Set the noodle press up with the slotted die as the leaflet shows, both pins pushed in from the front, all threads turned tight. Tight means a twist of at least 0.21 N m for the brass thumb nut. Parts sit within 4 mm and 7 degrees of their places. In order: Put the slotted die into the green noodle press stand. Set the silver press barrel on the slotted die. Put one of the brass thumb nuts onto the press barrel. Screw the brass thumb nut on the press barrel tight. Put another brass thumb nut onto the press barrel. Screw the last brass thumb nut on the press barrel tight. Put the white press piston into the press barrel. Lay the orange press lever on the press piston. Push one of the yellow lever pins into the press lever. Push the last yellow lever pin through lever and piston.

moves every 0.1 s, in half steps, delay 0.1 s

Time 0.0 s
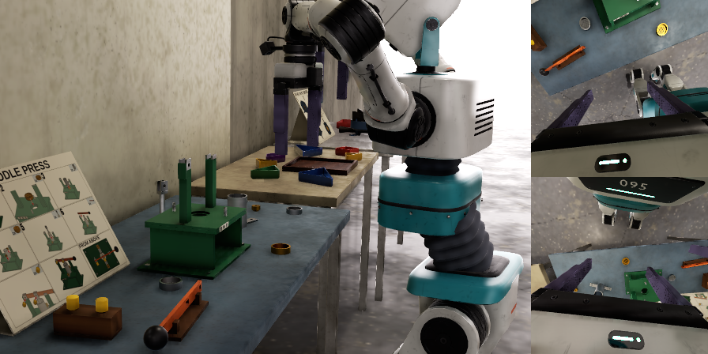C510 R538527660500600500450500414128e587473716 L516547591500600500550500586128e533488518

hold
B500500504
B500500515
B500500529
L500500498 B500500543
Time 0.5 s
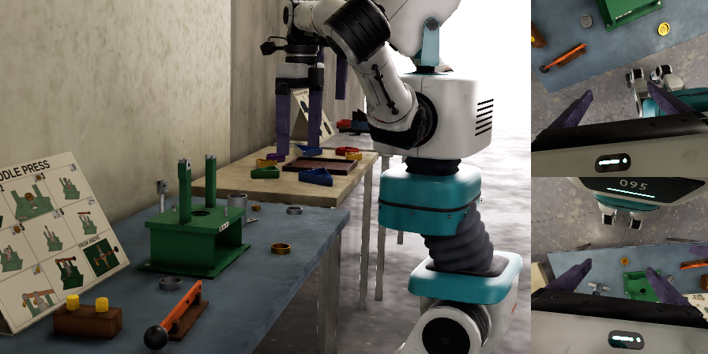C510 R537527657500600500453500411128e582473716 L518547587500600500546500589128e537488515

B500500555
R499500498 L500500498 B500500564
L500500498 B500500569
B500500571
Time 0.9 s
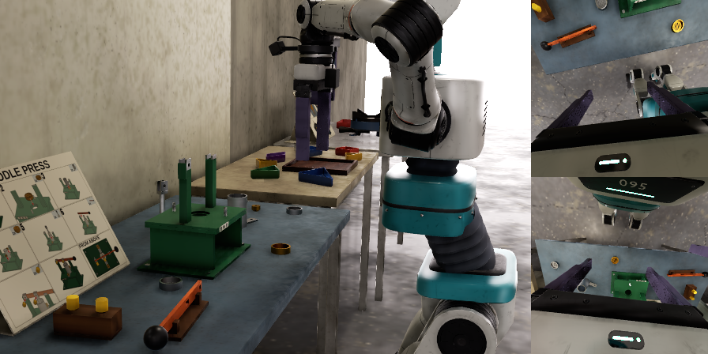C510 R531527644500600500471500404128e565473710 L526547571500600500529500596128e559489504

B500500571
B500500567
B500500560
B500500551
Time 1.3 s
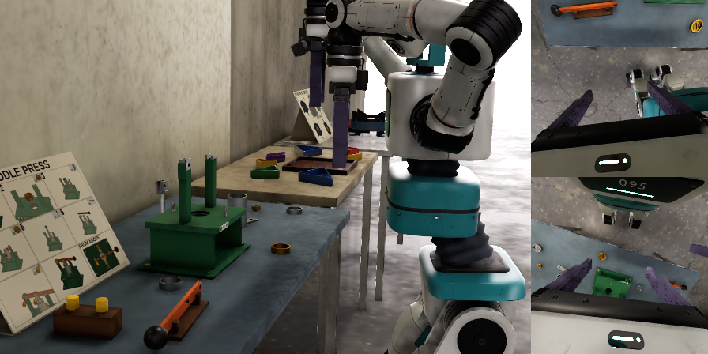C510 R528527628500600500491500400128e548473700 L538547556500600501509499600128e584489497

B500500539
B500500525
R501500502 L500500502 B500500511
L498500501
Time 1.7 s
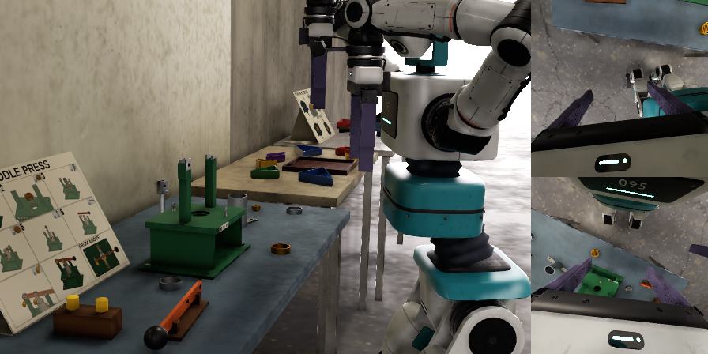C510 R528527622500600500500500400128e542473695 L544547551500600501500499600128e594489496

R500500502
hold
L500500500
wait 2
R496518507500508500460
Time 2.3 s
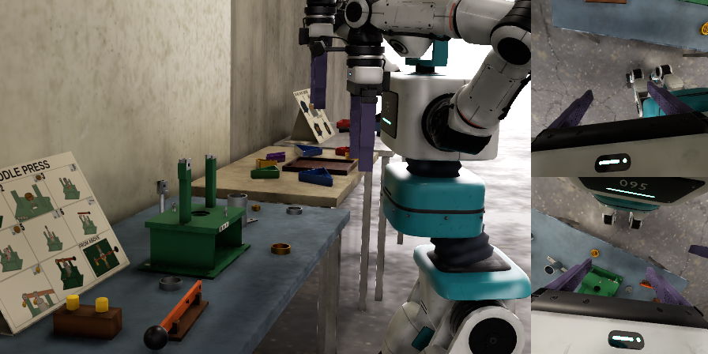C510 R528527622500600500499500400128e542473695 L543547551500600500500500600128e594488496

R492538516500518500460
R487558526500528500460
R486570531500534500500
R483576533500536500460e498512532
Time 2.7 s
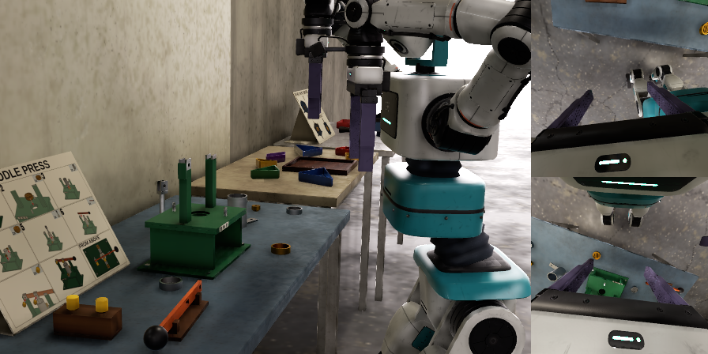C510 R526537626500600500483500401098e540476701 L543547551500600500500500600128e594488496

R483578535500536500477e500512531
R483578535500536500500e497516528
R483578533500538500500e494518525
R483576533500538500500e494516523
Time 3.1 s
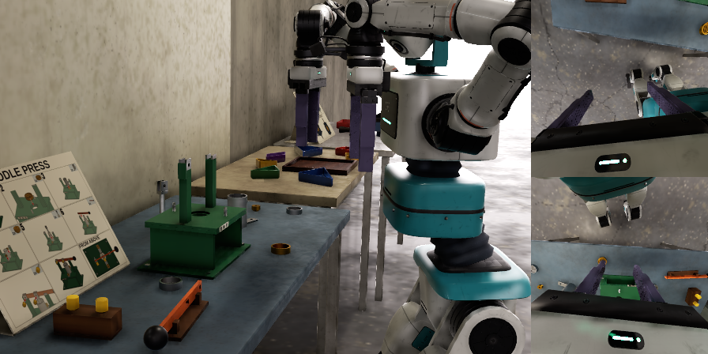C510 R522554634500600500456500410065e540479707 L543547551500600500500500600128e594489496

R483576535500538500500e493516521
R483578535500536500500e491518518
R483578533500536500500
R483576533500538502500
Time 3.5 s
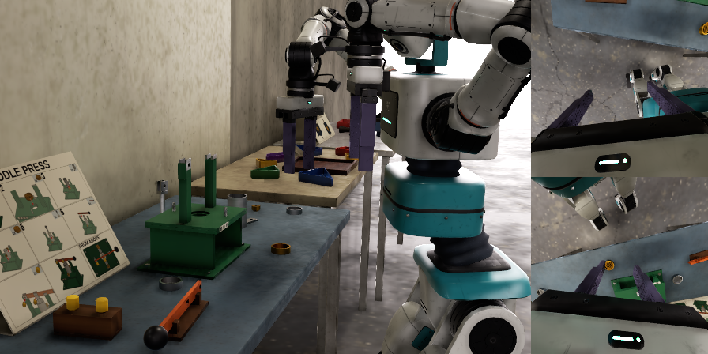C510 R518572642500600500433500426065e537483711 L543547551500600500500500600128e594488496

R485576535500538502500
R485578535500536500500
R483578533500536500500e487520503
R483578533500538500500e482532508
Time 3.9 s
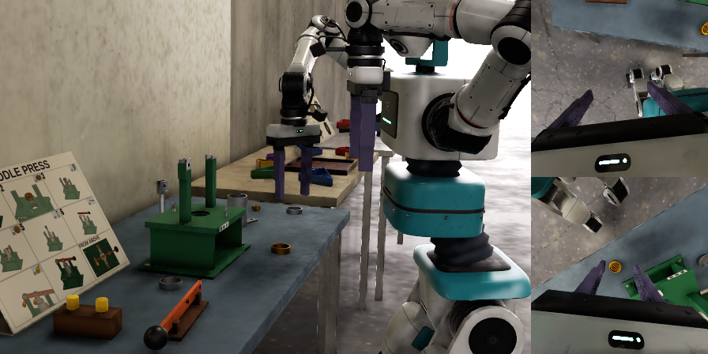C510 R515589649500600500414500448065e535489713 L543547551500600500500500600128e594488496

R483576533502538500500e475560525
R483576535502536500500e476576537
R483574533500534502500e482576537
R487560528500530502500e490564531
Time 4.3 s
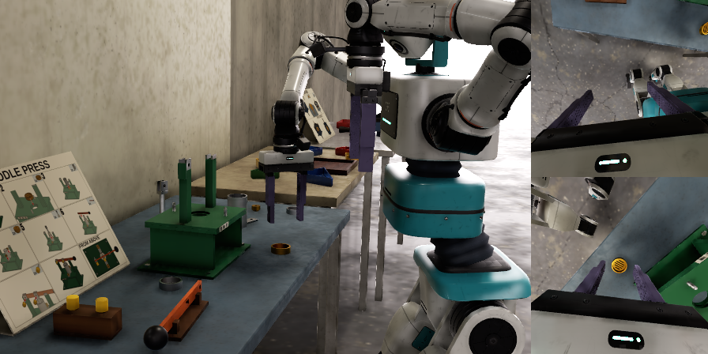C510 R511606657501600500403501474065e530504720 L543547551500600500500500600128e594488496

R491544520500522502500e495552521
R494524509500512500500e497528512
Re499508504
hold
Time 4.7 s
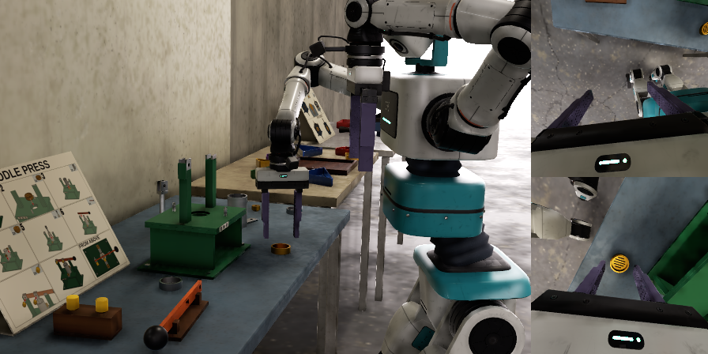C510 R510614660501600500401500488065e529511723 L543547551500600500500500600128e594488496

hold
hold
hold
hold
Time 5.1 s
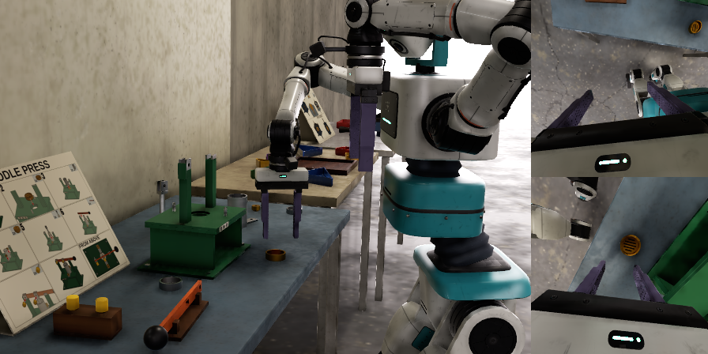C510 R510614660500600500401500488065e529511723 L543547551500600500500500600128e594488496

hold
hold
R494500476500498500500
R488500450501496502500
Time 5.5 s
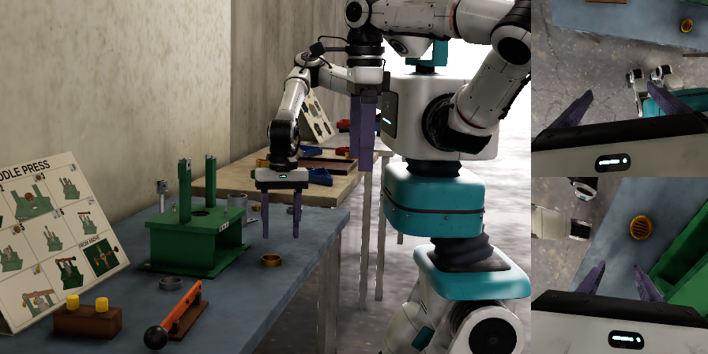C510 R510614660500600500401500488065e528511721 L543547551500600500500500600128e594488496

R482500425501494502500
R479500412500494500500
R481500421500494500500
R485500438
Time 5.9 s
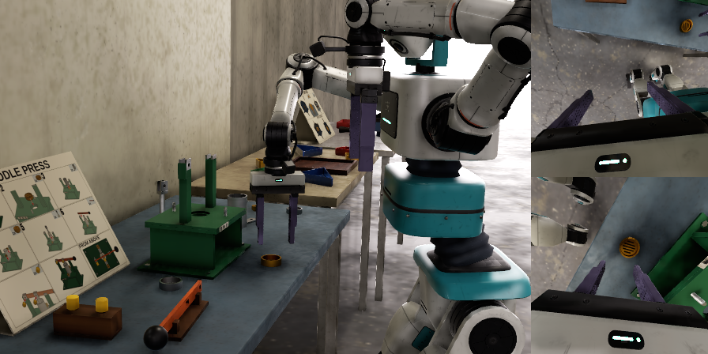C510 R505614643500600501401500484065e520512706 L543547551500600500500500600128e594488496

R494500467498498501500
hold
R498500500
hold
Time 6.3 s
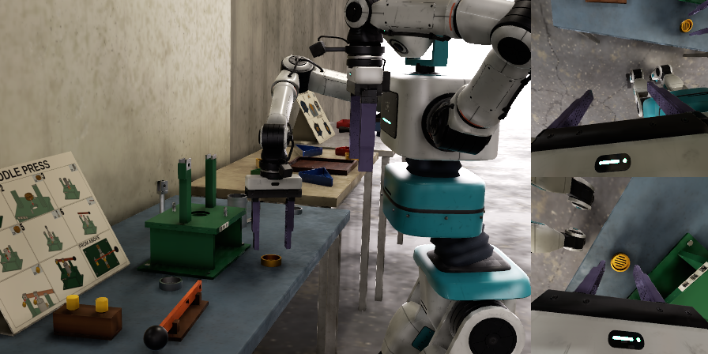C510 R504614637499600500402499482065e519513702 L543547551500600500500500600128e594488496

hold
R500506498
R499514498
R499524498
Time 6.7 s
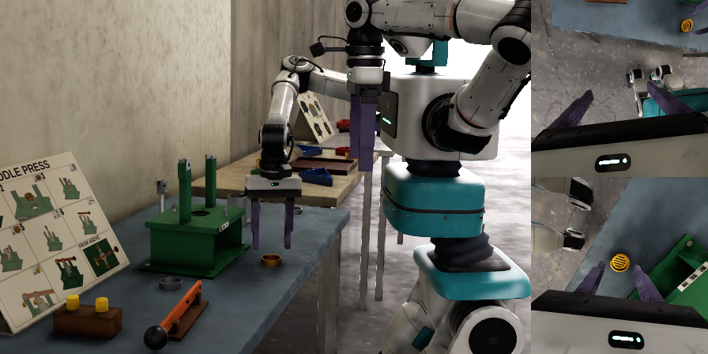C510 R504615637499600500402499482065e518514702 L543547551500600500500500600128e594488496

R499528496500500498500e495512488
R499526498e495508486
R500522500e497508495
R500512500
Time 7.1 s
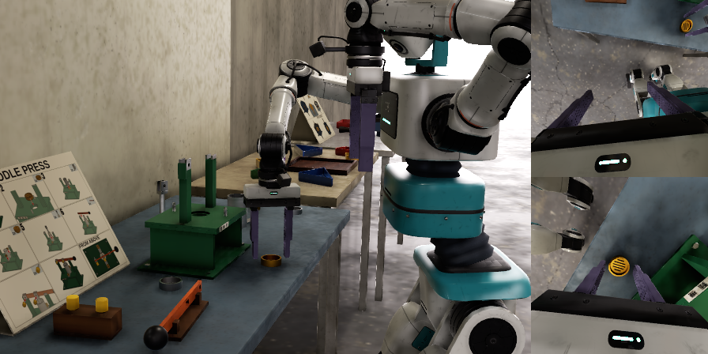C510 R503621636500600500402500482065e517517700 L543547551500600500500500600128e594488496

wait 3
R500500500500500500460
R500500500500500500460
R500500500500500500460
hold
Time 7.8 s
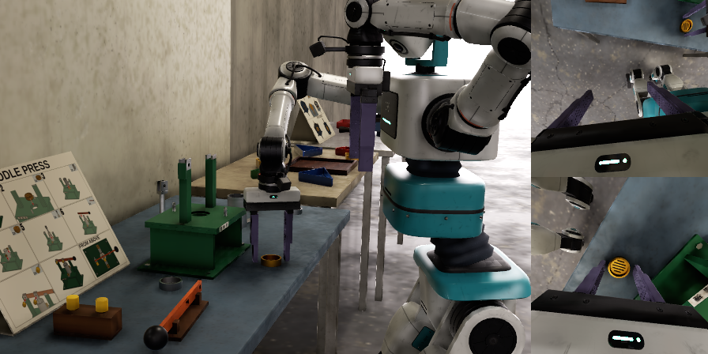C510 R503622636500600500402500482065e517517700 L543547551500600500500500600128e594488496

R500500500500500500460
R500500500500502500490
R500500500500502500490
R500500500500500500490
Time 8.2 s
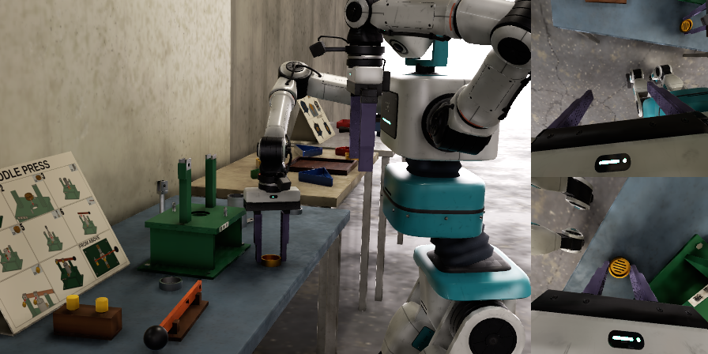C510 R504622636500600500401500483049e517517700 L543547551500600500500500600128e594488496

hold
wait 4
R496474501
R489446501500504500500
R481418503500508500500
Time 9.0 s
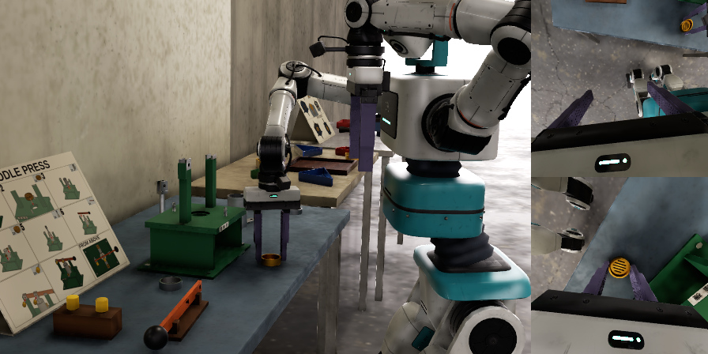C510 R503618636500600500401500483049e518514701 L543547551500600500500500600128e594488496

R471404507500510500500
R465396508500512500500
R463398509500514500500
R454408511500514500500
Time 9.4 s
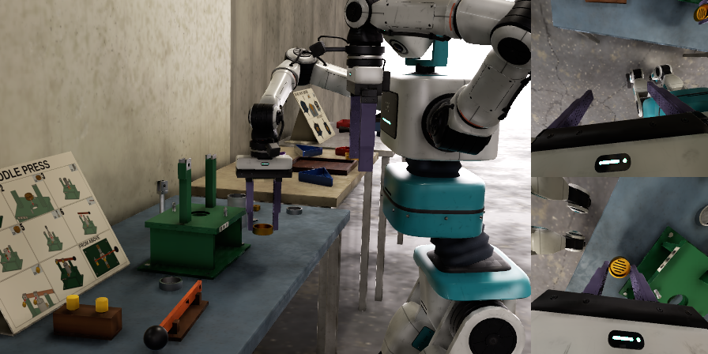C510 R496597638500600500400500492049e522505705 L543547551500600500500500600128e594488496

R441424512500512500500e509472496
R423454518500512500500
R409486525502514500500
R400508528501514502500
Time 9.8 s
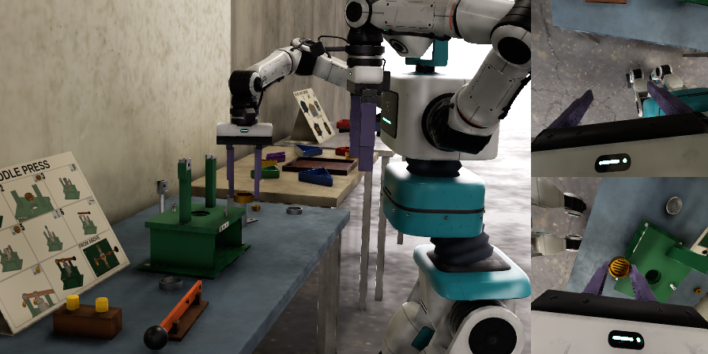C510 R482583641501600500400501502049e522503702 L543547551500600500500500600128e594488496

R400516530500512502500
R416524524500510502500
R438530517501508502500
R465532510
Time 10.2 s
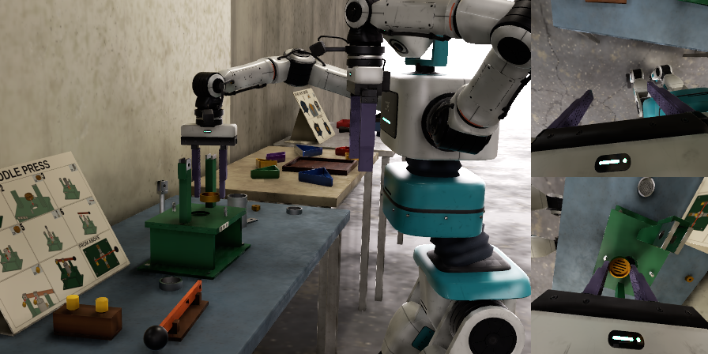C510 R463587647501600500401501510049e518511696 L543547551500600500500500600128e594488496

R486528505
R496516501
hold
hold
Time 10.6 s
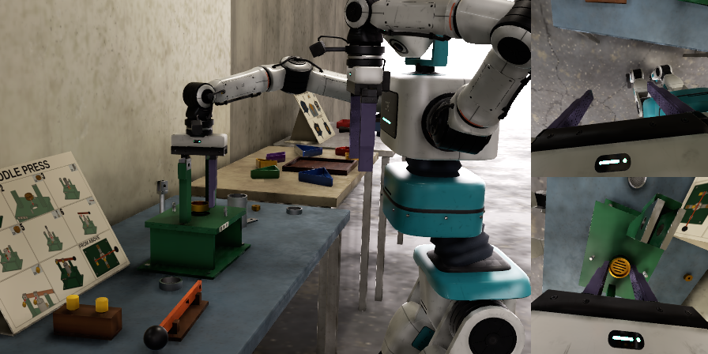C510 R459592648500600500401500511049e517514695 L543547551500600500500500600128e594488496

hold
R500500500
R500502500500502500500
R500506500
R500508500
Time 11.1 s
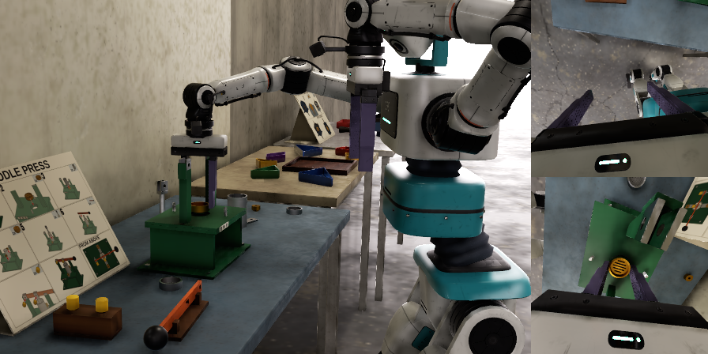C510 R459593648500600500401500512049e517514695 L543547551500600500500500600128e594488496

R500508502
R500508500
R500510500
R500510500
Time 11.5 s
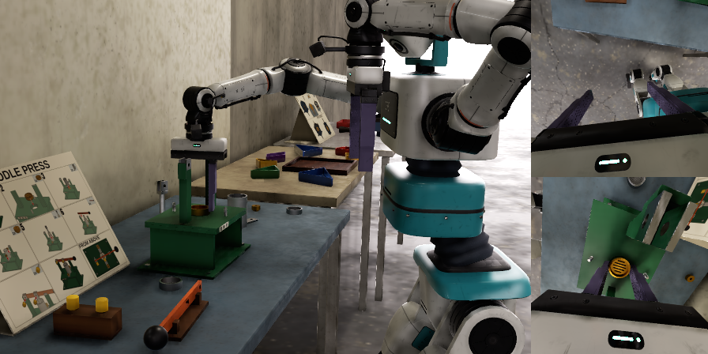C510 R459595648500600500401500512049e517515695 L543547551500600500500500600128e594488496

R502508500
R502506500
hold
R500504500
hold
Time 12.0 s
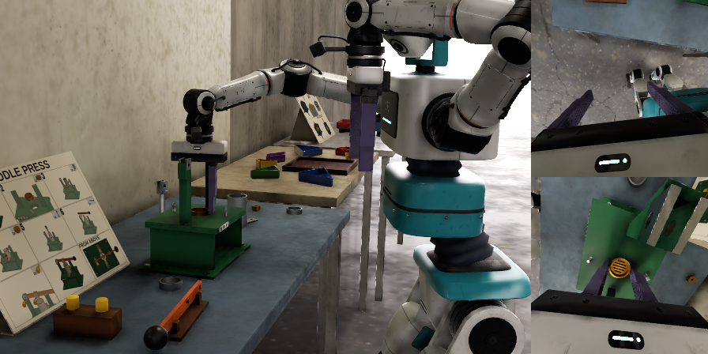C510 R459596648500600500401500512049e517515695 L543547551500600500500500600128e594488496

hold
R500500500
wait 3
R500500500500500500527
hold
hold
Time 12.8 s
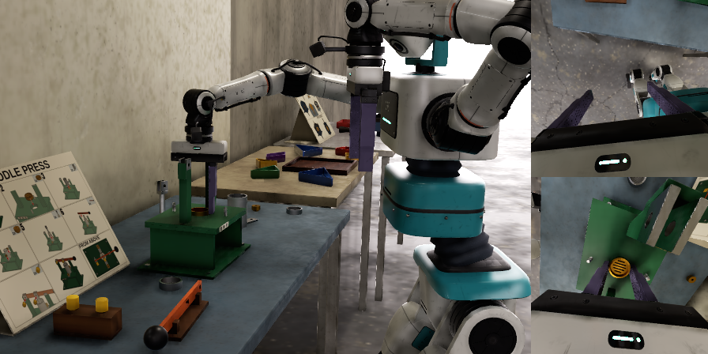C510 R459596648500600500401500512052e517515695 L543547551500600500500500600128e594488496

hold
hold
hold
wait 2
R502482509
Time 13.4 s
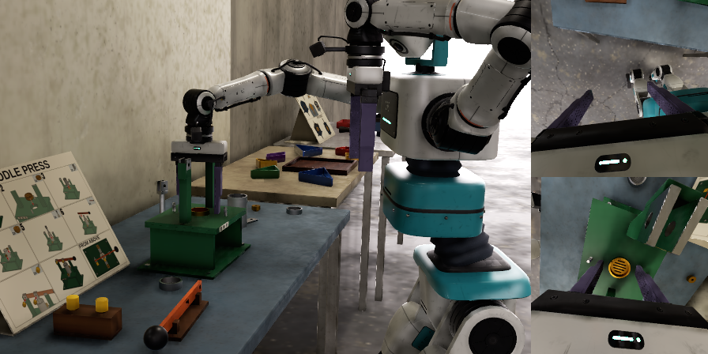C510 R459596648500600500401500512076e517515695 L543547551500600500500500600128e594488496

R505462520
R512450544500496500500
R516452568500494500500
R521466588498494500500
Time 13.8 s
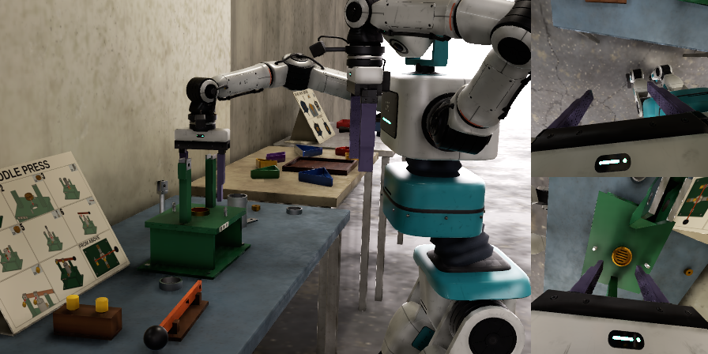C510 R462586657499600500400499510076e520510704 L543547551500600500500500600128e594488496

R525484599499494498500
R527502604500492498500
R527514604502492500500e541502576
R527522604500492500500e544508573
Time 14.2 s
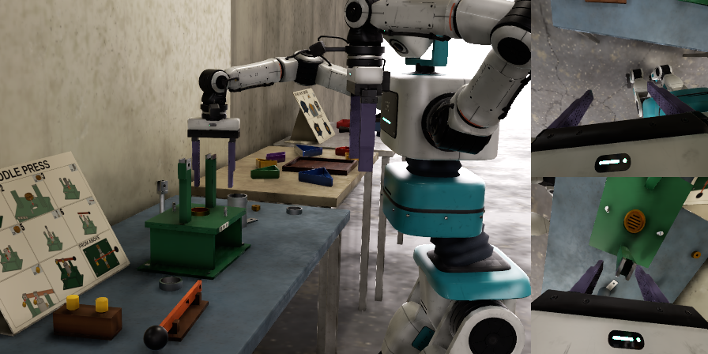C510 R468586680499600500400499504076e529509723 L543547551500600500500500600128e594488496

R525526605500492498500e545514567
R525528605500494498500e546516561
R525526603500494498500
R526524601500492500500
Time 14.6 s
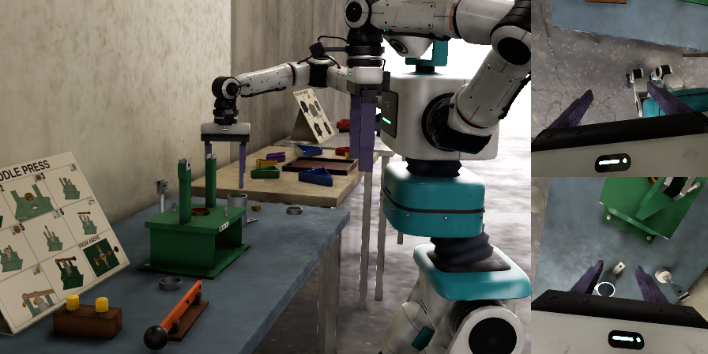C510 R473591703500600499400500499076e540513737 L543548551500600500500500600128e594488496

R526526599502492500500
R522522584502494499500
R515516562500496498500
R508508533
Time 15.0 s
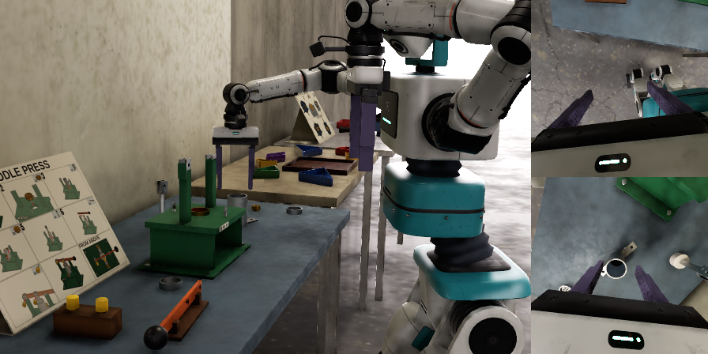C510 R478596721500600499400500494076e549517745 L543547551500600500500500600128e594488496

hold
R500500502
hold
R500502500
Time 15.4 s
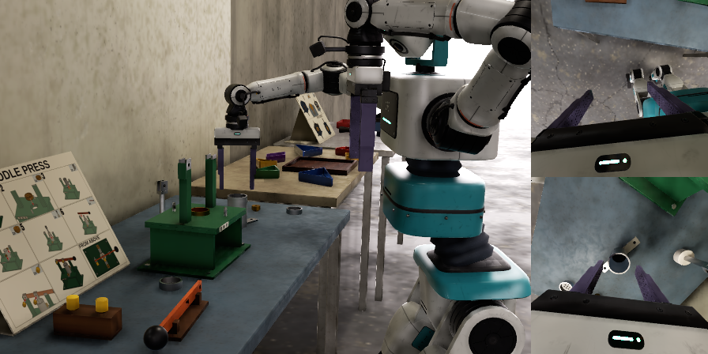C510 R479597723500600499400500494076e549517746 L543547551500600500500500600128e594488496

R502512499502500500500
R503522497
R502534499
R500542500e496510499
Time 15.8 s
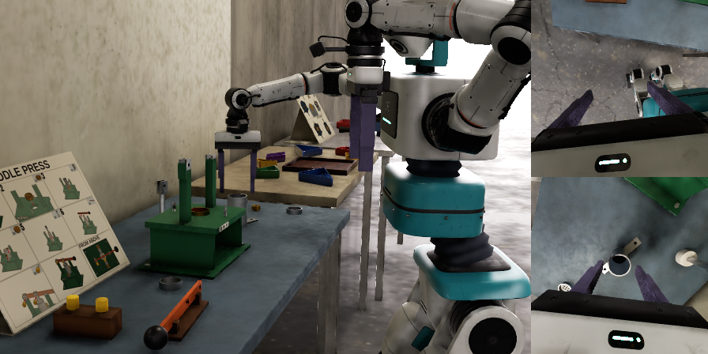C510 R479601722500600500400500494076e549519746 L543547551500600500500500600128e594488496

R500542500e493506496
R500534500
R500518500
R500506500
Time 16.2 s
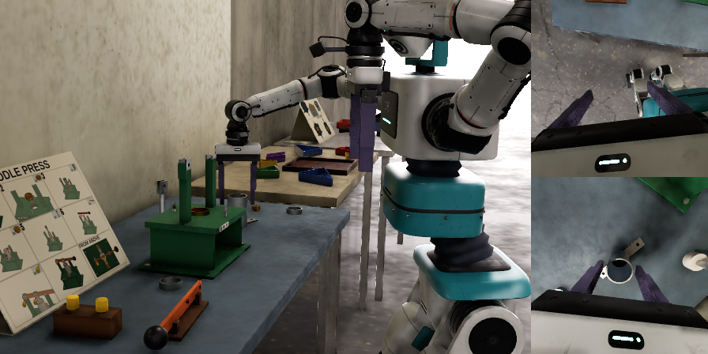C510 R479608722500600500400500494076e548520745 L543547551500600500500500600128e594488496

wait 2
R500500500500500500460
R500500500500500500460
R500500500500500500460
hold
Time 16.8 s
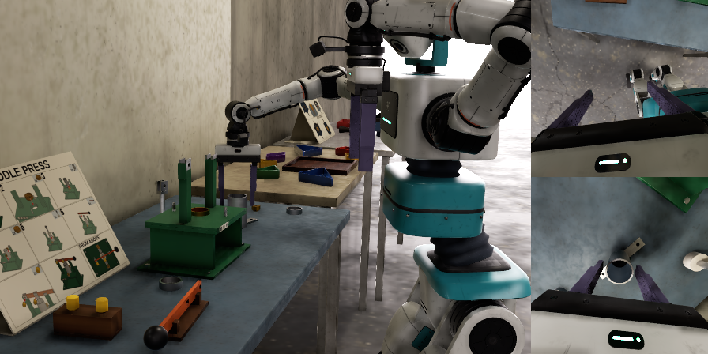C510 R479608722500600500400500494059e548520745 L543547551500600500500500600128e594488496

R500500500500500500460
R500500500500500500490
R500500500500500500490
R500500500500500500490
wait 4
R501478494500502500500
R506454485500506500500
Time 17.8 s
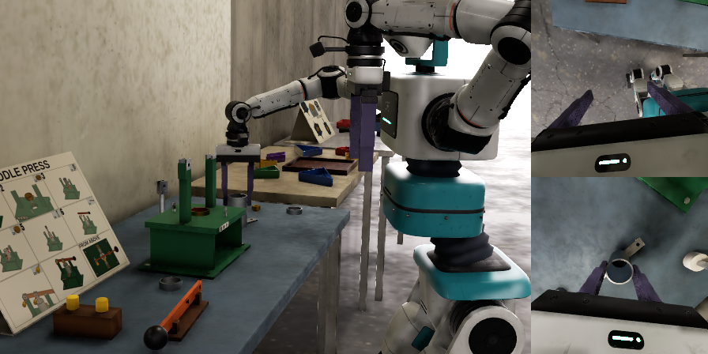C510 R480607722501600500400501494057e548520745 L543547551500600500500500600128e594488496

R512434462500512502500
R521426441500520502500
R527428426500526500500
R531434417500528500500
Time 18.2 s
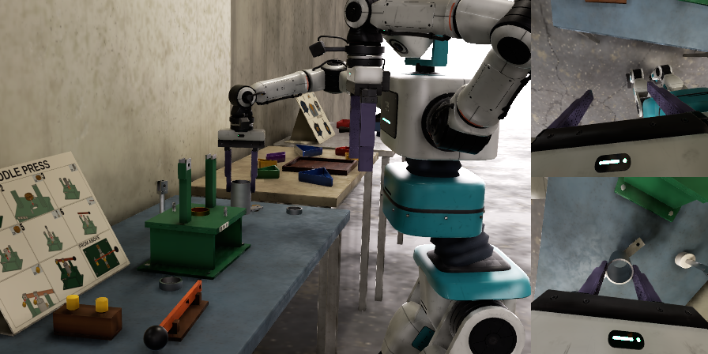C510 R484593710499600501400499509057e549514745 L543547551500600500500500600128e594488496

R533438411500530500500e488462481
R533436411498530500500e487458476
R533436411498530500500
R533438411500530500500
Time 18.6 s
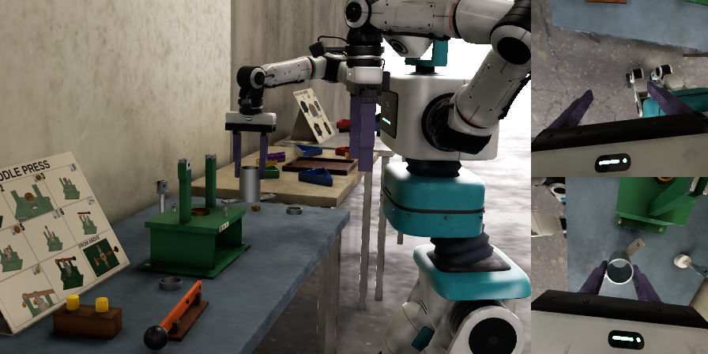C510 R491580691500600500405499531057e547506740 L543548551500600500500500600128e594488496

R528442412500532500500
R521446408500532500500
R508456403498530500500e466456440
R492464399498530500500e460458428
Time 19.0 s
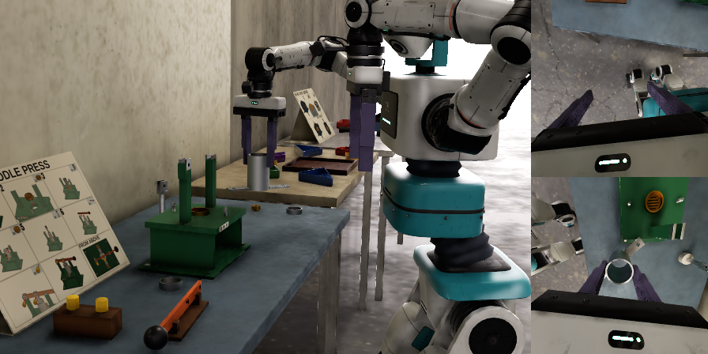C510 R495569671500600501415500553057e540497730 L543547551500600500500500600128e594488496

R483472397500530502500e457468417
R475478397500530502500e458476411
R466482407500530502500e462482412
R457486423500530502500e469492420
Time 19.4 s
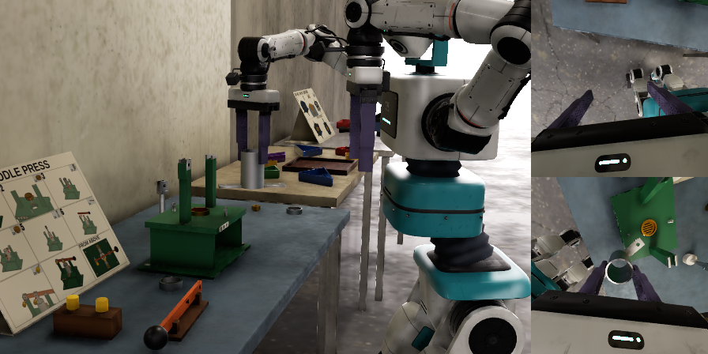C510 R489564649500600501430499571057e531491710 L543547551500600500500500600128e594488496

R439496456500530502500e473506435
R419504488498530501500e475516452
R403510515498530501500e475526461
R402516529500530502500e474532463
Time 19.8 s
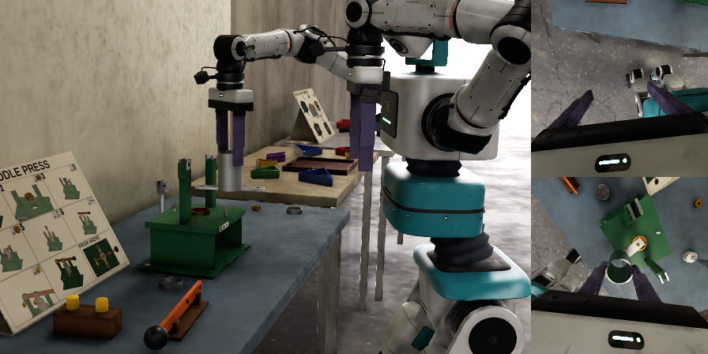C510 R473565644501600500448500585057e525495698 L543547551500600500500500600128e594488496

R419522527501524502500
R439528522501516502500
R466528514501508502500
R487522509
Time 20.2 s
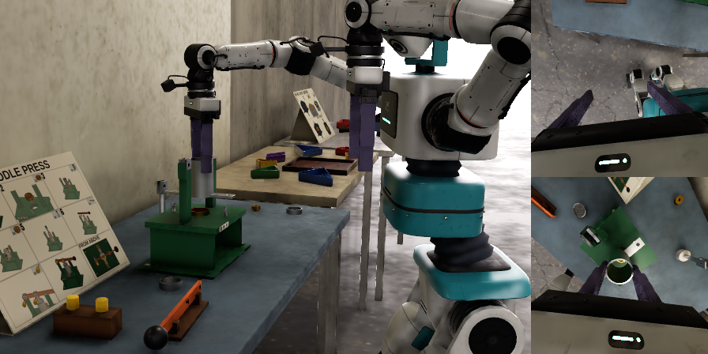C510 R460571648501600500460500592057e520502692 L543547551500600500500500600128e594488496

R499510506
R499500504
hold
hold
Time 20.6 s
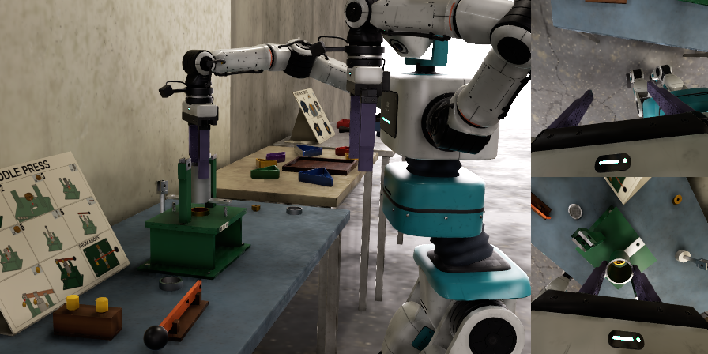C510 R459573648500600501460499592057e520503692 L543547551500600500500500600128e594488496

hold
R502500500
R502502499500502500500
R502504500
R502506500498500500500
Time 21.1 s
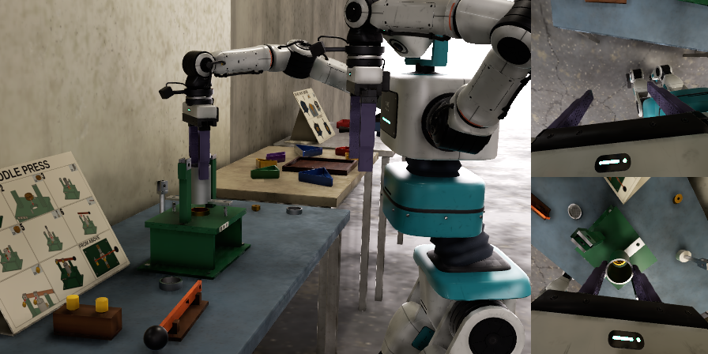C510 R459574648500600501461499592057e520503692 L543547551500600500500500600128e594488496

R500508500
R500508498
R500508498
R502508500
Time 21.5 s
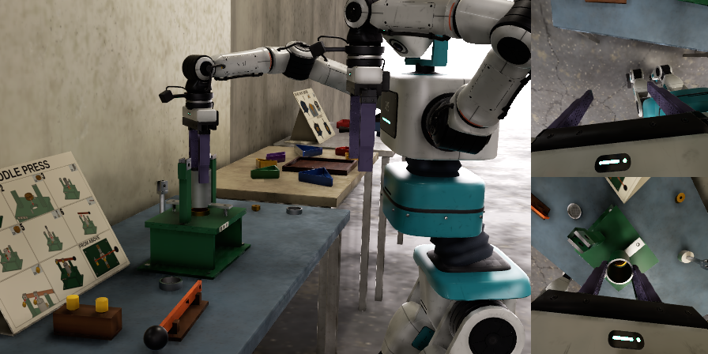C510 R459576648500600500461500592057e520504693 L543547551500600500500500600128e594488496

R502508500
R500508500
R500506500
R500506500
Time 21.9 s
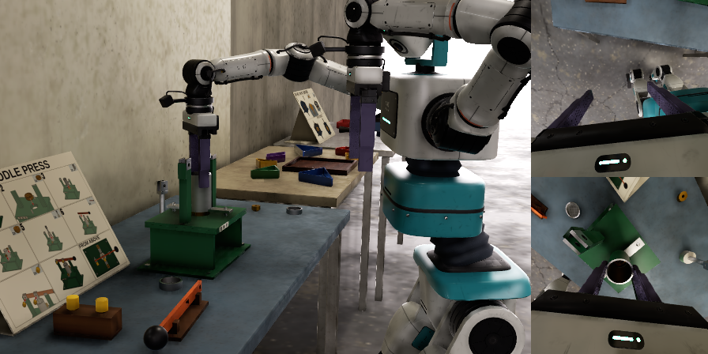C510 R459579648500600500461500592057e519505693 L543547551500600500500500600128e594488496

R500506500
R500508500
R500506500
R502502500
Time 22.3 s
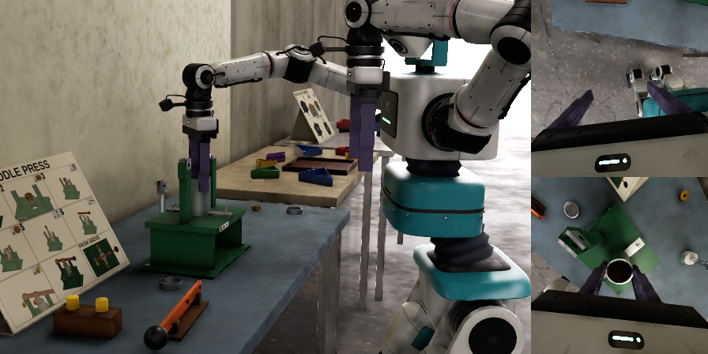C510 R459581648500600500461500592057e519506693 L543547551500600500500500600128e594488496

hold
hold
R500496500
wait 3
R500500500500500500512
hold
hold
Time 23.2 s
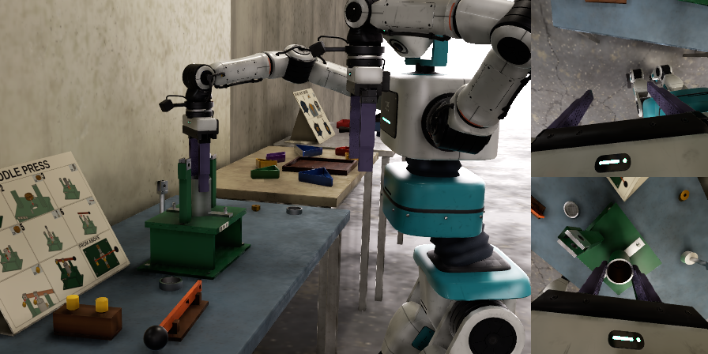C510 R459581648500600500461500592057e519506693 L543547551500600500500500600128e594488496

hold
hold
hold
R500474500
R500444500500496500500
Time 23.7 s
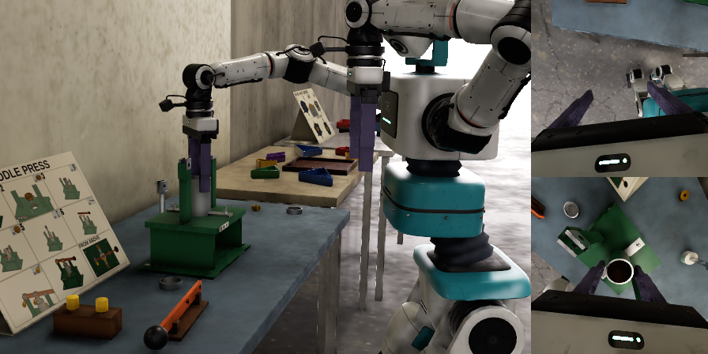C510 R459580648500600500461500592069e519505693 L543547551500600500500500600128e594488496

R500414498500488502500
R500398500500482500500
R500390500500476500500
R502394500500470500500
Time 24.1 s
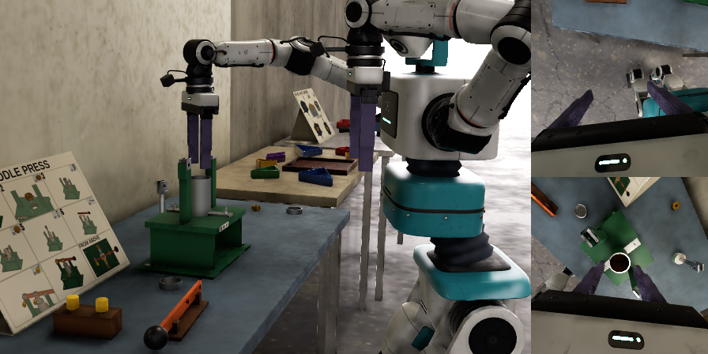C510 R459561648500600500451500587069e522498690 L543547551500600500500500600128e594488496

R505414514500470500500
R508442527500470500500
R513486555502470499500
R518526577502470499500
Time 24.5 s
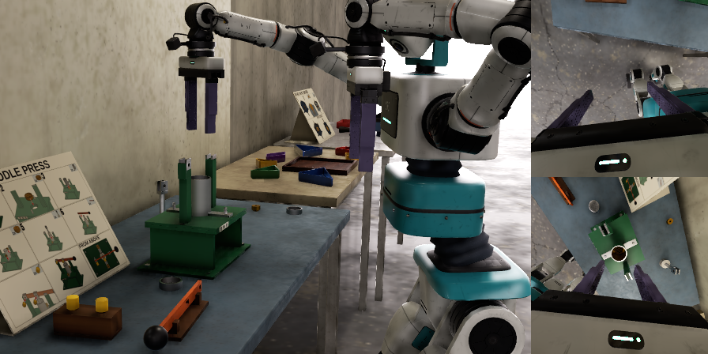C510 R461544652499600499432500574069e524494693 L543547551500600500500500600128e594488496

R521548588500470500500e522506600
R525554591498470500500
R526556591500470500500
R524558593500470500500
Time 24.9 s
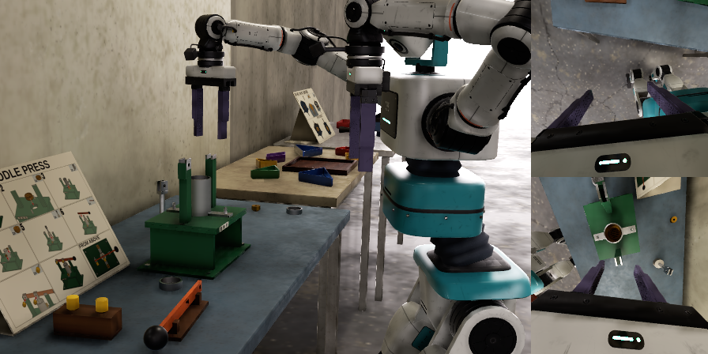C510 R466555672499600500417500556069e530497715 L543547551500600500500500600128e594488496

R522558592500470498500
R524558593500470498500
R525558591500470498500
R525556591500470500500e541526560
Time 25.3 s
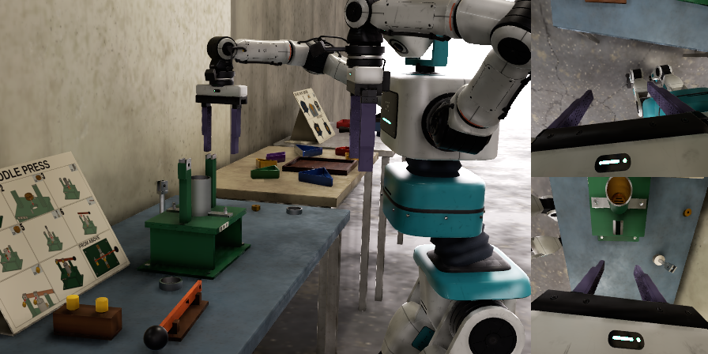C510 R471568692500600500406500535069e538505731 L543547551500600501500499600128e594488496

R525556591500470500500
R524556593500470500500
R524558593500470498500
R522556592500470498500
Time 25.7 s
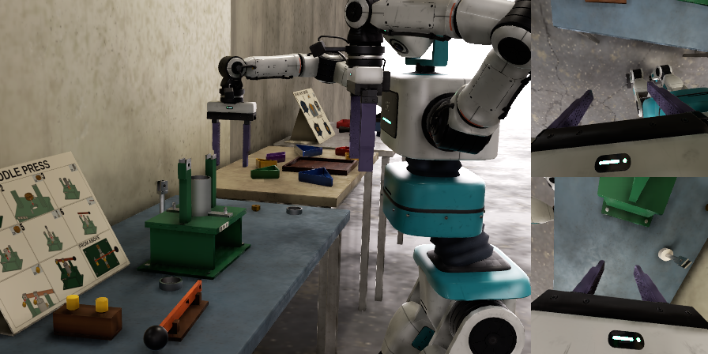C510 R477580712500600499401500513069e547512743 L543547551500600500500500600128e594488496

R522556592500470500500
R525556591502470500500
R525556591502470500500
R522556592500470500500
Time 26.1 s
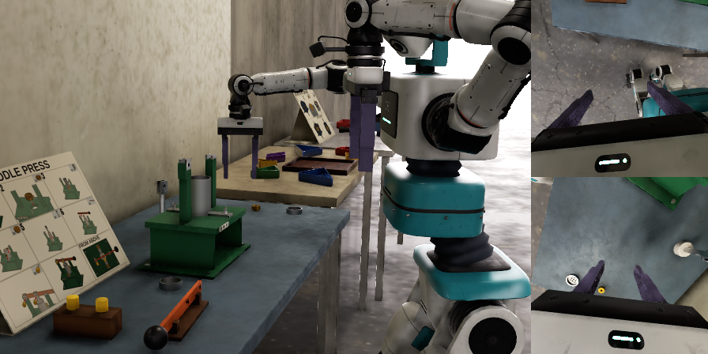C510 R482593732500600500401500489069e556519750 L543547551500600500500500600128e594488496

R524556593500470500500e531520518
R524556593502468500500
R523556590501468502500
R523556588500470500500
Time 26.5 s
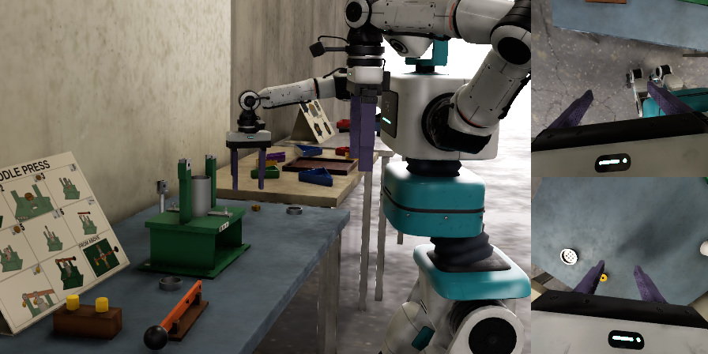C510 R487605753500600499406500466069e562524753 L543547551500600500500500600128e594488496

R520546577500476500500
R514534559502480500500
R508520533
hold
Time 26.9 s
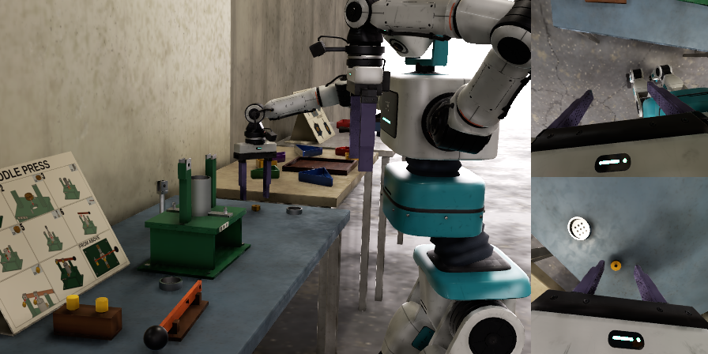C510 R492615768500600499413500451069e562528754 L543547551500600500500500600128e594488496

hold
hold
R500508500500500500475
R500516500
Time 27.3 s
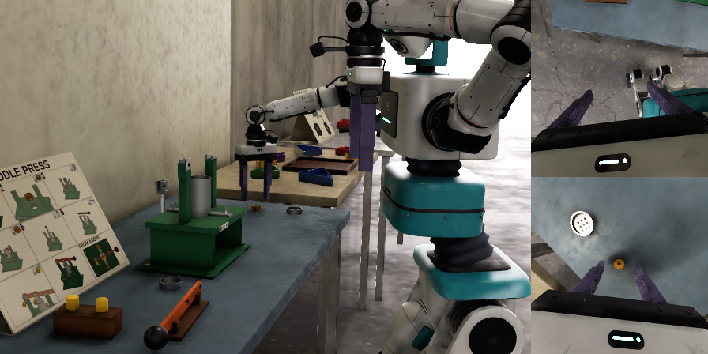C510 R492615768500600500413500451069e563528754 L543547551500600500500500600128e594488496

R500524498
R502528499502498500500
R502526499
R500520498
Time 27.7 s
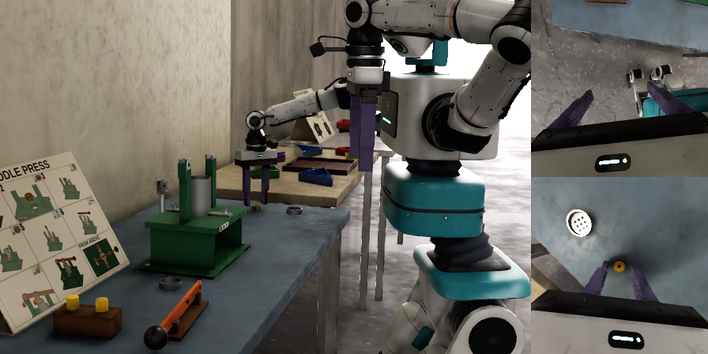C510 R492620768500600500414500450044e562529754 L543547551500600500500500600128e594488496

R500512500
hold
R500500500
hold
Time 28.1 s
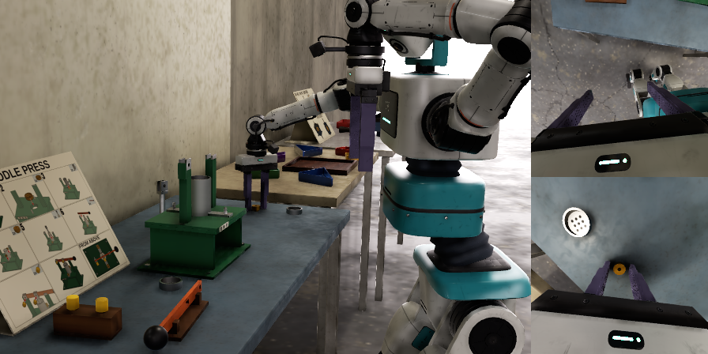C510 R492623768500600500414500450044e561530753 L543547551500600500500500600128e594488496

R500500500500500500460
R500500500500500500460
R500500500500500500460
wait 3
R500500500500500500468
hold
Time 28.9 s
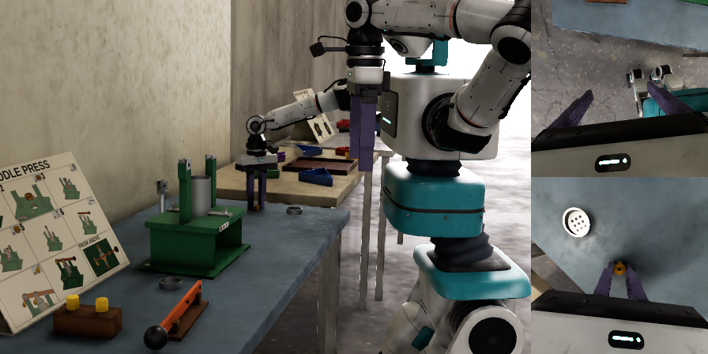C510 R492623768500600500414500450026e561530753 L543547551500600500500500600128e594488496

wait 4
R499476487500496500500
R497452472500490500500
R493438447500478500500
R490438423500470500500e504476501
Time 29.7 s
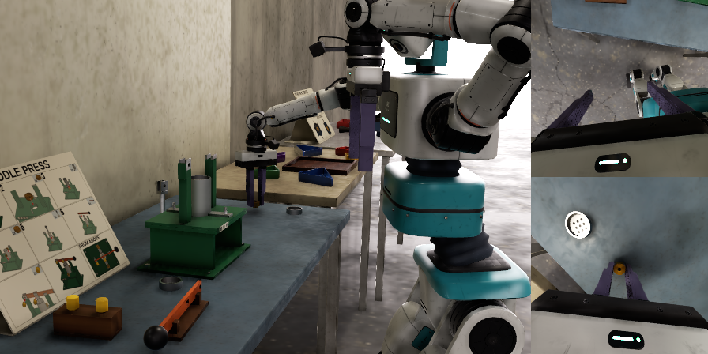C510 R491616764500600500417500445026e564527754 L543547551500600500500500600128e594488496

R489438413500466500500e497472497
R490440409499462498500
R489446404499462498500
R488452402498462500500
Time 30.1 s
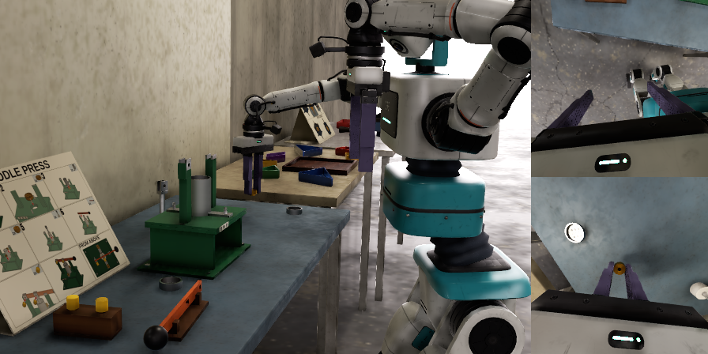C510 R489602744500600501435500424026e562522753 L543547551500600500500500600128e594488496

R489462398498462500500
R488472394498464500500
R486480393500464500500
R486482391500462500500e451476467
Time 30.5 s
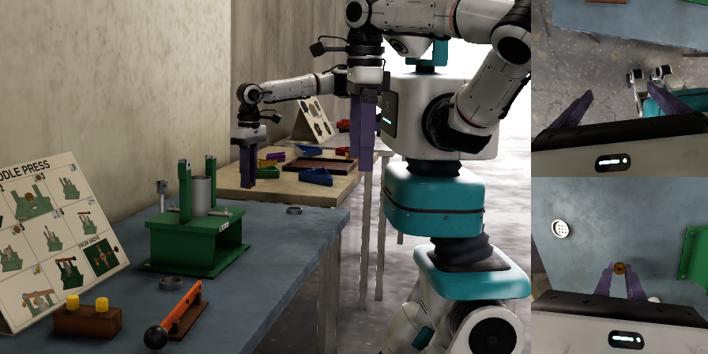C510 R486595722500600500458500409026e554519749 L543547551500600500500500600128e594488496

R486482391498462500500e450476463
R486480391498464500500e449480458
R486480391498464500500e446482451
R488480392498462500500e447482448
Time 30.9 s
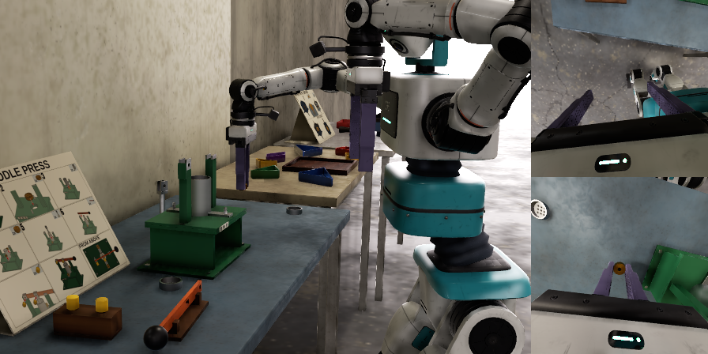C510 R483591698500600500486500401026e542514739 L543547551500600500500500600128e594488496

R488482392500462500500e448486444
R486482393500462502500e448488437
R486482391498462500500e451488432
R486480391498464500500e455488427
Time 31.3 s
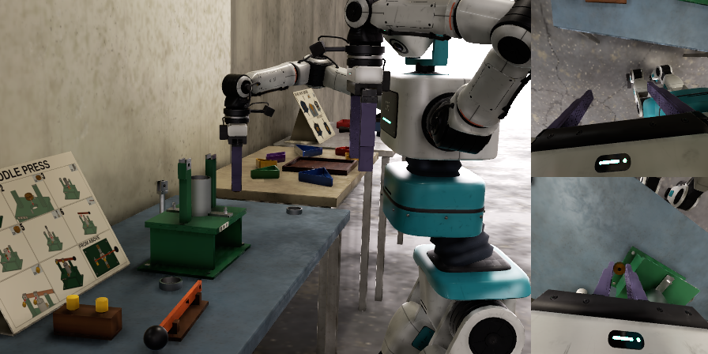C510 R480587674500600500515500401026e530511725 L543547551500600500500500600128e594488496

R486480391500464502500e458488421
R487484396500464502500
R490494411498470501500
R490506432498476500500
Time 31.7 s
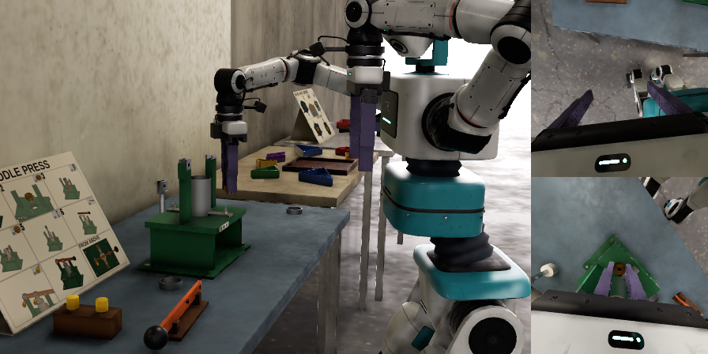C510 R477583650500600500542500409026e522509708 L543547551500600500500500600128e594488496

R493516461500486500500
R497522487500496502500
R500516500
hold
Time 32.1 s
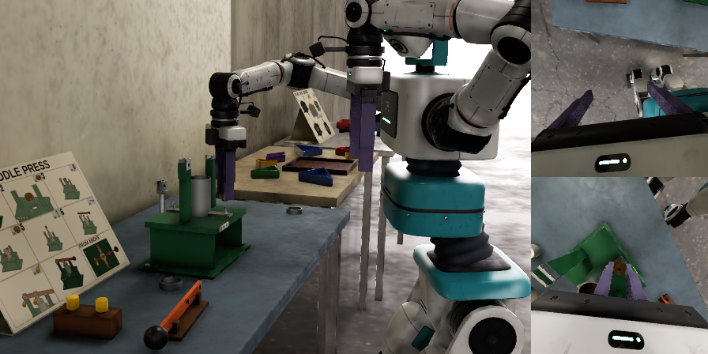C510 R476587643500600500549500413026e520512704 L543548551500600500500500600128e594488496

R500500500
hold
hold
R500502500
R500504498
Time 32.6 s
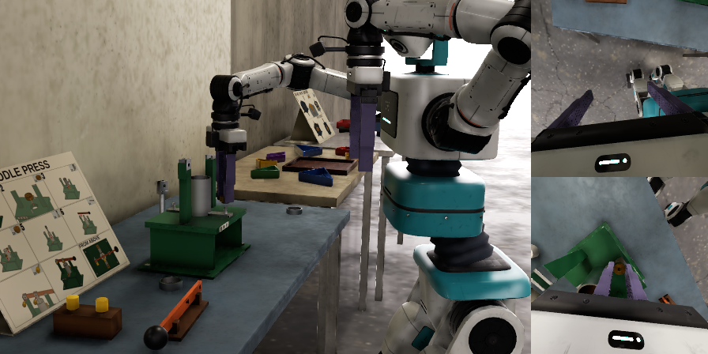C510 R475587643500600500549500413026e520512704 L543547551500600500500500600128e594488496

R502508499
R502510500502498500500
R500510500
R500510500500500500500
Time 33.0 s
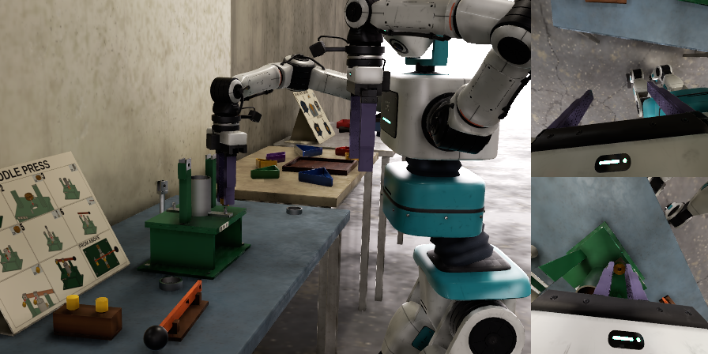C510 R476589643500600500550500413026e519513704 L543547551500600500500500600128e594488496

R500510500
R500510500
R500510500
R500510500
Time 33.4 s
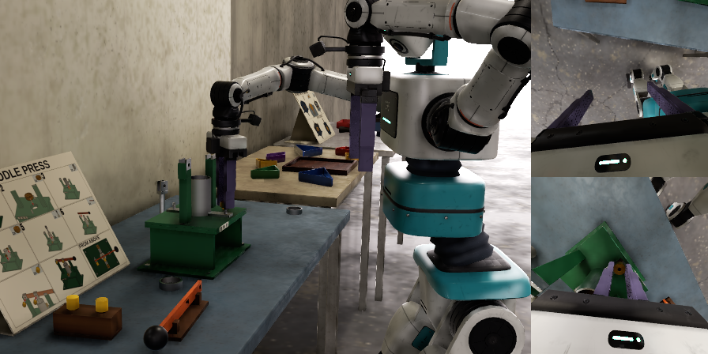C510 R476591643500600500549500413026e519514704 L543547551500600500500500600128e594488496

R500508500
R500506500
hold
hold
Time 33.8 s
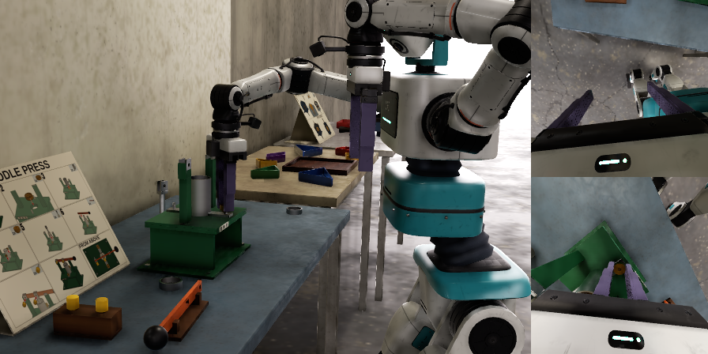C510 R476592643500600500549500413026e519514704 L543547551500600500500500600128e594488496

hold
R502504499500502500500
R502506499500510500500
R502506499500546498500
R502506499500584498500e501490494
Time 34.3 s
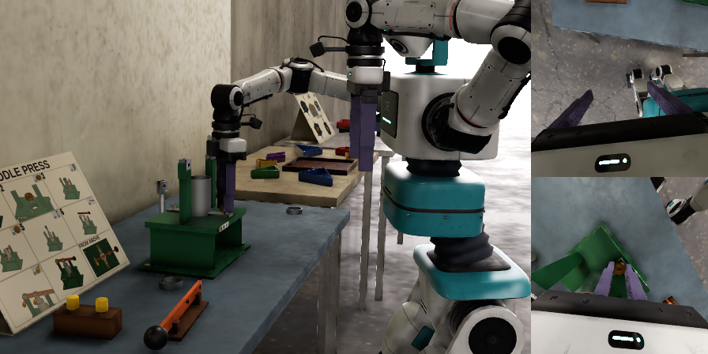C510 R476592643500600500535500406025e519514704 L543547551500600500500500600128e594488496

R502504499500600500500
R502504499498604500500
R502504499498606500500
R502504499500606500500e502484492
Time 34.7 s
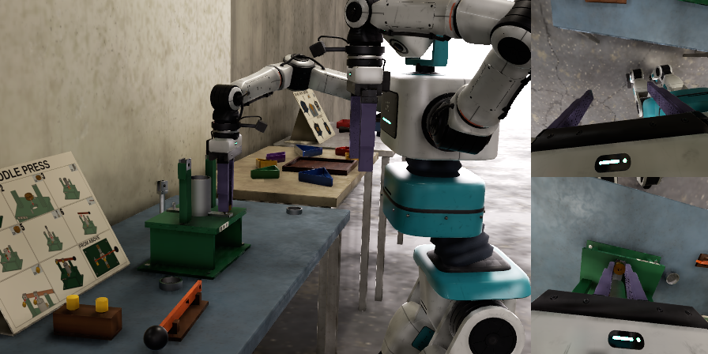C510 R476592643500600500460500409025e519512703 L543547551500600500500500600128e594488496

R502504499499604498500
R502504499498604500500
R502504499500604500500
R502504499500604500500e502486492
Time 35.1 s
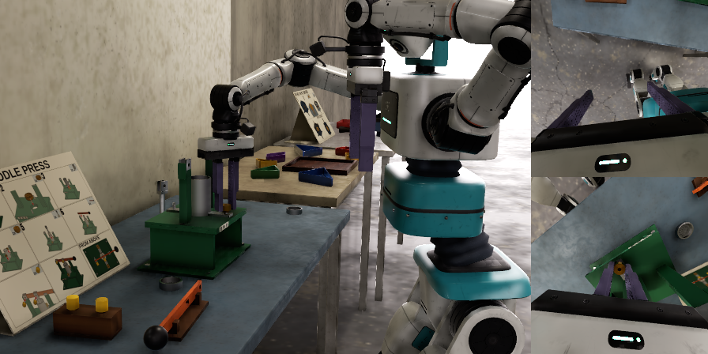C510 R476593643500600500407500464025e520508702 L543547551500600500500500600128e594488496

R502504499498606500500
R502504499498606500500e504482493
R502504499500604500500
R502504499500604500500
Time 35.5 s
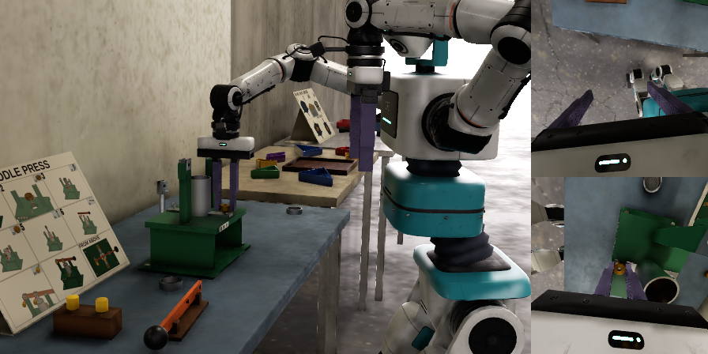C510 R476593643500600500409500541025e521505700 L543547551500600500500500600128e594488496

R502504499500606500500
R502504499500604500500e504480484
R502504499500604500500
R502504499500606500500
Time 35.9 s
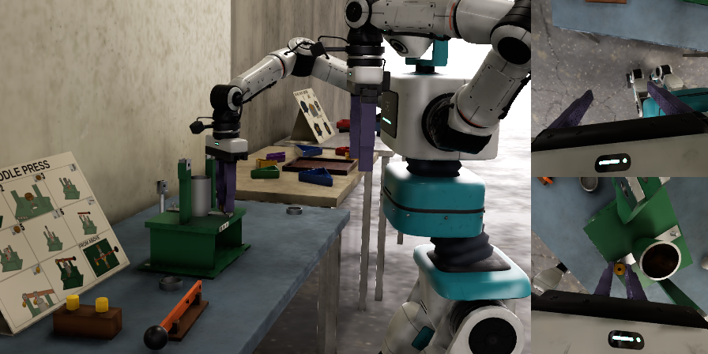C510 R476593643500600500464500593025e522501697 L543547551500600500500500600128e594488496

R502504499500606500500e501494494
R502506499500604500500
R502506499500604500500e501496496
R502506499500604500500e499500498
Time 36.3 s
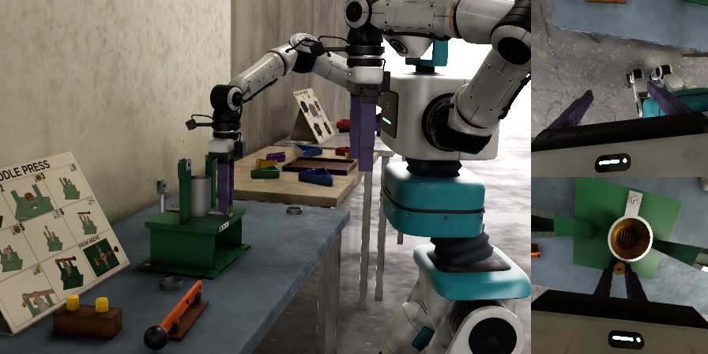C510 R476593643499600500541500591025e522499696 L543547551500600500500500600128e594488496

R502506499500604500500e498506501
R502506499500606500500
R502506499498606500500e500502502
R502506499498604500500e497506503
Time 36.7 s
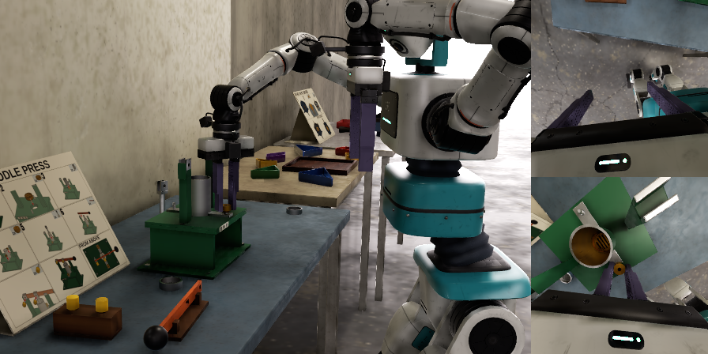C510 R476593643499600500594500535025e522499696 L543547551500600500500500600128e594488496

R502506499498604500500
R502506499500598500500
R502506499500562500500
hold
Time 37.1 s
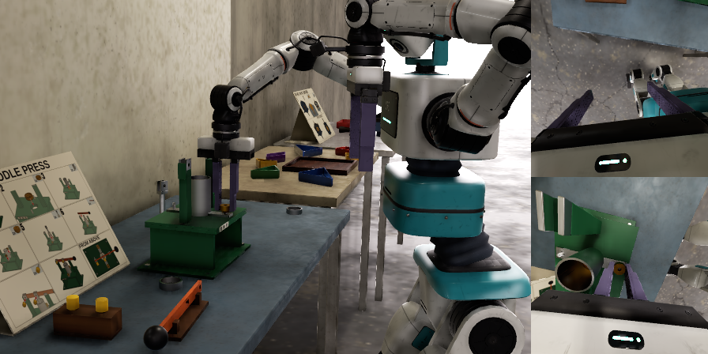C510 R476593643500600500596501471025e523497695 L543547551500600500500500600128e594488496

hold
hold
R500500500
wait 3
R502502499500498500510
R502504499500490500508
R502504499499452498500
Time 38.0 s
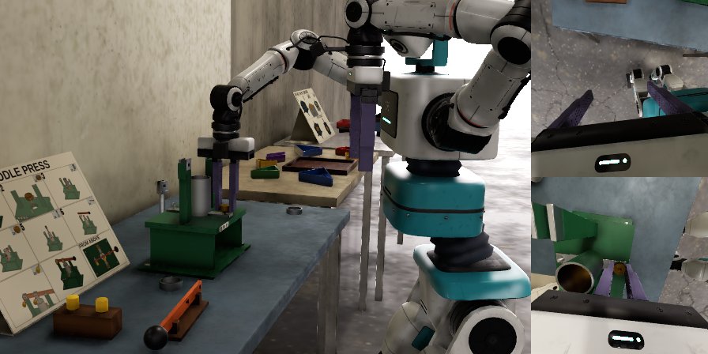C510 R476593643499600500596501471025e523497695 L543547551500600500500500600128e594488496

R502504499500414498500
R502504499500396500500
R500500500500394500500
R500500502500394500500
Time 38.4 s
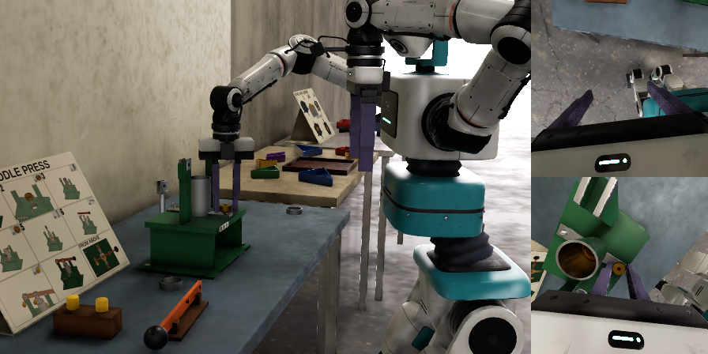C510 R476593643500600500594500534033e521502698 L543547551500600500500500600128e594488496

R500500500500394500500
R500502500500394500500
R500500500500394500500
R500500500498394500500e498512508
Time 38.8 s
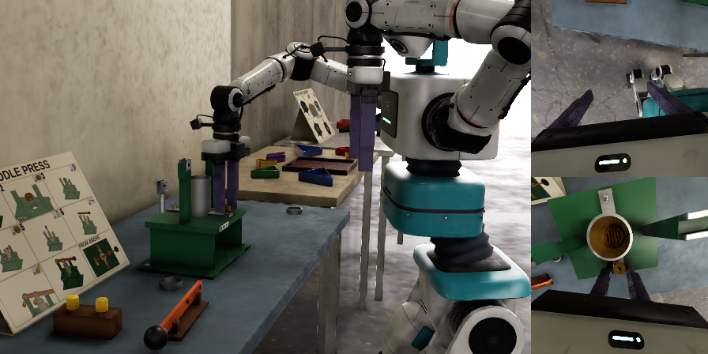C510 R476593643500600501550500587033e521505700 L543547551500600500500500600128e594488496

R500500500498394500500
R500500500500394500500
R500500500500394500500
R500500500500394500500
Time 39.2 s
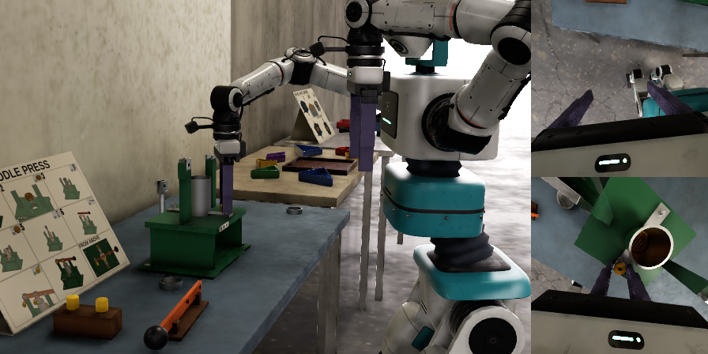C510 R476593643500600500462500592033e520509702 L543547551500600500500500600128e594488496

R500502500500394500500
R500500500500394500500
R500500500500396500500e499508504
R500500500500396500500
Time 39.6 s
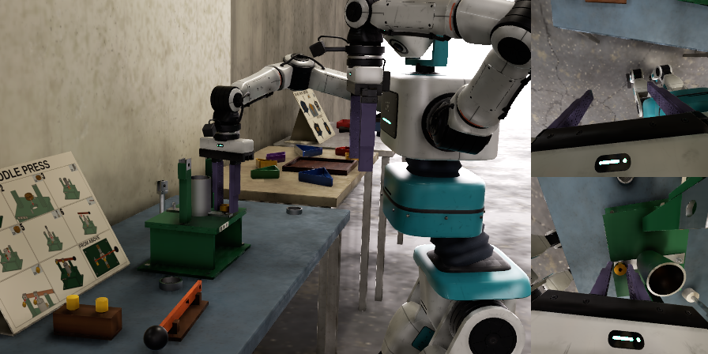C510 R476593643500600500407500537033e519512703 L543547551500600500500500600128e594488496

R500500500500394500500
R500500500500394500500
R500500500500394500500
R500500500500394500500e500506502
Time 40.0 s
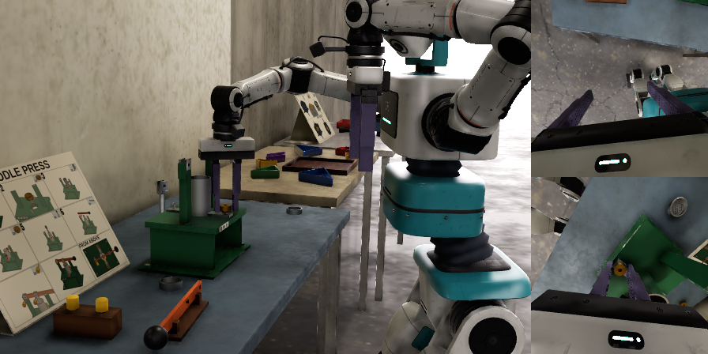C510 R476593643500600500409500458033e519515704 L543547551500600500500500600128e594488496

R500502500500394500500
R500500500500394500500
R500500500500394500500
R500500500500394500500
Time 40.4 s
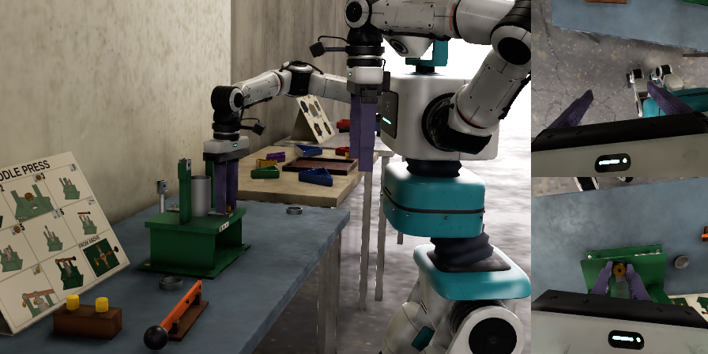C510 R476593643500600500467500405033e519517705 L543547551500600500500500600128e594488496

R500502500502394500500
R500500500500394500500e499500498
R500500500500402500500
R500500500500438500500
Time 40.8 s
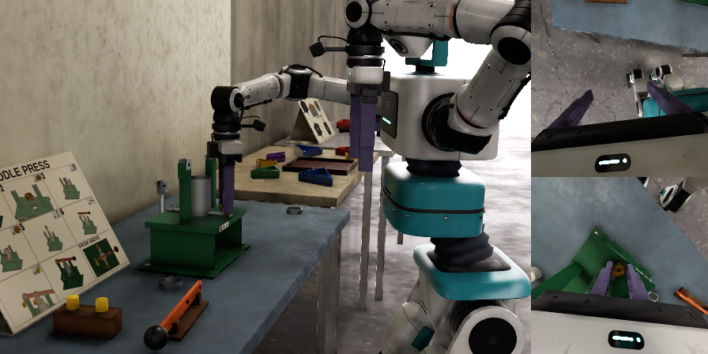C510 R476593643500600500545500411033e518518705 L543547551500600500500500600128e594488496

hold
hold
hold
R500498500500502500467
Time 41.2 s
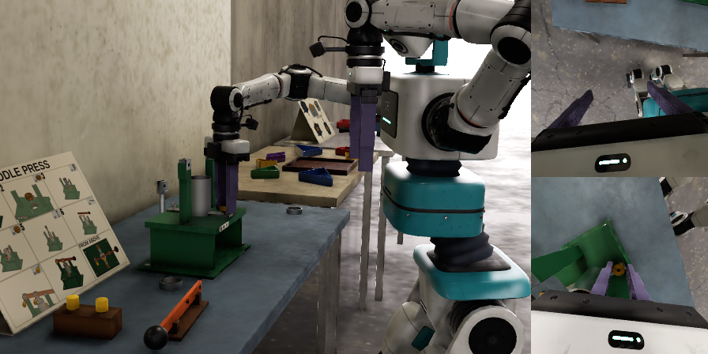C510 R476593643500600500560500420033e518519705 L543547551500600500500500600128e594488496

R498496501500512500500
R498496501500548500500
R500498500500586500500
R500500498500602500500
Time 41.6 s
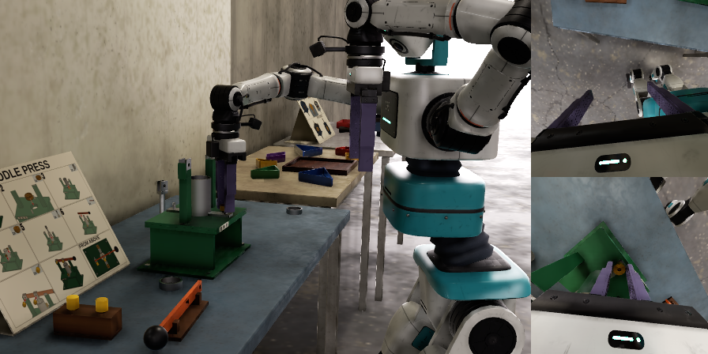C510 R476593643500600500529500404027e519518705 L543547551500600500500500600128e594488496

R500500498500604500500
R500500498500606500500
R500500498500606500500e501488496
R502500500500606500500
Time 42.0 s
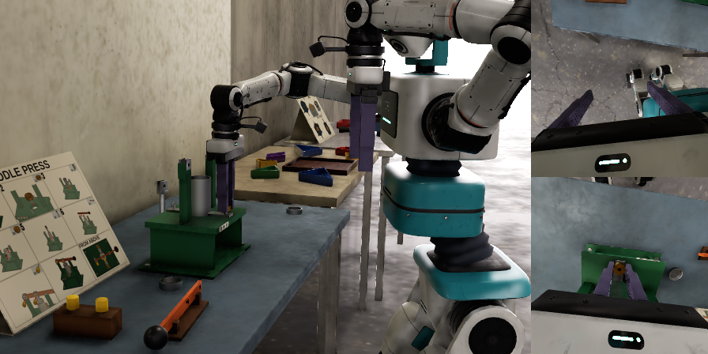C510 R476593643500600500451500413026e519516704 L543547551500600500500500600128e594488496

R502500500500606500500
R502500500500606500500e501484494
R502500500500606500500
R502500500500606500500
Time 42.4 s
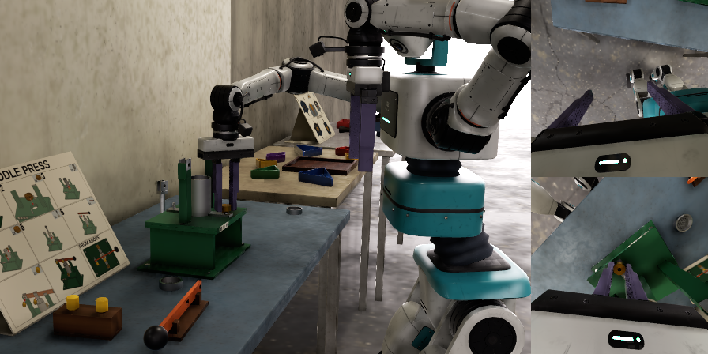C510 R476593643500600500403500475026e519513703 L543548551500600500500500600128e594488496

R502500500498606500500
R502500500498606500500
R502500500500606500500
R502500500500606498500e502484492
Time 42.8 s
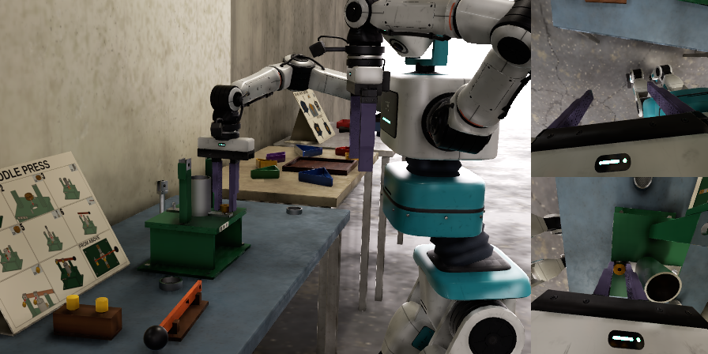C510 R476593643500600500415500552026e519512703 L543547551500600500500500600128e594488496

R502500500500606498500
R502500499500606500500
R502500499500606500500
R502500499500606498500
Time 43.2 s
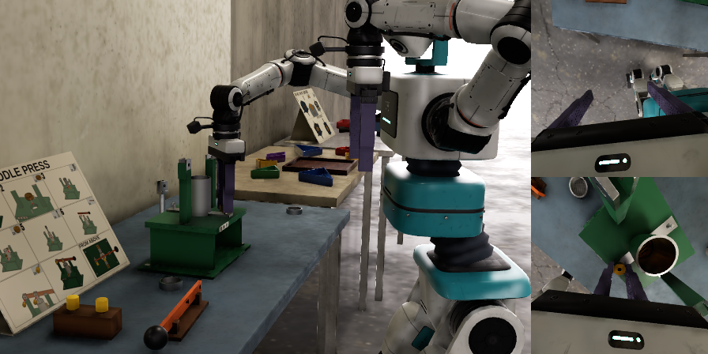C510 R476593643500600500479500598026e520508702 L543547551500600500500500600128e594488496

R502500499500604498500e503482488
R502500499500604500500
R502500499500606500500
R502500499500606500500
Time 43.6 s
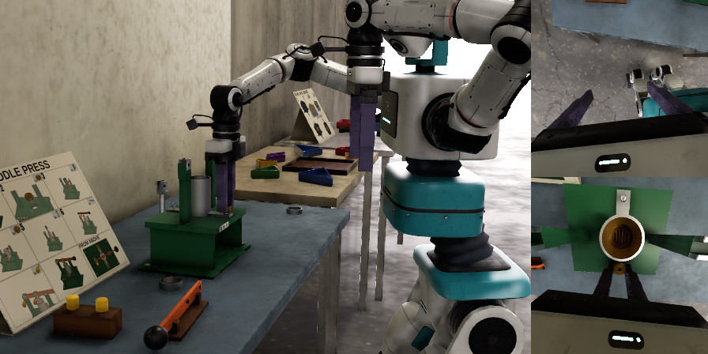C510 R476593643500600500556500583026e521504700 L543547551500600500500500600128e594488496

R502500499500606500500
R502500499500606500500e506478485
R502502499500606500500
R502502499500606500500
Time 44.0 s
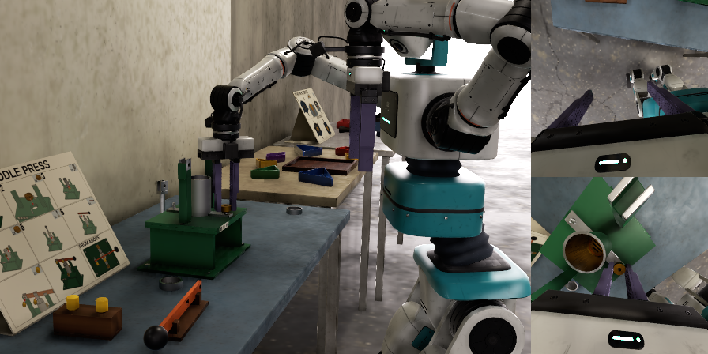C510 R476593643500600500596500527026e522501698 L543548551500600500500500600128e594488496

R502502499500598500500
R502500499500560500500
R502500499500520500500
hold
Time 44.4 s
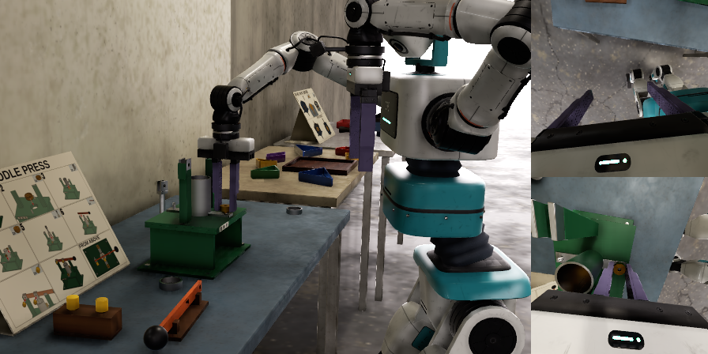C510 R476593643500600500596500470026e523498695 L543547551500600500500500600128e594488496

hold
R502500499498498500510
R502500499498488500507
R502500499500450498500
R502500499500412498500
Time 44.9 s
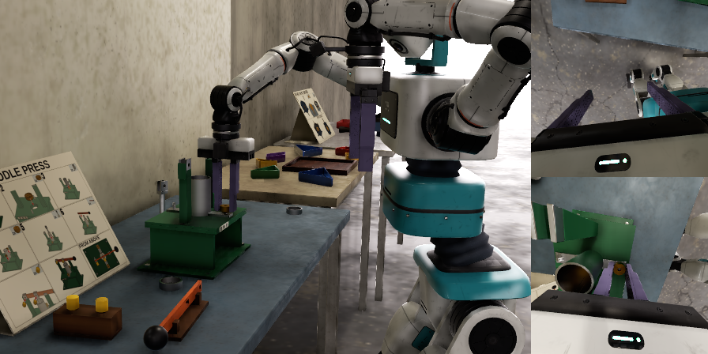C510 R476593643500600500598500478026e522499696 L543547551500600500500500600128e594488496

R502500499500396500500
R500500500500392500500
R500500500500392500500
R500500500500394500500e498512510
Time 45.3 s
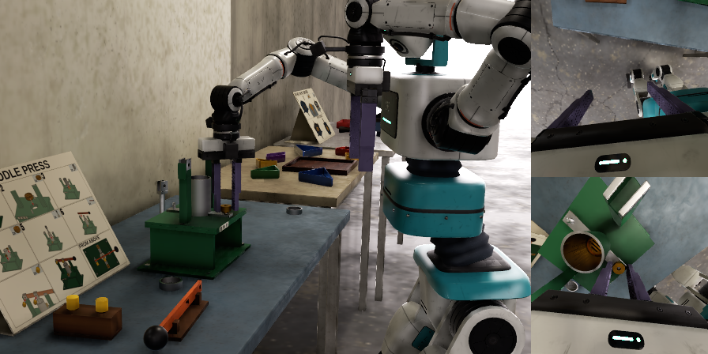C510 R476593643501600500585499553033e521504699 L543547551500600500500500600128e594488496

R500500500500394500500
R500500500500394500500
R498502501500394500500
R498500500500394500500
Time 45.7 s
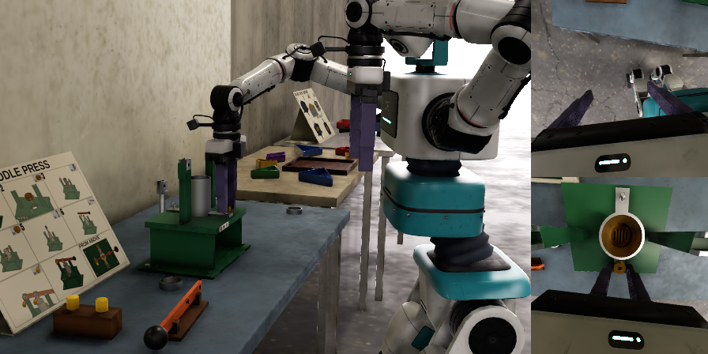C510 R476593643500600501520499598033e520507701 L543547551500600500500500600128e594488496

R500500500498394500500
R500500500500394500500
R500500500500394500500e499508504
R500500500500394500500
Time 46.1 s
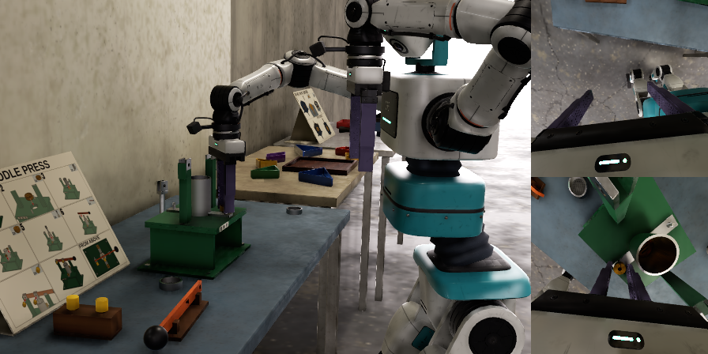C510 R476593643500600500443500582033e519510702 L543547551500600500500500600128e594488496

R500500500500396500500
R500500500500394500500
R500500500500394500500
R500500500500394500500
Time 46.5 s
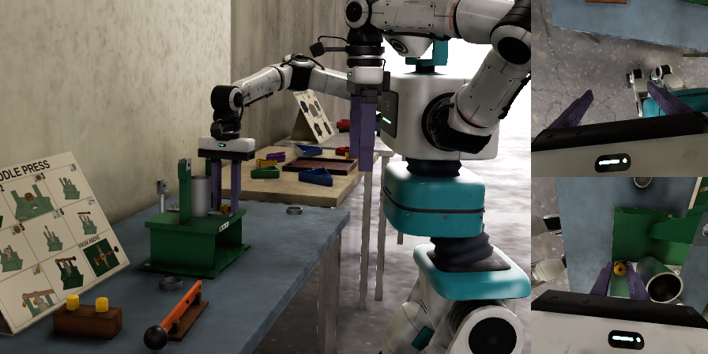C510 R476593643500600500401499516033e519513704 L543547551500600500500500600128e594488496

R500502500500394500500e499510504
R500500500500394500500
R500500500500394500500
R500500500500394500500
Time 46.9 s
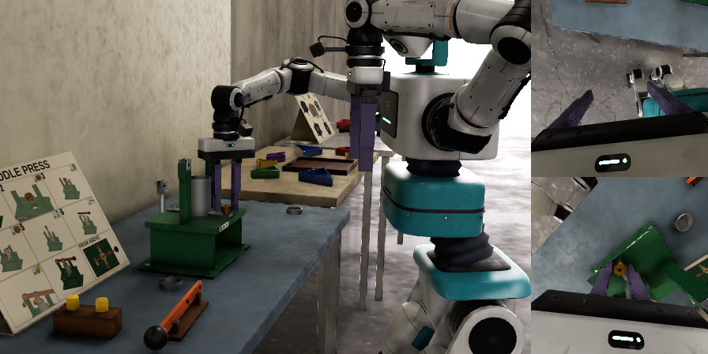C510 R476593643499600500420499440033e519516705 L543547551500600500500500600128e594488496

R500500500500394498500e499504498
R500500500500394500500
R500500500500394500500
R500500500500394500500
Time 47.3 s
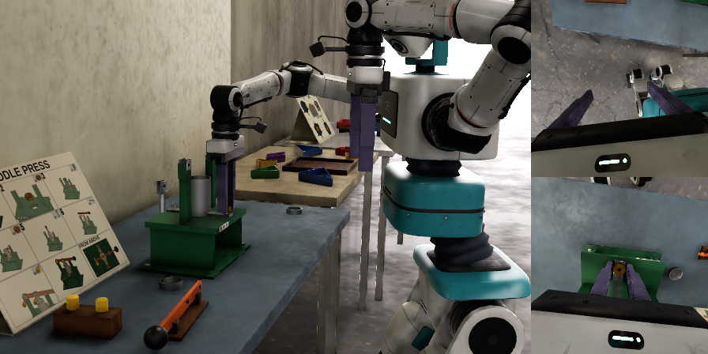C510 R476593643500600499489499401033e519518705 L543547551500600500500500600128e594488496

R500500500500394500500
R500500500500402500500
R500500500502440500500
R500500500502480500500
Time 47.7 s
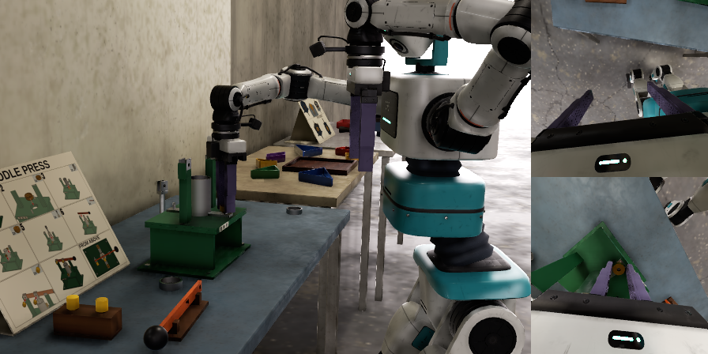C510 R476593643500600500558499419033e518520705 L543547551500600500500500600128e594488496

R500500500500496500500
hold
hold
R500500500500504500466
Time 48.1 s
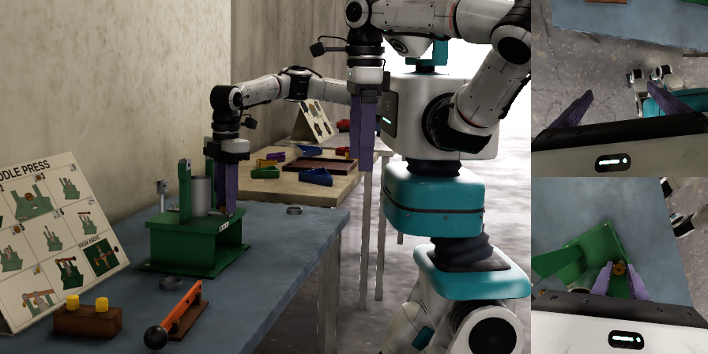C510 R476593643500600500562500422033e518520705 L543547551500600500500500600128e594488496

R500500500500512502500
R500500500500548502500e502488500
R502500499500586500500
R502500499500604498500
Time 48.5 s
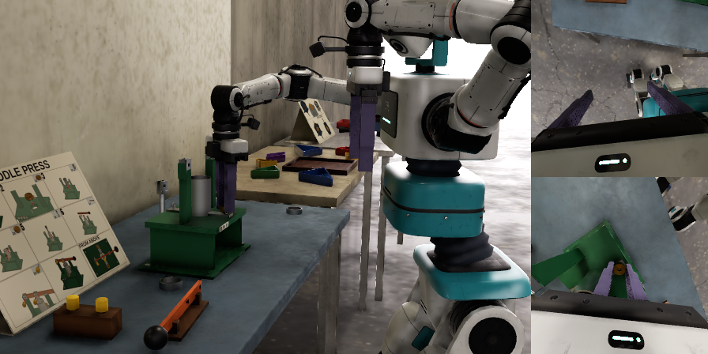C510 R476593643499600500540500408027e519518705 L543547551500600500500500600128e594488496

R502500499498606500500
R502500499498606500500
R502500499500606500500
R502500499500606500500e501488496
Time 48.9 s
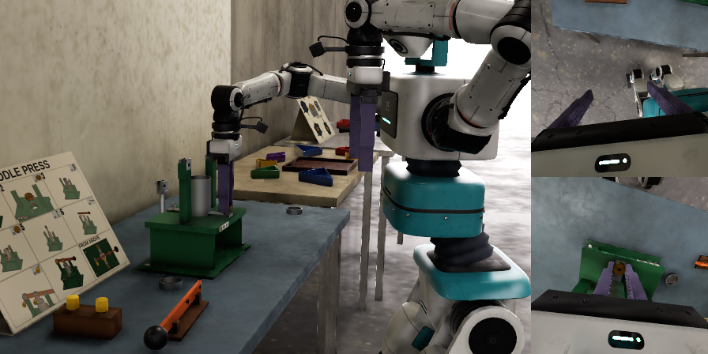C510 R476593643499600500461500408027e519517704 L543547551500600500500500600128e594488496

R502500499498606500500
R502500500498606500500
R502500500498606500500e501486496
R502500500500606500500
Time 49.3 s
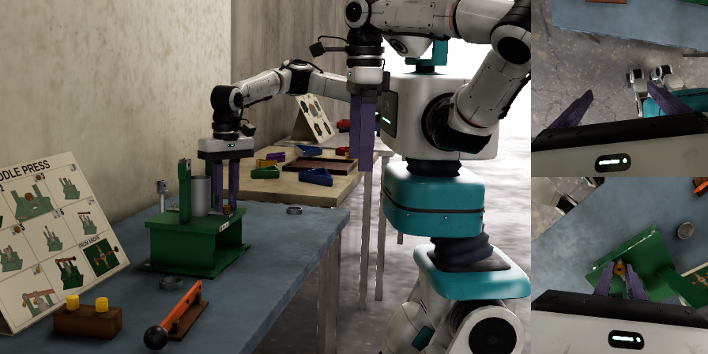C510 R476593643500600500407500464027e519514704 L543547551500600500500500600128e594488496

R502500500500606500500
R502500500500606500500
R502500500500606500500
R502500500500606498500
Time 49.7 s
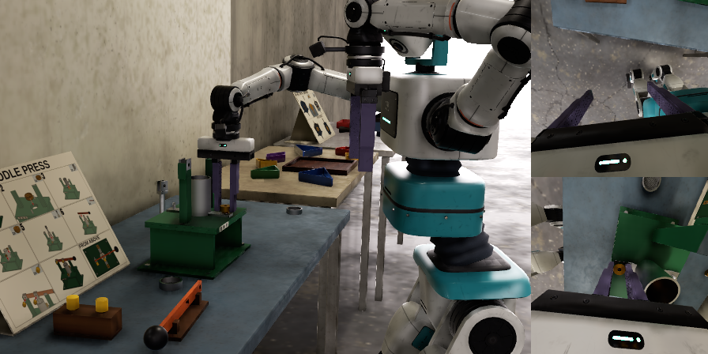C510 R476593643500600500410500543027e519512703 L543547551500600500500500600128e594488496

R502500500500606498500e502482490
R502500499500606500500
R502500499500606500500
R502500499500606500500
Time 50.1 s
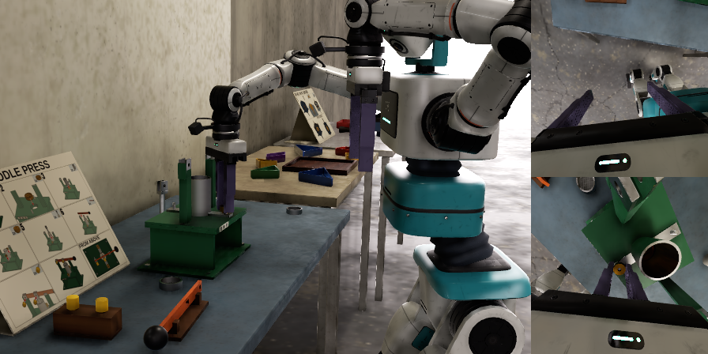C510 R476593643500600500468500595027e520508702 L543548551500600500500500600128e594488496

R502500499500606500500
R502500499500606500500
R502500499500606500500e504480491
R502500499500606500500
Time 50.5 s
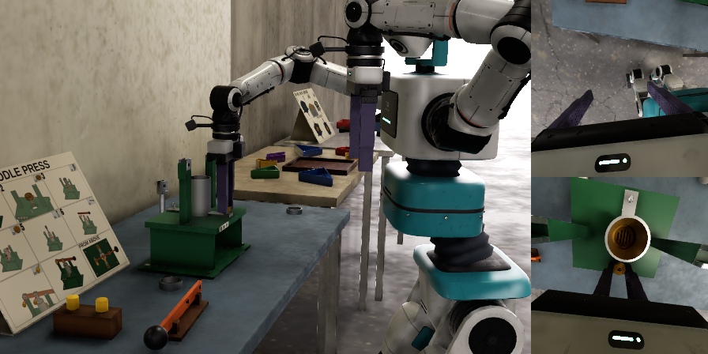C510 R476593643500600500547500588027e521505700 L543547551500600500500500600128e594488496

R502500499500606500500
R502500499498606500500
R502500499498606500500
R502500499500606500500e506476483
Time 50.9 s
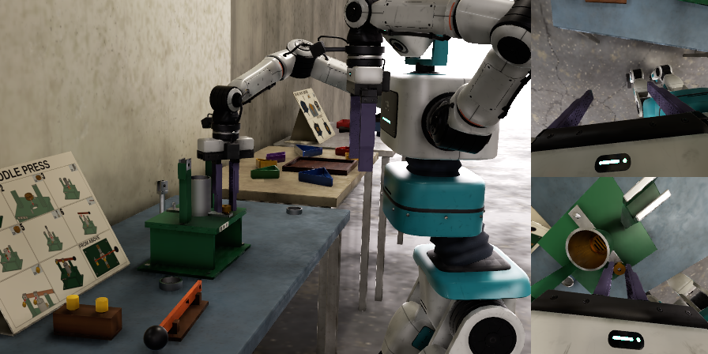C510 R476593643500600500596500527026e521501698 L543547551500600500500500600128e594488496

R502500499500600500500
R502500499500562500500
hold
hold
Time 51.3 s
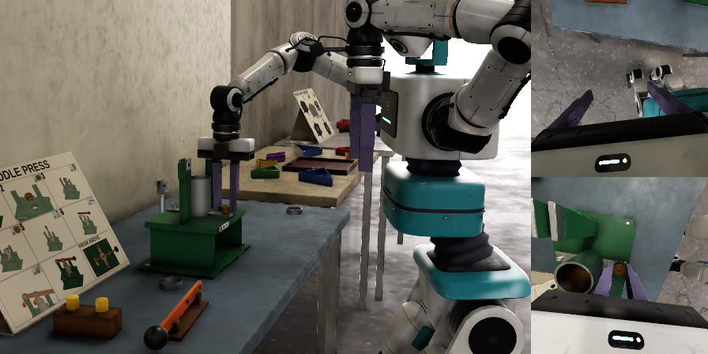C510 R476593643500600500595500470026e522498696 L543547551500600500500500600128e594488496

R502500499500500498500
hold
hold
R502500499500496500510
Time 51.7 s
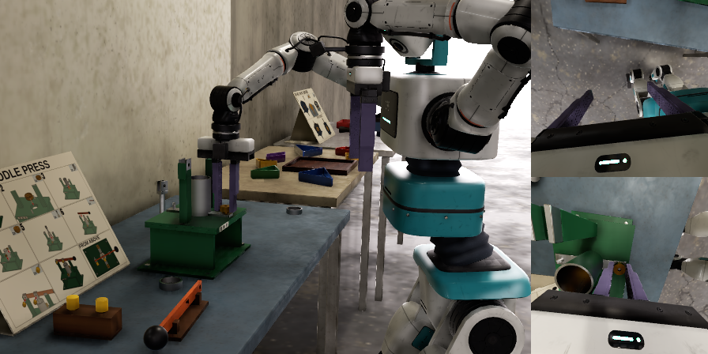C510 R476593643500600500595500469026e522498696 L543547551500600500500500600128e594488496

R502500499500488500507
R503500497500450500500
R502500499500412500500
R500500502500396500500
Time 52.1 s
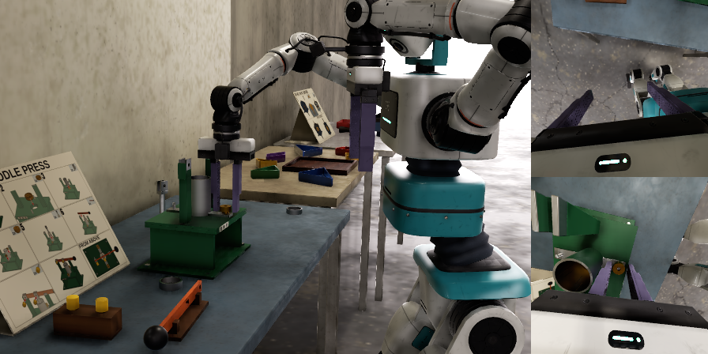C510 R476593643500600500600500495036e522500697 L543547551500600500500500600128e594488496

R498500501500394500500
R498500500500394500500
R500500500500394500500
R500500500500394500500
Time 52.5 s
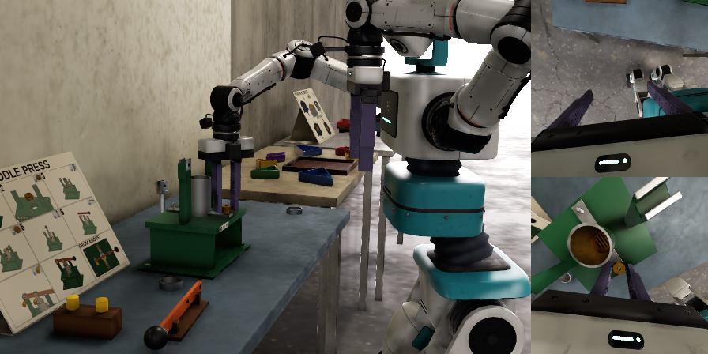C510 R476593643500600500573500569033e521505700 L543547551500600500500500600128e594488496

R500500500500394500500e499510506
R500500500500394500500
R500500500500394500500
R500500500500394500500
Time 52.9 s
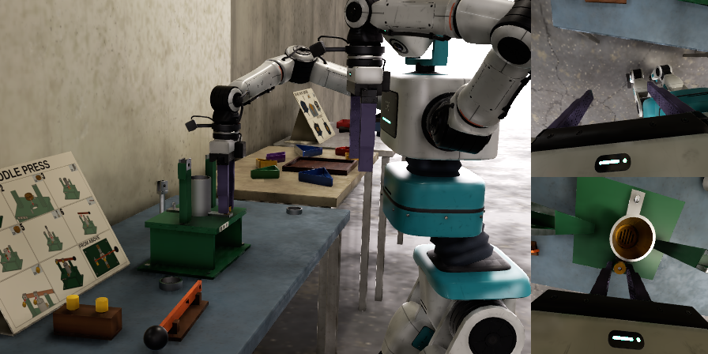C510 R476593643500600500500500600033e520508701 L543547551500600500500500600128e594488496

R500500500500394500500
R500500500500394500500
R500500500500394500500
R500500500500394500500e499508504
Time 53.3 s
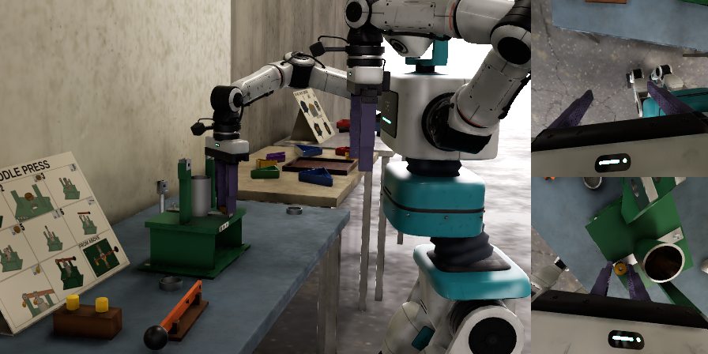C510 R476593643500600501428500569033e519512703 L543547551500600500500500600128e594488496

R500500500500394500500
R500500500500394500500
R500502500500394500500
R500500500500394500500
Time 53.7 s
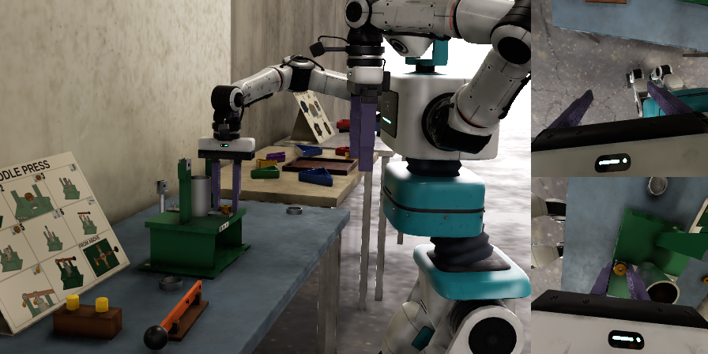C510 R476593643500600500400500496033e519514704 L543547551500600500500500600128e594488496

R500500500500394500500
R500500500500394498500e500504500
R500500500500394498500
R498500500500394500500
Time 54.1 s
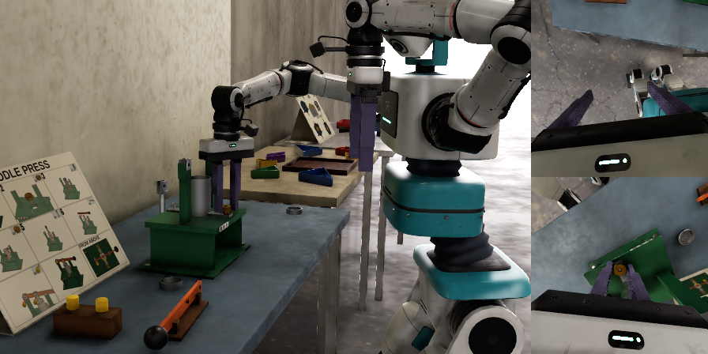C510 R476593643500600500434500425033e519516704 L543548551500600500500500600128e594488496

R500502500500394500500
R500500500500394500500
R500500500500394500500
R500500500500394500500
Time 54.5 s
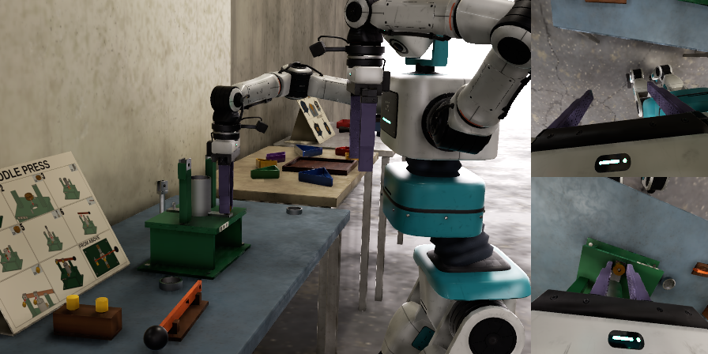C510 R476593643500600500509500400033e518519705 L543547551500600500500500600128e594488496

R500500500500402500500e500502500
R500500500500438500500
hold
hold
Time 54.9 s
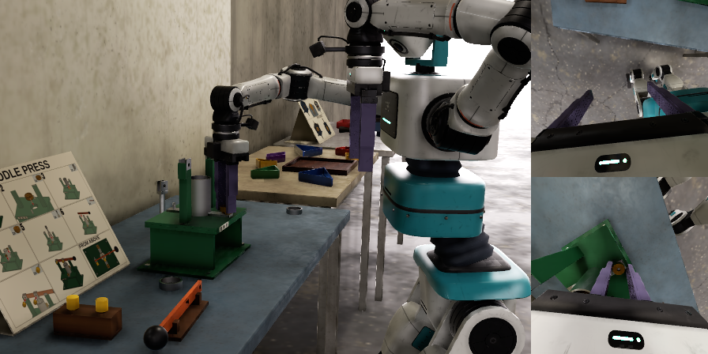C510 R476593643500600500562500421033e518519705 L543547551500600500500500600128e594488496

hold
R500500500500502500466
R500500502500512500500
R500500502500548500500
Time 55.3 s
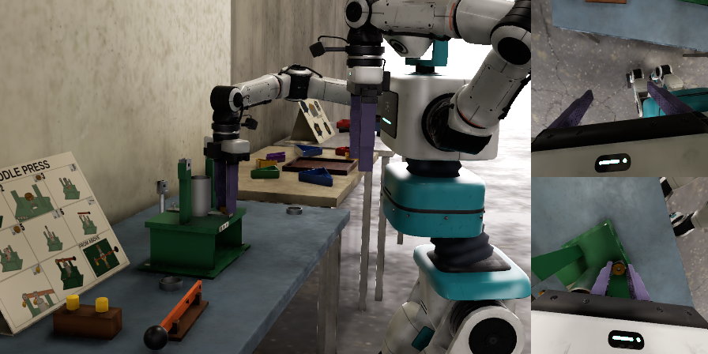C510 R476593643500600500559500419033e518519705 L543547551500600500500500600128e594488496

R500500500500586500500
R500500498500602500500
R500500498500606500500
R500500500500606500500e501484496
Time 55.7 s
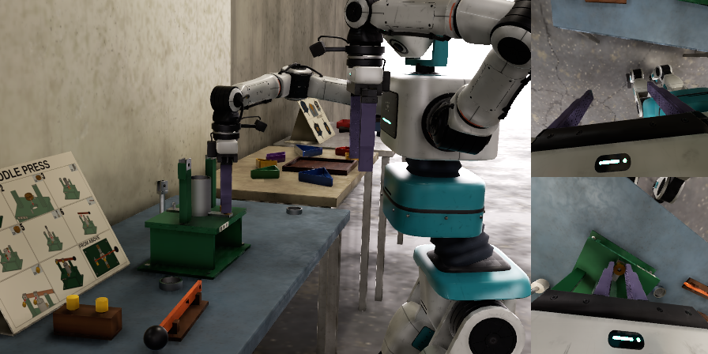C510 R476593643500600500491500400025e519518705 L543547551500600500500500600128e594488496

R500500500500606500500
R500500500500606500500
R500500500500606500500
R500500500500606500500
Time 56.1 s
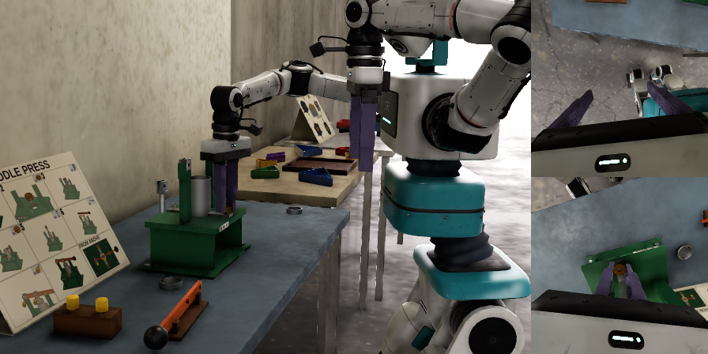C510 R476593643500600500422500437025e519516704 L543548551500600500500500600128e594488496

R502500500500606500500
R502500500500606500500
R502500500500606500500e503484497
R502500500500606500500
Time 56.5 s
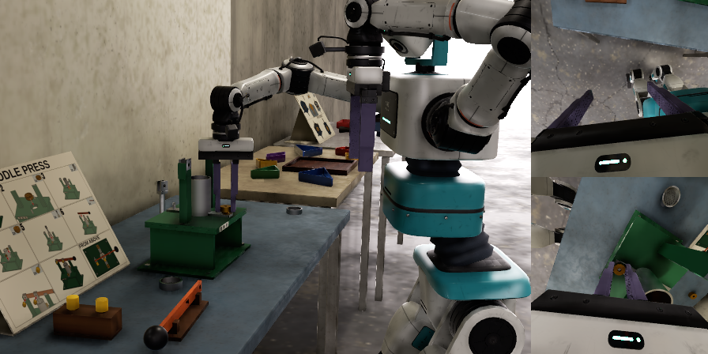C510 R476593643500600500401500513025e519513703 L543548551500600500500500600128e594488496

R502500500500606500500
R504500501500608500500
R504500501500608500500
R504500501500606500500e503482495
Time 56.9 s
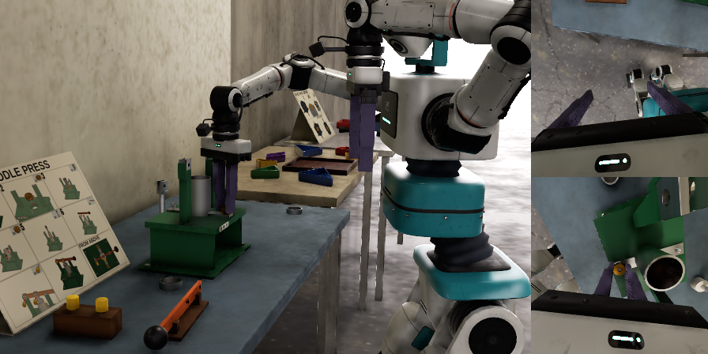C510 R475593643500600500442500581025e519511703 L543547551500600500500500600128e594488496

R504500501500606500500
R504500501500606500500
R504500499500606500500
R504500499498606500500e504480493
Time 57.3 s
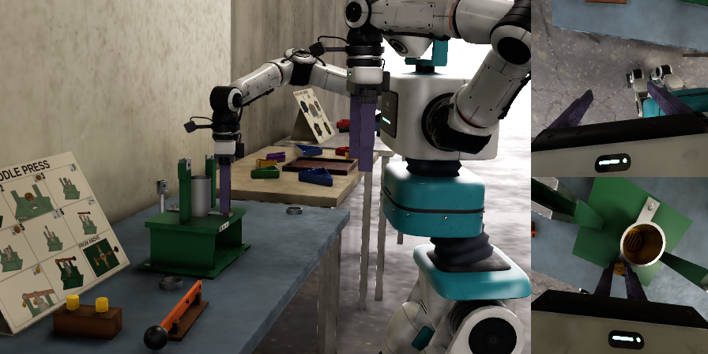C510 R475593643500600500518500598025e520508701 L543547551500600500500500600128e594488496

R504500499498606500500
R504500499500606500500
R504500499500606500500
R505500497498606500500
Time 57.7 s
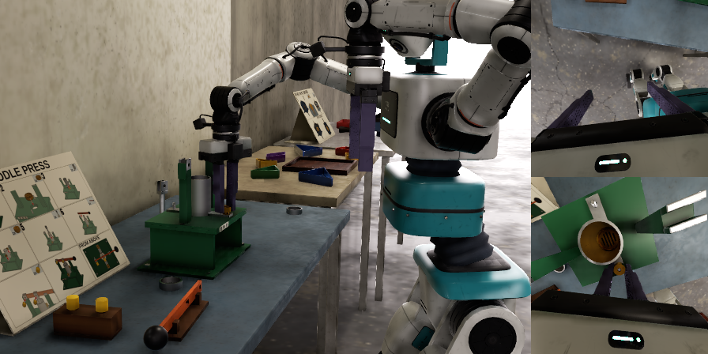C510 R475593644500600500584500554025e521504699 L543547551500600500500500600128e594488496

R505500497498604500500
R503500497500604500500
R503500497500598500500e506478483
R502500499500562500500
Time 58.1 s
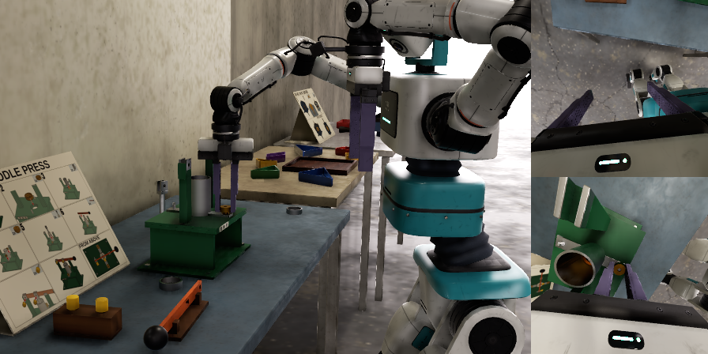C510 R476594644500600500598500480025e522500697 L543547551500600500500500600128e594488496

R502500499500522500500
hold
hold
R503500497498496500510
R503500497498488500508
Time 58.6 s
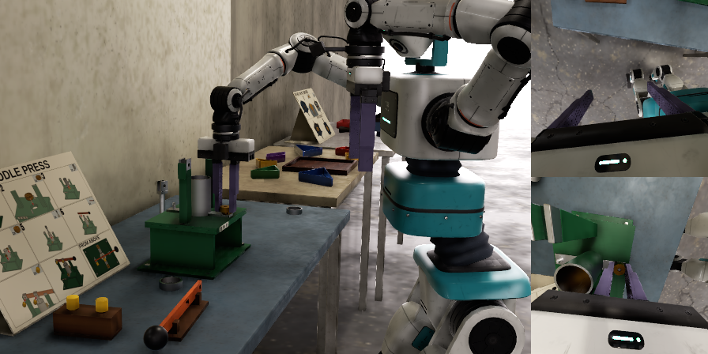C510 R476594644500600500595500470025e522499696 L543547551500600500500500600128e594488496

R503500497500452500500
R503500497500412500500
R500500500500394500500
R500500500500394498500
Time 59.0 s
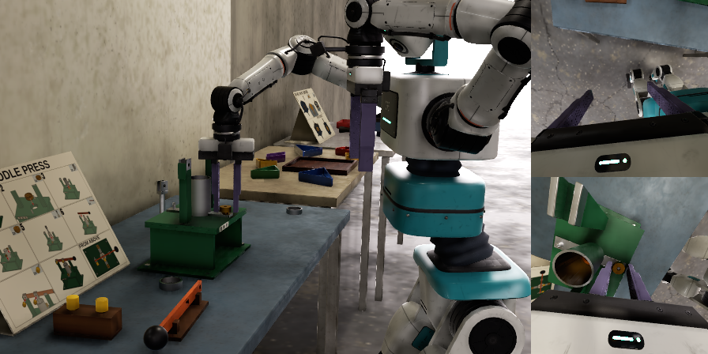C510 R476593643500600500599500515033e521502698 L543547551500600500500500600128e594488496

R498500500500394500500
R498500500500394500500
R500500500500394500500e498512508
R500500500500394500500
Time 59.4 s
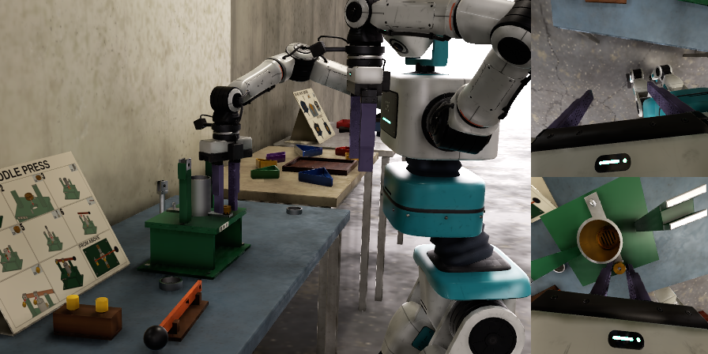C510 R476594643500600500557499582033e520506700 L543547551500600500500500600128e594488496

R500500500500394500500
R500500500500394500500
R500500500498394500500
R500500500500394500500
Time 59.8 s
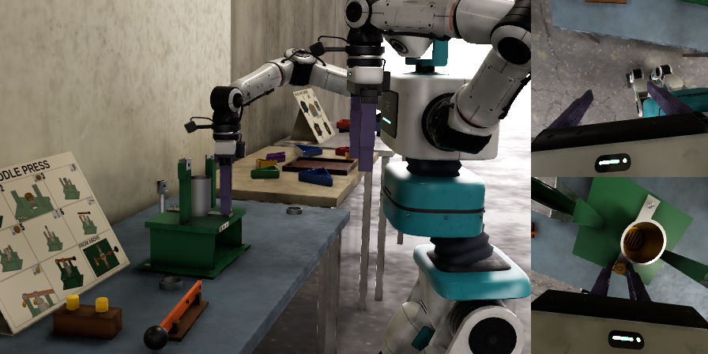C510 R476593643500600500480500598033e520510702 L543547551500600500500500600128e594488496

R500500500500394500500
R500500500500394500500e499508504
R500500500500394500500
R500500500500394500500
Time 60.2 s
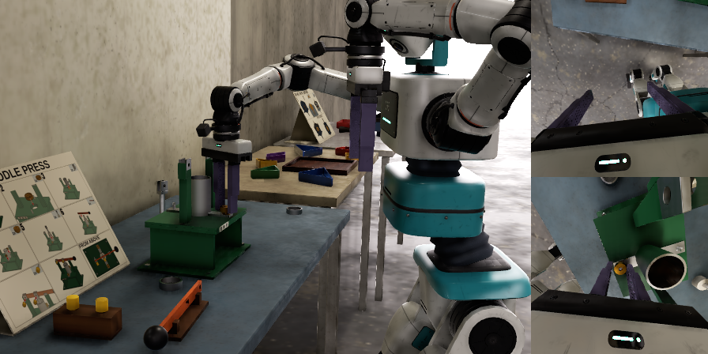C510 R476593643500600500415500553033e519512703 L543547551500600500500500600128e594488496

R500502500500394500500
R500502500500394500500
R500500500500394500500
R500500500500394500500e500504502
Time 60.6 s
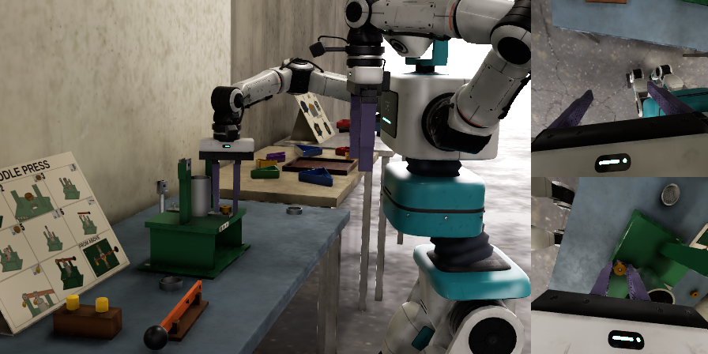C510 R476593643499600500403500475033e519516704 L543547551500600500500500600128e594488496

R500500500500392500500
R500500500500392500500
R500500500500394500500
R500500500500394500500
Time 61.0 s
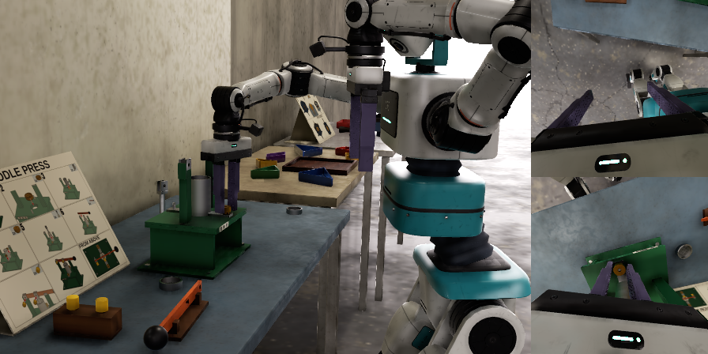C510 R476594643500600500452499413033e519517705 L543547551500600500500500600128e594488496

R500500500502394500500
R500500500502394500500
R500500500500394500500e499502498
R500500500500402500500
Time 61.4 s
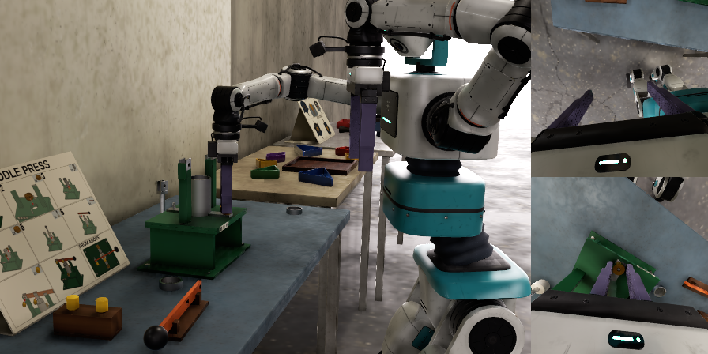C510 R476594643500600500530500405033e518519705 L543547551500600500500500600128e594488496

R500500500500440500500
R500500500500478500500
hold
R500500500
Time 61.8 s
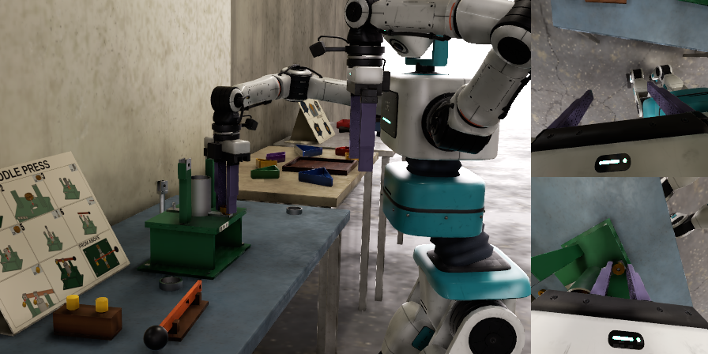C510 R476593643500600499563500422033e518520705 L543547551500600500500500600128e594488496

R500500500500502500467
R500500500500504500500
R500500502500512500500
R500500502500546500500
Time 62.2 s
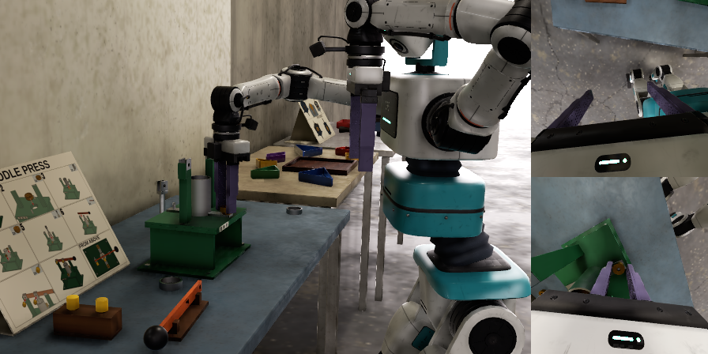C510 R476593643500600500559500420033e518520705 L543547551500600500500500600128e594488496

R500500500500584500500
R500500498500600500500
R500500498500602498500
R500500498500604498500e501484494
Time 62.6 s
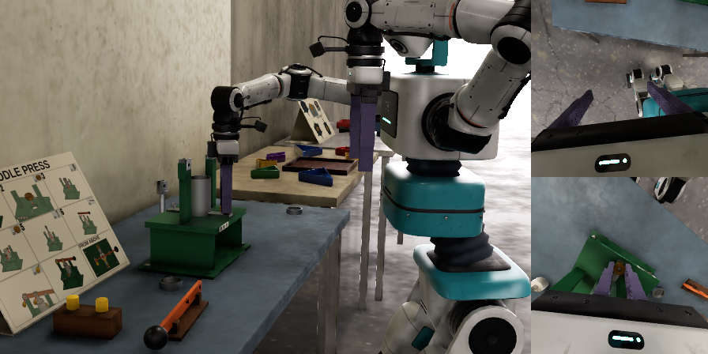C510 R476593643500600500494500400025e518519705 L543547551500600500500500600128e594488496

R500500498500604500500
R500500500500602500500
R502500500500602500500
R502500500500604500500
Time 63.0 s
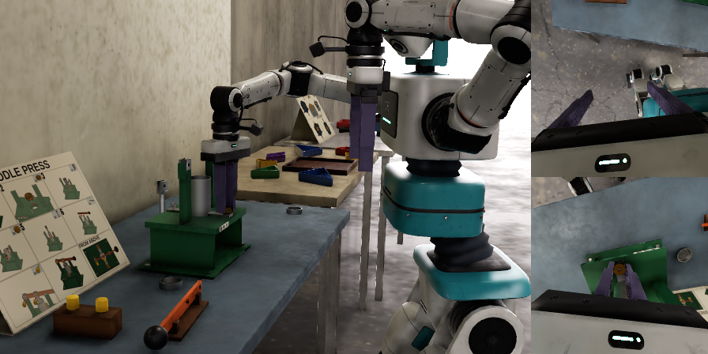C510 R476594643500600500425500434025e519516704 L543547551500600500500500600128e594488496

R502500500500604500500
R502500500500604500500
R502500500500604500500e501488496
R502500500500602500500
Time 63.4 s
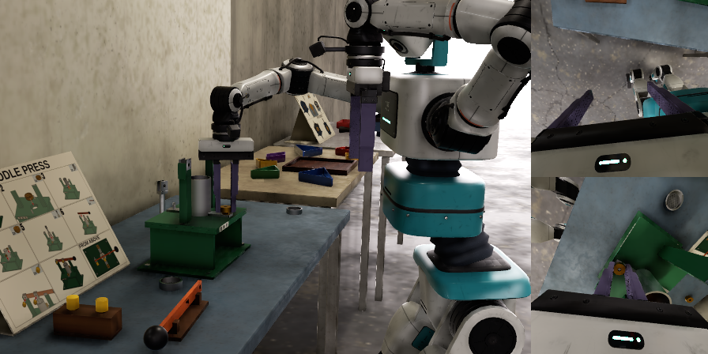C510 R476594643500600500400500507025e519514704 L543547551500600500500500600128e594488496

R502500500500602500500
R502500500500604500500
R502500500500604500500e503482495
R504500501500604500500
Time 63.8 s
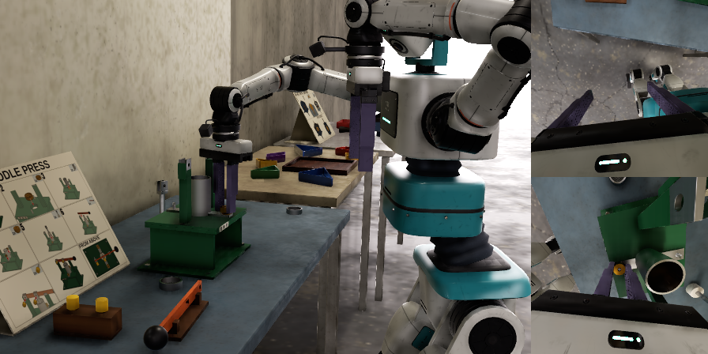C510 R475594643500600500434500575025e519511703 L543548551500600500500500600128e594488496

R504500501500604500500
R504500499500602500500
R504500499500602500500
R504500499500604500500
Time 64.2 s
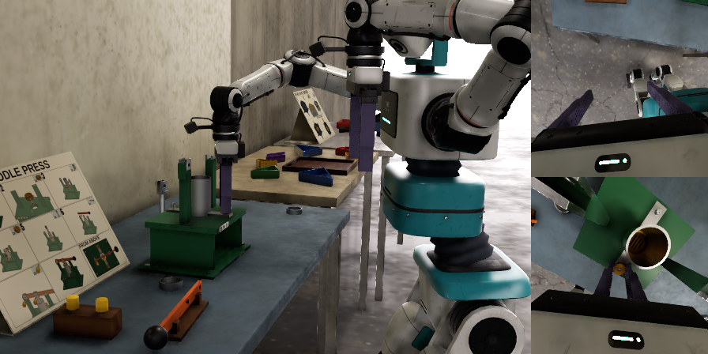C510 R476594643499600500505500600025e520509702 L543547551500600500500500600128e594488496

R500500500500500500500
hold
hold
hold
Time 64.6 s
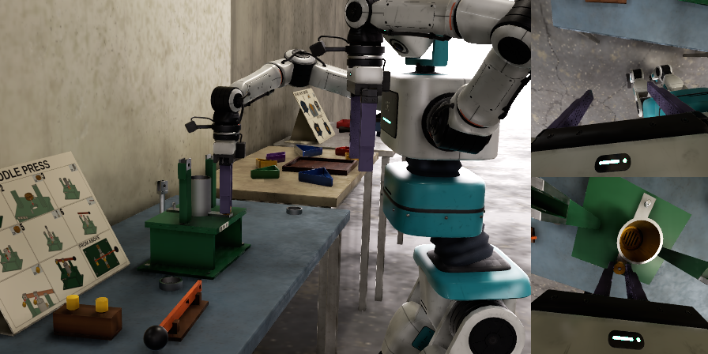C510 R476594643500600500505500600025e520509702 L543547551500600500500500600128e594488496

hold
R498500500500504500500
R498500500500524500500
R498500500500546500500
R500500500500558500500
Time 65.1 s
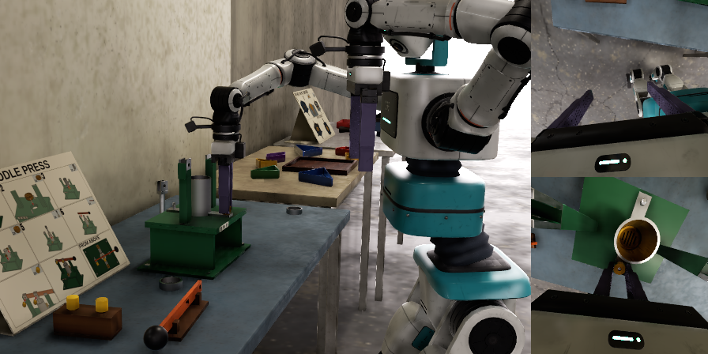C510 R476594643500600500521500598027e520509702 L543547551500600500500500600128e594488496

R500500500500554500500
R500500500500534500500
hold
hold
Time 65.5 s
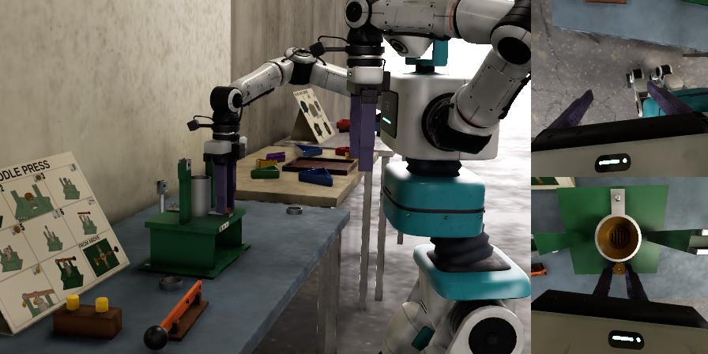C510 R476594643500600500545500589027e520508701 L543547551500600500500500600128e594488496

R500500500500500500510
R500500500500500500507
hold
hold
hold
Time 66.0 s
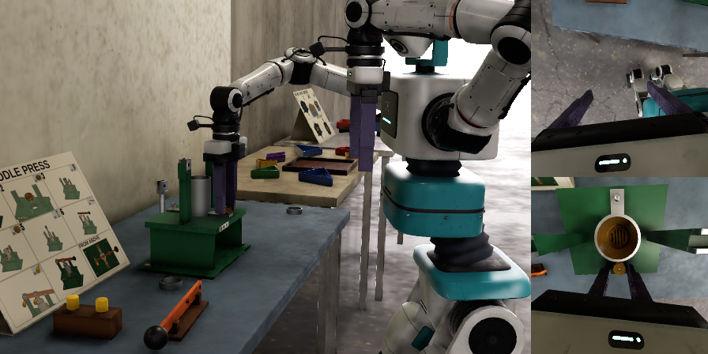C510 R476594643500600500545500589037e520508701 L543547551500600500500500600128e594488496

hold
hold
hold
R506476508
R514450520e517466521
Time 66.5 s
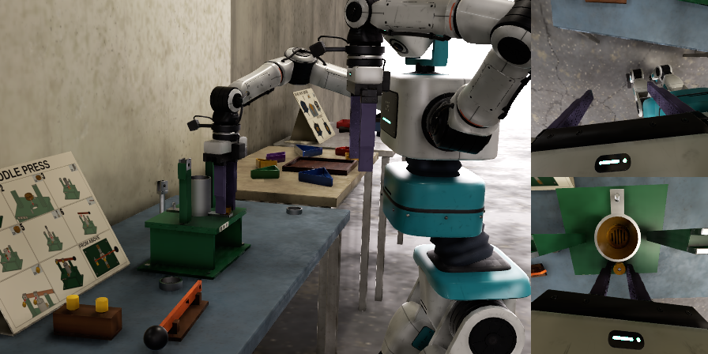C510 R476592644500600500545500589034e521507702 L543548551500600500500500600128e594488496

R527438540
R541434560
R544442573
R537454582
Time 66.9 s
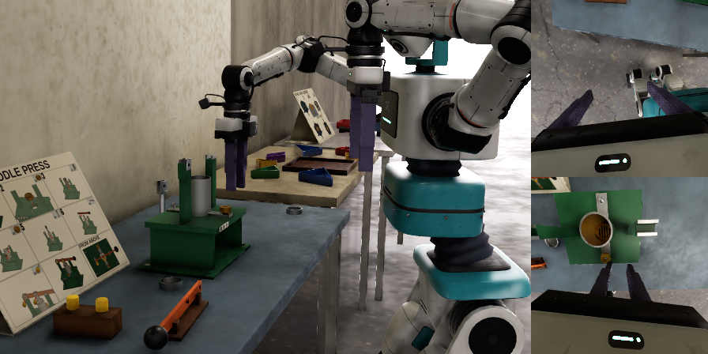C510 R484578656499600500545501589034e529498715 L543547551500600500500500600128e594488496

R516476591
R493496599
R478510604
R470514604
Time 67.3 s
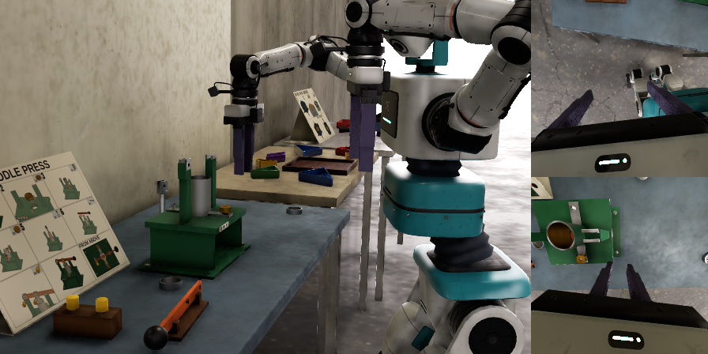C510 R484576677499600500545501589034e538501729 L543547551500600500500500600128e594488496

R467516605e526518537
R470516604
R474512588
R481510567
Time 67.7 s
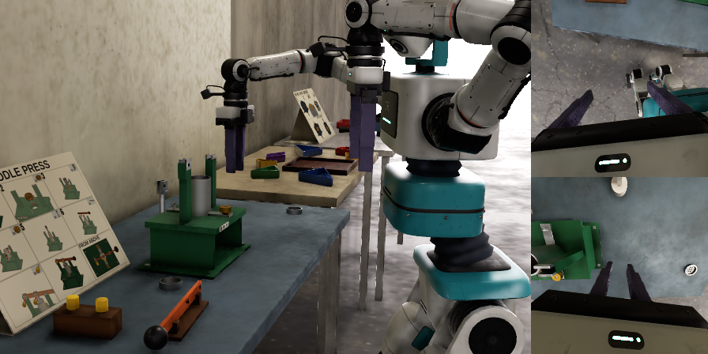C510 R478579699500600500545500589034e542505736 L543547551500600500500500600128e594488496

R489506536
R495502511
hold
hold
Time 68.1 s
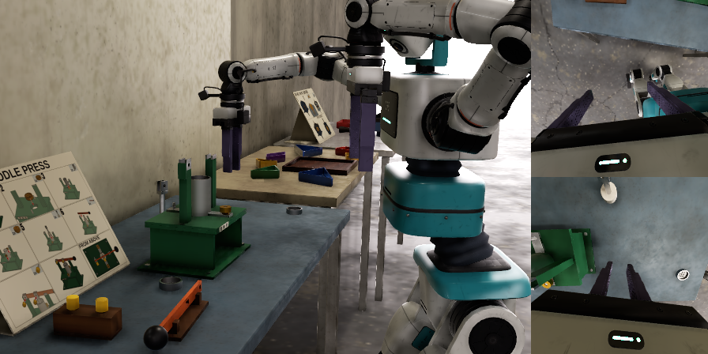C510 R476580703500600500545500589034e543506737 L543547551500600500500500600128e594488496

hold
R500500500
B502500505
B509500519
B518501537
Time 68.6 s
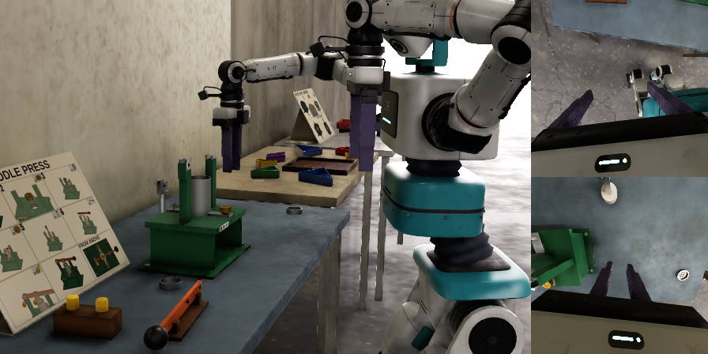C510 R475580702500600500544500590034e539506736 L544547551500600500499500600128e595488496

R497502497 B525501550
L499502498 B525501551
B520501542
R502498500 B511500524
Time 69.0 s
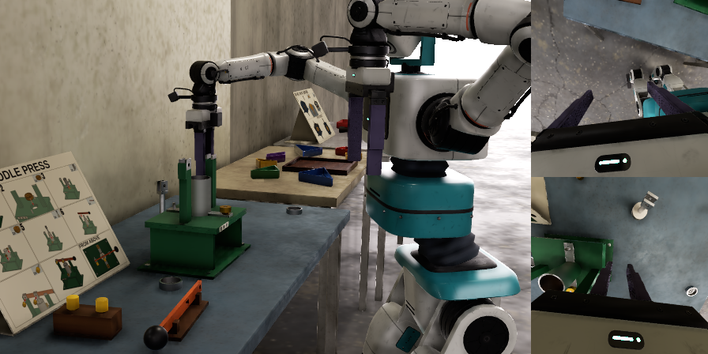C510 R454580682500600500531500595034e513506724 L544548542500600501485500599128e603489495

hold
R503500505 L500498502 B500500500
L500498502 B501500502
B502500505
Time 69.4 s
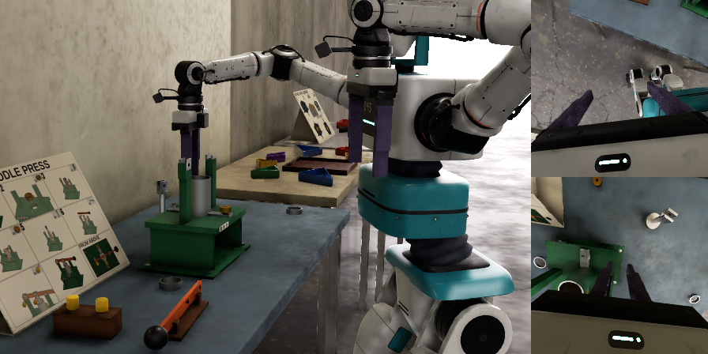C510 R451580678500600500528500596034e510506723 L544547541500600500482500598128e604488496

B503500506
B504500507
B504500509
B505500510
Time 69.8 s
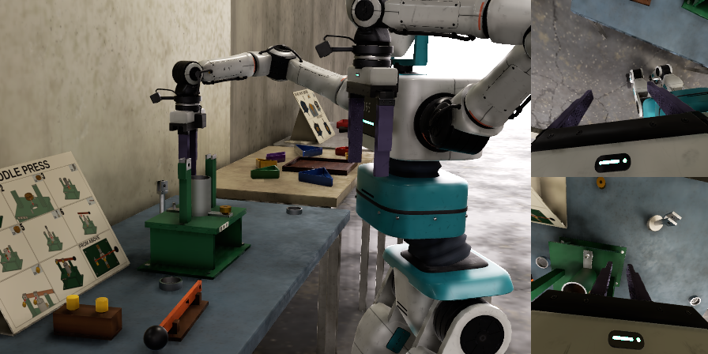C510 R448580675500600500526500596034e506506721 L545547539500600500480500598128e606488496

B506500511
B506500512
B506500514
B507500515
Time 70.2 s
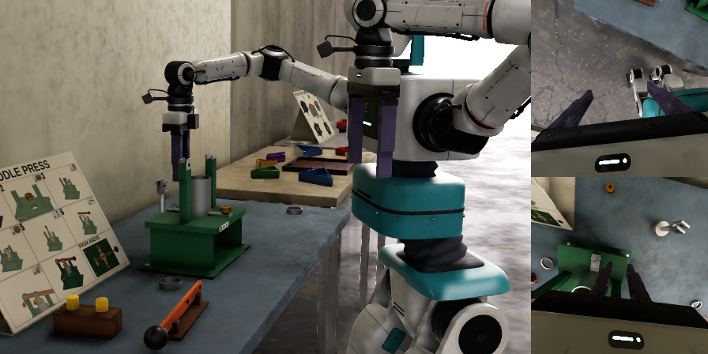C510 R444580669500600500523500597034e500506717 L545547537500600500477500597128e608488496

B508500515
B508501515
B508501516
B508500517
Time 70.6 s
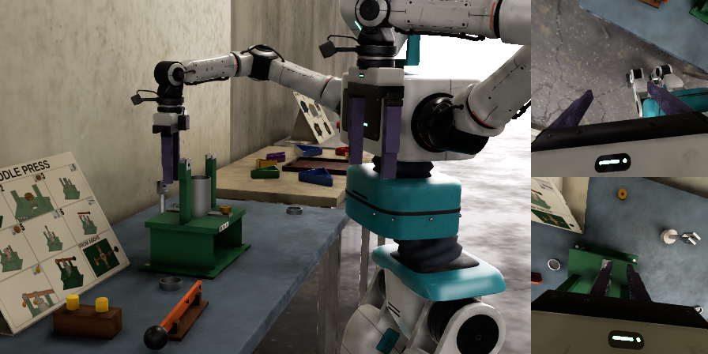C510 R439580661500600500518500598034e492506712 L546547534500600500472500596128e610488496

B508500518
B508500518
B508500517
B508500517
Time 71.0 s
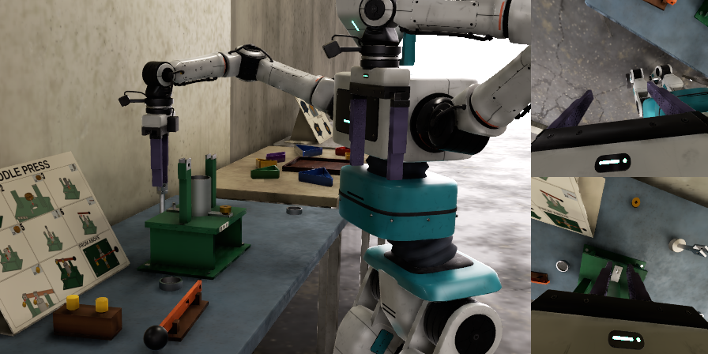C510 R433580652500600500513500599034e484506706 L547547531500600500467500594128e613488496

B508500517
B508500517
B508500516
B508500516
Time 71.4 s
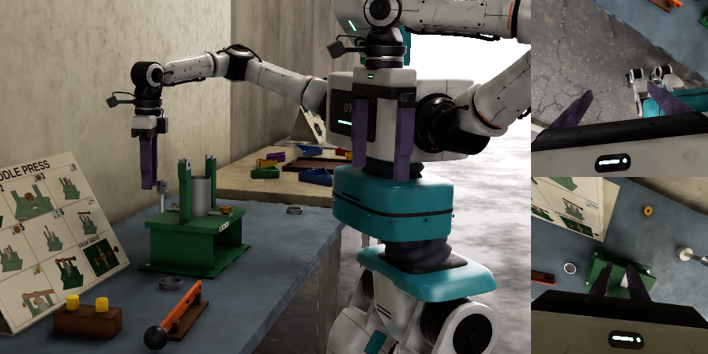C510 R428580643500600500508500600034e476506699 L548547528500600500462500593128e616488497

B507500515
B507500514
B506500513
B506500512
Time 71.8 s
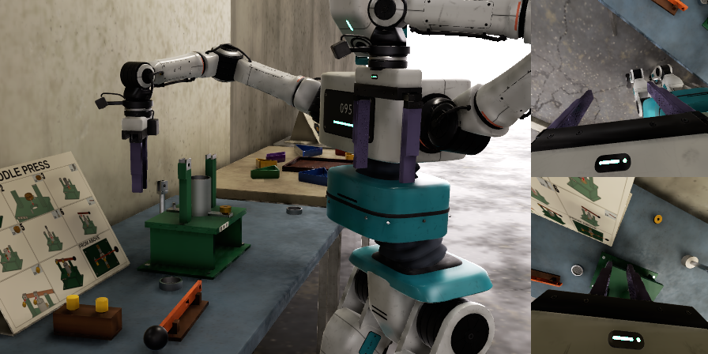C510 R424580635500600500503500600034e470506694 L549547526500600500458500591128e619488498

B505500511
B505500510
B504500508
B503500507
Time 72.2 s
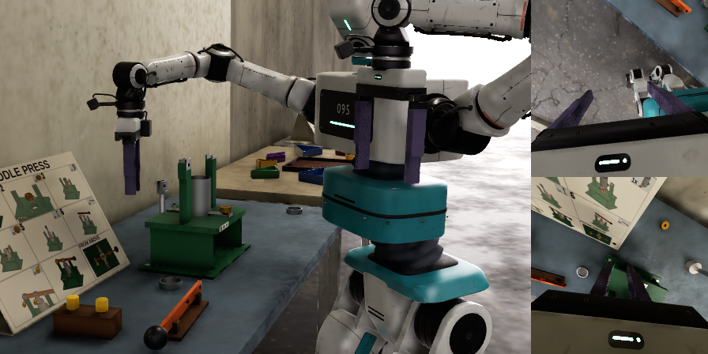C510 R422580629500600500500500600034e465506690 L550547524500600500455500589128e620488498

B503500506
B502500504
B501500502
hold
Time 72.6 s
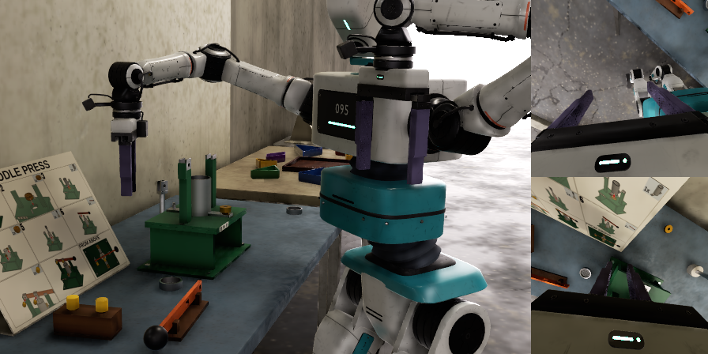C510 R420580627500600500499500600034e464506688 L551547523500600500454500589128e621488498

hold
hold
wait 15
R497504505500492500510
R493508511500482500500
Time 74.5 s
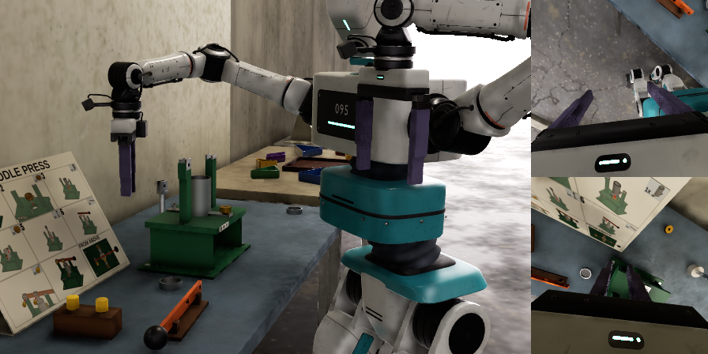C510 R420580627500600500498500600034e464507688 L551547523500600500454500589128e621488498

R490512514500472500500
R487514517500466500500
R485516519500464500500
R487518519500462500500
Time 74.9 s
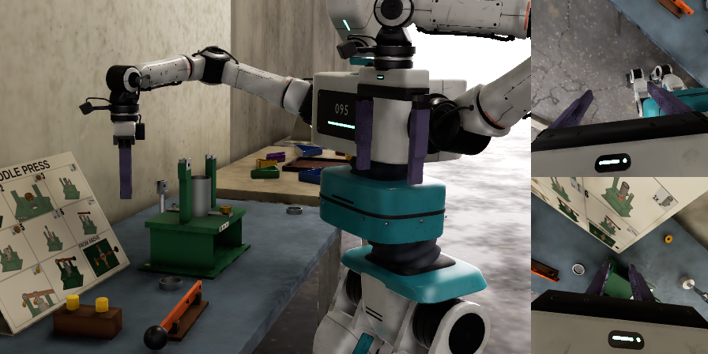C510 R418583630500600500476500597044e463509690 L551547523500600500454500589128e621488498

R487516519500462500500
R485516519500462500500
R485516519500462500500
R487516519500462500500
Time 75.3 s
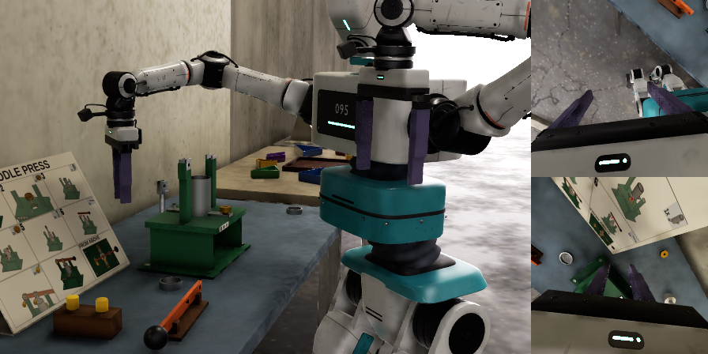C510 R415587634500600500449500586044e463512691 L551547523500600500454500589128e621488498

R486516521500462500500
R484518521500462502500
R485518519500462502500
R487516519500464500500e501504504
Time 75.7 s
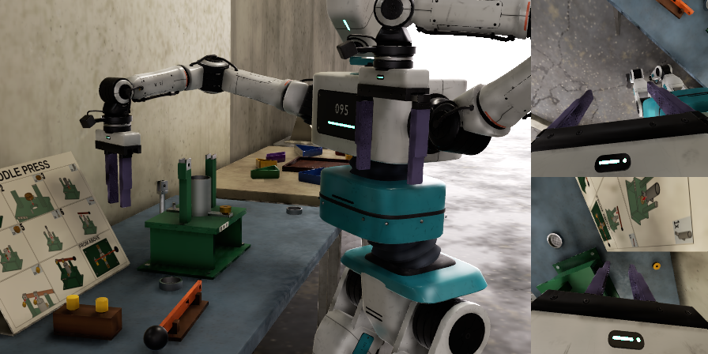C510 R412590639500600500426500567044e464515693 L551547523500600500454500589128e621488498

R487516519500464500500
R487516519500462500500
R487516519500462500500
R485516519500462500500
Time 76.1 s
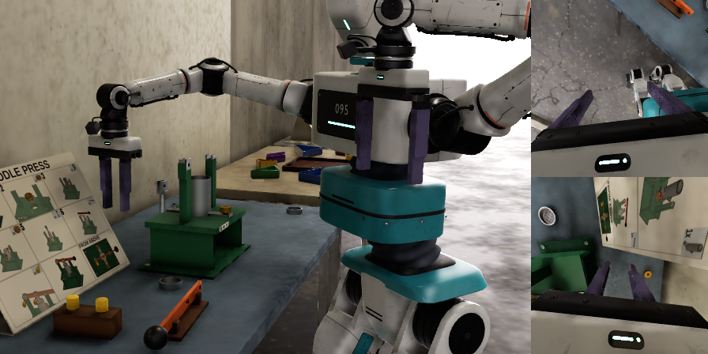C510 R409594643500600500410500543044e464517694 L551547523500600500454500589128e621488498

R484516521500462500500
R486516521500462500500
R486518521500462500500
R485516519500462500500
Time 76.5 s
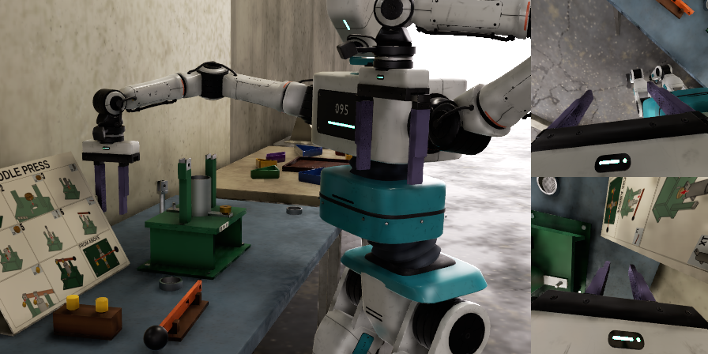C510 R406597648500600500401500515044e463519695 L551547523500600500454500589128e621488498

R487516519500462500500
R487516519500462502500
R487516519500462502500
R485516519500462500500
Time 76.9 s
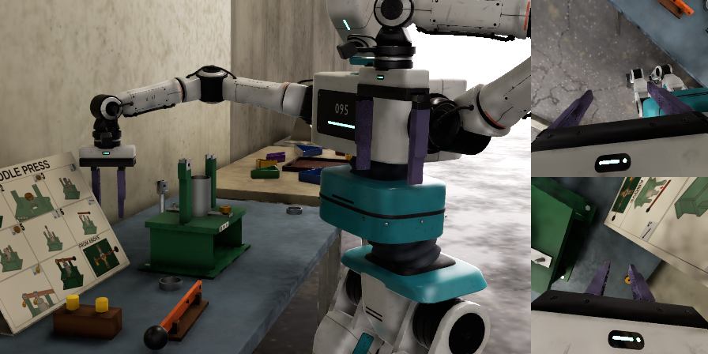C510 R403601652500600499401500486044e463521695 L551547523500600500454500589128e621488498

R485516519500462500500
R487518519500462500500e497502495
R486516521502464500500
R485514519501462502500
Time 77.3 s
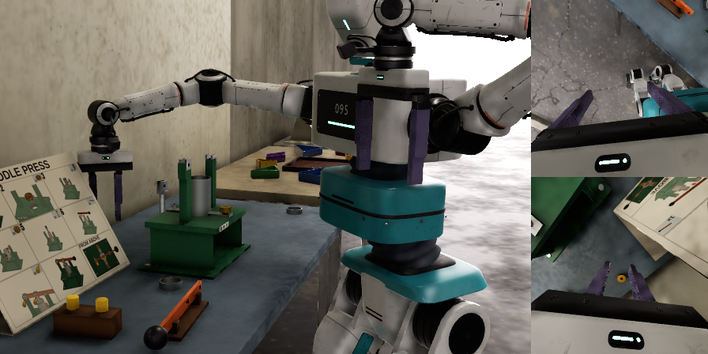C510 R400605657501600500409500458044e463523694 L551547523500600500454500589128e621488498

R487516519500462500500
R486518521500462500500
R487518519500462500500
R485516519500462500500
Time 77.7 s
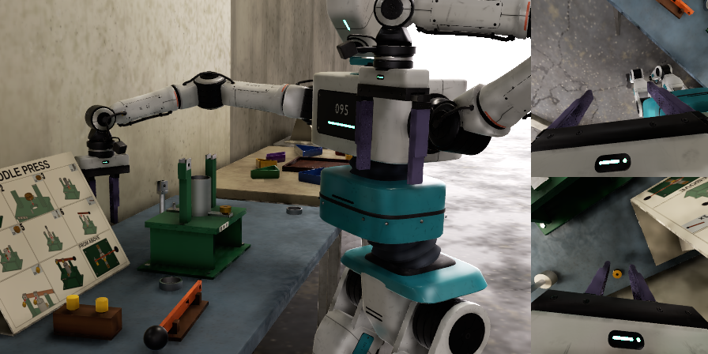C510 R397608661500600500425500434044e462525694 L551547523500600500454500589128e621488498

R485516519500462500500
R487516519500462502500
R487516519500464502500
R487516519500466500500
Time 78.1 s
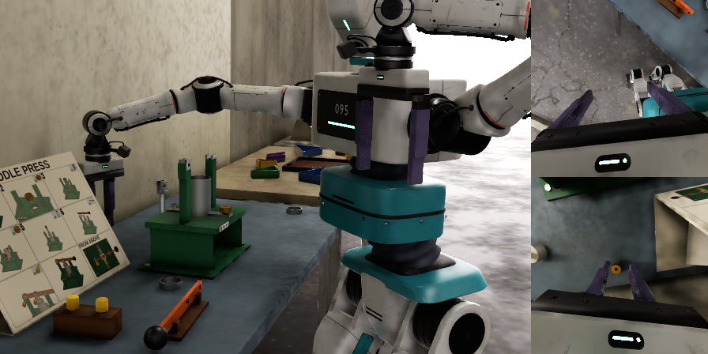C510 R394612665500600499447500415044e462528693 L551547523500600500454500589128e621488498

R488514515502470500500
R491508510502478500500
R495504505500488500500
hold
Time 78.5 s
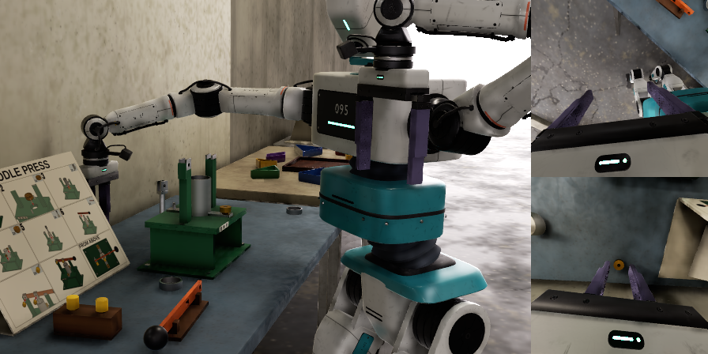C510 R392615668501600500465500406044e461530691 L551547523500600500454500589128e621488498

R500500502
hold
hold
hold
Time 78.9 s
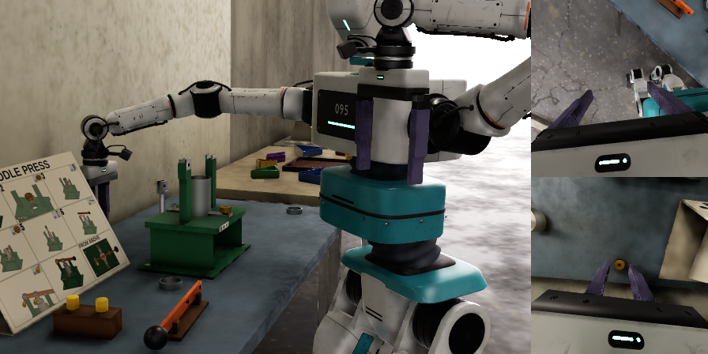C510 R391615668500600500466500406044e461530691 L551547523500600500454500589128e621488498

R500508500
R500518500
R498528500
R498532500
R498528500501500502500
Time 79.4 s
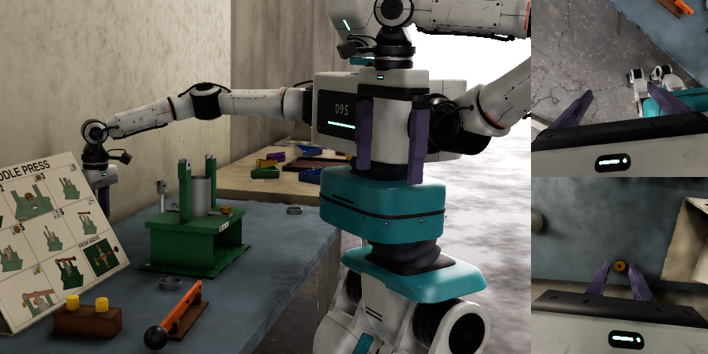C510 R391619668501600500466500406044e460533689 L551547523500600500454500589128e621488498

R500520500
R500510502
R500504502
hold
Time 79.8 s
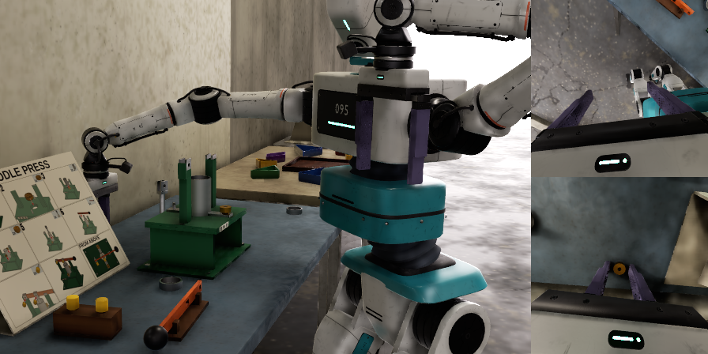C510 R391623669500600500466500406044e460534689 L551547523500600500454500589128e621488498

hold
R500500500500500500460
R500500500500500500460
R500500500500500500460
R500500500500500500460
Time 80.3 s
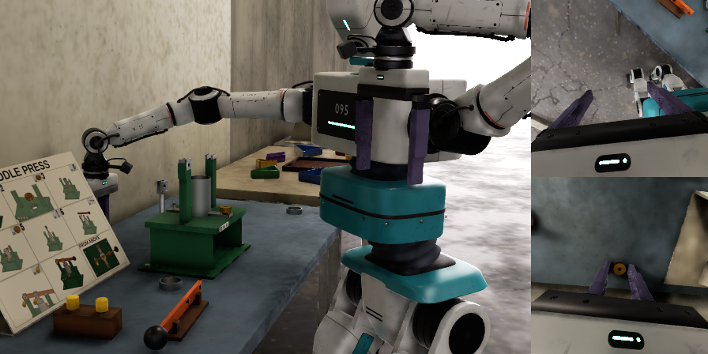C510 R391623668499600500466500406026e460534689 L551547523500600500454500589128e621488498

hold
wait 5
R511482497
R522462493
R545450487
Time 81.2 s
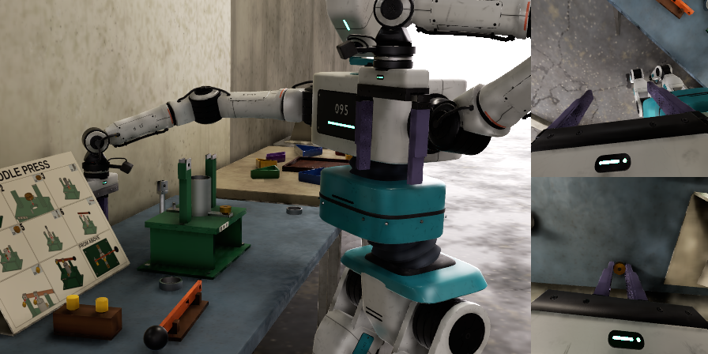C510 R393620668499600501466500406026e462531693 L551547523500600500454500589128e621488498

R567452480
R583462475e536470561
R589476473
R578488476
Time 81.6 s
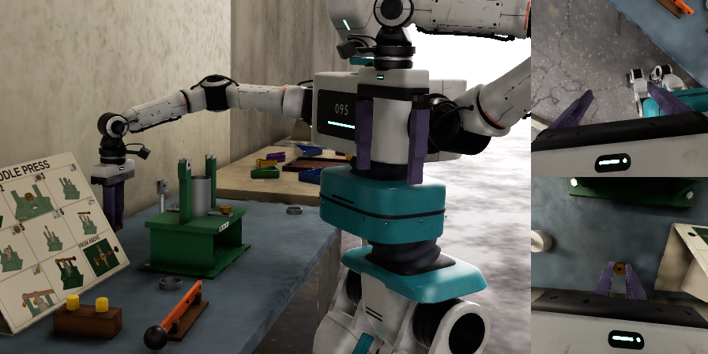C510 R407611663498600501466500406026e469525706 L551547523500600500454500589128e621488498

R560498482
R533500490
hold
R500500498
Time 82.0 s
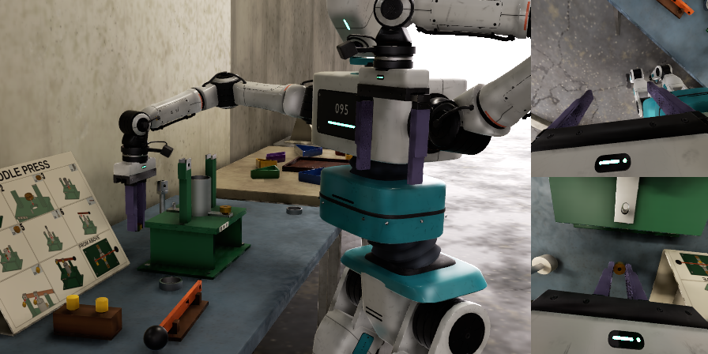C510 R418610660499600501466500406026e472525710 L551547523500600500454500589128e621488498

hold
B500500499
B498500489
B496500472
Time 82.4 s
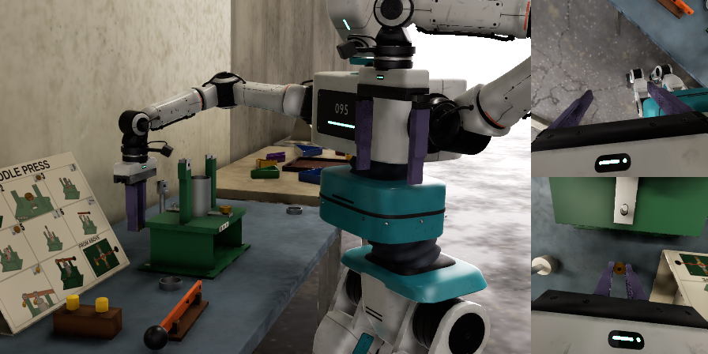C510 R418610660499600500465500406026e473525711 L550547524500600500454500589128e620488498

R501500504 L500500502 B494500456
R501500504498502500500 B492500446
B492501445
B493501453
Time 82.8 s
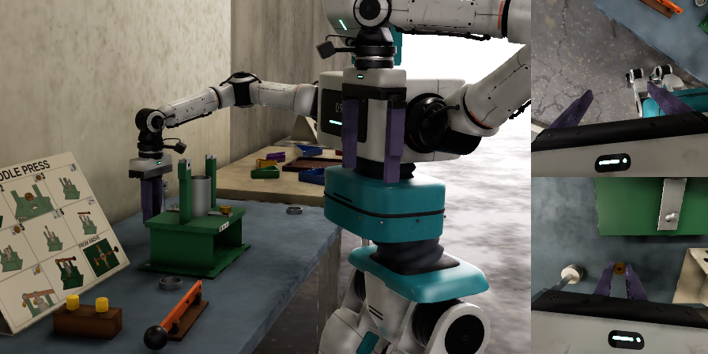C510 R429610683500600500452500412026e492525726 L541547529500600500467500594128e605488493

B496500468
B498500486
R499500498 L500500498
hold
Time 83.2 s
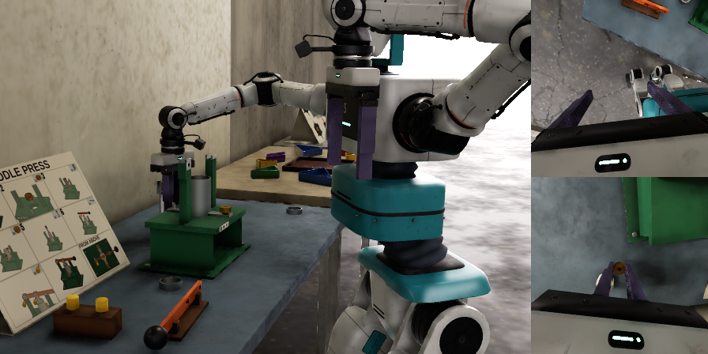C510 R437610695500600500445500417026e500525731 L535547532500600500475500597128e599488492

R500500498502498500500
hold
R500500500500500500500
L500500500
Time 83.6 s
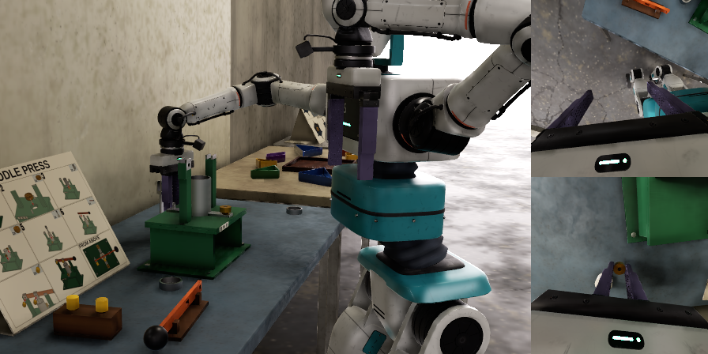C510 R436610694500600500446500416026e500525731 L536547532500600500474500597128e599488492

hold
hold
R502480490500490500500
R503456478500480500500
R506434467500472500500
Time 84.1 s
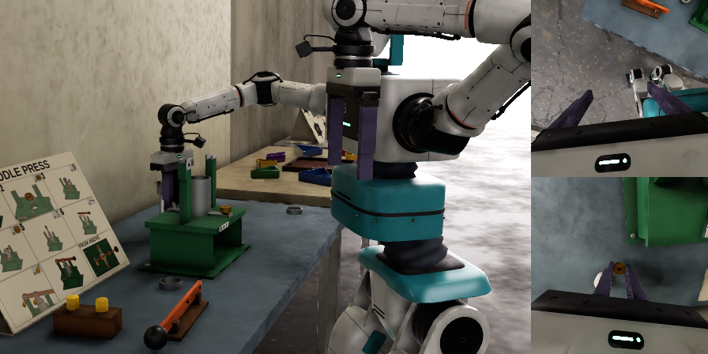C510 R437606692499600500452500412026e500524731 L536547532500600500474500597128e599488492

R509424457500466500500
R510428445500464498500
R512438435500462498500
R513454423500462498500
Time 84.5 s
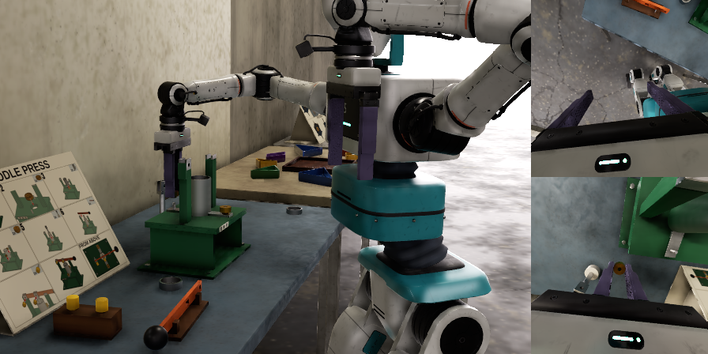C510 R439590680499600501478500403026e497520728 L536547532500600500474500597128e599488492

R516466413498462500500e468476463
R516474411498462500500e467474459
R516478413500464500500e468478457
R514490427500470500500e472488462
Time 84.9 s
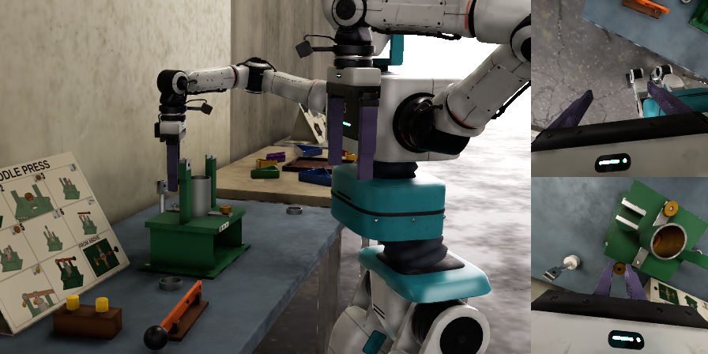C510 R442584661500600501506501400026e490515719 L536547532500600500474500597128e599488492

R511504447498478500500e480496472
R505516470498488500500
R501520490
R500514498
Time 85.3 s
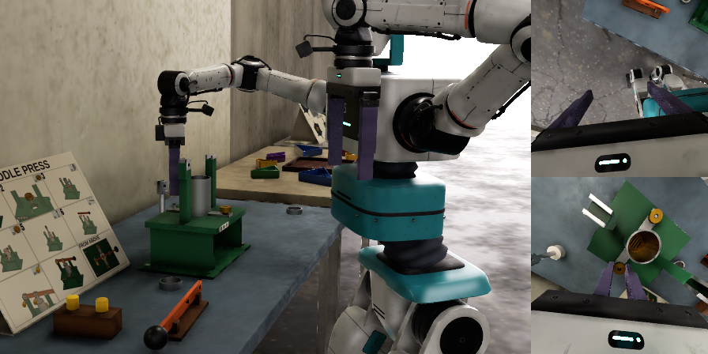C510 R443587653500600500517500401026e486515715 L536547532500600500474500597128e599488492

R500504500
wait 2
R500502500
R498504500
R498506500
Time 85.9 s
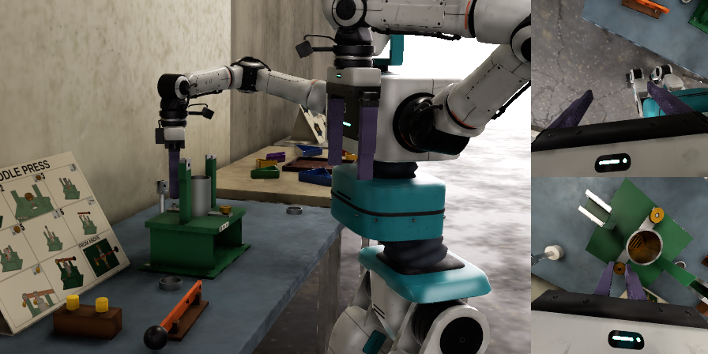C510 R443588653500600500517500401026e486515715 L536547532500600500474500597128e599488492

R496508499
R498508500
R498510500
R500510500
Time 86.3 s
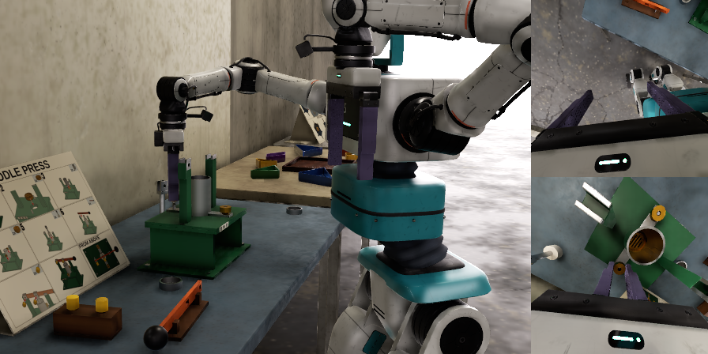C510 R443589653500600500517500401026e486516714 L536547532500600500474500597128e599488492

R500510500
R500510500
R500510500
R500510500
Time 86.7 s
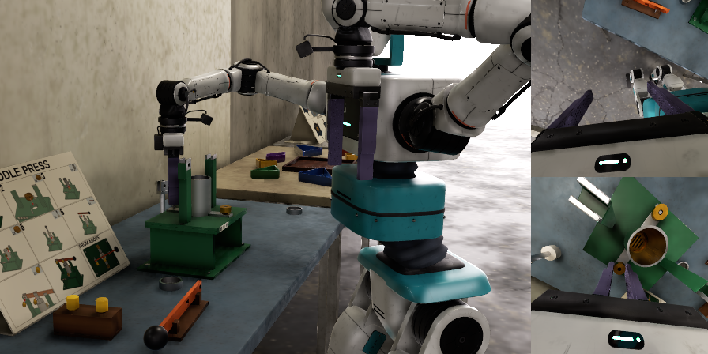C510 R443592653500600500517500401026e486517714 L536547532500600500474500597128e599488492

R500508500
hold
R500504500500500500500
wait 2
R502504500500502500500
R502504500500512500500
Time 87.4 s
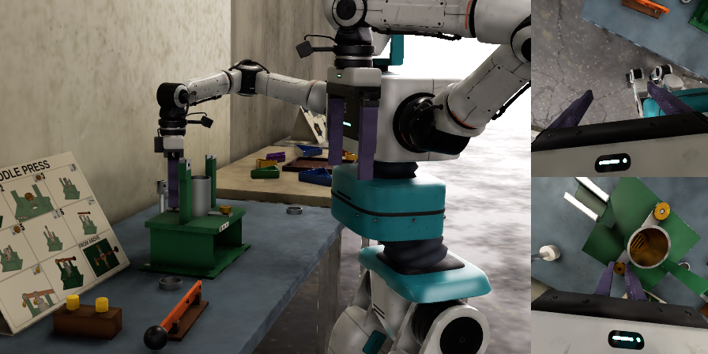C510 R443593653500600500517500401025e486517714 L536547532500600500474500597128e599488492

R502504500500548500500
R502504500500584500500
R502504500500600500500e500492498
R502504500500604500500
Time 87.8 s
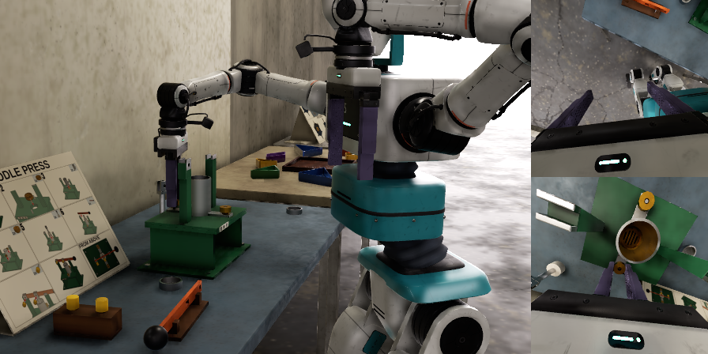C510 R443593653499600500473500404025e486516714 L536547532500600500474500597128e599488492

R502504500500606500500
R502504500500606500500e500494498
R502504499500606500500
R502504499500606500500
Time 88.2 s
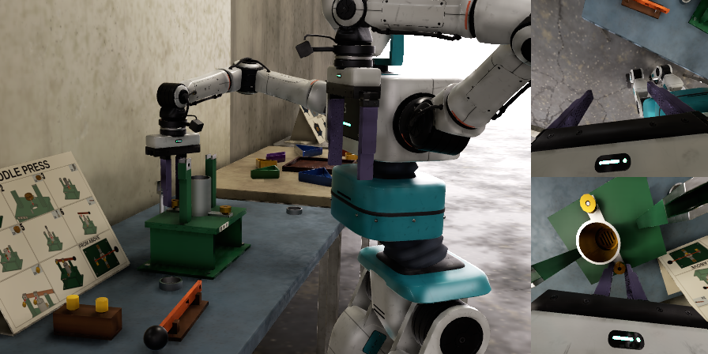C510 R443593653500600501413500451025e486515714 L536547532500600500474500597128e599488492

R502504499498606500500e500492498
R500504498498606500500
R500504498500606500500
R500504498500606500500
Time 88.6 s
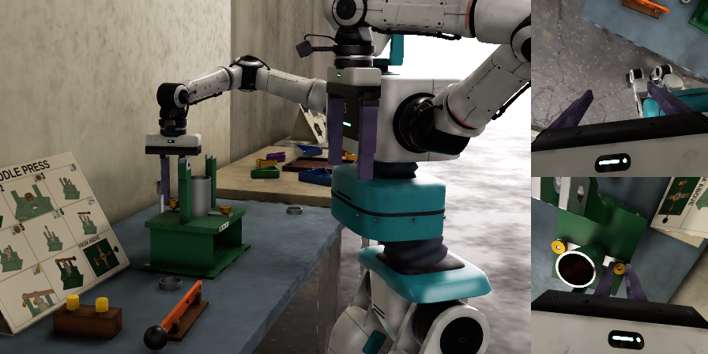C510 R443593653500600500404500529025e486514714 L536547532500600500474500597128e599488492

R500504498500604500500
R498504500500604500500e502488499
R498504500500606500500
R498504500500606500500
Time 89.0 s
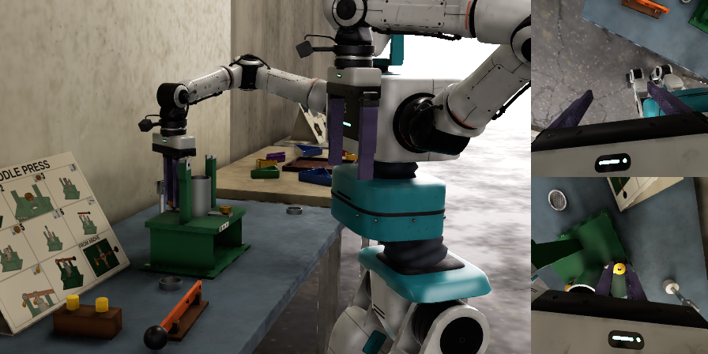C510 R443593653500600500453500588025e486512713 L536547532500600500474500597128e599488492

R498504500500606500500
R498504500500606500500
R498504501500606500500e501488496
R498504501500606500500
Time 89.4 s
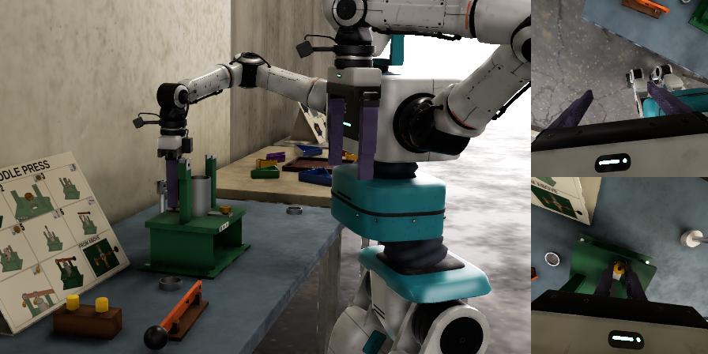C510 R443593653500600500530500595025e486510713 L536547532500600500474500597128e599488492

R498504501500606500500
R498504501500606500500
R500504502500606500500
R499504504500606500500e501486494
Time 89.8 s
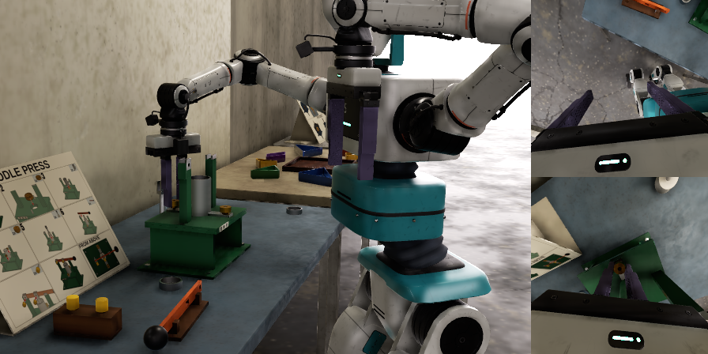C510 R443593653500600499589500545025e487509712 L536547532500600500474500597128e599488492

R499504504500606500500
R499504504500598500500
R499504504500562498500
hold
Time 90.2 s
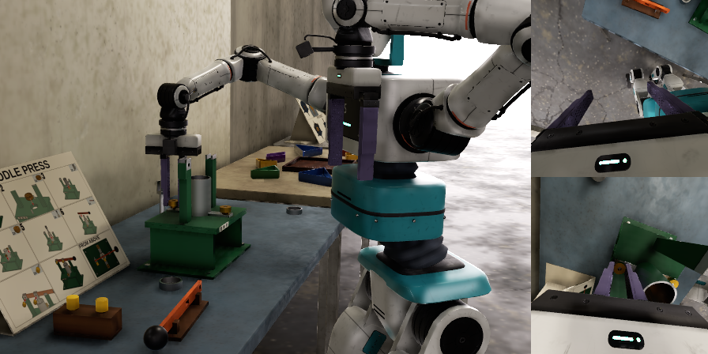C510 R443593653500600499597500475025e487507712 L536547532500600500474500597128e599488492

hold
R501504504502502500500
hold
hold
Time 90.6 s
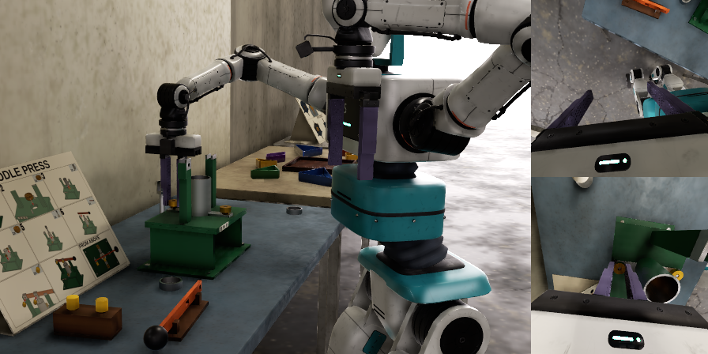C510 R443593653499600499596500470025e487506712 L536547532500600500474500597128e599488492

R501504504500498498510
R503504505502488499508
R502504507502452499500
R503502505502414499500
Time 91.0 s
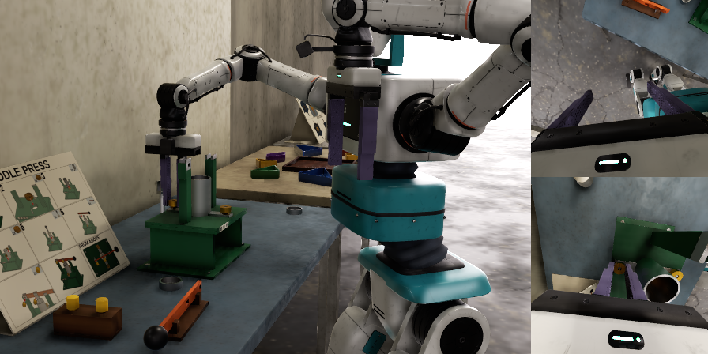C510 R443593653500600500598500479025e487507712 L536547532500600500474500597128e599488492

R500500502500396500500e500504502
R500500500500392500500
R500500500500394500500
R500502500500394500500
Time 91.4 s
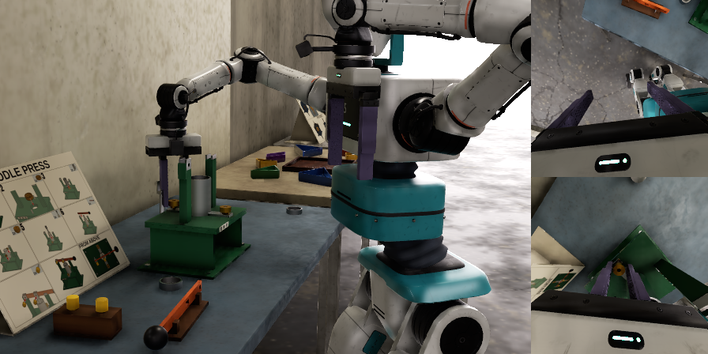C510 R443593653500600500585499553033e486509712 L536547532500600500474500597128e599488492

R500500500500394502500
R500500500500394500500e501506504
R500500500500392500500
R500500500500392500500
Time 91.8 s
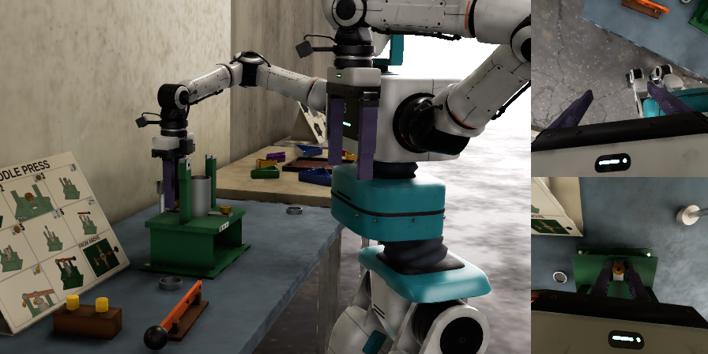C510 R443593654500600500520500598033e486511713 L536547532500600500474500597128e599488492

R500500500500394500500
R500500500500394500500e500506502
R500500500500394500500
R500500500500394500500
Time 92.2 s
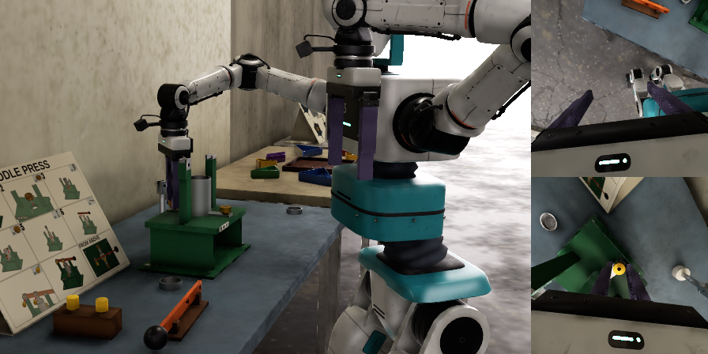C510 R443593654500600500442499582033e486513714 L536547532500600500474500597128e599488492

R500500500500392500500e501502502
R500500500500392500500
R500500500500394500500
R500502500500394498500
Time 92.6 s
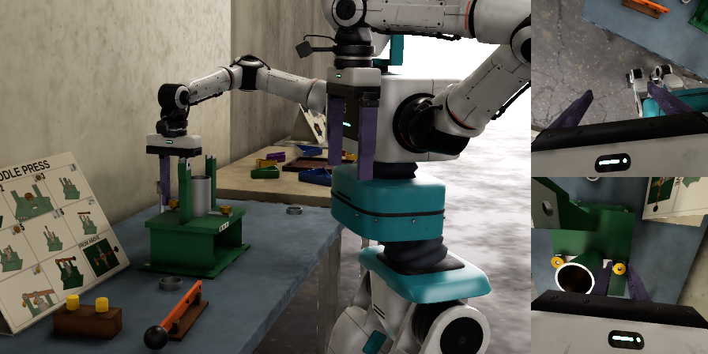C510 R443593654499600500401499514033e486514714 L536547532500600500474500597128e599488492

R500500500500394498500e498504500
R500500500500394500500
R500500500500392500500
R500500500500392500500
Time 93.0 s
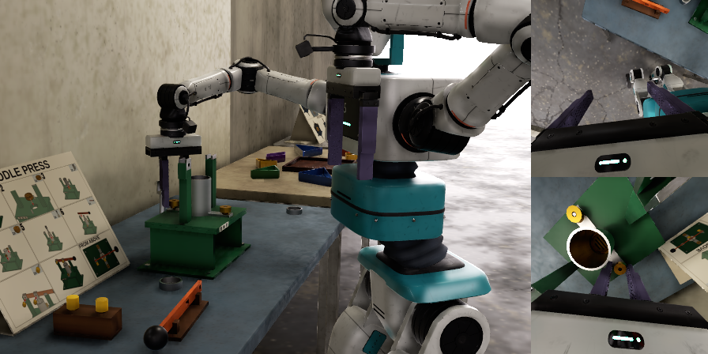C510 R443593654500600500422500438033e486516715 L536547532500600500474500597128e599488492

R498500500500394500500e500502500
R500500500500394500500
R500500500500394500500
R500500500500394500500e500500500
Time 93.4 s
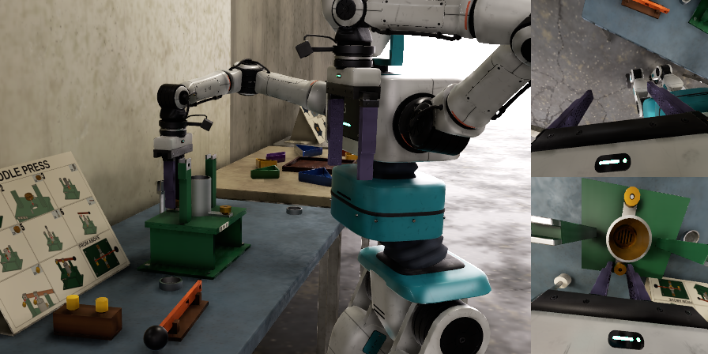C510 R443593653500600500491500400033e486517715 L536547532500600500474500597128e599488492

R500500500500392500500
R500500500500400500500
R500500500500438500500
R500500500
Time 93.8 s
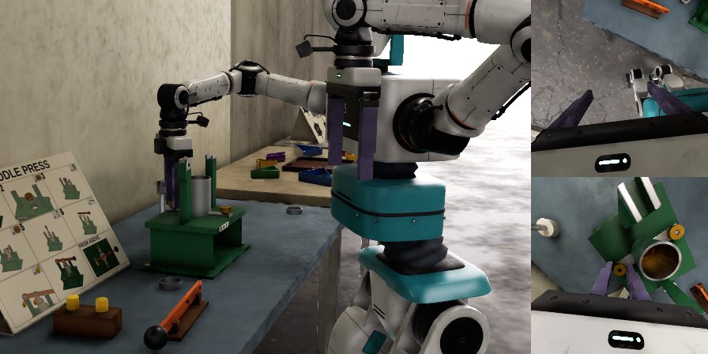C510 R443593653500600500561500421033e486518715 L536547532500600500474500597128e599488492

hold
hold
R500498500500502500467
R500498498502512500500
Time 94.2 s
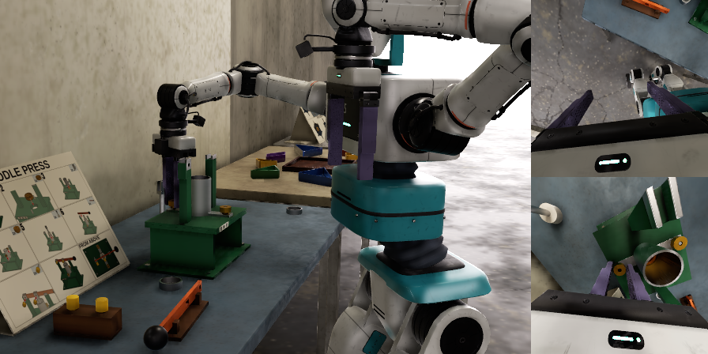C510 R443593654500600500564500423033e486518715 L536547532500600500474500597128e599488492

R500498498502548500500
R500498500500586500500
R500498500500604500500e502490500
R500500500500608500500
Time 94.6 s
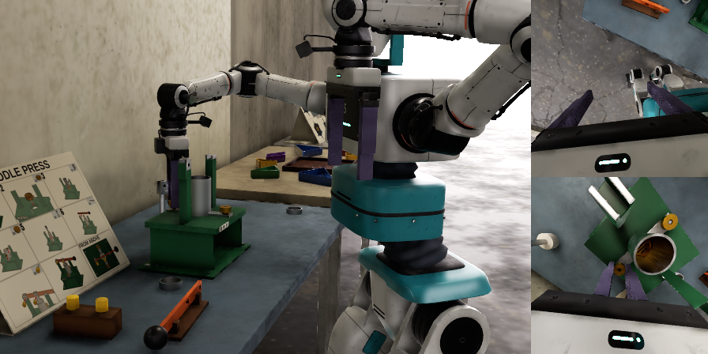C510 R443593653500600500514500401025e486517714 L536547532500600500474500597128e599488492

R500500500500608500500
R500500502500606500500
R500500502500606500500e502488499
R500500502500608500500
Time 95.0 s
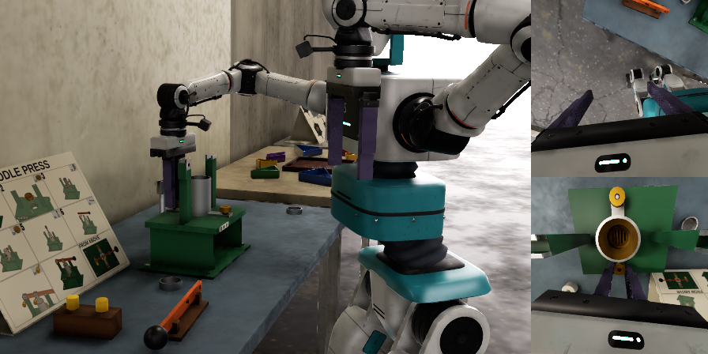C510 R443593653500600500438500422025e486516714 L536547532500600500474500597128e599488492

R500500502500608500500
R500500502500606500500
R501500502500606500500
R501500502500608500500e502492500
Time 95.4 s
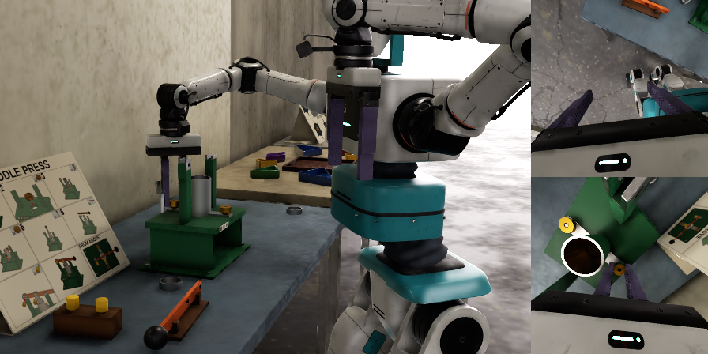C510 R443593653500600500400500491025e486515714 L536547532500600500474500597128e599488492

R501500502500608500500
R501500502500606500500
R501500502500606500500e502490499
R501500502500608500500
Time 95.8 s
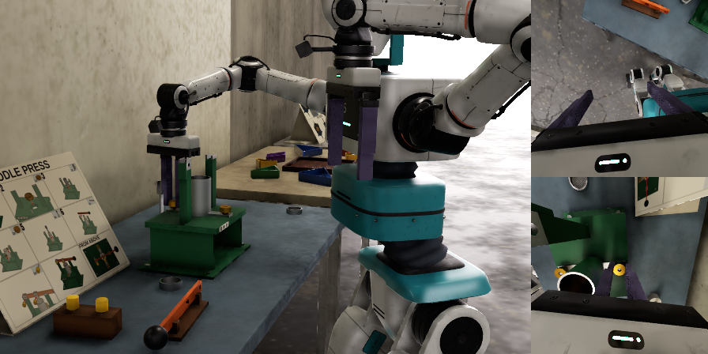C510 R443593653500600500425500566025e486513714 L536548532500600500474500597128e599488492

R503500503500608500500
R503500503500608500500e502488499
R503500503500606500500
R504500501500606498500
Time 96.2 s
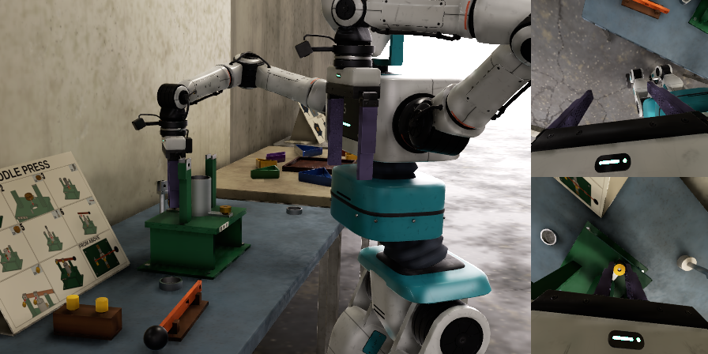C510 R443593653499600500497500600025e486511713 L536547532500600500474500597128e599488492

R504500501500606498500
R504500501500608500500
R504500501500608500500e501488496
R504500501500606498500
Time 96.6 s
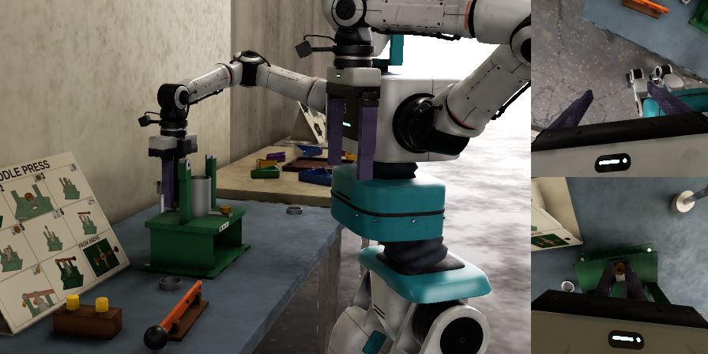C510 R443593653499600500571500570025e487509713 L536547532500600500474500597128e599488492

R502500500500606498500
R502500500500606500500e501486494
R502500500500608500500
R502500500500600500500
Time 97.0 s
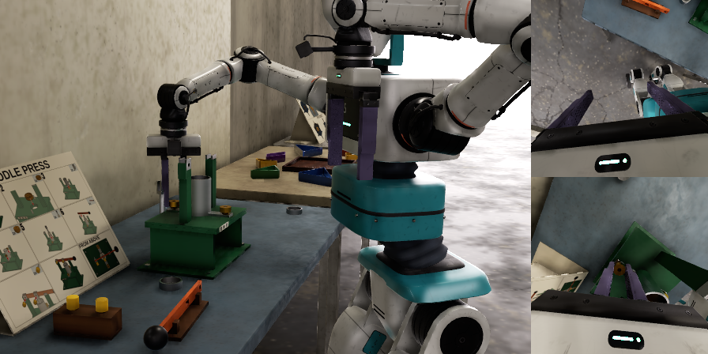C510 R443593653500600501600500497025e487507712 L536547532500600500474500597128e599488492

R502500500500562500500
hold
hold
hold
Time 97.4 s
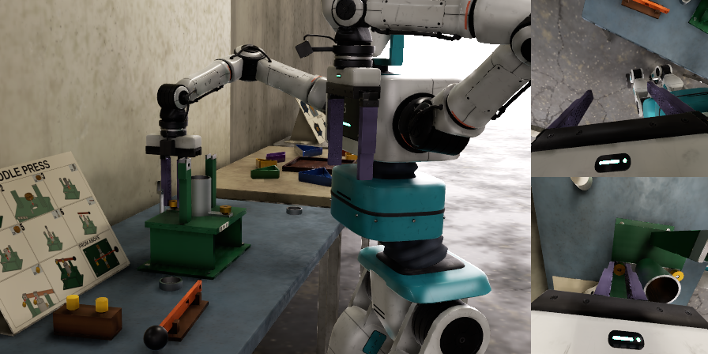C510 R443593653500600501595500470025e487506711 L536547532500600500474500597128e599488492

R500498498498498500510
R500498498498488500508
R500498498500452500500
R500496498500414500500
R500498500500396500500e500504502
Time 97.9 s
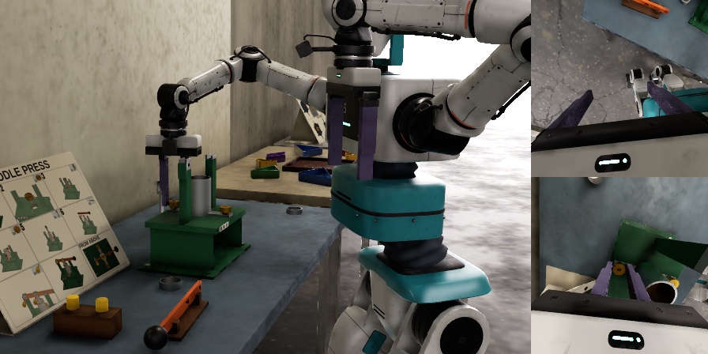C510 R443593653500600500600500505033e487508712 L536547532500600500474500597128e599488492

R500500502500392500500
R500500500500392500500
R500500500500392500500
R500500500500392500500
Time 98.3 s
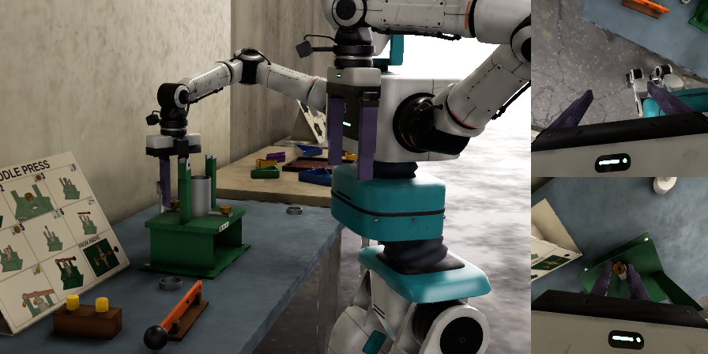C510 R443593653500600500564500576033e486510713 L536547532500600500474500597128e599488492

R500500500500394500500e500506502
R500500500500394500500
R500500500500392500500
R500500500500392500500
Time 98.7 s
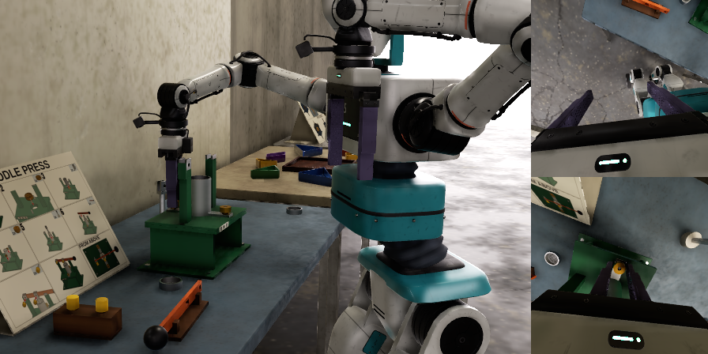C510 R443593653500600500489500599033e486512713 L536547532500600500474500597128e599488492

R500500500500392500500e500506502
R500500500500394500500
R500500500500394500500
R500502500500392500500e500506502
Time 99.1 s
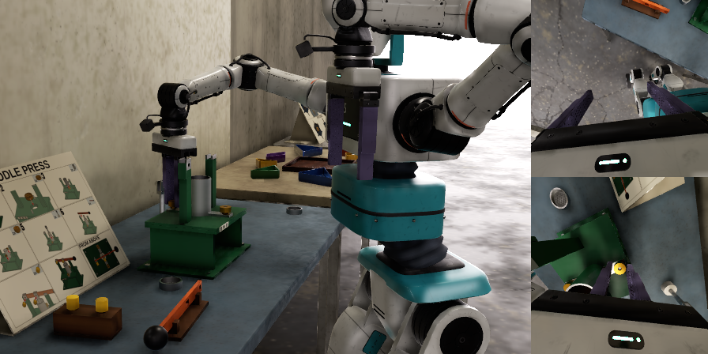C510 R443593653500600500420500560033e486514714 L536547532500600500474500597128e599488492

R500500500500392500500
R500498500500392500500
R500500500500394498500e500502500
R500502500500394498500
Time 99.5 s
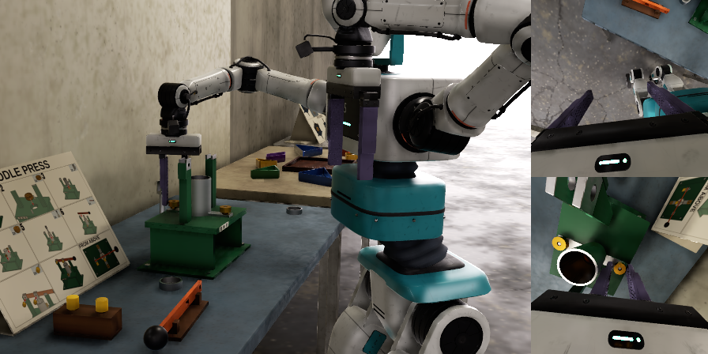C510 R443593653500600500402500482033e486515714 L536547532500600500474500597128e599488492

R500500498500392500500
R500500500500392500500
R500500500500392500500e501500502
R500500500500392500500
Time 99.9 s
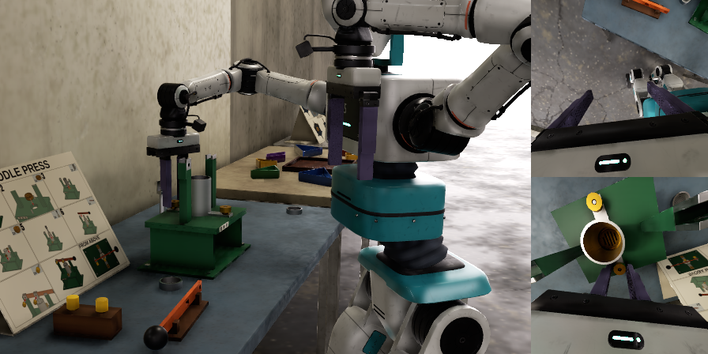C510 R443593653500600500446500416033e486516714 L536547532500600500474500597128e599488492

R500500500500394500500
R500500500500394500500
R500500502500392500500
R500500500500392500500e500500500
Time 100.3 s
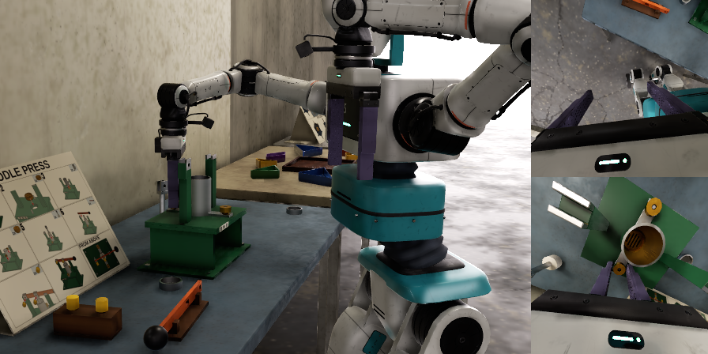C510 R443593653500600500524500403033e486518715 L536547532500600500474500597128e599488492

R500502500500400500500
R500500500500438500500
R500500500
hold
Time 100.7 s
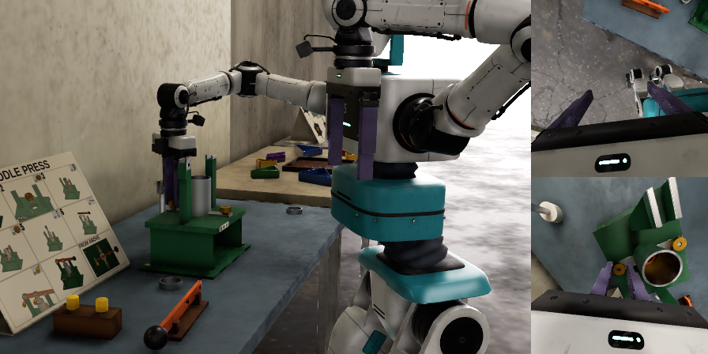C510 R443593653500600500566500425033e486518715 L536547532500600500474500597128e599488492

R500500500500500500500
R500500500
hold
R500500500500500500467
R500500500500502500500
R500500500500512500500
R500500500500550500500
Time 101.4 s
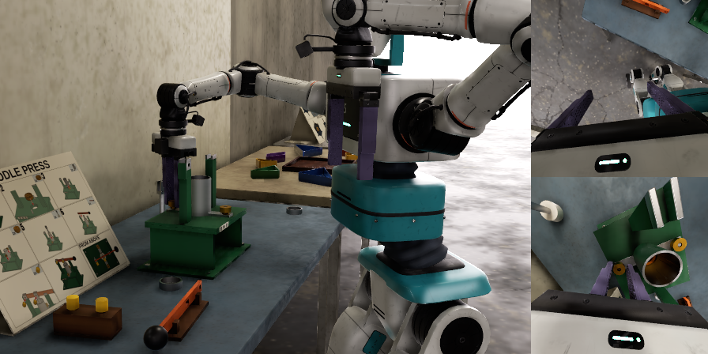C510 R443593653500600500565500424033e486518715 L536547532500600500474500597128e599488492

R500500500500588500500
R500500500500604500500e500492498
R500500500500606500500
R500500500500606500500
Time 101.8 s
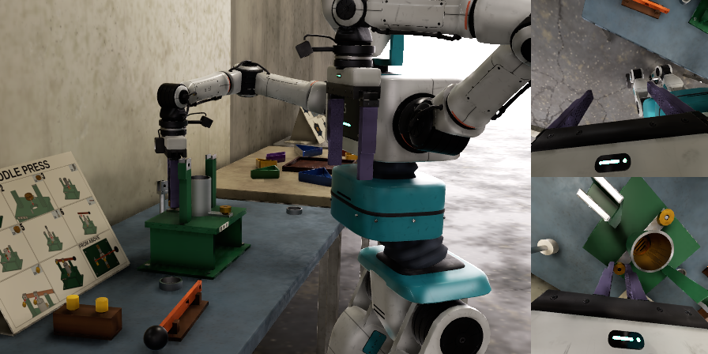C510 R443593653500600500506500400025e486517715 L536547532500600500474500597128e599488492

R500500500500608500500
R500500500500608500500e499490496
R500500500500608500500
R500500500500608500500
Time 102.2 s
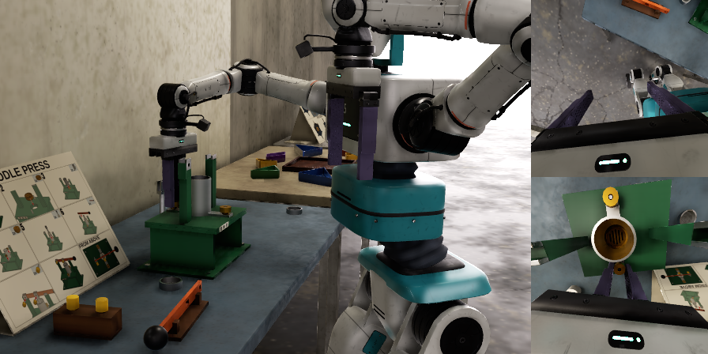C510 R443593653500600500431500427025e486515714 L536547532500600500474500597128e599488492

R500500500500606500500
R500500502500606500500e499492496
R501500502500608500500
R501500502500608498500
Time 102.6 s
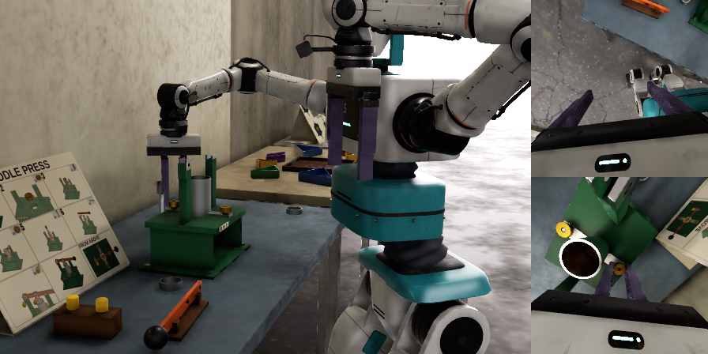C510 R443593653500600500400500500025e486514714 L536547532500600500474500597128e599488492

R502500500500608498500e499492496
R502500500500608500500
R502500500500608500500
R502500500500608500500e501488496
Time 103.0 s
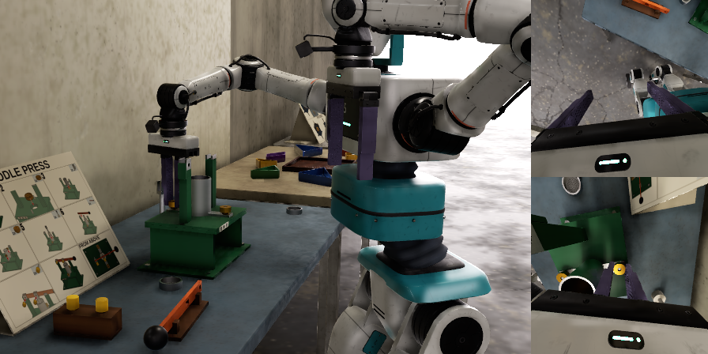C510 R443593653500600500432500573025e486513714 L536547532500600500474500597128e599488492

R502500500500606500500
R502500500500606500500
R502500500500608500500
R502500500500608500500e502490499
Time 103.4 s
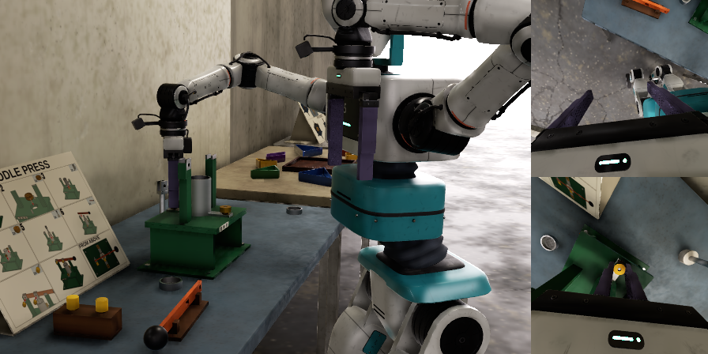C510 R443593653500600500506500600025e486511713 L536547532500600500474500597128e599488492

R502500500500608500500
R502500499500608500500
R502500499498608500500e501488496
R502500499498606500500
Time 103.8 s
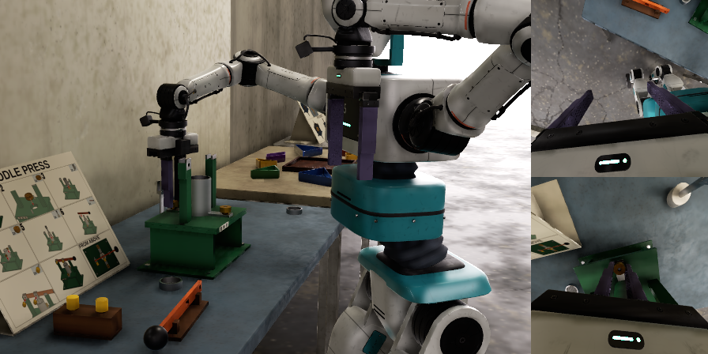C510 R443593653500600500577500563025e486509712 L536547532500600500474500597128e599488492

R502500499500606500500
R502500499500608500500
R502500499500600500500
R500500498500562500500e501490496
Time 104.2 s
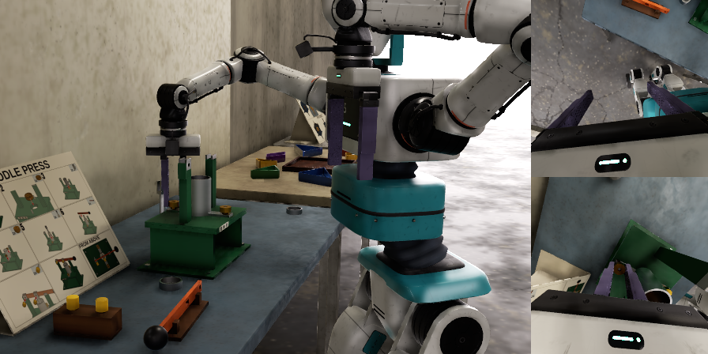C510 R443593653500600500599500488025e487507712 L536547532500600500474500597128e599488492

R500500498500522500500
hold
hold
R500500498500496500510
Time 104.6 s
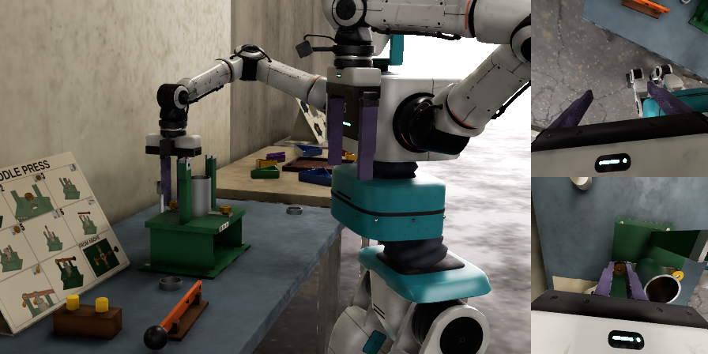C510 R443593653500600500595500470025e487506711 L536547532500600500474500597128e599488492

R500500498500488500508
R500500498500450500500
R500500498500412500500
R500500500500394500500
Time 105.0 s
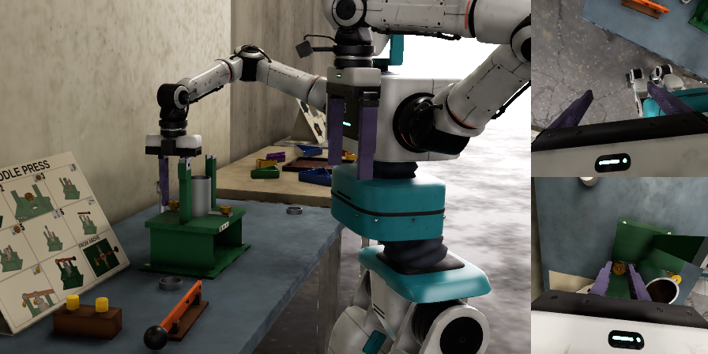C510 R443593653500600500600500495033e486508712 L536547532500600500474500597128e599488492

R500500502500392500500e501506504
R500500502500392500500
R500498500500392500500
R500500500500392500500
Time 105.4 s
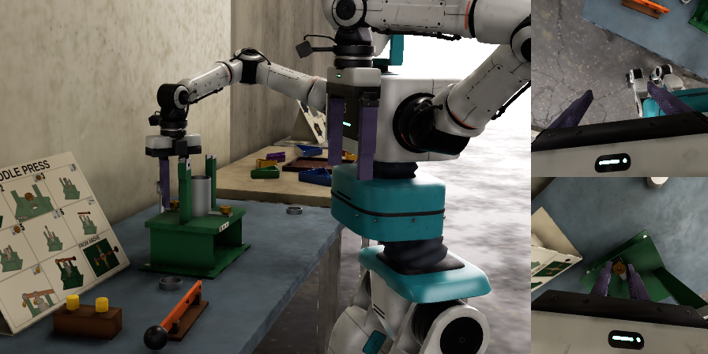C510 R443593653500600500571500570033e486510713 L536547532500600500474500597128e599488492

R500500500500392500500e500506502
R500500500498392500500
R500500500500392500500
R500502500500392500500
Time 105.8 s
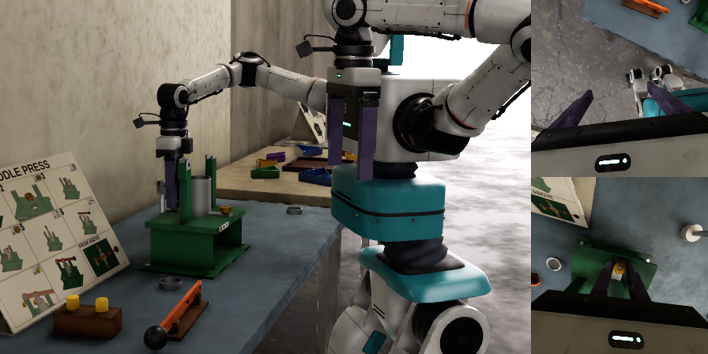C510 R443593653500600500508500600033e486511713 L536547532500600500474500597128e599488492

R500500500500392500500e500506502
R500500500500394500500
R500500500500392500500
R500500500498392500500e501502502
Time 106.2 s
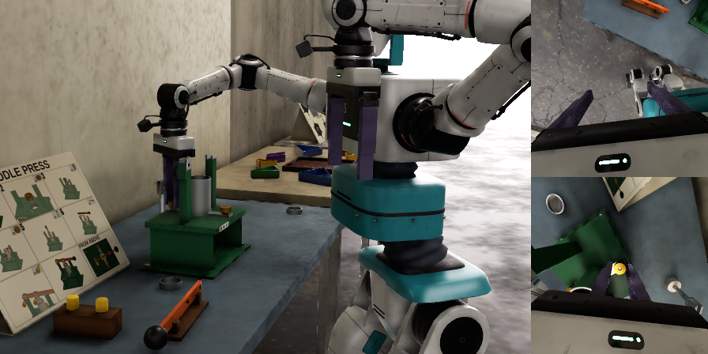C510 R443593653500600500425500566033e486514714 L536547532500600500474500597128e599488492

R498500500498392500500
R498500500500392500500
R500500500500392500500
R502500500500392500500
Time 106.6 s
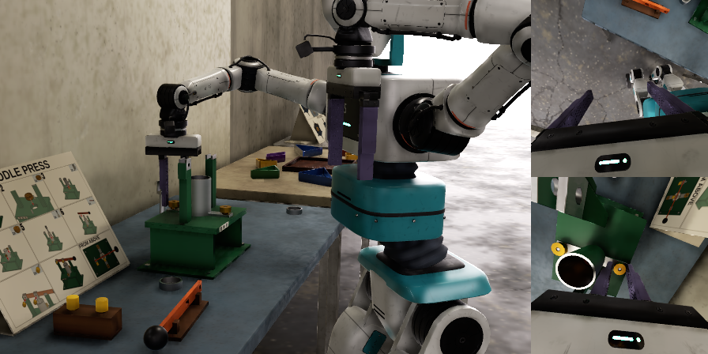C510 R443593653500600500400500490033e486515714 L536547532500600500474500597128e599488492

R500500500500392500500e500500500
R500500500500392500500
R500500500500392500500
R500500500500392500500
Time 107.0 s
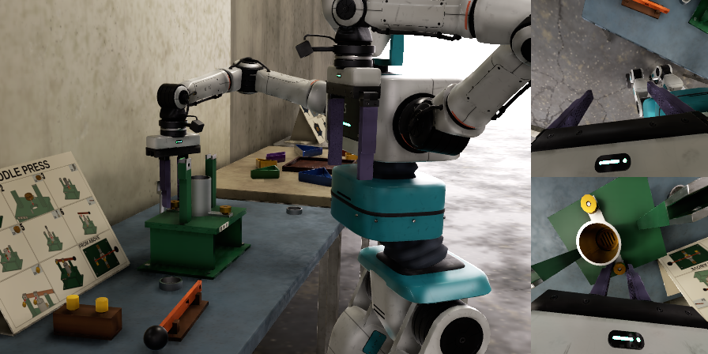C510 R443593653500600500440500420033e486516714 L536547532500600500474500597128e599488492

R500500500500392500500e500500500
R500500500500394500500
R500500500500392500500
R500500500500392500500
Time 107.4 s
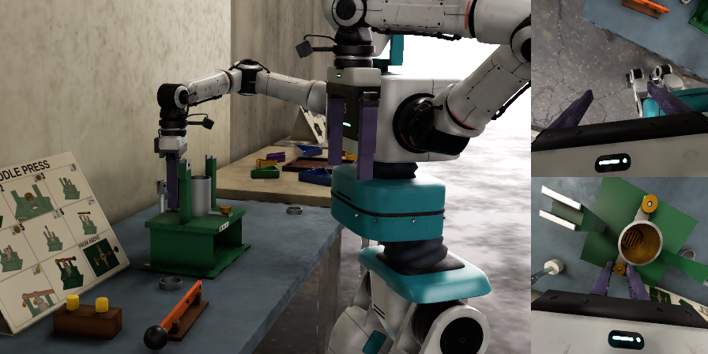C510 R443593653500600500507500400033e486517715 L536547532500600500474500597128e599488492

R500500500500400500500
R500500500500438500500
hold
hold
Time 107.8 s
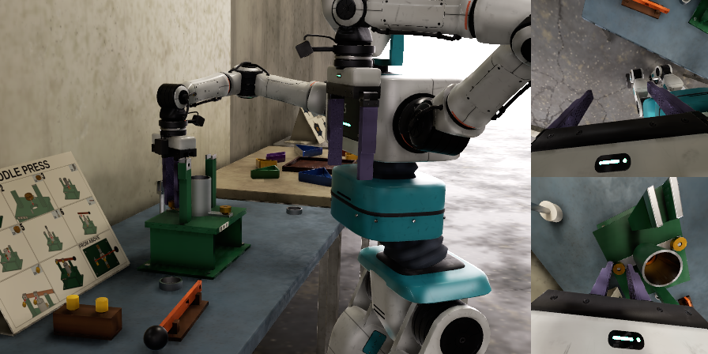C510 R443593653500600500569500427033e486519715 L536547532500600500474500597128e599488492

R500502500500500500500
hold
hold
R500500502502502500467
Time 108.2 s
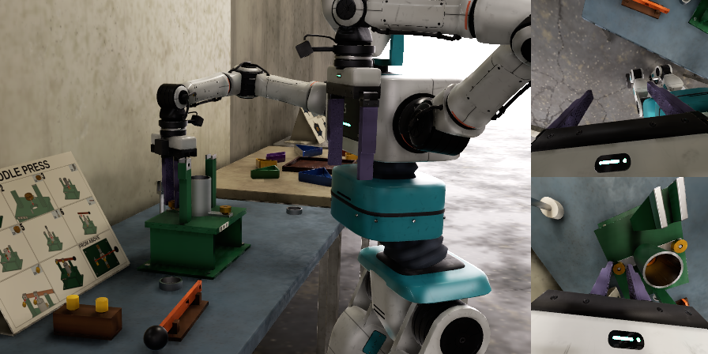C510 R443593653500600500569500427033e486519715 L536547532500600500474500597128e599488492

R500498502501512502500
R500498500500550502500e502490500
R500500500500588500500
R500500500500604500500
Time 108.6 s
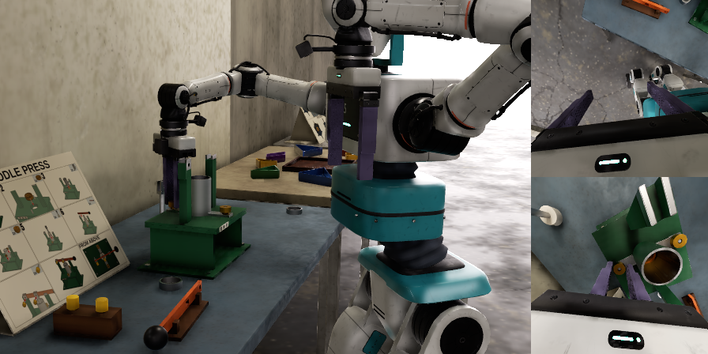C510 R443593653499600500547501412026e486517715 L536547532500600500474500597128e599488492

R500500500500606500500
R500500500500608500500e500492498
R500500500500608500500
R500500500500608500500
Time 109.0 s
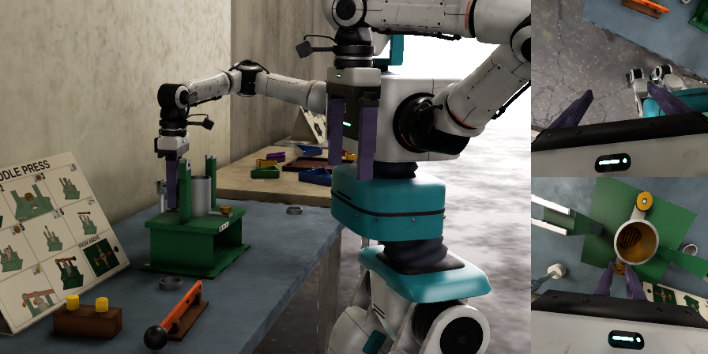C510 R443593653500600501468501405025e486516714 L536547532500600500474500597128e599488492

R500500502500608500500e500492498
R500500502500608500500
R500500502500608500500
R501500502500608500500
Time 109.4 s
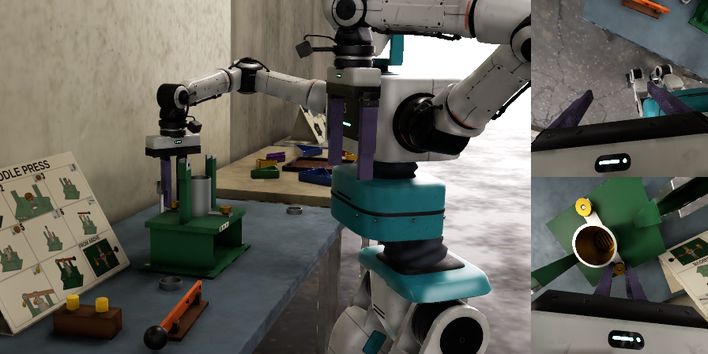C510 R443593653500600501409500458025e486515714 L536547532500600500474500597128e599488492

R501500502500608500500e504488501
R501500502500608500500
R501500502500608500500
R501500502500608500500
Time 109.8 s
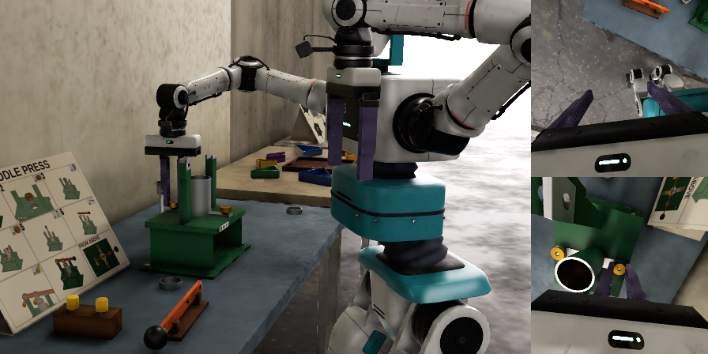C510 R443593653500600500407500538025e486514713 L536547532500600500474500597128e599488492

R501500502500608500500e502492500
R502500500500610500500
R502500500500608500500
R504500501500608500500e502490499
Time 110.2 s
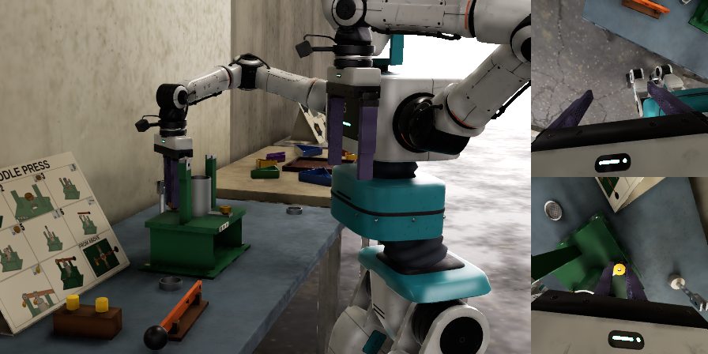C510 R443593653500600500465500594025e486512713 L536547532500600500474500597128e599488492

R504500501500608500500
R504500501500608500500
R502500500500608500500
R502500499500608500500e501488496
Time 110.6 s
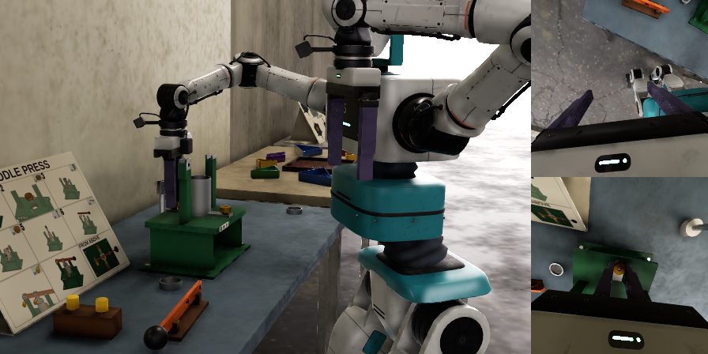C510 R443593653500600500545501589025e486511713 L536547532500600500474500597128e599488492

R502500499500608500500
R502500499500608500500
R502500499500608500500e501486494
R502500499500608500500
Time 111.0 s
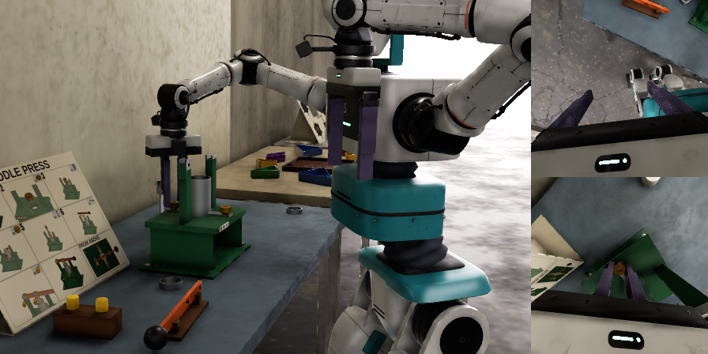C510 R443593653499600500596501528025e487508712 L536547532500600500474500597128e599488492

R502500499500600500500
R500500498500562500500
hold
hold
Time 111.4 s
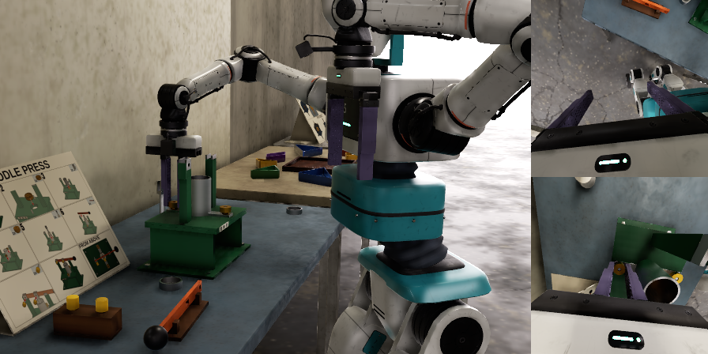C510 R443593653499600500596501470025e487507712 L536547532500600500474500597128e599488492

hold
R500500498498498500510
R500502498498488500508
R500502498500450500500
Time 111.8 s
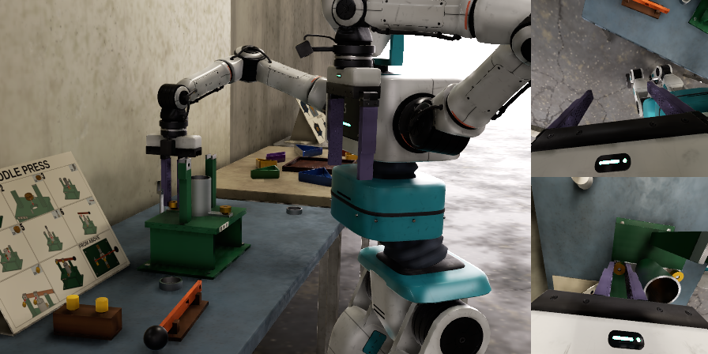C510 R443593653499600500597501474026e487507712 L536547532500600500474500597128e599488492

R500502498500412498500
R500500500500396498500e500506502
R500500502500394500500
R500498500500392502500
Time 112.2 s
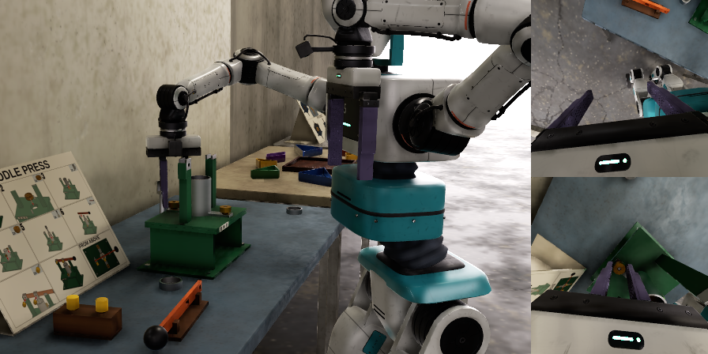C510 R443593653500600500589500545033e486509712 L536547532500600500474500597128e599488492

R500500500500392500500
R500500500500392500500e500506502
R500500502500392500500
R500500500500392500500
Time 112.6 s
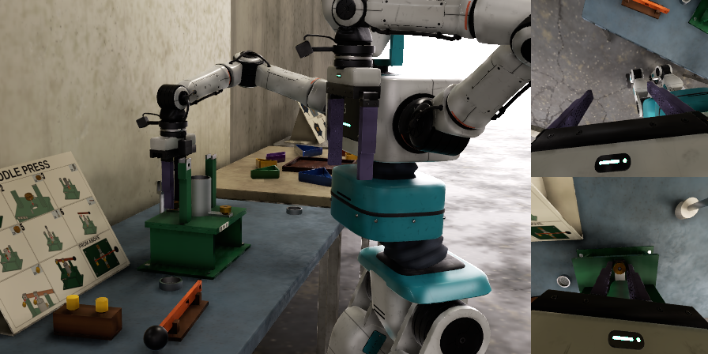C510 R443593653500600500528500596033e486511713 L536547532500600500474500597128e599488492

R500500500500392500500
R500500500500392500500e500504502
R500500500500392500500
R500500500500392500500
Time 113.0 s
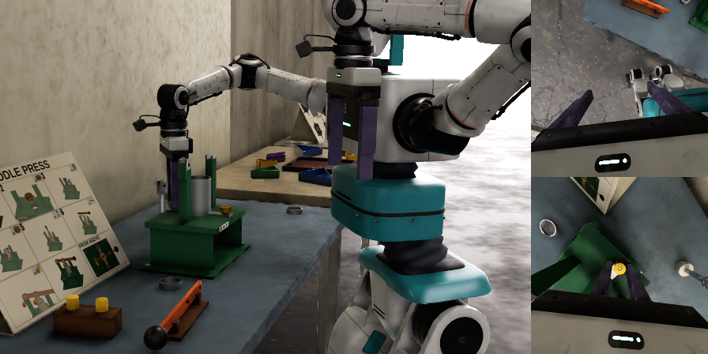C510 R443593653500600500448500586033e486513713 L536547532500600500474500597128e599488492

R500502500500392500500
R500500500500392500500e501502502
R500500500500392500500
R500500500500392500500
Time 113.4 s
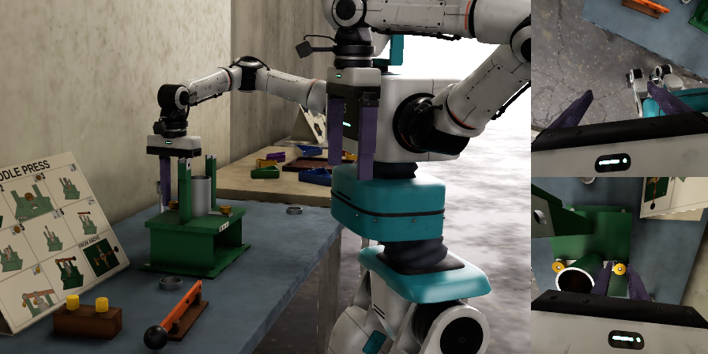C510 R443593653499600500402499520033e486514714 L536547532500600500474500597128e599488492

R500500500500392498500
R500500500500392498500e500500500
R500500500500392500500
R500500500500392500500
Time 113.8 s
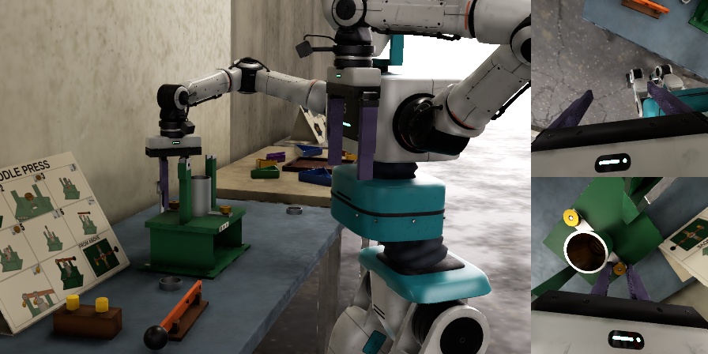C510 R443593653500600500418500442033e486515714 L536547532500600500474500597128e599488492

R500500500500394500500
R500500500500394500500
R500500500500392500500e500500500
R500500500500392500500
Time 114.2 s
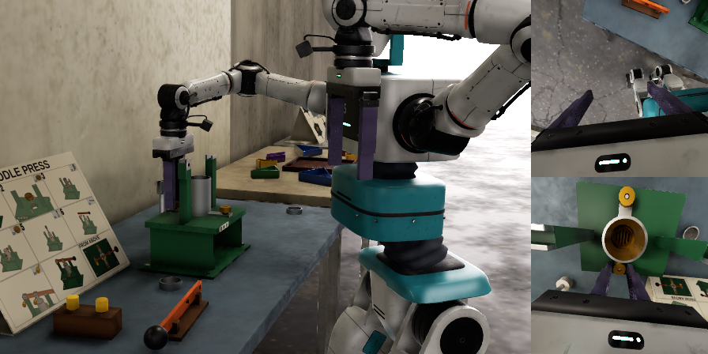C510 R443593653500600500486500401033e486517715 L536547532500600500474500597128e599488492

R500500500500392500500
R500500500500392500500
R500500500500400500500e500500500
R500500500500438500500
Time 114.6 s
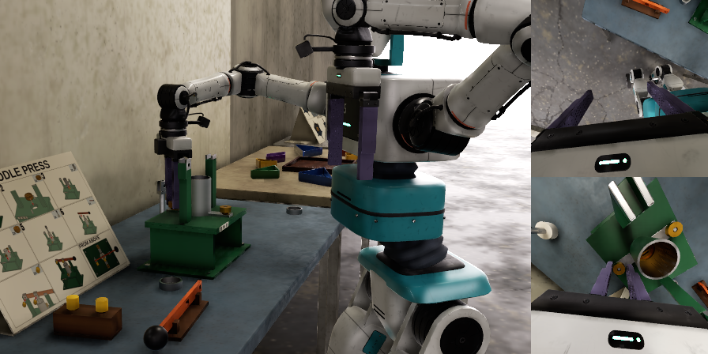C510 R443593653500600500554500416033e486518715 L536547532500600500474500597128e599488492

R500500500500478500500
hold
hold
R500500500500502500467
R498500500502512500500
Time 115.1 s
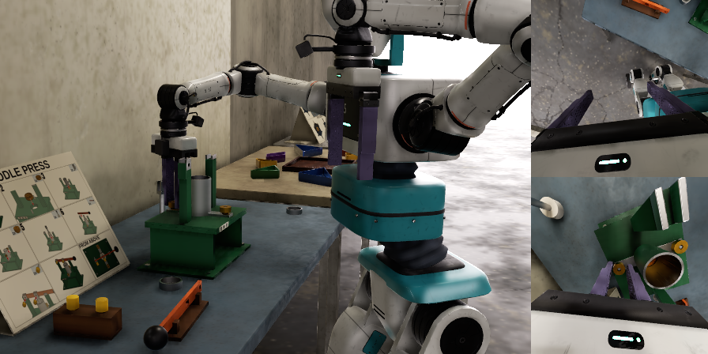C510 R443593653500600500569500427033e486518715 L536547532500600500474500597128e599488492

R498500500502550500500
R500500500500588500500
R500500500500604500500
R500500500500606500500e502492500
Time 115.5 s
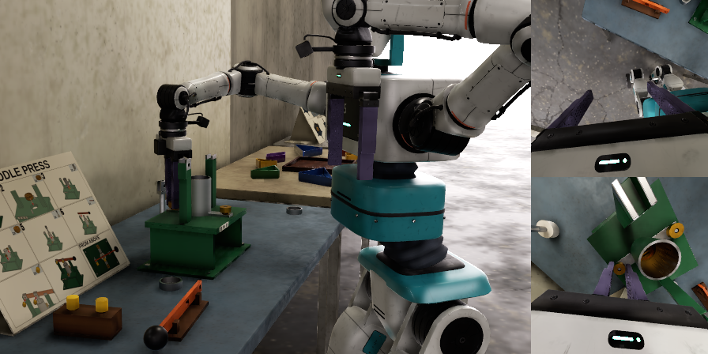C510 R443593653500600500529500404027e486518714 L536547532500600500474500597128e599488492

R500500500500608500500
R500500500500608500500
R500500500500608500500
R500500500500608500500e500490498
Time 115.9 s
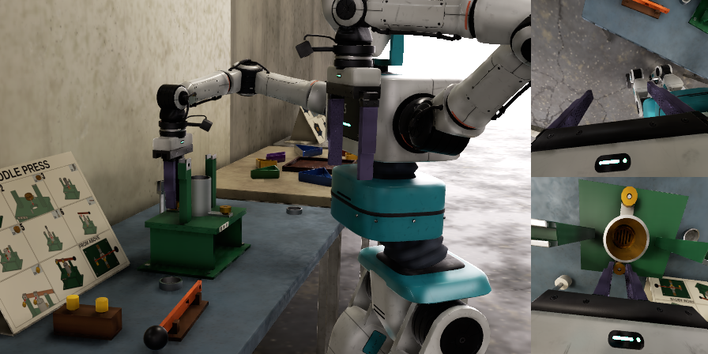C510 R443593653500600500450500413026e486517714 L536547532500600500474500597128e599488492

R500500500500606500500
R500500500500606500500
R500500500500608500500
R500500500500608500500e500492498
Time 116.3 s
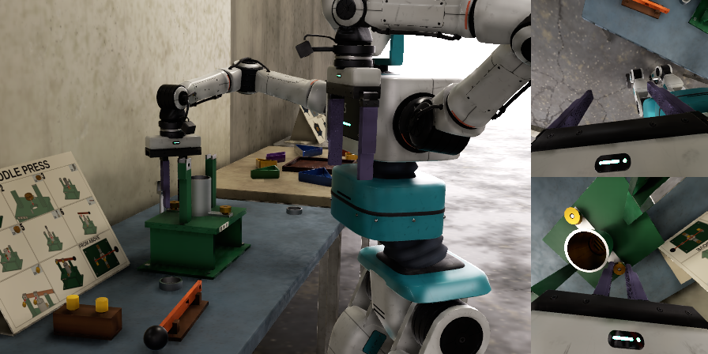C510 R443594653500600500403500476026e486515714 L536547532500600500474500597128e599488492

R500500500500608500500
R502500500500608500500
R502500500500608500500e501488496
R502500500500608500500
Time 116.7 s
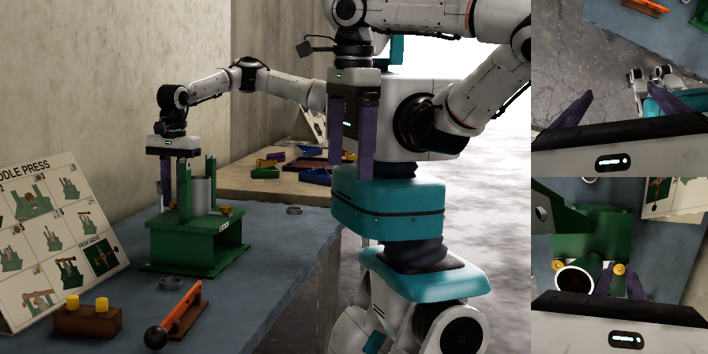C510 R443594653500600500417500555026e486513714 L536547532500600500474500597128e599488492

R502500500500606498500
R502500500500606498500
R502500500500608500500
R500500500500608500500e501488496
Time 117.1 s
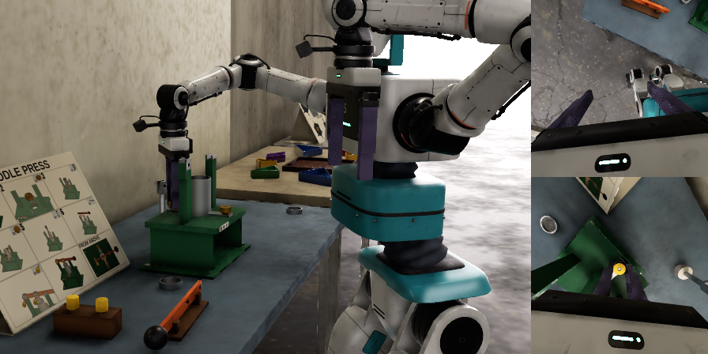C510 R443594653500600500483500598025e486512713 L536547532500600500474500597128e599488492

R500500500500608500500
R500500500500602500500
R500500500500468500500
hold
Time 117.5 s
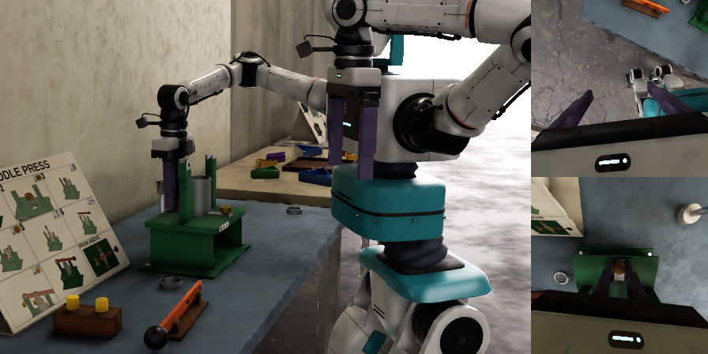C510 R443594653500600500547500588028e486511713 L536547532500600500474500597128e599488492

hold
hold
hold
R500500500500522500500
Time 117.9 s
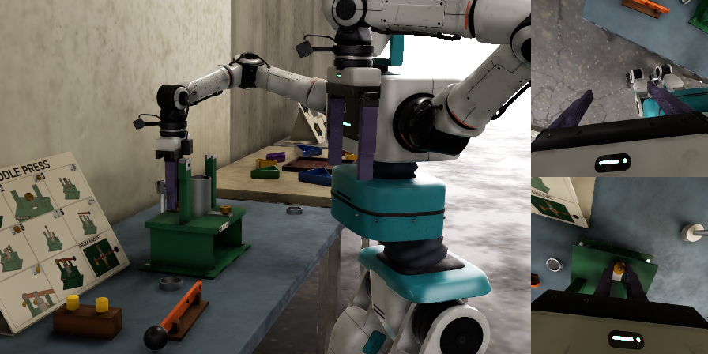C510 R443594653500600500518500598025e486512713 L536547532500600500474500597128e599488492

R500500500500546500500e502490499
R498500500500558500500
R500500500500556500500
R500500500500534500500
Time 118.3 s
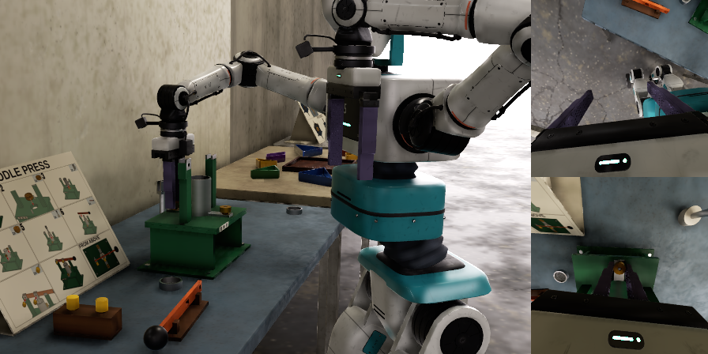C510 R443594653500600500548500588028e486511713 L536547532500600500474500597128e599488492

R500500500500512500500
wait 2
R500500500500502500510
R500500500500502500507
hold
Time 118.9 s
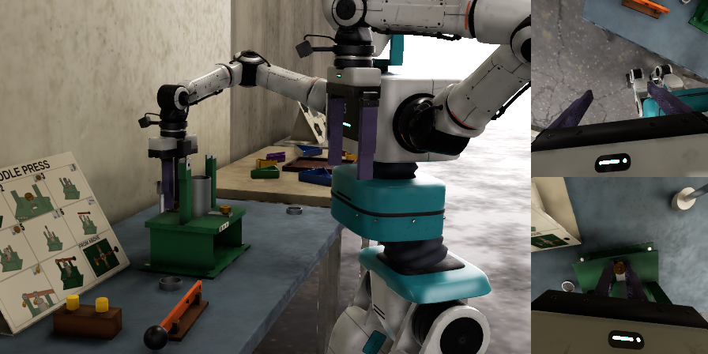C510 R443594653500600500557500582027e486510713 L536547532500600500474500597128e599488492

R500500500500500500500
hold
hold
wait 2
R499482504500496500500
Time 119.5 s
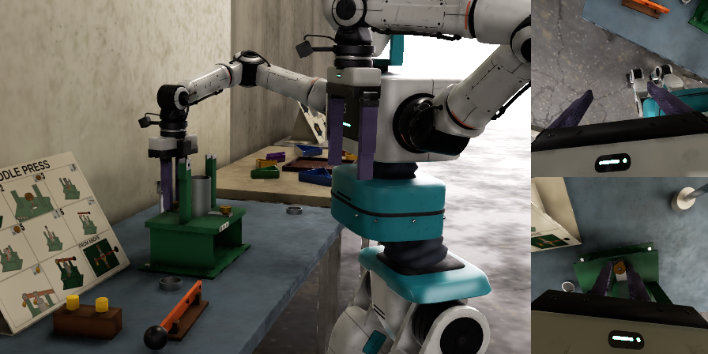C510 R443594653500600500557500582034e486510713 L536547532500600500474500597128e599488492

R498464510500492500500
R493456521500484500500
R490456531500474500500
R488462538500468500500
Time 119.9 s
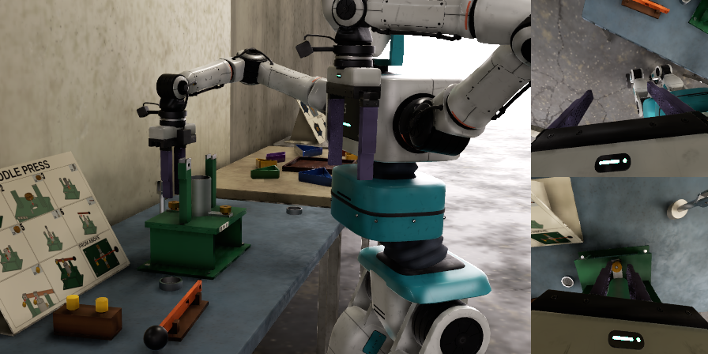C510 R442585657500600500546500589034e489509716 L536547532500600500474500597128e599488492

R487468542500464500500
R487474544500462500500
R486478546500462500500
R486488548502462500500
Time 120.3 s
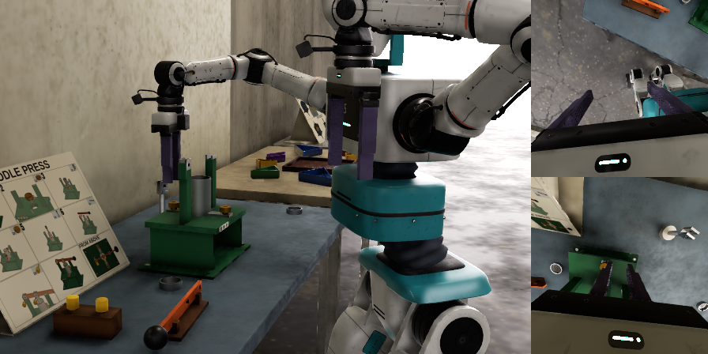C510 R439579667500600499519501598034e493510720 L536547532500600500474500597128e599488492

R483496549502462500500e515500516
R483504551500462500500
R483506551500464500500
R485508552502464500500
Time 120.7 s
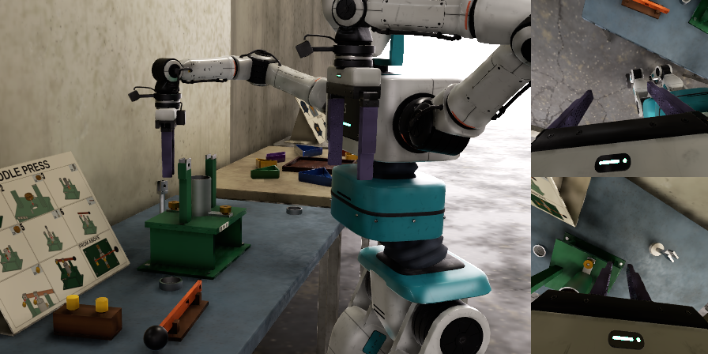C510 R436579678500600499491501600034e495511724 L536547532500600500474500597128e599488492

R485508552502462500500
R485508552500462500500
R484508554500462500500
R484508554500462502500
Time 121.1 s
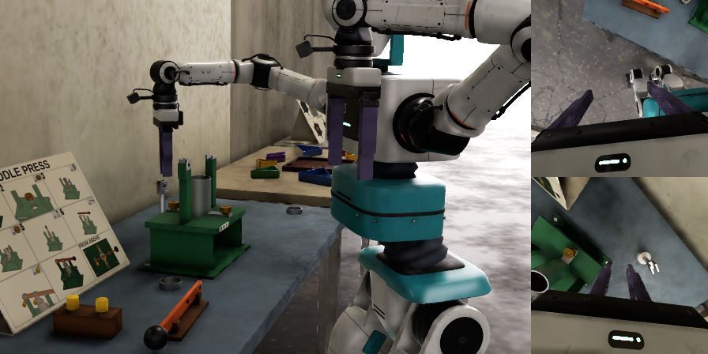C510 R432581690500600500463501593034e498514727 L536547532500600500474500597128e599488492

R485508552500462502500
R483506551502462500500
R483506551502462500500
R485508550500464500500
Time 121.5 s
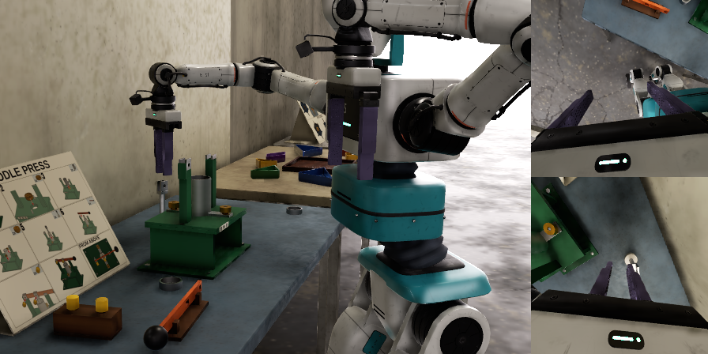C510 R429582701500600500438500578034e499516729 L536547532500600500474500597128e599488492

R486508548500466500500
R488506540500470500500
R490504531502478500500
R494502517502488500500
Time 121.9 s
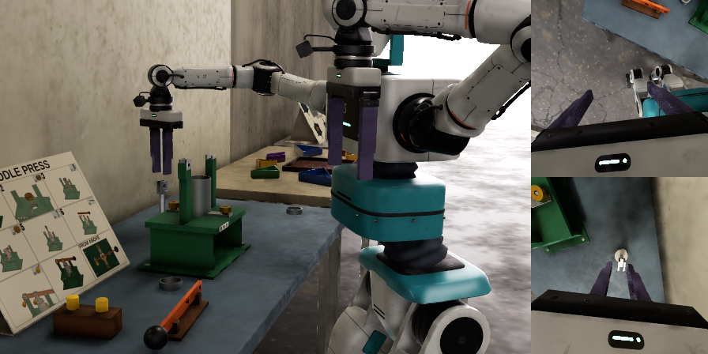C510 R426584710500600499422501563034e499518729 L536547532500600500474500597128e599488492

hold
hold
hold
R502510499500500502506
R502522499e507502506
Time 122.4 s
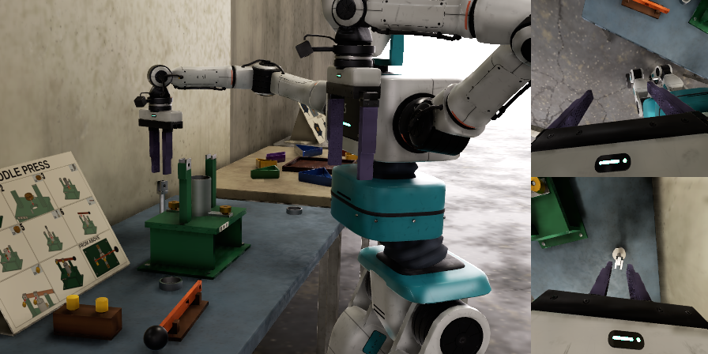C510 R426584711500600500421500561034e499518730 L536547532500600500474500597128e599488492

R502534500500502500500e503504503
R500540500e501510502
R502542500e501512502
R502534500e500504500
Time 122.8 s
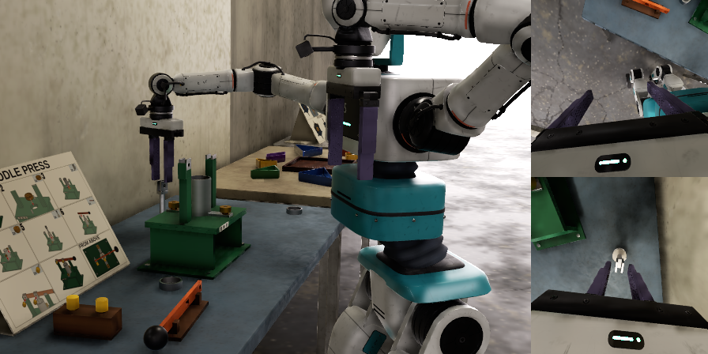C510 R427592711500600500421500562040e499520730 L536547532500600500474500597128e599488492

R500518500e500504500
hold
R500500500
hold
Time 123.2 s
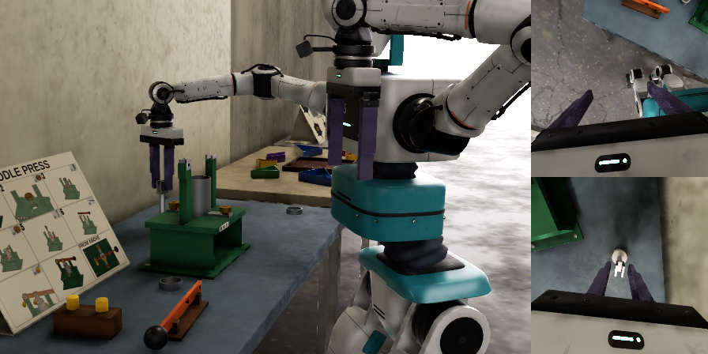C510 R427595711500600500421500562040e499520730 L536547532500600500474500597128e599488492

R500500500502500500460
hold
hold
hold
hold
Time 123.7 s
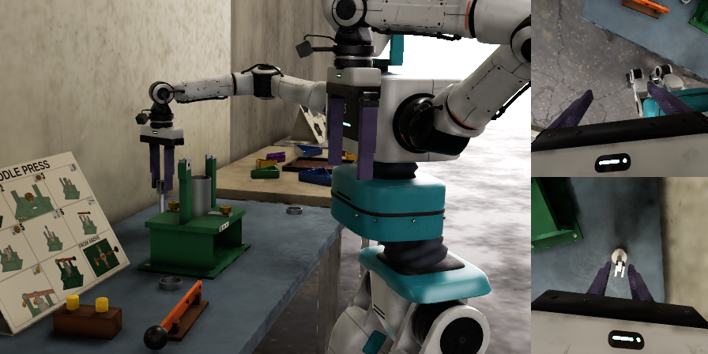C510 R427595711499600500421499562032e499520730 L536547532500600500474500597128e599488492

hold
hold
hold
R503472497
R504442491500498500500
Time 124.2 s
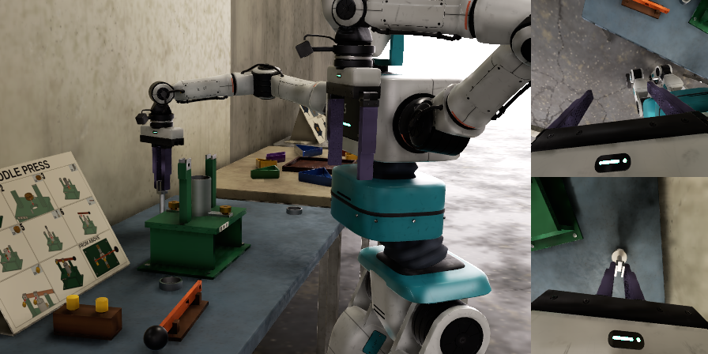C510 R427595711500600501421499562019e500520730 L536547532500600500474500597128e599488492

R512418478500494500500
R519406468500490500500
R521400458500488500500
R524400453498488500500
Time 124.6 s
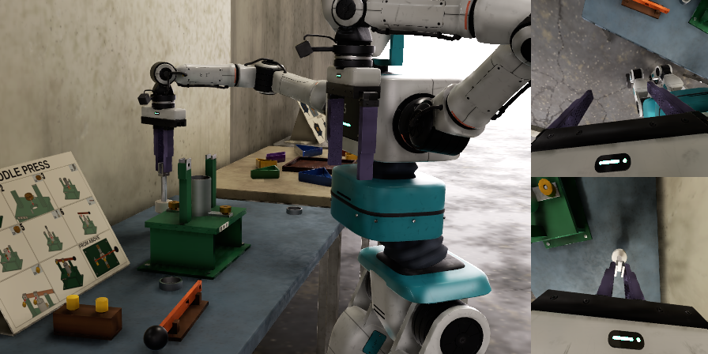C510 R430576705499600500418499557019e501515730 L536547532500600500474500597128e599488492

R527406449498488500500e497460487
R530414446500488500500
R536430433500488498500
R541446420500486498500
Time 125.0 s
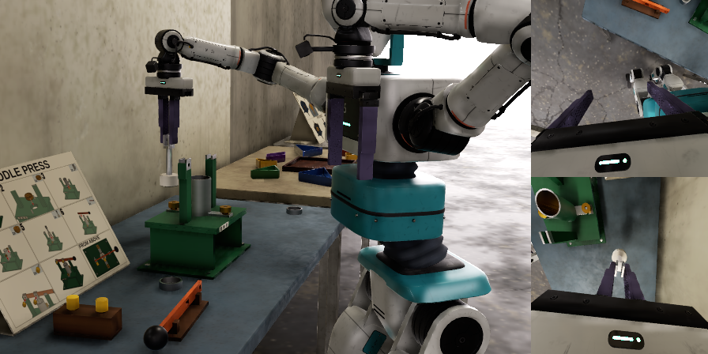C510 R436556694499600500413499550019e500507727 L536547532500600500474500597128e599488492

R545456412498486500500
R550460409498488500500
R550464407499488498500
R548464407500488500500e488464466
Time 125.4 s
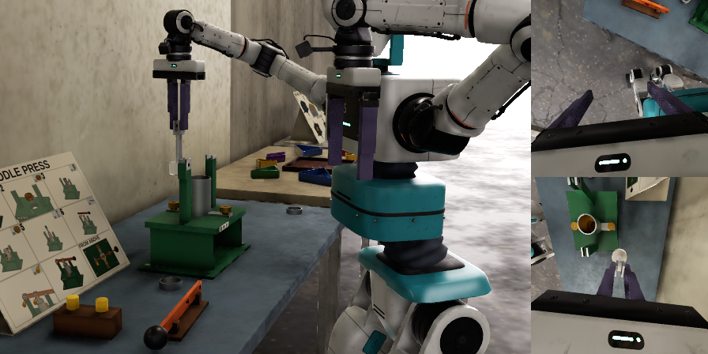C510 R446547674499600500409499541019e498502722 L536547532500600500474500597128e599488492

R548464407500488500500e489460462
R549466411498488500500e487462460
R541480426498490500500
R529496443498492500500
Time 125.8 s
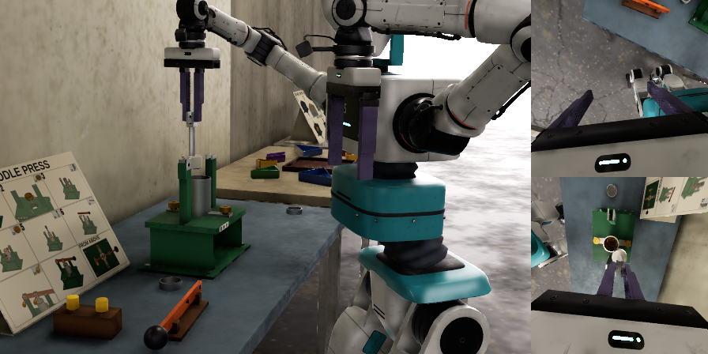C510 R456539654499600500405499532019e495494714 L536547532500600500474500597128e599488492

R517512467
R507520487
R500514498
hold
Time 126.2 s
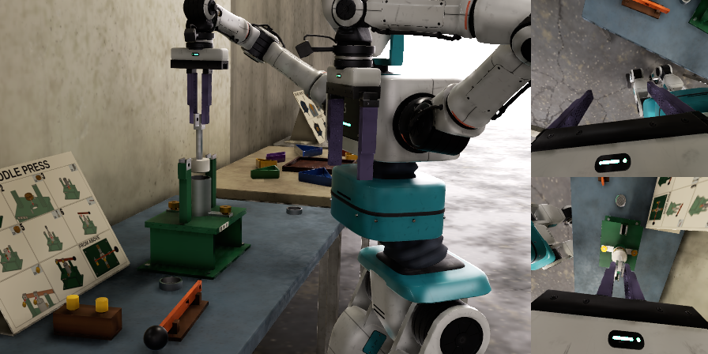C510 R460542648499600499404500530019e494494713 L536547532500600500474500597128e599488492

R500500502
hold
R500500500500498500500
R500502500
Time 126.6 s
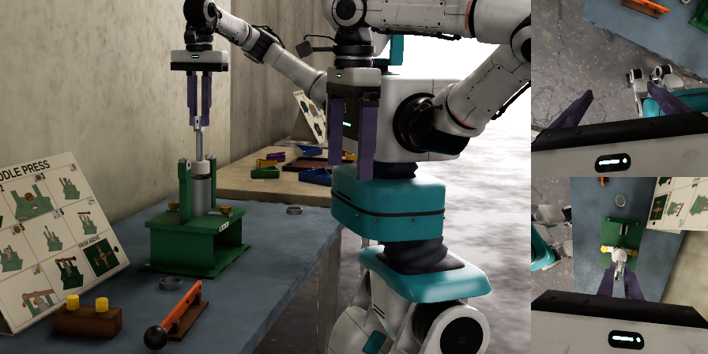C510 R459542648499600499404500529019e494494713 L536547532500600500474500597128e599488492

R500504500
R500506500502500500500
R500508500
R500510500
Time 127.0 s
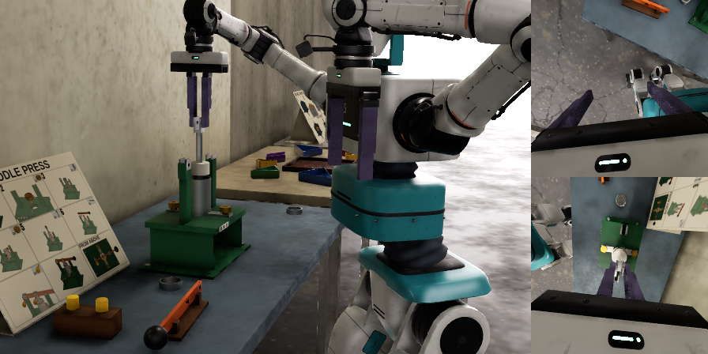C510 R459543648499600500404499529019e494495713 L536547532500600500474500597128e599488492

R500510500
R500510500500500498500
R500510500
R500508500
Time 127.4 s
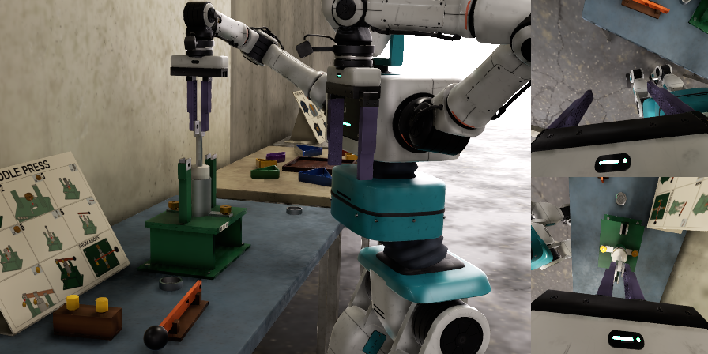C510 R459546648500600500404500529019e493496713 L536547532500600500474500597128e599488492

R500504500
R500502500
hold
hold
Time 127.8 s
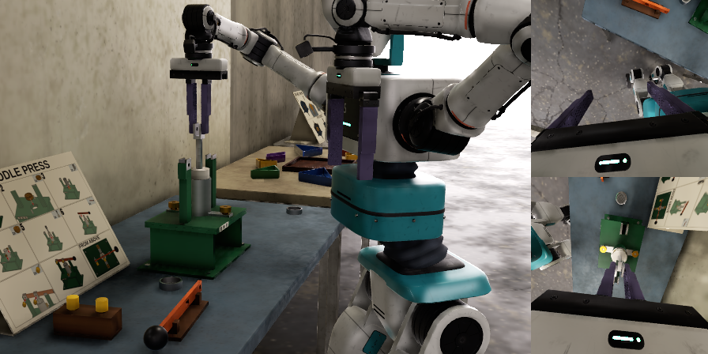C510 R459547648500600500404500529019e493496713 L536547532500600500474500597128e599488492

hold
R500512498
R500526498
R500542500
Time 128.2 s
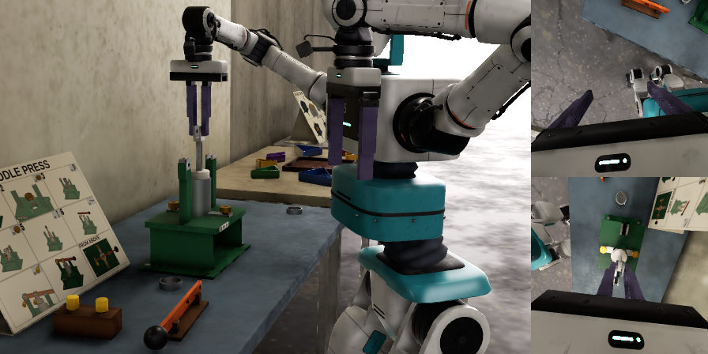C510 R459550648500600501404500529019e493497713 L536547532500600500474500597128e599488492

R500550500500500502500e499514510
R502550500e500512508
R502544500
R500534500
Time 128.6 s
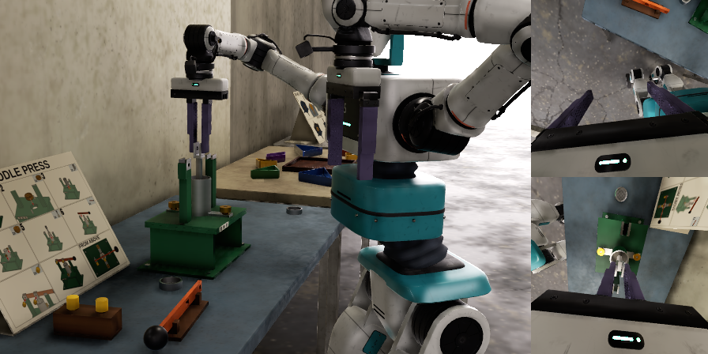C510 R459561648499600500404499529019e492500715 L536547532500600500474500597128e599488492

R500524500
R502516500
R500510498
hold
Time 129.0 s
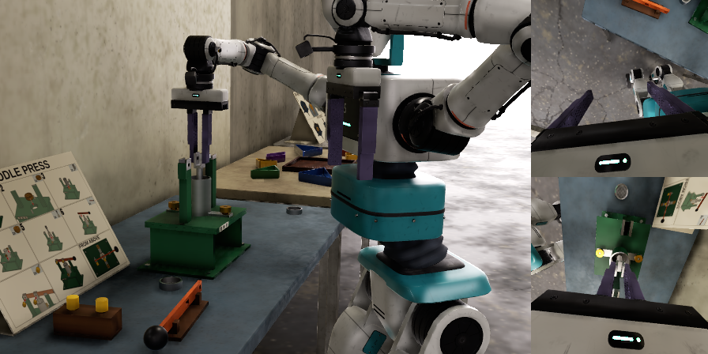C510 R459565648499600500404499529019e492502716 L536547532500600500474500597128e599488492

hold
hold
R500502500500502500513
hold
hold
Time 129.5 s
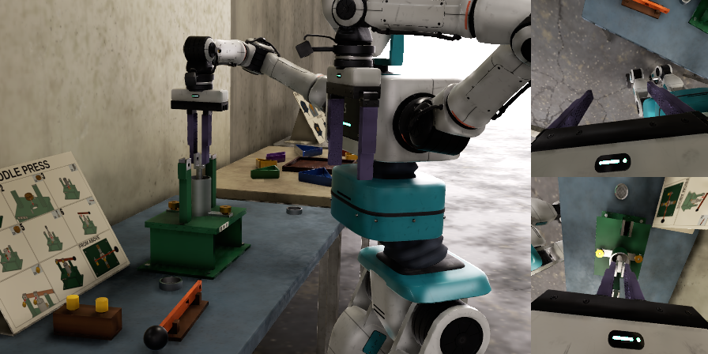C510 R459565648499600501404499529019e492502715 L536547532500600500474500597128e599488492

hold
hold
hold
hold
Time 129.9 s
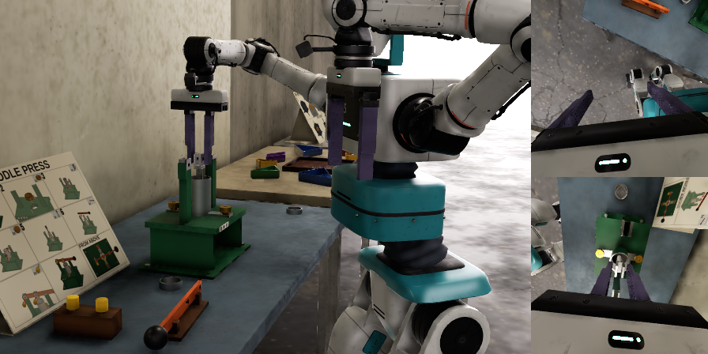C510 R459565648499600501404499530032e492502715 L536547532500600500474500597128e599488492

hold
R500468500
R500436500
R500424500
R500432500e509472490
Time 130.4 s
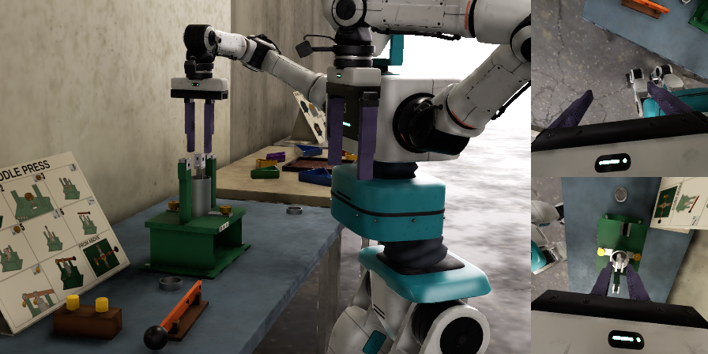C510 R459554648499600500404499530032e493499714 L536547532500600500474500597128e599488492

R500458500
hold
R500500500
hold
hold
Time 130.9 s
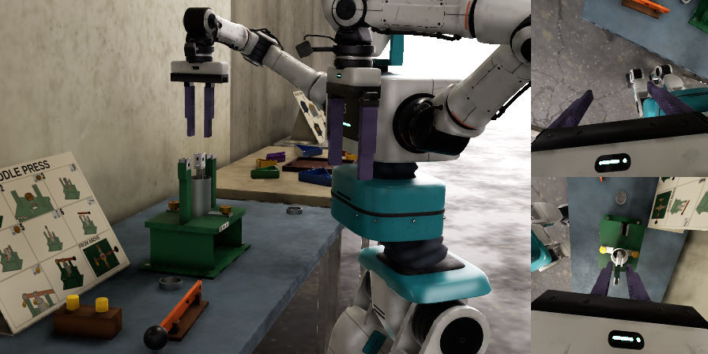C510 R460549648499600501404499530032e493496713 L536547532500600500474500597128e599488492

L500500502502498500500
L499502506504496501500
L495502511510492502500
L492504516514486501500e505508495
L488504524520480503500e507510496
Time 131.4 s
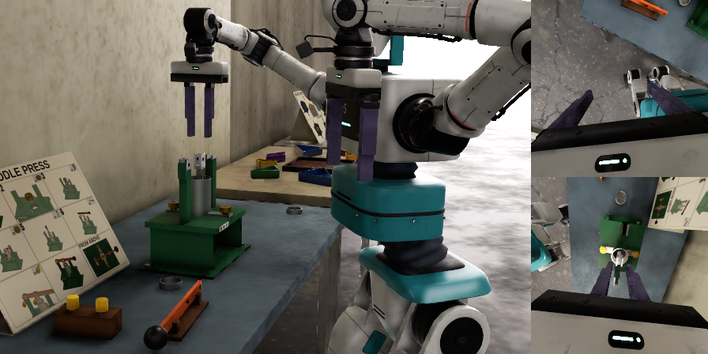C510 R460549648499600501404499530032e493496713 L535548534499600506470494595128e599490491

L486502530524474502500e508518492
L483500535531470502500e509524488
L478496540534466502500e510528486
L473492543541462500500e510532486
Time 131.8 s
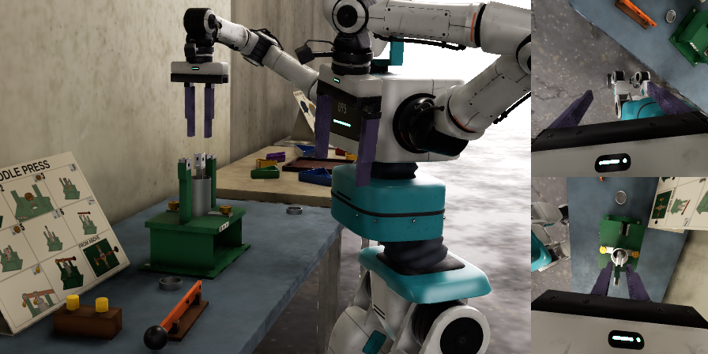C510 R459549648499600501404499530032e493496713 L531548541495597525451476584128e601494489

L468486546546458497500e510538484
L461478548551454494500e506542483
L455468548556452489500e504544483
L450460543562450485500e502548482
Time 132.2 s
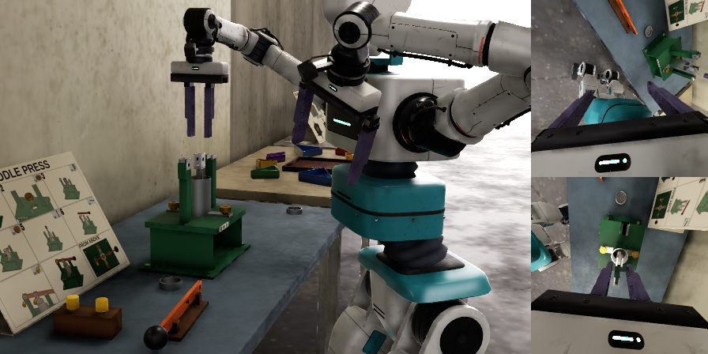C510 R460549648499600501404499530032e493496713 L524544551485582555427453549128e603503485

L445454538565448479500e501552482
L438446532570448474500e496556483
L433442522574448467500e492558483
L427440512578452460500e486560482
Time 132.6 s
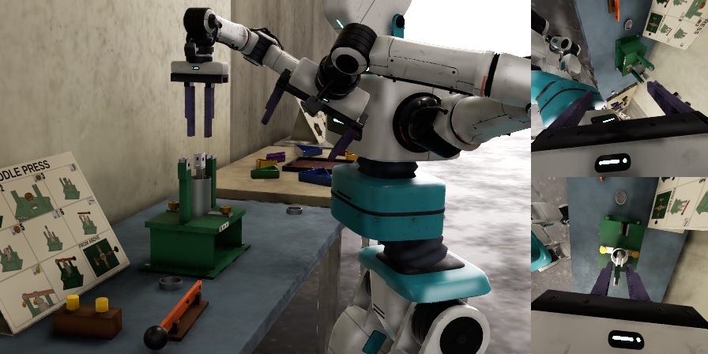C510 R460549648499600501404499530032e493496713 L511533559470551581409459492128e602515481

L421442501584454453500e479558484
L414450489585458447500e477554486
L410460481589462440500e466552487
L403474476591466432500e462556488
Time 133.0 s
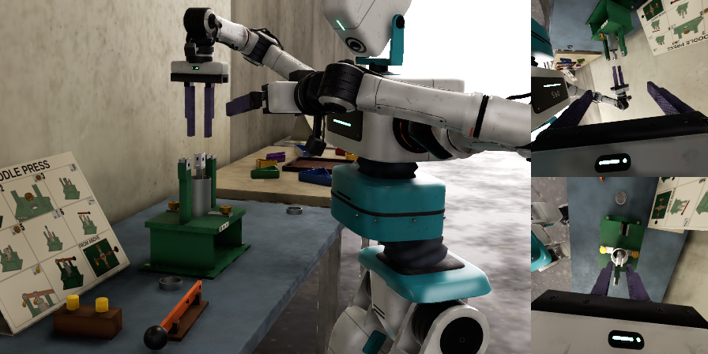C510 R460549648499600501404499530032e493496713 L494521558453511587414515451128e596527478

L397492474598472424500e451558490
L390516478604480413500e440556493
L387538490608488406500e428562498
L390560509612496400500e418566506
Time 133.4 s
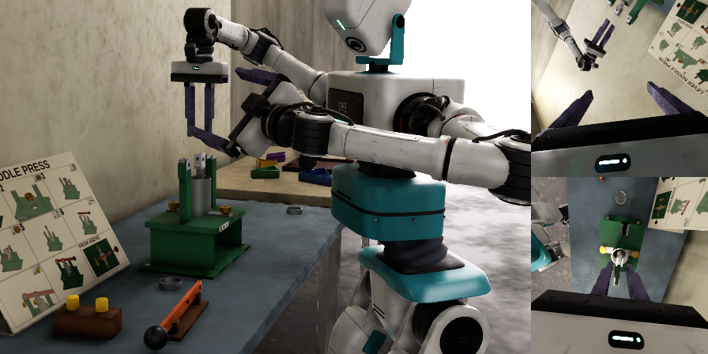C510 R460549648499600501404499530032e493496713 L474521554437487577449582473128e586537477

L400580530610502398500
L409592549606508399500
L416602563605510396500
L423614569598506391500
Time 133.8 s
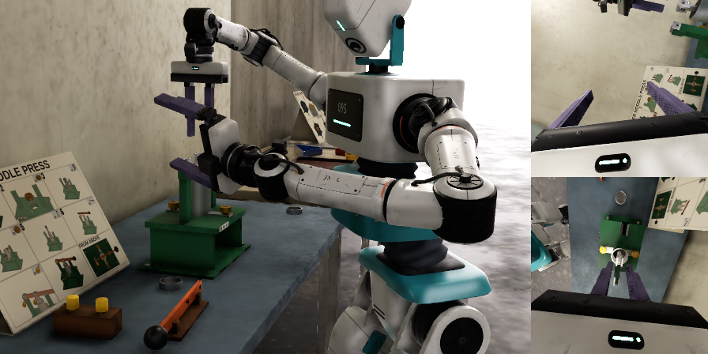C510 R460549648499600501404499530032e493496713 L449540562424484563531576557128e563556483

L432622565586500390500
L447624557571494392500e430516534
L461624542557488395500e435494527
L472618522544480400500e441482522
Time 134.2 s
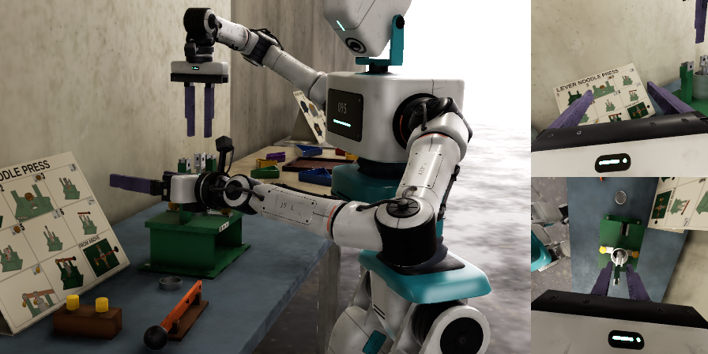C510 R459549648499600501404499530032e493496713 L435567576421512560559489580128e547560490

L488610507533474403500e444468517
L501600490525468409500e449460514
L512588476517462416500e456456512
L523576467512458420500e460450511
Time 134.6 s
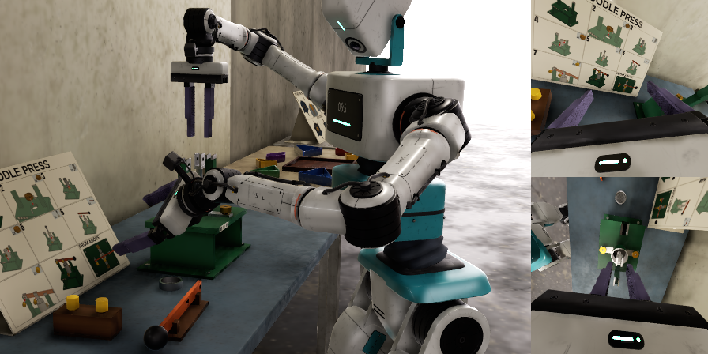C510 R460549648499600501404499530032e493496713 L433591576432552552514440579128e536553494

L531562458506456427500e464450512
L536550454502454435500e468452513
L539536450499454440500e470452513
L542524449495454445500e474450512
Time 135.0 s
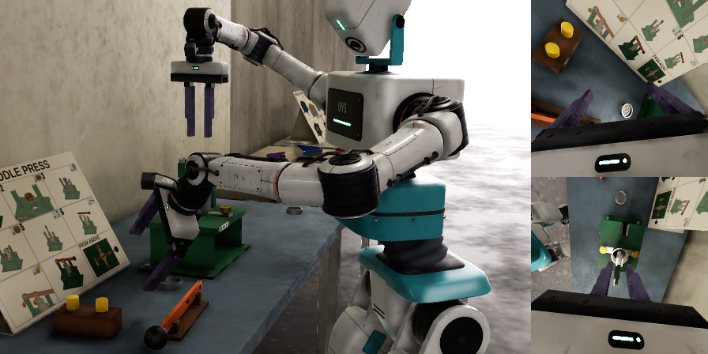C510 R460549648499600501404499530032e493496713 L441603567454582534455445571128e529542496

L545514452493454453500e476456515
L545504454492456459500e483462512
L542496455491458463500e482462514
L538492456489462468500e485462511
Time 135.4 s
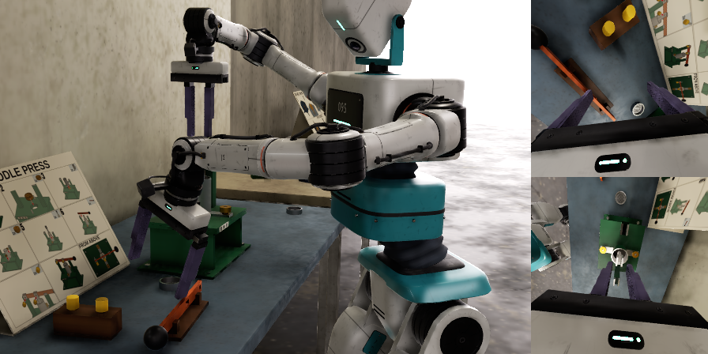C510 R460549648499600501404499530032e493496713 L450606556476596518419471550128e525533499

L535488461488466474500e486466513
L533486467489470477500e489470512
L527484474490474481500
L522486479491478485500
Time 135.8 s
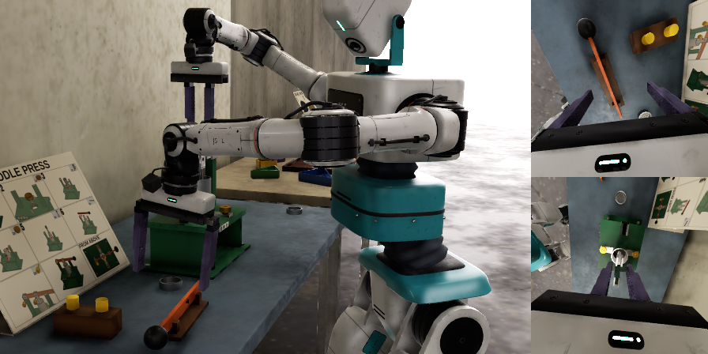C510 R460549648499600501404499530032e493496713 L458603548493600506405491529128e523526501

L519490482492484490500
L514492487496490493500
L508494494497494495500
L500498498
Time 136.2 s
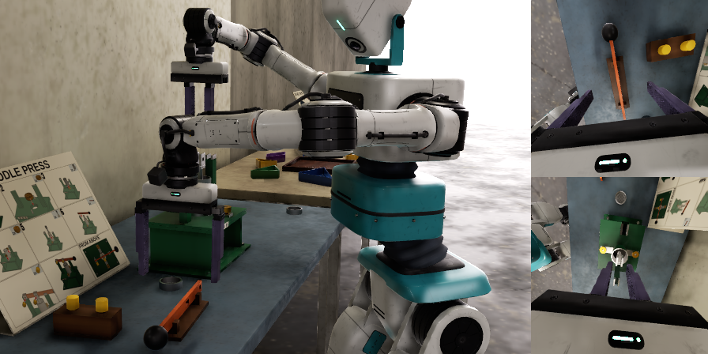C510 R460549648499600501404499530032e493496713 L461600545499600501402499519128e523525501

hold
hold
hold
L500514500500500500460e500500500
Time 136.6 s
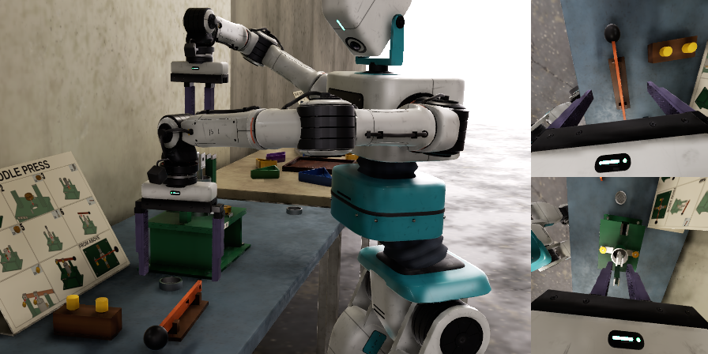C510 R460549648499600501404499530032e493496713 L461600545500600500402500518128e522525502

L500530500500500500460e500506500
L500536500500500500460
L500532500500500500460
L500518502500500500460
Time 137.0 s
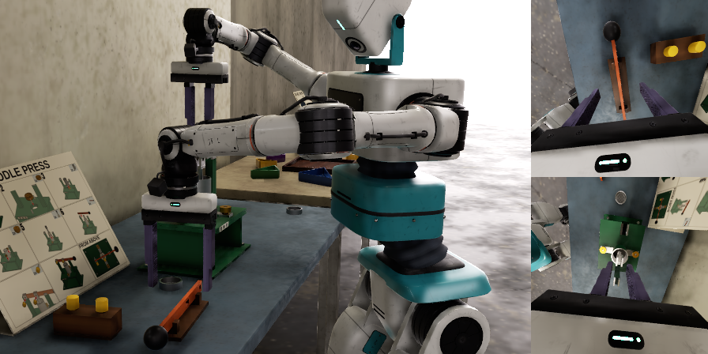C510 R459549648499600501404499530032e493496713 L461607545500600500402500518076e522527502

L500506502500500500460
L500500500500500500475
hold
L500500500
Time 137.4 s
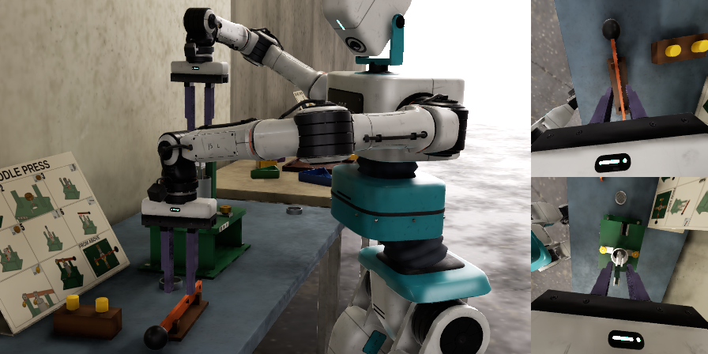C510 R460549648499600501404499530032e493496713 L461608545500600500402500518030e522528502

L500510500
L500520500
L500532500500502500500
L500538500
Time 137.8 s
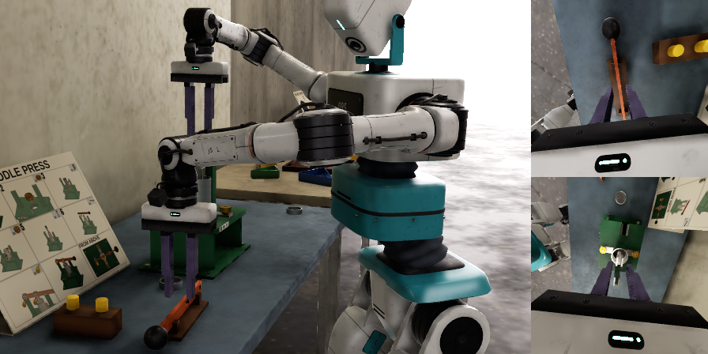C510 R460549648499600501404499530032e493496713 L461612545500600500402500519030e521530502

L500534498
L499526498
L498514500
hold
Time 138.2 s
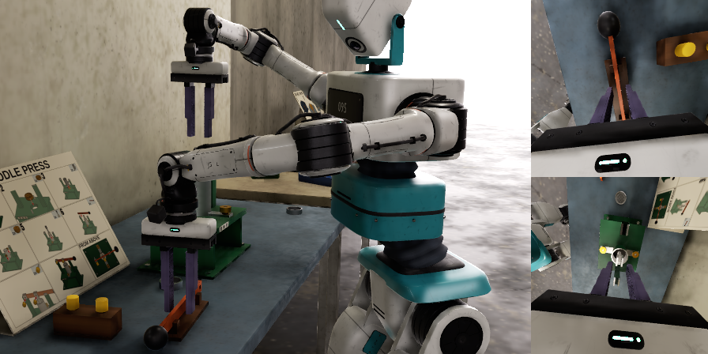C510 R460549648499600501404499530032e493496713 L461618544500600500402500519030e521533503

hold
L502500499500500500470
hold
hold
hold
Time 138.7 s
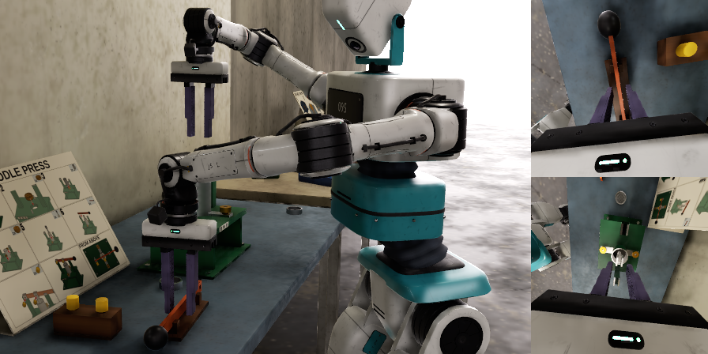C510 R460549648499600501404499530032e493496713 L461618544500600500402500519030e521533503

hold
hold
hold
hold
L500470502
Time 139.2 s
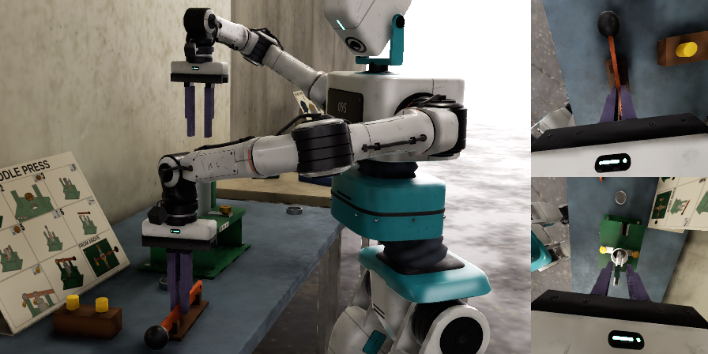C510 R460549648499600501404499530032e493496713 L461618544500600500402500519008e521533503

Re500502500 L497440505e502466499
L492412516e497452505
L493396527e493450513
L491390535e492452516
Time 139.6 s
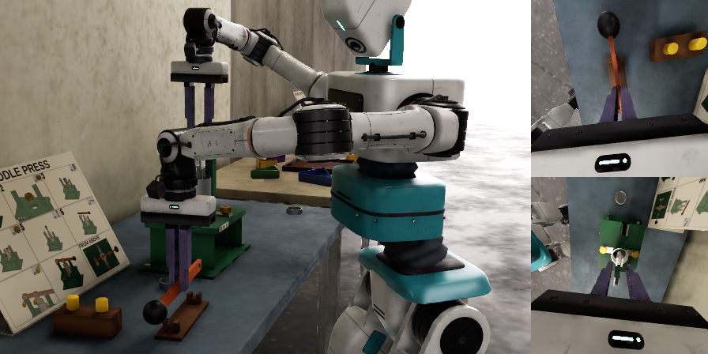C510 R459549648499600501404499530032e493496713 L460601548500600500402500519008e521524504

L490394541e485452527
L486398546e481452536
L485400550e481454541
L485402552e482454545
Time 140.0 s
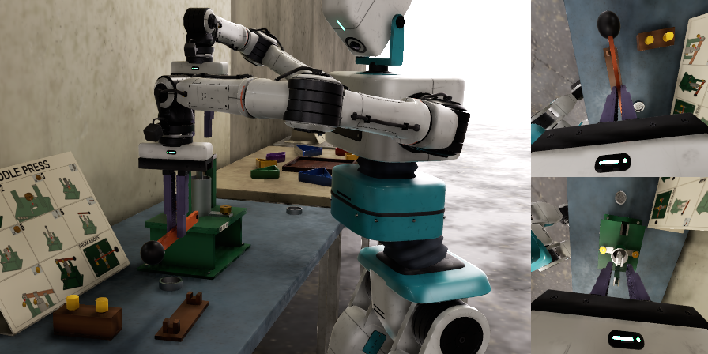C510 R459549648499600501404499530032e493496713 L458581556500600500402500519008e518516509

L485402552e483454549
L487402552e484454556
L487406552e487456559
L487418544e493462554
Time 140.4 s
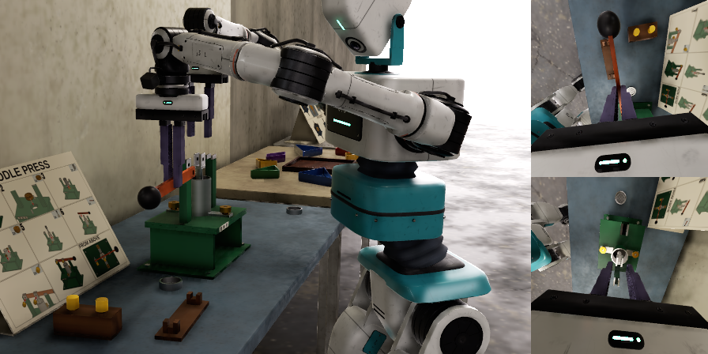C510 R459549648499600501404499530032e493496713 L455557569500600500402500519008e513504524

L490436532e497470545
L496464517
L499488506
hold
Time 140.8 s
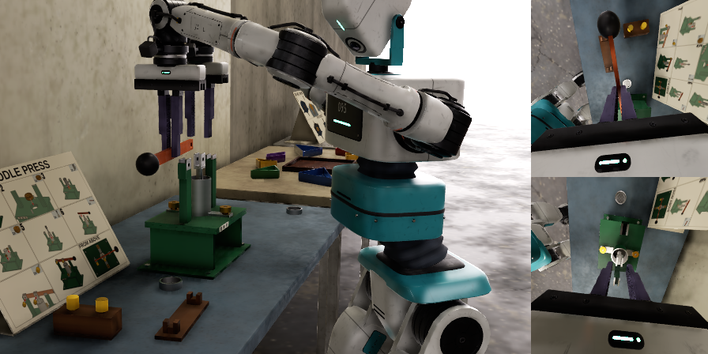C510 R459549648499600501404499530032e493496713 L454549574500600500402500519008e512500530

hold
hold
B500500494
B499500483
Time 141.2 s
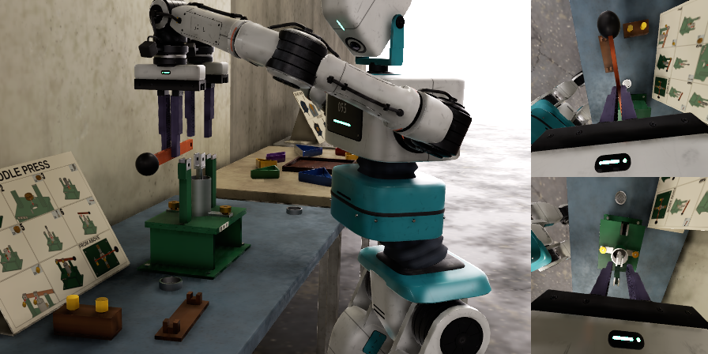C510 R460549649499600501405499530032e494496714 L453549574500600500402500520008e511500530

B498500471
R501500504 L501498504 B498500459
B498500449
L500498502 B497500441
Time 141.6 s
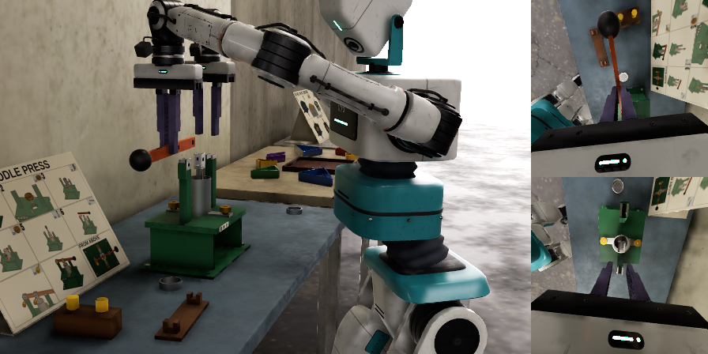C510 R465549663500600501409499541032e507496723 L450549589500600500405500531008e503500539

R502500500 L500498502 B496500434
B496500429
L501496502501502502500 B496501426
B497501424
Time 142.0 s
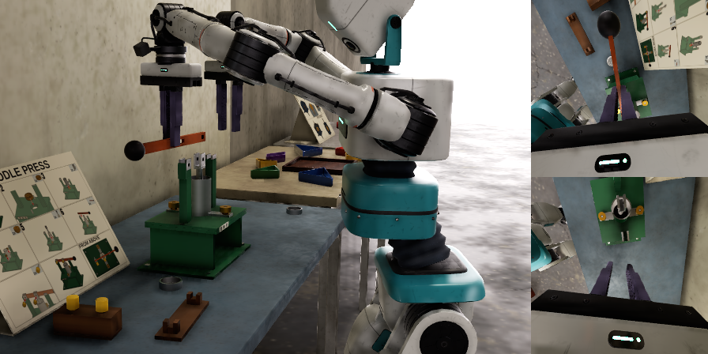C510 R480549685500600501420499560032e533496736 L449549617500600500414500551008e490500557

L500496498500500500500 B497500424
L500498500 B496500427
R501500502 B496500432
B497500439
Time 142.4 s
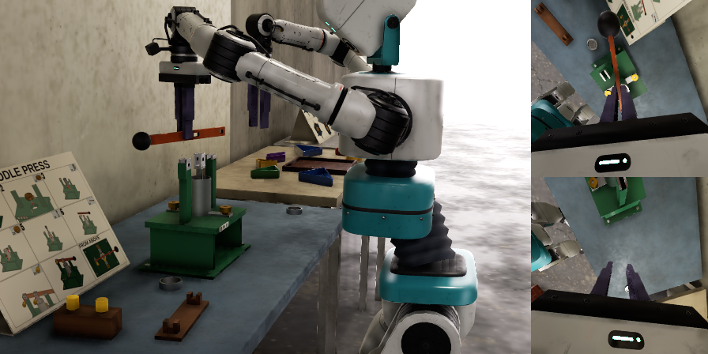C510 R499549706500600501435499576032e563496743 L454549646500600500428500569008e480500578

B498500447
R498500500 L499498498 B498500456
B498500466
R499500498 B499500478
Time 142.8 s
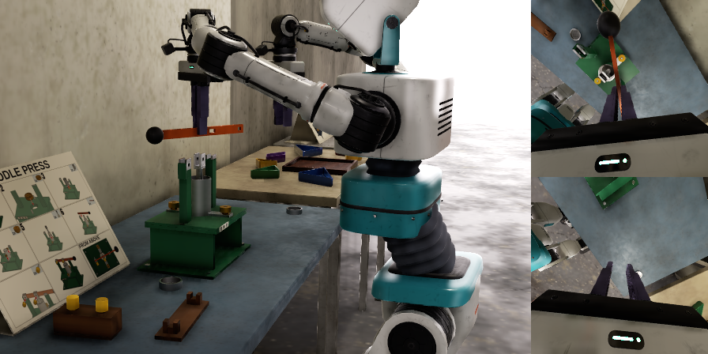C510 R513549716500600501446499584032e582496743 L460549663500600500438500578008e477500592

B499500490
L499498498
hold
R500498498
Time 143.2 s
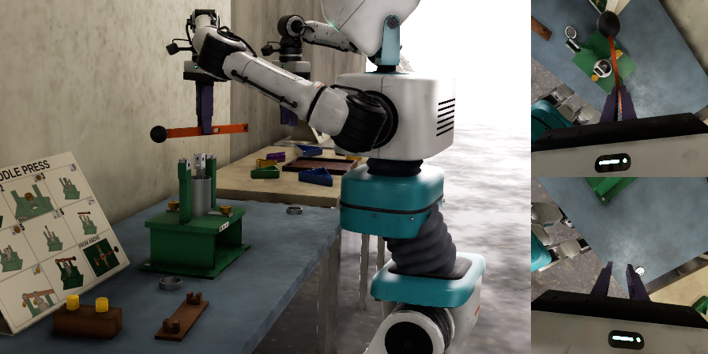C510 R515549716500600501448499585032e584496743 L461549664500600500439500579008e477500593

L500498500
R500500500
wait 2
L500498498500510500500
L500498498500520500500
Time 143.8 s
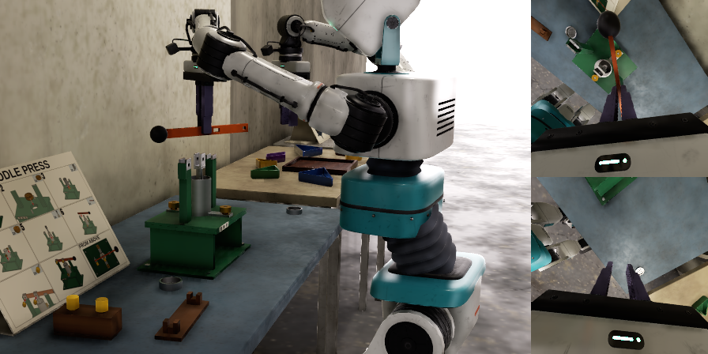C510 R515549716500600501448499585032e584496743 L461549664500600500440500580008e476500593

L501498496500528500500
L501498496500534500500
L501498496500538500500
L501498496500538500500
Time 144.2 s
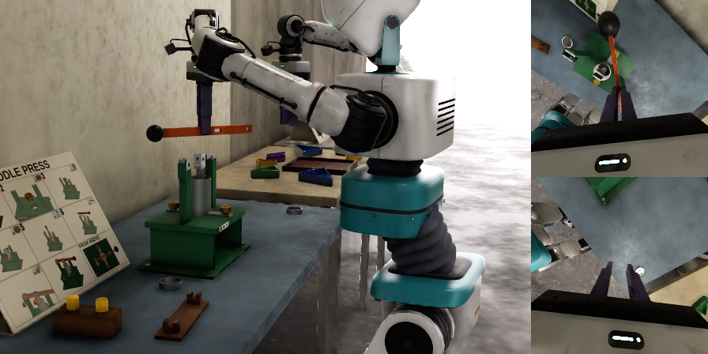C510 R515549716500600501448499585032e584496743 L461549664500600501460500592008e476501592

L501498494498536500500
L501498494498536500500
L501498496500538500500
L501498496500538502500e500498494
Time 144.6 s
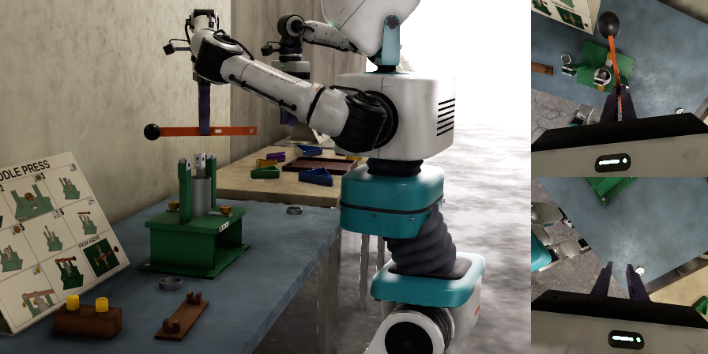C510 R515549716500600501448499585032e584496743 L461549663501600500488500599008e475502592

L501498496500538502500
L501498496500538500500
L501498494500536500500
L500498494500536500500
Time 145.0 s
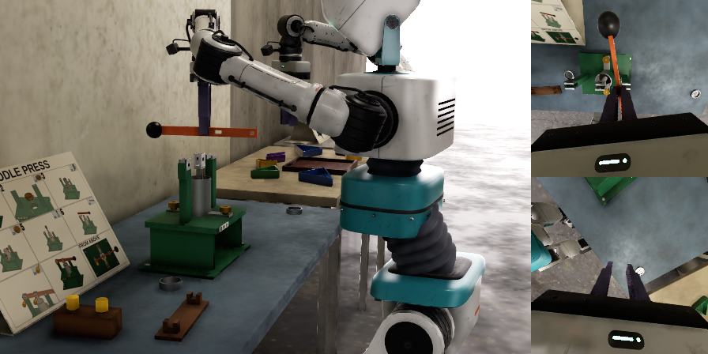C510 R515549716500600501448499585032e584496743 L462549662500600500518500598008e474503590

L501498496500538500500
L501498496500538500500
L501498496500538500500e499498496
L501498496500538500500
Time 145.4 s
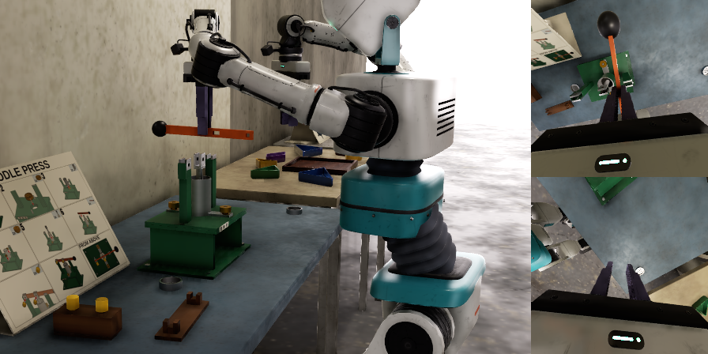C510 R515549716500600501448499585032e584496743 L462549661500600500546500589008e474504589

L501498496500536500500
L501500494500536500500
L501498494500538500500e502490492
L501496496500538500500e506482493
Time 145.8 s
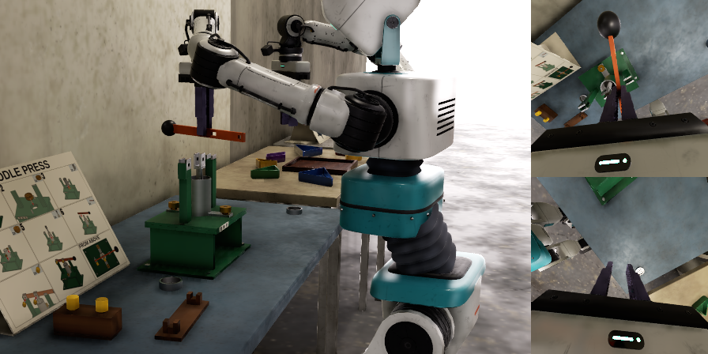C510 R515549716500600501448499585032e584496743 L462550660501600500569499572008e473503588

L501496496500536502500
L501498496500538502500
L501498496500538500500
L499498496500536500500
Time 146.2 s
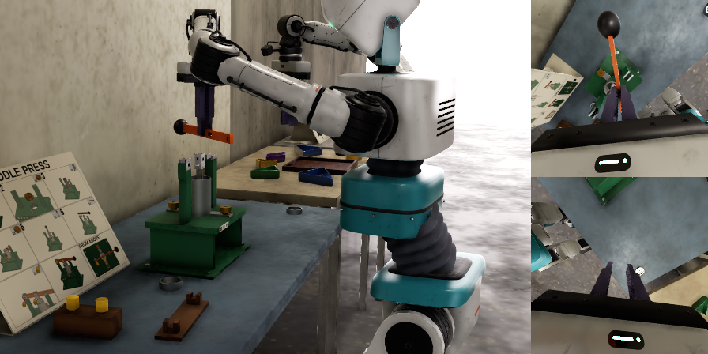C510 R515549716500600501448499585032e584496743 L462549659500600500587500549008e473503587

L500498494500538500500
L501498494500538500500e499498496
L501500496500536500500
L501498496500536500500
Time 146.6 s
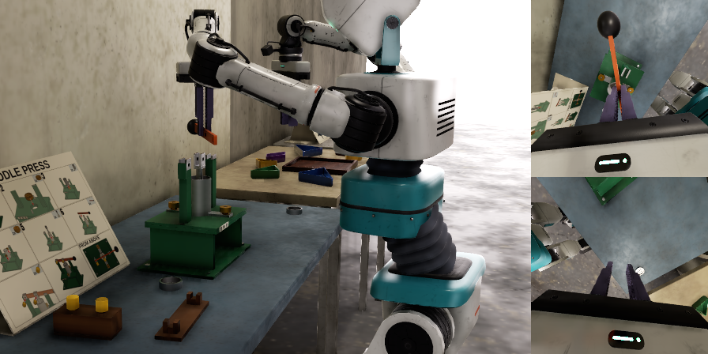C510 R515549716500600501448499585032e584496743 L462550658500600500597500525008e473504586

L501498496500538500500e502490492
L501498496500538500500e504482493
L501498494500538500500
L501500496500536502500
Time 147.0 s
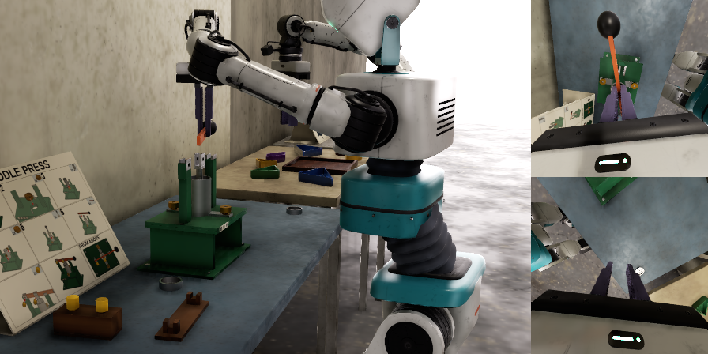C510 R515549716500600501448499585032e584496743 L462550657501600500600500492008e473502585

L501508496500530502500
L500516498500522500500
L500522498500512498500
L500522498
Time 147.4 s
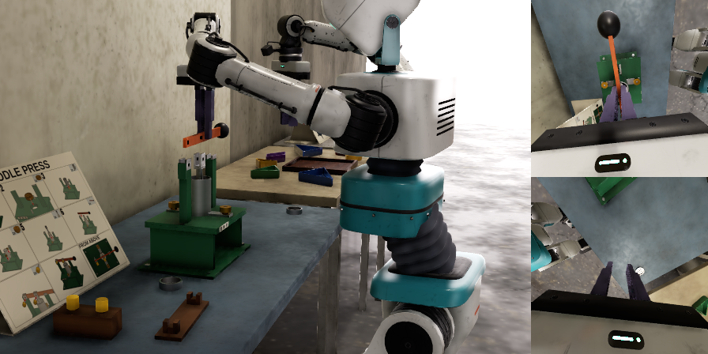C510 R515549716500600501448499585032e584496743 L462553656500600500596500472008e472505584

L500512500
L500502500
hold
hold
L500500500
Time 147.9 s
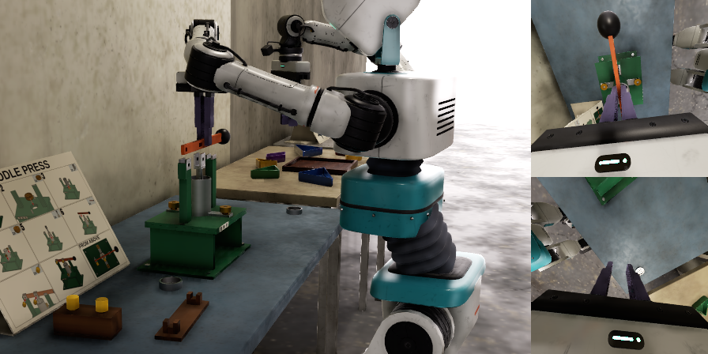C510 R515549716500600501448499585032e584496743 L462555656500600500596500471008e471506584

L501502502
L501504502500502502500
L501506502
L502506500
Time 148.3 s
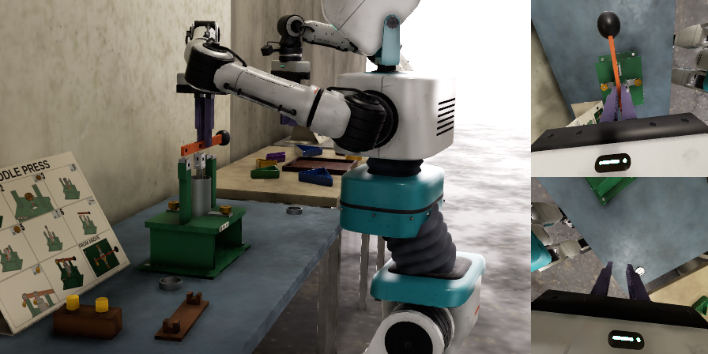C510 R515549716500600501448499585032e584496743 L462557657500600500596500471008e471506584

L502508500
L502508500
L500508500
L500508500
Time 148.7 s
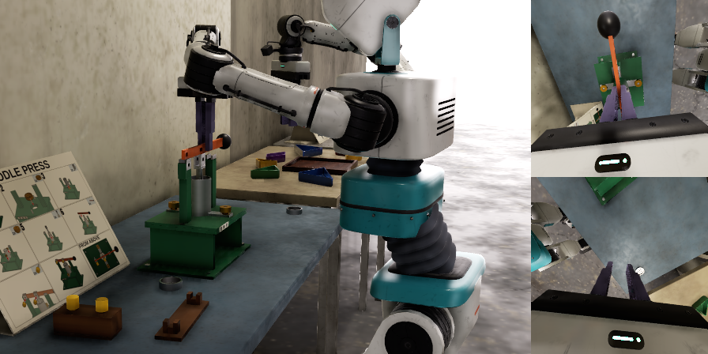C510 R515549716500600501448499585032e584496743 L462559657500600500596500471008e471507584

L500508500e501498496
L500508500
L500506500
L500508500
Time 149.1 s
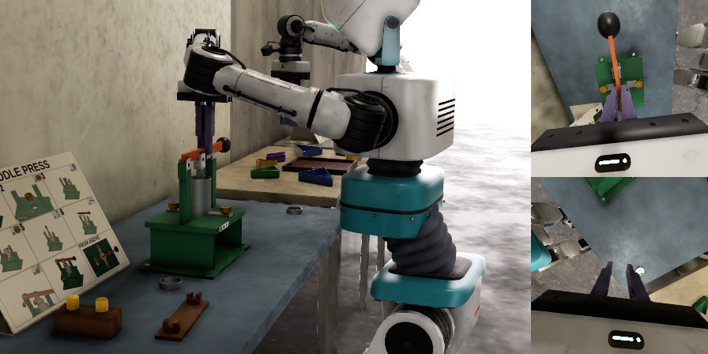C510 R515549716500600501448499585032e584496743 L462561657500600500596500471008e471508583

L500508500
L500508500
L500508500
L500508500
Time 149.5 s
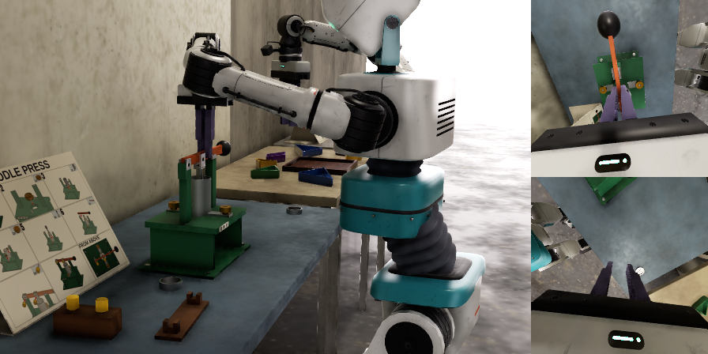C510 R515549716500600501448499585032e584496743 L462564657500600500596500471008e470509583

L500504500
L502502500
hold
hold
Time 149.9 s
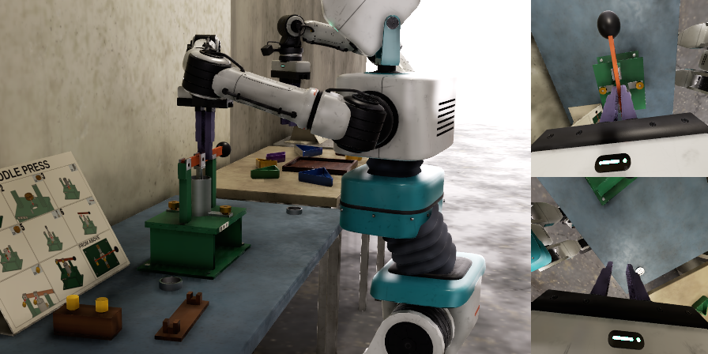C510 R515549716500600501448499585032e584496743 L462564657500600500596500471008e470509583

L500498500500500500500
hold
hold
hold
L500500500500500500530
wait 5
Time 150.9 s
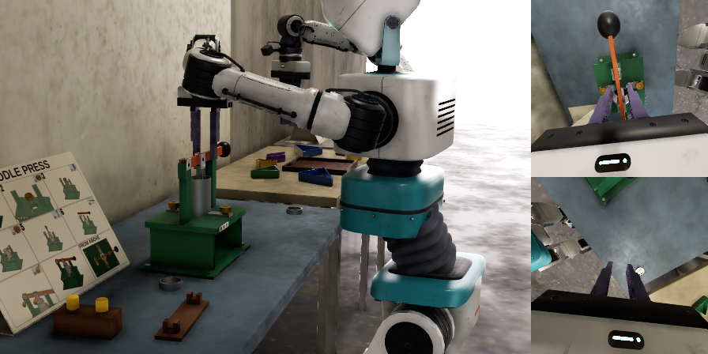C510 R515549716500600501448499585032e584496743 L462564657500600501596500471038e470509583

hold
hold
L500472500500502500500
L499444496
L493434480500506500500
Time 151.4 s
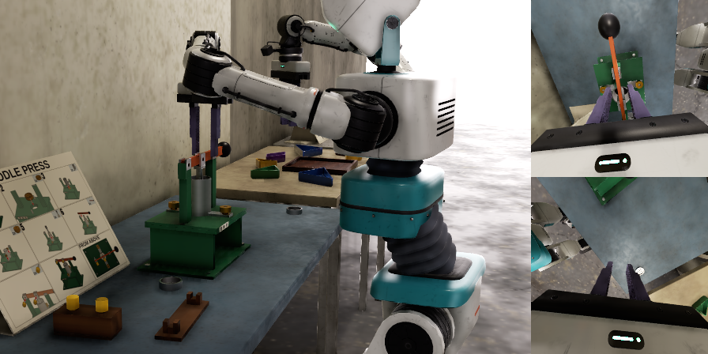C510 R515549716500600501448499585032e584496743 L462558656500600501595500470038e471507583

L486442459500510500500
L472464431498512500500e500476442
L465486409498514500500e500478418
L461498400500514500500e498494409
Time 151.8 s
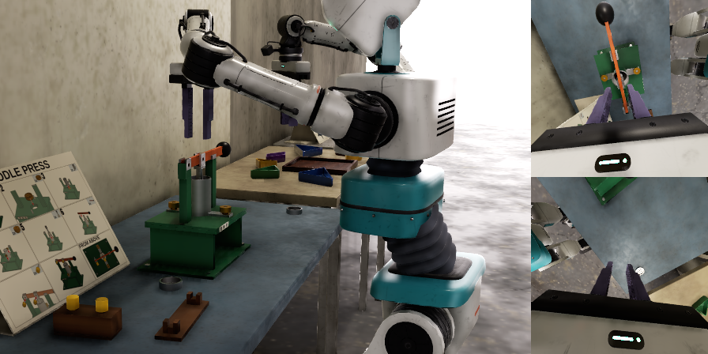C510 R515549716500600501448499585032e584496743 L457550642500600500592500461038e471502571

L460500397500514500500
L458500397498514500500
L460500397498516500500e510508420
L460500397498516500500e518500420
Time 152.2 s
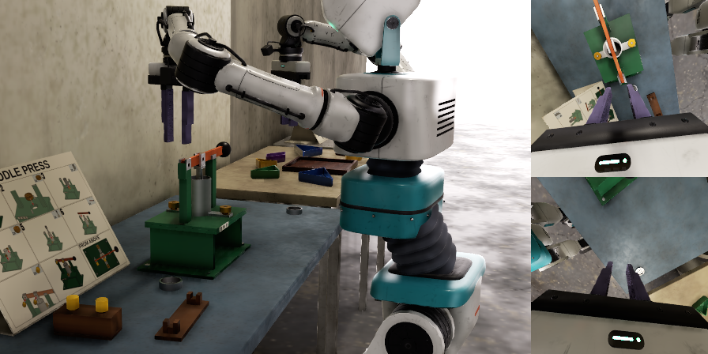C510 R515549716500600501448499585032e584496743 L447550620500600501587501451038e471504552

L460500395498514500500e518506428
L460500395498514500500e519514433
L458500397500514500500e520516439
L458500397498514501500e520516445
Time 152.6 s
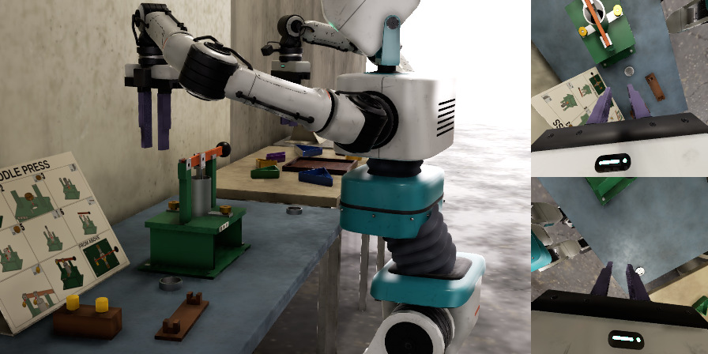C510 R515549716500600501448499585032e584496743 L438550597500600501581501442038e476507536

L460500397498514501500e518516453
L459500399498514500500e519514459
R500500500 L459504399498514500500
L464520406500514502500
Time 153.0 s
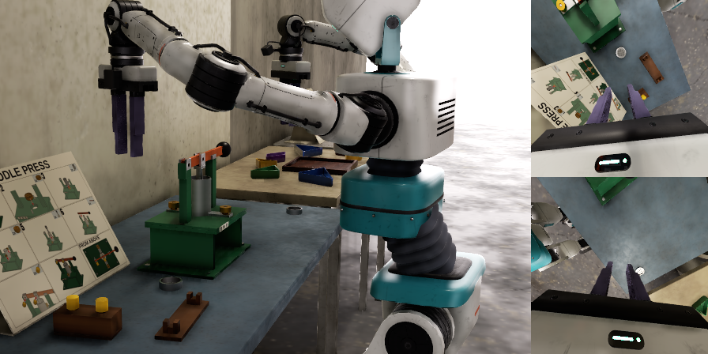C510 R515549716500600501448499585032e584496743 L429550574500600500574500433038e480511526

L469540418500514502500
L472564431498514500500
L475584442498516500500
L479594445498514501500
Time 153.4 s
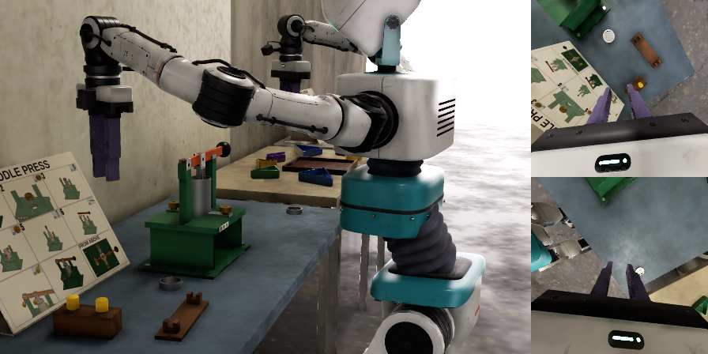C510 R515549716500600501448499585032e584496743 L423563559500600500566500425038e483518519

L479594445500514502500
L478592447500514502500e516520479
L478594447500514500500e512522485
L478592447500514500500
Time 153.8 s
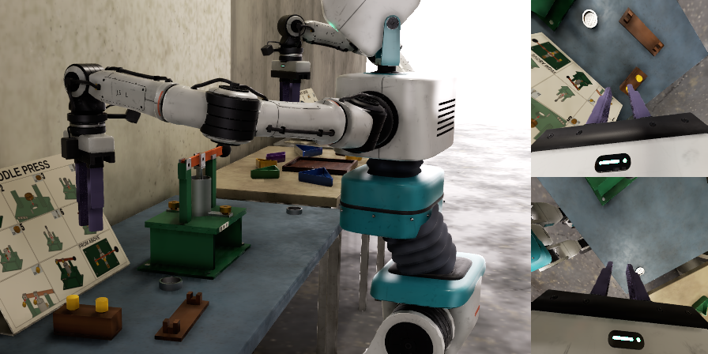C510 R515549716500600501448499585032e584496743 L418584547500600500558500418038e486524515

L480592448500514502500
L483578454500512502500
L486560464500510502500
L490534481
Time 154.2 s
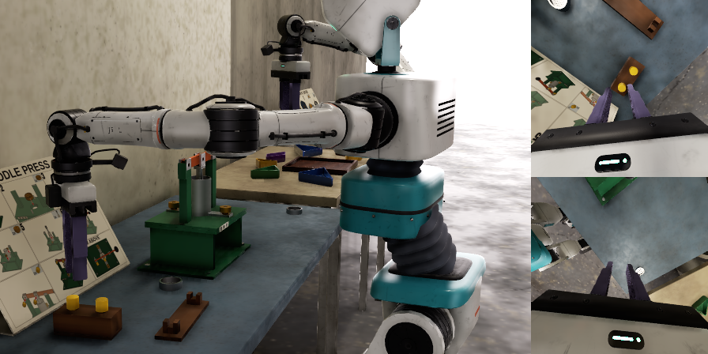C510 R515549716500600501448499585032e584496743 L414601537500600500550500413038e486529514

hold
hold
hold
L500508500
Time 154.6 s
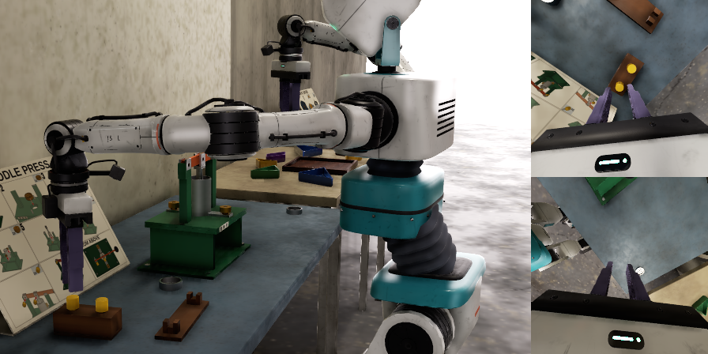C510 R515549716500600501448499585032e584496743 L414603536500600500549500413038e486529514

L500520500
L502530500
L500534502
L500532502
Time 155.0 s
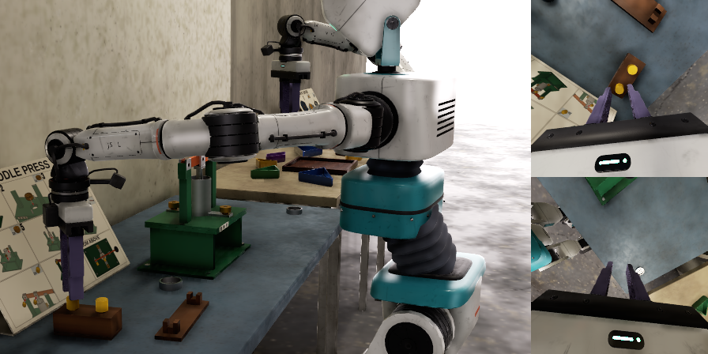C510 R515549716500600501448499585032e584496743 L414609536500600500549500413038e485530515

L500524500
L500514500
L500504500
hold
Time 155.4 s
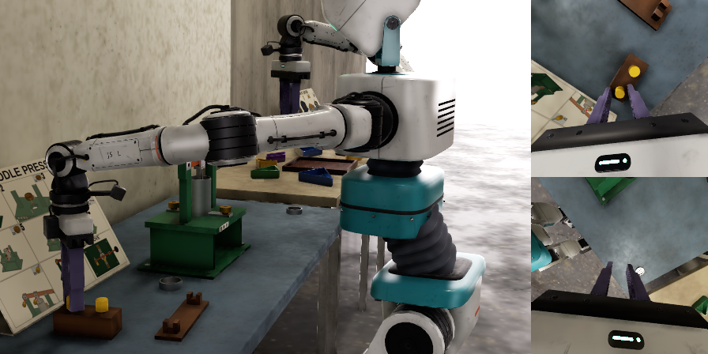C510 R515549716500600501448499585032e584496743 L414612536500600500549500413038e485531515

hold
L500500500500500500462
hold
hold
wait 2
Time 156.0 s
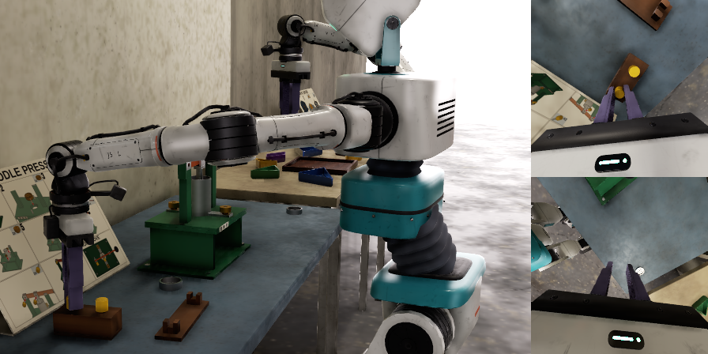C510 R515549716500600501448499585032e584496743 L414612536499600500549500413020e485531515

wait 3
L500484500
L500466500
L500450502
L500440506
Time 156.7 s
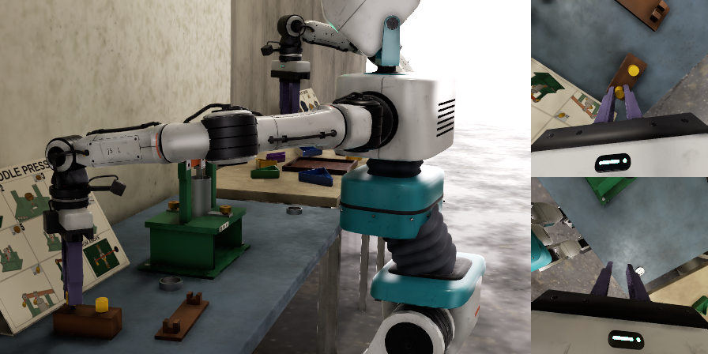C510 R515549716500600501448499585032e584496743 L414607536499600500549500413020e486530514

L503436519
L505442536
L509460562e488484514
L510482583e482482522
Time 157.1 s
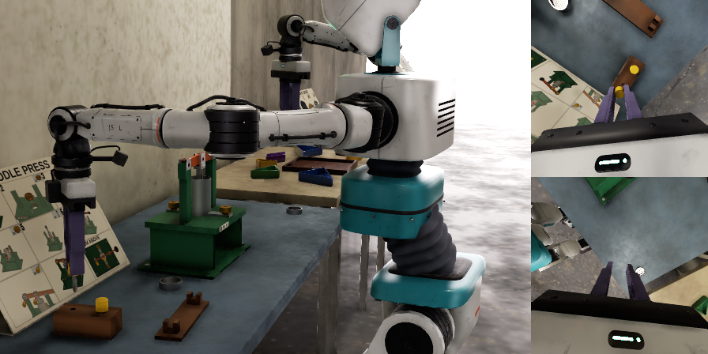C510 R515549716500600501448499585032e584496743 L415594542499600500549500413020e485527515

L512504592
L512516592
L511520579502500499500
L508516558
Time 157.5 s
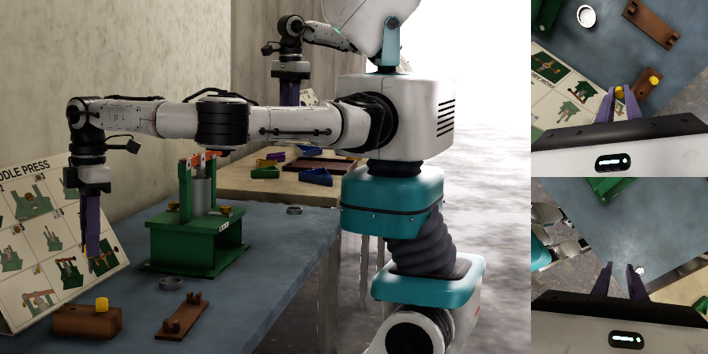C510 R515549716500600501448499585032e584496743 L418595562500600499549500413020e480526522

L505510530
L501502511
hold
hold
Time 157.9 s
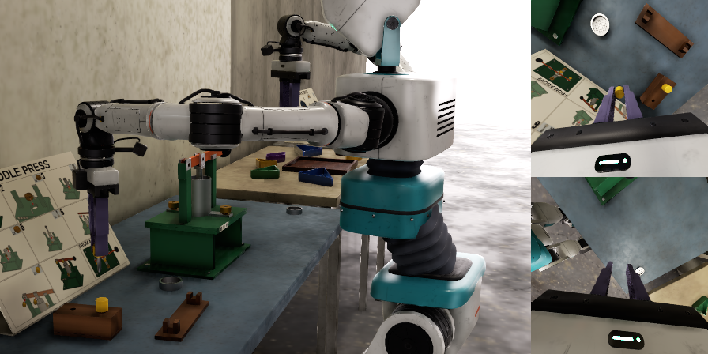C510 R515549716500600501448499585032e584496743 L418597568500600500549500413020e479526523

B500500499
B496500490
B489500474
R504500501 L501498502 B482501457
B477501445
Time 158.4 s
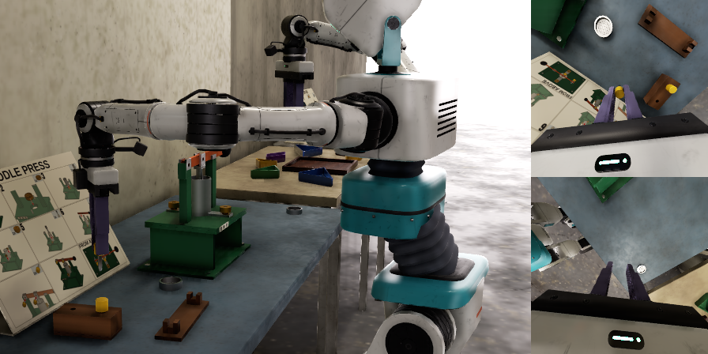C510 R523549718500600501452499588032e597496740 L418597575500600500545500411020e476526529

L501500502 B474501438
R502498500 B474501438
B477502443
B482501454
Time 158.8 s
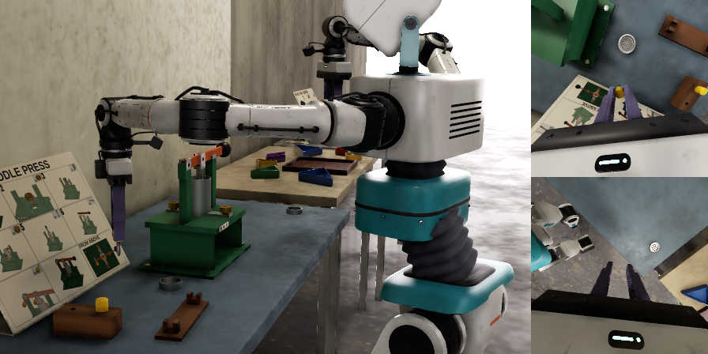C510 R553549722500600501469499595032e629496730 L424597600500600500527500404020e471526544

R496502499 B488501470
L498500500 B495500489
R496500499 L499500496 B495500509
B488500529
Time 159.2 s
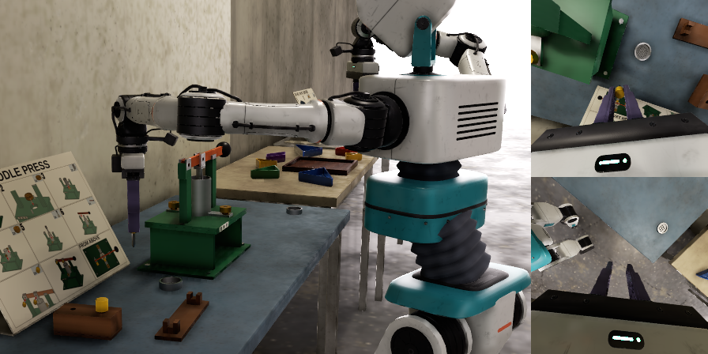C510 R565549721500600501477499597032e639497725 L427597610500600500520500402020e471526549

R499498498 L499500496 B478499545
L501498494 B472498555
R500500498 B471498558
L500500500 B474499553
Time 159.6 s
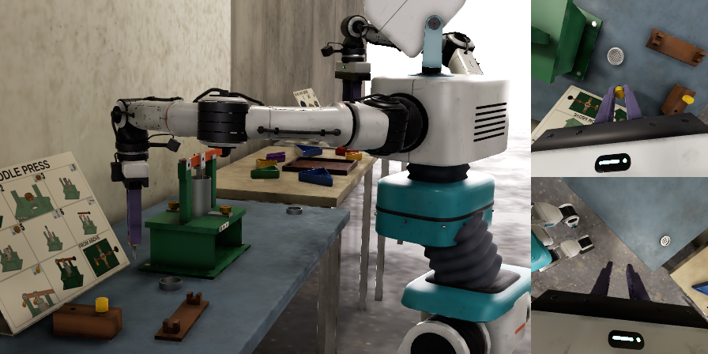C510 R556549709500600501463499593032e626496723 L436597578500600500534500406020e491526520

B480500541
L500500502 B488500524
hold
R501502504 L499500506
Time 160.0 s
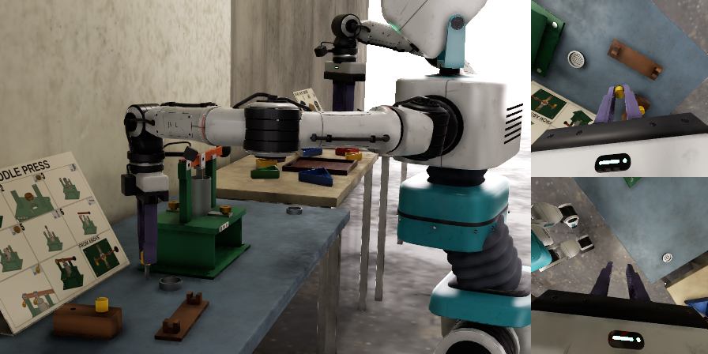C510 R550549698500600501453499588032e620496721 L445597555500600501544501410020e503526507

hold
L500500500
R500498498
hold
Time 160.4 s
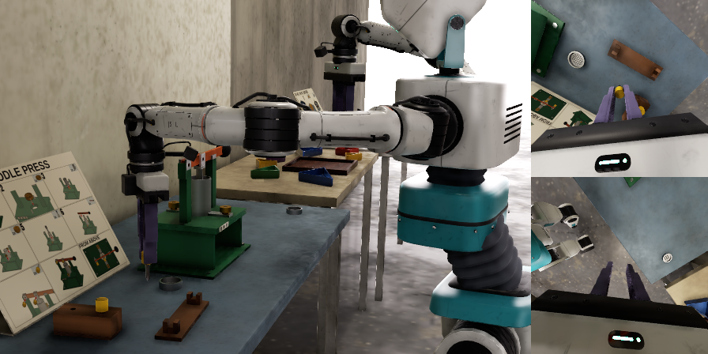C510 R551549699500600501453499588032e621496721 L444597557500600500544500410020e502526509

hold
L505494514502500509500
L510488527506500518500
L513482540508500525500
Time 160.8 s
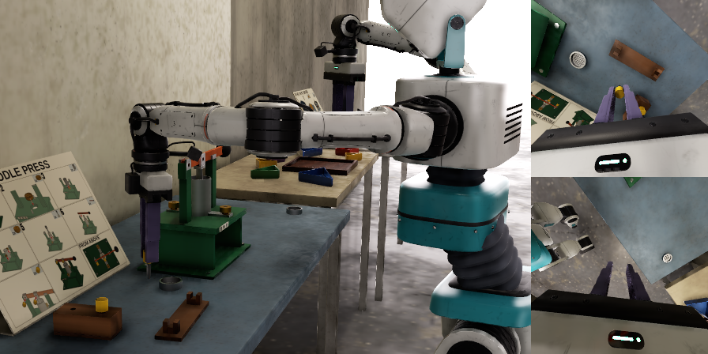C510 R550549699500600501453499588032e621496721 L446596560493600502543505410020e504526506

L516480550511498530500
L519478554512498534500
L519476554514500534500
L519474554514500534500
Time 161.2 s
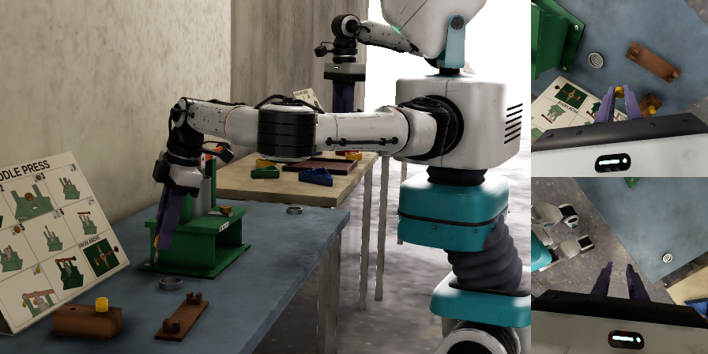C510 R551549699500600501453499588032e621496721 L449591571469594510541523412020e509527499

L521474555512498534500
L521474555512498534500
L521472557512500534500
L521472555512500536500
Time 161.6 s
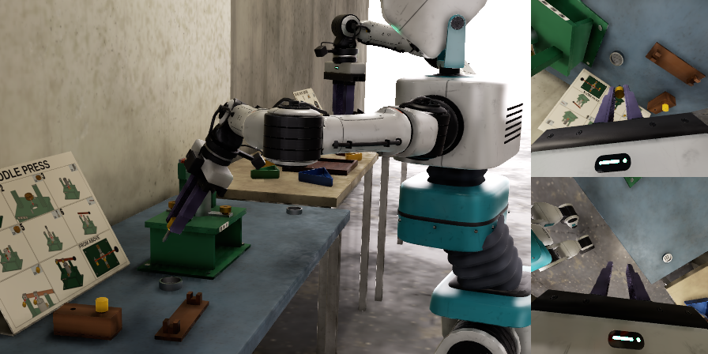C510 R551549699500600501453499588032e621496721 L454585583445581518533541415020e510528498

L521472555512498536500e482500522
L521472555512498534500e476498531
L523470555512500534500
L524470553512500536500
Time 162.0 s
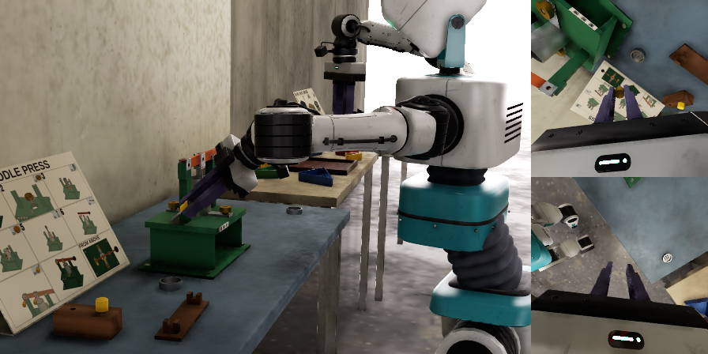C510 R551549699500600501453499588032e621496721 L459579595425562524521556420020e505528504

L524470553512498536500
L524468553512498536500
L524468553512498536500
L526468554512498536500
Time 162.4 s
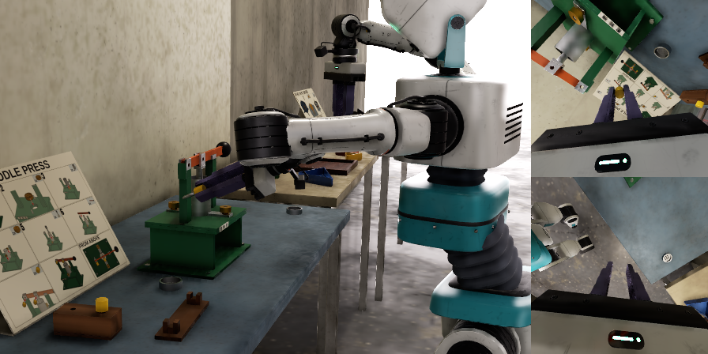C510 R551549699500600501453499588032e621496721 L465572607412537528505567426020e496533520

L526468554512498536500e470524594
L524468551512498536500e478520596
L523468549512498534500
L512474542510500527500
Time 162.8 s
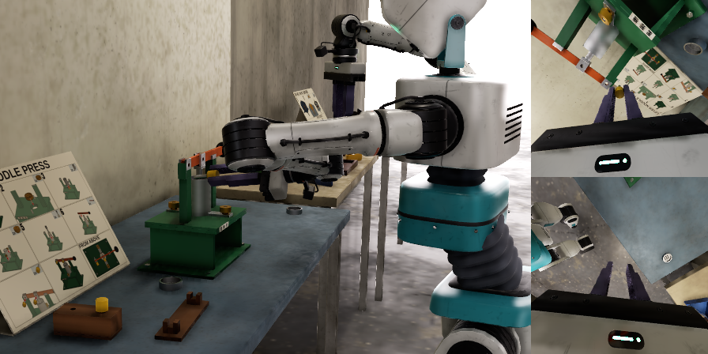C510 R551549699500600501453499588032e621496721 L470565618405510529487573432020e492538540

L498484534505500520500
L486490521503500511500
L483496512
L486498505
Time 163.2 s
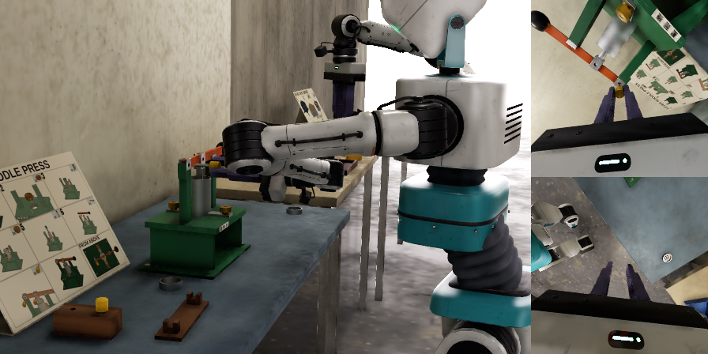C510 R551549699500600501453499588032e621496721 L468563624404500529480573435020e492539546

hold
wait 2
L498500500
L496502501500500502500
L494504500
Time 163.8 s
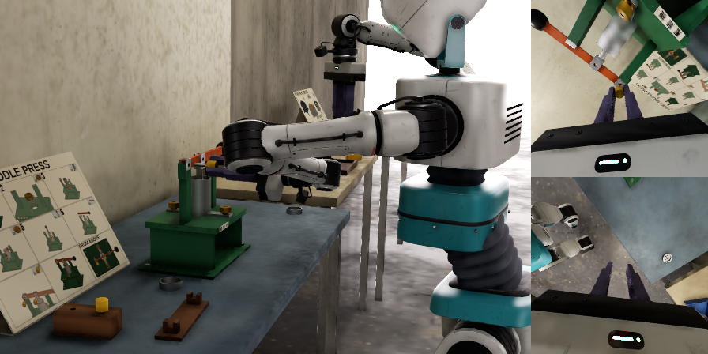C510 R551549699500600501453499588032e621496721 L468562624404500529480573435020e492539545

L493504502
L491502504500498500500
L491500504
L489500503
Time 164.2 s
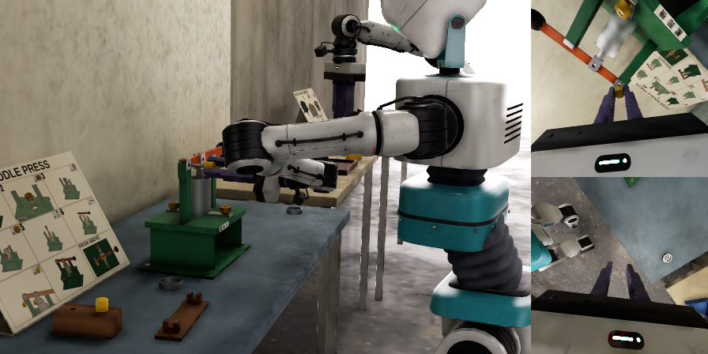C510 R551549699500600501453499588032e621496721 L466563624404499528480573434020e492539546

L489500503
L489500503
L489500503
L489498503
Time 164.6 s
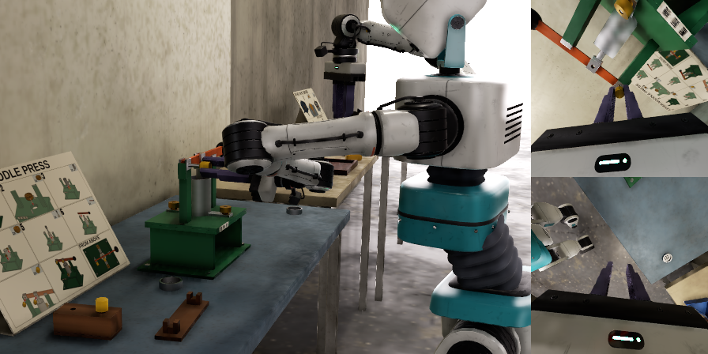C510 R551549699500600501453499588032e621496721 L463563625404499528480573434020e492539545

L489498501
L489500501
L489502503
L489500503
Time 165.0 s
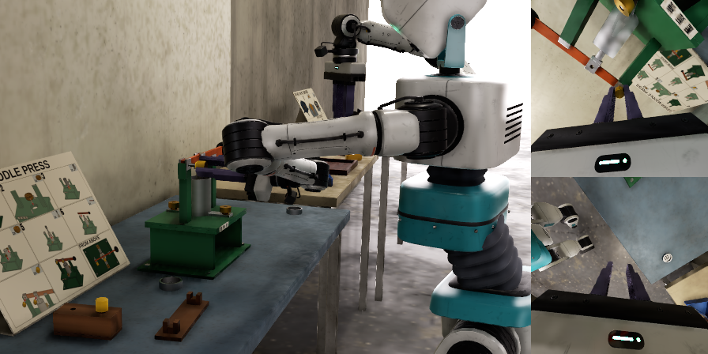C510 R551549699500600501453499588032e621496721 L461563626404499528480573434020e492539544

L489500503
L489500503
L491500504
L491500502
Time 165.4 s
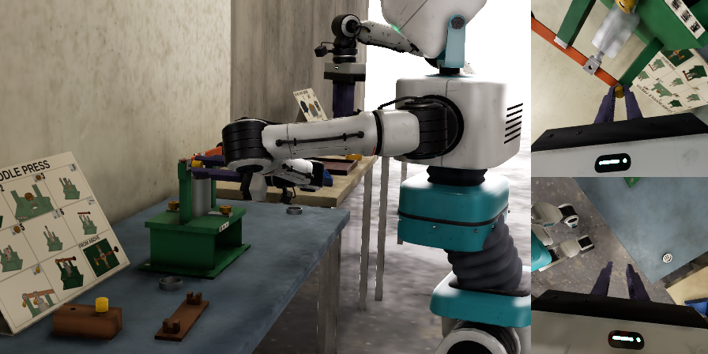C510 R551549699500600501453499588032e621496721 L458563627404499528480573434020e492539544

L493500502
L496500501
hold
hold
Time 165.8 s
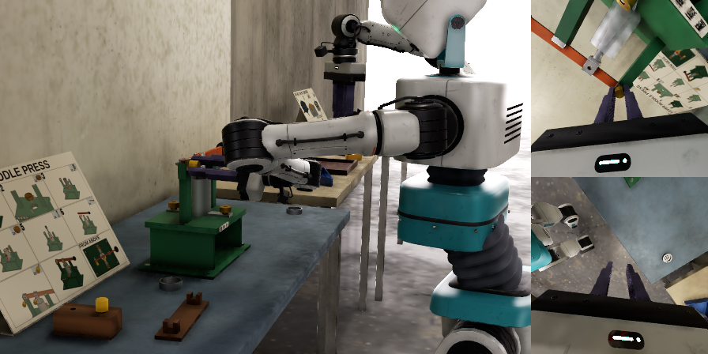C510 R551549699500600501453499588032e621496721 L457563627404499528480573434020e492538544

L500500500500500500518
hold
hold
hold
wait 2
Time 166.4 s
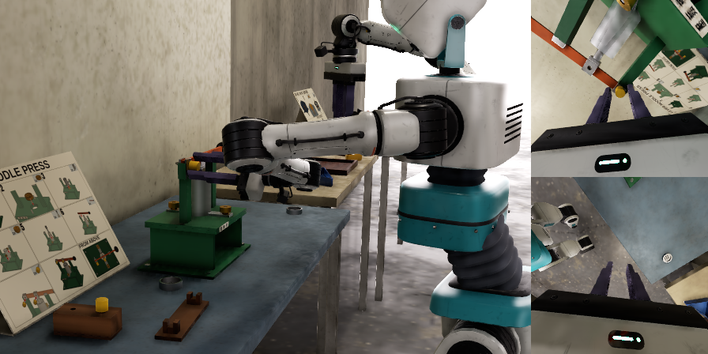C510 R551549699500600501453499588032e621496721 L457563627404499528480573434038e492538544

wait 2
L518502492e500498502
L538506481499500496500e500498500
L547518462497500487500e502504478
L542530447495500480500e504504460
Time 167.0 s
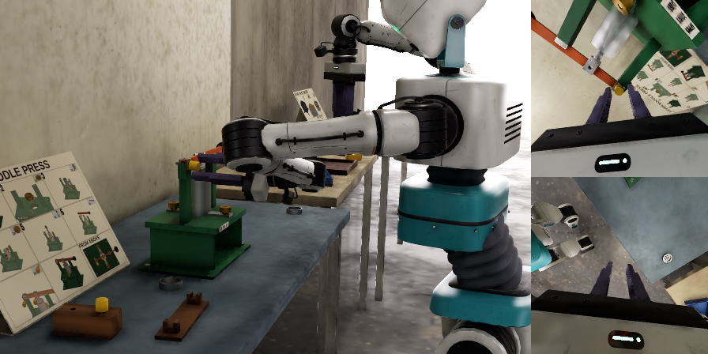C510 R551549699500600501453499589032e621496721 L463564624404502528482573434038e492539542

L531542434492500473500e507496438
L519548426489500468500
L503548424490500465500
L490544425490500465500
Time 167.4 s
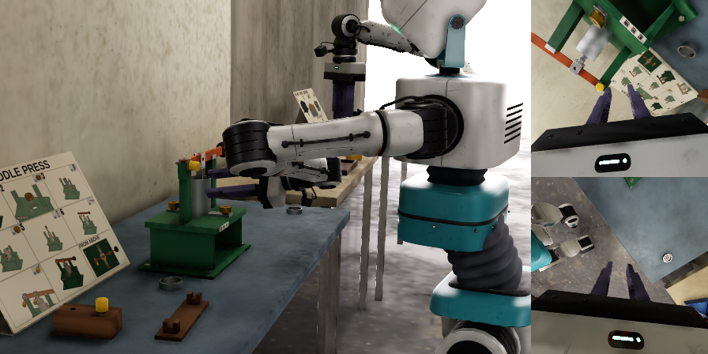C510 R551549699500600501453499588032e621496721 L468574609407524528497570429038e495537525

L475538426488500464500
L463532427488500464500
L456530427490498465500
L456530427490500465500
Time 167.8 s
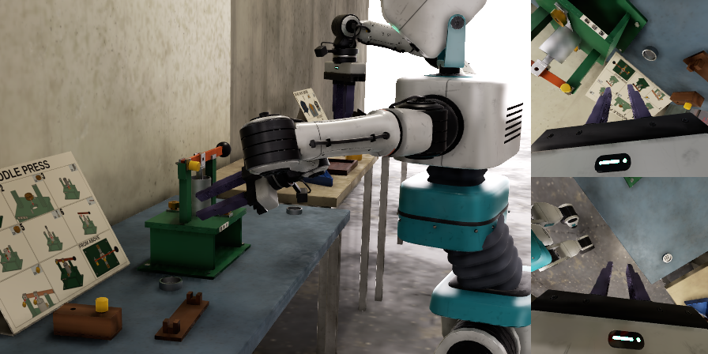C510 R551549699500600501453499588032e621496721 L462582593417550524516563424038e506531502

L456530427490500465500
L456528427490500465500
L459528426488500464500
L461528426488500464500
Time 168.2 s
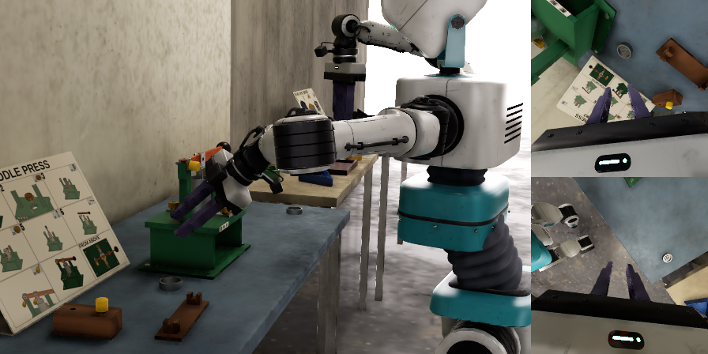C510 R551549699500600501453499588032e621496721 L452588577434572520531550419038e516530491

L460526428490500465500
L461526426490500465500
L461526426490500465500
L461526426488500464500
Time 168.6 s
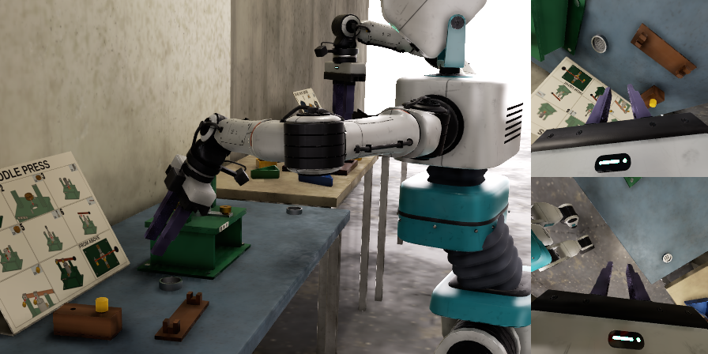C510 R551549699500600501453499588032e621496721 L443594561456589514542534416038e516529491

L461526426488502466500e469488533
L461524426488500466500e463488540
L461520426490500467500e456492551
L464522429490500467500e451496564
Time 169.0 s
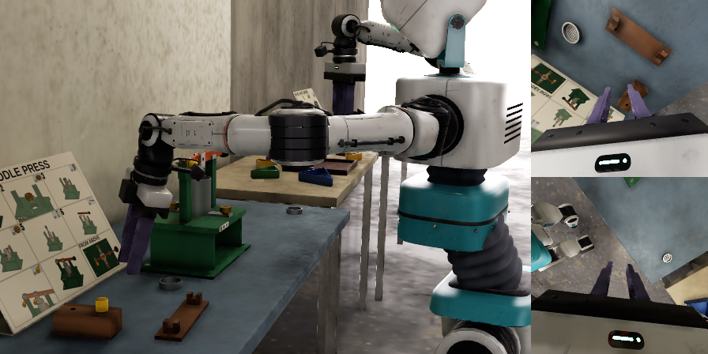C510 R551549699500600501453499588032e621496721 L434599545481598506548515414038e508527500

L470518441490500473500e454496567
L476512455492500482500
L486504474
hold
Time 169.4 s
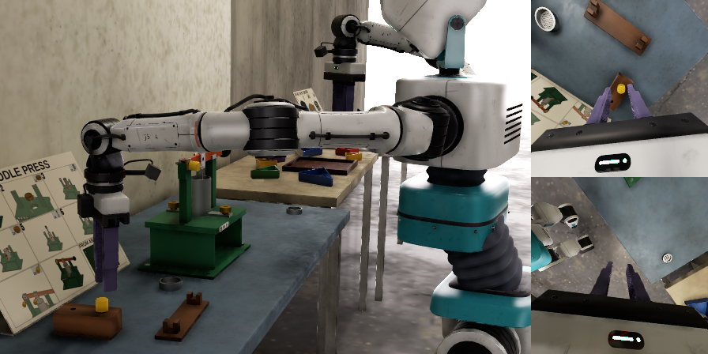C510 R550549699500600501453499589032e621496721 L428602534500600501549501413038e500527512

L499500498498498500500
hold
hold
L500508502498502501500
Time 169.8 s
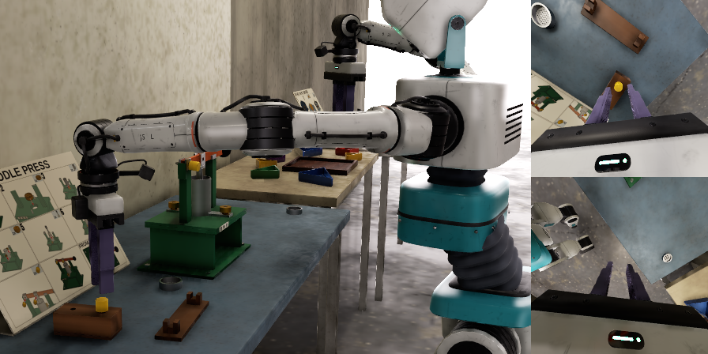C510 R550549699500600501453499588032e621496721 L428602533500600501550500414038e500527512

L498518501
L497532503
L497538503
L498536501
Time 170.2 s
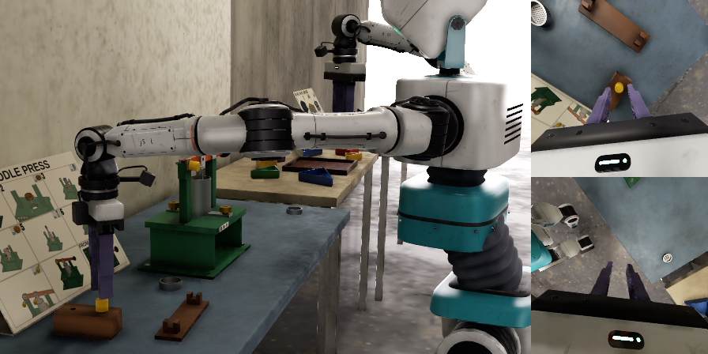C510 R551549699500600501453499588032e621496721 L428607534500600500549500413038e499530514

L500528500500500502500
L500516500
hold
hold
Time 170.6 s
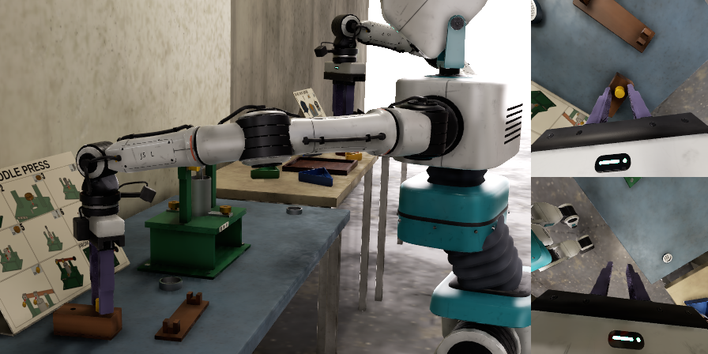C510 R551549699500600501453499588032e621496721 L427612534499600499549500413038e499531514

hold
hold
L500500500500500500462
hold
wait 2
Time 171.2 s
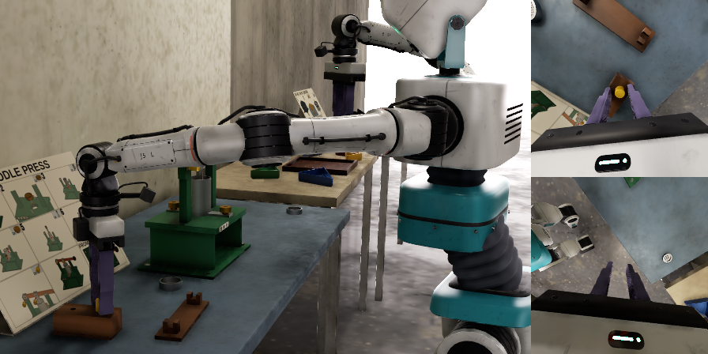C510 R551549699500600501453499588032e621496721 L427612534499600500549500413028e499531514

hold
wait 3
L500484500
L500466500
L502448500
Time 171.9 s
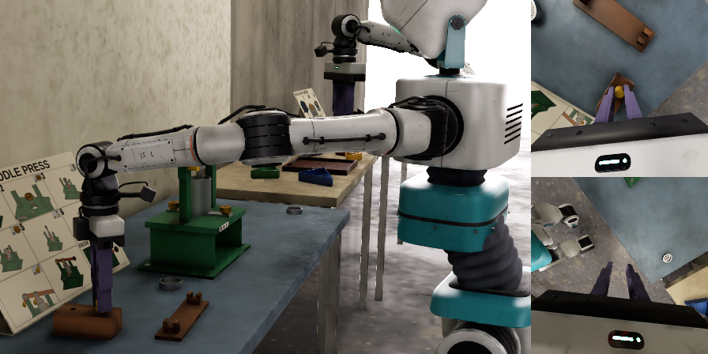C510 R550549699500600501453499588032e621496721 L427610534499600500549500413020e499530513

L505440505501500502500
L513442522504500509500
L525452539504500516500
L537462557507500522500
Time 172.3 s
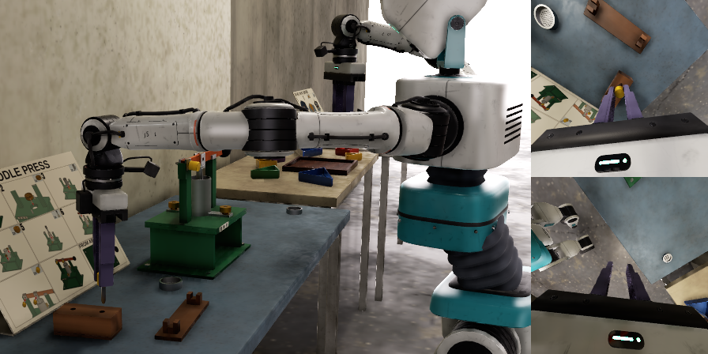C510 R550549699500600501453499588032e621496721 L430598537494600501549504413020e504526505

L544468571509500529500e549496438
L550470579512500534500e547500444
L555470584512502534500
L555470584513502532500
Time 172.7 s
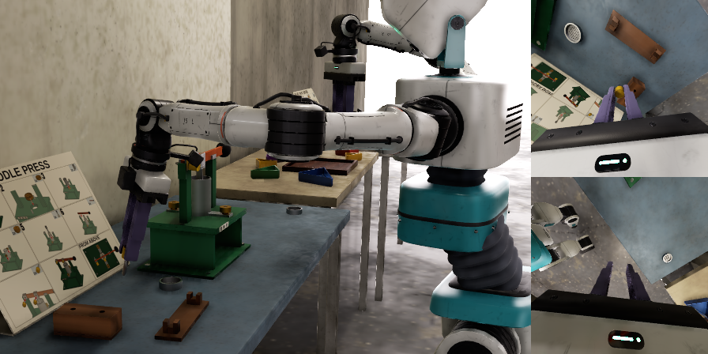C510 R551549699500600501453499588032e621496721 L440590552470595507547521414020e514526493

L555470584513502532500
L555470584512500534500
L555468584512500534500
L556466582512502534500
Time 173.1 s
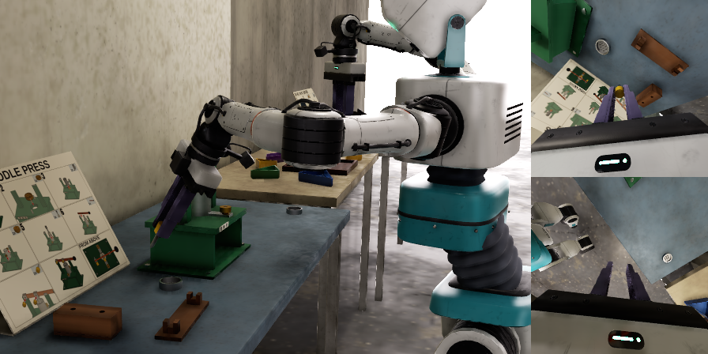C510 R551549699500600501453499588032e621496721 L452584570446583515538540417020e516528491

L556466582510502533500
L553468584510500535500e452484552
L551468585510500535500e437482577
L542468589512500536500
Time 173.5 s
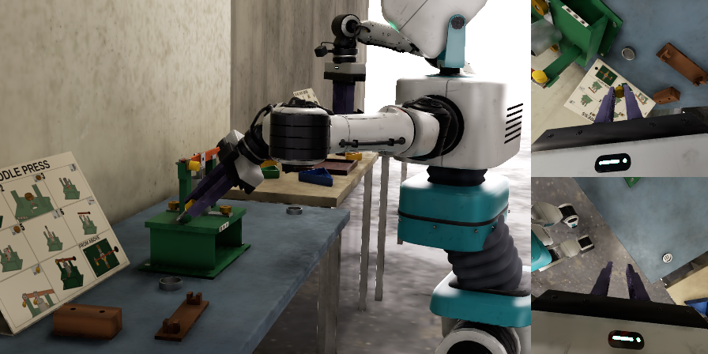C510 R551549699500600501453499589032e621497721 L464576588426564522524555420020e507525502

L532474595512500534500
L526478599512500534500
L524478603512500536500
L524478603510500535500
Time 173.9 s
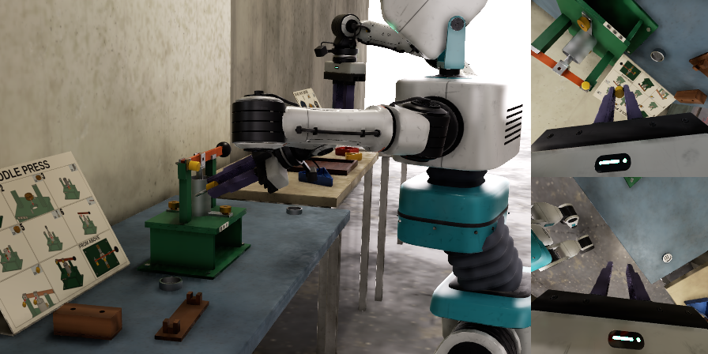C510 R550549699500600501453499588032e620497721 L471570609413541526508566426020e493528532

L523478599510500535500e485522651
L520480583509500529500e500510624
L521486571507502522500e512466615
L517490562505502520500e533406630
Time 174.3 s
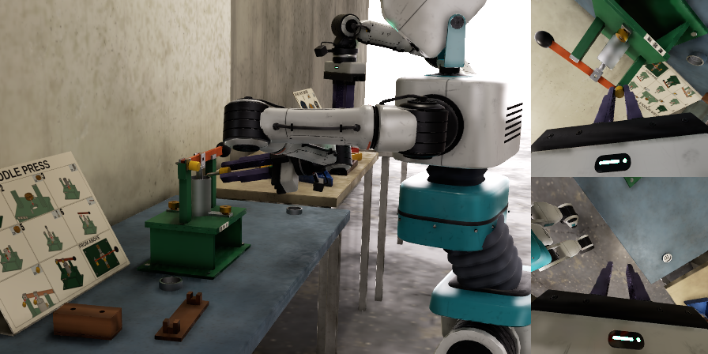C510 R551549699500600501453499588032e621496721 L476566629405517528492572431020e492528562

L507486555505500520500e541408616
L495484552504500516500e533462574
L487492542503500511500e515496537
L482498524e505500512
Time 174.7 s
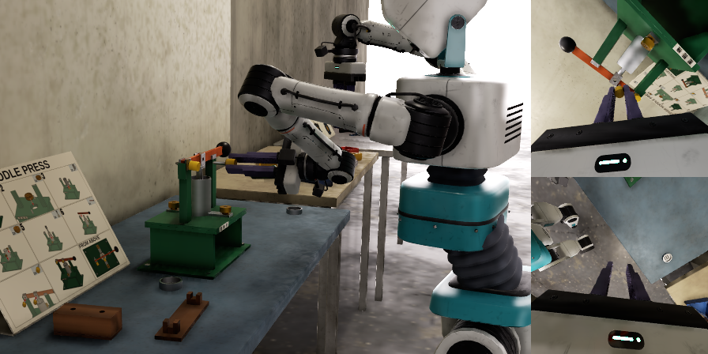C510 R551549699500600501453499588032e621496721 L477563640404503529482573434020e499516579

L485498511
L493498502
hold
hold
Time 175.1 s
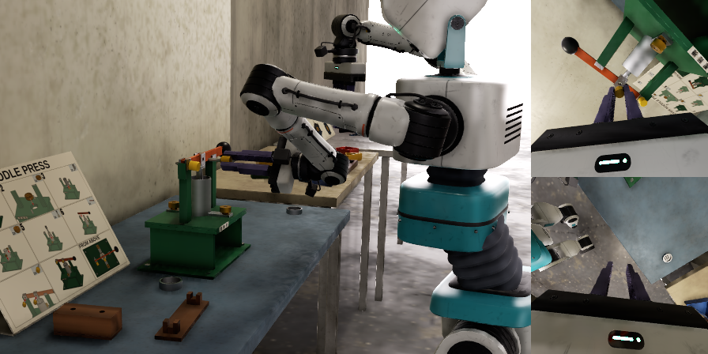C510 R551549699500600501453499588032e621496721 L474563644404500529480573434020e499516580

hold
L498500500
L496500501
L494500500501500502500
L491500502
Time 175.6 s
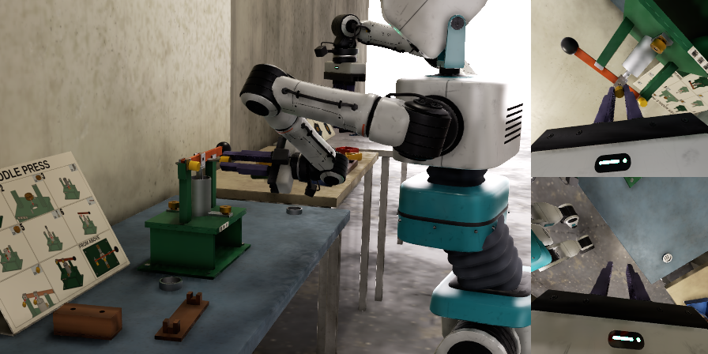C510 R551549699500600501453499588032e621496721 L474563644404500529480573434020e499516580

L491502504
L489500503500498500500
L489500501
L491500502
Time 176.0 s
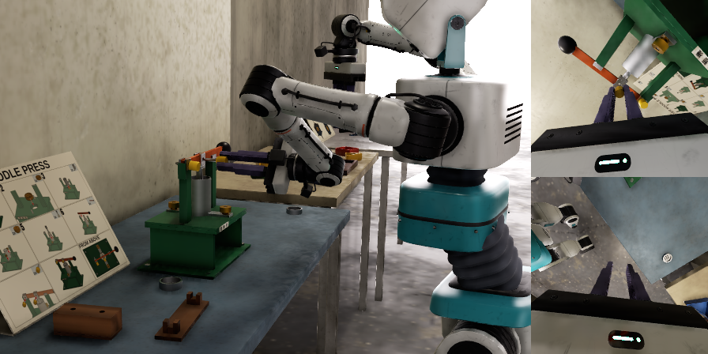C510 R551549699500600501453499588032e621496721 L471563645404499528480573434020e499517580

L491500504
L489500503
L489500503
L489500503
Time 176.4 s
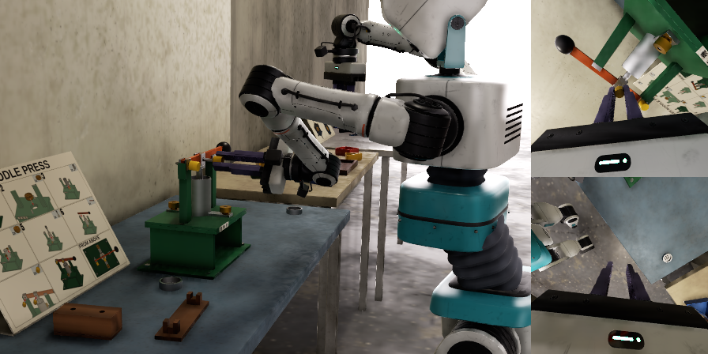C510 R551549699500600501453499588032e621496721 L469563645404499528480573434020e499517579

L489500503
L489500503
L489500503
L489500503
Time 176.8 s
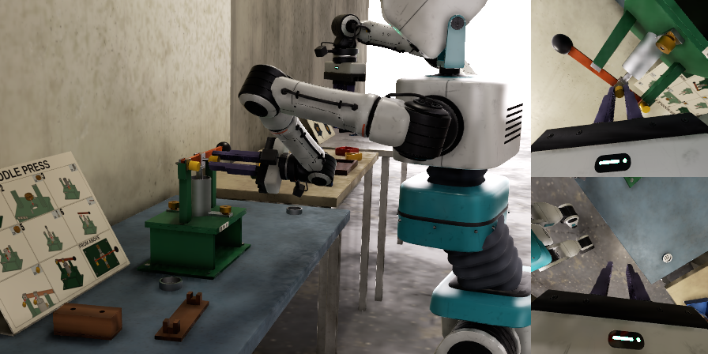C510 R551549699500600501453499588032e621496721 L466563646404499528480573434020e499516578

L491500504
L489500503
L489500503
L489500503
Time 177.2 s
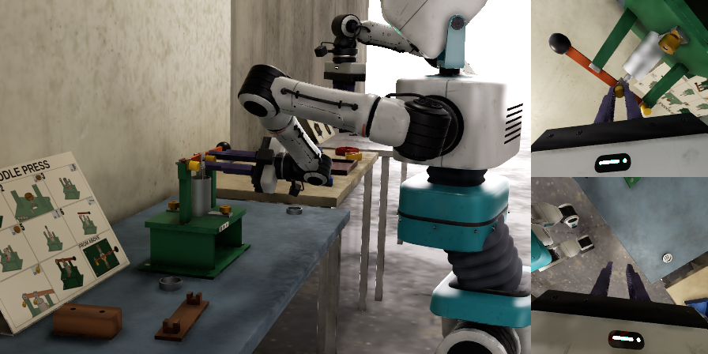C510 R551549699500600501453499588032e621496721 L464563647404499528480573434020e498516578

L489500501
L491500502
L493500502
hold
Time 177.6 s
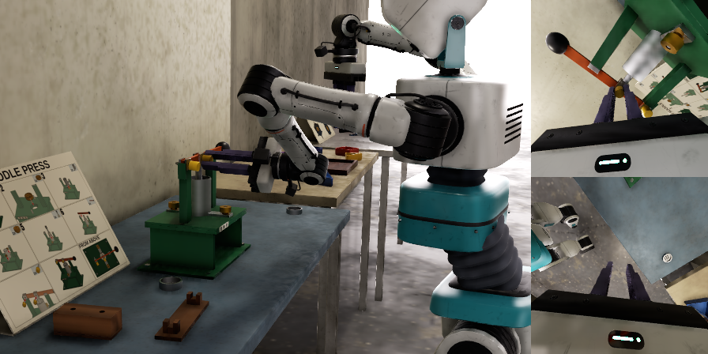C510 R551549699500600501453499588032e621496721 L463563647404499528480573434020e498516577

hold
L500502500
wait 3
L498500501500500500514
hold
hold
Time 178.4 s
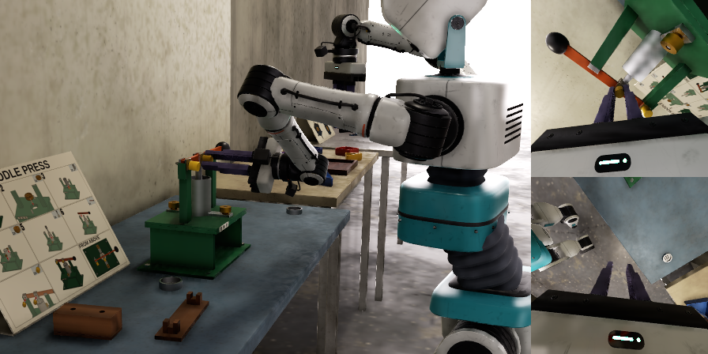C510 R551549699500600501453499588032e621496721 L463563647404499528480573435020e498517577

hold
hold
L500500500
hold
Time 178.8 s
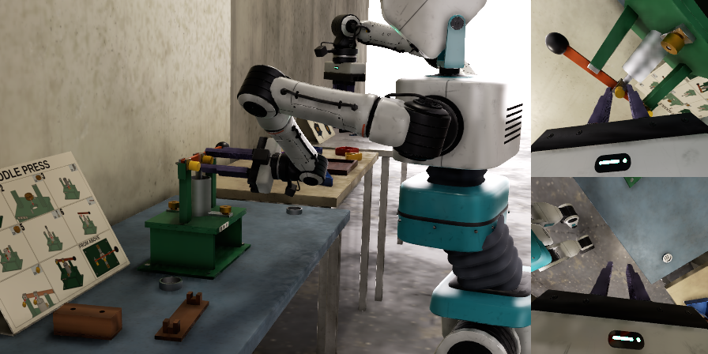C510 R551549699500600501453499588032e621496721 L462563647404499528480573435034e498517577

hold
L520498495
L542494488
L564484483
L573474481e516474525
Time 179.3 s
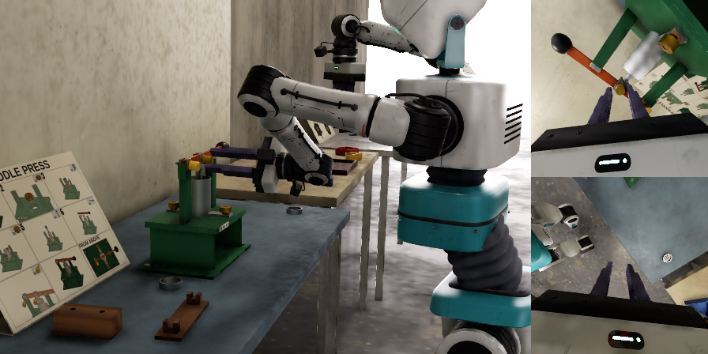C510 R551549699500600501453499588032e621496721 L469562645404499528480573434034e499516579

L564468483500500500500e539432543
L547468487e550420546
L525480492e532452527
Le512486509
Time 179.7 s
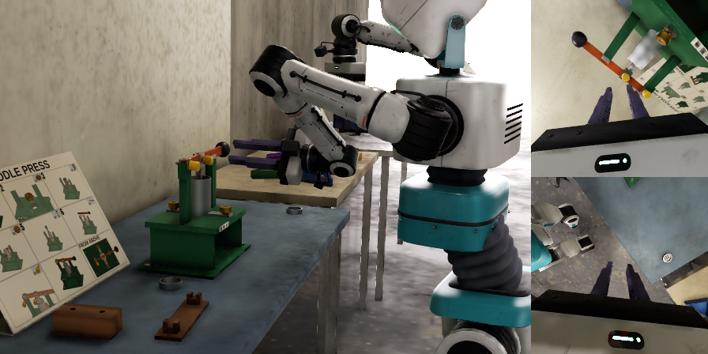C510 R551549699500600501453499588032e621496721 L481556642404499529479573435034e506504586

hold
hold
hold
hold
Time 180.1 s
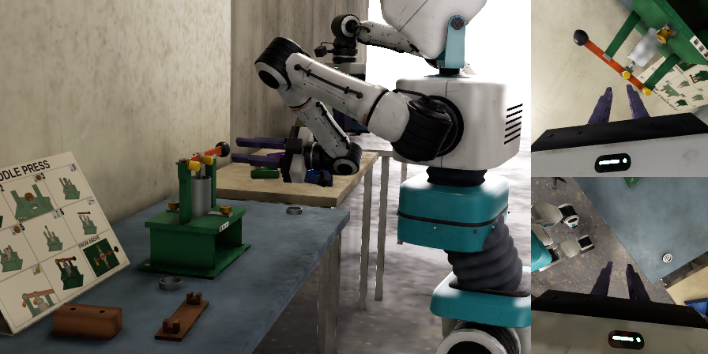C510 R551549699500600501453499588032e621496721 L481556642404499529480573435034e507504586

hold
hold
hold
hold
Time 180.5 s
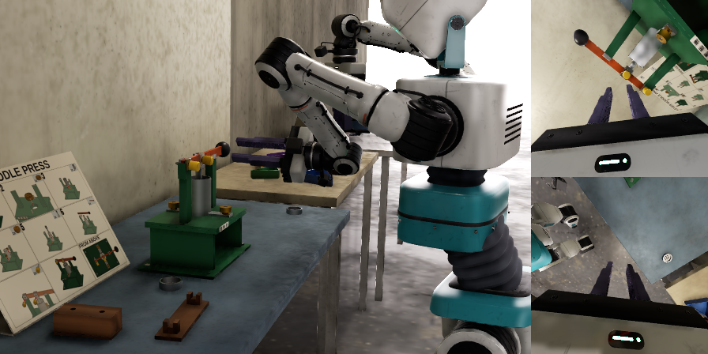C510 R551549699500600501453499588032e621496721 L481556642404499529480573435034e507504586

hold
hold
hold
hold
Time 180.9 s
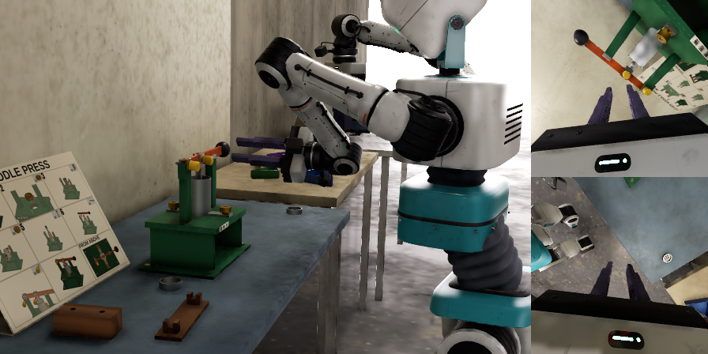C510 R551549699500600501453499588032e621496721 L481556642404499529480573435034e507504586

done
